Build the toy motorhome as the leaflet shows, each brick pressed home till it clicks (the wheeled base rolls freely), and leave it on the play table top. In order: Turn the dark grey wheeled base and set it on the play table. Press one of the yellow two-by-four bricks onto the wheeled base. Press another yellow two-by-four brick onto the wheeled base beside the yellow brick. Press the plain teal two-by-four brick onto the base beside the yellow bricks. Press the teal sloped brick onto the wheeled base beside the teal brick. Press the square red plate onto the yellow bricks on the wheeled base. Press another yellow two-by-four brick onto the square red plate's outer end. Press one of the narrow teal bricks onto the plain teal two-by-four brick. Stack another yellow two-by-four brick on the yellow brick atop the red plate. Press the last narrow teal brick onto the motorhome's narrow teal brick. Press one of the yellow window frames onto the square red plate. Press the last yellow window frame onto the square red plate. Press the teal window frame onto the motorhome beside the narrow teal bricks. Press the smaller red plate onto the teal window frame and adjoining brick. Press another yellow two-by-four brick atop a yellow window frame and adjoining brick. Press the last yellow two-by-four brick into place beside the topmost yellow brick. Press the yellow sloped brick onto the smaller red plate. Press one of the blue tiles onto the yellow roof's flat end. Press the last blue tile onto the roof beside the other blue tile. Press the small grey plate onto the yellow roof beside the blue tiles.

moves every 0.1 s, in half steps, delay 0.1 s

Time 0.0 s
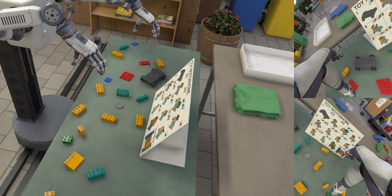C542 R457646452500600500599500483096t515488623i521606624m504606625r487607622l472604602e353610437 L512664556500600500401500517096t515512623i521394624m504394625r487393622l472396602e465650633

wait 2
R502502502504502499500
R503504507513506496500
R504506513521508496500e493512495
R503506517528512493500e491514494
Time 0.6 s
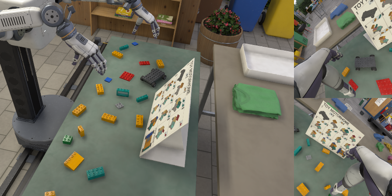C542 R458646454502600506598499481096t515488623i521606624m504606625r487607622l472604602e353610436 L512664556500600500401500517096t515512623i521394624m504394625r487393622l472396602e465650633

R506506522536516491500e489520492
R509506526547520491500e488526490
R510504531555524490500e488530490
R514502533563526492500e488536488
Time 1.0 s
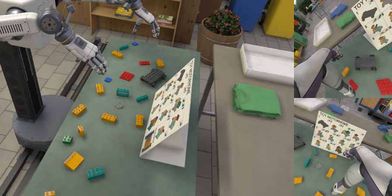C542 R459647459510594532595501469096t515488623i521606624m504606625r487607622l472604602e351614435 L512664556500600500401500517096t515512623i521394624m504394625r487393622l472396602e465650633

R515496538573530492500e489542486
R519488538581532493500e489548484
R521482537591534495500e491554484
R525476531598534500500e495556485
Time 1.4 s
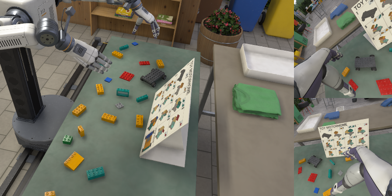C542 R463645468525566571587517454096t515488623i521606624m504606625r487607622l472604602e349622432 L512664556500600500401500517096t515512623i521394624m504394625r487393622l472396602e465650633

R527472528607534504500e499562485
R531468520614532510500e503562486
R532468512620530513500e510568488
R536470503626528520500e514570489
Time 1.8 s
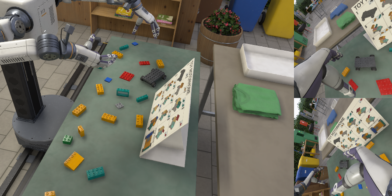C542 R470636474544502590575554462096t515488623i521606624m504606625r487607622l472604602e348634429 L512664556500600500401500517096t515512623i521394624m504394625r487393622l472396602e465650633

R537480497630524525500e520566490
R542492494636520532500e528568493
R544504492638516537500e536564495
R548518495636510542500e541560498
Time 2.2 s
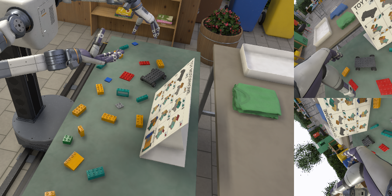C542 R478630472562442553559579517096t515488623i521606624m504606625r487607622l472604602e352648427 L512664556500600500401500517096t515512623i521394624m504394625r487393622l472396602e465650633

R551534500638506547500
R552548506637504549500
R551560512635504552500
R547570519632504556500
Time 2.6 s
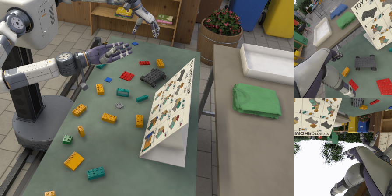C542 R489638470584446490538545581096t515488623i521606624m504606625r487607622l472604602e362660428 L512664556500600500401500517096t515512623i521394624m504394625r487393622l472396602e465651633

R542576524628506557500e555528511
R536582533623508558500e553520510
R528584544619512559500e553514510
R518588554612514562500e555512512
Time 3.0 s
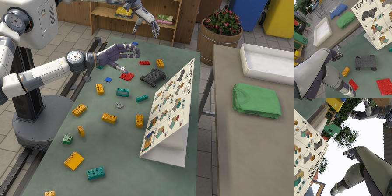C542 R498656475593508463538479590096t515488623i521606624m504606625r487607622l472604602e373667430 L512664556500600500401500517096t515512623i521394624m504394625r487393622l472396602e465650633

R506584562604516563500e553506512
R496578562594520563500e549500511
R487568559584528563500e549494511
R479554547570534562500e549486511
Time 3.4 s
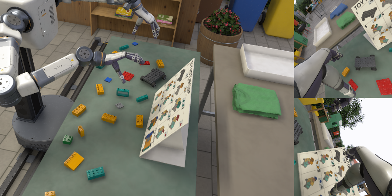C542 R498675487571567480565448555096t515488623i521606624m504606625r487607622l472604602e383668432 L512664556500600500401500517096t515512623i521394624m504394625r487393622l472396602e465651633

R474540530552536557500e541478508
R469526512539536550500e531476506
R467514500527534542500e524472505
R464506495519532538500e522470504
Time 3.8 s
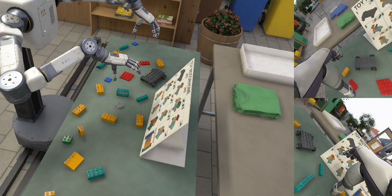C542 R492684493537593496592465519096t515488623i521606624m504606625r487607622l472604602e392665434 L512664556500600500401500517096t515512623i521394624m504394625r487393622l472396602e465650633

R465502493512530533500e516474501
R467500492508528530500e514478501
R469498492505524525500e514478503
R471498492504520523500e512478502
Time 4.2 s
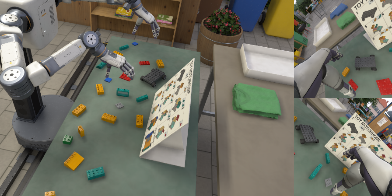C542 R484684492514599499599486497096t515488623i521606624m504606625r487607622l472604602e395660434 L512664556500600500401500517096t515512623i521394624m504394625r487393622l472396602e465650633

R474498495503518519500
R478498496501514515500
R484496497502510511500
R490496498501506506500
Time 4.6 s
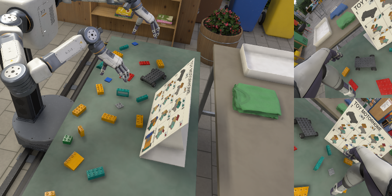C542 R478684491502600500599498485096t515488623i521606624m504606625r487607622l472604602e397656435 L512664556500600500401500517096t515512623i521394624m504394625r487393622l472396602e465651633

hold
R498500500
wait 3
Rm500499500
Ri498500500m500485500r500492501l500499501
Ri496500500m500453485r500462496l502480507
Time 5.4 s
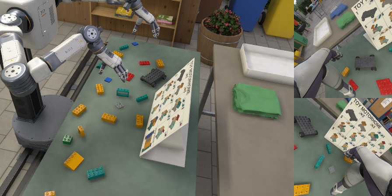C542 R477684491500600500599500483096t515488623i521606624m504606625r487607622l472604602e397656435 L512664556500600500401500517096t515512623i521394624m504394625r487393622l472396602e465651633

Ri495500500m501445465r502437471l505448498
Rm502459453r502447450l507438471
Ri498500500m502483465r502475452l505460452
Rl502488465
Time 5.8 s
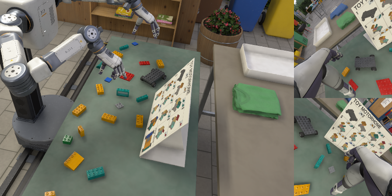C542 R477684491500600500599500483073t515488623i516604624m505548591r489544593l477551599e397656435 L512664556500600500401500517096t515512623i521394624m504394625r487393622l472396602e465651633

Rl500501483
Rr501500498l501500497
Rr501500499l501500498 Lm500501500
Rl500500498 Li498500500m500515500r500508501l500501501
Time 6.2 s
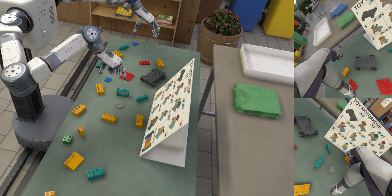C542 R477684491500600500599500483072t515488623i515606624m506543575r490540567l479539562e397656435 L512664556500600500401500517096t515512623i521394624m504394625r487393622l472396602e465651633

Rl500500498 Li496500500m500547485r500538496l502520507
Li495500500m501555465r502563471l505552498
Lm502541453r502553450l507562471
Li498500500m502517465r502525452l505540452
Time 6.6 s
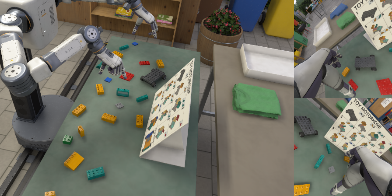C542 R477684491500600500599500483072t515488623i515606624m506543575r491540567l479539560e397656435 L512664556500600500401500517080t515512623i517394624m504440610r487435615l474421609e465651633

Lr501504474l502513464
Ll500500483
Lr500500498
R507500505500502500500t500511502i500490502 L496506509500504500500r500500498l500499497
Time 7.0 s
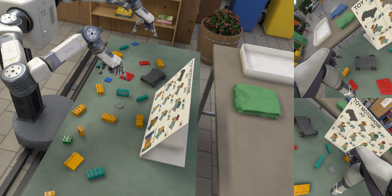C542 R477684491500600500599500483072t515488623i515606624m506543575r491540567l479539560e397656435 L512664556500600500401500517071t515512623i515395624m506457575r490460568l478462563e465651633

R519500516500506500500t500509502i500492502m500500499r500500499l500500499 L491516527500510500500
R540502538500512502500t500502501 L485536558500520500500
R564502561500518502500t500502501i500496501e588496551 L476560593500532500500
R584506581498522500500t500518502i500482502m500500498r499501498l500501499 L467580622500542502500
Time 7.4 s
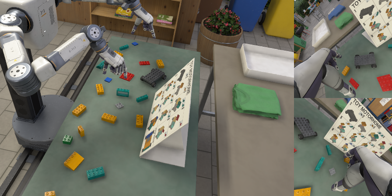C542 R481684494500600500598500479060t515495625i515598626m506543574r491540566l479539559e403656438 L510667561501600501403500524072t515512623i515394624m506457575r490460566l478461560e464654640

R595514589498524500500t500503499i500499499m500500501r499500500l500500501 L460592635500548502500
R596536594500526500500t500498498m500500501r500500501l500500501 L458592634498548502500
R596556592500528500500t500495499i500504499m500500501r500500501 L459586627498546500500e392528640
R597576590498528500500t500497499i500503499 L468570606500540500500
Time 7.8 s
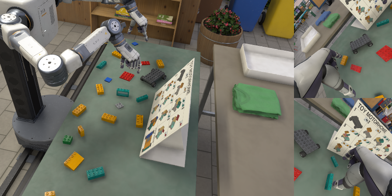C542 R499687511499600500593501464052t515501625i515592626m506543574r490540566l478539560e425657456 L502685587500600500415500553072t515512623i515394624m506457575r490460566l478461560e449666671

R598586592498528498500t500499500i500502500 L477550577500528500500
R597590590500526498500e559526638 L487528544500516502500
R592586585500524498500
R577568568498520498500
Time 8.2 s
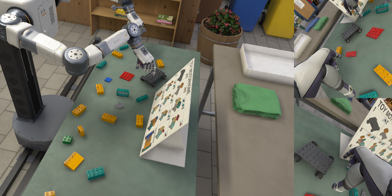C542 R519703530499600500584501446056t515498625i515596625m506543574r490540566l478539560e440663483 L497696604501600500428500570072t515512623i515394624m506457575r490460566l478461560e434667687

R552548549498514498500 L500500500500500500500
R530526526500508498500
R512510510500504498500
L498498498
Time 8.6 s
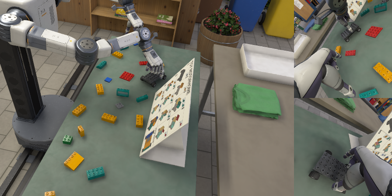C542 R530714541499600500578501438056t515498625i515596625m506543574r490540566l478539560e445665505 L497696605500600500429500570072t515512623i515394624m506457575r490460566l478461560e433667687

hold
hold
R500512502502498498500t500504500i500495500
R502522502
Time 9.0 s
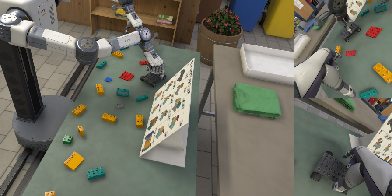C542 R531714541499600499578500437056t515498625i515596625m506543574r490540566l478539560e445665505 L497696604500600500429500570072t515512623i515394624m506457575r490460566l478461560e433667687

R502526502t500504500i500495500
R500520500t500504500i500495500
R500512500t500504500i500495500
R500504500t500504500i500495500
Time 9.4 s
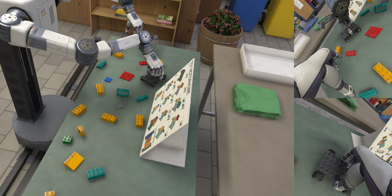C542 R531718542500600500578500438048t515503625i515589625m506543574r490540566l478539560e445667506 L497696604500600500429500570072t515512623i515394624m506457575r490460566l478461560e433667687

Rt500504500i500495500
Rt500498500i500495500
Ri500495500
Rt500499500i500499500
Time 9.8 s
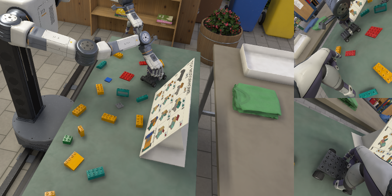C542 R531719542500600500578500438042t515506625i515583625m506543574r490540566l478539560e445667506 L497696604500600500429500570072t515512623i515394624m506457575r490460566l478461560e433667687

Rt500510500i500492500m500500499r500500499l501500499
R500498500500498500500t501520499i501484498m500500497r500500497l501500497
R500492500t501525498i502478496
R498482502500494500500i502478496m500500497r500500497l501500497
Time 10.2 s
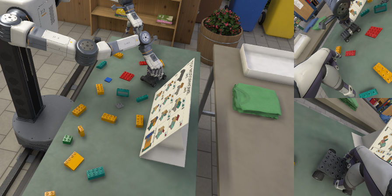C542 R531719542500600500579500438040t515507625i515580626m506543572r490540564l479539558e445667506 L497696604500600500429500570072t515512623i515394624m506457575r490460566l478461560e433667687

R486470510500476500500t501525497i502476495m500500497r500500497l501501497
R474462519500450500500m500500497e492488433 L500500500
R458470531500422500500m500500497r500500497l500500498e484494411
R446482539500400500500m500500497l500500498e477500406
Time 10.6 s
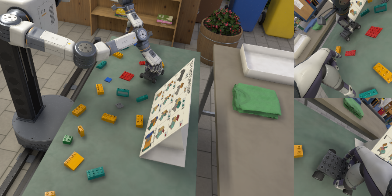C542 R527713544500600500591500458039t515507625i515580625m506543569r490540561l479540555e444666499 L497696604500600500429500570072t515512623i515394624m506457575r490460566l478461560e433667687

R439494543502388500500m500500497r500501497l500500498e474508414
R438498545502384500500e475508430
R438500545502386500500m500500497r500501498l500501498
R440500546502386500500
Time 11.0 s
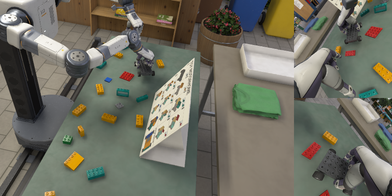C542 R515711553500600500594500533039t515507625i515580625m506543565r490541558l479540552e439666482 L497696604500600500429500570072t515512623i515394624m506457575r490460566l478461560e433667687

R443498544502392500500
R450500539502402500500m500501499r499501499l500501499
R464504530502428500500
R479510516502458502500
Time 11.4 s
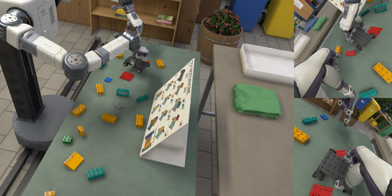C542 R504711561501600500550500587040t515507625i515580625m506544563r490541556l478541551e438669479 L497696604500600500429500570072t515512623i515394624m506457575r490460566l478461560e433667687

R490522508500482502500m500501500r500502500
R497536504
R500536500
R500526498
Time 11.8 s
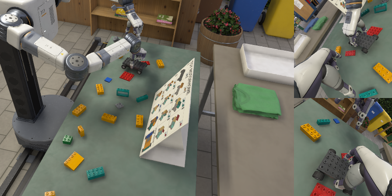C542 R502716563500600500539500592040t515507625i515580625m506545563r490543556l478542551e438672482 L497696604500600500429500570072t515512623i515394624m506457575r490460566l478461560e433667687

R500512500
hold
hold
hold
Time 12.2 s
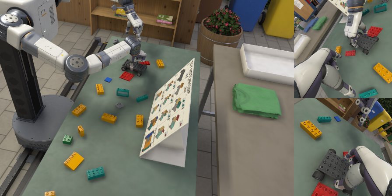C542 R502719563500600500539500592040t515507625i515580625m506545563r490543556l478542551e438674482 L497696604500600500429500570072t515512623i515394624m506457575r490460566l478461560e433667687

Rt500513500i501488499
R500498500t500501500i500500501
R500496500t500498500i500502500
R500496500t500496500i500504500
R500494500t500490500i500513499m500499503r500499502l500499501
R498486498t500489500i500514500m500499507r500498506l501498505 L500500502
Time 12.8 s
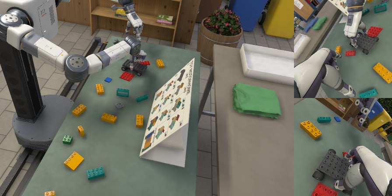C542 R502718563500600500539500592044t515505625i515583626m506545563r490543556l478542551e438673482 L497696604500600500429500570072t515512623i515394624m506457575r490460566l478461560e433667687

R497466485500506500500t500496500i500509500m500498507r500499504l500499504e498476479 L500500512
R492448466500514500500m500499507r500497504l501498504 L499500526
R483442430500528500500r500499504l500499504 L498498555
R473454397500542500500m500500503r500499504 L497500579
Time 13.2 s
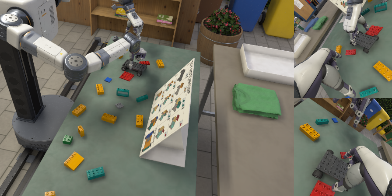C542 R502712560500600500543500590057t515497625i515596626m506543571r490541561l478540555e437669478 L497696607500600500429500570072t515512623i515394624m506457575r490460566l478461560e432666689

R468472372500552500500r500500502l500501503 L498500593
R465488365500554500500r500500502l501500502 L497500591
R464498361500556502500e413488400 L499500571
R465500361500558502500e413482412 L500500545
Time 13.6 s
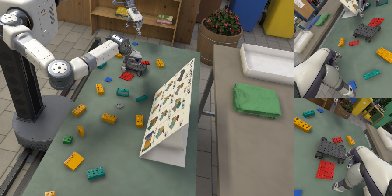C542 R496706536501600500570499572057t514498625i515596626m506543574r490540565l478539559e425667457 L496696624500600500429500570072t515512623i515394624m506457575r490460566l478461560e421662697

R465502361500558502500 L500500520
R465502363500556500500
R464502361500556500500
R465502361500556502500
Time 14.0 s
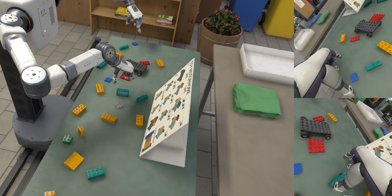C542 R489706508500600500592499539057t514498625i515596626m506543574r490540566l479539560e406664441 L496696630500600500429500570072t515512623i515394624m506457575r490460566l478461560e417660699

R465508361500556502500
R465518363498556502500
R466538367498554500500e424486473
R469552376500550500500
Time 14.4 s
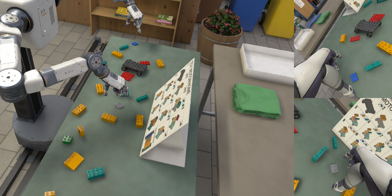C542 R482707480500600501600500500057t514498625i515596626m506543574r490540566l479539560e388662432 L496696630500600500429500570072t515512623i515394624m506457575r490460566l478461560e417660699

R477548408500538500500
R483534438498526502500
R493516472498512502500
R498506489
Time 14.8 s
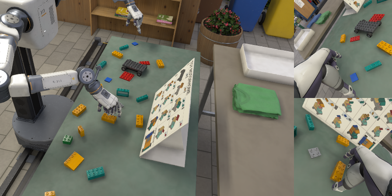C542 R477716460500600501596500472057t514498625i515596626m506543574r490540566l479539560e378661429 L496696630500600500429500570072t515512623i515394624m506457575r490460566l478461560e417660699

R500500500500500500500
hold
R500500500
R502506500t500503500i500496500 Lt500490502i500510502
R504518503 Lt500495502i500505502m500500499
R503524505t500503500i500497500 Lt500498501i500505501
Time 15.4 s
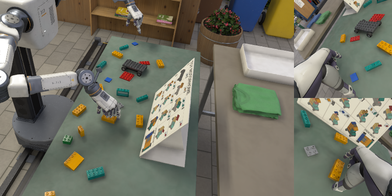C542 R476717459500600500596500471055t515498625i515595626m506543574r490540566l479539560e378661429 L496696630500600500429500570068t515510624i515397625m506457575r490460566l478461560e417660699

R502522502t500503500i500497500 Lt500499500i500502500
R502514500t500503500i500497500 Lt500489502i500511502m500500498r500500499l501500498
Rt500503500i500497500 Lt500496500i500502500m500500501r500499500l501500500
Rt500503500i500497500 Lm500500501
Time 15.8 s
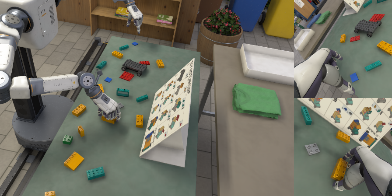C542 R477721459500600500596500471049t515503625i515590626m506543574r490540566l479539560e379662430 L496696630500600500429500570059t515504625i515405626m506457573r490460566l478461559e417660699

Ri500497500 L500500498r500500501l500500501
Rt500503500i500496500 L495500493t500501499
L489500482500498500500t500494501i500507501m500500499r500500499l500500499
Rt500502500i500496500 L480500466500496500500t499500500i500499500m500499500r500500499l501500500
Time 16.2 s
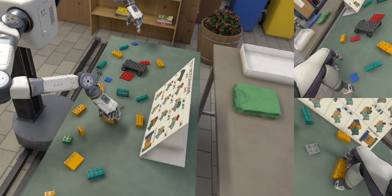C542 R477722459500600500596500471044t515506625i515586626m506543574r490540566l479539560e379662430 L496696629500600500429500570057t515503625i515405626m506457574r490460566l479461560e417660699

Rt500503500i500496500 L471500450500492500500t500493501i500506501m500500499l500500499
R500492500i500496500 L462500434500490500500t500487501i500512501m500500497r500500497l500500497
R500478502 L455498424500488500500t501481500i501519500l501500497
R503452517t501510499i501489499m500500498r500500498l500501498 L451498417500488500500m500500497r500500497e535514478
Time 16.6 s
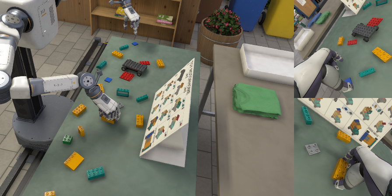C542 R477721459500600500596500471041t515507625i515583626m506543574r490540566l479539560e379662430 L490696620500600500425500567046t515495626i515412627m506456573r490460565l479461558e419662698

R509426540t501518499i502482498m500500497r500500497l501500497 L451500417500486500500t500513498i500485498m500500503r500500502l500500502e542516471
R514420576500502500500t501519498i502481497m500500497r500500497l501500497 L454502420500488500500i499480499r500500502l500500502
R520434608498504500500t501522498i502479497m500500497r500500497l501500497 L459504429500488502500r500500502
R526460631i502479497m500500497r500500497e599510535 L467510441500490502500r500500502l500500502
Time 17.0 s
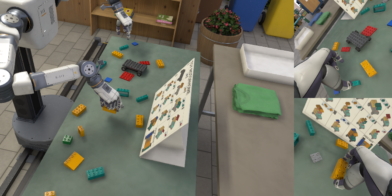C542 R478709467500600500595500470039t515508625i515582625m506543571r490540563l479539557e383661430 L481696603500600500420500560047t515496625i516409626m506457574r490460564l479461558e427665692

R528482640500504500500m500500497r500500497l500500498e609514547 L476520457500492500500
R526496639m500500497r500500497l500500498e609518558 L485532473t500501500l500500501
R526500643500504500500e614518573 L490544488
R526500641500504500500m500500497r500501497l500501498 L496554497
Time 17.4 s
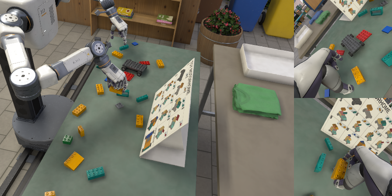C542 R483703494500600500595500468039t514508625i515581625m506543567r490540560l479539554e404663440 L475700594500600500417500555056t515501624i515405626m506456574r490460566l479461560e434670686

R526500639500504500500 L500558500
R526500639 L500556500
R527500637500504500500t502522498m500501498r500501499l500501499e589506611 L500548500
R525504637500504500500e579502617 L500534500
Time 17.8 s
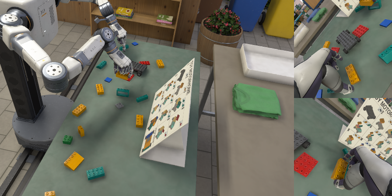C542 R488703523500600500594500465039t514509625i515581625m506543564r490541557l479540552e425667458 L475711593500600500417500555056t515502624i515405626m506456574r490460566l479461560e432675686

R524508639500504500500e568504623 L500522500
R525520637m500501500r499501499l500501499e555510627 L500512500
R523530633500504500500e541512624
R520534610e527512605 L500502500
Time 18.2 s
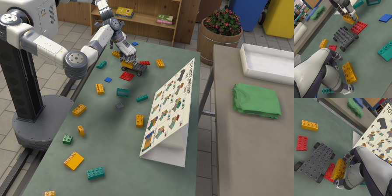C542 R494705551500600500593500463039t515509625i515581625m506544563r490542557l478541551e440668483 L475716593500600500417500555056t515502624i515405626m506456574r490460566l479461560e430676686

R514528578500502498500e514512576
R508516542e506506542
R503506517
R501500504
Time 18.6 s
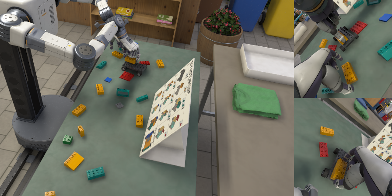C542 R496711568500600499592500461040t515509625i515581625m506545563r490542556l478542551e443670500 L475717593500600500417500555056t515502624i515405626m506456574r490460566l479461560e430676686

hold
hold
R500500500502500500500
R500502498
R500506498
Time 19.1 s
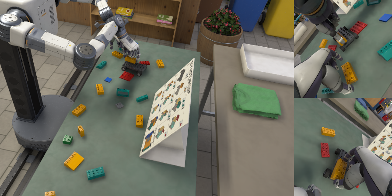C542 R497711569500600500592500461040t515509625i515581625m506545563r490542556l478542551e443670500 L475717593500600500417500555056t515502624i515405626m506456574r490460566l479461560e430676686

R500508500
R502508500
R500506500
R500506500
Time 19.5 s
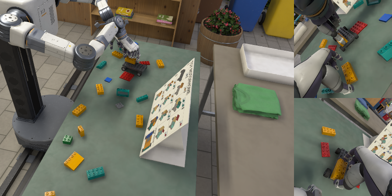C542 R497712569500600501592500461040t515509625i515581625m506545563r490542556l478542551e443671500 L475717593500600500417500555056t515502624i515405626m506456574r490460566l479461560e430676686

hold
R500504500500502500500
hold
hold
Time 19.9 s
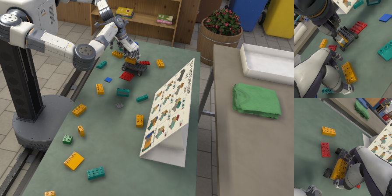C542 R497712569501600501592500461040t515509625i515581625m506545563r490542556l478542551e443671500 L475717593500600500417500555056t515502624i515405626m506456574r490460566l479461560e430676686

Rt503522498r500501500
hold
R500498500
R500494500
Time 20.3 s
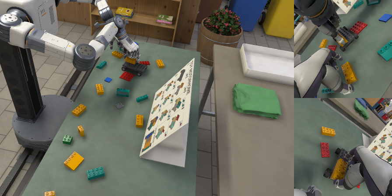C542 R497712569501600501592499460040t515509625i515581625m506545563r490543556l478542551e443671500 L475717593500600500417500555056t515502624i515405626m506456574r490460566l479461560e430676686

hold
R502498500502498500500
hold
R500504498
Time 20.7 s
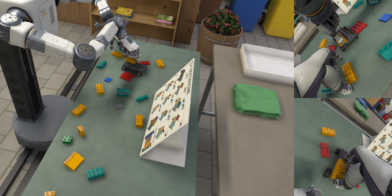C542 R497711569500600501592500461040t516509625i515581625m506545563r490543556l478542551e443671500 L475717593500600500417500555056t515502624i515405626m506456574r490460566l479461560e430676686

hold
R500506500
R500504500
R500504500
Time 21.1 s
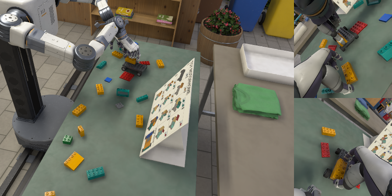C542 R497712569500600501592500461040t516509625i515581625m506545563r490543556l478542551e443671500 L475717593500600500417500555056t515502624i515405626m506456574r490460566l479461560e430676686

R500504500
hold
hold
R500510500t501526496i502475495
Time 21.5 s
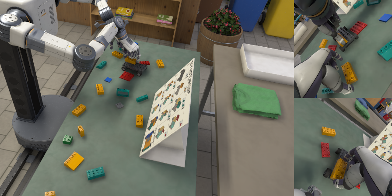C542 R497712569501600501592500461040t516509625i515581625m506545563r490543556l478542551e443671500 L475717593500600500417500555056t515502624i515405626m506456574r490460566l479461560e430676686

R500518500t502537492i504465491
R500526500t502539491i504463490
R500530500i504463490
R500534500t502539491
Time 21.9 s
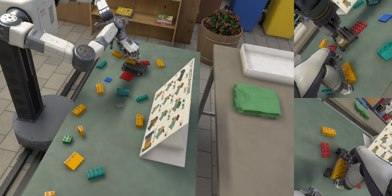C542 R497713569501600502592499461039t516509624i515581625m506545563r490543556l478542551e443672500 L474716593500600500417500555056t515502624i515405626m506456574r490460566l479461560e430676686

R500532500
R498532500
R500526500
R500516498
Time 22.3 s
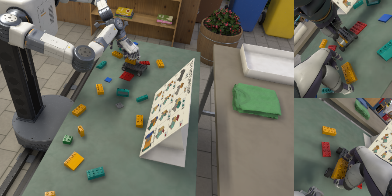C542 R497714569502600502592499461038t515510624i515581625m506545563r490543556l478542551e443673500 L474716593500600500417500555056t515502624i515405626m506456574r490460566l479461560e430676686

R500506498
R500504498
R500504500
R500504500500500502500
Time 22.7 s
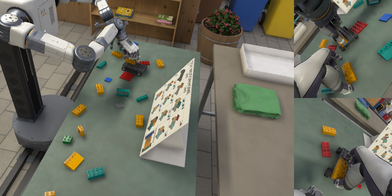C542 R497714569501600501592500461039t516509624i516581625m506545563r490543556l478542551e443672500 L475717593500600500417500555056t515502624i515405626m506456574r490460566l479461560e430676686

hold
hold
R500504500t501520498i501480497 L502512500500498500500t500494500i500504500
R500502500t501500500i500499500 L502524500
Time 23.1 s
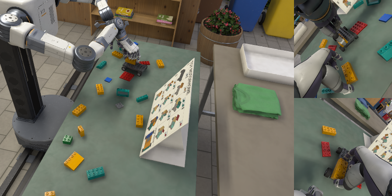C542 R497714569501600501592500461039t515509624i516581625m506545563r490543556l478542551e443672500 L475717593500600500417500555056t515502624i515405626m506456574r490460566l479461560e430676686

R500500500t500498500i500502500 L500526500t500494500i500504499
Rt500497500i500504500 L500520500t500494500i500504499
R500498500t500492499i500510500m500499503r500499502l500499501 L500512500t500494500i500505500
R498494498t500489500i500514500m500499506r500500504l501497503 Lt500495500i500507500
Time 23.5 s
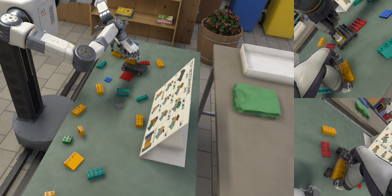C542 R497714569500600501592500461044t516505624i516585625m506545563r490543556l478542551e443672500 L475721593500600500416500554044t515493624i515411625m506456574r490460566l479461560e429678686

R497482485500498500500t500493500i500509500m500500506r500499503l500499504e501486484 Lt500495500i500507500
R495472464498496500500t499498500m500500506r500498506l500499503e499480463 Lt500500501i500501500
R492460427496492499500m500500505r500498505l500501504e490478427 Lt500492500i500507500m500500499r500500499l500500499
R485450395494486499500m500499504r500499505l501499504e478474394 Lt501484499i501515500m500500497r500500497l501500497
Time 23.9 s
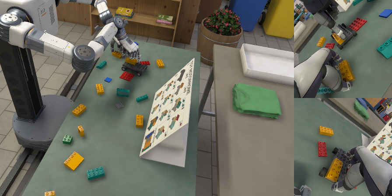C542 R496710564500600500593500463057t515497624i516596625m506544571r490541562l478540555e443670497 L475721593500600500416500555041t515491625i515415625m506456574r490460566l479461560e429678686

R482448372494484499500r500500502l501499504e463472375 Lt501478497i501521498
R480456362494482499500r500500502e448474370 L498498500m500500497r500500497l501499497
R480470360494482499500e433480371 L498486500t501479497i502521497m500500497r500500497l501500497
R478480357494482499500e422480377 L497472495m500500497r500500497l500500498
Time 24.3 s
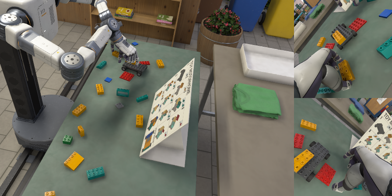C542 R493700538502600496596497474057t515498624i516596625m506543574r490540566l479539559e436665474 L475721593500600500416500555037t515489624i514416625m506456571r490460563l479460556e429678686

R480490362494484499500 L489448471500498500500m500500497r500500497l500500498
R480496360492484498500 L482430446500494500500
R480502360492482500500 L478436414500492502500m500500497r500499497l500499498e579510415
R478502357494482501500 L485456395500490502500
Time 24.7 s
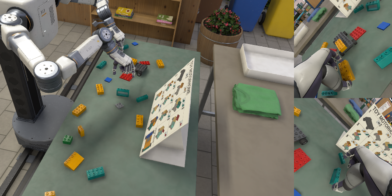C542 R489698509504600492599495486057t515498624i516596625m506543574r490540566l479539560e418662450 L472710586500600500415500552038t515489624i515417625m506456567r490460559l479460554e435678682

R478502357494482499500e386480427 L512478392502488500500m500500497l500499498
R480502358494482499500e387478440 L543494404502486500500r499499498
R480500360492482500500e391480451 L577508427500486500500
R480500360492484500500e399480462 L595518449500488500500m500499498r500499499l500499499
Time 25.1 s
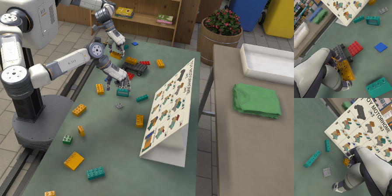C542 R485699480505599488600494499057t515498624i516596625m506543574r490540566l479539560e396659435 L476706566499600500411499545038t515489624i515417625m506456564r490459557l478459552e450681659

R480500360492484500500 L589522470500492498500
R480500358494482501500 L566522486498496498500m500499499r500498499
R478502359494482501500 L533514496498498498500
R478500361492482500500 L512506500
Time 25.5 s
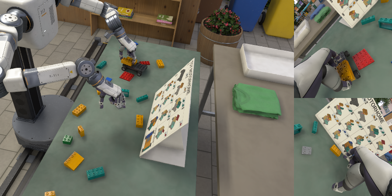C542 R481699451507598484599495511057t515498624i516596625m506543574r490540566l479539560e377655429 L492710560499600500408499540038t515489624i515417625m506455562r490457556l478458551e454682650

R478504359492482500500
R480508360492482500500
R480522360492482500500
R480534360490482500500
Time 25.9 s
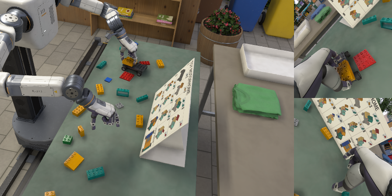C542 R477700423509597479597496523057t515498624i516596625m506543574r490540566l479539560e368653427 L493710560500600500408500540038t515489624i515417625m506455563r490457555l478458551e454682650

R480550362490482500500
R482560368491482502500
R484562391493486503500e540518506
R489554419494490501500
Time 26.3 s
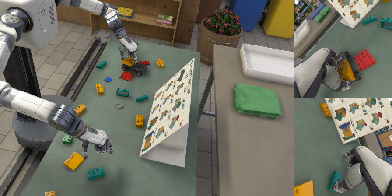C542 R473710395510596475594499535057t515498624i516596625m506543574r490540566l479539560e370656428 L493710560500600500408500540038t515489624i515417625m506455563r490457555l478458551e454682650

R493534454494494499500
R496522481
R499510496
hold
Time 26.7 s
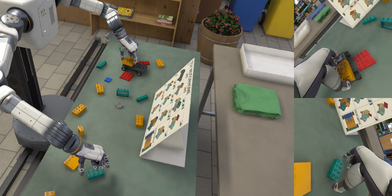C542 R472717387511596473592499538057t515498624i516596625m506543574r490540566l479539560e376659429 L493710560500600500408500540038t515489624i515417625m506455563r490457555l478458551e454682650

hold
hold
L501504506498500500500
L504506509
L504506509
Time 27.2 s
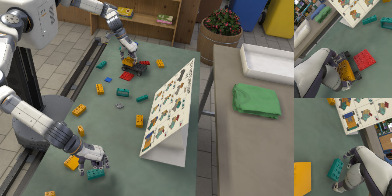C542 R472717386511596473592500538057t515498624i516596625m506543574r490540566l479539560e376659429 L493711561500600500408500540038t515489624i515417625m506455563r490457555l478458551e454682650

L503504505
L501504504
L500504502
L500506500
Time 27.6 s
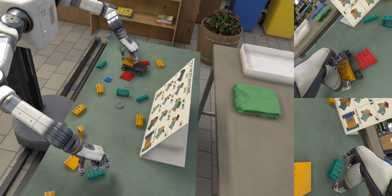C542 R472717387511596473592500538057t515498624i516596625m506543574r490540566l479539560e376659429 L494712562500600499408500540038t515489624i515417625m506455563r490457555l478458551e453683652

L500506500
L500506500
L500504500
hold
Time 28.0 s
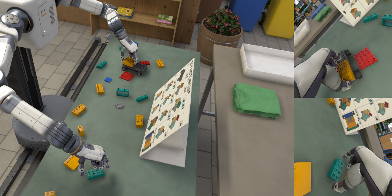C542 R472717387511596473592500538057t515498624i516596625m506543574r490540566l479539560e376659429 L493713562500600499408501540038t515489624i515417625m506455563r490457555l478458551e453683652

hold
L500512500t503468494i503530495r500500501
L500518500t504462491i504536492
L500526502t504461490i504538491
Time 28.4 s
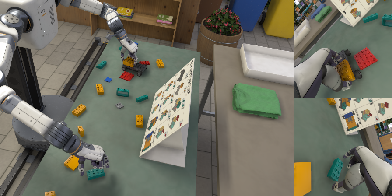C542 R471717387511596473592500538057t515498624i516596625m506543574r490540566l479539560e376659429 L494713562501600499408501540038t515489624i516417625m506455563r490457556l478458551e453684652

R502502500 L500532502i503538490
L498534500r500500499
L498534500
hold
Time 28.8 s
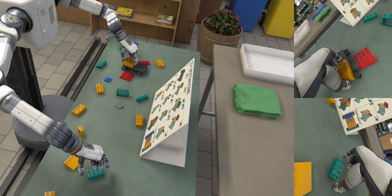C542 R471717387512596473592500538057t515498624i516596625m506543574r490540566l479539560e376659429 L494714561502600498408502540037t514488624i515417625m506455563r490457556l478458551e452684652

L499530504
L499516504
L499506504
L500506502
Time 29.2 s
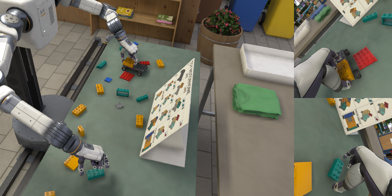C542 R471717387512596473592500538057t515498624i516596625m506543574r490540566l479539560e376659429 L493714561501600499409502540037t515488624i514417625m506455563r490457556l478458551e452685652

L500506502
hold
hold
hold
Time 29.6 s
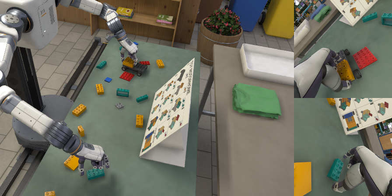C542 R471717387511596473592500538057t515498624i516596625m506543574r490540566l479539560e376659429 L493714562501600499409501540037t515489624i515417625m506455563r490457556l478458551e452685652

R502512498t500506500i499495500 L502504502500498502500t501476496i502524497
R502522498500500502500 L500502502t500496500i500504500
R502526498t500506500i500495500 L500500502t500502500i500498500
R502520498t500506500i500495500 Lt500503500i500496500
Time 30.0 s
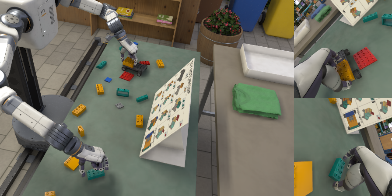C542 R472720386511596473593500538049t515503624i515591625m506543574r490540566l479539560e377660429 L493714562501600498408501540039t515490624i515416625m506455563r490457556l478458551e452685652

Rt500506500i500495500 L502494500t500509499i500493500m500500502r500501501l500501501
Rt500505500i500495500 L500484502t500515499i500485500m500501506r500501502
R500500502t500505500i500495500 L496468511491500502500t500510500i500492500m500502507r500502506l501502505e498482520
Rt500505500i500495500 L492460529480500508500t500504501m500501507r500501504l501501504
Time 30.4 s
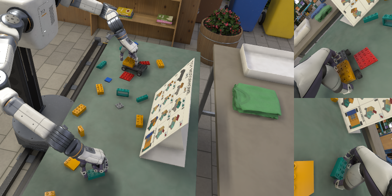C542 R472722386511596473592501538041t515509624i515586625m506543574r490540566l479539560e377661429 L493712562500600498408501540057t515502624i514403625m506456567r490458557l478459552e453684652

L483468566457500520500t500499501i500503500m500500506
Rt501512500i501488500m500500498r500500497l500501498 L473488597439502529500r500502503l501502503
Rt502519498i502480498m500500497l501500497 L472502605435502530500t500499500r500502503
R500498500t502520498i502480498m500500497r500500497l501500497 L475508587442502526500r500501503l500501502
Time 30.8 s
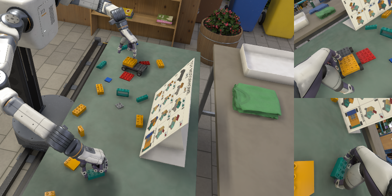C542 R472722386511596473592501538038t515510624i515584626m506543573r490540565l479539558e377661429 L489707575486594468408500540057t515503625i514404625m506457574r490460562l479462557e442683670

R500492498t501521497i502479497m500500497r500500497l501501498 L486522554462500517500l500500501
R501480504m500500497r500500497l501500498 L495534526482498509500r500500502l500499501
R507458528500496500500t501521497m500500497r500500497l500500498 L499536506r500499502
R513440558500492500500m500500497r500500497l500500498 L500530500l500499501
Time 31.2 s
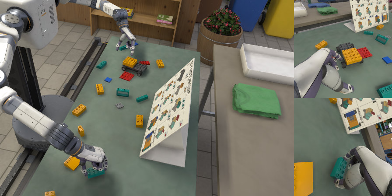C542 R472719387511596473592501538038t515511624i515583625m506543569r490540561l479540555e377660429 L486711584477582447408500540056t515502625i514405625m506456574r490461565l479462558e427683686

R521424594502488500500 L500518500
R524418621502484500500m500500497r500501497l500501498
R527424634502482500500
R529436638502482500500
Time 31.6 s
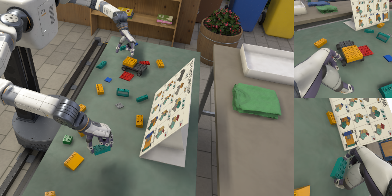C542 R476703407513596474588500547038t515511624i515583625m506543565r490541558l479540553e372655428 L486714584477582447408500540056t515502625i514405625m506456574r490460566l479461559e426684686

R530456640502482502500m500501498r500501499l500501499
R530474640502482502500e526494503
R530490640502482500500
R529498638502484500500m500501499r499501499
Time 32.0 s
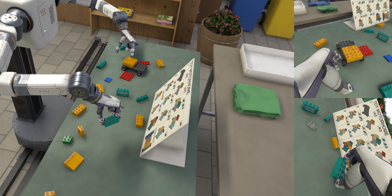C542 R482695436515596477582501557038t515511624i515583625m506544563r490542557l478541552e374654428 L486714584477582448408500540056t515502625i514405625m506456574r490460566l479461559e426684686

R528502642502482500500
R528500640502482500500
R528500640502482500500e564506518
R529500638502482500500e573502524
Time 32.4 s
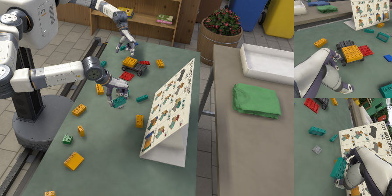C542 R488695464518596479574500567039t515511624i515583625m506545562r490542556l478542551e384655430 L486714584477582448408500540056t515502625i514405625m506456574r490460566l479461559e426684686

R528500640500482500500e576502529
R528500640500482498500
R529500638500482498500
R529500638500482498500
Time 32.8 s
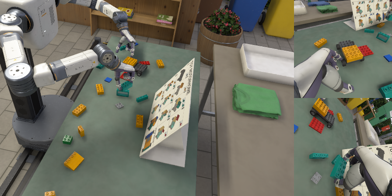C542 R494695492521596482565500576039t515511624i515583625m506545562r490542556l478542551e399656436 L486714584477582448408500540056t515502625i514405625m506456574r490460566l479461559e426684686

R528500640500482500500
R528500640500482500500e585500565
R529502638500482498500e585498575
R529508638500482498500e577502578
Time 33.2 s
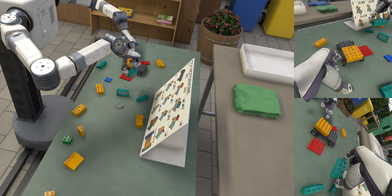C542 R499695521523596484555500583039t515511624i515583625m506545562r490542556l478542551e417658448 L486714584477582448408500540056t515502625i514405625m506456574r490460566l479461559e426684686

R529520638500482498500
R529530638500482498500
R526544621500484498500
R520550598500488498500
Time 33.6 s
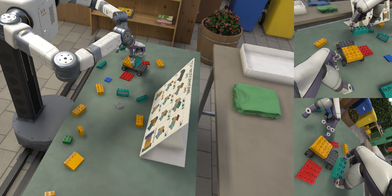C542 R505700549525596487544500590039t515511624i515583625m506545562r490542556l478542551e432659466 L486714584477582448408500540056t515502625i514405625m506456574r490460566l479461559e426684686

R511550559500494498500
R505542529500496498500
R501530506
R500518500
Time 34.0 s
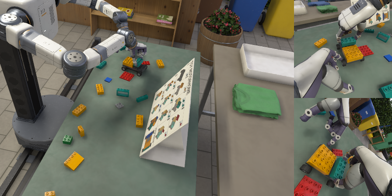C542 R507709560526596488540500592039t515511624i515583625m506545562r490542556l478542551e438665477 L486714584477582448408500540056t515502625i514405625m506456574r490460566l479461559e426684686

hold
hold
R500500500
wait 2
Re504480499
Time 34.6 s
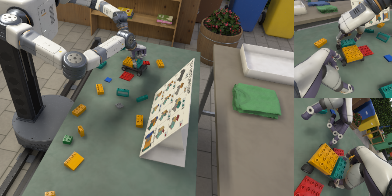C542 R507711560527596489540500592039t515511624i515583625m506545562r490542556l478542551e437666477 L486714584477582448408500540056t515502625i514405625m506456574r490460566l479461559e426684686

Re509456498
Re509446498
Re508440500
Rt503521497r500501499l500500499e504442499
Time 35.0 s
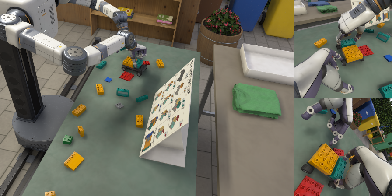C542 R507711560527596488540500592039t515511624i515583625m506545562r490542556l478542551e438660476 L486714584477582448408500540056t515502625i514405625m506456574r490460566l479461559e426684686

Re507448505
Le500494502
R500500500
L500498500
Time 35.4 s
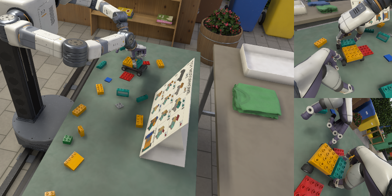C542 R507711560527596488540500592039t517511624i515583625m506545562r490543555l478542551e439650477 L486714584477582448408500540056t515502625i514405625m506456574r490460566l479461559e426685686

hold
Rt500521497
hold
L497504495
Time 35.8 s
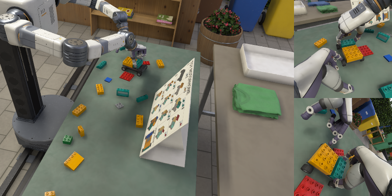C542 R507711560527596489540500592039t516511624i515583625m506545562r490543555l478542550e439649477 L486714584477582448408500540056t515502625i514405625m506456574r490460566l479461559e426684686

L494508491
L492512490498502500500
L497512495
R500500500501498504500 L500512500
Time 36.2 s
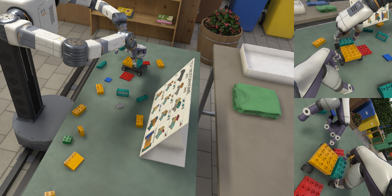C542 R507711560527596489540500592039t516511624i515583625m506545562r490543555l478542550e439649477 L485716582476582447409500541056t515502625i514405625m506456574r490460566l479461559e426685686

R500500502504496509500 L500512500
R498500502506496509500
R498502502 L500508500502500500500
R498504500 Li500501500
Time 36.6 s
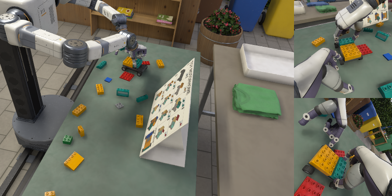C542 R507711560522597492538499592039t516511624i515583625m506545562r490543555l478542550e439651477 L485717582477582447409501541057t515502625i515404625m506456574r490460566l479461559e425685686

R500504502
R500504502
R500506502
R500506500
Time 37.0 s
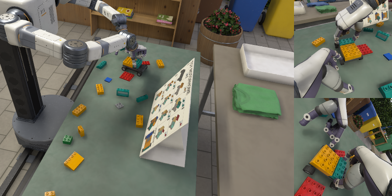C542 R507711560522597492538499592039t516511624i515583625m506545562r490543555l478542550e439651477 L485717582478582447409501541057t515502625i516404625m506456574r490460566l479461559e425685685

R500506500 Li499501501
hold
Li498502500
L498506500
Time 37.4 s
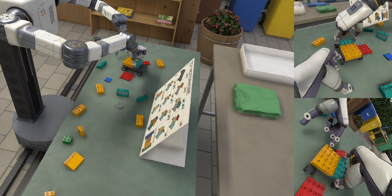C542 R506712560522597492538499592039t516510624i515583625m506545562r490543555l478542550e439652477 L485717582478582447409501541057t515502625i516404626m506456574r490460566l479461559e425685685

hold
hold
R502512500
R502520500t501532494i503470494m500500501r500500501l501500501
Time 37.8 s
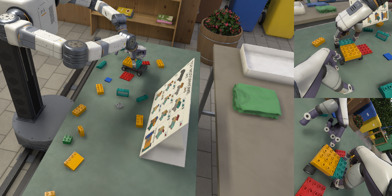C542 R506712560522597492538499592039t516510624i515583625m506545562r490543555l478542550e439652477 L485717582478582447409501541056t515502625i515405625m506456574r490460566l479461559e425685685

R502526498t502538491i504464491
R502530498t502539491
R502532498
R502534498t503539491i504464491r500500499
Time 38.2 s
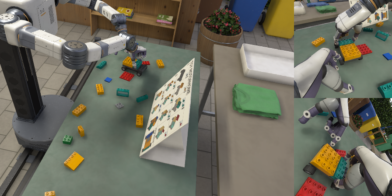C542 R507713561523597492538498592038t515510624i515582625m506545563r490543556l478542551e439653477 L484717582478582447409501541057t515502625i514404625m506456574r490460566l479461559e425685685

R503534496 Li500502501
R503528496
R502516498
R500506498 Li500504501
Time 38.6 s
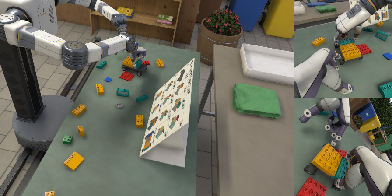C542 R507714561523597492538498592038t513510624i513582625m506545563r490543556l478542551e439653477 L484717582478582447409501541057t515502625i515403625m506456574r490460566l479461559e425685685

R500504498 Li500504500
hold
R500506498500500502500
R502506498
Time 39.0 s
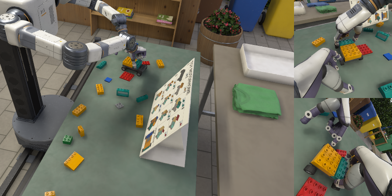C542 R506714561523597492538499592038t514510624i513582625m506545563r490543556l478542551e439653477 L485717582478582447409501541056t515502625i515406625m506456574r490460566l479461559e425685686

Li499501500
hold
hold
hold
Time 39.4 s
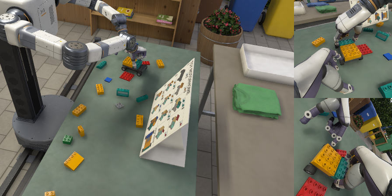C542 R507714561522597492538499592038t514510624i514582625m506545563r490543556l478542551e439653477 L485717582478582447409501541056t515502625i515405625m506456574r490460566l479461559e425685686

R500504498t503530495i504472495
R500502498t500510500i501490500
Rt500499500i500501500
R500500498t500497500i500503500
R500490498t500495500i500504500
R502478500t501491499i501509500m500499505r500500503l500499502
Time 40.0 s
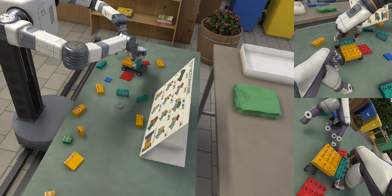C542 R506714560522597492538499592042t514508624i513585625m506545563r490543556l478542551e439653477 L485717582478582447409501541056t515502625i515405625m506456574r490460566l479461559e425685686

R502468500t501494500m500500506r500499504l501498506
R504466503500500502500t501498500i501503500m500500506r500498507 Li498502501
R509476518504500513500i501499500m500500505r500499504l500499502
R517490538508500524500t500502500m500499505r500500503l500500502
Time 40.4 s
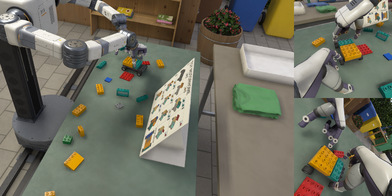C542 R507708560522597492538499592053t515501624i514593625m506545569r490541561l479540556e439651477 L485717582478582447409501541057t515502625i515404625m506456574r490460566l479461559e425685685

R521502549510500531500r500500502
R522504547510500531500r500500502e525518574
R513508529508500520500r500500502l500500502e512512545 Li499501500
R506516513
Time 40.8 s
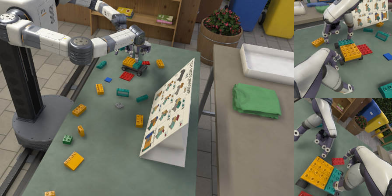C542 R509707569503600498538501592050t515503624i515591625m506544574r490541564l478539558e444654489 L485717582478582447409502541056t515502625i515405626m506456574r490460566l479461559e425685686

R502522502r500499501 Li499501500
R502522502r500499501
R502522500
R500526500
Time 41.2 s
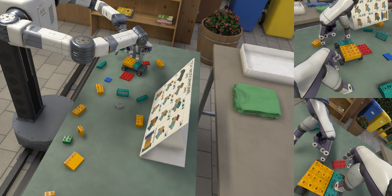C542 R510709571499600500538501592051t515501624i515591625m506544574r490540566l478539560e444655492 L484717582478582447409501541056t515502625i514405626m506456574r490460566l479461559e425685685

R500524498t499503501 Li500502500
R498526498t499504501
R500530498t500505501
R500536498t500506501 Li500501500
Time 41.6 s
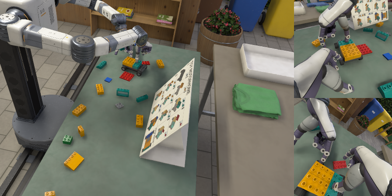C542 R509710572499600498538502592053t515499624i515591625m506544574r490540566l478539560e445655493 L484717582478582447409501541056t515502625i515405626m506456574r490460566l479461559e425685685

R500542498t500507501
R501548496t501509501
Rt501510501
R503544493t502512501
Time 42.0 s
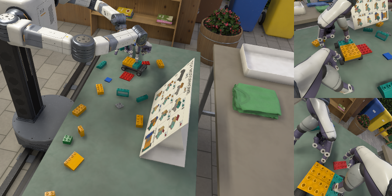C542 R509710573499600497538503592055t514497624i515591625m506544574r490540566l478539560e445655495 L484717583478582447409501541056t515502625i515405625m506456574r490460566l479461559e425685685

R502528490t502513501
R500510488t502513501
R500488490t502513501
R499468494t502511501 Li499501500
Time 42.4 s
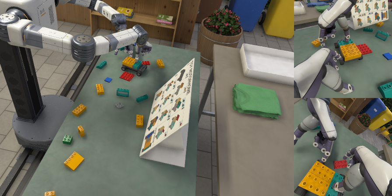C542 R509710572498600496538504592051t514502624i515591625m506544574r490540566l478539560e445655494 L484717582478582447409501541056t515502625i515405625m506456574r490460566l479461559e425686685

R500468498t501503500e499484485
Rt500494500
Rt499492499
Rt499494500 Li498501500
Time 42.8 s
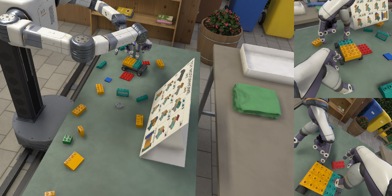C542 R509705571499600499538501592043t516509625i515591625m506544574r490540566l478539560e444653491 L485717582478582447409501541056t515502625i515405625m506456574r490460566l479461559e425686686

Rt499497500
hold
hold
hold
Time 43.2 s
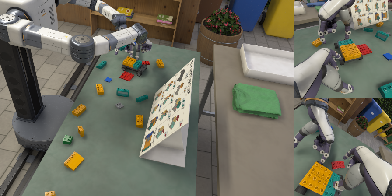C542 R509705571500600500538500592049t515503625i515591625m506544574r490540566l478539560e444653491 L485717582478582447409501541057t515502625i515405625m506456574r490460566l479461559e425686685

hold
Rt500498500i500502501
Rt500494500i500507500
Rt500489499i500511499
Rt500488498i500511498
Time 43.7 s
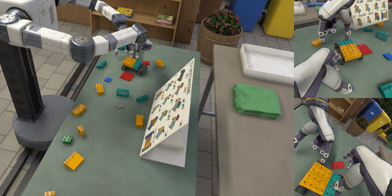C542 R509705571500600500538500592054t515501625i515595626m506544574r490540566l478539560e444653491 L485717582477582447409501541057t515502625i515404625m506456574r490460566l479461559e425686685

Rt500491499
hold
hold
hold
hold
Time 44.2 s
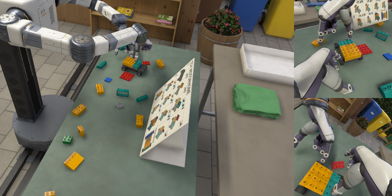C542 R509705571500600500538500592072t515488623i515605624m506544574r490540566l478539560e444653491 L485717582477582447409501541057t515502625i515404625m506456574r490460566l479461559e425686685

R489498484504512499500t500506501i500494501 L500492502
R476498467509528496500t500510502i500490502 L498476500502502500500
R459496439515546495500 L491458494503510493500
R441498426521558496500t500506501i500493501l501500500e441482375 L482446486503522482500i501500500e506490503
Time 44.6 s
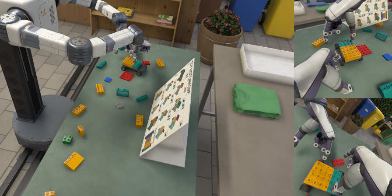C542 R506705567502600503549496587061t515495624i515598625m506544574r490540566l478539560e442652484 L484715582477582448409501542056t515502625i514406625m506456574r490460566l479461559e426685686

R429498415527566497500t500502500i500499500e424520367 L471450480505536474500i501499500e512480500
R423500414533572500500t500509501i500491501m500500499r500500499l501500499e406580376 L461464472509552465500i501499500
R422500406536578505500t500499500i500501500m500500501r500500499l500499500e390614391 L451478466512564458500
R419502393541584510500t500498499m500500501r500500501e376602403 L440490460515578456500
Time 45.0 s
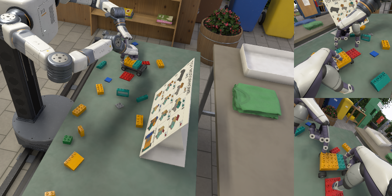C542 R492704550509597521583481553050t515502625i515591626m506544574r490540566l479539559e428656459 L478706578481589458426515566056t515502625i515405625m506456574r490460566l479461559e428681686

R414502386544588515500i500505499r500500501 L435496457517588456500
R410504383547588519500 L433508457520594459500
R412504387546584523500 L435520457524596462500
R428504407540568524500l500501500 L439538458524592470500
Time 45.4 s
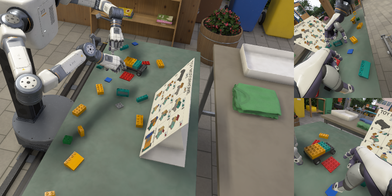C542 R475704528518589543598484491056t515498624i515595625m506544575r490540566l479538560e401672440 L465706571490597479483519597056t515502625i515405625m506456574r490460566l479461559e435682679

R448504431531550520500 L442550460525588476500
R473506462518528514500 L457548471521568486500
R489504484 L471532480514544492500
R498502498502502502500 L485516491507520497500
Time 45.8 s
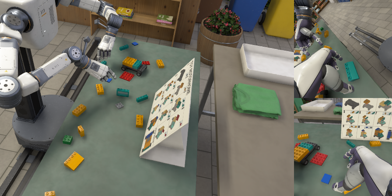C542 R466705516523582553592500460056t515498624i515595625m506544575r490540566l478539560e384671433 L455715564499600498538502593056t515502625i515405625m506456574r490460566l479461559e446685664

L494506497502508498500
hold
R500500500
hold
L502508500500498500500t500496500i500505500
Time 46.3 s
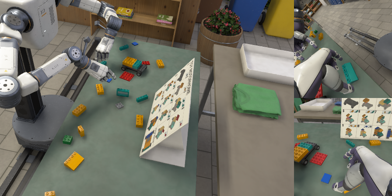C542 R466705516523582553592500460056t515498624i515595625m506544575r490540566l478539560e384671433 L454717563500600500544500590056t515502625i515405625m506456574r490460566l479461559e448686660

L502520500500496500500
L502530500t500496500i500505500
L500528498t500496500i500505500
L500518498t500496500i500505500
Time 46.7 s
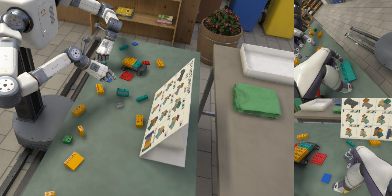C542 R466705516523582553592500460056t515498624i515595625m506544575r490540566l478539560e384671433 L455721564500600500542500591049t515498625i515410625m506456574r490460566l479461559e447687661

Lt500496500i500505500
Lt500497500i500505500
Lt500497500i500505500
Lt500497500i500505500
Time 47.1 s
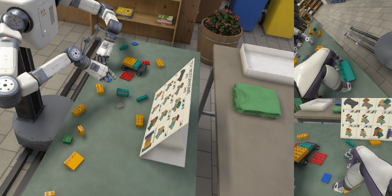C542 R466705516523582553592500460056t515498624i515595625m506544575r490540566l478539560e384671433 L455722563500600500542500591042t515494625i515417625m506456574r490460566l479461559e446688661

hold
Lt500489500i501511500m500500498r500500498l500500498
Lt501481499i502518498m500500497r500500497
L500494500t501479498i502519497m500500497l501500497
L500484500500498500500t501478498i502521497m500500497r500500497
L508462500500486500500m500500497r500500497l501499498
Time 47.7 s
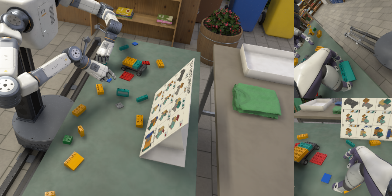C542 R466705516523582553592500460056t515498624i515595625m506544575r490540566l478539560e384671433 L455722563500600500542500591039t515492625i515419626m506456571r491460564l479461557e446688661

L523438498500468500500m500500497l501499498
L540422495500442500500m500500497r499500497l500500498
L556420494500416500500t502479498m500500497l500500498
L566432494500398500500m500500497r500499497l500500498
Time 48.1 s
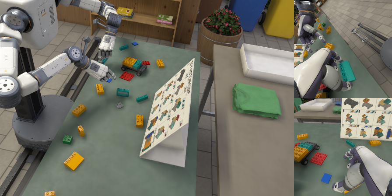C542 R466705516523582553592500460056t515498624i515595625m506544575r490540566l478539560e384671433 L459711563500600500521500598039t515492625i515419626m506456567r490460560l479460554e448683662

R500500502 L571452493500392500500
R502500511 L571474491500390500500m500499498r500499498l500499498
R506500523e527506509 L573492490500390500500
R511500541 L573500492500390500500
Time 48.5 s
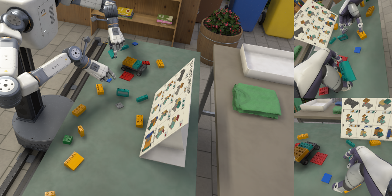C542 R466705517523582553592500460056t515498624i515595625m506544575r490540566l478539560e384671433 L473700562499600500451500587039t515492625i515419626m506456564r490459558l479460552e451679661

R515500562 L573502492500388498500m500499499r499499499l500499499
R518500579 L573502492502388498500
R520500589 L571502491502390500500e530496398
R521500594 L571502491502388500500e530480396
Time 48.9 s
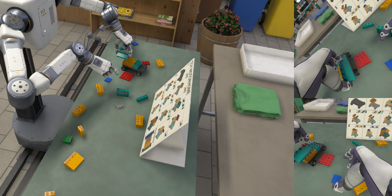C542 R469705528523582553592500460056t515498624i515595625m506544575r490540566l478539560e396676439 L487700560500600499404500528040t515492625i515419626m506455563r490458556l478458551e456680646

R520500598 L571504491504388501500e533448400
R519500593 L571504491504390501500e535412405
R518500587 L571502491504390501500e529388404
R515500572 L566502494502398498500e516394403
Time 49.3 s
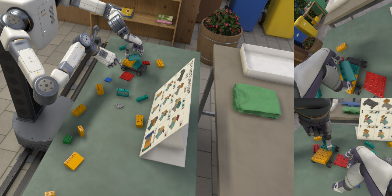C542 R473704548523582553592500460056t515498624i515595625m506544575r490540566l478539560e414683454 L502701558499600500411499454040t515492625i515419626m506454563r490458556l478458551e463671626

R512500553 L556504494500412498500e501428409
R508504534 L541514498500436498500e493462429
R503510517 L521530498500466500500e494486458
R499520506 L508540500500486500500e497496481
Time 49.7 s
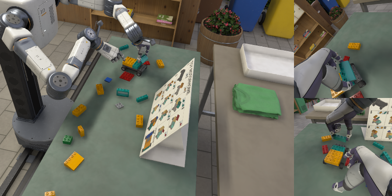C542 R475705559523582553592500460056t515498624i515595625m506544575r490540566l478539560e422686465 L513702557499600500454500411040t515492625i515419626m506454563r490458556l478458551e464655608

R500528500e493508497 L502542500e499502494
R500534498 L500536500
R500534498 L500526500
R500530500 L500516500
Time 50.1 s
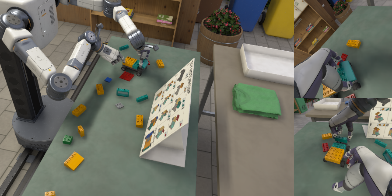C542 R475710560523582553592500460056t515498624i515595625m506544575r490540566l478539560e421688465 L514709557500600500460500408040t515492625i515419626m506454563r490458556l478458551e464655606

R500520500
R500510500
R500504500
hold
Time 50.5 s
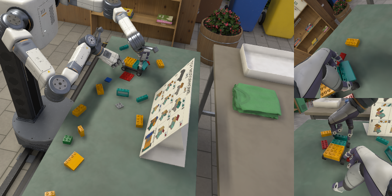C542 R475714560523582553592500460056t515498624i515595625m506544575r490540566l478539560e420690465 L514712557500600500460500408040t515492625i515419626m506454563r490458556l478458551e464656606

hold
hold
R501504506
R500510512
R500512510
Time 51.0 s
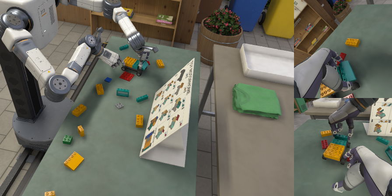C542 R476715561523582553592500460056t515498624i515595625m506544575r490540566l478539560e420690465 L514711557500600500460500408040t515492625i515419626m506454563r490458556l478458551e464656606

R501512504500502500500
R500510500 L493502503500500498500
R500510500 L487502506e503492515
L487504506e504486509
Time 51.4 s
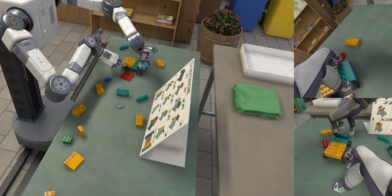C542 R476717562524582553591500459057t515498624i516596625m506544575r490540566l478539560e420692467 L514712558500600500460500408040t515492625i515419626m506454563r490458556l478458551e464656606

L493504503e501490506
Le500498502
Ri499498500 L500504502
L498506500
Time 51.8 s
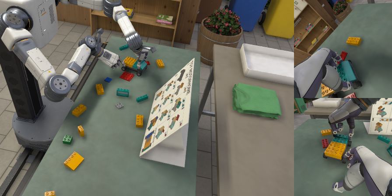C542 R476717562524582553591499459057t515498624i516596625m506544575r490540566l478539560e419692467 L512712558501600500460500408040t516492625i515419626m506454563r490458556l478458551e464655608

L498506500
L500506500
L500506500
Ri498499501
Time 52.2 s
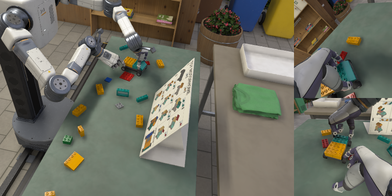C542 R476717562524582553591499459056t515498624i516595625m506544575r490540566l478539560e419692467 L512713558501600500460500408040t516492625i515419626m506454563r490458556l478458551e464655608

hold
hold
hold
hold
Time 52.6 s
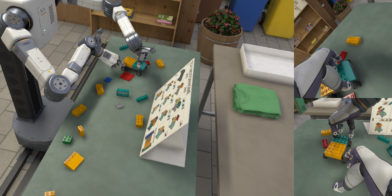C542 R476717562524582553591499459056t515498624i515595626m506544575r490540566l478539560e419692467 L512713558501600500460500408040t516492625i515419626m506454563r490458556l478458551e464655608

L500514500t501469495i503531493r500499500l500500501
L500522500t502463492i504536490
Ri498500499 L500526500t502461491i504538489
L502532500l501500500
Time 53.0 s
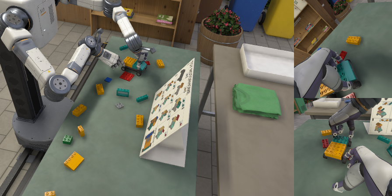C542 R475717562524582553591499459056t515498624i515595626m506544575r490540566l478539560e419692467 L512714558501600500460500408039t516491625i516419625m506454563r490457556l478458551e464656608

Ri499500499 L502534500504500501500
L500532500506500499500
L500532500500500502500
L502532502493500507500
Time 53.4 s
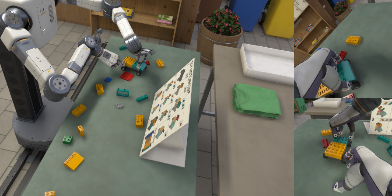C542 R475717562524582553591499460056t515498624i515595625m506544575r490540566l478539560e419692467 L512715558503600502460503408039t515491624i514420625m506454563r490457556l478458551e464657607

L502528502
R504504499 L500524500500500502500
R505496497 L500514498504500501500
R503488496500500502500 L500504500504500501500
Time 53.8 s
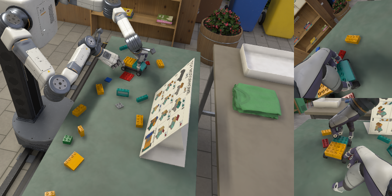C542 R475717562524582553591499460056t515498624i515595625m506544575r490540566l478539560e419692467 L512716558501600499460499408039t515491624i514420625m506454563r490457556l478458551e464657608

R502488498 L500502500
hold
Ri501500500
hold
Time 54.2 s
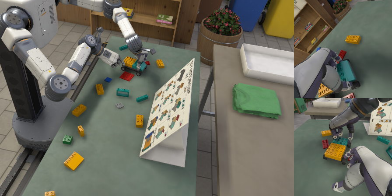C542 R475715562523582552591500460056t515498624i514595625m506544575r490540566l478539560e420691467 L512715558500600500460500408039t515492624i514420625m506454563r490457556l478458551e464657608

hold
Rt500506500i500492497 Lt502474496i503525495
Rt501511494i500486486 L500502500t501494500i501506500
Rt500513486i500491491 L500500500t500502500i500499500
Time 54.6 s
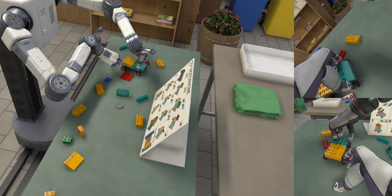C542 R475715562523582552591500460050t515502624i515589623m506544575r490540566l478539560e420691467 L512715558500600500460500408040t515492624i514420625m506454563r490457556l478458551e464657608

Rt500507490i500497492 Lt500503500i500497500
Rt499502494i500499496 L502494498t500505500i500494500m500500501r500500501l500500501
R500498500t500502499i500497498 L500484498t500510500i500487500m500501505r500501502l501502503
R502488500t500501497i500499498 L500462500t500506500i500490500m500502507r500502506l501503503e504470499
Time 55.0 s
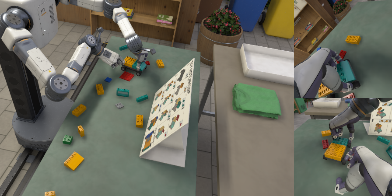C542 R476715561523582552591500460035t515512613i515581612m506544575r490540566l478539560e420691467 L512715558500600500460500408047t515497624i514414625m506455563r490457557l478458552e464657608

R505476497496500501500 L502446502500502500500t500502500m500502508r500501504l501503504e506450503
R518474483484500507500 L516448511500512500500i501500500m500500506l500501505e505450517
R535482468469500514500 L532464522500528500500t500498500m500500504r500500502l500499504e507464538
R559500446446500524500 L561484544500554500500r500500502l500499503
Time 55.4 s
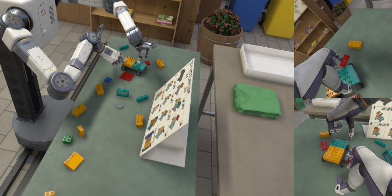C542 R478711559521586547591500459034t515513610i515580611m506544575r490540566l478539560e422688467 L514705560501600500455500411055t515501624i515406625m506456572r490459562l479462557e465649609

R574522435433500532500 L584500561500576502500r500500502
R569538440439502529500 L600516572500590502500r500500502
R552550453453502522500 L602528572498592500500
R526546472473500511500e518490524 L581546558498576498500
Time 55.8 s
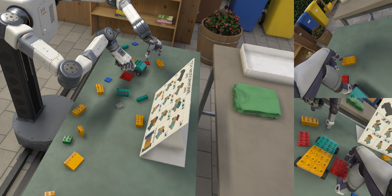C542 R490717546503600508591501459034t515513610i515580611m506544575r490540566l478539560e432676474 L531706572499600500416499446053t515500624i515406625m506457574r490459564l478461559e466646625

R508532489489500504500 L557554541498554498500r500501501
R501516496 L529550520500530498500
L513534509
L502518500
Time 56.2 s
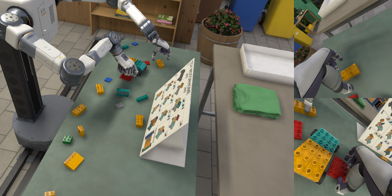C542 R492722543499600500591501459034t515513610i515580611m506544575r490540566l478539560e434675477 L541715579500600501403500476053t515500624i515406625m506457574r490460566l478461559e465652637

hold
hold
hold
R500506502500498500500
R502510502
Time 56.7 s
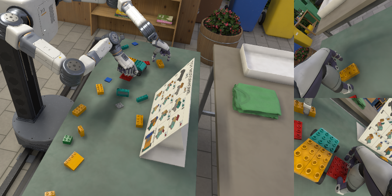C542 R492722543500600500591500459034t515513610i515580611m506544575r490540566l478539560e434675477 L541716579500600500403500476053t515500624i515406625m506457574r490460566l478461559e464653637

R502514502500498498500
R500512500
R498510500
R500506500
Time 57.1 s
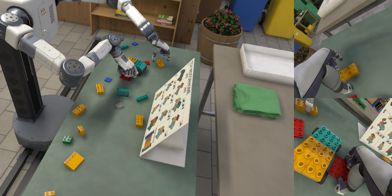C542 R492725543501600500592500460034t515513610i515580611m506544575r490540566l478539560e434677477 L541716579500600500403500476053t515500624i515406625m506457574r490460566l478461559e464653637

hold
hold
Rt501505497i501495497 Lt500493500i500506500
Lt500487500i500512500
Ri501496498 Lt500487500i500512500
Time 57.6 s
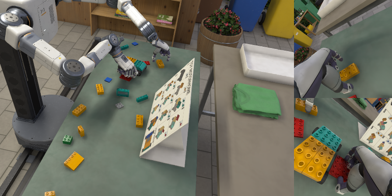C542 R492725543500600500592500460030t515515608i516578609m506544575r490540566l478539560e434677477 L541716579500600500403500476048t515496624i515410625m506457574r490460566l478461559e464653637

Rt500501500i500500499 Lt500497500i500502500
Rt500504500i500496499m500500498r500500498l501500499 Lt501493500i501507500m500500499r500500499l500500499
Rt500507499i501492498m500500497r500500497l501500497 Lt500499500i500503500m500500501r500500501l501500500
Rt501509498i501491498m500500497r500500497 Lt500493499i500509499m500500499r500500499l501500499
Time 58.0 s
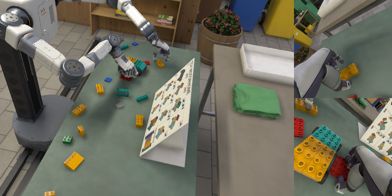C542 R492725543501600500592500460030t515516608i516578608m506544574r490540565l479539559e434677477 L541716579500600500403500476032t515486624i516420626m506457573r490460565l478461559e464653637

Rm500500497r500500497l501500497 Lt500499500i500503500m500500501r500500501l500500501
R500498500m500500497r500500497 Lt500501500i500498500
R500484500m500500497r500500497l500500498
R500466500m500500497r500500497l500500498
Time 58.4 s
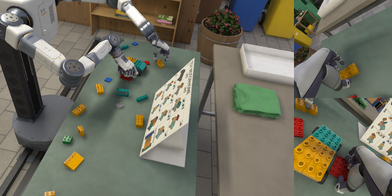C542 R492725543500600500592500460030t516516608i516578608m506544570r490540562l479539556e434677477 L541716579500600500403500476029t515484624i515423625m506457574r490460566l478461560e464653637

R500436500498496500500
R501414504500488500500m500500497r500501497l500501498
R503416517500464502500e507452483
R503436529500438502500m500500497l500501498e501456476
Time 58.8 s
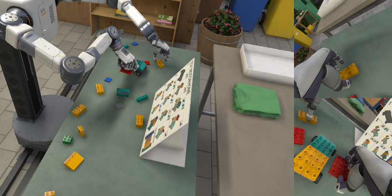C542 R493712544501600500594500465030t516516608i516578608m506544566r490540558l479540553e435672476 L541716579500600500403500476031t515485624i515421625m506457574r490460566l478461560e464653637

R504466542500414500500r499501498e493470472
R505486550502398500500e489482471
R504498552502390500500m500501498r500501499l500501499
R504502552502390500500
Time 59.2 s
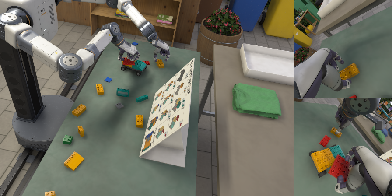C542 R493705553500600499596501527030t516516608i516578608m506544564r490541556l478541552e434665471 L541717579500600500403500476031t515485624i515421625m506457574r490460566l478461560e464653637

R506510552502394500500m500501499r500502499
R507518550502400500500
R505522538502422500500
R503522527504446501500
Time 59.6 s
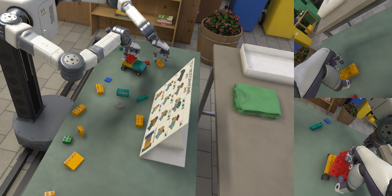C542 R494707563500600499555501583030t516516608i516578608m506545562r490543556l478542551e436665473 L541716579500600500403500476031t515485624i515421625m506457574r490460566l478461560e464653637

R499514514502472498500
hold
hold
hold
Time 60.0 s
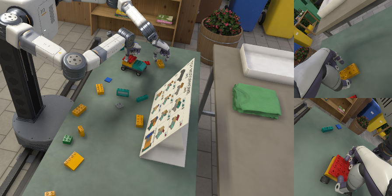C542 R494710565500600500540500592030t516516608i516578608m506545562r490543556l478542551e437668477 L541716579500600500403500476031t515485624i515421625m506457574r490460566l478461560e464653637

hold
Re502488498
Re505468495
Re508446491
Re509444496
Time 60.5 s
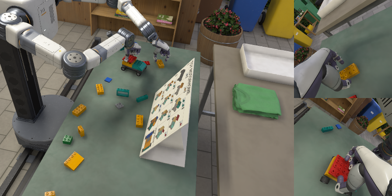C542 R494710565501600500540500592030t516516608i516578608m506545562r490543556l478542551e437665477 L541716579500600500403500476031t515485624i515421625m506457574r490460566l478461560e464653637

Re507446497
Re506452501
hold
hold
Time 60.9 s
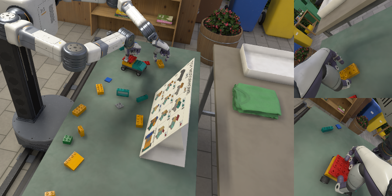C542 R494710565501600500540500592030t516516608i516578608m506545562r490543556l478542551e439654476 L541716579500600500403500476031t515485624i515421625m506457574r490460566l478461560e464653637

hold
hold
hold
R502504500500496502500
R502508500500494502500
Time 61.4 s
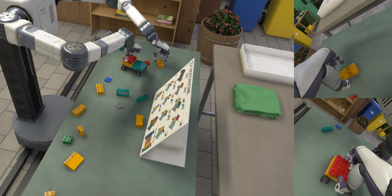C542 R494710565500600500540500592030t516516608i516578608m506545562r490543556l478542551e439653476 L541717579500600500403500476031t515485624i515421625m506457574r490460566l478461560e464653637

R502508502
R500508502
R500506500
R500508500
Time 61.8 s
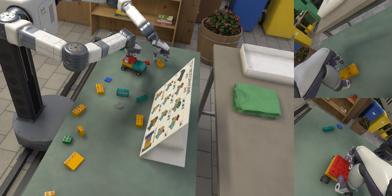C542 R495711565500600500538500593030t516516608i516578608m506545562r490543556l478542551e439655477 L541716579500600500403500476031t515485624i515421625m506457574r490460566l478461560e464653637

R500504500
hold
hold
Rt500509498
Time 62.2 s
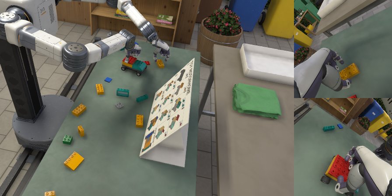C542 R494712565500600500538500593030t516516608i516578608m506545562r490543556l478542551e439655477 L541716579500600500403500476031t515485624i515421625m506457574r490460566l478461560e464653637

hold
Rt500504499i501496499
R500502500t501500500i500499500
R500500500t499498503i499502503
Rt499496506i499504507
R500496500
R498494498t499497504
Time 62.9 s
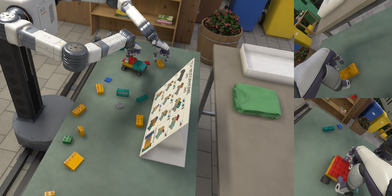C542 R495711566500600500538500593032t515515611i515579612m506545562r490543556l478542551e439655477 L541716579500600500403500476031t515485624i515421625m506457574r490460566l478461560e464653637

R500490500i500504503
R502480500t500498501i500504502e502484500
R502478511i500502501m500499502r500499501l500499501e506482509
R503486529t501499500m500499506r500499502e510488522
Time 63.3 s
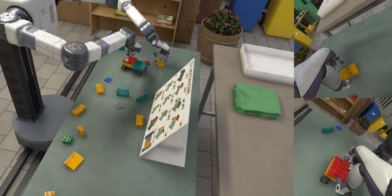C542 R495708565500600500538500593038t514512614i515583616m506545562r490543556l478542551e439653477 L541717579500600500403500476031t515485624i515421625m506457574r490460566l478461560e464653637

R502496543t501499500i500500499r500498506l501498505e516496536
R505500548t500499500m500500506r500499504l501499503e517496540
R505504538m500500506r500497504l501499506 L500502500
R502506521r500498503 Le500494500
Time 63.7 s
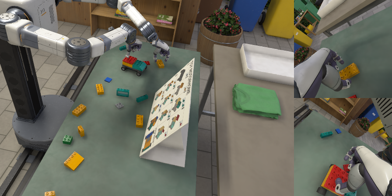C542 R495707574499600500538500593038t515510614i515583615m506544570r490541561l479540555e442652483 L541717579500600500403500476031t515485624i515421625m506457574r490460566l478461560e464653637

R499510504m500500503r500499503l500499504
R498516500r500500502l500500502
R500520500r500500502
R502524502r500501501
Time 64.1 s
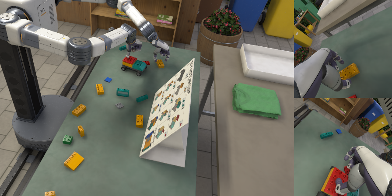C542 R495710575500600500538500593038t515510614i515583615m506544574r490539564l479539559e442652485 L541716579500600500403500476031t515485624i515421625m506457574r490460566l478461560e465652637

R500528500r500501501
R500536500t501499501r500501501
R500544498
R500548498
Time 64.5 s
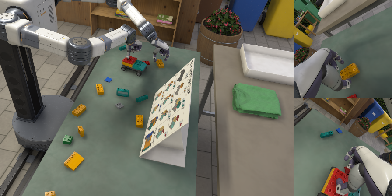C542 R495711576500600499538501593038t514510613i515583615m506544574r490540566l479539560e443653486 L540716579501600500403501476031t515485624i515421625m506457574r490460566l478461560e465652637

R500548498 L506506501500500502500
Rt503500502
R501536496t504500503 L506506499
R499516496
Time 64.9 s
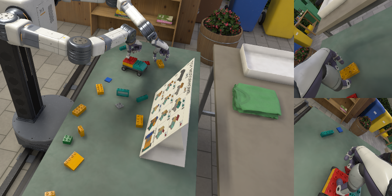C542 R495711576500600497538503592039t513510613i515583615m506544574r490540566l479539560e443653487 L540716579500600500403500476031t515485624i515421625m506457574r490460566l478461560e465653637

R499500496t505500503
R499492496
R501486494t502499502
R505480495
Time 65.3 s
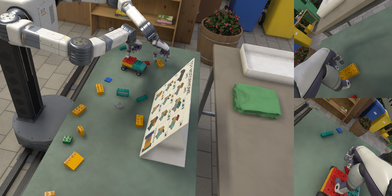C542 R495710575499600498538502593038t517510616i515583615m506544574r490540566l479539560e443653486 L541717579500600500403500476031t515485624i515421625m506457574r490460566l478461560e465653637

R516482493t499500499
R533492488t498500498
R536504484
R525512488
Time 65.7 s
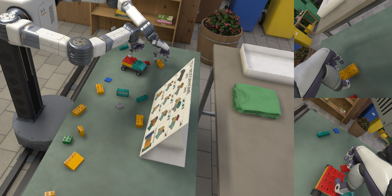C542 R500707573499600500538500593039t516510615i515583615m506544574r490540566l479539560e443653486 L541716579500600500403500476031t515485624i515421625m506457574r490460566l478461560e465653637

R511518494t499500500e503502507
R504522501e503502507
R502526502e499512504
R500532502e499520504
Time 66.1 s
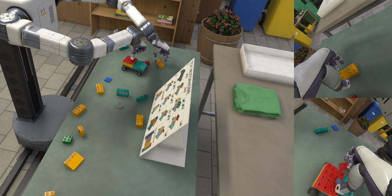C542 R502710572500600500538500593039t515510614i515583615m506544574r490540566l479539560e443654487 L541716579500600500403500476031t515485624i515421625m506457574r490460566l478461560e465653637

R500540502
R500546502
R502544500
R500544500
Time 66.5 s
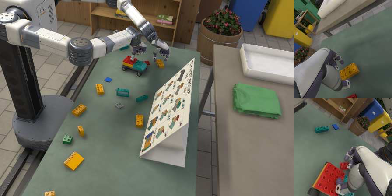C542 R502712572500600499538501593037t514511612i515583615m506544574r490540566l479539560e443655488 L540716579500600500403500476031t515485624i515421625m506457574r490460566l478461560e465652636

R500532500t502498503
R500510500t503497504
R500488498
R501466496t503497504
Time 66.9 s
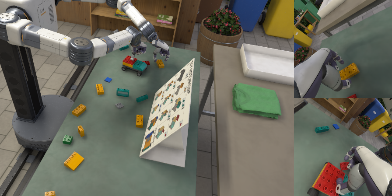C542 R502711573500600498538502593037t515511614i515583615m506544574r490540566l479539560e443655488 L541717579500600500403500476031t515485624i515421625m506457574r490460566l478461560e465653637

R499460496
R496472499t499500499
Rt499501498
hold
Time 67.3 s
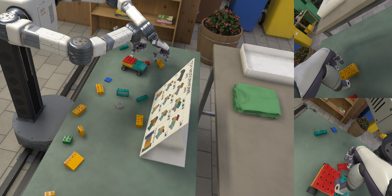C542 R502705572500600500538501593040t516509616i515583615m506544574r490540566l479539560e443653487 L541716579500600500403500476031t515485624i515421625m506457574r490460566l478461560e465652637

Rt499501499
Rt500499503i500504506 Lt500495500i500505500
R500498500t500491509i500509510
R498498500500504500500t500490509 L500502500i500505500
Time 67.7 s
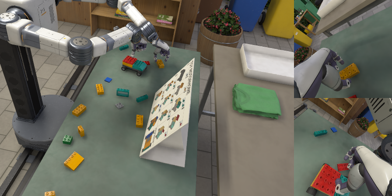C542 R502705572500600500538500593042t515509616i515587619m506544574r490540566l479539560e443653486 L541716579500600500403500476028t515483624i515423625m506457574r490460566l478461560e465652637

R491494494505520495500t497492506i500505504e491482472 L500512500t500496500i500505500
R481492490512540492500t500497502i500503501e483470450 L500522500500498500500i500505500
R472494485518554491500t501499500e476480436 L500522498t500497500i500505500e499508496
R466498485522560492500t501499500e472524442 L500518498t500497500i500505500e501514496
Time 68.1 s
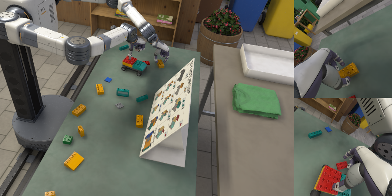C542 R500704571504600505554494584055t514499625i515595625m506544574r490540566l479539560e441650481 L541719579500600500403500475020t515478624i515429625m506457574r490460566l478461560e464653636

R464498487524564492500e469566447 L502510500t500496500i500505500
R462500487530572493500e464602456 L500508500t500496500i500505500
R461502482536580495500e463612472 Lt500498499i500503499
R457500478543588498500e463606489 Lt501490498i501510497m500500498r500500498l501500498
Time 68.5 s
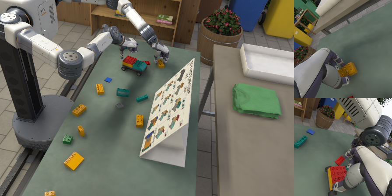C542 R492704569514597519585478548057t515498625i515595625m506544574r490540566l479539560e435660470 L541721579500600500403500475017t515476624i515433626m506457574r490460566l478461560e465655636

R455500477548594503500e467600504 Lt501483496i502517495m500500497r500500497
R451502478553594508500e470598521 Lt502480495i503518494m500500497r500500497l501500497
R449504480559592513500e471596535 Li503519494m500500497r500500497
R453506481556582517500e474584538 Lt502480495m500500497r500500497l501500497
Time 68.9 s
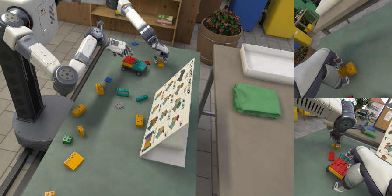C542 R483703565530587539595476481057t515498625i515595625m506544574r490540566l479539560e428681470 L541721579500600500403500475015t515475624i516434625m507456571r490460563l479461557e465655636

R460506484550568518500e477568536 Lm500500497r500500497
R474512489534546515500e481548527 L500492500m500500497r500500497l500500498
R487520495519524510500e485530515 L498476500m500500497r500499497l500500498
R496534499507510503500e487520504 L484448497498506500500
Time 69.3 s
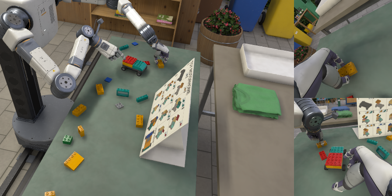C542 R477704562540577550580498439057t515498625i515595625m506544574r490540566l479539560e422695476 L541720579500600500403500475015t515475624i516434625m507456567r490460560l479461554e465655636

R498548500 L461420491498516500500m500500497r500499498l500499498
R498548500 L426406484500528500500
R498536500 L395406476500540500500e483448566
R500520500 L373428470500548500500m500499498r499499499l500499499e479456567
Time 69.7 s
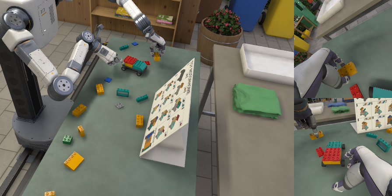C542 R476713562540576551578500438057t515498625i515595625m506544574r490540566l479539560e419699476 L531705576500600500401500488015t515475624i516434625m507456564r490459557l479460552e463648643

L366456468500552500500e479472559
L368494469502550502500e480490549
L373524470500548502500r500499499l500499499e485508538
L397538474500540502500
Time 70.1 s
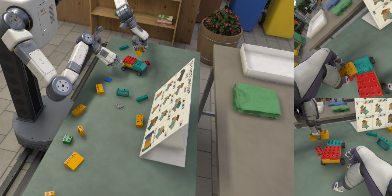C542 R476714562540576551578500438057t515498625i515595625m506544574r490540566l479539560e418700476 L505698570501600500403501522015t515475624i516434625m507455563r490458557l478459551e459641656

L426536482500530502500
L459526490500516502500
R500502500
hold
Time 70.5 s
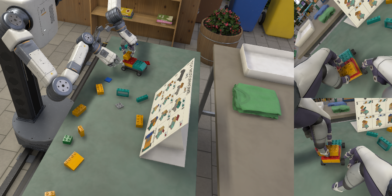C542 R476714562540576551578500438057t515498625i515595625m506544574r490540566l479539560e418700476 L491704567500600500408501539015t515475624i516434625m507455563r490458556l478458551e458645659

L500500500
hold
hold
Le500526502
Le497554504
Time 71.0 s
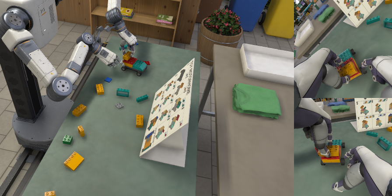C542 R476714562540576551578500438057t515498625i515595625m506544574r490540566l479539560e418700476 L491704567500600500408500539015t515475624i516434625m507455563r490458556l478458551e458645659

Le495572503
Le494568499
Le493570497
Le491570492
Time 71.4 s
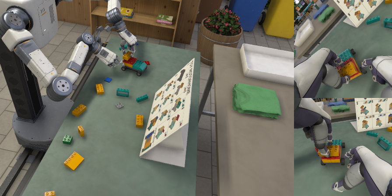C542 R476714562540576550578500438057t515498625i515595625m506544574r490540566l479539560e418700476 L491704567500600500408500539015t515475624i516434625m507455563r490458556l478458551e457657660

Le490568490
Le488566488
hold
Le495520495
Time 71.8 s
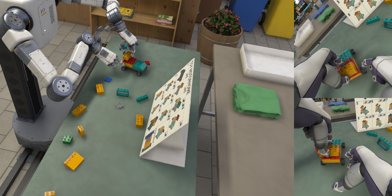C542 R476714562540576550578500438057t515498625i515595625m506544574r490540566l479539560e418700476 L491704567500600500408500539015t515475624i516434625m507455563r490458556l478458551e455671658

L500500500
hold
hold
hold
R502504509 L502502500502502502500
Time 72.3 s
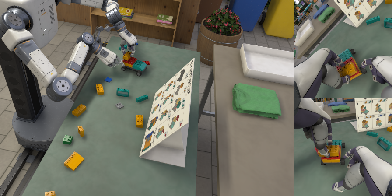C542 R476714562540576551578500438057t515498625i515595625m506544574r490540566l479539560e418700476 L491704567500600500408500539015t515475624i516434625m507455563r490458556l478458551e454673658

R503510515498500500500 L502502498
R502512513 L500502498502500502500
R501510504
R500510500
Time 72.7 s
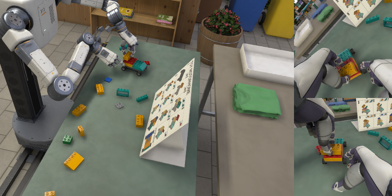C542 R477716564540577550578499438057t515498625i515595625m506544574r490540566l479539560e418701478 L491704567499600501408498540015t515475624i516434625m507455563r490458556l478458551e454673657

R500508500
R500508500
R500506500
Ri499497500
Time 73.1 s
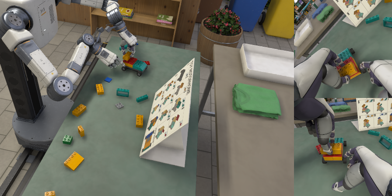C542 R477717564541577550578499438058t515498625i516598625m506544574r490540566l479539560e418702478 L491704567499600501408498540015t515475624i516434625m507455563r490458556l478458551e454673657

hold
hold
Ri498496501
hold
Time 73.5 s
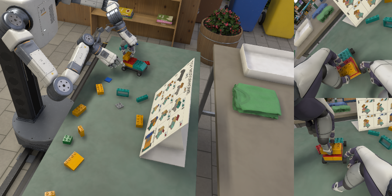C542 R477717564541576550578499438058t515498625i516597625m506544574r490540566l479539560e418702478 L491704567499600501408498540015t515475624i516434625m507455563r490458556l478458551e454673657

L502502500
Ri498495501 L502504498
L502506498
L502506500
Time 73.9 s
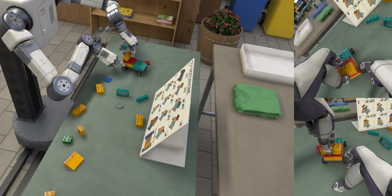C542 R477717564541576550578498438057t515498625i516597626m506544574r490540566l479539560e418702478 L492705567499600501408499540015t515475624i516434625m507455563r490458556l478458551e454673657

Ri498495500 L502508500
L502508500
L500506500
hold
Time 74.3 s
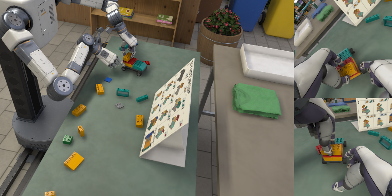C542 R477717564541576550578498438057t515498625i515595625m506544574r490540566l479539560e418702478 L492706567499600501408499540015t515475624i516434625m507455563r490458556l478458551e454674657

hold
hold
L500500500
L500494500
hold
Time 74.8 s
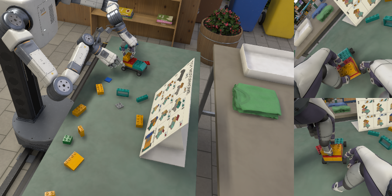C542 R477717564541576550578498438057t515498625i515595625m506544574r490540566l479539560e418702478 L492706567499600501408498540015t515475624i516434625m507455563r490458556l478458551e454674657

L500496500498498498500
L500502500
L500504502
Ri498496501 L500506500
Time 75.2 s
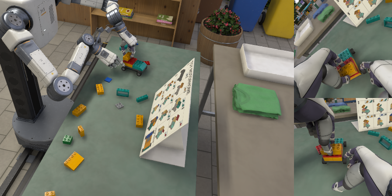C542 R477717564541576550578498438057t515498625i515595625m506544574r490540566l479539560e418702478 L492705567500600500408500539015t515475624i516434625m507455563r490458556l478458551e454674657

L500506500
hold
L500504500
Ri498496500
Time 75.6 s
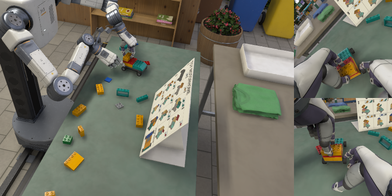C542 R477717564541576550578498438057t515498625i515595626m506544574r490540566l479539560e418702478 L491706567500600500408500539015t515475624i516434625m507455563r490458556l478458551e454674657

hold
hold
hold
L502512500t501476492i503523492r500499500
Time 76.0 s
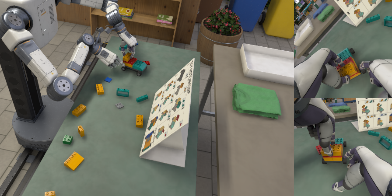C542 R477717564541576550578498438057t515498625i515595626m506544574r490540566l479539560e418702478 L491706567500600500408500539015t515475624i516434625m507455563r490458556l478458551e454674657

L502520500t503466487i505532486
L502526500t504465486i506533485
L502532500
R502506500501500504500i498496500 L502536500i506534484
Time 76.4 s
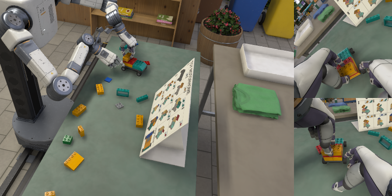C542 R477717564541576550578498438057t515498625i515596625m506544574r490540566l479539560e418701478 L491707567500600499408501539014t515474624i516435625m507455563r490457556l478458551e454675657

L502534500
hold
hold
L502518502
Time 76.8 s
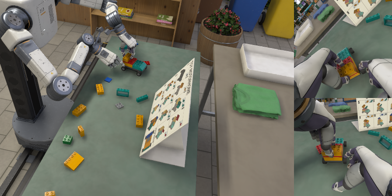C542 R477717564541576550578499438057t515498625i515596625m506544574r490540566l479539560e418701478 L491708566501600499408501539015t514475624i515436624m507455562r490457556l478458551e453676657

L502506502
L502504500
R500508500
L500506502
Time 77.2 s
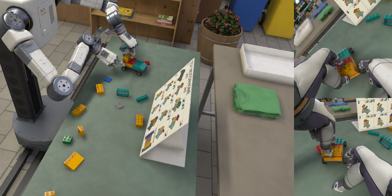C542 R477717564541576550578499438057t515498625i515595625m506544574r490540566l479539560e418702478 L492708566500600500408500539015t515475624i515436624m507455562r490457556l478458551e453675657

hold
hold
Ri498497501
hold
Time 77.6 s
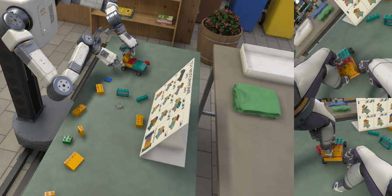C542 R477717564541576550578499438056t515498625i515595625m506544574r490540566l479539560e418702478 L491708566500600500408500539015t515475624i515436624m507455562r490457556l478458551e453675657

hold
R500498500
R500486500
R502470500i499498500e516486501
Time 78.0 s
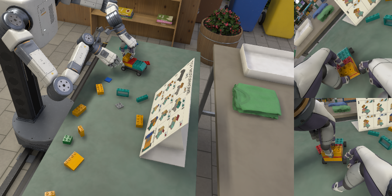C542 R476716564540577550578499438056t515498625i514593626m506544574r490540566l479539560e418701478 L491708567500600500408500539015t515475624i515436624m507455562r490457556l478458551e453675657

R502460500i501501500e520480502
R502472500i502503500
R502488500
R500500500i501502499
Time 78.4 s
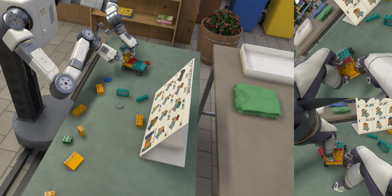C542 R477710564540577550578500438056t515498625i515594626m506544574r490540566l479539560e421699478 L491708567500600500408500539015t515475624i515436624m507455562r490457556l478458551e453675657

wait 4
R502502500
hold
hold
hold
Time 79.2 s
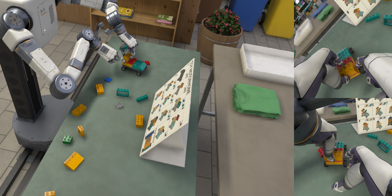C542 R477710564540577550578500438057t515498625i515596625m506544574r490540566l479539560e421699478 L491708567500600500408500539015t515475624i515436624m507455562r490457556l478458551e453675657

hold
Rt500498500i500503500
Rt500494500i500507500
Rt500492499i500509499
Rt500493498
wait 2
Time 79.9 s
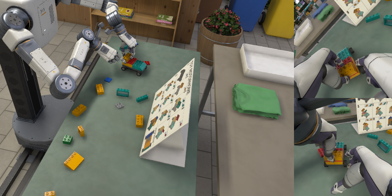C542 R477710564540577550578500438069t515490623i515604624m506544574r490540566l479539560e421699478 L491708567500600500408500539015t515475624i515436624m507455562r490457556l478458551e453675657

hold
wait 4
Rt501508502i500496501 L502504500t503471490i505527489
Rt501510502i500495501 L502502500t501488497i502511497
Rt500509501i500495500 Lt500501500i500499500
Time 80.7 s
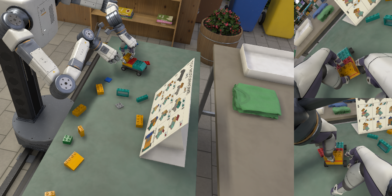C542 R477710564540577550578500438069t515490623i515602625m506544574r490540566l479539560e421699478 L491708566500600500408500539015t515476624i515436624m507455562r490457556l478458551e453675657

Rt500504500 L500500502t500503500i500497500
L500494502t500504500i500495500
L500486502498500502500t500514499i500484500m500501505r500501502l500501501
Ri500504498 L498468510491500504500t500524500i500472501m500501506r500502506l501503503
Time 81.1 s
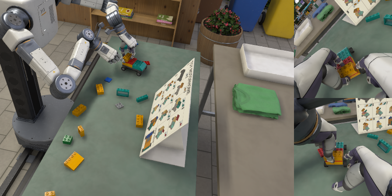C542 R477710564540577550578500438055t515498624i515593627m506544574r490540566l479539560e421699478 L491707567500600500408500539020t515479624i515432625m507455562r490457556l478458551e454675657

R503498496498498500500i500504498 L493458525480500508500i500477501m500500506r500501504l500501504
R509490485494494499500t500503501i500506499 L486468554456502518500t500511500i500488500m500500506r500503504l501501503e442498599
R520478469486486497500t500515501i500494501m500500499r500500498l500500498 L479488579436502528500m500500505r500502504l500500502e400506638
R535466444474472497500t500499500i500503498m500500501r499500500l501500500 L478502585431500530500m500500504l501502503
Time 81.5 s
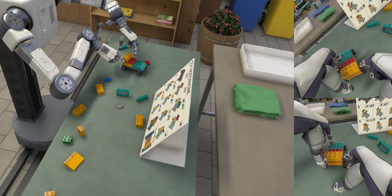C542 R478710563539578549579499439055t515499624i515594627m506544574r490540566l479539560e421698477 L490701571493599485408500540056t515502624i515405626m507456570r490459561l478460554e449674667

R553460416462460495500t500496499i500504498r500500501 L481506570443500524500l501502503
R563470394456450496500l500500501 L488520541464500516500r500500502
R568486387456446498500i500506498e469408405 L497534516484500507500r500499501l500500502
R571496383457442502500i500505498 L500552502r500499501
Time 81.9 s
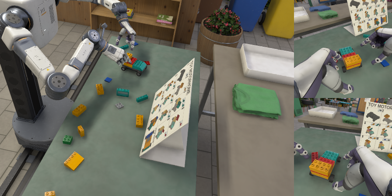C542 R487703548530587539592484463054t515499624i515593627m506544575r490540566l479539560e420684462 L485702584478583449408500540056t515502624i515405626m507456574r490461565l479462558e429675687

R571498385458440504500t500501500 L500562502r500499501
R568498389462438507500t500515501i500494501m500500498r500500498l500500498 L500552502l500499501
R566502390464440507500t500499500i500505498m500499500r499500500l501500500e495428475 L500536500
R565512394468442510500i500506498e508440491
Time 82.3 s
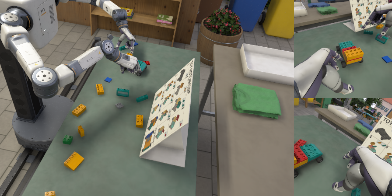C542 R500703524516596521598482508050t515502625i515591628m506544574r490540566l478539559e414667448 L485712584477582448408500540056t515502624i515405626m507456574r490460566l479461559e427678688

R560526401471444511500m500500501r500500501l500500501 L500506500
R550542418477450512500i500505498
R539556436484462509500i500505498 L500500500
R524556462489476506500
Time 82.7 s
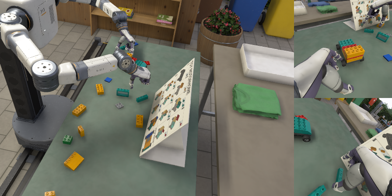C542 R512708503503600505589495546055t515498624i515593627m506543575r490540566l479539560e418660449 L485714584477582448408500540056t515502624i515405626m507456574r490460566l478461560e427679688

R512542482493488503500t500508501i500501500m500500499r500500499
R503524496t500522501i500487502m500500497r500500497l501500497
Rt501535498i501472500
Rt501529497i501472499m500500497r500500497
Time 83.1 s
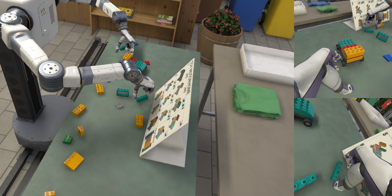C542 R515716498500600500583500556045t515507625i515590628m506544573r490540565l479539559e421663453 L485714584477582448408500540056t515502624i515405626m507456574r490460566l478461560e427679688

Rt500480499i500517496m500500502r500500502l500500502
Rt499492501i499503497r500500502l500500502
Rt499485500i499511498r500500502
Rt500486499i500512499r500500501l500500501
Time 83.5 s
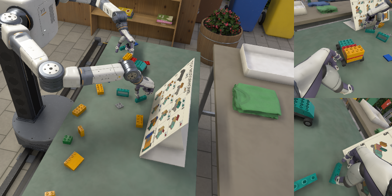C542 R515717498500600500583500556034t515514625i515582627m506544573r490540565l479539559e421663452 L485714584477582448408500540056t515502624i515405626m507456574r490460566l478461560e427679688

R498498500t500482500i500518500
hold
hold
hold
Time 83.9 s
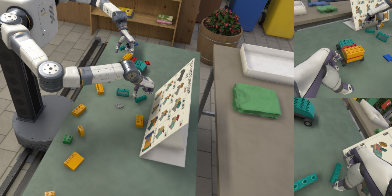C542 R515716498500600500583500556055t515499625i515594626m506544574r490540566l479539560e420663452 L485714584477582448408500540056t515502624i515405626m507456574r490460566l478461560e427679688

hold
R495512495500498500500t500503500i500497500 L497506495498498500500
R490522490500496500500 L492510490
R490526490i500497500 L492512490
R496520497502498500500t500503500i500497500 L497510495
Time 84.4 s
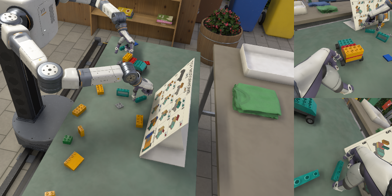C542 R514719497500600500582500557052t515501625i515592626m506544574r490540566l479539560e419664452 L484715583478582447408500539056t515502624i515405626m507456574r490460566l478461560e426679687

R500512502i500497500 L500512500
Rt500503500i500497500 L500510502
R500500500i500497500 L500506500
Rt500502500i500497500
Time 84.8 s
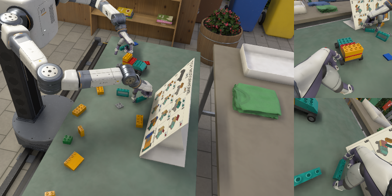C542 R514721497500600501582500558048t515503625i515589626m506544574r490540566l479539560e419666452 L484717583478582447408501539056t515502624i515405626m507456574r490460566l478461560e426680687

Rt500502500i500497500
Rt500503500i500497500
Ri500497500
R500498500t500502500i500497500 L500502500502500502500
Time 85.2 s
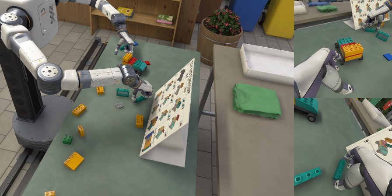C542 R514721497500600501582500558043t515506625i515585626m506544574r490540566l479539560e419666452 L484717582478582447408501539056t515502624i515405626m507456574r490460566l478461560e426680687

R500486502t500502500i500496500
R501468506500498500500
R497438526500494500500t500503500
R494416554500488500500t501511500i501490499m500500497r500501498l500500498e515460505
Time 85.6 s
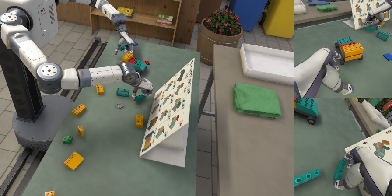C542 R513717497500600501581500558042t515507625i515583626m506544574r490540566l479539560e419665451 L484717582478582447408500539056t515502624i515404626m507456574r490460566l478461560e426680687

R489416591500478500500t501519499i502482498r500500497l501500497e525460517
R484434617498470500500t501519498i502481497m500500497r500500497e538470534 Li499500499
R480462635500468500500t501521498i502480497m500500497r500500497l501501497e544484545
R480484637500468500500i501479497m500500497r500500497
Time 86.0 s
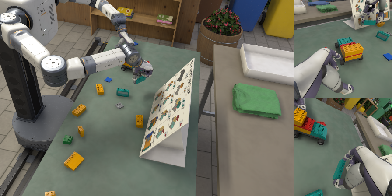C542 R511702517500600500571500571039t515508625i516581625m506544571r490540563l479539557e424658455 L484717582478582447408500539056t515502624i515405625m507456574r490460566l478461560e426680687

R480500637500466502500i501480497m500500497r500500497l500500498 Li499501500
R482500637500466500500m500500497r500500497l500500498 L500502502
R481510633502468500500
R483518623502470500500m500500497r500501497l500501498e537512572 Li498502501
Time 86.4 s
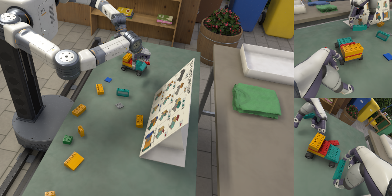C542 R506701544500600500552500585039t515508625i515581625m506544567r490540559l479540554e433658467 L484717582478582447408500539057t515502624i515404625m507456574r490460566l478461560e426681687

R487524591500478500500e528508558
R493520560500486500500
R497514528m500501498r499501499l500501499
hold
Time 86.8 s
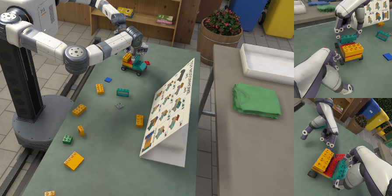C542 R504705561500600500540500592039t515508625i515581625m506544564r491541557l479541552e439660479 L484717583478582447408500539056t515502624i515405626m507456574r490460566l478461560e426680687

Li499501500
R500500498r500502499
hold
hold
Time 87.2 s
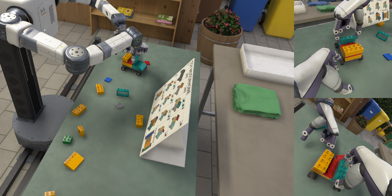C542 R504706562500600500540500592040t515508625i515581625m506545563r490543556l478542551e440661480 L484717582478582447408501539056t515502624i515405626m507456574r490460566l478461560e426680687

hold
R506504499501500504500 Li499500500
R508508500503498507500
R508510502
R504510501502500502500
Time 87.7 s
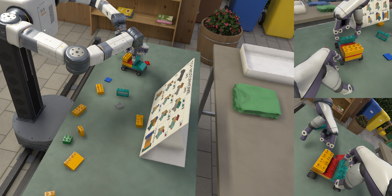C542 R504706562497600501540500592040t515508625i515581625m506545563r490543556l478542551e440661481 L484717583478582447408500539056t515502624i515405626m507456574r490460566l478461560e426680687

R500506500
R498504502
R498502502
hold
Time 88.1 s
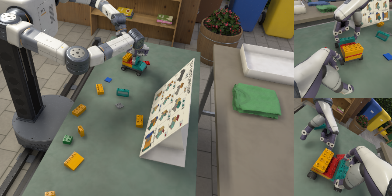C542 R505707562496600502540500592040t515508625i515581625m506545563r490543556l478542551e440662482 L484717582478582447408500539056t515502624i515405626m507456574r490460566l478461560e426680687

R500502500
R500504500
hold
Li500501500
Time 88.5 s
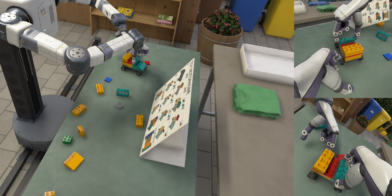C542 R504708562496600502540500592040t515508625i515581625m506545563r490543556l478542551e440662482 L484717583478582447408500539056t515502624i515405626m507456574r490460566l478461560e426680687

hold
hold
Li499500499
R500504500t502525497i502476496
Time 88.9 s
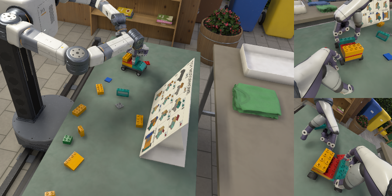C542 R504708562496600502540500592040t515508625i515581625m506545563r490543556l478542551e440662482 L484717583478582447408500539056t515502624i515405626m507456574r490460566l478461560e426680687

R500510500t503537492i504465491
R500518500t503538491i504464490 Li499499500
R500524500t503539491i504463489
R500530500 Li499500501
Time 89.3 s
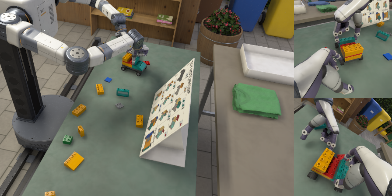C542 R504708562497600502540500592039t515509624i515581625m506545563r490543556l478542551e440663482 L484717583478582447408500539056t515502624i515405625m507456574r490460566l478461560e426680687

R500530500
R500532500498500502500
R500532498
R500528498
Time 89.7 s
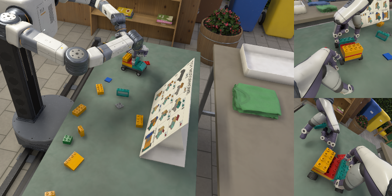C542 R504709562497600502540499592039t515508624i514579625m506545563r490543556l478542551e440664482 L484717583478582447408500539056t515502624i515404626m507456574r490460566l478461560e426680687

R501516496
R501506496
R500504498
hold
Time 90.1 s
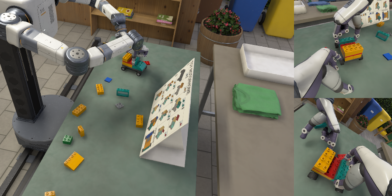C542 R504710562497600501540500592039t515508624i514580625m506545563r490543556l478542551e440664482 L484717583478582447408500539056t515502624i515405626m507456574r490460566l478461560e426680687

hold
hold
hold
hold
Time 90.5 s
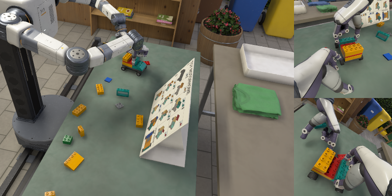C542 R504710562497600501540500592039t515508624i514580625m506545563r490543556l478542551e440664482 L484717583478582447408500539056t515502624i515405626m507456574r490460566l478461560e426680687

R500504498t501521498i502481497 L500502500i499500499
R500502498t500499500i500499500 L500498500
Rt500498500i500502500 L502492500
R502500498t500496500i500503500 L502488498
R500494498t500492499i500510500m500499503r500499502l500499502 L500486498
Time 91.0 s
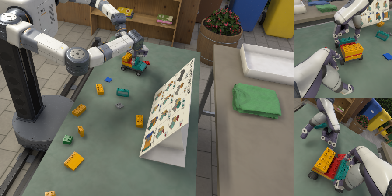C542 R504710562496600501540500592042t515506624i514582625m506545563r490543556l478542551e440664482 L484717583477582447408500539056t515502624i514405625m507456574r490460566l478461560e426680687

R500484498500502500500t501491500i501515500m500499506r500496504l500498504 L500488498i501500500
R500464488500510500500t500494500i501511500r500499505l500499503
R504444470500522500500t500498500i501504500m500500506r500499503l501498503e492458466 L500498500
R504436436498548500500t500501500m500500506r500500502l501498503e481444439
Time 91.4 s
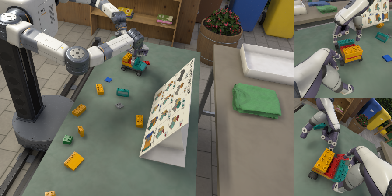C542 R504706561496600501542501591058t515497624i515596625m506544568r490541560l478540555e440662481 L484714583477582447408500539056t515502624i515405625m507456574r490460566l478461560e427679687

R506438403496572499500r500500502l501499503e463444418 L500500500498500500500
R507458377496592499500r500500502e453456414 L501500504491500502500
R509478367496600499500r500500502e452466424 L503502507484500507500
R509496365498604502500r500500502l500500501e459472439 L506504511480502510500
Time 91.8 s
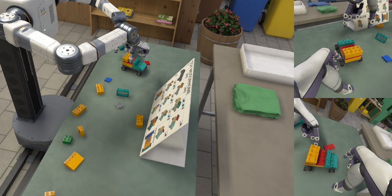C542 R506695543497600501577502563057t515498624i515596625m506544574r490541563l479538558e433651466 L484714583477580445408500539056t515502624i515405625m507456574r490460566l478461560e426679688

R511498366498604502500r500500502l500500501 L508502512478502510500
R512500364496604499500r500500502l500500501 L506502509485500505500
R510500363496606499500
R510504363496606499500
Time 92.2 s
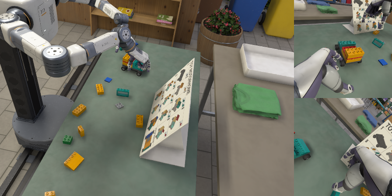C542 R508694516498600501600502496057t515498624i515596625m506544574r490541565l479539559e426647456 L485714584472571435408500540056t515502624i515405625m507456574r490460566l478461560e423680689

R512506364496604501500e502492502
R512518364496604501500e510500510
R509530365498604500500e515508515
R509556365498606500500e523526527
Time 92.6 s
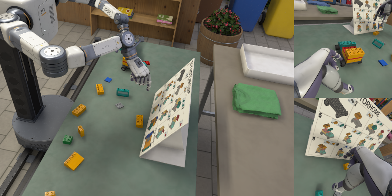C542 R510695488499600501572501431057t515498624i515596625m506544574r490541566l479539559e425646455 L485714584472571435408500540056t515502624i515405625m507456574r490460566l478461560e423680689

R508576371498600502500e528534536
R507584398498580502500
R504578427498558500500
R501562462498532500500
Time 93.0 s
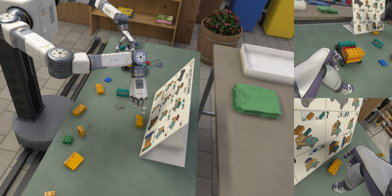C542 R512707463500600500514500401057t515498624i515596625m506544574r490541566l479539559e429652461 L485714584472571435408500540056t515502624i515405625m507456574r490460566l478461560e423680689

R501540486500514500500
R500518498
hold
hold
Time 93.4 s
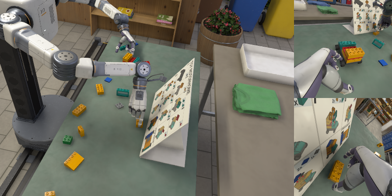C542 R512716458500600500499500400057t515498624i515596625m506544574r490541566l479539559e432657464 L485714584472571435408500540056t515502624i515405625m507456574r490460566l478461560e423680689

hold
R500512502500498502500t500506500i500493500 L495506493500500502500
R497524504 L492510488
R497528504498498500500t500506500i500493500 L494512491
R500520502t500506500i500493500 L499510496
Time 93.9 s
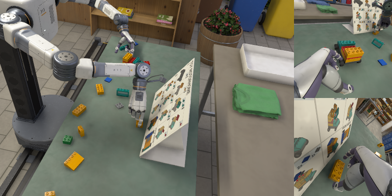C542 R512719458499600500500500400050t515502624i515590625m506544574r490541566l479539559e432658465 L484715583471570435408500540056t515502624i515405625m507456574r490460566l478461560e424681689

R500510502t500506500i500493500 L500510500
Rt500505500i500493500 L500510500
R500502500t500501500i500499500
Rt500508500i500492500 Li499501501
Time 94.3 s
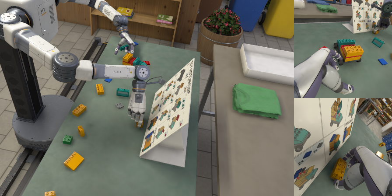C542 R512721458500600499500499400041t515508624i515584625m506544574r490541566l479539559e432660465 L484717583472570435408500540057t515502624i516404625m507456574r490460566l478461560e423682688

Rt500516499i501485499m500500497r500500497l501501498
Rt501522498i502479498
Rm500500497r500500497l501501497
R500498500t501523498i502479497m500500497r500500497 Li498503500
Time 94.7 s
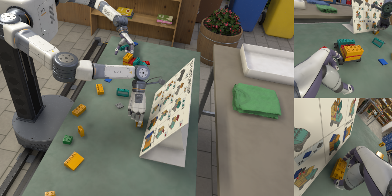C542 R512721458500600499500499400039t515509624i515582625m506544572r490541563l479539558e432660465 L484717583472570435408500540057t515502624i516403625m507456574r490460566l478461560e423682688

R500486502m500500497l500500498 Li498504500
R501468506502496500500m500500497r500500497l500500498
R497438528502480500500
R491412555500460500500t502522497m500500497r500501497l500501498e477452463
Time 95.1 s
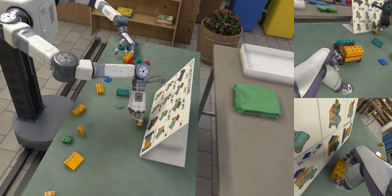C542 R512718459500600500501500400039t514509624i515582625m506544568r490541560l479540555e431659464 L484717583472570435408501540057t515502624i516404625m507456574r490460566l478461560e423682688

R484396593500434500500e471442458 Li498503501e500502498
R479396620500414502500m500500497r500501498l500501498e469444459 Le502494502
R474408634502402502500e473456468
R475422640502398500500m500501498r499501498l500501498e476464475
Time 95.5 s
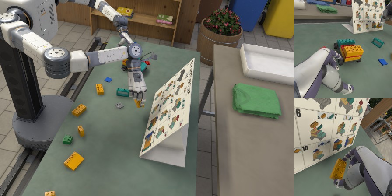C542 R509699475500600499541499409039t515509624i515582625m507544565r490542558l479541553e426648456 L484717583472570435408501540057t515502624i515404626m507456574r490460566l478461560e423681688

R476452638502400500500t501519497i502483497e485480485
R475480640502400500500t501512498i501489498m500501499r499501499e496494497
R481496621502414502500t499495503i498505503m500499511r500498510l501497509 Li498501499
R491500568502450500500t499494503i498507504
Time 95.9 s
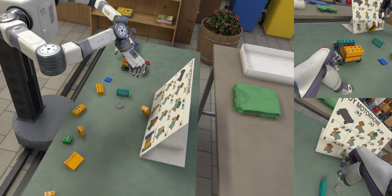C542 R503688503500600499590499457000t516535621i517556622m507545563r490542556l478542551e423643453 L484717583472570435408501540056t515502624i515406626m507456574r490460566l478461560e424681689

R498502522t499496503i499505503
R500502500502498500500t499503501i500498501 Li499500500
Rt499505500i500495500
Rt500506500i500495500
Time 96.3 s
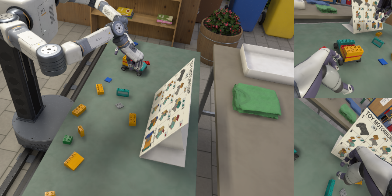C542 R502688512500600499598500478007t515531625i516562625m507544574r490540566l479539560e423644453 L484717582472570435408501540056t515502624i514405625m507456574r490460566l478461560e424681689

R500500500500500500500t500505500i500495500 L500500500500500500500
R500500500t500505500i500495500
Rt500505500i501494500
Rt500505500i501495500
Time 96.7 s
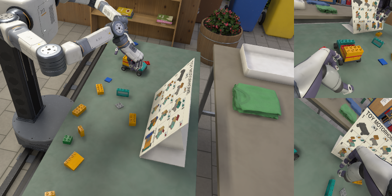C542 R502688512500600500598500479000t515537625i516556626m507544574r490540566l479539560e423644453 L484717582472570435408501540056t515502624i514405625m507456574r490460566l478461560e424681689

hold
R501500496500504500500t500504498i500495498
R501500482500514500500t500491501i499508501
R502502460500530500500t500471502i498529502
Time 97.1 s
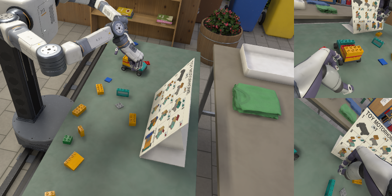C542 R502688512500600500598500478000t515541625i516552626m507544574r490540566l479539560e423644453 L484717582472570435408501540056t515502624i514405625m507456574r490460566l478461560e424681689

R502508423500558500500t500460500i498539500
R505518391500582500500t500468498i499530498 Li501500500
R506538373500596500500i500517498e498514498
R506560365500602500500i501507499e504522503
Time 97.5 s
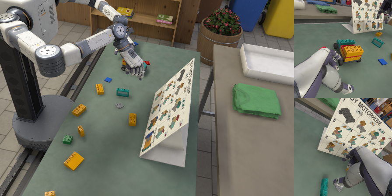C542 R502689498500600500583500444046t515505626i514588627m507544574r490540566l479539560e422645452 L484717583472570435408501540056t515502624i515405625m507456574r490460566l478461560e424681689

R504580364498602500500e510530510
R504590372498596502500t500499500 Li499500500
R503588399498578502500
R502578427498556500500
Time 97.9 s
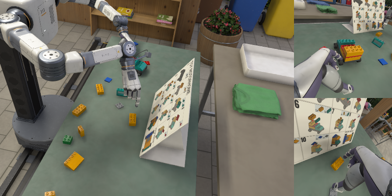C542 R503704471500600500528500404056t515498624i515595626m507544574r490540566l479539560e424651454 L484717583472570435408501540056t515502624i515404625m507456574r490460566l478461560e424681689

R501556462498530500500
R501534486
R500516498500502500500
hold
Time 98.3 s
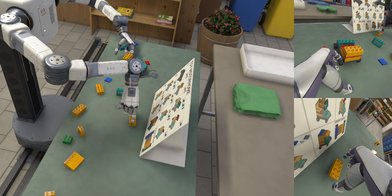C542 R504716461500600500502500400056t515498624i515595626m507544574r490540566l479539560e426657457 L484717582472571435408501540057t515502624i515404625m507456574r490460566l478461560e424681689

hold
hold
R501510496t500506500i500496500 L502496502
R502522492 L502494502502500502500i499501500
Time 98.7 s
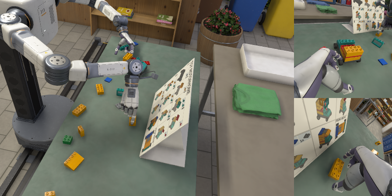C542 R504717461500600500502500400056t515498624i515595626m507544574r490540566l479539560e426658457 L484717583472570435408501540057t515502624i515404625m507456574r490460566l478461560e424681689

R502526492t500506500i500496500
R500520498t500506500i500496500 L500504500i501500500
Rt500505500i500496500 L500508500i501500500
R500504502t500505500i500496500 L500510500
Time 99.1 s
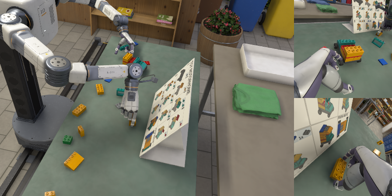C542 R504721460500600500502500400045t515506624i515589626m507544574r490540566l479539560e426660457 L484717583472571435408500540057t515502624i515404625m507456574r490460566l478461560e424681689

Rt500505500i500496500
Rt500504500i500496500
Rt500500501i500499500
Rt500507500i500492500m500500499r500500499l500501499 Li498503501
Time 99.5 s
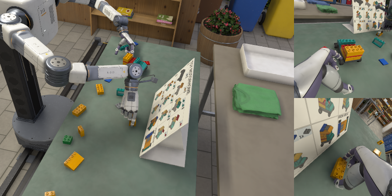C542 R504721460500600500502500400040t515510624i515586625m507544574r490540566l479539560e426660457 L485717583472571435408500540057t515502624i516403625m507456574r490460566l478461560e424681689

Rt501516498i501485499m500500497r500500497l500500497 Li498504501
R500498500t501521497i501480498l501500497
R500486500m500500497r500500497l501500497 L498504500
R501468504500496498500t501521497i501478497m500500497r500500497l501501497e499480494 Li499504500
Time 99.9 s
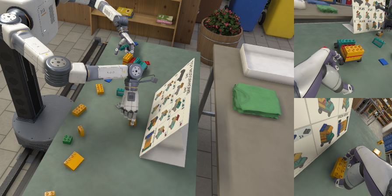C542 R504721460500600500502500400037t515512624i515585625m507544571r490540563l479539557e426660457 L485717583472571435408501540057t515502624i515404625m507456574r490460566l478461560e424681689

R499440526500480498500m500500497e491466484
R496414554500460500500m500500497r500500497l500500498e488454479
R489400588500436500500m500500497l500500498e479450474
R488398616500416500500m500500497r500501497l500500498e482452476
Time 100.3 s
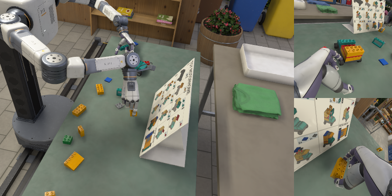C542 R503707467501600500520500402037t515512624i514584625m507544567r490540560l479539554e424654454 L485717583472571435408501540056t515502624i515405625m507456574r490460566l478461560e424681689

R485408632500404500500e485456483 Li498503501e500500500
R486424638500400502500i503479498m500500497r500501498l500501498e491466492
R486448638500398502500e498476500
R486476638502398502500e502490502
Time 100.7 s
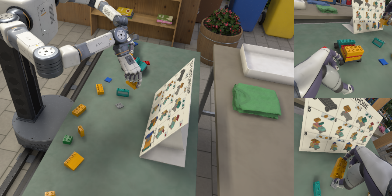C542 R500690494500600499577499436037t515512624i515584625m507544564r490541557l479540552e421645451 L485717583472571435408501540056t515502624i515404626m507456574r490460566l478461560e424681689

R486494638502400500500m500501499r500501499l500501499e510502510
R487500640502398500500e514506513
R487502640502398500500e522510523 Li499502500
R487504640504398503500e532516535
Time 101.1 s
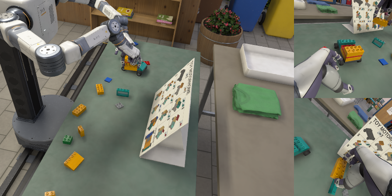C542 R496688521500600499600500501038t515512624i516584625m507545562r490542556l478541551e423644453 L485717583472571435408501540056t515502624i515405626m507456574r490460566l478461560e424681689

R489510641504398503500e540518546 Le500502498
R488524638504400501500e548524558
R489542632502404500500 Li499501499
R490552624502410500500
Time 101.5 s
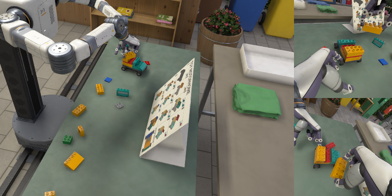C542 R493691549500600499575501566038t515512624i516584625m507545562r490542556l478541551e430647462 L485717583472571435408501540056t515502624i515406626m507456574r490460566l478461560e424681689

R494548595504432501500
R494534562504456501500 Li499501500
R497518528502478498500
hold
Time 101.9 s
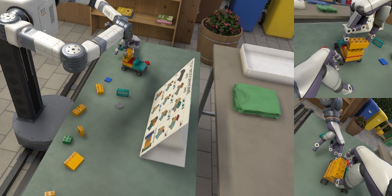C542 R492699567500600500541500591038t515512624i516584625m507545562r490542556l478541551e438655475 L485717583472571435408501540056t515502624i515405625m507456574r490460566l478461560e424681688

Li499501501
hold
hold
Li499503500
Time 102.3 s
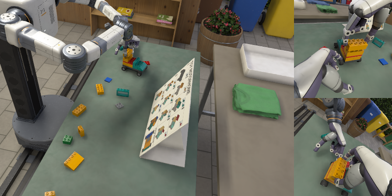C542 R492699567501600500540500592038t515512624i516584625m507545562r490542556l478541551e438656476 L485717583472571435408501540057t515502624i515403625m507456574r490460566l478461560e424681688

hold
hold
hold
R503504496500502502500
R503506494
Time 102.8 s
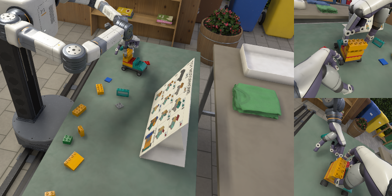C542 R492699567501600500540500592038t515512624i516584625m507545562r490542556l478541551e438656476 L485717583472571435408501540057t515502624i515404625m507456574r490460566l478461560e424681688

R503508496 Li498503501
R502508498t503521497i501479498r499501500
R502508500
R500508500
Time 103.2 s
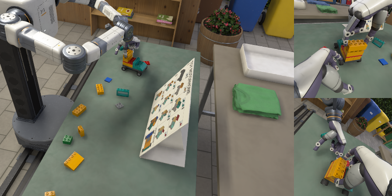C542 R492701566500600500541500591038t515512624i516584625m507545562r490542556l478541551e438657476 L485717583472571435408501540057t515502624i515404626m507456574r490460566l478461560e424681688

hold
Li499502500
hold
hold
R500500500
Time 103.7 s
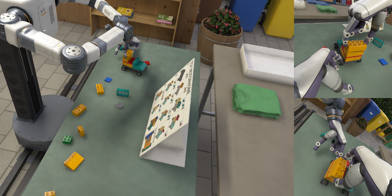C542 R492701566500600500541500591038t516512624i515584625m507545562r489543556l478541551e438657476 L484717583472571435408501540056t515502624i515406626m507456574r490460566l478461560e424681689

R500496500 Li499501499
R500496500500498500500t500521497
R500498502500494500500 Li499501500
hold
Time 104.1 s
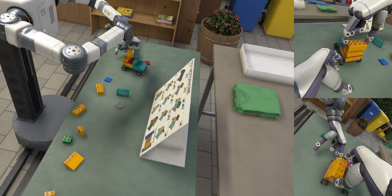C542 R492700566500600500540500592038t516512624i515585625m507545562r489543556l478541551e438657476 L485717583472571435408501540056t515502624i515405625m507456574r490460566l478461560e424681688

R500504502
hold
R500506500
R502506500
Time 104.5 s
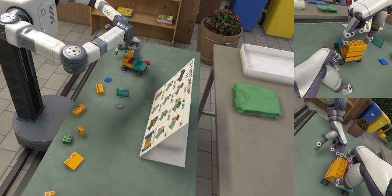C542 R492701566500600500538500592038t515512624i515585625m507545562r489543556l478541551e438657476 L485717583472571435408501540057t515502624i515404625m507456574r490460566l478461560e424681688

hold
hold
R500514498t502531493i503469494m500500501
R500522498t503537491i504463492
R500528498t503538490i504461491
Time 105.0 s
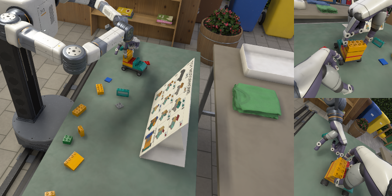C542 R492701567500600501538499592038t515512624i515584625m507545563r489543556l478541551e438658476 L484717583472571435408501540057t515502624i515404625m507456574r490460566l478461560e424681688

R500534500
R500538500m500500499e500510502
R502540498e500510502
R502532498
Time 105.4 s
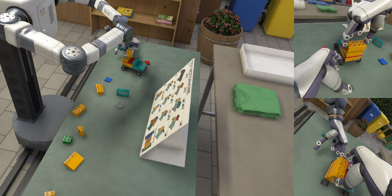C542 R492703567501600501539499592037t515512624i517584626m507545563r489543556l478541551e438658476 L484717583472571435408501540056t515502624i515405625m507456574r490460566l478461560e424681688

R500528498
R500516498 Li500503501
R500506498
R500504498
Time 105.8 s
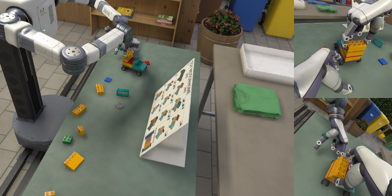C542 R492703567501600501539499592037t515512624i517584626m507545562r489543556l478541551e438658476 L484717583472571435408501540057t515502624i515404625m507456574r490460566l478461560e423681688

hold
hold
R500506500 Li498503500
hold
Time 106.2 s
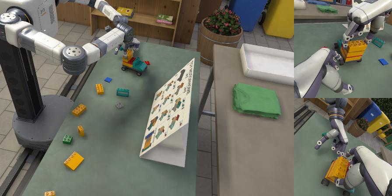C542 R492703567500600501538499592037t514512624i518584626m507545562r489543556l478541551e438658476 L485717583472571435408501540056t515502624i516405626m507456574r490460566l478461560e423681689

hold
R500502500
R500498500
R500496498500504502500
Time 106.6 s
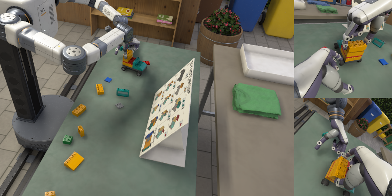C542 R492703567500600501538499592037t514512624i518584626m507545562r489543556l478541551e438658476 L485717583473571435408501540056t515502624i515405626m507456574r490460566l478461560e423681689

R500496498502508502500t505539490 Li498502500
R500500498502508500500
R500504500
R502506500
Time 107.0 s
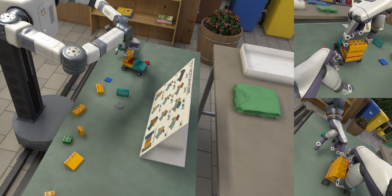C542 R492702566499600501542499591037t514512624i518584626m507545562r489543556l478541551e438658475 L485717583472571435408501540057t515502624i515404625m507456574r490460566l478461560e424681689

R502506500
R502506500
Li498504500
R502506500
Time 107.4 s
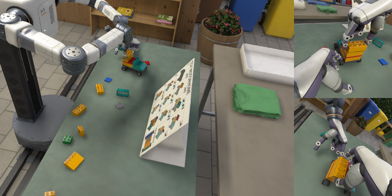C542 R492703566500600501542499591037t514512624i518584626m507545562r489543556l478541551e438658475 L485717583472571435408501540057t515502624i515404625m507456574r490460566l478461560e424681689

Rt506539490i501462490
R502504500
R500504498
hold
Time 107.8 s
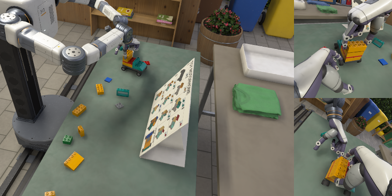C542 R492703566500600502542499591037t515512624i517584625m507545562r489543556l478541551e438658475 L485717583472571435408501540056t515502624i515405625m507456574r490460566l478461560e424681688

hold
hold
R502512500
R502520500
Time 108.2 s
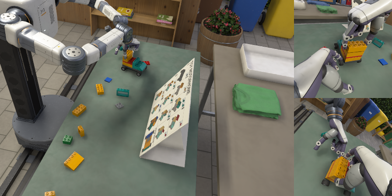C542 R492703566500600501542499591037t515512624i516584625m507545562r489543556l478541551e438658475 L484717583472570435408501540056t515502624i515405625m507456574r490460566l478461560e424681688

R500526498
R500534498
R502538498 Li499503501
R500542498t503539490
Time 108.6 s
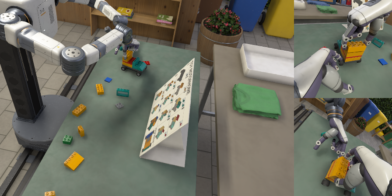C542 R492704567500600502542498591037t515512624i516583625m507545562r489543556l478541551e438659475 L484717583473571435408501540056t515502624i514405625m507456574r490460566l478461560e424681688

hold
R500526498
R502512498 Li500502500
R503500496e502490500
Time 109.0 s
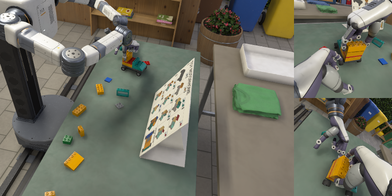C542 R492706567500600502542498591037t515512624i516583625m507545562r489543556l478541551e438660475 L484717583472571435408501540056t515502624i514406626m507456574r490460566l478461560e423681688

R502498498
hold
Li499501500
hold
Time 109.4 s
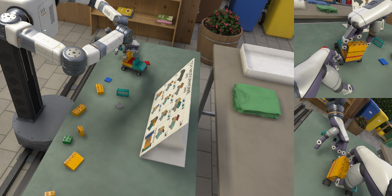C542 R492706567499600501542499591037t515512624i516583625m507545562r489543556l478541551e438659475 L485717583472571435408500540056t515502624i515406626m507456574r490460566l478461560e424681688

hold
hold
Li498501500
Rt502528495i502473496
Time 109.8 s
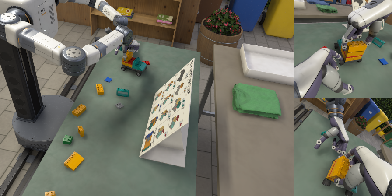C542 R492706567500600502542499591037t515512624i516583625m507545562r489543556l478541551e438659475 L484717583472571435408500540056t515502624i515405625m507456574r490460566l478461560e424681688

R500498498t500508500i500492500
Rt500499500i500501500 Li498501500
Rt500496500i500503500
R500494500t500494500i500504500m500500501
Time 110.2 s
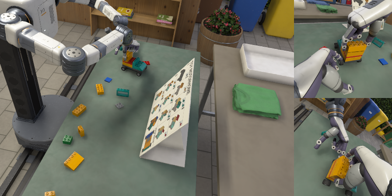C542 R492705566500600501542499591040t515510624i516586625m507545562r489543556l478541551e438659475 L484717583472571435408500540056t515502624i515405625m507456574r490460566l478461560e424681688

R500482500t500489499i500509500m500499505r500498504l500499501 Li499501500
R502468500t500493500m500498507r500499503l501498505
R502458500t500497500i500501500m500498507r500498507l500499504
R503456505t500501500m500500506l501499506
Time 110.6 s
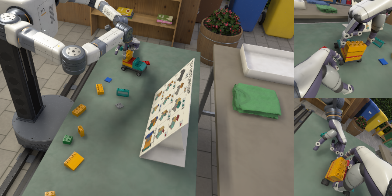C542 R492701566500600501542499591053t515501624i516595625m507543568r490541559l478540554e438657475 L484717583472571435408500540056t515502624i515405625m507456574r490460566l478461560e424681688

R512472521t500502500m500501505r500500504
R523490537498500502500r500500502l501499504 Li499500500
R529502548r500500502
R528504546496500499500i499499500l500500501
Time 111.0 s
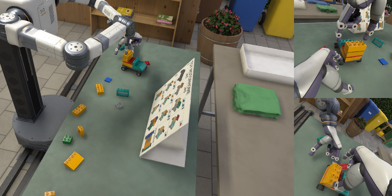C542 R495696571499600501542500591050t515502624i516592625m507544574r490541565l479539559e440654479 L484717583472571435408500540056t515502624i515404625m507456574r490460566l478461560e424681688

R517512528
R506518509e502500509
R502522500 Li498501500
R500520500
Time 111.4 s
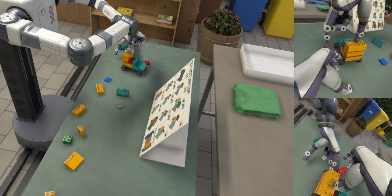C542 R498698576499600499542501591050t515502624i515591625m507544574r490540566l478539559e443654487 L484717583472571435408500540057t515502624i515404625m507456574r490460566l478461560e424681688

R500524502
R500526500 Li499502500
R500526498t501503501
R498530498
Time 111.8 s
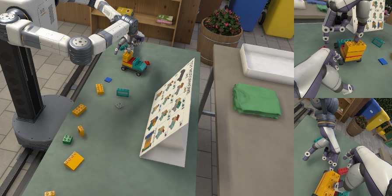C542 R497698577499600498542502591052t514500624i515591625m507544574r490540566l478539559e443654488 L484717583472571435408501540056t515502624i515405625m507456574r490460566l478461560e424681688

R500534498t502505501
R500538498
R503544496t503507501
R503550496t504508502
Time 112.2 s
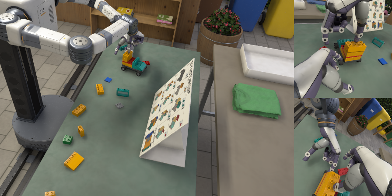C542 R497699578499600497542503591054t513498624i515591625m507544574r490540566l478539559e444654489 L484717583472571435408501540056t515502624i515405625m507456574r490460566l478461560e424681688

Rt504510502
R503544493t503511502
R502526488t504514502 Li500502501
R500506488t504516502
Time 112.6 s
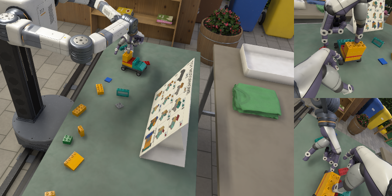C542 R497699578498600495542505590057t514495624i515591625m507544574r490540566l478539559e444654490 L484717583472571435408501540057t515502624i515404625m507456574r490460566l478461560e424682688

R500484490t504516501
R499468496t503514500
R498470498t500504500
Rt498494500
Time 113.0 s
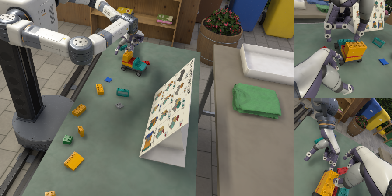C542 R497695576499600498542502591040t518512625i515591625m507544574r490540566l478539559e443653487 L485717583472571435408500540056t515502624i516405626m507456574r490460566l478461560e424682689

Rt497491500
Rt498493499
Li498501499
Li498500499
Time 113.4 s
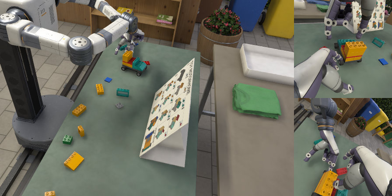C542 R497694576499600499542501591048t515504625i515591625m507544574r490540566l478539559e443653486 L485717583472571435408500540056t515502624i516405626m507456574r490460566l478461560e424681689

hold
R502500500e499532506
Re497562514
Re496576522
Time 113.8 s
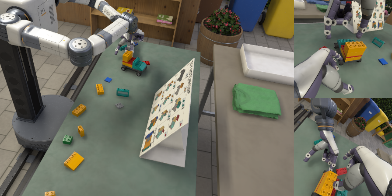C542 R497694576499600499542501591049t515503624i515591625m507544574r490540566l478539559e443655487 L484717583472571435408500540056t515502624i515404625m507456574r490460566l478461560e424681688

Re494570523
Re492566529
Re491564535
Re489562539
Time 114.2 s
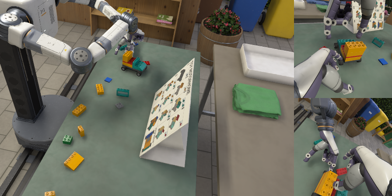C542 R497694576499600500542501591049t515503624i515591625m507544574r490540566l478539559e442669491 L484717583472571435408500540057t515502624i515404625m507456574r490460566l478461560e424681688

Re487560544
Re489546537
Li498502501
hold
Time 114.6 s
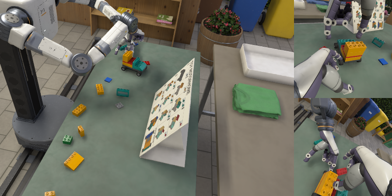C542 R497694576499600500542501591049t515503624i515591625m507544574r490540566l478539559e439681499 L484717583472570435408500540057t515502624i515404625m507456574r490460566l478461560e424681688

hold
Li499502500
Li499502500
hold
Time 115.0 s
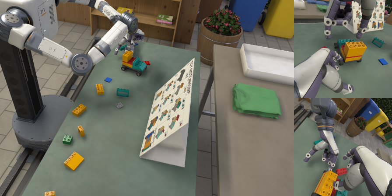C542 R497694576499600499542501591049t515503624i515591625m507544574r490540566l478539559e439681500 L484717583472571435408501540056t515502624i515405626m507456574r490460566l478461560e424681689

hold
R495500483500506500500t500509500i500492500 L500494500
R489500461500514500500t500513500i500489500 L500480502502502498500
R480500425500524500500t500512500i500489500 L500462510503514486500
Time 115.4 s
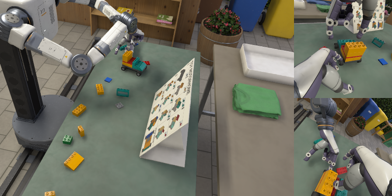C542 R496694574500600499545501589042t515508624i515586626m507544574r490540566l478539559e439682499 L484717583472571435408500540056t515502624i514406626m507456574r490460566l478461560e424681689

R471496397500534500500t500511500i500488500 L498454520504528470500i501499499
R467496384500538500500t500499500i500499500 L498464530504546456500
R467494386500538500500t501508499i502490499m500500499r500500499l501500499 L497480536508556449500i501498500
R469496386500538500500t500502500i500496500m499500500r501500500l501500500 L498494542509568445500
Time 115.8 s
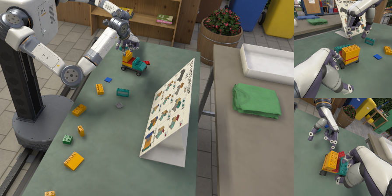C542 R491693554500600500564500577028t515517624i515576626m507544574r490540566l478539559e432687484 L484709588475579444422518560056t515502624i515406625m507456574r490460566l478461560e423678691

R466496378500540502500t500503500i500496500 L497498546511578443500
R462496367500544502500t500502500i500497500r500500501 L496498550513588441500
R461496362498544502500t501516497i502484496m500500498r500500498l500501499 L496496550517592444500
R461498364498544500500t500502500i499500500m501500500r499500500l500500501 L496498550522596451500
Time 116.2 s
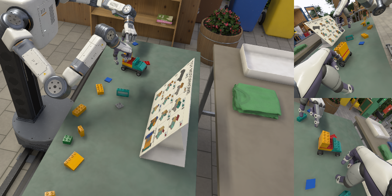C542 R484692528500600500584500555019t515522624i516569625m506544574r490540566l479539559e420690466 L484709598483591463476533591056t515502624i515404626m507456574r490460566l478461560e424681689

R462498367500544500500i499505501l500500501 L498502551524598458500
R463500365500544500500r500500501l500500501 L498512551527598464500
R463500365500544502500 L499528549528596471500
R461500364498546502500 L498536542526582479500
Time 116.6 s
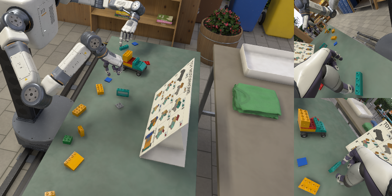C542 R476692501500600500596500527019t515523624i515571626m507544574r490540566l479539560e403689450 L483711609494599486545515588056t515502624i515404626m507456574r490460566l478461560e434680681

R462500367498544502500 L498534530521558488500
R463500365498544500500 L499524518513534494500
R460500366500544500500e406470460 L500512508507514497500
R461498364500546500500
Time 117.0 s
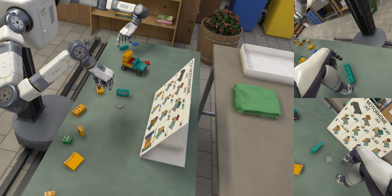C542 R468692473500600500600500495019t515523624i515571626m507544574r490540566l479539560e384684438 L483716615499600499575501566056t515502624i515404626m507456574r490460566l478461560e440680675

R462500367500544500500
R463500365498544500500 L500500500502500500500
R462500367498544502500
R463498365498546502500
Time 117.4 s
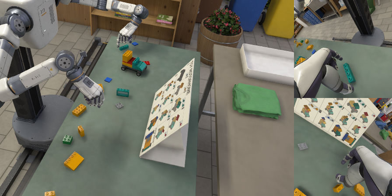C542 R461692446500600500594500465019t515523624i515571626m507544574r490540566l479539560e366676432 L483716615500600500575500566056t515502624i515404626m507456574r490460566l478461560e440680675

R462500367498546500500e452474495
R462500367498544500500
R461502364500544500500
R461508364500546500500
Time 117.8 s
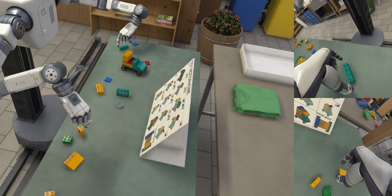C542 R453692418500600500578500437019t515523624i515571626m507544574r490540566l479539560e355670430 L483716615500600500575500566056t515502624i515404626m507456574r490460566l478461560e440679675

R463516365498546500500
R463528365498546502500
R461540364498546502500
R460552366500544500500
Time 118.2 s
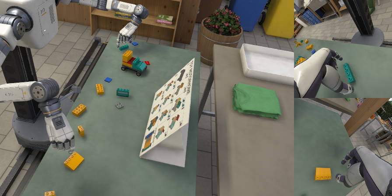C542 R445695391500600500554500416019t515523624i515571626m507544574r490540566l479539560e354670430 L483716615500600500575500566056t515502624i515404626m507456574r490460566l478461560e440679675

R463560365498544500500
R468560382498540500500
R477552408498530500500
R487540442498520500500
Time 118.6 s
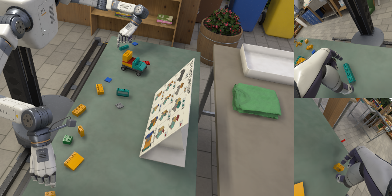C542 R438706365500600500528500404019t515523624i515571626m507544574r490540566l479539560e358671430 L483716615500600500575500566056t515502624i515404626m507456574r490460566l478461560e440679675

R495528475
R501516494
hold
hold
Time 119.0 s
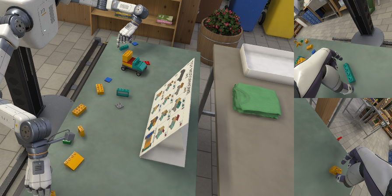C542 R436711360500600500522500402019t515523624i515571626m507544574r490540566l479539560e362674431 L483716615500600500575500566056t515502624i515404626m507456574r490460566l478461560e440679675

hold
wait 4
R500498502
hold
hold
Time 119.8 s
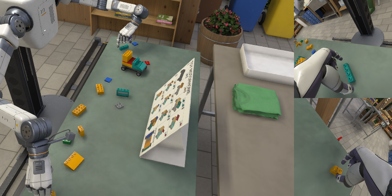C542 R437711360500600500522499402019t515523624i515571626m507544574r490540566l479539560e362674431 L483716615499600500575500566056t515502624i515404626m507456574r490460566l478461560e440679675

hold
L498512498t500494500i500504500
L498522498
L498526500498498500500t500494500i500504500
L500520500t500494500i500504500
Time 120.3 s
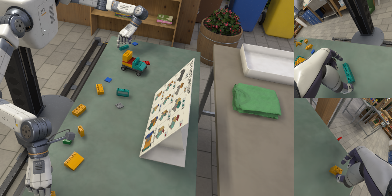C542 R437711360500600500522499402019t515523624i515571626m507544574r490540566l479539560e362674431 L483719615499600500575500566051t515498624i515408626m507456574r490460566l478461560e440680675

L500512500500500498500t500494500
Lt500495500i500504500
Lt500495500i500503500
Lt500495500i500504500
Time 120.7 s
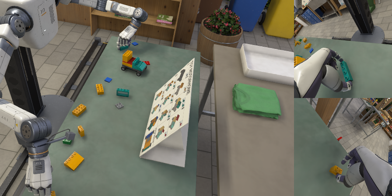C542 R437711360500600500522499402019t515523624i515571626m507544574r490540566l479539560e362674431 L483721615500600500575500567042t515491624i515412626m507456574r490460566l478461560e439681675

Lt500501500i500499500
Lt501494500i501506500r500500499l500500499
Lt501486499i501514499m500500497r500500497l501500497
L500498500t501479497i501521498
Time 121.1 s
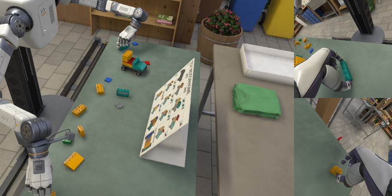C542 R437711360500600500522499402019t515523624i515571626m507544574r490540566l479539560e362674431 L483721615500600500575500566039t515489624i515414626m507456574r490460566l478461559e439681675

L500486500m500500497r500500497l501499497
L503468496500498500500t501478497i501521498m500500497r500500497l501500498
L511438476500494500500t501479497i502521498m500500497r500500497l500500498e520478490
L520414449500488500500m500500497r500500497l500500498e538470473
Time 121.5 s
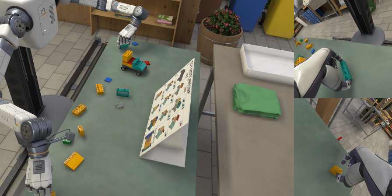C542 R437711360500600500522499402019t515523624i515571626m507544574r490540566l479539560e362674431 L484717614500600500574500567037t515488624i515415625m507456569r490460562l479460556e440680675

L533400415500482500500m500500497r500500497l500500498
L541398390500476500500
L548410375500472502500m500500497r500499497l500499498
L549430373500470500500
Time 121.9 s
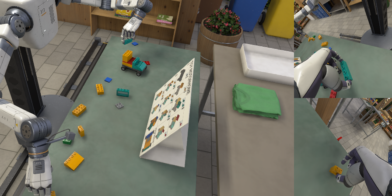C542 R437711360500600499522499402019t515523624i515571626m507544574r490540566l479539560e362674431 L490697596500600500564500577037t514488624i515415625m507456566r490460559l479460553e450674665

L549458371500470500500
L547482373500472500500t502479497m500499498r499499499l500499499
L541506390500476500500
L533520413498480498500
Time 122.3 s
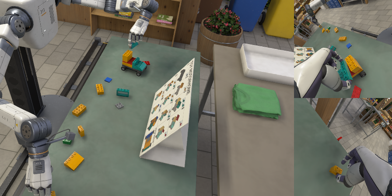C542 R437711360500600499522499402019t515523624i515571626m507544574r490540566l479539560e362674431 L500690571499600500548500588037t515488624i515415625m507455563r490459557l478459551e460669645

L520542449498486498500r500498499e504508470
L510554478
L505550497
L502536500
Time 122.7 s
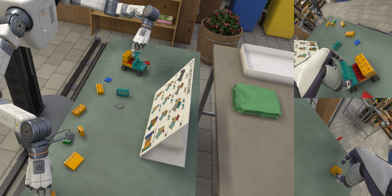C542 R437711360500600499522499402019t515523624i515571626m507544574r490540566l479539560e362674431 L504698561499600500541500591038t515488624i515415625m507455563r490457556l478458551e462670636

L500518500
hold
hold
L500500502
hold
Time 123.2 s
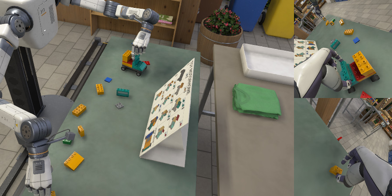C542 R437711360500600500522499402019t515523624i515571626m507544574r490540566l479539560e362674431 L504701561500600500541500591038t515488624i515415625m507455563r490457556l478459551e461672636

L500502502
L500504502502498500500
L502508502504498501500
L502508500
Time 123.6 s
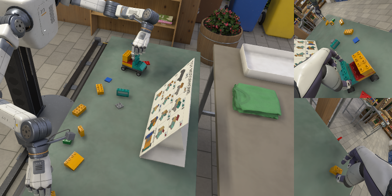C542 R437711360500600500522499402019t515523624i515571626m507544574r490540566l479539560e362674431 L504701562500600500540500592038t515488624i515415625m507455563r490457556l478459551e461673637

L500508500
L500508500
L500506500
hold
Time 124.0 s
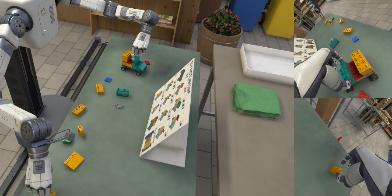C542 R437711360500600500522499402019t515523624i515571626m507544574r490540566l479539560e362674431 L504703562499600502540499592038t515488624i515415625m507455563r490457556l478459551e461673636

hold
L500510500t503469494i503531495
L500518500t503463491i503537492
L500524502t503461490i503538491
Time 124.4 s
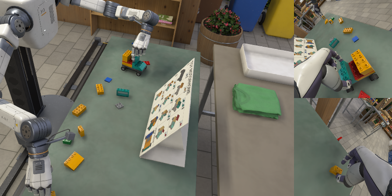C542 R437711360500600500522499402019t515523624i515571626m507544574r490540566l479539560e362674431 L504703562500600501540499592037t515488624i516415625m507455563r490457556l478459551e461673636

L500530502t504461490
L502530500
L502532500
L502532502
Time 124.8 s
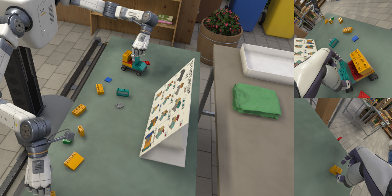C542 R436711360501600499522499402019t515523624i515571626m507544574r490540566l479539560e362674431 L504705562500600501540499592037t514488624i514416625m507455563r490457556l478459551e460674636

L502528502
L502514502
L500504502
L500504500
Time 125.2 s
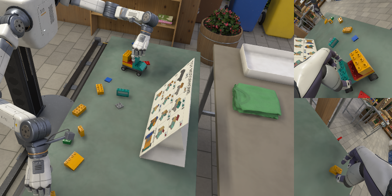C542 R436711360500600500522499402019t515523624i515571626m507544574r490540566l479539560e362674431 L504705562500600501540499592037t514488624i514416625m507455563r490457556l478459551e460674636

L502504500
R500500500
L500504502
hold
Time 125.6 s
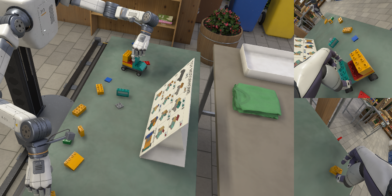C542 R436711360500600500522499402019t515523624i515571626m507544574r490540566l479539560e362674431 L504705561500600501540499592037t515488625i514416625m507455563r490457556l478459551e461674636

hold
hold
hold
Lt503462490i505536492
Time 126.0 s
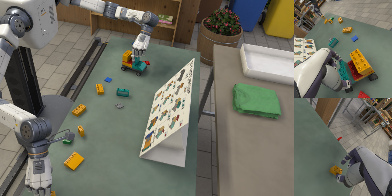C542 R437711360500600500522499402019t515523624i515571626m507544574r490540566l479539560e362674431 L504705562500600501540499592037t515488625i514416625m507455563r490457556l478459551e460674636

Lt502467493i503525497
Lt501483500i501511502m500501503r500501501
Lt501504502i501492502m500501506r500500503l500500501
Lt500520500i501484500m499499508r500502504l501502505
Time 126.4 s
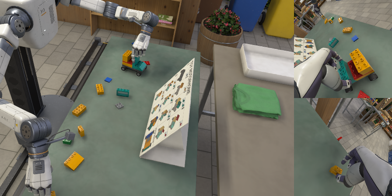C542 R437711360500600499522499402019t515523624i515571626m507544574r490540566l479539560e362674431 L504705562500600501540499592037t514487625i514414626m507456564r490457556l478458551e460674636

Lt501521499i501485498m499499507r500502508l501502507
Lt500519497i500487497m500500505r500501504
Lm500501504r500500502l500501504
Lm500501502r500500502l500500502
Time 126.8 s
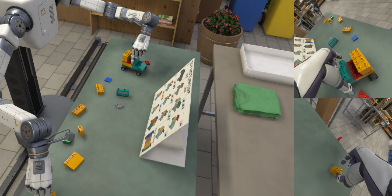C542 R437711360500600500522500402019t515523624i515571626m507544574r490540566l479539560e362674431 L504705562499600502540499592069t515510624i515396624m506456573r490459563l479461558e460674636

Rt500505500i500494500 Lt500493501i500504501r500501503
R500510498 L500498500i500510502
R498522498502502502500i500494500 L500494500i500508501
R498526498t500504500i500494500 L500486500i500504500
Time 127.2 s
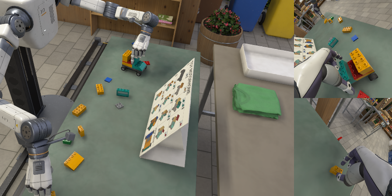C542 R437712360500600500522500402013t515527624i515566626m507544574r490540566l479539560e362674431 L504705562499600502540499592061t515506624i515402626m506456574r490460566l479461560e460674636

R500520498i501494500 L500478500i500501500
R500512500t500503500i501494500 L500472500
Rt500503500i501494500 L500472500t500499499
R500500500t500504500i501494500 L500478502498496502500t500498501i500505501
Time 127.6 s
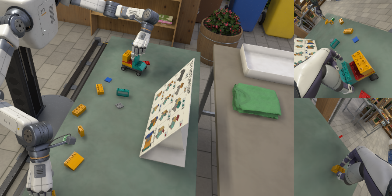C542 R436716360499600500521500402006t515530624i516559626m507544574r490540566l479539560e363676432 L504701562500600502540499592058t515504624i515405626m506456574r490460566l479461560e461673636

Rt500503499i500495498 L497484506496490501500t500499500i500500499
Rt501510497i502489495m500500498r500500498l500500498 L491492515491474504500t500494501i500505501m500500499r500500499l500500499
Rt502517494i503483492m500500497r500500497 L483498523486458508500t500487501i500510501m500500497r500500497l500500497
Rt502519494i503483493m500500497l501500497 L475502534481440515500t500501500i500498500m501500500r500500501l501500500e457540596
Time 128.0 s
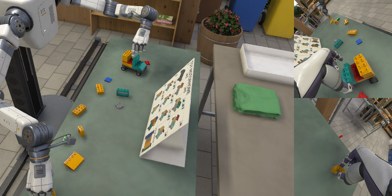C542 R436716360499600500521500402004t515531624i516557625m507544573r490540565l479539559e363676432 L503698563498600497528503596052t515499625i515408626m506456574r490460565l478461559e460673640

Ri502483493m500500497r500500497 L470502541478428518500t500505499m500500501l500500501e444540610
R500488502m500500497r500500497l501501497 L469500545477422524500r500500502
R501474504500498500500m500500497r500500497 L467500543478422528500l500500501
R509448526500490500500m500500497r500500497l500500498e481470490 L467502543479422533500
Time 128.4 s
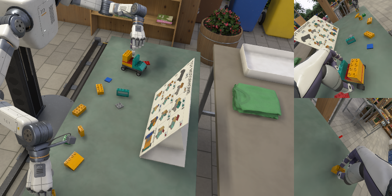C542 R436715360499600500521500402004t515532624i516557625m507544569r490540561l479540555e363676432 L497698571490597479478518596055t515501625i515405626m506456574r490460566l478461559e450681660

R516428554500480500500m500500497r500501497l500500498e470462488 L467502543483424535500
R528410589500470500500 L469502543484428540500
R537404617500460500500m500500497r500501498l500501498 L469502543485430544500
R542404634502454500500 L472504537488438542500
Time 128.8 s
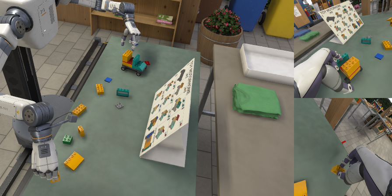C542 R441700373500600500536500407004t515532624i516557625m507544566r490541558l479540553e358669430 L490698579482590460429516569056t515502625i515405626m506456574r490460566l479461560e436683677

R543406638502452500500 L478506530491448537500
R543418638502452500500m500501498r499501499l500501499 L484514519493464525500
R543434638502450500500 L492526511497480516500
R543462637502452500500 L497542504
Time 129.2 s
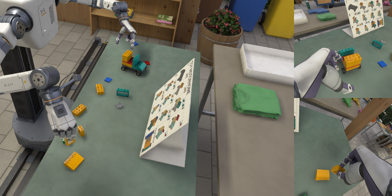C542 R449682401499600499565500424004t515532624i516557625m507545563r490542557l478541552e355663429 L485700584478583448409502541056t515502625i515405626m506456574r490460566l479461560e428682685

R543482637502452500500 L500554502
R543496638504452501500 L500556500500500500500
R545500639504452499500 L500552500
R545500637502452498500 L500538500
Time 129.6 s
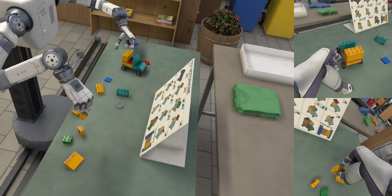C542 R457678429499600499586501449004t515532624i516557625m507545562r490542556l478542551e361663428 L485710584477582448408500540056t515502625i515405626m506456574r490460566l479461560e425685686

R545502639502450498500 L500526500
R543500638502452500500
R543500638502452500500 L500504500
R545500637500452500500
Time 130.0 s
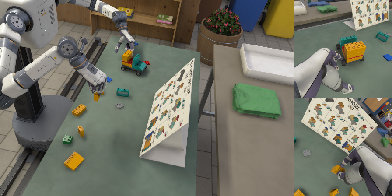C542 R466678457500600500598500481004t515532624i516557625m507545562r490542556l478542551e376673432 L485714584477582448408500540056t515502625i515405626m506456574r490460566l479461560e424686685

R545500639500452500500
R543500637502454500500
R543500637502454500500
R541502636502452500500
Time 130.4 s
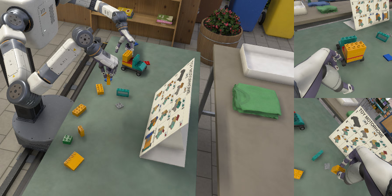C542 R475678485499600500599501514004t515532624i516557625m507545562r490542556l478542551e396679440 L485714584477582448408500540056t515502625i515405626m506456574r490460566l479461560e424686685

R543500638500452498500
R543500635502454498500
R543502637502452500500
R541506636502452500500
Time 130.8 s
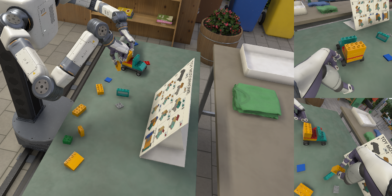C542 R483678513499600500589501546004t515532624i516557625m507545562r490542556l478542551e414680453 L485714584477582448408500540056t515502625i515405626m506456574r490460566l479461560e424686685

R541512636500454498500
R543520638500454498500
R543524638502452498500
R543530635502452500500
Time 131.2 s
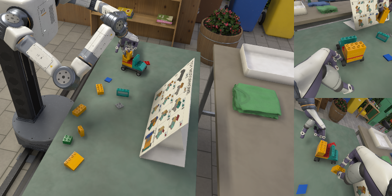C542 R492681541499600499569501573004t515532624i516557625m507545562r490542556l478542551e429680471 L485714584477582448408500540056t515502625i515405626m506456574r490460566l479461560e424686685

R542534632502454500500
R534532608500462498500
R525528582500472498500
R516520546502484498500
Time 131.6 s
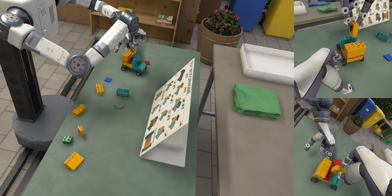C542 R499687565499600499544501590004t515532624i516557625m507545562r490542556l478542551e439677491 L485714584477582448408500540056t515502625i515405626m506456574r490460566l479461560e424686685

R507512518
hold
R500502498
hold
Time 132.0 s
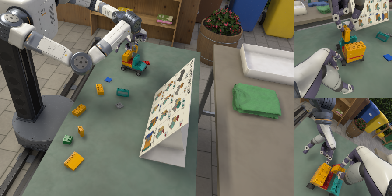C542 R501690569500600500540500592004t515532624i516557625m507545562r490542556l478542551e440677496 L485714584477582448408500540056t515502625i515405626m506456574r490460566l479461560e424686685

hold
R502500502496504499500t502519493i503484494r500501499 L497506495
R501502506494508499500 L492510490
L492512490
L497510495
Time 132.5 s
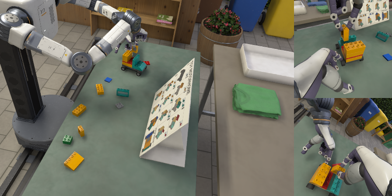C542 R501690570500600498542502591003t515533624i516558626m507545562r490543556l478542551e440677497 L484715583477582448408500540056t515502625i515405626m506456574r490460566l479461560e424687685

Rt502516495i503481493 L500510498
L500510500
hold
hold
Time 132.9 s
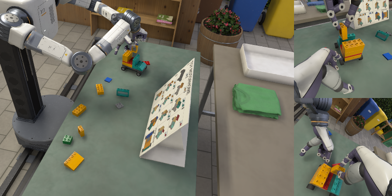C542 R501690570500600498543502590003t515533624i518558626m507545562r490543556l478542551e440677497 L484717582477582447408500540056t515502625i515405626m506456574r490460566l479461560e424688685

L500504500500500502500i499500500
hold
Rt504518494i501483493
hold
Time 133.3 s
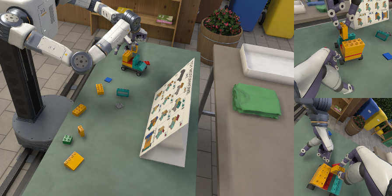C542 R501690570500600498543502590004t515532624i518557626m507545562r490543556l478542551e440677497 L484717582477582447408500540056t515502625i516404626m506456574r490460566l479461560e423688685

Li499501500
R500498500
R500496500 Li498501500
R500496500502506498500
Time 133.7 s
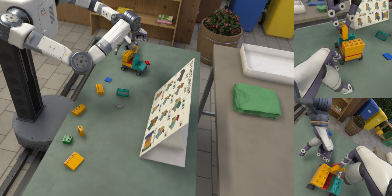C542 R501690570500600498543502590004t516533624i518557626m507545562r490543556l478542551e440677497 L484717582477582447408501540056t515502625i516404626m506456574r490460566l479461560e423688685

R502498498505512497500
R501500496507516495500 Li499502500
R501500496507516493500
R500502498507512495500 Li499502499
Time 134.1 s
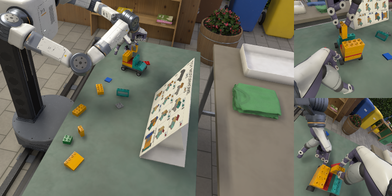C542 R501689570502600500549499587004t516533624i518557626m507545562r490543556l478542551e440678495 L484717582477582447408501540056t515502625i515404626m506456574r490460566l479461560e423688685

hold
hold
Rt505518494 Li499500500
R500500500
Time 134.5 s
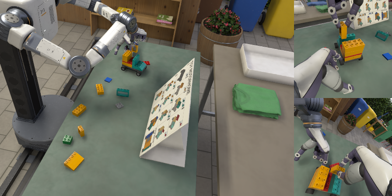C542 R501689570504600503554495584004t516533624i518557626m507545562r490543556l478542551e438680494 L484717582477582447408501540056t515502625i515406625m506456574r490460566l479461560e423688685

hold
Li499500501
R502502500500498500500
R502506498498486498500
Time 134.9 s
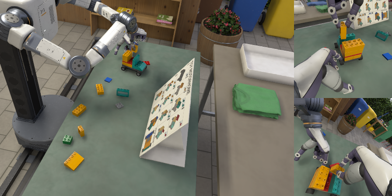C542 R501689570504600503554495584004t518532624i518557626m507545562r490543556l478542551e438680494 L484717582477582447408501540056t515502625i515404625m506456574r490460566l479461560e423688685

R502510498497478495500
R502512498498482498500
R502512500 Li499501500
R502512500500498500500
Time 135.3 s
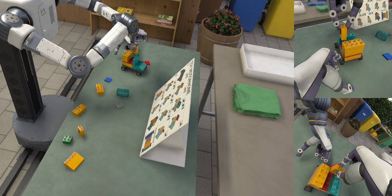C542 R501691569506600502544495590004t518532624i518557626m507545562r490543556l478542551e438680494 L484717582477582447408501540056t515502625i515404626m506456574r490460566l479461560e423688685

R500510500
R498506500 Li499501500
R496502501
Rt501517494
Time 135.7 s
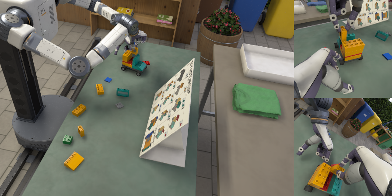C542 R501693569506600503543495590004t518532624i518557626m507545562r490543556l478542551e438681494 L484717582477582447408501540056t515502625i515404626m506456574r490460566l479461560e423688685

R500504502
R500508500
R502510500
R502512498
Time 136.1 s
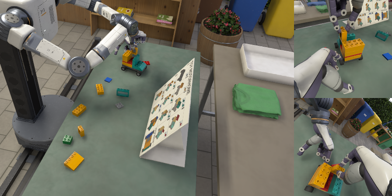C542 R501693570506600502543495590004t517532624i518557626m507545562r490543556l478542551e438682494 L484717582477582447408501540056t515502625i515405626m506456574r490460566l479461560e423688685

R502514498
hold
R502504500
hold
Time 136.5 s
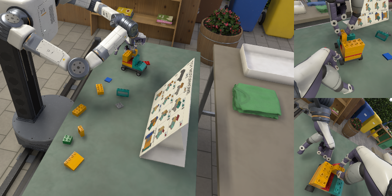C542 R501696569506600502543495590004t517532624i518557626m507545562r490543556l478542551e437683494 L484717582477582447408501540056t515502625i515405626m506456574r490460566l479461560e423688685

hold
R500502500
R500508500
R500516500
R500520500500498500500
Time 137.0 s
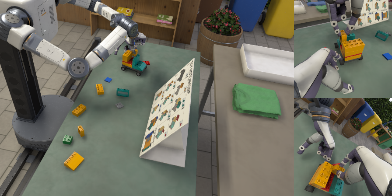C542 R501696570506600503543495590004t517532624i518557626m507545562r490543556l478542551e437683494 L484717582477582447408501540056t515502625i515405626m506456574r490460566l479461560e423688685

R500518500
R502514500
R502510500
R500508500
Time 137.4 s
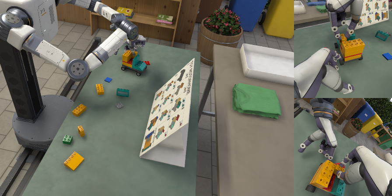C542 R501700570506600503542495590004t517532624i518557626m507545562r490543556l478542551e436685494 L484717582477582447408501540056t515502625i515405626m506456574r490460566l479461560e423688685

R500506500
R500504500
hold
hold
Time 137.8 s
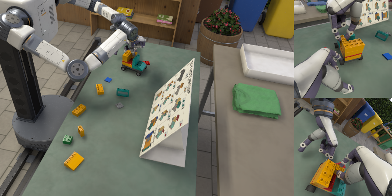C542 R501701570506600503543495590004t517533624i518557626m507545562r490543556l478542551e436686494 L484717582477582447408501540056t515502625i515405626m506456574r490460566l479461560e423688685

Rt501509498i500491497
R502500500t500499500i500499500 Li499501499
Rt500498500i500502500
R502498500t500496500i500504500
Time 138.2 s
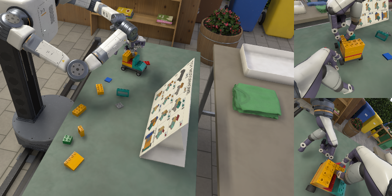C542 R501700570506600503543495590005t517532624i518558626m507545562r490543556l478542551e436685494 L484717582477582447408501540056t515502625i515405625m506456574r490460566l479461560e423688685

R500492500t500496500i500504500
R500484500t500497500i500503500
R500476500t499501500i499504499m500499505r500498504l501498502 Li499501501
R502474502i498503499m500498507r500499504l501497503
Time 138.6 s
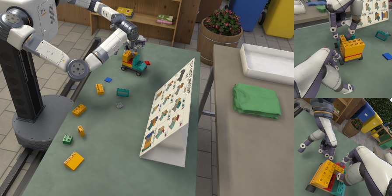C542 R501699570506600503543495590011t517527624i518562626m507545562r490543556l478542551e436685494 L484717582477582447408501540056t515502625i515405624m506456574r490460566l479461560e424688685

R507482516497500507500t499502500m499499509r500498507l500498505
R513494527495500513500i498501500m499500506
R514504525496500511500t499500500i499500500m499500504r500500504l500500503
R506512511m500500502r500500502
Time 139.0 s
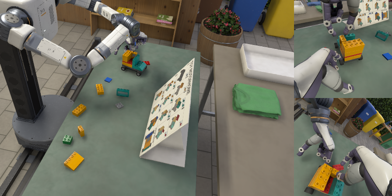C542 R502695572502600501543498590010t516529624i516565625m506543571r490540563l478539556e439680498 L484717582477582447408501540056t515502625i515405625m506456574r490460566l479461560e423688685

R502516500m500500502r500500502l501500502
R500518498
R500522500l501500502
R500530500r500500501l500500501
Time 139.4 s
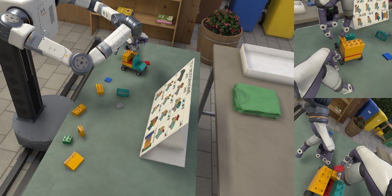C542 R503697573500600500543500590010t515529624i515566625m506543574r490540565l479539558e440680500 L484717582477582447408501540056t515502625i515405625m506456574r490460566l479461560e423688685

R502534498
R502540498
R504542499
R504540499t501499502
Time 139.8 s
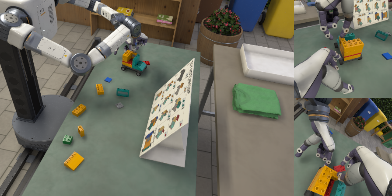C542 R502698574501600500543500590010t514530623i515565625m506543574r490540566l478539559e439681500 L483717582477582447408501540056t515502625i514404625m506456574r490460566l479461560e423688685

R504528499t502498502
R504514499
R504494499t503498502 L506504501
R504474499t503498501
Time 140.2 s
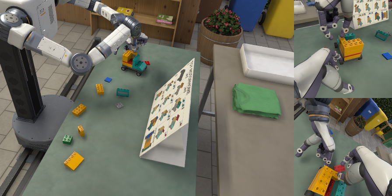C542 R502698574500600499543501590010t514530624i515565625m506543574r490540566l478539559e440681500 L483717582477582447408501540056t515502625i515404625m506456574r490460566l479461560e423688685

R502472498
R500482500t500500499
Rt499501499
hold
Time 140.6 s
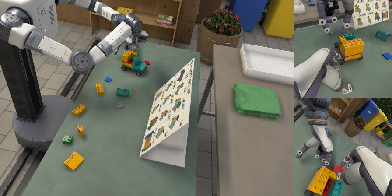C542 R503694573500600500543500590011t516528625i515565625m506543574r490540566l478539559e440679500 L484717583477582447408500540056t515502625i515405626m506456574r490460566l479461560e423688685

hold
hold
R495500485500502500500t500494500i500505500
R487502463500504500500 Li498500500
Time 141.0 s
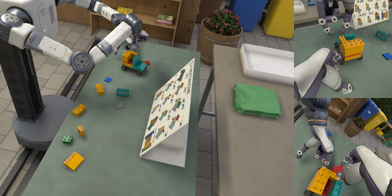C542 R503694573500600500543500590010t515529624i515565625m506543574r490540566l478539559e440679500 L484717582477582447408500540056t515502625i515405626m506456574r490460566l479461560e424688685

R473502428500508500500
R462500401500510500500
R454500381500512500500
R451500375500514500500e443520393
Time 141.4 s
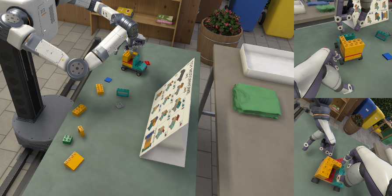C542 R498694561500600500547500588018t515523624i516570625m506543574r490540566l478539559e436683488 L484717582477582447408500540056t515502625i515405626m506456574r490460566l479461560e424688685

R451502371500514502500 Li499500500
R451500371500514502500
R451502373500514502500
R451500373500514502500
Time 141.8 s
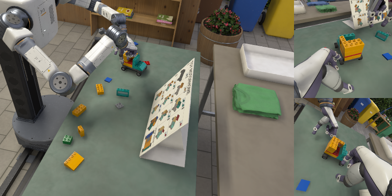C542 R488694535500600500556499583019t515523624i516570625m506543574r490540566l478539559e423687467 L484717582477582447408500540056t515502625i515405626m506456574r490460566l479461560e423688685

R451500373500514502500
R451500373500514502500
R449502372500514502500
R449500372500514500500
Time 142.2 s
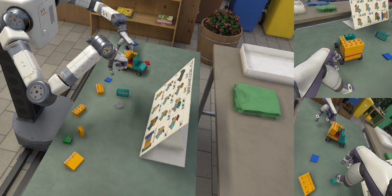C542 R478694509500600500564500577019t515523624i516570625m506543574r490540566l478539559e405687450 L484717582477582447408501540056t515502625i515404626m506456574r490460566l479461560e423688685

R451500373498514500500
R451500373498514502500
R451500373500514502500
R451502373500514502500 Li499501499
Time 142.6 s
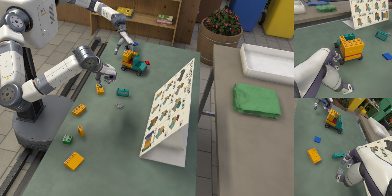C542 R467694483500600500571500570019t515523624i516570625m506543574r490540566l478539559e384682437 L484717582477582447408501540056t515502625i515404626m506456574r490460566l479461560e423688685

R451508373500514500500
R453516375500512500500
R455530385500512500500
R459544394500512502500 Li498500500
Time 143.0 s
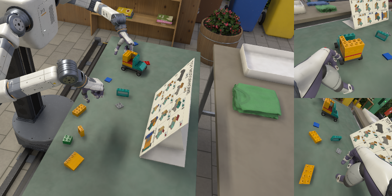C542 R458695457500600500577499563019t515523624i516570625m506543574r490540566l478539559e364671430 L484717582477582447408500540056t515502625i515405625m506456574r490460566l479461560e423688685

R464556410498510502500e451480499
R472564425498508502500
R479560449500506500500 Li499501501
R491542474
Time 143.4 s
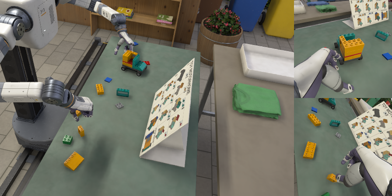C542 R450705438500600500582500558019t515523624i516570625m506543574r490540566l478539559e352667430 L484717582477582447408500540056t515502625i515404625m506456574r490460566l479461560e423688685

R497522493
R502510500
hold
hold
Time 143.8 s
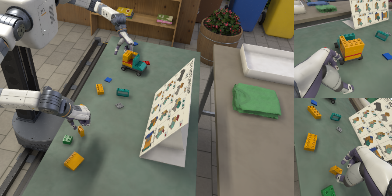C542 R449711435500600500583500556019t515523624i516570625m506543574r490540566l478539559e351670431 L484717583477582447408500540056t515502625i515405626m506456574r490460566l479461560e423688685

R500500500
Rt500503500i500498500
R500508500t500505500i500495500
R500518500500500502500t500505500
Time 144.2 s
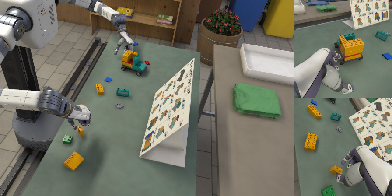C542 R449711435500600500583500556017t515524624i516569625m506543574r490540566l478539559e351670431 L484717582477582447408501540056t515502625i515405626m506456574r490460566l479461560e423688685

R500524500t500505500i500495500
R502520498t500504500i500495500 Li498501499
R500514500t500504500i500495500
Rt499504500i500495500
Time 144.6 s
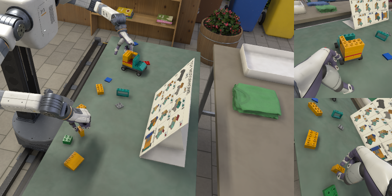C542 R449716434499600500583501556008t516530624i516563626m506543574r490540566l478539559e351671431 L484717582477582447408501540056t515502625i515405625m506456574r490460566l479461560e423688685

Rt499504500i500495500
R502500500t500502500i500498500 Li499500500
Rt501505498i501494498m500500499r500500499
Rt502512496i502487495m500500497r500500497l501501498 Li499500500
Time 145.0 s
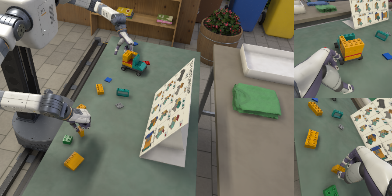C542 R449716434499600500583500556004t515532625i516560626m506543574r490540566l478539559e351672431 L484717582477582447408500540056t515502625i515405625m506456574r490460566l479461560e423688685

Rt502518493i503482492
Ri503483493m500500497r500500497l501500497
R500488500t502518494m500500497r500500497l500500498 Li499500501
R502472502m500500497l500500498
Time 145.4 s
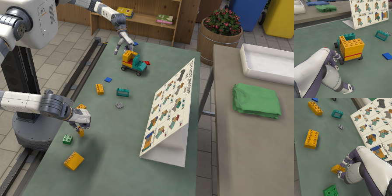C542 R449716434499600500583501556002t515534624i516558625m506544571r490540563l479539557e351672431 L484717582477582447408500540056t515502625i515405625m506456574r490460566l479461560e423688685

R510444522498496500500m500500497r500500497l500500498
R519418548498494500500
R527408570500492500500m500500497r500501497l501501498
R531414583502490500500e554498496 Li499501500
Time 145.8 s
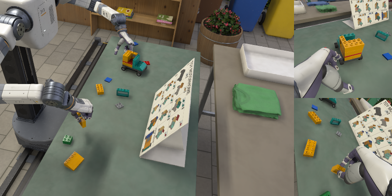C542 R451703441500600499581501559002t515534624i517558625m506544568r490540560l479540554e353667430 L484717582477582447408500540056t515502625i515404626m506456574r490460566l479461560e423688685

R536424590502488500500m500500497r500501498l500501498e568532505
R543434606500486500500
R550444622500484500500 Li499501499
R554462634500482500500t502518494m500501498r499501499l500501499
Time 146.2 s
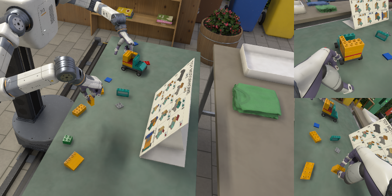C542 R458689460499600499576501566002t515534624i517558625m506544564r490541557l479541552e366670430 L484717582477582447408500540056t515502625i515404626m506456574r490460566l479461560e423688685

R555482637502482498500
R553498636502482498500
R553500636500482500500
R554500634500484500500
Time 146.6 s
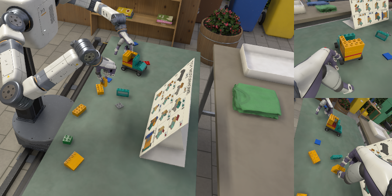C542 R469685488500600500567500575003t515534624i516558625m506545563r490542557l478542551e390679438 L484717582477582447408500540056t515502625i515405625m506456574r490460566l479461560e423688685

R554500634500484500500
R552502634502482498500
R553500636502482498500
R552502634500484498500 Li498501501
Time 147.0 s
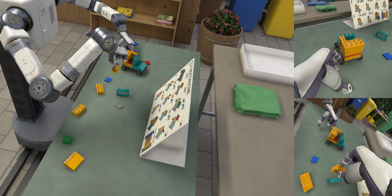C542 R480685515499600500557500582003t515534624i516558625m506545563r490542557l478542551e412682452 L484717582477582447408500540056t515502625i515405625m506456574r490460566l479461560e423688685

R553502636500484500500
R552508634500482500500
R552512632502482498500
R544518610500486498500
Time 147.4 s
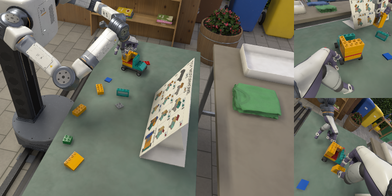C542 R490686543499600499546501589003t515534624i516558625m506545563r490542557l478542551e429680471 L484717582477582447408501540056t515502625i515405626m506456574r490460566l479461560e423688685

R533518584500490498500
R519516548
R508512520502498498500 Li499500499
R504506503
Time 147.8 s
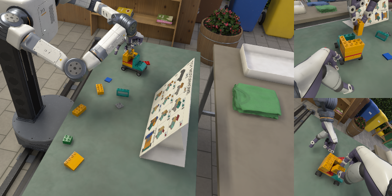C542 R496689558500600499541501591003t515534624i516558625m506545563r490542557l478542551e437679485 L484717583477582447408501540056t515502625i515405626m506456574r490460566l479461560e423688685

hold
R502500498500500500500
Rt503518494r500501499
hold
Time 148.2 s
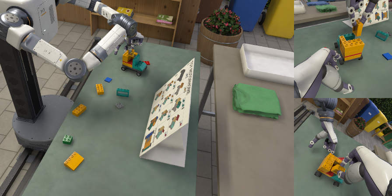C542 R496690558500600500540500591003t515534624i516558625m506545563r490542557l478542551e436679486 L484717582477582447408500540056t515502625i515405625m506456574r490460566l479461560e423688685

R500502500
R502506498500506500500
R504510499502510498500
R502512498
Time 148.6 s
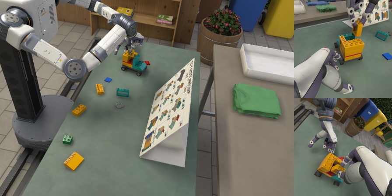C542 R496690558500600500543500590003t516534624i516558625m506545563r490543556l478542551e436679486 L484717582477582447408500540056t515502625i515405625m506456574r490460566l479461560e423688685

R500512500 Li499501501
R500512500
R500510502
hold
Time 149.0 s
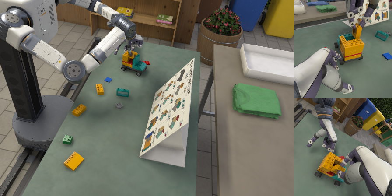C542 R496692558501600501544499590003t516534624i516558625m506545563r490543556l478542551e435681485 L484717583477582447408500540056t515502625i515405626m506456574r490460566l479461560e423688685

R498502502
R498502502
R498504502
R500506500 Li499500499
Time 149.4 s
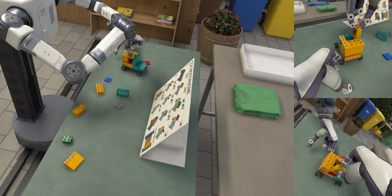C542 R496693558501600501544499590003t516534624i516558625m506545563r490543556l478542551e435682485 L484717582477582447408501540056t515502625i515405626m506456574r490460566l479461560e423688685

R502510500
R502516500
R502516500
hold
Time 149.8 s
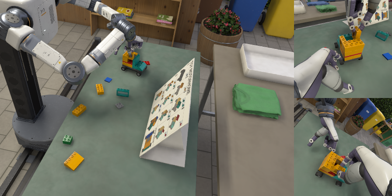C542 R496695558501600501544499590003t516534624i516558625m506545563r490543556l478542551e434683485 L484717582477582447408500540056t515502625i515405625m506456574r490460566l479461560e423688685

hold
hold
R502500498500500502500
R504500499501498504500
R502504500501498504500
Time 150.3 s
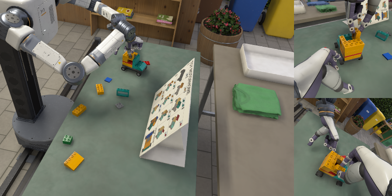C542 R496696558500600501544499590003t516534624i516558625m506545563r490543556l478542551e434683485 L484717582477582447408500540056t515502625i515405625m506456574r490460566l479461560e423688685

R502510500
R500514500 Li499500501
R500516500
R500512500
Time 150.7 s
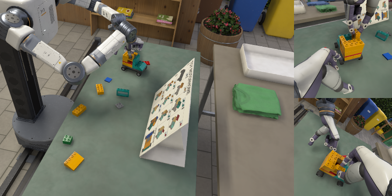C542 R496697558498600501543499590003t516534624i516558625m506545563r490543556l478542551e434684485 L484717582477582447408500540056t515502625i515404625m506456574r490460566l479461560e423688685

Li499501500
hold
hold
Li499501500
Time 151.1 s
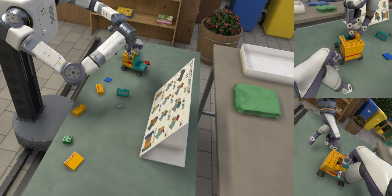C542 R496699558498600501543499590003t516534624i516558625m506545563r490543556l478542551e434684485 L484717583477582447408501540056t515502625i515404626m506456574r490460566l479461560e423688685

hold
R502504500500498500500
R502506500 Li499501499
R500506500
R500504500
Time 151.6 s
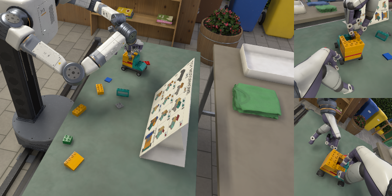C542 R496699558498600501543499590003t516534624i516558625m506545563r490543556l478542551e434684485 L484717583477582447408501540056t515502625i515405626m506456574r490460566l479461560e423688685

R500506500
R502506500
R502508500
R502506500
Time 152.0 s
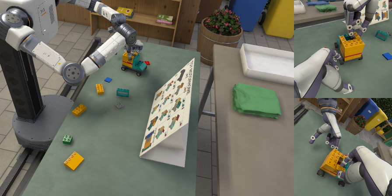C542 R496700558498600501543499590003t516534624i516558625m506545563r490543556l478542551e434685485 L484717583477582447408500540056t515502625i515405625m506456574r490460566l479461560e423688685

R500506500
Li499501501
hold
hold
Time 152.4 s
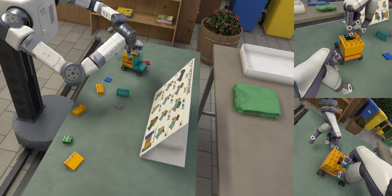C542 R496701558499600501543499590003t516534624i517558625m506545563r490543556l478542551e433685485 L484717582477582447408500540056t515502625i515405625m506456574r490460566l479461560e423688685

hold
hold
R502504500t502512496i501489496
R502502500t500503499i500497499 Li499500500
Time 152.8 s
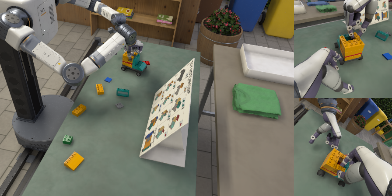C542 R496701558499600501543499590003t516534624i517558625m506545563r490543556l478542551e433685485 L484717583477582447408500540056t515502625i515405626m506456574r490460566l479461560e423688685

Rt500498500i500501500
R500500500t500497500i500503500
R500492500t500497500i500503500
R500484500
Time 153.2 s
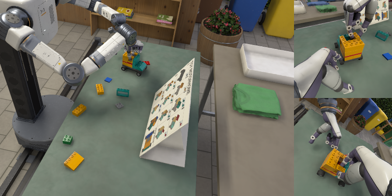C542 R496701558498600501543499590007t516531624i516560625m506545563r490543556l478542551e433685485 L484717583477582447408500540056t515502625i515405626m506456574r490460566l479461560e423688685

R502474500i500502500m500499503r500499502l500499502
R502474502m500500504r500499504l501498503
R509482516498500500500i499502500m500497506r500497505l501498506 Li499500499
R513494527496500497500t499499500m500499506r500499506l500500504
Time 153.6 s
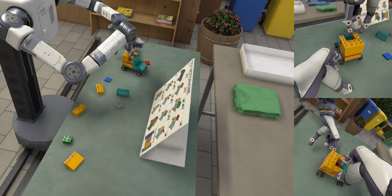C542 R496696558498600501543499590009t516529624i516563625m506544565r490542558l478541553e435683486 L484717583477582447408501540056t515502625i515405626m506456574r490460566l479461560e423688685

R512504523m500500504l500500503
R506510509m500501504r500501503l500500502
R502516500m500501503r500500502
R500518500m500500502
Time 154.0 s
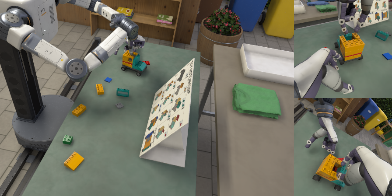C542 R498696562500600500543500590010t515529624i515565625m507543571r490541564l478540558e436682489 L484717583477582447408500540056t515502625i515404625m506456574r490460566l479461560e423688685

R498522500m500500502r500499501l501500501
R498530500 Li499501501
R500534500t501500501r500500501l500499501
R502540500
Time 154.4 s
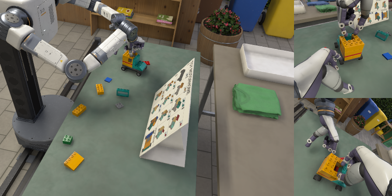C542 R498698562500600500543500590010t514529624i515565625m507543574r490540566l479540559e436683489 L484717583477582447408500540056t515502625i515404625m506456574r490460566l479461560e423688685

R502542500
R502540498t503500501 Li499502500
R504530499l501500500
R504516499t505499502 Li500502500
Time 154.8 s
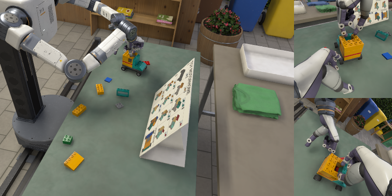C542 R498698563501600499543500590010t513529624i515565625m507543574r490540566l478539560e436683489 L483717583477582447408500540056t515502625i514404625m506456574r490460566l479461560e423688685

R504494499
R502474498
R500472500
Rt499500499
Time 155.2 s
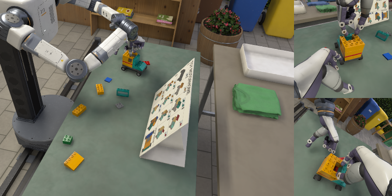C542 R498696562499600499543501590011t517528625i515565625m507543574r490540566l479539560e436682489 L484717583477582447408501540056t515502625i516405625m506456574r490460566l479461560e423688685

R500498500t498501499
hold
Li499500500
hold
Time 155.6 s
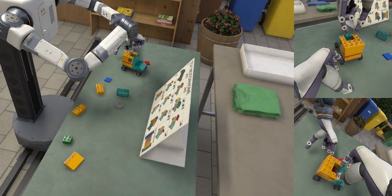C542 R498694562500600500543500590010t516529625i515565625m507543574r490540566l479539560e437681489 L484717583477582447408500540056t515502625i515405625m506456574r490460566l479461560e423688685

R500500498t500494500i500506500
R499500484500508500500t500482500i500518500
R497500465500522500500t500471500i500529500 Li498500500
R491502429500542500500t500476500
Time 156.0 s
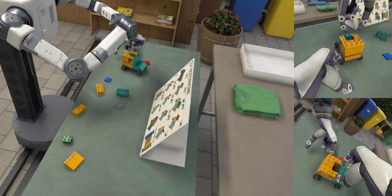C542 R498694560500600500546500589027t515518625i515577626m507543574r490540566l479539560e436681488 L484717583477582447408500540056t515502625i515405625m506456574r490460566l479461560e423688685

R485502399500560500500
R481508376500572500500
R482514370498576500500i500501500 Li499500500
R482534368498580502500
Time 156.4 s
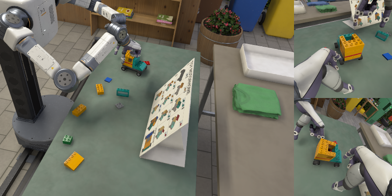C542 R495695539500600500579500562055t515499625i515595625m507543574r490540566l479539560e428685474 L484717582477582447408500540056t515502625i515405625m506456574r490460566l479461560e423688685

R482550370500580502500
R482566372500576500500 Li499500500
R484568381498570500500
R486556412498552500500e450516466
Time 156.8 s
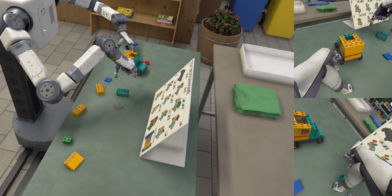C542 R491705513500600500599500512056t515498625i515595625m507543574r490540566l479539560e413691460 L484717582477582447408500540056t515502625i515404626m506456574r490460566l479461560e423688685

R492536446498534500500
R497516473500516500500 Li499501500
R500506492500506502500
hold
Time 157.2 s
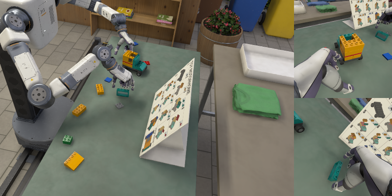C542 R489712503500600500600500491056t515498625i515595625m507543574r490540566l479539560e405694455 L484717583477582447408501540056t515502625i515404626m506456574r490460566l479461560e423688685

hold
hold
R502516500t500504500i500494500 Li499502500
R502532500
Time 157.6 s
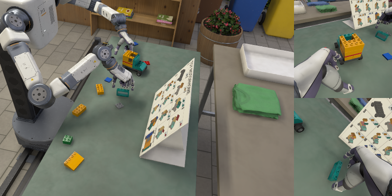C542 R490712503500600500600500491056t515498625i515595625m507543574r490540566l479539560e406694455 L484717583477582447408501540056t515502625i515404625m506456574r490460566l479461560e424688685

R500538502i500495500
R500528502t500503500i500494500
R500516500t500503500i500494500
Rt500503500i500495500
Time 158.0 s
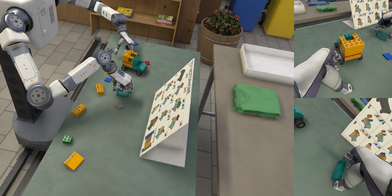C542 R490718503500600500600500491047t515503625i515587625m507543574r490540566l479539560e404696456 L484717583477582447408500540056t515502625i515405625m506456574r490460566l479461560e424688685

Rt500503500i500495500
Rt500503500i500495500
Rt500503500i500495500
Rt500503500 Li498500500
Rt500512500i501489499m500500498r500500497l500500498
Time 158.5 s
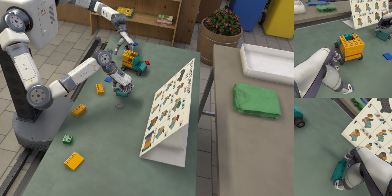C542 R490718503500600500600500491042t516506625i515581625m507543574r490540566l479539560e404696456 L484717583477582447408500540056t515502625i515405625m506456574r490460566l479461560e424688685

R502498500t501520499i502481498m500500497
R502486500t501520498i502481497m500500497r500500497l501500497
R505468507500496500500t501521498i502479497m500500497r500500497l501501497
R511438527500482500500m500500497r500500497
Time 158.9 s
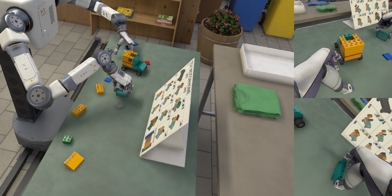C542 R490717503500600500600500491039t515507625i516580625m507543571r490540563l479539557e404696456 L484717582477582447408501540056t515502625i515405626m506456574r490460566l479461560e424688685

R520414553500466500500t501521498m500500497r500500497l500500498
R534402588500444500500m500500497r500500497l500500498
R543408614500428500500
R549430627500418500500i501479496m500500497r500501497l500501498 Li499500499
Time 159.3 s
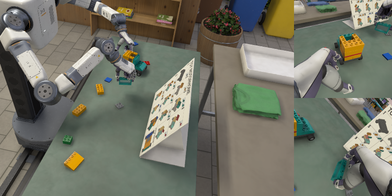C542 R493702513500600500599500513039t515508625i516580626m507543568r490540560l479540554e414690459 L484717582477582447408501540056t515502625i515405625m506456574r490460566l479461560e424688685

R550456632502414500500
R550480634502414500500
R547494629502416500500m500501498r500501499l500501499
R542500612502426500500
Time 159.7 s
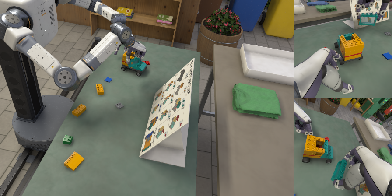C542 R503691539499600500576501566039t515507624i515580625m507543565r490541557l478541552e431681475 L484717582477582447408500540056t515502625i515405625m506456574r490460566l479461560e424688685

R534504590502442498500 Li500500501
R520512553500466498500m500501499r499501499l500501499
R510522524500484498500 Li499501501
R503538505
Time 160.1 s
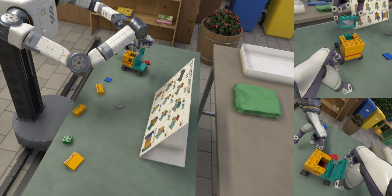C542 R509692558500600500542500591040t515507624i515580625m507545563r490542556l478542551e440675492 L484717583477582447408500540057t515502625i516404625m506456574r490460566l479461560e424688685

R502554498
R502552498
R500536498 Li499502500
R500516500
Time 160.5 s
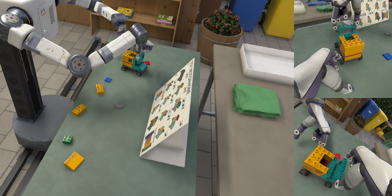C542 R510701559500600500540500591040t515507624i515580625m507545563r490542556l478542551e439679493 L484717583477582447408500540056t515502625i515404626m506456574r490460566l479461560e424688685

R500506500
hold
Li499500499
hold
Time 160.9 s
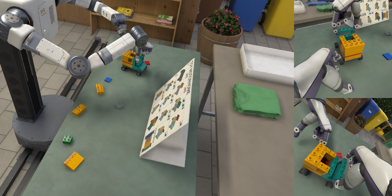C542 R510703559500600500541500591040t515507624i515580625m507545563r490542556l478542551e438680493 L484717583477582447408500540056t515502625i515406626m506456574r490460566l479461560e423688685

Re504486491
Re507466475
Re508452467 Li498500500
Re508448467
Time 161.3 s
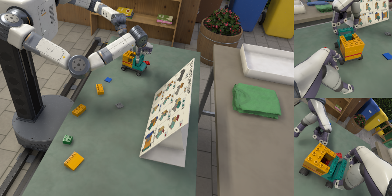C542 R510703559500600500541500591040t515507624i515580625m507545563r490542556l478542551e439677491 L484717583477582447408500540056t515502625i515405625m506456574r490460566l479461560e424688685

Re508446471
Re507444475 Li499500501
Re508444481
Re507442485
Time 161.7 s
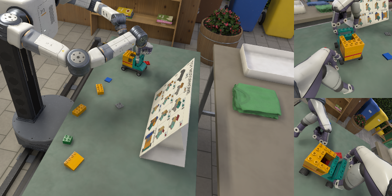C542 R510703559500600500541500591040t515507624i515580625m507545563r490542556l478542551e440666485 L484717582477582447408500540056t515502625i515405625m506456574r490460566l479461560e423688685

Re506442489
Re502442490
Re501444494
hold
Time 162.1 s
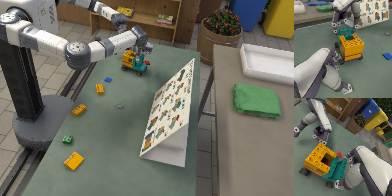C542 R510703559500600500541500591040t515507624i515580625m507545563r490542556l478542551e441655482 L484717583477582447408501540056t515502625i515404626m506456574r490460566l479461560e423688685

hold
Li499501499
hold
Rt500521498r500501500 Li499501499
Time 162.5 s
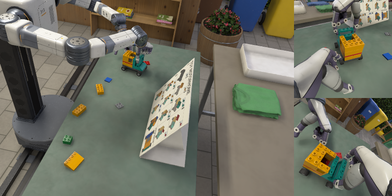C542 R510703559500600500541500591040t515507624i515580625m507545563r490542556l478542551e441650482 L484717583477582447408501540056t515502625i515404626m506456574r490460566l479461560e423688685

Li499501500
R498502502500500502500
R492504509500498502500
R490506512502498502500
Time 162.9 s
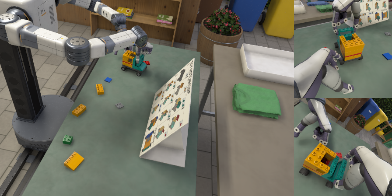C542 R510703559500600500541500591040t515507624i515580625m507545563r490543556l478542551e441651482 L484717583477582447408500540056t515502625i515405625m506456574r490460566l479461560e424688685

R492506511e502498502
R495506503e502492500
R498504502e500496500 Le502496500
R500504500
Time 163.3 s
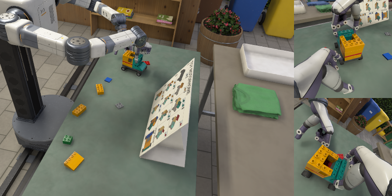C542 R508704560499600501540500592040t515507624i515580625m507545563r490543556l478542551e441650482 L484717583477582447408500540056t515502625i515405625m506456574r490460566l479461560e423688685

R502502500
R500508500
hold
R500504500
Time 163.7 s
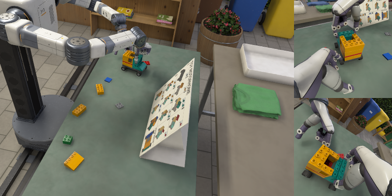C542 R508705560499600501540500592040t515507624i515580625m507545563r490543556l478542551e441651482 L484717583477582447408501540056t515502625i515405625m506456574r490460566l479461560e424687685

Li498500501
hold
hold
hold
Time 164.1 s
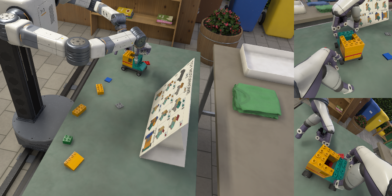C542 R508705561499600501540500592040t515507624i514580625m507545563r490543556l478542551e441651482 L484717583477582447408501540056t515502625i515405626m506456574r490460566l479461560e424687685

R500512500
R500520500t501532495i504470493 Li499500499
R500526500t502538493i505464490
R502530500t502540492i505463489
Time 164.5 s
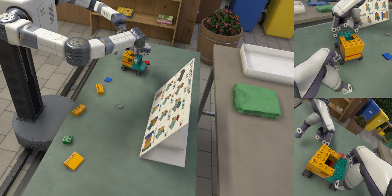C542 R508706561499600501540499592040t515507624i515579625m507545563r490543556l478542551e441651482 L484717583477582447408501540056t515502625i514405626m506456574r490460566l479461560e424687685

R500530500
R500534500t503540492i505463489
R500534498
R500530498 Li500500499
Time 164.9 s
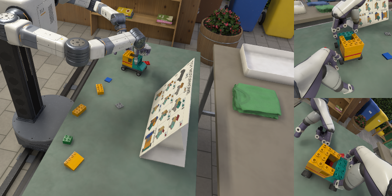C542 R508707561500600501540499591040t515507624i517579625m507545563r490543556l478542551e441652482 L483717583477582447408501540056t515502625i514405625m506456574r490460566l479461560e424687685

R498516500 L504496499i500499500
R498506500 L504486501
R500504500 Li500498500
R500504500 L502492498
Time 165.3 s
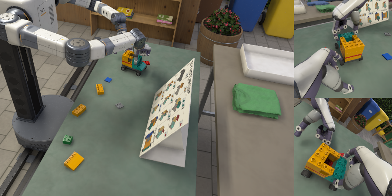C542 R508707561499600501541500591040t516507625i520579625m507545563r490543556l478542551e441652482 L484716583477582447408500540056t515502625i514405625m506456574r490460566l479461560e424687685

hold
hold
hold
R500504500t501529496i499472493 Lt500495499i500507498
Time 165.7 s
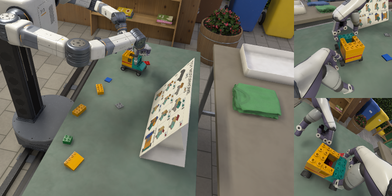C542 R508707561499600501540500591040t516507625i520579625m507545563r490543556l478542551e441652482 L484715582477582447408500540056t515502625i515404625m506456574r490460566l479461560e424687685

R500502500t500509500i499492499 Lt500491495i500513489
Rt500499500i501501500 Lt500488488i501513486
R500500500t501497500i502503500 Lt500493490i501504492
R500496500t500495500i501506501m500500501 Li500501495
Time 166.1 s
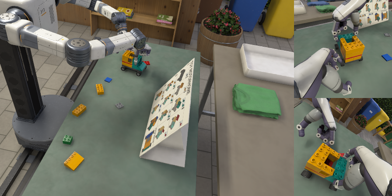C542 R508707561499600501540500592043t516505624i520581625m507545563r490543556l478542551e441652482 L484715583477582447408500540037t515490617i515419613m506456574r490460566l479461560e424687685

R498488500t499489499i498516500m500499505r500500503l500500503 Lt500498498i500502498
R494468499502508498500t499493500i496513500m500498507r500499504l500499504 Lt498498496i500501498
R486454499507518497500t499497500m500498508r500497507l501497506e488462469 Lt500498497e500500502
R474454495511536496500t499502500i497501499m500500506r500498505l501499503 L500496500
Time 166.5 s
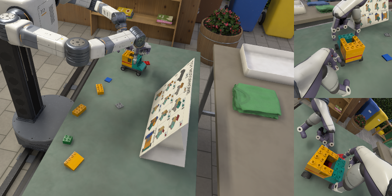C542 R507703561500600502543499590058t515496624i517596626m507543568r490542559l478541554e441651481 L484715582477582447408500540034t514487611i515420611m506456574r490460566l479461560e424687685

R462464495517550495500t500502500r500500503 L502492500t501500499
R456474494521556496500t500501500m500501502r500500502l500500502 L506492499504496501500
R452486497524558501500r500500502e468498445 L521494496514490501500
R451498499526558503500e473554450 L536494493522482500500
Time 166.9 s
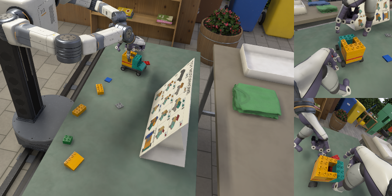C542 R500696560505599513570487570056t515498624i515595625m507544573r490541564l478540558e435641470 L485714583477583448408499538034t515487610i515419611m506456574r490460566l479461560e425687685

R452504497528562503500r500500502e472596456 L552494492530476502500
R446502494533574506500l501499501e473614472 L582496487549458499500
R436500494542586512500e473610483 L611498483566442496500
R432500491548590517500e480586498 L618498478565436490500
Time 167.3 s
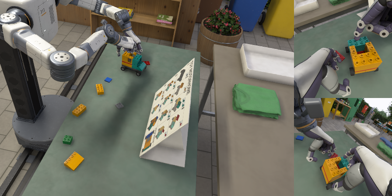C542 R489696560511595530594480527057t515498624i515596625m507544574r490541566l478539559e430656461 L498714581486594468402491515034t515487610i515419611m506456574r490460566l479461560e436687674

R430504491549586522500e488568510 L601506481558442487500
R440510495541572522500 L563526490537462487500
R456522498531552518500 L531542498520482492500
R475542501518530514500 L510546502507494497500
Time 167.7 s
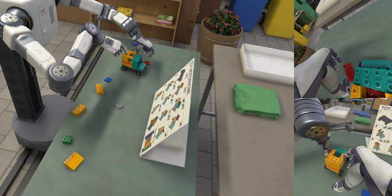C542 R476696559521584550595494470057t515498624i515596625m507544574r490541566l479539559e426671462 L516716579499600498402499480034t515487610i515419611m506456574r490460566l479461560e453684649

R489562502 L504536499
R498572500502502502500e482534499 L500520498
R498570500e482530497
R498554500500500500500e486522499
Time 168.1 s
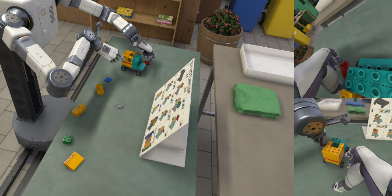C542 R474708559522582553592500461057t515498624i515596625m507544574r490541566l479539559e423680463 L517723579500600500402500479034t515487610i515419611m506456574r490460566l479461560e453686647

R500534500 L500500502
R500516500
hold
hold
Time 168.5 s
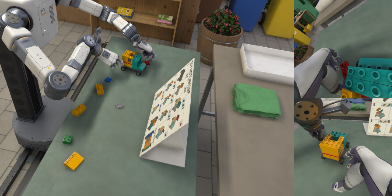C542 R474714559522582553592500461057t515498624i515596625m507544574r490541566l479539559e421684463 L517723580500600500402500479034t515487610i515419611m506456574r490460566l479461560e453686647

hold
L500506500500498500500
L500510498
L500514498
L500512500
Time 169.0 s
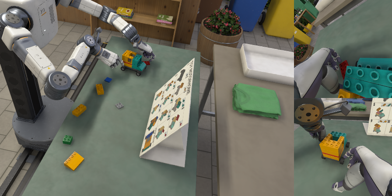C542 R474714559522582553592500461057t515498624i515596625m507544574r490541566l479539559e421684463 L517724579500600500403500478034t515487610i515419611m506456574r490460566l479461560e452687647

L500510500
hold
L500502500
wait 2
Lt501496497i501505497
hold
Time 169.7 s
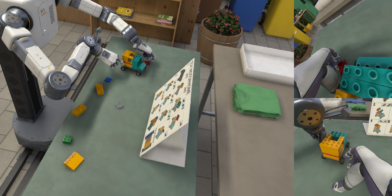C542 R474714559522582553592500461057t515498624i515596625m507544574r490541566l479539559e421684463 L517725579500600500403500478034t515487610i515419610m506456574r490460566l479461560e452687647

Lt501495498i501504498
Lt499500500i499500500
Lt499496500i500504499m500500499r500500498l500500498
Lt500493499i501508498m500500497r500500497
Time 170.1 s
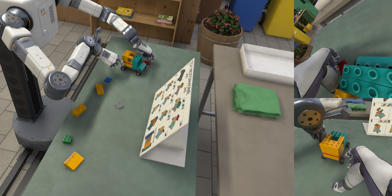C542 R474714559522582553592500461057t515498624i515596625m507544574r490541566l479539559e421684463 L517725579500600500403500478030t516484608i516422608m506456574r490460566l479461560e452687647

R501502504 L500492500t501491499i501509498r500500497l501500497
R504508511 L500478500m500500497r500500497
R504512513 L499452496500512500500m500500497r500500497l501499497
R503512507 L496426491500532500500t501491498m500500497r500500497
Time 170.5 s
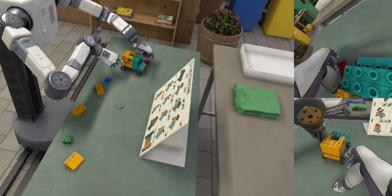C542 R474715560522582553592500461057t515498624i515596625m507544574r490541566l479539559e422684464 L517724579500600500403500478029t516484608i516423608m506456571r490460563l479461557e452687647

R500508502 L489404484500558500500m500500497r500500497l500500498e512452533
R498508500 L484396475500584500500m500500497r500500497l500500498e511444541
R498508500 L481402470500600500500
R500506500i499499501 L480414468500608500500m500500497r500499498l500499498
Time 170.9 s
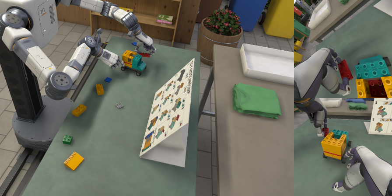C542 R474717561523582553592500461057t515498624i516597625m507544574r490541566l479539559e422686464 L515706576500600500401500515029t516484608i516422608m506456567r490460559l479460554e455678652

Ri499497501 L480438468498610502500
L480466468498610502500
L480490468498610502500m500499498r499499499l500499499
L480500466498610502500
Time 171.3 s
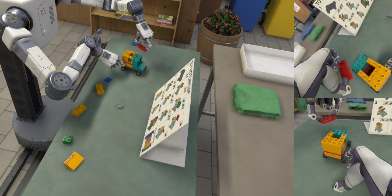C542 R474717561523582553592499461057t515498624i516596625m507544574r490541566l479539559e421686464 L511693570500600501438499578029t516484608i516422608m506456564r491459557l479459552e456672655

Ri499498500 L482512468498610502500
L482528468498604500500r500498499
Ri498498500 L485538473498590500500
Ri498498501 L489534482498564500500
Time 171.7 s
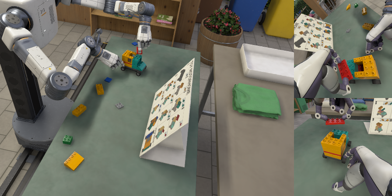C542 R474717561523582553592499461057t515498624i516595625m507544574r490541566l479539559e421686464 L507695563500600500508500600030t516484608i516422608m506455563r490458556l478458551e460671644

L494522491500538500500
hold
L500504498
Ri499498500 L502502500
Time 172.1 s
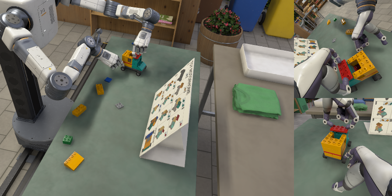C542 R474717561523582553592499461056t515498624i515595626m507544574r490541566l479539559e422686464 L505700561500600500539500592030t516484608i516422608m506455562r490457556l478458551e461672636

L500502500500500500500
Ri499499499
L502504500502504500500
L504508499504506501500
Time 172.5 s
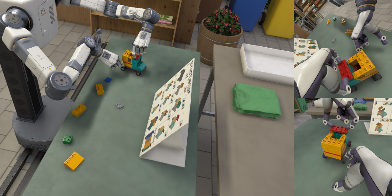C542 R475717561523582553592499461056t515498624i515595626m507544574r490541566l479539559e422686464 L505700561500600500539500592030t516484608i516422608m506455562r490457556l478458551e461672636

L504508499502506500500
L500508498
L500506502
L498504502
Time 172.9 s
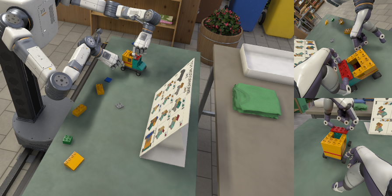C542 R475717561523582553592499461056t515498624i515595625m507544574r490541566l479539559e421686464 L505702560499600501542499591030t516484608i516422608m506455562r490457556l478458551e462672634

L498502502
hold
Ri499499501 L500504500
hold
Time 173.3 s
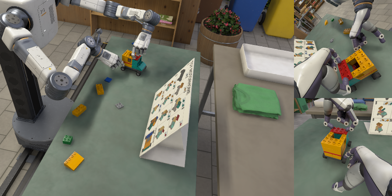C542 R475717561523582553592499461056t515498624i515595625m507544574r490541566l479539559e421686464 L505702561500600501542499591030t516484608i516422608m506455562r490457556l478458551e462672634

L500504500
hold
hold
Lt500493499i501506499
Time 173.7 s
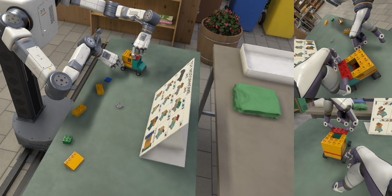C542 R474717561523582553592499461056t515498624i515595626m507544574r490541566l479539559e421686464 L505702561500600501542499591030t516484608i516422609m506455562r490457556l478458551e462672634

L500502500t500498500i500502500
L500500500t500501502i500499502
Ri499499499 Lt499503504i499497505
L500494500t500504506i500497506
L502486500t499503505i499496505
L502480500t500502503i500497503
L501476496t500501501i500498501m500501502r500501501l500501501
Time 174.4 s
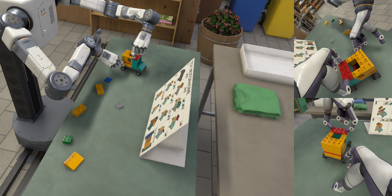C542 R474717561523582553592499461056t515498624i515595625m507544574r490541566l479539559e421686464 L505701561500600501542499591035t515487614i515419615m506455562r490457556l478458551e462672634

L491482484t500502500m500501506r500501502l500500503
Ri499499501 L484492468i500499500m500502507r500502506l500501504
L479500459m500501507r500501504l501503504
L479502459498500500500m500500506l501502504e501502486
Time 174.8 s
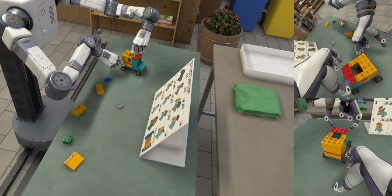C542 R474717561523582553592499461057t515498624i515596625m507544574r490541566l479539559e421686464 L503697558500600501542499591037t515489615i515417616m506457568r490459559l478459554e462670633

L487506473r500500502l501501504e501498494
L496510491e500502500
L500514500r500500502
L500518502r500500502
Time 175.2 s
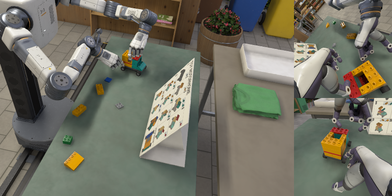C542 R474717561523582553592499461057t515498624i515596626m507544574r490541566l479539559e421686464 L500698552500600500542500591038t515490615i515417616m506457574r490459563l479461559e462670631

L500520500r500500502
L500524498r500500502
Ri499498500 L500528498
L500538498r500501501
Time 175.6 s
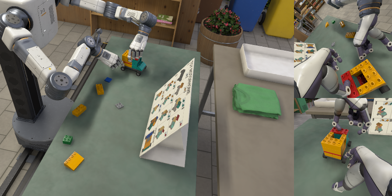C542 R474717561523582553592499461057t515498624i515596626m507544574r490541566l479539559e422686464 L500701552500600500542500591038t515490614i515417616m506457574r490459565l479461559e462672631

Ri500498500 L502542498t500501501
L502540498
L502538498
L500534498t500502503
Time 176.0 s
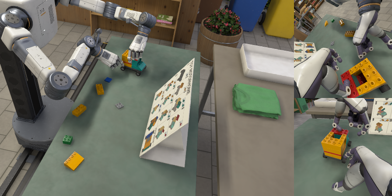C542 R474717561523582553592499461057t515498624i515596625m507544574r490541566l479539559e421686464 L500702552502600501542498591037t515489612i515417616m506457574r490460566l479461559e462673631

L502518498t499502504
L502498500t499502504
L504476501
L504460503
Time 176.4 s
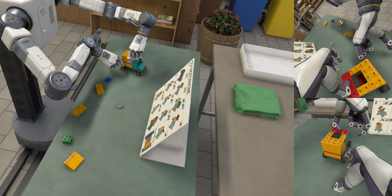C542 R474717561523582553592499461057t515498624i516596625m507544574r490541566l479539559e421686464 L500702552501600502542498591038t515490614i515417616m506457574r490460566l479461559e462672631

Ri498498500 L502464502t501500500
L500482500t501499499
Ri498498500
Lt500499499
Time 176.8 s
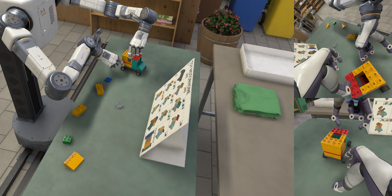C542 R474717561523582553592499461056t515498624i515595625m507544574r490541566l479539559e422686464 L500696552500600500542500591039t515491616i515417616m506457574r490460566l479461559e463670630

hold
hold
hold
hold
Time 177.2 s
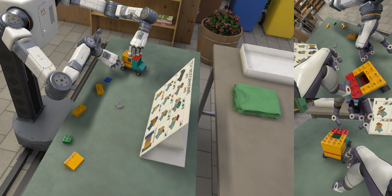C542 R474717561523582553592499461056t515498624i515595625m507544574r490541566l479539559e422686464 L500696552500600500542500591038t515490615i515417616m506457574r490460566l479461559e463670630

Li500499500
Lt500503503i499495504
Lt502510507i499488508
Ri499499501 Lt500517508i500484508
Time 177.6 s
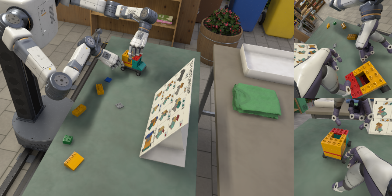C542 R474717561523582553592499461056t515498624i515595625m507544574r490541566l479539559e422686464 L500696552500600500542500591042t515492617i514413618m506457574r490460566l479461559e463670630

Lt499518505i501485504
Lt501511501
Lt500504500i501496499
Lt499502500
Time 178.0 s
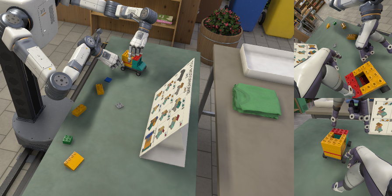C542 R474717561523582553592499461057t515498624i515595626m507544574r490541566l479539559e422686464 L500696552500600500542500591069t516510623i515395624m506457574r490460566l479461559e463670630

Ri499499500 Li500499500
hold
Ri499499499
R500500500 L500500500
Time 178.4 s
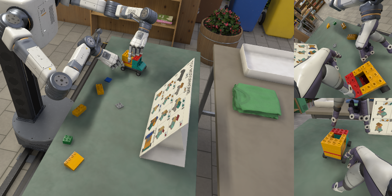C542 R474717561523582553592499461057t515498624i515596626m507544574r490541566l479539559e422686464 L500696552500600500542500591072t515512623i515394624m506457574r490460566l479461559e463670630

R500490498 L500496502
R496472487498496500500i499499500 L500494512500494500500
R488450465491486494500e491454460 L500490535500484500500
R476442434481474490500i501501500e469432427 L497492567500470500500
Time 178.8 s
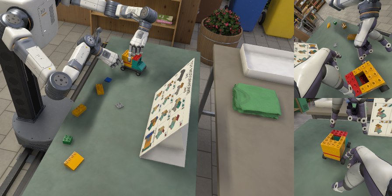C542 R474714559522582552593499463056t515498624i514594625m507544574r490541566l479539559e422685464 L501695554500600500540500592072t515512623i515394624m506457574r490460566l479461559e462670631

R463452403474462487500e432420397 L493494599500456500500
R457470382470454486500e392420382 L493498623500444500500
R453486373468448486500e366418389 L491500633500440500500
R451496371468444488500 L492500637500438500500
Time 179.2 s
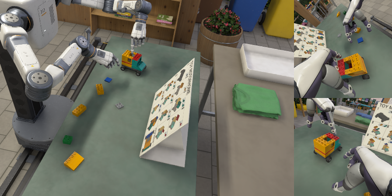C542 R467705539517589541598485491056t515498624i515595625m507544574r490541566l479539559e409670445 L499694574500600500508500600072t515512623i515394624m506457574r490460566l479461559e457673652

R451500371467444490500 L492500637500438500500e421490627
R455498375471446492500 L493500631500440500500e419480613
R460498389474452495500 L492500615500448502500e423478593
R466498402478456496500 L493502600502454502500e428478576
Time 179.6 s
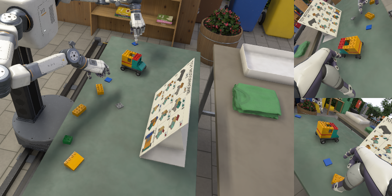C542 R457705513511596527593481531056t515498624i515595625m507544574r490541566l479539559e380655429 L498694601500600500467500594072t515512623i515394624m506457574r490460566l479461559e441672678

R467500406480458498500 L496504595502458500500
R467500408482456501500 L497508591502460500500
R464500410482456501500 L496508585500462500500
R462508401479450502500 L497508571500468500500
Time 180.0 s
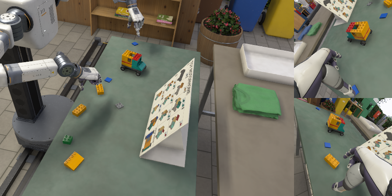C542 R450705493506599516580486558056t515498624i515595625m507544574r490541566l479539559e361650427 L496695620500600500440500580072t515512623i515394624m506457574r490460566l479461559e426667692

R458518390477446504500 L498508555500476500500
R462534399481450504500 L500506531500486500500
R468550421485462505500
R482550454491476504500
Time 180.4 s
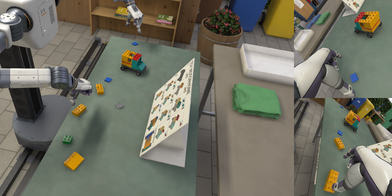C542 R442710472502600503556496583056t515498624i515595625m507544574r490541566l479539559e353649427 L496696630500600500429500570072t515512623i515394624m506457574r490460566l479461559e417663698

R492538480 L500500500
R499520496498496502500
hold
hold
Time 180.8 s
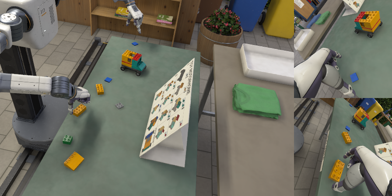C542 R440716468500600500550500587056t515498624i515595625m507544574r490541566l479539559e354650427 L496696630500600500429500571072t515512623i515394624m506457574r490460566l479461559e417662698

hold
R502512500t500505500i500493500
R502522500
R502526500t500505500i500494500
R502520498t500505500i500493500
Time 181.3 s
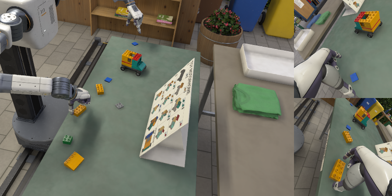C542 R441718468500600500550500587050t515502624i515590625m507544574r490541566l479539559e355650427 L496696630500600500429500571072t515512623i515394624m506457574r490460566l479461559e417662698

R500512500t500505500i500493500
Rt500505500i500494500
Rt500504500i500494500
Rt500504500r500500499
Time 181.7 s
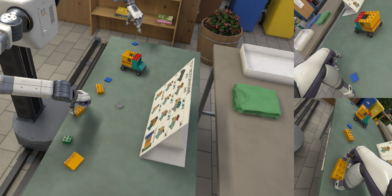C542 R441721468500600500550500587042t515507624i515583625m507544574r490541566l479539559e356650427 L496696630500600500429500571072t515512623i515394624m506457574r490460566l479461559e417663698

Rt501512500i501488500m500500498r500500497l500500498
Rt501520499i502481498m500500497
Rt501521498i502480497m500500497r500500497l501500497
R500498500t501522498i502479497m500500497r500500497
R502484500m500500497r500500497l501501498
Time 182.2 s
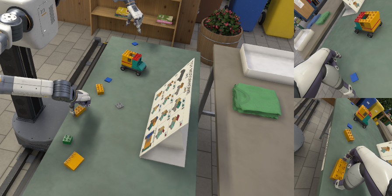C542 R441721468500600500550500587039t515508624i515581625m507544571r490540563l479539557e356650427 L496696630500600500429500571072t515512623i515394624m506457574r490460566l479461559e417663698

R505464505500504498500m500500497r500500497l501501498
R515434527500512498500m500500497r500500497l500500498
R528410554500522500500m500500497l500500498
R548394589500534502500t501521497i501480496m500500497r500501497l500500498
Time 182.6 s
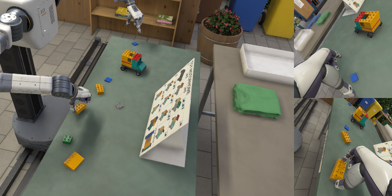C542 R442714470501600500553500585033t515512625i516576625m507544567r490540560l479540554e355650427 L496696630500600500429500571072t515512623i515394624m506457574r490460566l479461559e417663698

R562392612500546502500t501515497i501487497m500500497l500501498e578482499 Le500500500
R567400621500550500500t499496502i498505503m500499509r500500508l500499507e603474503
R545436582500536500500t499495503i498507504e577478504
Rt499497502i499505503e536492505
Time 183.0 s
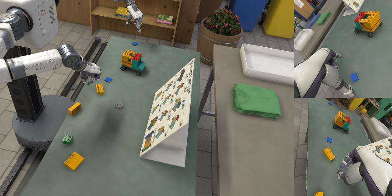C542 R453693490500600499574500567000t516534622i517556622m507543566r490541559l479540554e369646427 L496696630500600500429500571072t515512623i515394624m506457574r490460566l479461559e417663698

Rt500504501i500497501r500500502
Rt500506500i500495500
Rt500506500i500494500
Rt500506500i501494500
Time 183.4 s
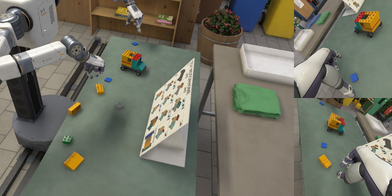C542 R455690494500600500579500562004t515532625i516560626m507543574r490540566l479539560e373645428 L496696630500600500429500571072t515512623i515394624m506457574r490460566l479461559e417662698

Rt500505500i501494500
Rt500496500i500500501
Rt500482500i499519500
R500500500t500471500i499532500
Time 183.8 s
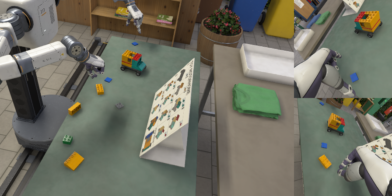C542 R455690495500600500579500562000t515537625i516554626m507543574r490540566l479539560e373645428 L496696630500600500429500571072t515512623i515394624m506457574r490460566l479461559e417662698

Rt500465499i499534499
Rt500475499i500526498
hold
hold
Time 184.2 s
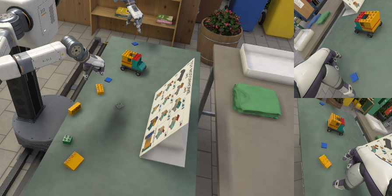C542 R455690495500600500579500562051t515501625i515591626m507543574r490540566l479539560e373645428 L496696630500600500429500571072t515512623i515394624m506457574r490460566l479461559e417662698

hold
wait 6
R498500498498500498500
R492500490495496493500
R481500480490490486500
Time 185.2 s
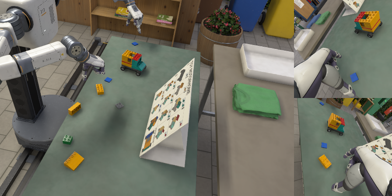C542 R455690494500600500579500562058t515496624i515597625m507543574r490540566l479539560e373645428 L496696630500600500429500571072t515512623i515394624m506457574r490460566l479461559e417662698

R468500463484484477500
R457500449478480467500
R447502439469476461500
R440504431463472458500
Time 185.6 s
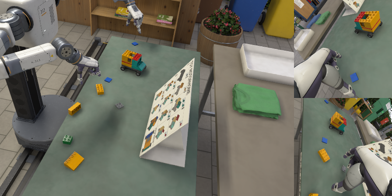C542 R450690487516598490572495569058t515496624i515597625m507543574r490540566l479539560e360647427 L496696630500600500429500571072t515512623i515394624m506457574r490460566l479461559e417662698

R442512432463472460500
R447522439466476465500
R460534452471482472500e403506537 Le500500500
R474544466479488482500e436502526
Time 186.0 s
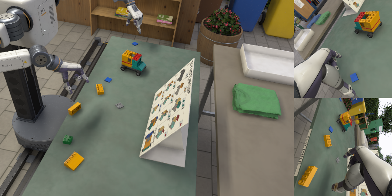C542 R440692473545585473557496582058t515496624i515597625m507543574r490540566l479539560e332649432 L496696630500600500429500571072t515512623i515394624m506457574r490460566l479461559e417662698

R487554481488494490500e471502513 Le500500500
R494562491
R498562498
R500562500
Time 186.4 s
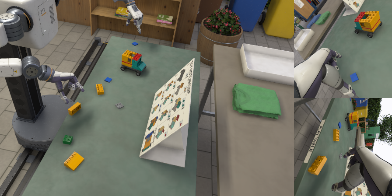C542 R437702468554577467552500585058t515496624i515597625m507543574r490540566l479539560e324649436 L496696630500600500429500571072t515512623i515394624m506457574r490460566l479461559e417662698

R500554500
R500544500
R500530502
R500518500
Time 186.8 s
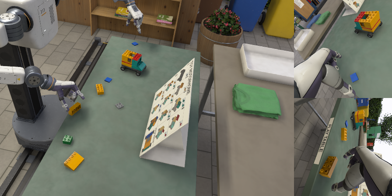C542 R436713468554577467552500585058t515496624i515597625m507543574r490540566l479539560e327649434 L496696630500600500429500571072t515512623i515394624m506457574r490460566l479461559e417662698

hold
hold
hold
R493516503498498500500t500507500i500493500
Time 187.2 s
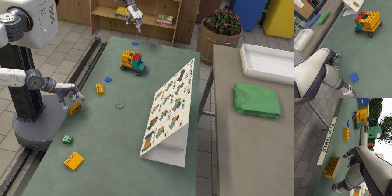C542 R436715468554577467552500585058t515496624i515597625m507543574r490540566l479539560e328649434 L496696630500600500429500571072t515512623i515394624m506457574r490460566l479461559e417662698

R487530506
R485534505500498500500t500507500i500494500e495510503
R489526506t500506500i500493500
R493514503t500506500i500493500
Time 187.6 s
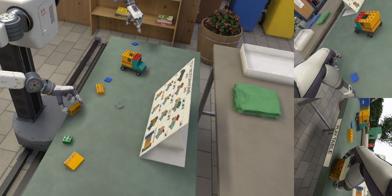C542 R434720469555577467551500586047t515504624i516589625m507543574r490540566l479539560e328650434 L496696630500600500429500571072t515512623i515394624m506457574r490460566l479461559e417662698

Rt500506500i500494500
Rt500505500i500494500
Rt500505500r500500499
Rt500513499i500486499m500500498r500500497l500500498
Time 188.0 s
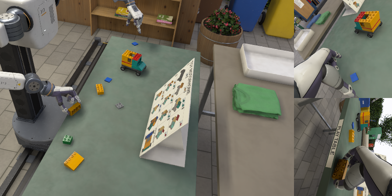C542 R434721469555577467551500586040t515508624i515584625m507543574r490540566l479539560e327651434 L496696630500600500429500571072t515512623i515394624m506457574r490460566l479461559e417662698

Rt501523498i502478497m500500497l501500497
Rt501524498i502477497m500500497r500500497
Rt501525497i502475496m500500497r500500497l501501497
R502492500m500500497r500500497
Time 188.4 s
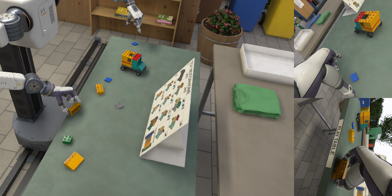C542 R434721469555577467551500586038t515510624i515582625m507543571r490540563l479539557e327651434 L496696630500600500429500571072t515512623i515394624m506457574r490460566l479461559e417662698

R504482499503500505500m500500497r500500497l500500498
R511478498510502514500m500500497r500500497l500500498
R517480497517504526500
R529482497527504538500m500500497r500501497l500501498
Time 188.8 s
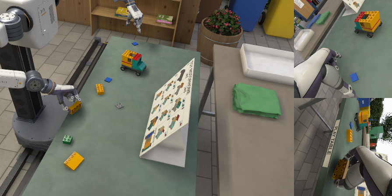C542 R435718469549582470552500585038t515510624i514582625m507543567r491540559l479540554e329649434 L496696630500600500429500571072t515512623i515394624m506457574r490460566l479461559e417662698

R535484497536506548500
R543488498542506557500
R545492496547508564500m500501498r499501499l500501499
R549494497550508567500
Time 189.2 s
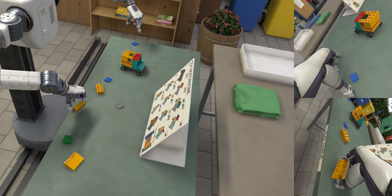C542 R441716469517598492556498583038t515510624i514582625m507543565r491541557l479540552e343648429 L496696630500600500429500571072t515512623i515394624m506457574r490460566l479461559e417662698

R551498498550508569500
R549504497550508569500m500501499r500502499l500501499
R548510495546508566500e632518515
R544514494542508559500e624522524
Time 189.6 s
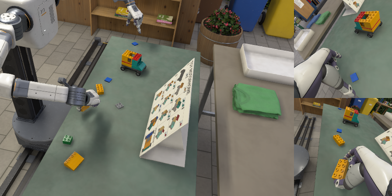C542 R449716470470592526561497579039t515510624i514582625m507545563r490543556l478542551e370651427 L496696630500600500429500571072t515512623i515394624m506457574r490460566l479461559e417662698

R538516495537506550500
R527518497529504540500
R519520497521504528500e556542525
R511522498511502516500e531538518
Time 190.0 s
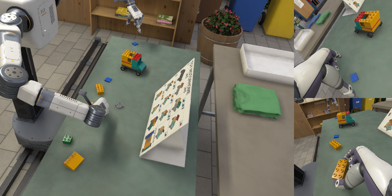C542 R455718470445568547565499576039t515510624i514582625m507545563r490543556l478542551e392657433 L496696630500600500429500571072t515512623i515394624m506457574r490460566l479461559e417663698

R502524498e515528509
R500516500500500502500e501512504
hold
hold
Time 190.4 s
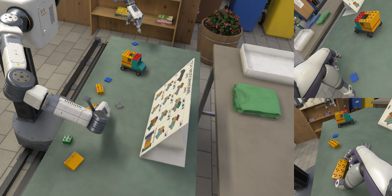C542 R456722470441564550565500576039t515510624i514582625m507545563r490543556l478542551e396663435 L496696630500600500429500571072t515512623i515394624m506457574r490460566l479461559e417663698

hold
Rt501519498i502481498
Rt500506500i501494500
Rt500499500i500501500
Rt500497500i500503500
Rt500495500i499505500
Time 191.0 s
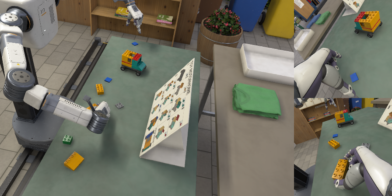C542 R456722470442564550565500576041t514509624i515584625m507545563r490543556l478542551e396663435 L496696630500600500429500571072t515512623i515394624m506457574r490460566l479461559e417662698

Rt500488500i500513500m500499505r500498504l501498503
Rt501491500i501510500m500499506r500499503l500499503
Rt501495500m500500506r500498507l500499504
Rm500500506r500499504l500499502
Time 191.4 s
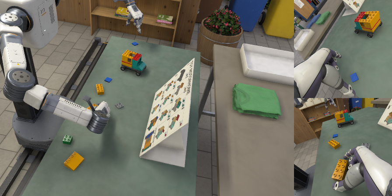C542 R456722470442564550565500576056t514498625i514595625m507544567r490542559l478541553e396663435 L496696630500600500429500571072t515512623i515394624m506457574r490460566l479461559e417662698

Ri500499500m500500505r500500504l501498504
R500500500500500498500r500500502
R500496500493500493500m500500502r500500502l501499503
R498492502485500483500r500500502
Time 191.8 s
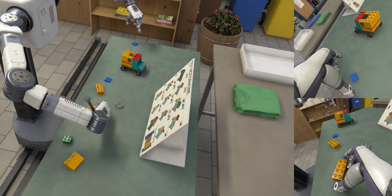C542 R456722470442564550565500576057t515498625i515595625m507544573r490541564l479539557e396663435 L496696630500600500429500571072t515512623i515394624m506457574r490460566l479461559e417662698

R495486503473500470500r500500502
R493482505465500459500r500499501l500500501
R491480506456502451500
R490480508453502446500
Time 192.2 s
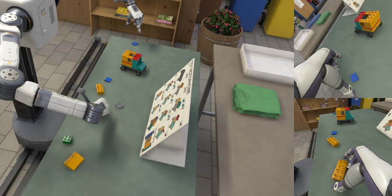C542 R456721470455581538565501576057t515498625i515595625m507544574r490541566l479539559e387658431 L496696630500600500429500571072t515512623i515394624m506457574r490460566l479461559e417662698

R490480508455500449500
R492482509458500451500
R493488507468500463500
R495492505481500474500
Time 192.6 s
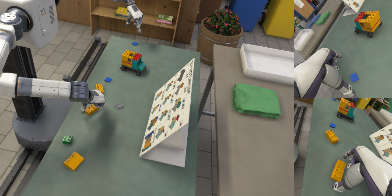C542 R455717471488599509566501575057t515498625i515595625m507544574r490540566l479539559e370652427 L496696630500600500429500571072t515512623i515394624m506457574r490460566l479461559e417662698

R498496502490500488500
R500500502
hold
hold
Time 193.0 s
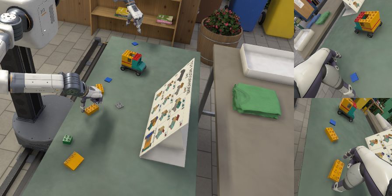C542 R455716471500600500566500575057t515498625i515595625m507544574r490540566l479539559e365651427 L496696630500600500429500571072t515512623i515394624m506457574r490460566l479461559e417662698

hold
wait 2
R498502498
hold
hold
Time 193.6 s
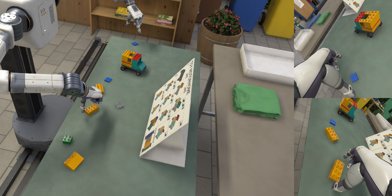C542 R455716471500600500566500575057t515498625i515595625m507544574r490540566l479539559e365651427 L496696630500600500429500571072t515512623i515394624m506457574r490460566l479461559e417662698

hold
R500512500t500504500i500494500
R500522500500498498500
R500526500t500504500i500495500
R500520500t500504500i500495500
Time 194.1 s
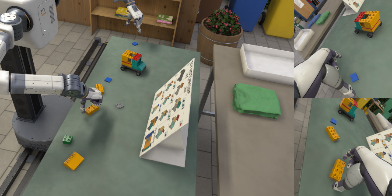C542 R455719471500600500566500575051t515501625i515590625m507544574r490540566l479539559e365651427 L496696630500600500429500571072t515512623i515394624m506457574r490460566l479461559e417662698

Rt500504500i500494500
R500504500t500504500i500495500
Rt500504500i500495500
Rt500504500i500495500
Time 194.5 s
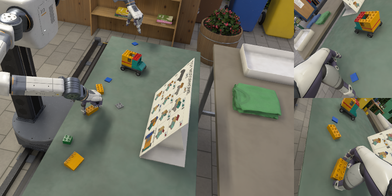C542 R455721471501600500566500576044t515505625i515584625m507544574r490540566l479539559e366652427 L496696630500600500429500571072t515512623i515394624m506457574r490460566l479461559e417662698

Rt499500500i500499500
Rt500506500i500493500m500500499r500500499l500501499
Rt500515500i501486499m500500497r500500497l500501498
R500498500t501521498i502480497l501500497
R500486500m500500497r500500497l501501497
R503468505500502500500t501522498i502479497m500500497r500500497
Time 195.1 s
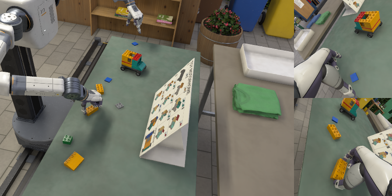C542 R455721471500600500566500576040t515508625i515581625m507544572r490540564l479539557e366652427 L496696630500600500429500571072t515512623i515394624m506457574r490460566l479461559e417662698

R510440524500508500500m500500497r500500497l500500498
R519416548500518500500m500500497r500500497l500500498e516482499
R535400582500530500500e541478500
R545398606500538502500t502521498m500500497r500501497l500501498e572476508
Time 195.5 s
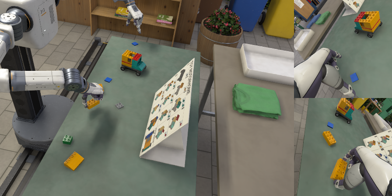C542 R456710475500600500570499572039t515508625i515581625m507544568r490540560l479540554e366650427 L496696630500600500429500571072t515512623i515394624m506457574r490460566l479461559e417662698

R552406624500544502500e601472515
R553416626500548500500m500500497l500501498
R553442628500548498500r499501499
R553468628500548500500
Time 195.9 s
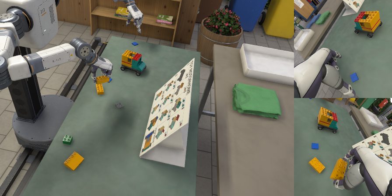C542 R466691498500600499587500549040t515508625i515581625m507544565r490541557l479541552e385644430 L496696630500600500429500571072t515512623i515394624m506457574r490460566l479461559e417662698

R553490626500548500500m500501499r500501499l500501499e648474579
R553498626500548500500e644476597
R553500626500548498500e635476613
R553500628500548498500t502521498r499502499e627480634
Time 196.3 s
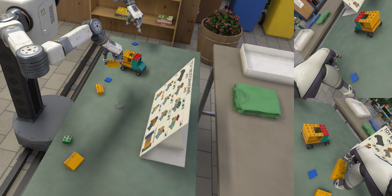C542 R477687524500600499598500518040t515508625i515581625m507545563r490542556l478542551e414639445 L496696630500600500429500571072t515512623i515394624m506457574r490460566l479461559e417662698

R552506630500548498500e613486646
R551514628500546500500e595500653
R550526624500544500500e577510653
R546534613500542500500e557518647
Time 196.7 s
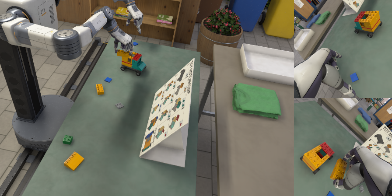C542 R487688550500600499599500485040t516508625i515581625m507545563r490543556l478542551e437636474 L496696630500600500429500571072t515512623i515394624m506457574r490460566l479461559e417663698

R532532586500532498500e535516615
R520522557500520498500
R510510524500510498500
R503504507
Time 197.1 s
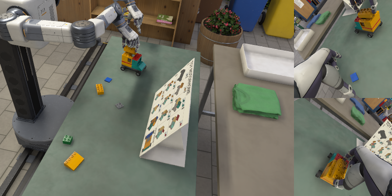C542 R495694568500600499593500463040t516508625i515581625m507545563r489543556l478542551e445639498 L496696630500600500429500571072t515512623i515394624m506457574r490460566l479461559e417662698

hold
hold
hold
hold
R503504496502498500500
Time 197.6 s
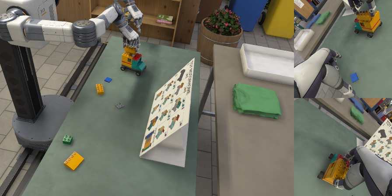C542 R495695569500600500592500461040t516508625i515581625m507545563r489543556l478542551e446640500 L496696630500600500429500571072t515512623i515394624m506457574r490460566l479461559e417662698

R505506495504498499500
R503508496
R500508498
R500508500
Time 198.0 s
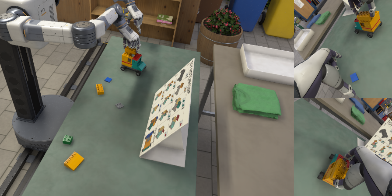C542 R495696569501600501592500462040t516508625i515581625m507545563r489543556l478542551e445641498 L496696630500600500429500571072t515512623i515394624m506457574r490460566l479461559e417662698

R500506500
R500504500
hold
hold
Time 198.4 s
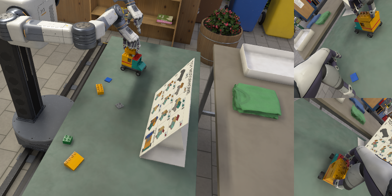C542 R495697569501600502592500462040t516508625i515581625m507545563r489543556l478542551e446641498 L496696630500600500429500571072t515512623i515394624m506457574r490460566l479461559e417662698

R500512500t502532495i503470493r500500501
R500520500t502538492i504464490
R500526500t502539491i504462489
R500532500500500502500t503539491r500500499
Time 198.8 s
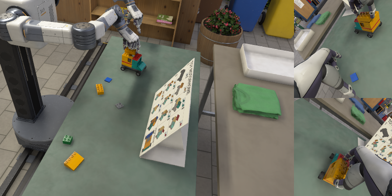C542 R495697568501600502592499462039t515509624i515580625m507545563r490543556l478542551e446642498 L496696630500600500429500571072t515512623i515394624m506457574r490460566l479461559e417662698

R502534502
R500534498
hold
R498530498
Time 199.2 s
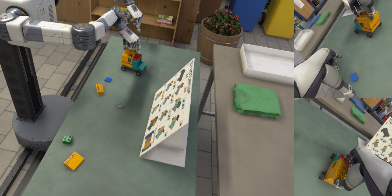C542 R496698569502600502592499462039t515509624i514580625m507545563r490543556l478542551e446643498 L495696630500600500429500571072t515512623i515394624m506457574r490460566l479461559e417662698

R500520498
R500510498
R500508498
hold
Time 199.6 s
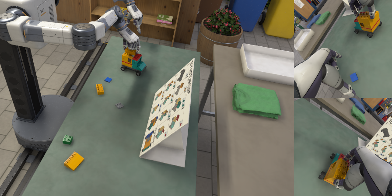C542 R496698569501600502593500462039t515508624i514580625m507545563r490543556l478542551e446643498 L496696630500600500429500571072t515512623i515394624m506457574r490460566l479461559e417662698

hold
hold
hold
hold
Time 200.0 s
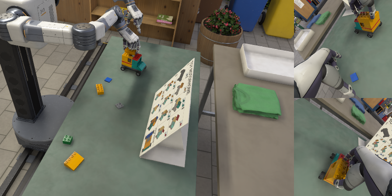C542 R496698569501600502593500462039t515508624i514580625m507545563r490543556l478542551e446643498 L496696630500600500429500571072t515512623i515394624m506457574r490460566l479461559e417662698

hold
R498506498t502534494i505468492 Lt500495501i500503501
R498504498t501514499i502486498 Lt501494502i500510502
R500502498t500499500i500501500 Lt501492501
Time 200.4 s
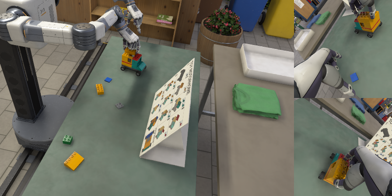C542 R495698569501600501592500462039t516508624i515580625m507545563r490543556l478542551e446642498 L496696630500600500429500571068t515510623i515396624m506457574r490460566l479461559e417662698

R500500500t499497500i498503500 L501500496t500495500
R500498500t499496500i499504500 L495494483500502500500
R498494498t500489500i500514500m500499504r500498504l500498503 L487488461500504500500t500499500i500503500
R496484487500496500500t500491500m500499506r500499504l500499503 L476476424500510500500t500489502i500513501m500500498r500499498l500500499
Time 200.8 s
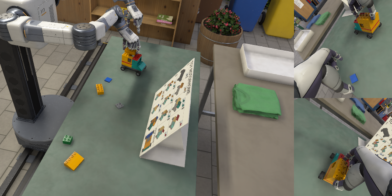C542 R495698569500600501592500462046t515504624i514585625m507545563r490543556l478542551e446642498 L495695628500600500430500571058t515503624i515404626m506457574r490460566l479461559e418663698

R492472470500492500500t500496500i501508500m500500506r500498507l501498506e491476464 L466470392500514500500t500499500i500499500m500500501r500499500l500500501
R482458435500484500500m500500506r500500504l501500504e478470423 L461470372500514500500m500500501r500500501l500500501
R474450403500476500500m500499505r500501503l500500503e461468385 L458476366500514500500i500493499
R466450378500470500500t500501500r500500502l500500502e440474356 L457484362500516500500
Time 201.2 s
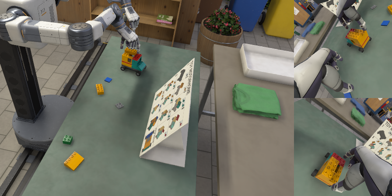C542 R493691560500600501595500469058t515497624i515596625m507544571r490541563l478540557e444639491 L489690606500600500436500577055t515501625i515405626m506457574r490460566l479461560e428667691

R462456370500468500500m499500502e424484355 L457492362500516500500
R462468369500468500500e409494358 L457498363500516500500
R462480369500468502500m500500501r500499501l500500501 L459500364500516500500
R463490365500466502500 L459500364500516500500
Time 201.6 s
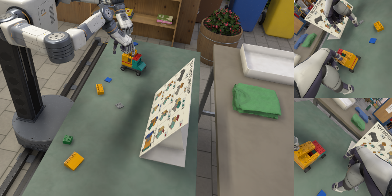C542 R486683534501600501600499491057t515498624i515595625m506544574r490541564l478540558e429635462 L480688578500600500445500584056t515502624i515405626m506457574r490460566l479461560e444672674

R461496364500466502500r500500501 L457502363500516500500
R461500364500466500500r500500501l501499501e367520405 L457504363498516500500
R462500369500468500500 L457510365498516500500
R462500367500468500500 L457528363500516500500
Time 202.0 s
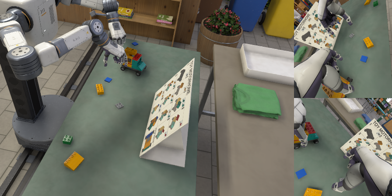C542 R478682507500600501599500515056t515498624i515595625m506543574r490540566l478539559e405639439 L472689550500600500455500589056t515502624i515405626m506457574r490460566l479461560e457675651

R462500367500466500500 L459548364500516500500
R463502365500466500500 L458572366498516500500
R462500367500466500500 L459588372498516500500e489534398
R462500369498466500500 L467592396498512500500
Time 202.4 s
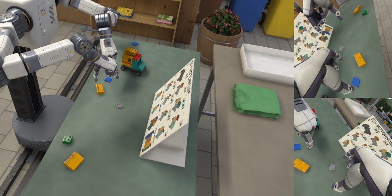C542 R470682479500600501593499537056t515498624i515595625m506543574r490540566l479539560e380644429 L463700523500600500466500594056t515502624i515405626m506457574r490460566l479461560e460679626

R462500369498466500500 L478582424498508500500
R462502369498466500500 L487564459498504500500
R462506369500464500500 L495540483
R462518369500464500500 L500520498
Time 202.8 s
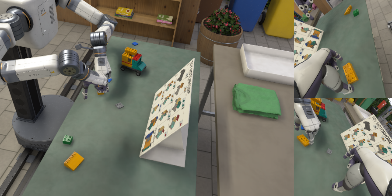C542 R463682452501600501582499557056t515498624i515595625m506543574r490540566l479539560e365646427 L459715509500600500471500596056t515502624i515405626m506457574r490460566l479461560e456685613

R462538367498466502500
R463562365498466502500
R464580367498466500500e527506499
R464590371498466500500e547508501
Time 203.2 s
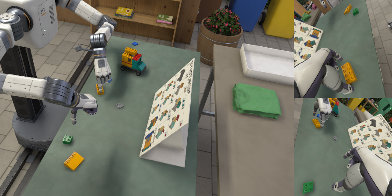C542 R455691425500600501566499575056t515498624i515595625m506543574r490540566l479539560e363648427 L459716509500600500471500596056t515502624i515405626m506457574r490460566l479461560e456687613

R464590377498468500500e564512504
R471586399498474500500
R480578423498480500500
R488560457
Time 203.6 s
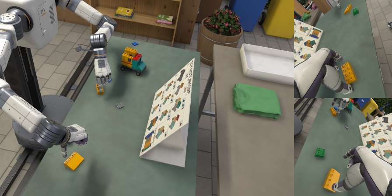C542 R449709403500600501550499587056t515498624i515595625m506543574r490540566l479539560e375651428 L459716509500600500471500596056t515502624i515405626m506457574r490460566l479461560e456687613

R496538481
R499518494
hold
hold
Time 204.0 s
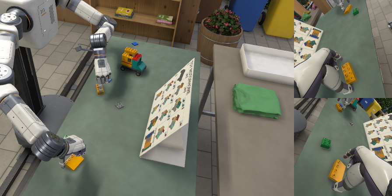C542 R447716399500600500547500588056t515498624i515595625m506543574r490540566l479539560e383655430 L459716509500600500471500596056t515502624i515405626m506457574r490460566l479461560e456687613

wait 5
R500498502
hold
hold
hold
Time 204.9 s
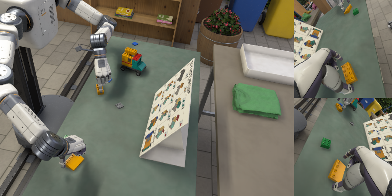C542 R447716399500600500547500588056t515498624i515595625m506543574r490540566l479539560e382654430 L459716509500600500471500596056t515502624i515405626m506457574r490460566l479461560e456687613

L502512500t500494500i500505500
L502522500502500500500
L502526500t500495500i500504500
L500520498t500495500i500504500
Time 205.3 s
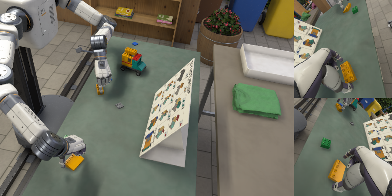C542 R447716399500600500547500588056t515498624i515595625m506543574r490540566l479539560e382654430 L459719509500600500471500596049t515497624i515409626m506457574r490460566l479461560e455688613

L500512500t500495500i500505500
L500504500t500495500
L500500500t500495500i500505500
Lt500495500i500505500
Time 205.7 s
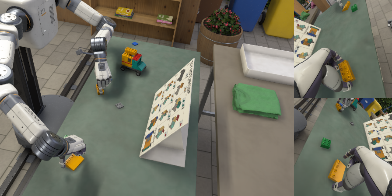C542 R447716399500600500547500588056t515498624i515595625m506543574r490540566l479539560e382654430 L459721509500600500471500596041t515491624i515414626m506457574r490460566l479461560e455689613

Lt499500500i500501500
Lt500492500i500507500m500500499r500500499l500500499
Lt501484499i501515499m500500497r500500497l501500497
L500498500t502479498i502520498
L500484502m500500497r500500497l501499497
L505464507500498500500t501479497i501521497m500500497r500500497l501500497
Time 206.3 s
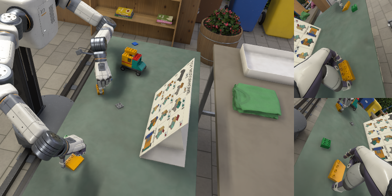C542 R447716399500600500547500588056t515498624i515595625m506543574r490540566l479539560e382654430 L459721509500600500471500596038t515489624i515416625m506457572r490460564l479461558e455689613

L519432528500488500500m500500497r500500497
L535408553500474500500m500500497r500500497l500500498
R502500500 L555392586500458500500
L571394609500446500500m500500497r500500497l500500498
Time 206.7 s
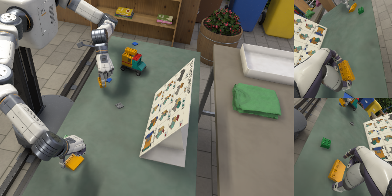C542 R447716399500600500547500588056t515498624i515595625m506543574r490540566l479539560e382654430 L462709514500600500463500593038t515489624i515416625m506456568r491460560l479461555e458684616

L578414623500440500500e517452583
L580438625500438500500m500500497r499499498l500499498e508464585
L580468625502438500500
L576492623502440500500
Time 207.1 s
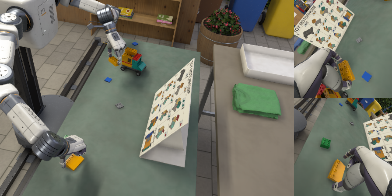C542 R448716399500600500547500588056t515498624i515595625m506543574r490540566l479539560e382654430 L477691537500600499430501571038t515489624i515416625m506456565r490460558l479460552e461675632

L564510602502450500500m500499499r500499499l500499499
L548520576502464500500
L529524542502478500500
L511522516r500498499l500499500
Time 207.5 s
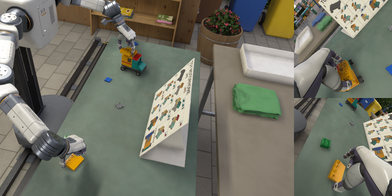C542 R448716399500600500547500588056t515498624i515595625m506543574r490540566l479539560e382655430 L490691558500600499410500543038t515489624i515416625m506456563r490459557l478459551e458676645

L502514502
hold
hold
hold
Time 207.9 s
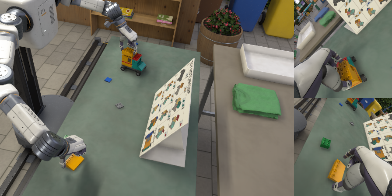C542 R448716399500600500547500588056t515498624i515595625m506543574r490540566l479539560e382655430 L491694560500600500408500539038t515489624i515416625m506455563r490457556l478458551e457677647

L501502504
L503506507498502502500
L502506509
L501504504
L500504502
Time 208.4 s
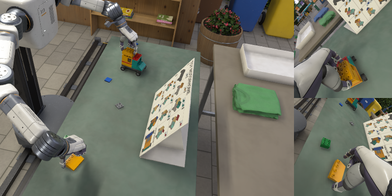C542 R448716399500600500547500588056t515498624i515595625m506543574r490540566l479539560e382655430 L492695561499600499408500540038t515489624i515416625m506455563r490457556l478458551e456678648

L500504500
L500506500
hold
L500506500
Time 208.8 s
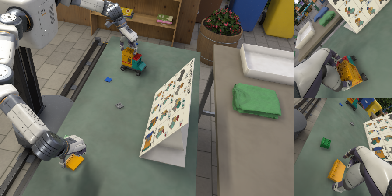C542 R448716399500600500547500588056t515498624i515595625m506543574r490540566l479539560e382655430 L492696562499600499408500540038t515489624i515416625m506455563r490457556l478458551e456678649

L502504500
hold
hold
hold
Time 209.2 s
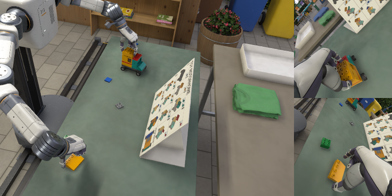C542 R448716399500600500547500588056t515498624i515595625m506543574r490540566l479539560e382654430 L492696562499600499408500540038t515489624i514416625m506455563r490457556l478458551e456678649

R500500500 L500510500t501469494i503531494
L500518500t502463491i504537491
L500524502t502461490i505539490
L500530502
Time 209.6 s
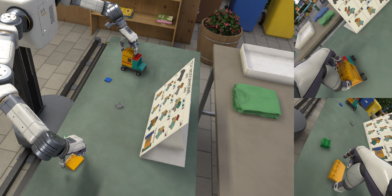C542 R448716399500600500547500588056t515498624i515595625m506543574r490540566l479539560e382654430 L492697562500600499408500540037t514489624i514417625m506455563r490457556l478458551e456679649

L500534502
L500532502
L500532502
L500528500
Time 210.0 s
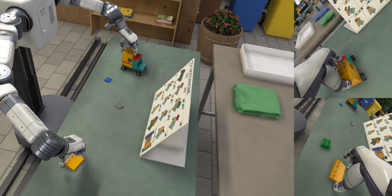C542 R447716399500600500547500588056t515498624i515595625m506543574r490540566l479539560e382654430 L492698562500600498408501539037t514488624i515416625m506455563r490457556l478458551e455680649

L500516502
L500506502
L500504502
hold
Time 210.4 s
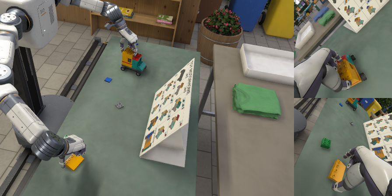C542 R447716399500600500547500588056t515498624i515595625m506543574r490540566l479539560e382655430 L492698562500600499408500539037t514488624i515417625m506455563r490457556l478458551e455680649

hold
hold
L500506500
Lt503465492i503533493
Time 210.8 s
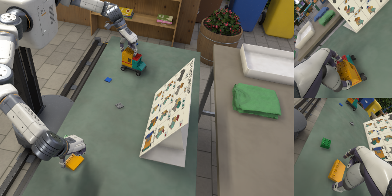C542 R448716399500600500547500588056t515498624i515595625m506543574r490540566l479539560e382655430 L492698562500600499408500539037t515488624i515417625m506455563r490457556l478458551e455680649

Lt502471495i502529496
Lt500489501i500511502m500500503r500501501
Lt501503502i500491501m500500506r500503503l500501501
Lt500519500i500483499m500500506r500501505l501502505
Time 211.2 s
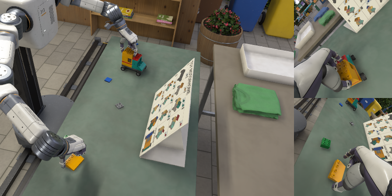C542 R448716399500600500547500588056t515498624i515595625m506543574r490540566l479539560e382654430 L492698562500600499408500540038t514489625i515416626m506455564r490457556l478458551e455680649

Lt500522498i500481497m500500506r500501508l501502507
Lt500518497i500487497m500500505l500501504
Li501493498m500501504r500501505l500500502
Li500498499r500500502l500500502
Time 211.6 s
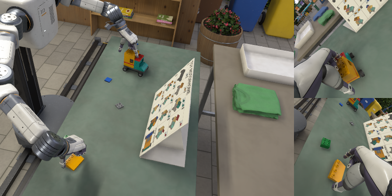C542 R448716399500600500547500588056t515498624i515595625m506543574r490540566l479539560e382655430 L492699562499600499408500540068t515509624i515396624m506456572r490459564l479460557e455680649

hold
Rt500503500i500498500 Lt500498501i500502501l501501502
R498510500t500505500i500495500 L500496500t500492501i500510502
R498524500t500505500i500495500 L500492500t500494502i500513503r500500499l501500500
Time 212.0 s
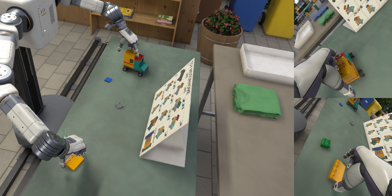C542 R448716399500600500547500588055t515499624i515595625m506543574r490540566l479539560e382654430 L492699562499600499408500540071t515512623i515394623m506457574r490460566l479461559e455680649

R498532500t500505500i500495500 L500484500t500494501i500507501r499500500e504488501
R500528500t500505500i500495500 L500478500i500498500e506482499
R500518500t500505500i500495500 L500468500
Rt500505500i500495500 L500464500i500501500
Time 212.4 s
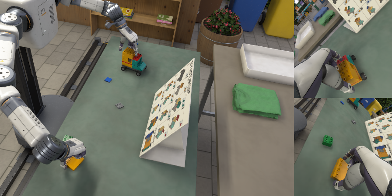C542 R447721399500600500547500588046t515505624i515588625m506543574r490540566l479539560e383656430 L492696562499600499408500540058t515503625i515404626m506457574r490460566l479461559e456678649

Rt500504500i500495500 L499464504498500502500t500494501i500511501m500500499r501500499l500500499
Rt500499500i500499500 L498470508493500503500t500499500i500502500m500500501r501500500l500501500
Rt500506500i501494500m500500499l500500499 L496480520487500506500t500492501i500505501m500500499r500500499l500500499
Rt500514499i501487499m500500497r500500497l500500497 L496488530480500508500t500503499i500497499m500500501r500500501l500500501
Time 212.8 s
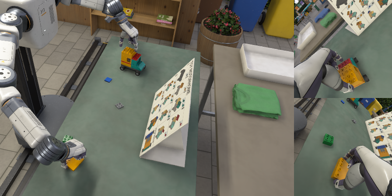C542 R447722399500600500547500588041t515508624i515585625m506543574r490540566l479539560e384657430 L492689562498600497408500540053t515501625i515409626m506457574r490460565l479461559e457675649

Rt501522498i502480498l501500497 L493498546471500513500t500495500i500507500m500500499r500500499l500500499
Rm500500497r500500497 L491504555462500517500t501488501i501514500m500500497r500500497l500500497
R500490500t501522497i501478497m500500497r500500497l501501497 L490512561458500518500t500502499i500495499m500500501r500500501l500500501
R500474502m500500497 L490518563456498518500i500490499m500500502r500500502
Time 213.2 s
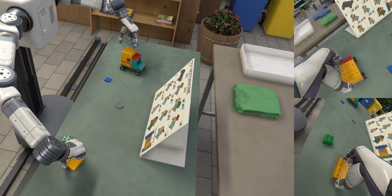C542 R447722399500600500547500588038t515510624i516583625m506543571r490540563l479539557e384657430 L490688570490597478408500540044t515495625i515415626m506457573r490460564l479461558e450679661

R506446520500498500500t502521497m500500497r500500497l500500498 L489526557460498517500m500500502r500500502l500500502
R516420542m500500497r500501497l500500498 L491530545467500514500
R530402575 L494536531478500510500
R541398604500498500500m500500497r500501497l500501498 L496544520487500506500
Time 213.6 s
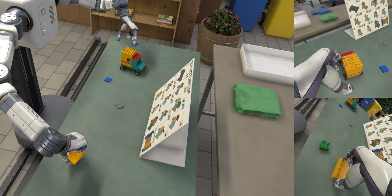C542 R449712403500600500547500588038t516510624i514583625m506543567r490540560l479540554e379653429 L488692580480586453408500539055t515501624i515405625m506457574r490460566l478461560e434685677

R548396621e476468495 L498548510493500503500e478510510
R551394630 L501550504e480510510
R550398632500498500500m500501498r500501499l500501499 L502550502
R550404632 L500548500
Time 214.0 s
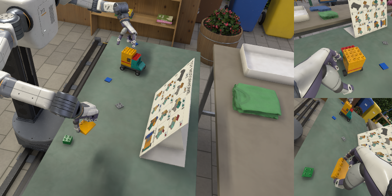C542 R458691425500600499546500589038t516510624i514583625m506544565r490541557l479541552e374646428 L487701583478582447408500539055t515501624i515405625m506457574r490460566l478461560e428688681

R551426630502498500500 L500544500
R552452630502498500500t500521497i503478497m500501499r499501499 L500538498
R551478630502498500500e550484514 L500532500
R551492630502498500500 L500526500
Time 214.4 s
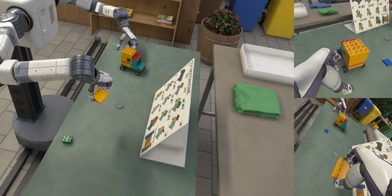C542 R468676452500600499544501590039t516510624i514583625m506545563r490542556l478542551e381643429 L487710583478582447408500539055t515501624i515405625m506457574r490460566l478461560e425691681

R551498630 L500518500
R551502628500498500500 L500510500
R551502630
R551500630500496498500e580484540
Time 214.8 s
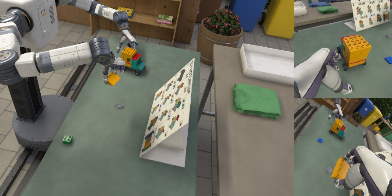C542 R478675478499600500543501590039t515510624i515583625m506545562r490543556l478542551e394641434 L487714583478582447408500539055t515501624i515405625m506457574r490460566l478461560e425692681

R551500630e581484546
R551500630e583482555
R551502630502498500500e584486563 L500502500
R551500628
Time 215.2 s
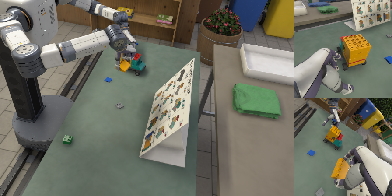C542 R488675505500600500542501591039t515510624i515583625m506545562r490543556l478542551e411638443 L487714583478582448408500539055t515501624i515405625m506457574r490460566l478461560e424692681

R551502628500498498500
R549508629e576492584
R551520630500498498500e574496594
R551534630e570504601
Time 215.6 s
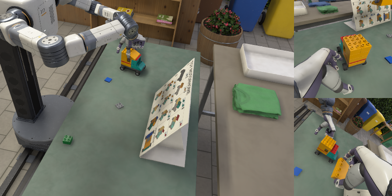C542 R498675531500600500540500592039t515510624i515583625m506545562r490543556l478542551e427636459 L487714583478582448408500539055t515501624i515405625m506457574r490460566l478461560e424692681

R545552617500498500500
R537566593
R525570560
R513562529t502521498
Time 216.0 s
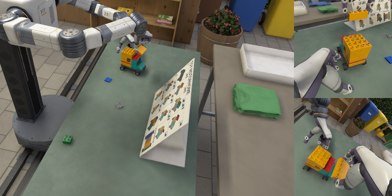C542 R507685555499600500539501592039t515510624i515583625m506545562r490543556l478542551e439639478 L487714583478582448408500539055t515501624i515405625m506457574r490460566l478461560e424692681

R504546509
R500528500
R500514500
hold
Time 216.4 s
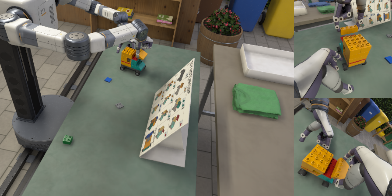C542 R509695559500600500539500592039t515510624i515583625m506545562r490543556l478542551e441645482 L487714582478582448408500539055t515501624i515405625m506457574r490460566l478461560e424692681

hold
hold
L482500501
L465502500
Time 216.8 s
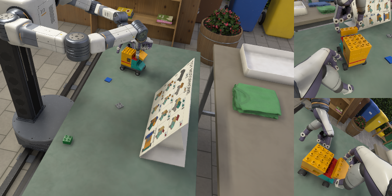C542 R509695559500600500539500592039t515510624i515583625m506545562r490543556l478542551e441645482 L487714583478582447408500539055t515501624i515405625m506457574r490460566l478461560e424692681

L469506500
L488508500498498502500
L500512500
R500500500 L502512500500500500500
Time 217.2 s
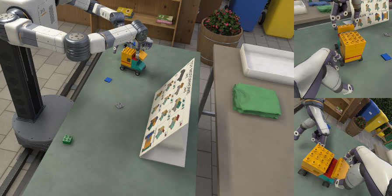C542 R509695559500600500539500592039t515510624i515583625m506545562r490543556l478542551e441645482 L482715583478582447408500538055t515501624i515405625m506457574r490460566l478461560e421692683

R491498502500500498500e497490493 L500510500
R485496505501500496500 L498508500
R480496506501500494500
R482498507
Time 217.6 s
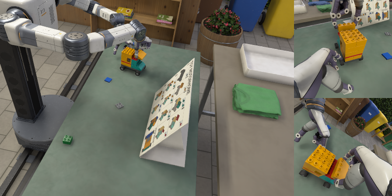C542 R507695560502600500539499592039t515510624i515583625m506545562r490543556l478542551e441644480 L482717583478582447408500539056t515501624i515404625m506457574r490460566l478461560e421693683

R489500506
Li499501500
hold
hold
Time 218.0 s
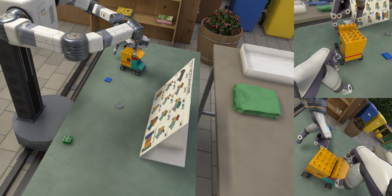C542 R505695561503600500539499592039t515510624i515583625m506545562r490543556l478542551e440643479 L482717583478582447408501539056t515501624i515404625m506457574r490460566l478461560e421693683

hold
R500502500
R502502500
hold
hold
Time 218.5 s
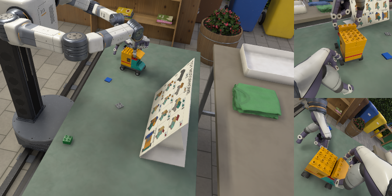C542 R505695561503600500539499592039t515510624i515583625m506545562r490543556l478542551e440643479 L482717583478582447408501539056t515501624i515404625m506457574r490460566l478461560e421693683

hold
R496502501498500498500
R491504504
R491506502
R496506501
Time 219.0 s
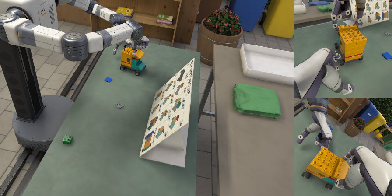C542 R504695561504600500539499592039t515510624i515583625m506545562r490543556l478542551e440643478 L482717583478582447408501539056t515501624i515404625m506457574r490460566l478461560e421693683

hold
R500504502
R500504502 Li499501501
R500506502
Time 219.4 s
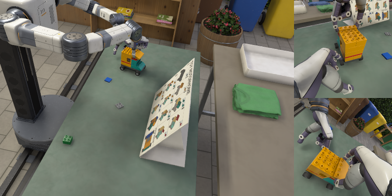C542 R504696561504600500539499592039t515510624i515583625m506545562r490543556l478542551e440643478 L482717583478582447408501539056t515501624i515404625m506457574r490460566l478461560e421693683

R500506500
R500506500t503522497
hold
Li500501499
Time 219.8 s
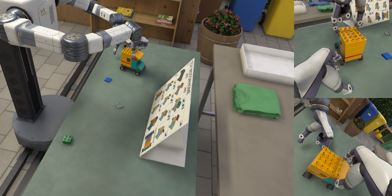C542 R504697561504600500539499592039t515510624i515583625m506545562r490543556l478542551e440644478 L482717583478582447408501539055t515501624i515405626m506457574r490460566l478461560e421693683

hold
hold
hold
R500512500t502526496i501475496m500500501
R500520500t503537492i503464492 Li499500500
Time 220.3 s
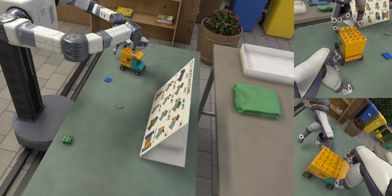C542 R504697561504600500539499592039t516510624i515583625m506545562r490543556l478542551e440644478 L482717583478582447408501539055t515501624i515405625m506457574r490460566l478461560e421693683

R500526498t504539491i504463491
R502532498
R502536498502500500500t503538491
R502538498504500501500
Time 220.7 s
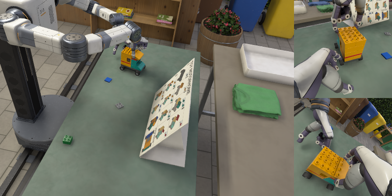C542 R504698561505600500539498592038t515511624i515582625m506545563r490543556l478542551e440645478 L482717582478582447408501539056t515501624i514405625m506457574r490460566l478461560e421693683

R502534498498500502500 Li500501501
R502532500491500506500
Li501502501
R502528498498500502500
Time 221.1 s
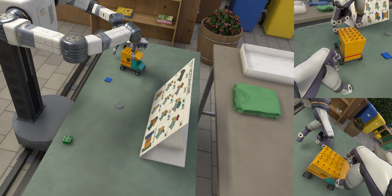C542 R504699562504600500539499592038t515510624i515582625m506545563r490543556l478542551e440645479 L482717582478582447408501539056t515501624i514404626m506457574r490460566l478461560e421693683

R501516496502500500500e499498496 L504494499
R500506498e495496493 L504486499
R502504498e498498498 L504488501i500501500
L502494500i500500499
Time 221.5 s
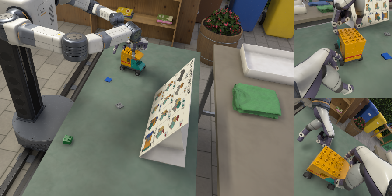C542 R504699561504600500539499592038t515510624i515582625m506545563r490543556l478542551e440644478 L482716582478582447408500539055t515501624i515405626m506457574r490460566l478461560e421692683

hold
Li500499500
hold
hold
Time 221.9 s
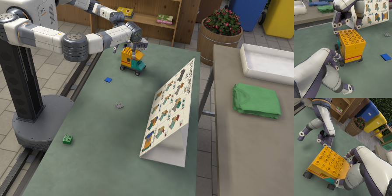C542 R504699561504600500539499592038t515510624i515582625m506545563r490543556l478542551e440644478 L482715583478582447408500539055t515501624i515405625m506457574r490460566l478461560e421692683

hold
L502502500
hold
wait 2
Rt502534493i503468494
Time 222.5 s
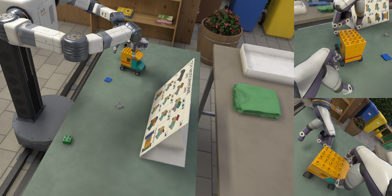C542 R504699561504600500539499592038t515510624i515582625m506545563r490543556l478542551e440644478 L482715583478582447408500539056t515501624i515405626m506457574r490460566l478461560e421692683

Rt501521498i502479499m500499501r500501500
Rt501503502i501501502m500499505r500499502l500500501
Rt501486501i501518500m500500506r500498506l501498503
Rt500481499i500519498m500500506r500499506l500499504
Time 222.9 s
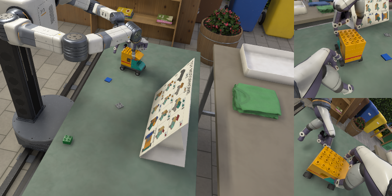C542 R504699561504600500539499592039t515510625i515583626m506544565r490543556l478542551e440644478 L482715583478582447408500539056t515501624i515405626m506457574r490460566l478461560e421692683

Rt500484498m500500506r500499504l501498506
Rt500489498i500507498m500499505r500500502l500500504
Rr500500502
Rr500500502l500500502
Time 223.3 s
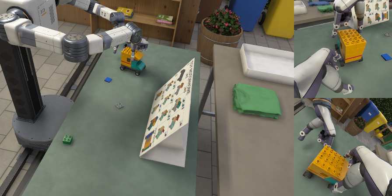C542 R504700561503600500539499592066t515491624i515600626m506544573r490541562l478539557e440644478 L482715583478582447408500539056t515501624i515405626m506457574r490460566l478461560e421692683

R500500500t500502500i500499500r500499503l501499502 Lt500498501
R498492500t500515501i500488501 L500498500t501492498i500509495
R498476498t500516499i500488501 L500492500t501488490i500511491
R486456487t500514495i500487495 L507488518505504495500t500488486i500513484
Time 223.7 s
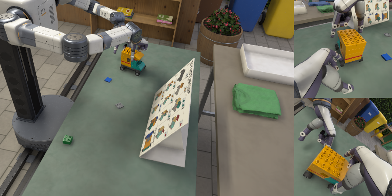C542 R504699561503600500539499592063t515493624i515600625m506544574r490540566l479539560e440644478 L482715583478582447408500539051t515499624i515408625m506457574r490460566l478461560e421692683

R465444471t500511489i500488487 L516488542512508490500t500491485i501510486
R437452447500500502500t501511484i501487483 L528492575522516482500t500494494i500504496
R412474426t501511488i501490488e440476407 L538494601529522475500t500493497i501505499m500500498r500500499l501500499
R397504413501500504500t499503497i500498499e424486396 L544500620536526472500t500497498i500502499m500499500r499500500l501500500
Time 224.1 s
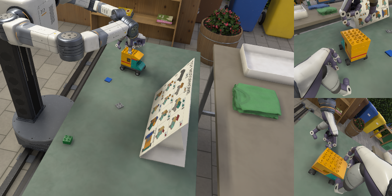C542 R497690556504600500539499592034t516512614i515580613m506544574r490540566l479539560e435639470 L485713591481587455410503544030t516484609i516423609m506457574r490460566l478461560e421687687

R391530410t500509498i501493499m500500498r500501498l500501498 L547508627538528473500m500500501r500500501
R398558415501500504500t500502498i500499498m499500500r500501500l500501500 L547526627539530475500t500500498i500501498m500500501r500500501
R414580429499500504500t501508496i502492495m500500499r500500499l500500499 L544546620539530477500t500499499
R440594450499500504500t500498499i500501499m500500501r500500501l500500501 L536552599532524484500
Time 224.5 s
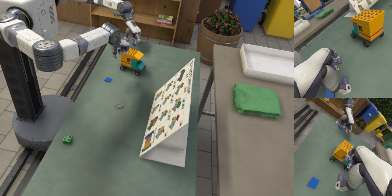C542 R476694538502600500539499592022t516521607i516573608m506544573r490541565l479540559e419639450 L495715617492598481421505561025t516481607i516425608m506456575r490460566l479461560e418677694

R468600474499500504500t500498500e477538479 L527544570523518488500
R488598490r500500501e501536496 L517526540514510492500
R496588497e507534505 L505512515507504497500
R498568500
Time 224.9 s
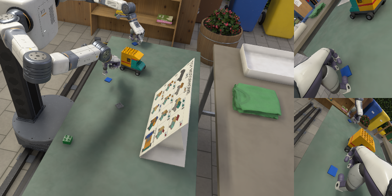C542 R468713531500600500540500592023t516520606i517573607m506544574r490541566l478539560e413647444 L501724633500600499430501572024t516480606i516426607m506456574r490460566l479461560e416676695

R498548500
R502524500
R502510500 L500500500
hold
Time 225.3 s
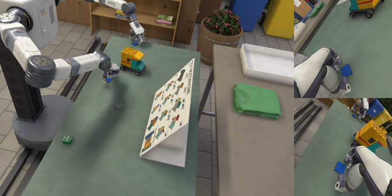C542 R468724531500600500539500592024t516520606i516574607m506544574r490540566l478540560e414652445 L501724633500600500431500572024t516480606i516426607m506456574r490460566l479461560e416676695

hold
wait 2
R502506502
R502512502
R502516502
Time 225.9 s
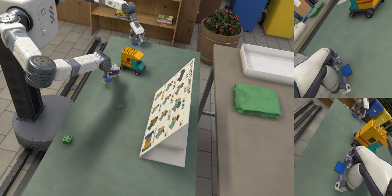C542 R468724531500600500540500592024t516520606i516574607m506544574r490540566l478540560e414653445 L501724633500600500431500572024t516480606i516426607m506456574r490460566l479461560e416676695

R500514500
R500510500
hold
hold
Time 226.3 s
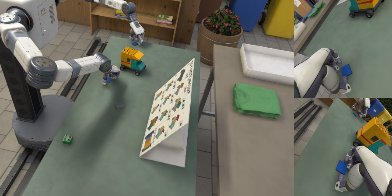C542 R468727531500600500540500592024t516520606i516574607m506544574r490540566l478540560e415654446 L501724633500600500431500572024t516480606i516426607m506456574r490460566l479461560e416676695

hold
hold
hold
R498500500
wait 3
Rt501505500i501496500
hold
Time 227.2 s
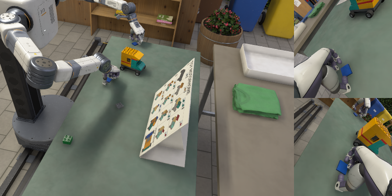C542 R468727531500600500540500592024t516520606i516574607m506544574r490540566l478540560e415654446 L501724633500600500431500572024t516480606i516426607m506456574r490460566l479461560e416676695

Ri500496501
Rt500502500i500496501
Rt500502500i500495500
Rt499498500i500499500
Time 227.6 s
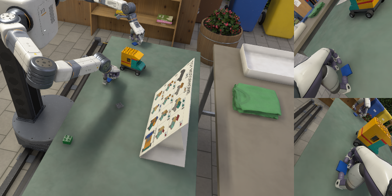C542 R468727531500600500540500592016t517525606i517569608m506544574r490540566l478540560e415654446 L501724633500600500431500572024t516480606i516426607m506456574r490460566l479461560e416676695

Rt500501499i501497498m500500499r500500499l501500499
Rt500502499i501497498m500500497r500500497l501500497
R500492500
R500476502t500504499i500496499m500500497r500500497
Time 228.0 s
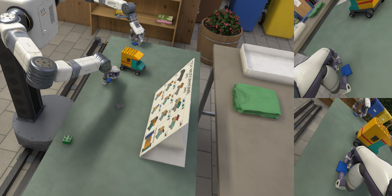C542 R468727531500600500540500592016t517525606i518567607m506544573r490540565l479540559e415654446 L501724633500600500431500572024t516480606i516426607m506456574r490460566l479461560e416676695

R500452502t500505499i500495499m500500497r500501498l500500498
R500426500i501494498m500500497r500501498e493462493
R504408503t501506498i501493498m500500497r500501498l500500498e495454495 Le500500500
R506398509t501507497i501492497m500500497r500501498l500501498e502454502
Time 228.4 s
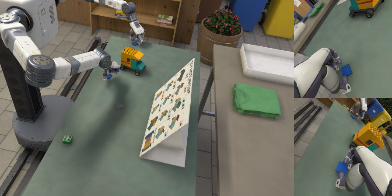C542 R468718532500600500540500592015t517525607i517567608m506544569r490541561l479540556e414650445 L501724633500600500431500572024t516480606i516426607m506456574r490460566l479461560e416676695

R517398530502500502500e517458516
R536402558503500505500t500509497i501491497m500501498r500501498l500501498e545456541
R553422585502498509500e570464568
R565444606502498509500t500510496i502490496m500501498r500501498l500501498e586478592
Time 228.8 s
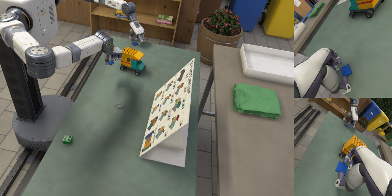C542 R471698537499600501540500592015t518525607i517567608m506544566r490542559l478541554e417641448 L501724633500600500431500572024t516480606i516426607m506456574r490460566l479461560e416676695

R570472615504500509500e586492604
R569490617504500509500e579504611
R562508601503500507500m500500499r500500498l500500499e564512604
R546520578503500505500e544520580
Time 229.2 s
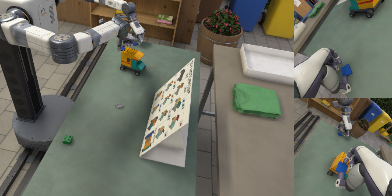C542 R485690560492600503539500592016t518525607i518567608m506545564r490543557l478542552e434638468 L501724633500600500431500572024t516480606i516426607m506456574r490460566l479461560e416676695

R529524548
R514520521502500500500
R506514503
R500508498
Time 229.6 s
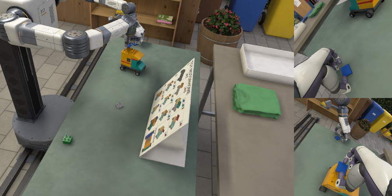C542 R491694571489599504539500592016t518525607i518567608m506545563r490543556l478542551e441642480 L501724633500600500431500572024t516480606i516426607m506456574r490460566l479461560e416676695

hold
hold
R500500500
hold
R500504500502500502500
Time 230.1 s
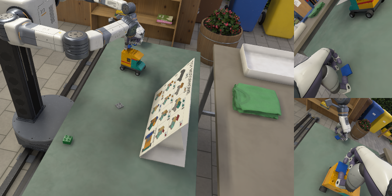C542 R491695571490599504539500592016t518525607i518567608m506545563r490543556l478542551e441642480 L501724633500600500431500572024t516480606i516426607m506456574r490460566l479461560e416676695

R500508500503500505500
R500510500
R500508500
R500506502
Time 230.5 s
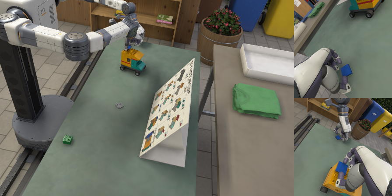C542 R491696571487599506539500592016t518525607i518567608m506545563r490543556l478542551e441644480 L501724633500600500431500572024t516480606i516426607m506456574r490460566l479461560e416676695

R500508500
hold
hold
hold
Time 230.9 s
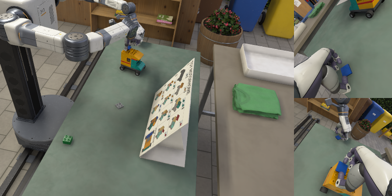C542 R491697571488599506539499592016t518525607i518567608m506545563r490543556l478542551e441644480 L501724633500600500431500572024t516480606i516426607m506456574r490460566l479461560e416676695

hold
hold
R500500500
R500494500
R500492500498500498500
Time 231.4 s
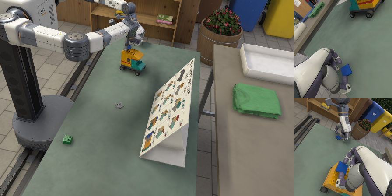C542 R491697571488599506539499592016t518525607i518567608m506545563r490543556l478542551e441644480 L501724633500600500431500572024t516480606i516426607m506456574r490460566l479461560e416676695

R498494500499500496500
R498500500499500496500
R498504500
R500506500
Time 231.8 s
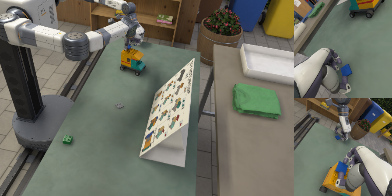C542 R491696571490599505539499592016t518525607i518567608m506545563r490543556l478542551e440643480 L501724633500600500431500572024t516480606i516426607m506456574r490460566l479461560e416676695

R500506500
R500504500
R500504500
hold
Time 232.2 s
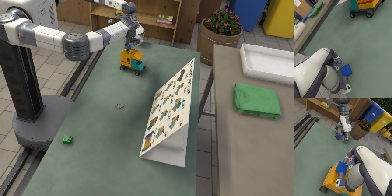C542 R491697571490599505539499592016t518525607i518567608m506545563r490543556l478542551e440644480 L501724633500600500431500572024t516480606i516426607m506456574r490460566l479461560e416676695

hold
Rt501508497i501492497
R500500500t500503499i500497499
Rt500499500i500501500
R500496500t500496500i500503500
R500490500t500495501i500504500
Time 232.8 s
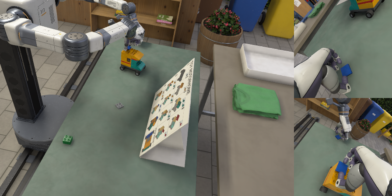C542 R491697571490599505539499592016t517525607i518567608m506545563r490543556l478542551e440644480 L501724633500600500431500572024t516480606i516426607m506456574r490460566l479461560e416676695

R501482504498500498500t500498500i500504500m500499502r500499502l500499501
R510486520494500489500t499500499m500499506r500499504l500499504e506470522
R518494536490500480500i499501500m500498507l500499503e510466534
R516504532491500482500i499500499m500499507r500499506l501499505
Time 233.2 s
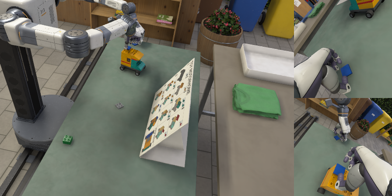C542 R492694573495600503539500592021t517522607i518572608m506544567r490542559l478540553e441641481 L501724633500600500431500572024t516480606i516426607m506456574r490460566l479461560e416676695

R507510516t500501500m500500505
R502514500r500499505l500500503
R499518496m500501502r500500502l500500502
R498522500r500500502
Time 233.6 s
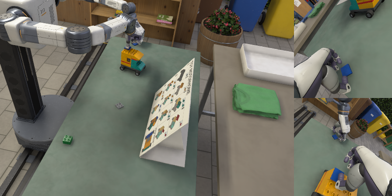C542 R494696576500600500539500592020t517522606i517572607m506543573r490540565l478540558e442639485 L501724633500600500431500572024t516480606i516426607m506456574r490460566l479461560e416676695

R500526500
R500534500l501500501
R502540500
R500542502
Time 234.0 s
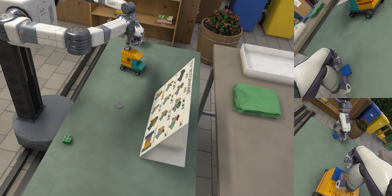C542 R494698576501600500539500592019t516524604i517572607m506544574r490541566l479540559e442641485 L501724633500600500431500572024t516480606i516426607m506456574r490460566l479461560e416676695

R500542502t501498503
R500542500t502496504l500499500
R502540500
R500524500t503495505 L506504501
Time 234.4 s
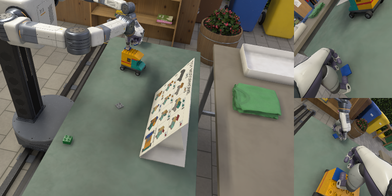C542 R494698576502600499539500592017t515525603i517572607m506544574r490540566l479539559e442641486 L500724633500600500431500572024t516480606i516426607m506456574r490460566l479461560e416676695

R500506500t504494506
R500484498t504494506e497490493
R501466496t503494506e495480493
R499468496
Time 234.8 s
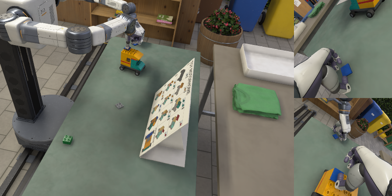C542 R494696577500600499539501592022t518521608i517572607m506544574r490540566l479539559e442640486 L501724634500600500431500572024t516480606i516426607m506456574r490460566l479461560e416676695

R498484500t499502498
Rt498503496
Rt498503497
hold
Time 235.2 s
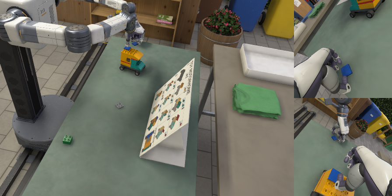C542 R494693576500600500539500592021t518521607i517572607m506544574r490540566l479539559e442638485 L501724633500600500431500572024t516480606i516426607m506456574r490460566l479461560e416676695

L498504500
L498510500
L500514498
L500516500
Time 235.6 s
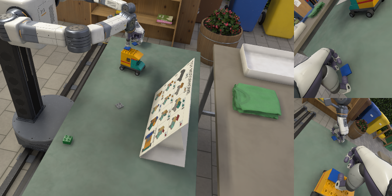C542 R494693576500600500539500592021t517522607i517572607m506544574r490540566l479539559e442638485 L501725633500600500431500572024t516480606i516426607m506456574r490460566l479461560e416676695

L500512500
L500508500
L500504498
hold
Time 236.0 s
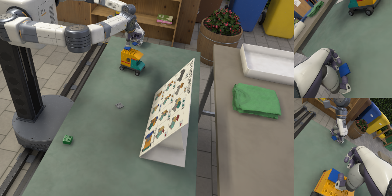C542 R494693576500600500539500592021t517522607i517572607m506544574r490540566l479539559e442638485 L501727633500600500431500572024t516480606i516426607m506456574r490460566l479461560e416677695

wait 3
Rt499495500i499507500 Lt501496500i501505500
Rt498489509i498516514
Rt499483516i499520518 Lt501497500i501505500
Rt498483515 Lt500497500i500505500
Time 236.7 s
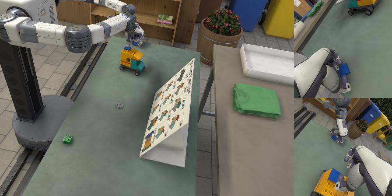C542 R494693576500600500539500592029t516517609i515579612m506544574r490540566l479539559e442638485 L501727633500600500431500572019t517477606i517430607m506456574r490460566l479461560e416677695

Rt502488508 Lt500498500i500505500
Rt501494503i500502501 Lt500499500i499500500
Rt501497501 Lt500499499i500503499m500500499r500500499l500500499
Lt500498499m500500497r500500497l500500498
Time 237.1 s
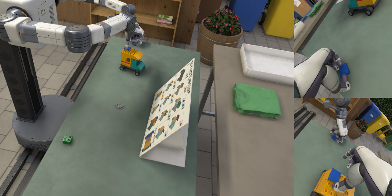C542 R494693576500600500539500592054t517500624i515594625m506544574r490540566l479539559e442638485 L501727633500600500431500572016t517476607i517433608m506457574r490460566l479461560e416677695

R500498500500502500500t499499500 Lt501496499i501505499
R496486497502508498500t499500500 Lt500496499i501506498m500500497r500500497l500500498
R493468493507516497500 Lt500495499m500500497r500500497l500499498
R486440487511528496500 Lt500495498i501507497m500500497l501499498
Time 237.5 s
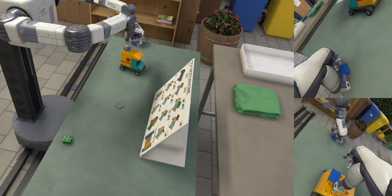C542 R494692576501600500541500591056t516498625i515595626m506544574r490540566l479539559e442637484 L501727633500600500431500572015t517475607i517433608m506456571r490460563l479461557e416677695

R479416482517542497500e466426457 Lt500494498i501508497m500500497r500499498l501499498
R472404476523556496500
R466406473527566499500 Lt500493497i501509496m500500497r500499498l500500498
R463426470530570502500
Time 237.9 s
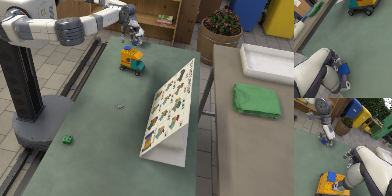C542 R490677573505599510563489577056t515498625i515595626m506544574r490540566l479539559e435624476 L501727633500600500431500572015t517475607i517433608m506456567r490459561l479460555e416677695

R464452473531572506500 L500500500t501492497i502510496m500499498r500499497l500500498
R464486473533570508500 L500486500
R466512473535570511500 L499466496500498500500t500491496i502511495m500499498l500499498
R467542471536568513500 L495434473500494500500r499499498
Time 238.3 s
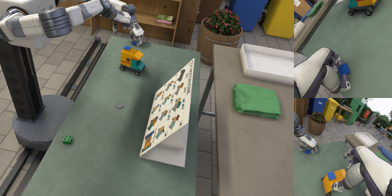C542 R483666568512595528592479534056t515498625i515595626m506544574r490540566l479539559e426614468 L501726633500600500431500572016t518475607i518433608m506456565r490458558l479460553e416677695

R467564471538566515500 L490412445498490502500
R466584473537560519500e518566489 L483398409498486502500
R470592476535554519500e520572494 L478396382495482503500
R475596481527544517500e521578498 L475398367495478503500
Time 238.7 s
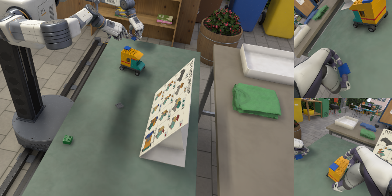C542 R476677563519588544598486486056t515498625i515595626m506544574r490540566l479539559e428624464 L499710623499600499426501567016t517475607i517433608m506455563r490458556l478459551e420675693

R483596484520532512500e517576497 L473410365493476503500
R489594492511516508500e513572505 L473438363493476505500
R494594497506506503500e511564508 L471464362493476505500
R500588500502502500500 L473486365495478505500
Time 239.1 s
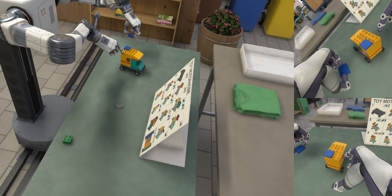C542 R472697560522582553593499462056t515498625i515595626m506544574r490540566l479539559e431640464 L493693596498600494416501555016t517475607i517433608m506455563r490458556l478459551e438679678

R500578500 L474498371495480505500
R500556500 L480512394495482503500
R500534500 L484520424498486502500
R500516502 L489522459498492502500
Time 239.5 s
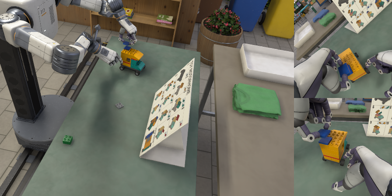C542 R472712560522582553592500461056t515498625i515595626m506544574r490540566l479539559e433651465 L488691570496599490409500542016t517475607i517433608m506455563r490458556l478459551e451683657

L497516485
R500500500 L500510498
hold
L500502500
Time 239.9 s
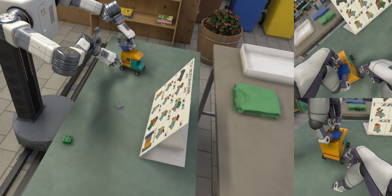C542 R472714560522582553592500461056t515498625i515595626m506544574r490540566l479539559e433653465 L487695564496599489408500539016t517475607i517433608m506455563r490458556l478459551e452685652

hold
R500500500
Re502494502
hold
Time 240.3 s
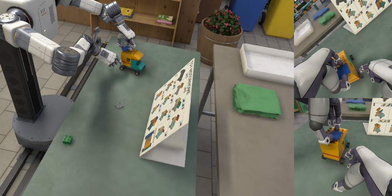C542 R472714560523582553592500461056t515498625i515595626m506544574r490540566l479539559e433653465 L487695564496599489408500539016t517475607i517433608m506455563r490458556l478459551e452685652

hold
L498500502
hold
hold
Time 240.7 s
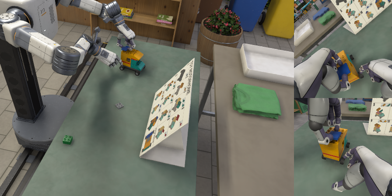C542 R472714560523582553592500461056t515498625i515595626m506544574r490540566l479539559e433652465 L487695564496599489408500539016t517475607i517433608m506455563r490458556l478459551e451685652

hold
R503506507500500502500 L500502498506502499500
R504510513 L501504496511502498500
R502512513 L501504496509502498500
R501510504
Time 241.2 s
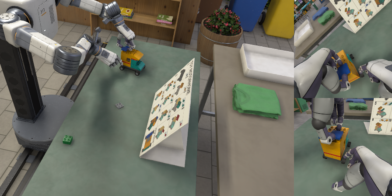C542 R472716562522582553592501461056t515498625i515595626m506544574r490540566l479539559e434653467 L487696564496600494408499540016t517475607i517433608m506455563r490458556l478459551e452684651

R500510500
R500510500
hold
hold
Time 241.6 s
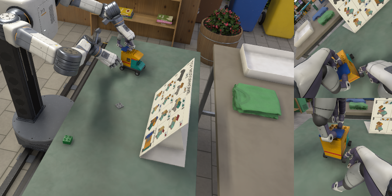C542 R473717562522582553592500461056t515498625i516596626m506544574r490540566l479539559e434654467 L487696564497600494408499540016t517475607i517433608m506455563r490458556l478459551e453684651

hold
R500504500500500502500 L502502500502500498500
Ri499499500 L502504498
L502506498
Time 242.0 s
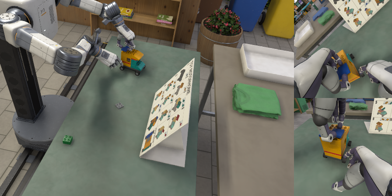C542 R473717562522582553592500461056t515498625i516596625m506544574r490540566l479539559e434654467 L487696564497600495408499540016t517475607i517433608m506455563r490458556l478459551e453684651

L500508500
Ri498499500 L502506502
L502504502
hold
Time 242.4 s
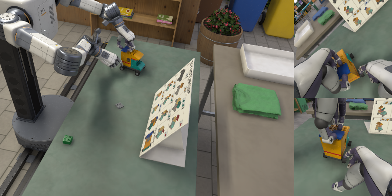C542 R473717562522582553592500461056t515498625i515596625m506544574r490540566l479539559e434654467 L487697564497600496408499540016t517475607i517433608m506455563r490458556l478459551e452684651

hold
L502504500
hold
hold
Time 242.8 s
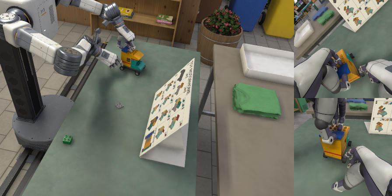C542 R473717562522582553592500461057t515498625i515596625m506544574r490540566l479539559e434654467 L487697564498600495408500540016t517475607i517433608m506455563r490458556l478459551e452685651

hold
hold
L500498500
L500494500
L500492500500502500500
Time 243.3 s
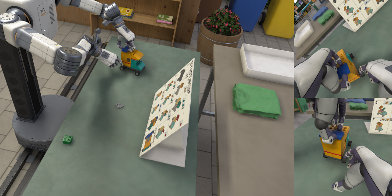C542 R473717562522582553592500462056t515498625i515596625m506544574r490540566l479539559e434654467 L487697564497600496408499540016t517475607i517433608m506455563r490458556l478459551e452685651

L498496498
L498502498
L500506498
Ri499498500
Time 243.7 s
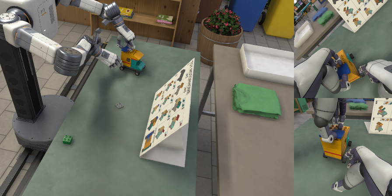C542 R473717562522582553592500461056t515498625i515596625m506544574r490540566l479539559e434654467 L487696564497600496409499541016t517475607i517433608m506455563r490458556l478459551e452684651

L502502502
L502502502
L502502502
Ri498499500 L502504502
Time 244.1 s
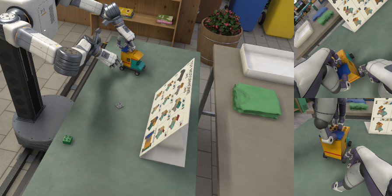C542 R473717562522582553592500461056t515498625i515595625m506544574r490540566l479539559e434654467 L487697564497600496409499541016t517475607i517433608m506455563r490458556l478459551e452684651

L500504500
hold
hold
hold
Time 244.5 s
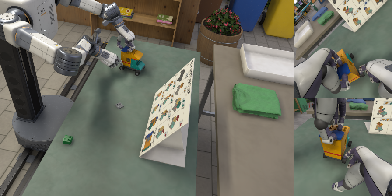C542 R473717562522582553592500462056t515498625i515595625m506544574r490540566l479539559e434654467 L487697564498600496409500541016t517475607i517433608m506455563r490458556l478459551e452685651

L502498500
Ri499499500 L500494500
L500494500498500502500t498491496m500500499l500499499
L498496500
L498502500498500502500
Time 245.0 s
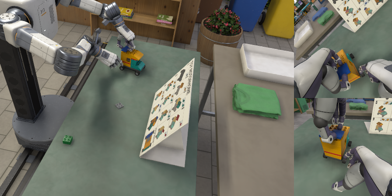C542 R473717562522582553592500462056t515498625i515595625m506544574r490540566l479539559e434654467 L487696564497600495409499541016t517475607i517433608m506455563r490458556l478459551e452684651

L500504498
L502506500
hold
hold
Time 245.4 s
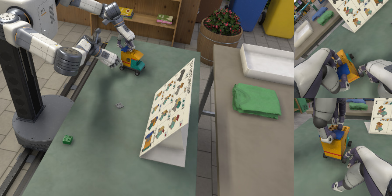C542 R473717562522582553592500461056t515498625i515595625m506544574r490540566l479539559e434654467 L487697564496600494409499541016t516475607i517433608m506455562r490457556l478458551e452685651

L500504502
hold
L502506500
L502506500
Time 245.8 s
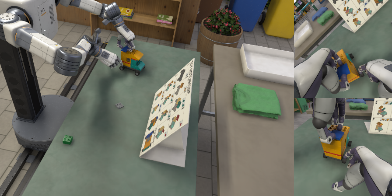C542 R473717562522582553592500462056t515498625i515595625m506544574r490540566l479539559e434654467 L487697565497600494409499541016t516475607i517433608m506455562r490457556l478458551e452685652

Ri499500501
hold
Ri499499500
hold
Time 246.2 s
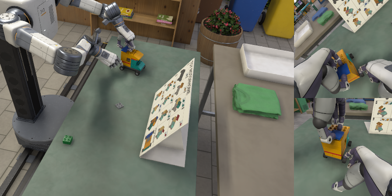C542 R473717562522582553592500462057t515498625i515596626m506544574r490540566l479539559e434654467 L487697564497600494409499541016t516475607i517433608m506455562r490457556l478458551e452685652

L500502500
L502496500
L500494500495496503500
L500494498489492504500e497500506
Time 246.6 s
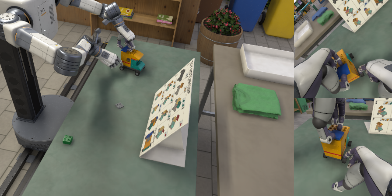C542 R473717562522582553592500461057t515498625i515596625m506544574r490540566l479539559e434654467 L487697565496600494409499541016t515475607i517433608m506455562r490457556l478458551e452685651

L498500498489490506500t501491496r500499500
L500504498
L500506500
hold
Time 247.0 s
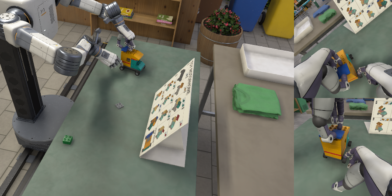C542 R473717562522582553592500461056t515498625i515596625m506544574r490540566l479539559e434654467 L487696564494599488407499536016t516475607i517433608m506455562r490457556l478458550e451685652

Ri499498500 L502502502
L502502502
hold
L500504500
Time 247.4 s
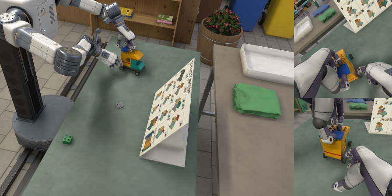C542 R473717562522582553592500461056t515498625i515595625m506544574r490540566l479539559e434654467 L487697564494599488407498536016t516475607i517433608m506455562r490457556l478458550e451686652

hold
L502502502
L502500500
L500500498
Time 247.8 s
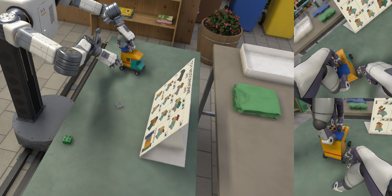C542 R473717562522582553592500461056t515498625i515595625m506544574r490540566l479539559e434654467 L487697564494599488407499536016t516475607i517433608m506455562r490457556l478458550e451686653

hold
L500500500
hold
hold
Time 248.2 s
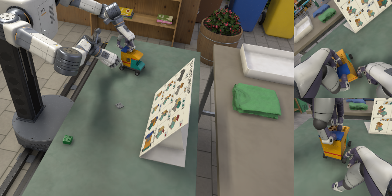C542 R473717562522582553592500461056t515498625i515595625m506544574r490540566l479539559e434654467 L487697564494599488407499536016t516475607i517433608m506455562r490457556l478458550e451686652

L502498500t501495498i501506498
Lt500499500i500501500
L500496500t500502500i500498500
L500496500t499504500i499496500
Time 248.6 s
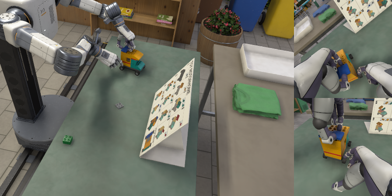C542 R473717562522582553592500461056t515498625i515595625m506544574r490540566l479539559e434654467 L487697564494599488407499536016t516475607i517433608m506455562r490457556l478458550e451686652

L500490500
L500486498500506498500t500501500i500497500m500501505r500502503l501502503
L499488494501534496500m500501506r500501503l500501503
L498496489501566494500m500500507r500502506l501502506
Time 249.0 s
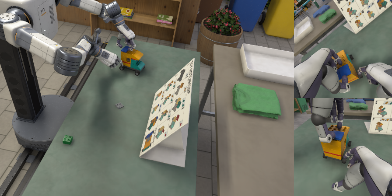C542 R473717562522582553592500461056t515498625i515595625m506544574r490540566l479539559e434654467 L487695564494599488407499537021t516478607i517429608m506456564r490457557l478458551e452685652

Ri499499501 L500500490502586492500t501500499i500500499m500500506r500501504l500501503
L498500487502590492500m500500505l501502503
L498500487502590492500r500500502l501501503
L497500485502590492500m500500502r500500502
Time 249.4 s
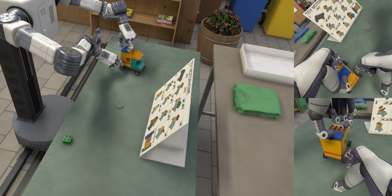C542 R473717562522582553592500461056t515498625i515596626m506544574r490540566l479539559e434654467 L486694562494600493439502579020t516478606i517429607m506456572r490459562l478461556e451683655

Ri499499500 L499500485502590492500r500500502
L496500487502590492500r500500502l500500501
L496500487502588492500
Ri499499499 L496502487502584492500r500501501
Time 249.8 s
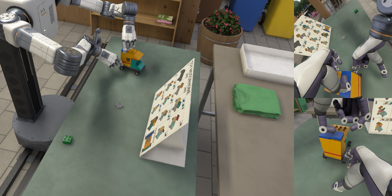C542 R473717562523582553592500461056t515498625i515595626m506544574r490540566l479539559e434654467 L486694560496600498497502600020t517478606i517429607m506456574r490459565l479461559e455680650

L500506492501556494500
L501510496
L500514500
L500518502
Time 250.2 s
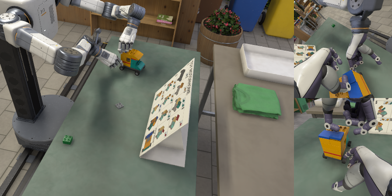C542 R473717562522582553592500461056t515498625i515595625m506544574r490540566l479539559e434654467 L486695558500600499537501593020t517478606i517429607m506456574r490460566l479461559e458678642

L500522502
L500524500
L500532500
L500536498t500500502
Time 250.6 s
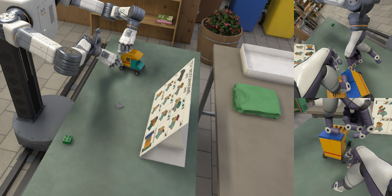C542 R472717562522582553592500461056t515498625i515595625m506544574r490540566l479539559e434654467 L485698558500600499536500593020t517477605i517429607m506456574r490460566l479461559e457680643

L500540498t500501503
L503542496
Ri499498501 Lt501502504
L501538496t501503505
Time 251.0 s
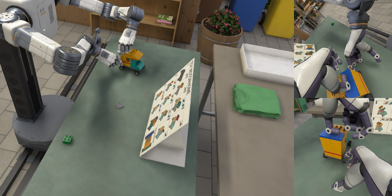C542 R472717562522582553592500461057t515498625i515596625m506544574r490540566l479539559e434654468 L485698559502600500536499593018t516476603i517429607m506456574r490460566l479461559e457680643

L501524496
L501504496t501504506
L501482496t501504506
Ri498497500 L500466498t501504505
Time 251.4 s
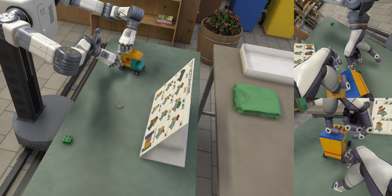C542 R472717562522582553592500461057t515498625i515596626m506544574r490540566l479539559e434654467 L485698558501600501536499593019t516477605i517429607m506456574r490460566l479461559e457679643

L500468500t501502501
L500484500t500499498
Lt500498497
hold
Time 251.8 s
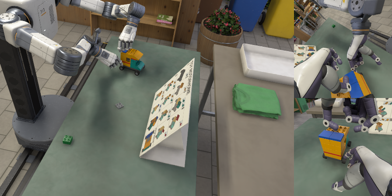C542 R472717562522582553592499461056t515498625i515594626m506544574r490540566l479539559e434654467 L485693558500600500536500593022t517480609i517429607m506456574r490460566l479461559e458677642

hold
hold
Ri499499500
hold
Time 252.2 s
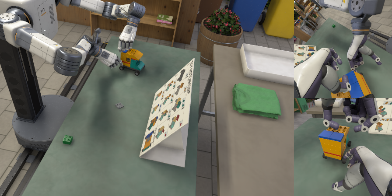C542 R473717562522582553592500461056t515498625i515595625m506544574r490540566l479539559e434654467 L485693558500600499536501593021t517478607i517429607m506456574r490460566l479461559e458677642

hold
Ri499499500
hold
R500498500
R500488500i499499500
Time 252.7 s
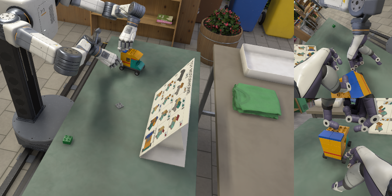C542 R473717562522582553592500461056t515498625i515595625m506544574r490540566l479539559e434654467 L485693558500600499536501593021t517478607i517429607m506456574r490460566l479461559e458677642

R500472500i499500500e501474496
R500458500e500466498
R500464500i501501500
hold
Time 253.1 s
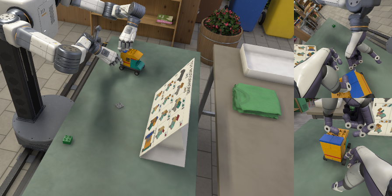C542 R472712562522582553592500461056t515498625i514595625m506544574r490540566l479539559e434650467 L486693558500600500536501593021t517478607i517429607m506456574r490460566l479461559e458678642

R500498500
hold
hold
R503500482494494497500t500505500i500494498 L499486504498494500500t498507502i498491503
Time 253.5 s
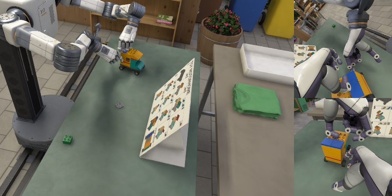C542 R472710562522582553592501461056t515498625i515595625m506544574r490540566l479539559e434649467 L486693558500600500536501593021t517478607i517429607m506456574r490460566l479461559e458678642

R508500459487486495500t500509495i500488490 L500468510496486501500t498512510i498483515
R517498420477474492500t499510490i500487485e452458434 L498438520491470506500t499518516i499481517
R523498390469462490500t500511484i501489485e429442415 L497416528486458510500t500517514
R525498368465452489500t501510486i502490491e409434409 L495404538481444513500t501511507i500494504
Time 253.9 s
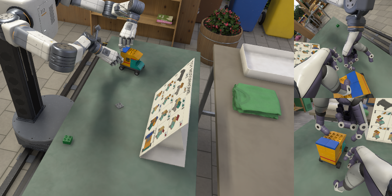C542 R474710554520586548595495470040t515508620i515582616m506544574r490540566l479539559e429645460 L485687560498600496527504596042t516490617i515411622m506456574r490460566l479461559e458676645

R524498362463448491500t502512491i502490497 L494408542480436519500t500504502i500497501
R527498361463448493500t501511497i501495500e412444438 L496426544479432523500t500501500
R527500369466448496500t500505499i500495500 L498450544481434525500t499501500
R521502400476460499500 L498480534486450520500
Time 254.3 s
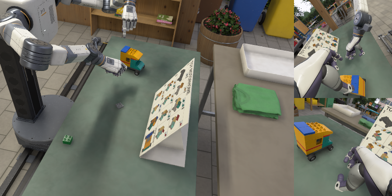C542 R479710526512595530599485507020t517522607i517570608m506544574r490540566l479539559e411633444 L484669567492598481483518597055t516501625i515405626m506456574r490460566l479461559e454673658

R515504434484472499500 L498500522491466515500
R509508455488480500500t501500500e499464514 L499508514494476511500
R508510457487482502500t501502500e500472512 L499508514496480511500
R508508457487482502500t500503500e499484506 L499508514496480511500e483502525
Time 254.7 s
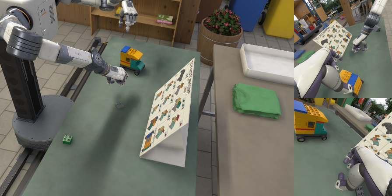C542 R482711509508598519594487531018t517523606i517568608m506544574r490540566l479539559e406622444 L483666572488595470454522586056t515502625i515405626m506456574r490460566l479461559e448675667

R508508457490482500500t499501500i500498500e494498497 L499508514496480511500
R508514457490482500500i500499500e494510491 L497514514494478511500
R508522457489482502500t500503499i500497499e493530484 L497520514496478511500
R508524457489482502500t501502500i500501500 L499526514495478513500
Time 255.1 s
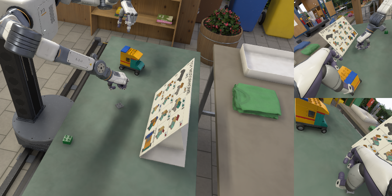C542 R484713500505599513590490543015t517525606i517567608m506544574r490540566l479539559e405621444 L483668575486592465441520578056t515502625i515405626m506456574r490460566l479461559e445675671

R508526457491482502500i500501500 L499526516495478513500
R508526457491480502500e481570472 L499526516495478513500
R508526457489480502500e486564479 L499528516495478513500
R507526454489480502500 L497552524494468521500
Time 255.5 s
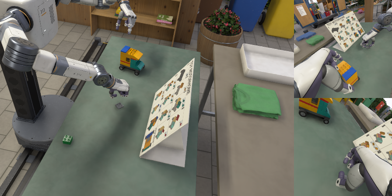C542 R486718491502600507584494554013t517527606i517567607m506544574r490540566l479539559e402633439 L483673578483590459428517567056t515502625i515405626m506456574r490460566l479461559e440678676

R508526457491482502500 L496578532492456529500
R505518472493488503500 L496594532492458529500
R502506488 L497594524494468523500
L499594514497482514500
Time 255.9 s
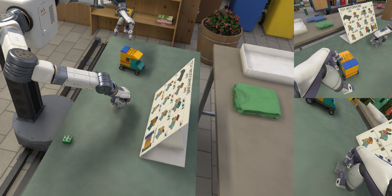C542 R487723483500600501577499564013t518527606i517567607m506544574r490540566l479539559e401641437 L482687583480584450411505545056t515502625i515405626m506456574r490460566l479461559e430681683

L499594506499492506500
L500588502
L500578500
L500558500
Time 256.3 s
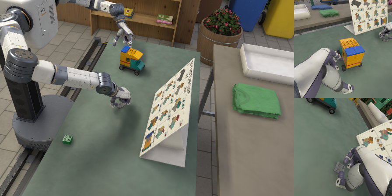C542 R487723482500600500577500564013t518527606i517567607m506544574r490540566l479539559e401641437 L482705585479582447407500537056t515502625i515405626m506456574r490460566l479461559e423687686

L500538500
L500518500
hold
hold
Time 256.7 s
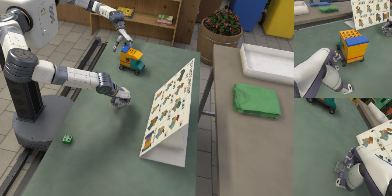C542 R487723482500600500577500564013t518527606i517567607m506544574r490540566l479539559e401641437 L482714585479582447407500538056t515502625i515405626m506456574r490460566l479461559e420690686

R502508500 L500500500
R502514498
R500516498
R500512500
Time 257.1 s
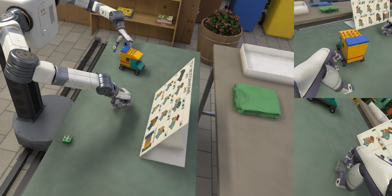C542 R488725482500600500577500564013t518527606i517567607m506544574r490540566l479539559e402642437 L482714585479582447407500538056t515502625i515405626m506456574r490460566l479461559e420690686

R500510500
hold
hold
R500502500t500504500
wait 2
Rt500499500i500499500
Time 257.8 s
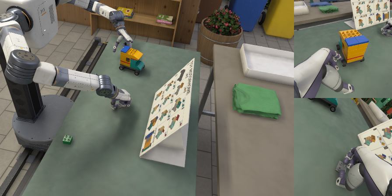C542 R487726482500600500577500564011t518530606i517568608m506544574r490540566l479539559e402643437 L482714585479582447407500538056t515502625i515405626m506456574r490460566l479461559e420690686

Rt500502499i501495499m500500498r500500499l500501499
Rt500503498i501494498m500500497r500500497l501500497
R500500500t500502499i500497499m500500497 L498502498
R500486500m500500497r500500497l500500498 L495506493
R501466506t500503499i500497499m500500497r499500498 L492510488500502502500
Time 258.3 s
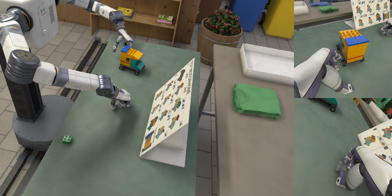C542 R487726482500600500577500564009t518530605i518565607m506544571r491540563l479539557e402643437 L482714585479582447407500538056t515502625i515405626m506456574r490460566l479461559e420690686

R505434529500496500500t500503499i500497499m500500497r499500497l500501498e501464504 L493510493
R505410558500490500500t500503499i500497499m500500497e512452512 L496510497
R510394598500482500500t500502502i500497502m500500506r500500505l500500504e530444526 L500510502
R513394625500478500500t500502502l500499505e545444539 L500510502
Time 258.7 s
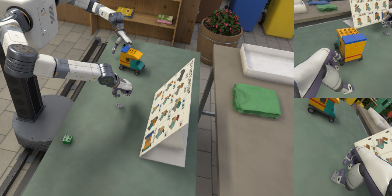C542 R488712490500600500574500567004t518534604i518561606m506544567r490540561l479540555e402636438 L480716583478582447408500538056t515502625i515405626m506456574r490460566l479461559e420691685

R516398640500476500500i500497502e557446552
R514420621500480500500t500502500i501495500r500500501e553458551 L500504500
R507458571t500503500i501495500
R502488521t500498500i501495500 Li499501500
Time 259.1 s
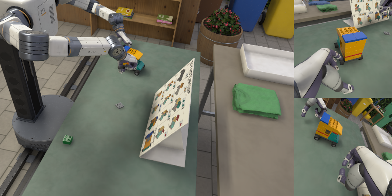C542 R491694515500600499563500578000t518536606i519557608m506544574r490540566l478539560e412626447 L480717583478582447408500538057t515502625i516404626m506456574r490460566l479461559e420691685

Ri500495500
Rt500500499i500498499 Li498501500
Rt501506497i501496497m500500497r500500498l501501498
Rt500502500i500501500m500499500r501500500l501500500 L500500500500500500500
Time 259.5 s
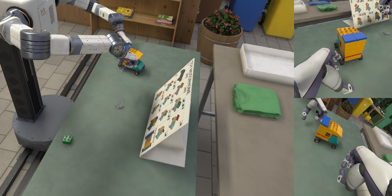C542 R491693516500600500563500578000t518535606i519553608m506544574r490540566l478539560e413625448 L480717583478582447408500538057t515502625i515404625m506456574r490460566l479461559e420691685

R500506492500502500500t500490501i498515501m500500501r500500501
R499516475500504500500t499489502r500500501l500500501
R494536448500510500500
R491558417500516500500
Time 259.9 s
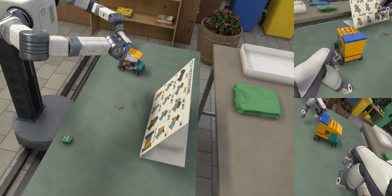C542 R491695513500600500565500576011t517528607i518565608m506544574r490540566l479539560e413626447 L480717583478582447408501538056t515502625i515405626m506456574r490460566l479461559e420691685

R488578394500520500500t500499500e457536461
R488588384500522500500e456540463 Li499500499
R489588398500520500500e461546468
R492582423500514500500e474554477
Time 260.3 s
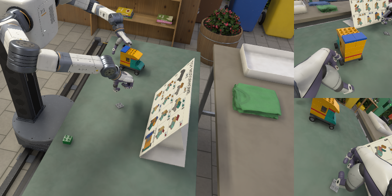C542 R488711492500600500575500567013t517527607i517567608m506544575r490540566l479539560e404633440 L480717583478582447408501538056t515502625i515405625m506456574r490460566l479461559e420692685

R495566452500508500500e488546488
R498544479e497528495
R499522496498502500500 Li500500501
hold
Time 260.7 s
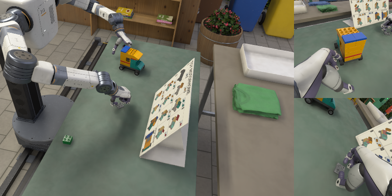C542 R487723483500600501578500563014t517527607i517567608m506544575r490540566l479539560e401642437 L480717583478582447408501538056t515502625i514404625m506456574r490460566l479461559e420691685

hold
Li500501500
hold
R500502498 Li500501500
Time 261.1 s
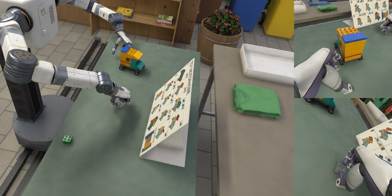C542 R487723483500600500578500562014t517527607i517567608m506544575r490540566l479539560e401642437 L480717583478582447408501538056t515502625i515404625m506456574r490460566l479461559e420691685

R503508496
R503514494502500500500
R503514494
R501512496
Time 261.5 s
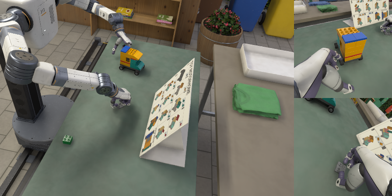C542 R488725482500600500578500562014t517527607i517567608m506544575r490540566l479539560e401643437 L480717583478582447408501538056t515502625i515405625m506456574r490460566l479461559e420691685

R500508500
R500506502
R500504500
hold
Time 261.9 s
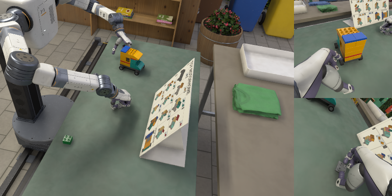C542 R488726482500600500578500562013t517527606i517567608m506544575r490540566l479539560e402644437 L480717583478582447408501538056t515502625i515405625m506456574r490460566l479461559e420691685

hold
Rt500505500i500495500
hold
Ri500500499
Rt501502499i501497498m500500499
Rt501505498i502493496m500500497r500500497l500500498 L502502500
Rt501507497i502489495 Li499500500
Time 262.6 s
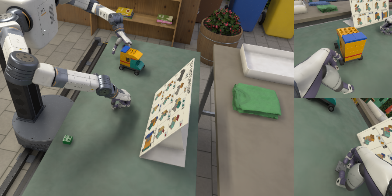C542 R488726482500600500578500562012t517529606i517567608m506544574r490540566l479539560e402644437 L480717583478582447408501538056t515502625i515405625m506456574r490460566l479461559e420691685

R500500500m500500497r500500497l501500497 L500500500
R500484502m500500497r500500497 L500494500
R500462508t500508497i501491496m500500497r500500497l501501498 L502492500
R504430531500494500500m500500497r500500497l501500498 L502496500
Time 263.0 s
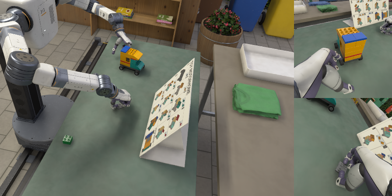C542 R488725482500600500578500562011t518529606i518565608m506544570r490540562l479539557e401644437 L480717583478582447408500538056t515502625i515405625m506456574r490460566l479461559e420691685

R506408562500488500500t500504499i500497500m500500497r500500497l500500498e514454513 L500504502i501500500
R511394600500482500500t500503500i500497500m500500497l500500498e534444527 L500508502
R514396621500478500500t500498503i500499503m500500507r500500506l500499505e548446538 L500510502
R509432589t500500503i500499503 L500506500
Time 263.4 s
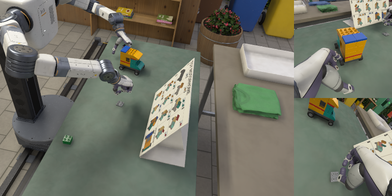C542 R489709493500600501574499568000t518537604i519556605m507544566r490540559l479540554e404636439 L481717583478582447408500538056t515502625i515405625m506456574r490460566l479461559e420691685

R503474535500494502500t500501502i500498502l500500505
Rt499504501i500496501
R501502496t499504500i500496500 L500502498502498502500i499501500
Rt500504500 Li499501500
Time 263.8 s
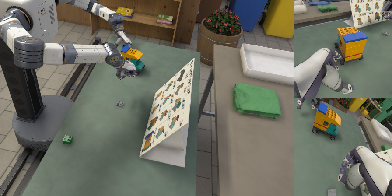C542 R490700505499600500569500573000t518538606i519554608m507544574r490540566l479539560e409631443 L481717583479582447408501538057t515502625i516404625m506456574r490460566l479461559e420691685

Rt500501499
Rt501503498i501496498m500500498r500501498l500500498
Rt501502498i501497498m500500497r500500497l500500497 L500500500500500500500i498501500
Rm500500497
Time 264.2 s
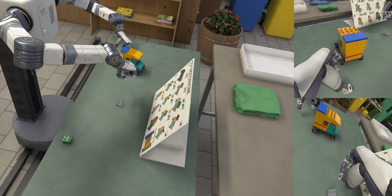C542 R490700505499600500569500573000t517540606i519552608m507544574r490540565l479539559e409631443 L481717583478582447407500538057t515502625i516404625m506456574r490460566l479461559e420691685

Ri500498499m500500497r500500497l500500498
Rt500502499m500500497l500501498
hold
Rr499501499
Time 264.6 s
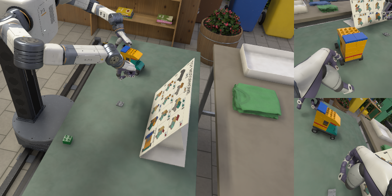C542 R490700505499600500569500573000t518540606i519552608m507544569r491540561l478540556e409631443 L480717583479582446407500538056t515502625i515405625m506456574r490460566l479461559e420691685

R500508492500494500500t500499500i500500499r499501500
R498520477500484500500t500494501i499507500m500500502r500500502l500500502 Li499500500
R495544452500470500500t500488500i498514500m500499504r500501503l501498503
R492566427500454500500t500488501i498514500r500501503
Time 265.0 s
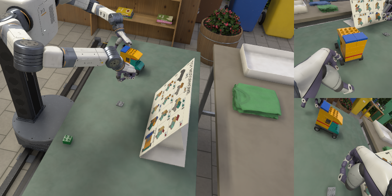C542 R490702502499600500563500577000t517537606i519556607m507544570r490541562l478540556e408633442 L480717583479582446407500538056t515502625i515405625m506456574r490460566l479461559e420691685

R491584421500450500500t500492501m499499503r500500502l501499502
R492586433500456498500t500497500m499501502e508558502
R495570460500472498500m500501502r500499501 Li499500500
R497546481r500499501
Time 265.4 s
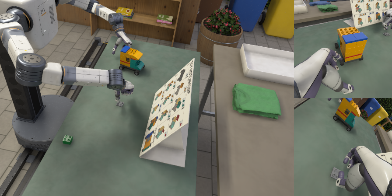C542 R488719487500600500537500593013t517527607i517567607m506543574r490541565l479538559e408647440 L481717583479582446407500538056t515502625i515405625m506456574r490460566l479461559e420691685

R499524496500496500500
hold
hold
R502500500
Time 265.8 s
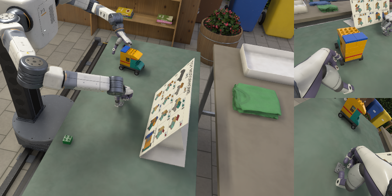C542 R488723486500600500534500594013t517527606i517568607m506544574r490540566l479539559e408650441 L481717583479582446407500538056t515502625i515405625m506456574r490460566l479461559e420691685

hold
R502502500
R502508498
R505514497
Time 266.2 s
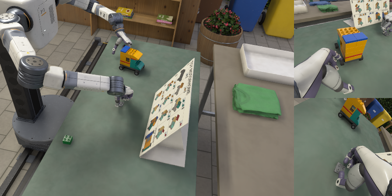C542 R488723486500600500534500594013t517527606i517568607m506544574r490540566l479539559e409650441 L481717583479582446407500538056t515502625i515405625m506456574r490460566l479461559e420691685

R503514496
R502512500498500500500
R500508500
R500506500
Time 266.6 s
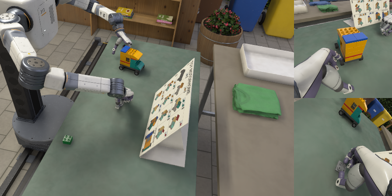C542 R488726486500600500534500594013t517527606i517568607m506544574r490540566l479539559e409652441 L481717583479582446407500538056t515502625i515405625m506456574r490460566l479461559e420691685

hold
Ri500499500
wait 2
Rt500505500i500500501
Li500499500
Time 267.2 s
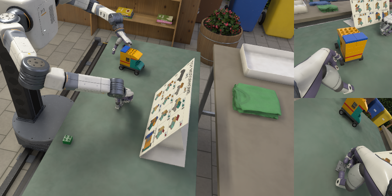C542 R488726486500600499534501594013t517527606i517568607m506544574r490540566l479539559e409652442 L480717583479582446407500538056t515502625i515405625m506456574r490460566l479461559e420691685

hold
Rt500499499i500498499
Rt500501499i501495498m500500498r500500499l500501499 Li500501500
Rm500500497r500500497l500501498
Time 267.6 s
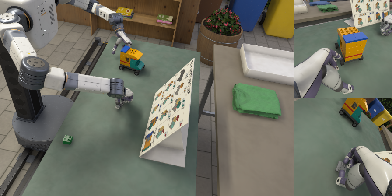C542 R488726486500600499534501594011t518530606i517568608m506544574r490540566l479539559e409652442 L481717583479582446407500538057t515502625i515404626m506456574r490460566l479461559e420691685

R500496500m500500497 L500500500
R500484502t500503499m500500497r500500497l500500498 L498494500i499501500
R502462511t500503499i500498500m500500497r500501498l500501498 L498492500
R504432531t500503499i500497500m500500497r500501498l500500498e502464500 L498498500e502498498
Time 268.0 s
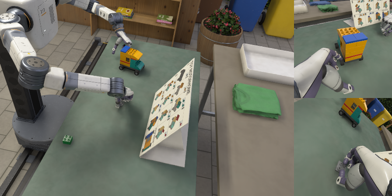C542 R488724486500600499534501594007t518531605i518563606m507544570r490540562l479539556e409651441 L480716583479582446407500538056t515502625i515405625m506456574r490460566l479461559e420691685

R507410560500502500500t500502501i500497502m500500504r500500504l500499504e507452505 L498504500
R510398598t500502502i500497502e523442519 L500508500
R511398622t500502501i500496501e535440531 L500508500
R511416614t500503500i501495500e536446535 L500508500i501500500
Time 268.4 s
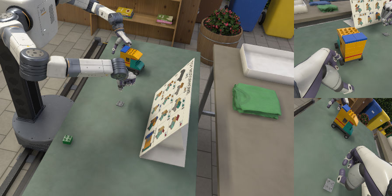C542 R490706500500600499535500594003t518534606i518560608m507544573r490540565l478539559e411643443 L480717583479582446407500538056t515502625i515405625m506456574r490460566l479461559e419691685

R506454566i501495500e522470523 L500504500502500502500
R503488519502502500500t500502500i501495500e509494508 L500504500
Rt500497500i501495499 Li499500500
R501502496t500501499i500497498l501500499
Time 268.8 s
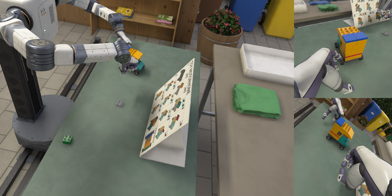C542 R491698512500600500536500593000t518537606i519554608m507544574r490541566l478539560e416636448 L480717583478582447407500538057t515502625i516404625m506456574r490460566l479461559e420691685

Rt500505497i500495497m500500497r500500497l501501498 Li499501500
Rt500504500i500499500m500500501r500499500l500501500 L500500500500500500500i499501500
Rt500503501r500500501l500500501 Li498501500
Rt500503501i500500501 Li498501500
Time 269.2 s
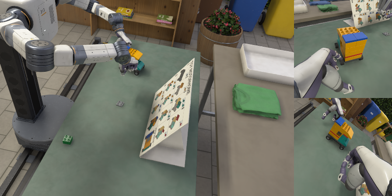C542 R491698512500600500536500593000t518539606i519551607m507544573r490540565l479539559e416636447 L480717583479582447407500537057t515502625i516404625m506456574r490460566l479461559e420691685

Rt500504500
Rt500502499i500498499m500500499l500500499
Rt501504497i501495497m500500497r500500497l500500497
Rt500502498i500497498
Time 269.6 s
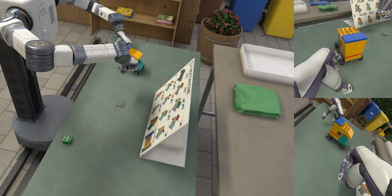C542 R491698512500600500536500593000t517540607i519552608m507544574r490540566l479539559e416636447 L480717583479582447407500538057t515502625i515404625m506456574r490460566l479461559e420691685

R500500492t500500499i500499499
R499504475t500495500i499506500m500500501r500500501l501500501
R496516446t500490501i498513500r500500502
R491534411t500488502i498515501m499500502l500500502 Li499501500
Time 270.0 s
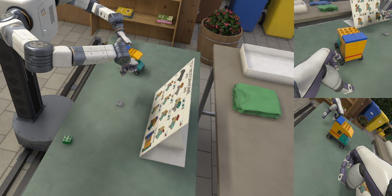C542 R491698509500600500536500593000t517537606i519554607m507544572r490540564l479539558e415637447 L480717583479582447407500538056t515502625i515405625m506456574r490460566l479461559e420691685

R487556396500498500500r500500502e461532468
R490574402t500496500m500500501e474534479
R493584431t500499499
R497584463 L502502502
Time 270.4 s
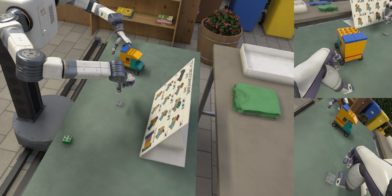C542 R488710490500600500535500594013t517527607i517567608m506544574r490540566l479539559e409643441 L480717583479582447407501538056t515502625i515405625m506456574r490460566l479461559e420691685

R500566488
R500546498
R500526500
hold
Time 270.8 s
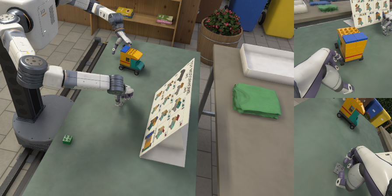C542 R488722486500600500535500594013t517527607i517567608m506544574r490540566l479539559e408650441 L480717583479582447407500538056t515502625i515405625m506456574r490460566l479461559e420692685

hold
hold
R502506498500500502500
R503512496
R503516496 Li500499501
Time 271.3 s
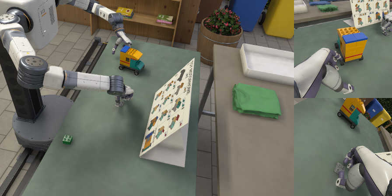C542 R488723486500600500535500594013t517527607i517567608m506544574r490540566l479539559e409651441 L480717583479582447407500538056t515502625i515405625m506456574r490460566l479461559e420692685

R500514498
R500510500 Li499500500
hold
hold
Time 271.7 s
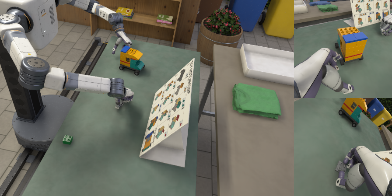C542 R488726486499600500535500594013t517527607i517567608m506544574r490540566l479539559e409652442 L481717583479582447407500538057t515502625i516404626m506456574r490460566l479461559e420692685

R500502500
Rt500499500
hold
hold
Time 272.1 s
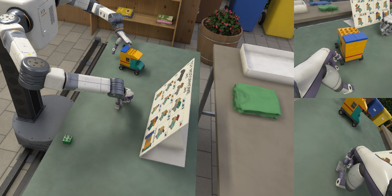C542 R488726486500600500535500594013t517527606i517567608m506544574r490540566l479539559e409652442 L480717583479582447407500538057t515502625i515404626m506456574r490460566l479461559e420692685

Li499501499
Rt500504500i501494499 Li499502499
hold
Rt500504500i500500499
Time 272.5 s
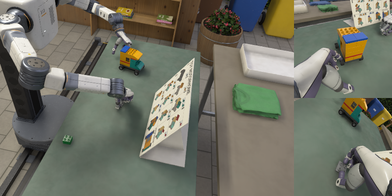C542 R488726486500600500535500594012t517528606i517566608m506544574r490540566l479539559e409652442 L480717583479582447407500538056t515502625i515405625m506456574r490460566l479461559e420692685

Rt500501499i500497498r500500499
Rt500504498i501494497m500500498r500500497l500500498
Rt501507497i502490496m500500497l501500497 Li499500501
R502498500m500500497r500500497
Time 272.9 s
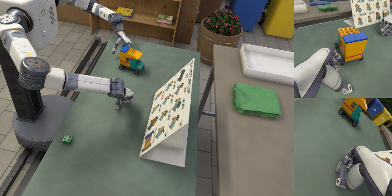C542 R488726486499600500535500594012t517528606i517566608m506544573r490540564l479539558e409652442 L480717583479582447407500538056t515502625i515405625m506456574r490460566l479461559e420692685

R502486502t500507498i501492497m500500497r500500497l501501497 L498496500
R501466506t500504499i501494498m500500497e496480497 L496492501i499501500
R501438525i500496498m500500497r500500497l500500498e500464498 L496496501
R504414552t499504498i501496498m500500497r500500497l500500498e507452505 L498504500
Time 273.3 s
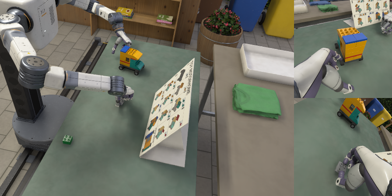C542 R489722487499600500535500594012t518528607i518565608m507544569r491540561l479540555e409651441 L480716583478582447407500537056t515502625i514405626m506456574r490460566l479461559e420691685

R509400591m500500497e519448516 L498510500i501499500
R512398618500502500500m500500497r499501498l500501499e533442529 L500510500
R513400635e547438544
R513410637e551442553
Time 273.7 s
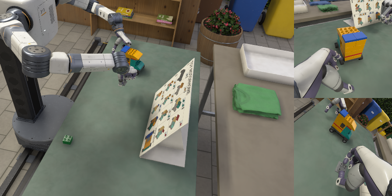C542 R490702506500600500536500593012t518528606i518566608m507544565r490541558l479540553e413640444 L480717583479582446407500537057t515502625i516404625m506456574r490460566l479461559e419691685

R512434639500502500500e555452562
R514460639m500501500r500502499l500501499e558460570 Li499501500
R513486637i501495498e560470579 L500504500i499502500
R513500635500502500500e558480582 L500504500502502502500
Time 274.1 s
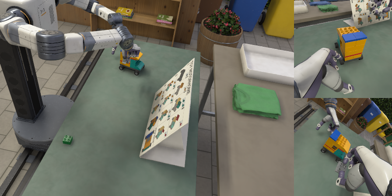C542 R493690534499600499536501593012t518528606i518566608m507544565r490542557l478541552e424630457 L480717583479582446407501537057t515502625i516404625m506456574r490460566l479461559e419691685

R512514631e555490586
R512522620t500505498i501494498m500500499r500500499e549494587
R509524591t500506497i501493497l500500499
R507516558502502498500t500507497i501492497
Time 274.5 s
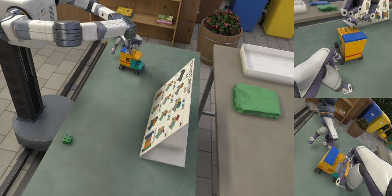C542 R495693560499600499537501593012t518528606i518566608m507545564r490543557l478542552e435627474 L480717584479582447408500538057t515502625i516404625m506456574r490460566l479461559e419691685

R503510527t500508497i501492496m500500499r500501499
Rt500505498i501494497
Rt499503498i500495498 Li499502501
Rr500500501l501500501 Li499502501
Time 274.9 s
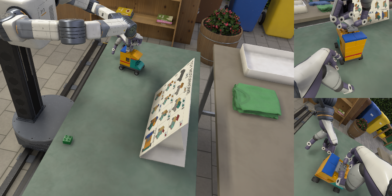C542 R495695565500600500538500593012t518528606i518565608m507545563r490543556l478542551e438627480 L480717583479582447408500538057t515502625i515404625m506456574r490460566l479461559e419691685

Rm500500501
Rr500499501
Li498501500
R502500498
hold
Li499501499
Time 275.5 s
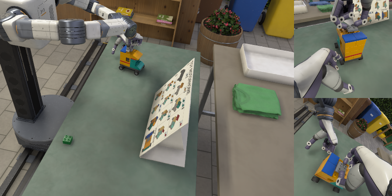C542 R495695565500600500538500593012t518528606i517566608m507545564r490542557l478542552e438628480 L480717583479582447408501538056t515502625i515405626m506456574r490460566l479461559e419691685

hold
hold
hold
R504504503496498499500
R506508503494498499500 Li499500500
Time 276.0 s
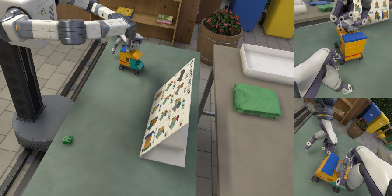C542 R495695565500600500538500593012t518528606i517566608m507545564r490542557l478542552e438628480 L480717583478582447408500538056t515502625i515405625m506456574r490460566l479461559e419691685

R506510503
R502508500498500500500
R500506500
R498504502
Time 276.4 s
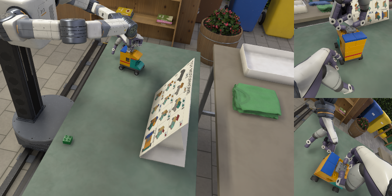C542 R496696565500600497537502593012t518528606i517566608m507545564r490542557l478542552e439628482 L480717583478582447408500538057t515502625i515404625m506456574r490460566l479461559e419691685

Li499501501
R498502502
R500504500
hold
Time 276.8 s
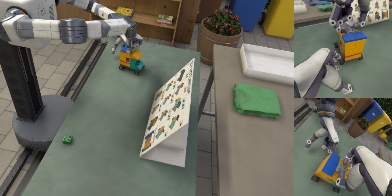C542 R496696565501600497537502593012t517528606i517566608m507545564r490542557l478542552e439628482 L480717583479582447408500538057t515502625i515404626m506456574r490460566l479461559e419691685

R500504500
Ri501495498
Rt499504499
Ri501494497
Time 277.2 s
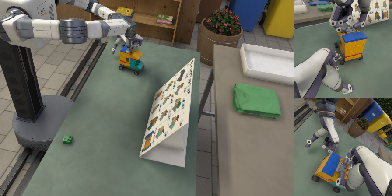C542 R495697565501600497537502593012t517528606i517566608m507545564r490542557l478542552e439628482 L480717584479582447408501538056t515502625i515405626m506456574r490460566l479461559e419691685

Rt500506498i502493497m500500499r500501499l500500499
Rt500503499i501496499r500500499
R500502500t500500499i499500500m500500501r500499500l500500501 Li499500499
Rt500498500i499502500m500500501r500500501l500500501
R500500500
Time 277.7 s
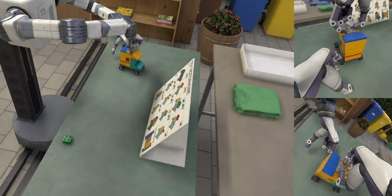C542 R495697565501600497537502593012t517528606i517566609m507545563r490542557l478541551e439628482 L480717584479582447408501538056t515502625i515405626m506456574r490460566l479461559e419691685

R502494500
R502484500
R504482509m500499504r500498503l501499502
R507488526504500501500i500500499m500499507r500498504l500499503
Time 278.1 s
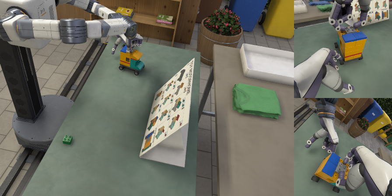C542 R495695566500600497537502593015t517526606i517568609m507545564r490543558l478541552e439627482 L480717583478582447408500538057t515502625i515404625m506456574r490460566l479461559e419691685

R508498530506500501500m500499507r499500504l501498505
R506508520m500500505r500500504 Li499501501
R503514505m500500503l501499504e503502507
R500518500r500500502l500500502 Li499502501
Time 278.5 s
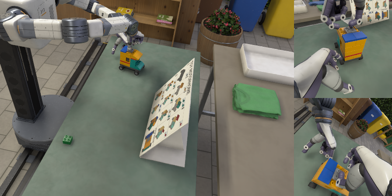C542 R497694570500600500537500593014t517526606i517567608m507543572r490541562l479539557e440629484 L480717584478582447408500538057t515502625i515404625m506456574r490460566l479461559e419691685

R500520498m500500501r500500502l500500502
R500524500
R502530498r500499501 Li499502500
R502534500
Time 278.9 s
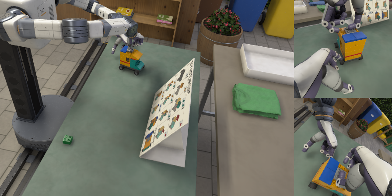C542 R496697570500600500537500593013t517527604i517568608m507543574r490541565l479539560e440629485 L480717584479582447408501538057t515502625i515404626m506456574r490460566l479461559e419691685

R500534500
Rt500498504
R500526500t500497505
R502514500t500497506
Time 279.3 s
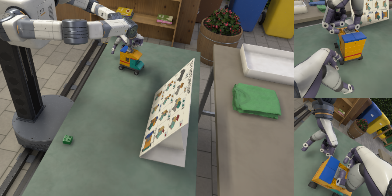C542 R496698570501600500537500593012t517529602i517568608m507543574r490540566l479539560e440630485 L479717583479582447407501538056t515502625i514406626m506456574r490460566l479461559e419691685

R502494502t500496506
R502474502t500496506e496482499 Li500499500
R500466500t500495505
Rt500499501 Li499499499
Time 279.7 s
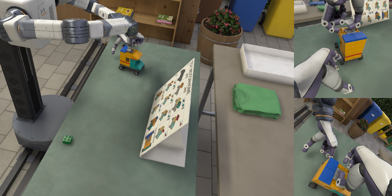C542 R497696570500600499537501593015t517526608i517568608m507543574r490540566l479539560e440629485 L480717584479582447408501538056t515502625i515405626m506456574r490460566l479461559e419691685

R500492500t500501498
R502500500t500502497
Rt500502498 Li499501500
hold
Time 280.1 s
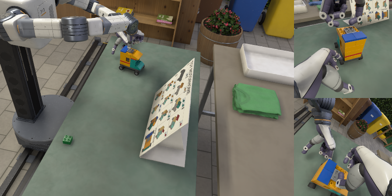C542 R497692570500600500537500593015t517525607i517568608m507543574r490540566l479539560e440627485 L480717583478582447408500538057t515502625i515403625m506456574r490460566l479461559e419691685

R498498498t499494500i499506500 L498500500t500505500i499497501
R493492484500502500500t498486506i498517509 L500486502t500509499i499493500
R484480466500506500500t499482514i498526517 L498466508502502498500i499491498
R468466433500510500500t499474516i499530513 L496432532510512488500t500504499
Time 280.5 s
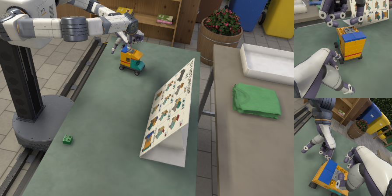C542 R496692569500600500537500593024t516520608i516575611m507544574r490540566l479539560e439626484 L480717584478582447408500538065t515507624i515399625m506456574r490460566l479461559e420691685

R453456405500514500500t501476510e439450415 L492402562519526475500i501498499
R442464387500516500500t500483502e423454402 L487386597531542465500
R437478380500518502500e413466400 L483386623540554461500
R436492378500518502500e409484401 L482402635546560462500
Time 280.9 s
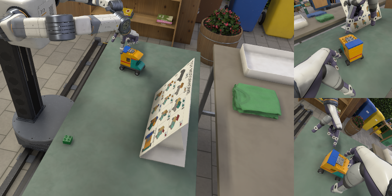C542 R488684552501600500546500589068t516491624i515605624m507544574r490540566l479539560e428618468 L479700596484591461415508553070t515511623i515395624m506456574r490460566l479461559e419677693

R436498376500518502500t499499500e402494406 L481422629547560468500
R436500376500518502500e397504411 L485454599537548477500
R438502376500520502500 L492482566527534487500
R438500378498518502500 L498498532
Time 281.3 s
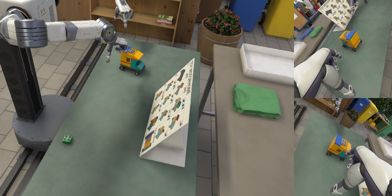C542 R475683527500600500557500582071t515489623i515605624m507544574r490540566l479539560e408616448 L475684621498600494443504582070t515511623i515395623m506456574r490460566l479461559e410659702

R438502378498518502500e382558426 L500502512506506499500
R438500376498518502500e376568436
R438500376500518500500e371570449
R441500383500518500500e380572465
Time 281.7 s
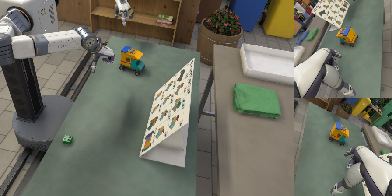C542 R462683502500600500567500574070t515489623i515605624m507544574r490540566l479539560e384626433 L475684626500600500450500586070t515511623i515395623m506456574r490460566l479461559e409658703

R445502392500516502500e394574478
R459502417498512502500
R476500445498508502500
R489500473
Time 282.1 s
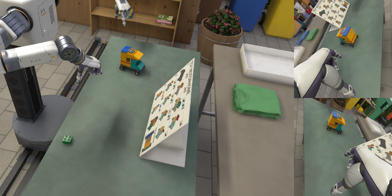C542 R451683481500600501575499566070t515489623i515605624m507544574r490540566l479539560e362640427 L475684626500600500450500586070t515511623i515395623m506456574r490460566l479461559e409658703

R498500489
hold
hold
hold
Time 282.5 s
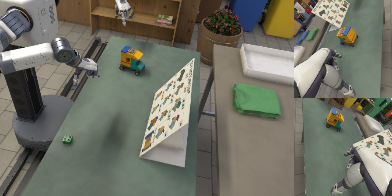C542 R450683478500600500576500565070t515489623i515605624m507544574r490540566l479539560e359642427 L475684626500600500449500586070t515511623i515395623m506456574r490460566l479461559e409658703

hold
hold
hold
hold
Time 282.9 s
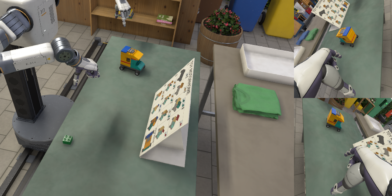C542 R450683478500600500576500565070t515489623i515605624m507544574r490540566l479539560e359642427 L475684626500600500449500586070t515511623i515395623m506456574r490460566l479461559e409658703

hold
hold
hold
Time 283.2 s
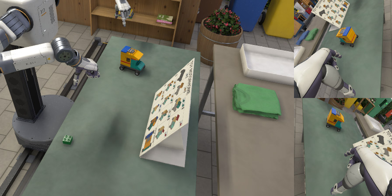C542 R450683478500600500576500565070t515489623i515605624m507544574r490540566l479539560e359642427 L475684626500600500449500586070t515511623i515395623m506456574r490460566l479461559e409658703

hold
hold
hold
hold
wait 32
done
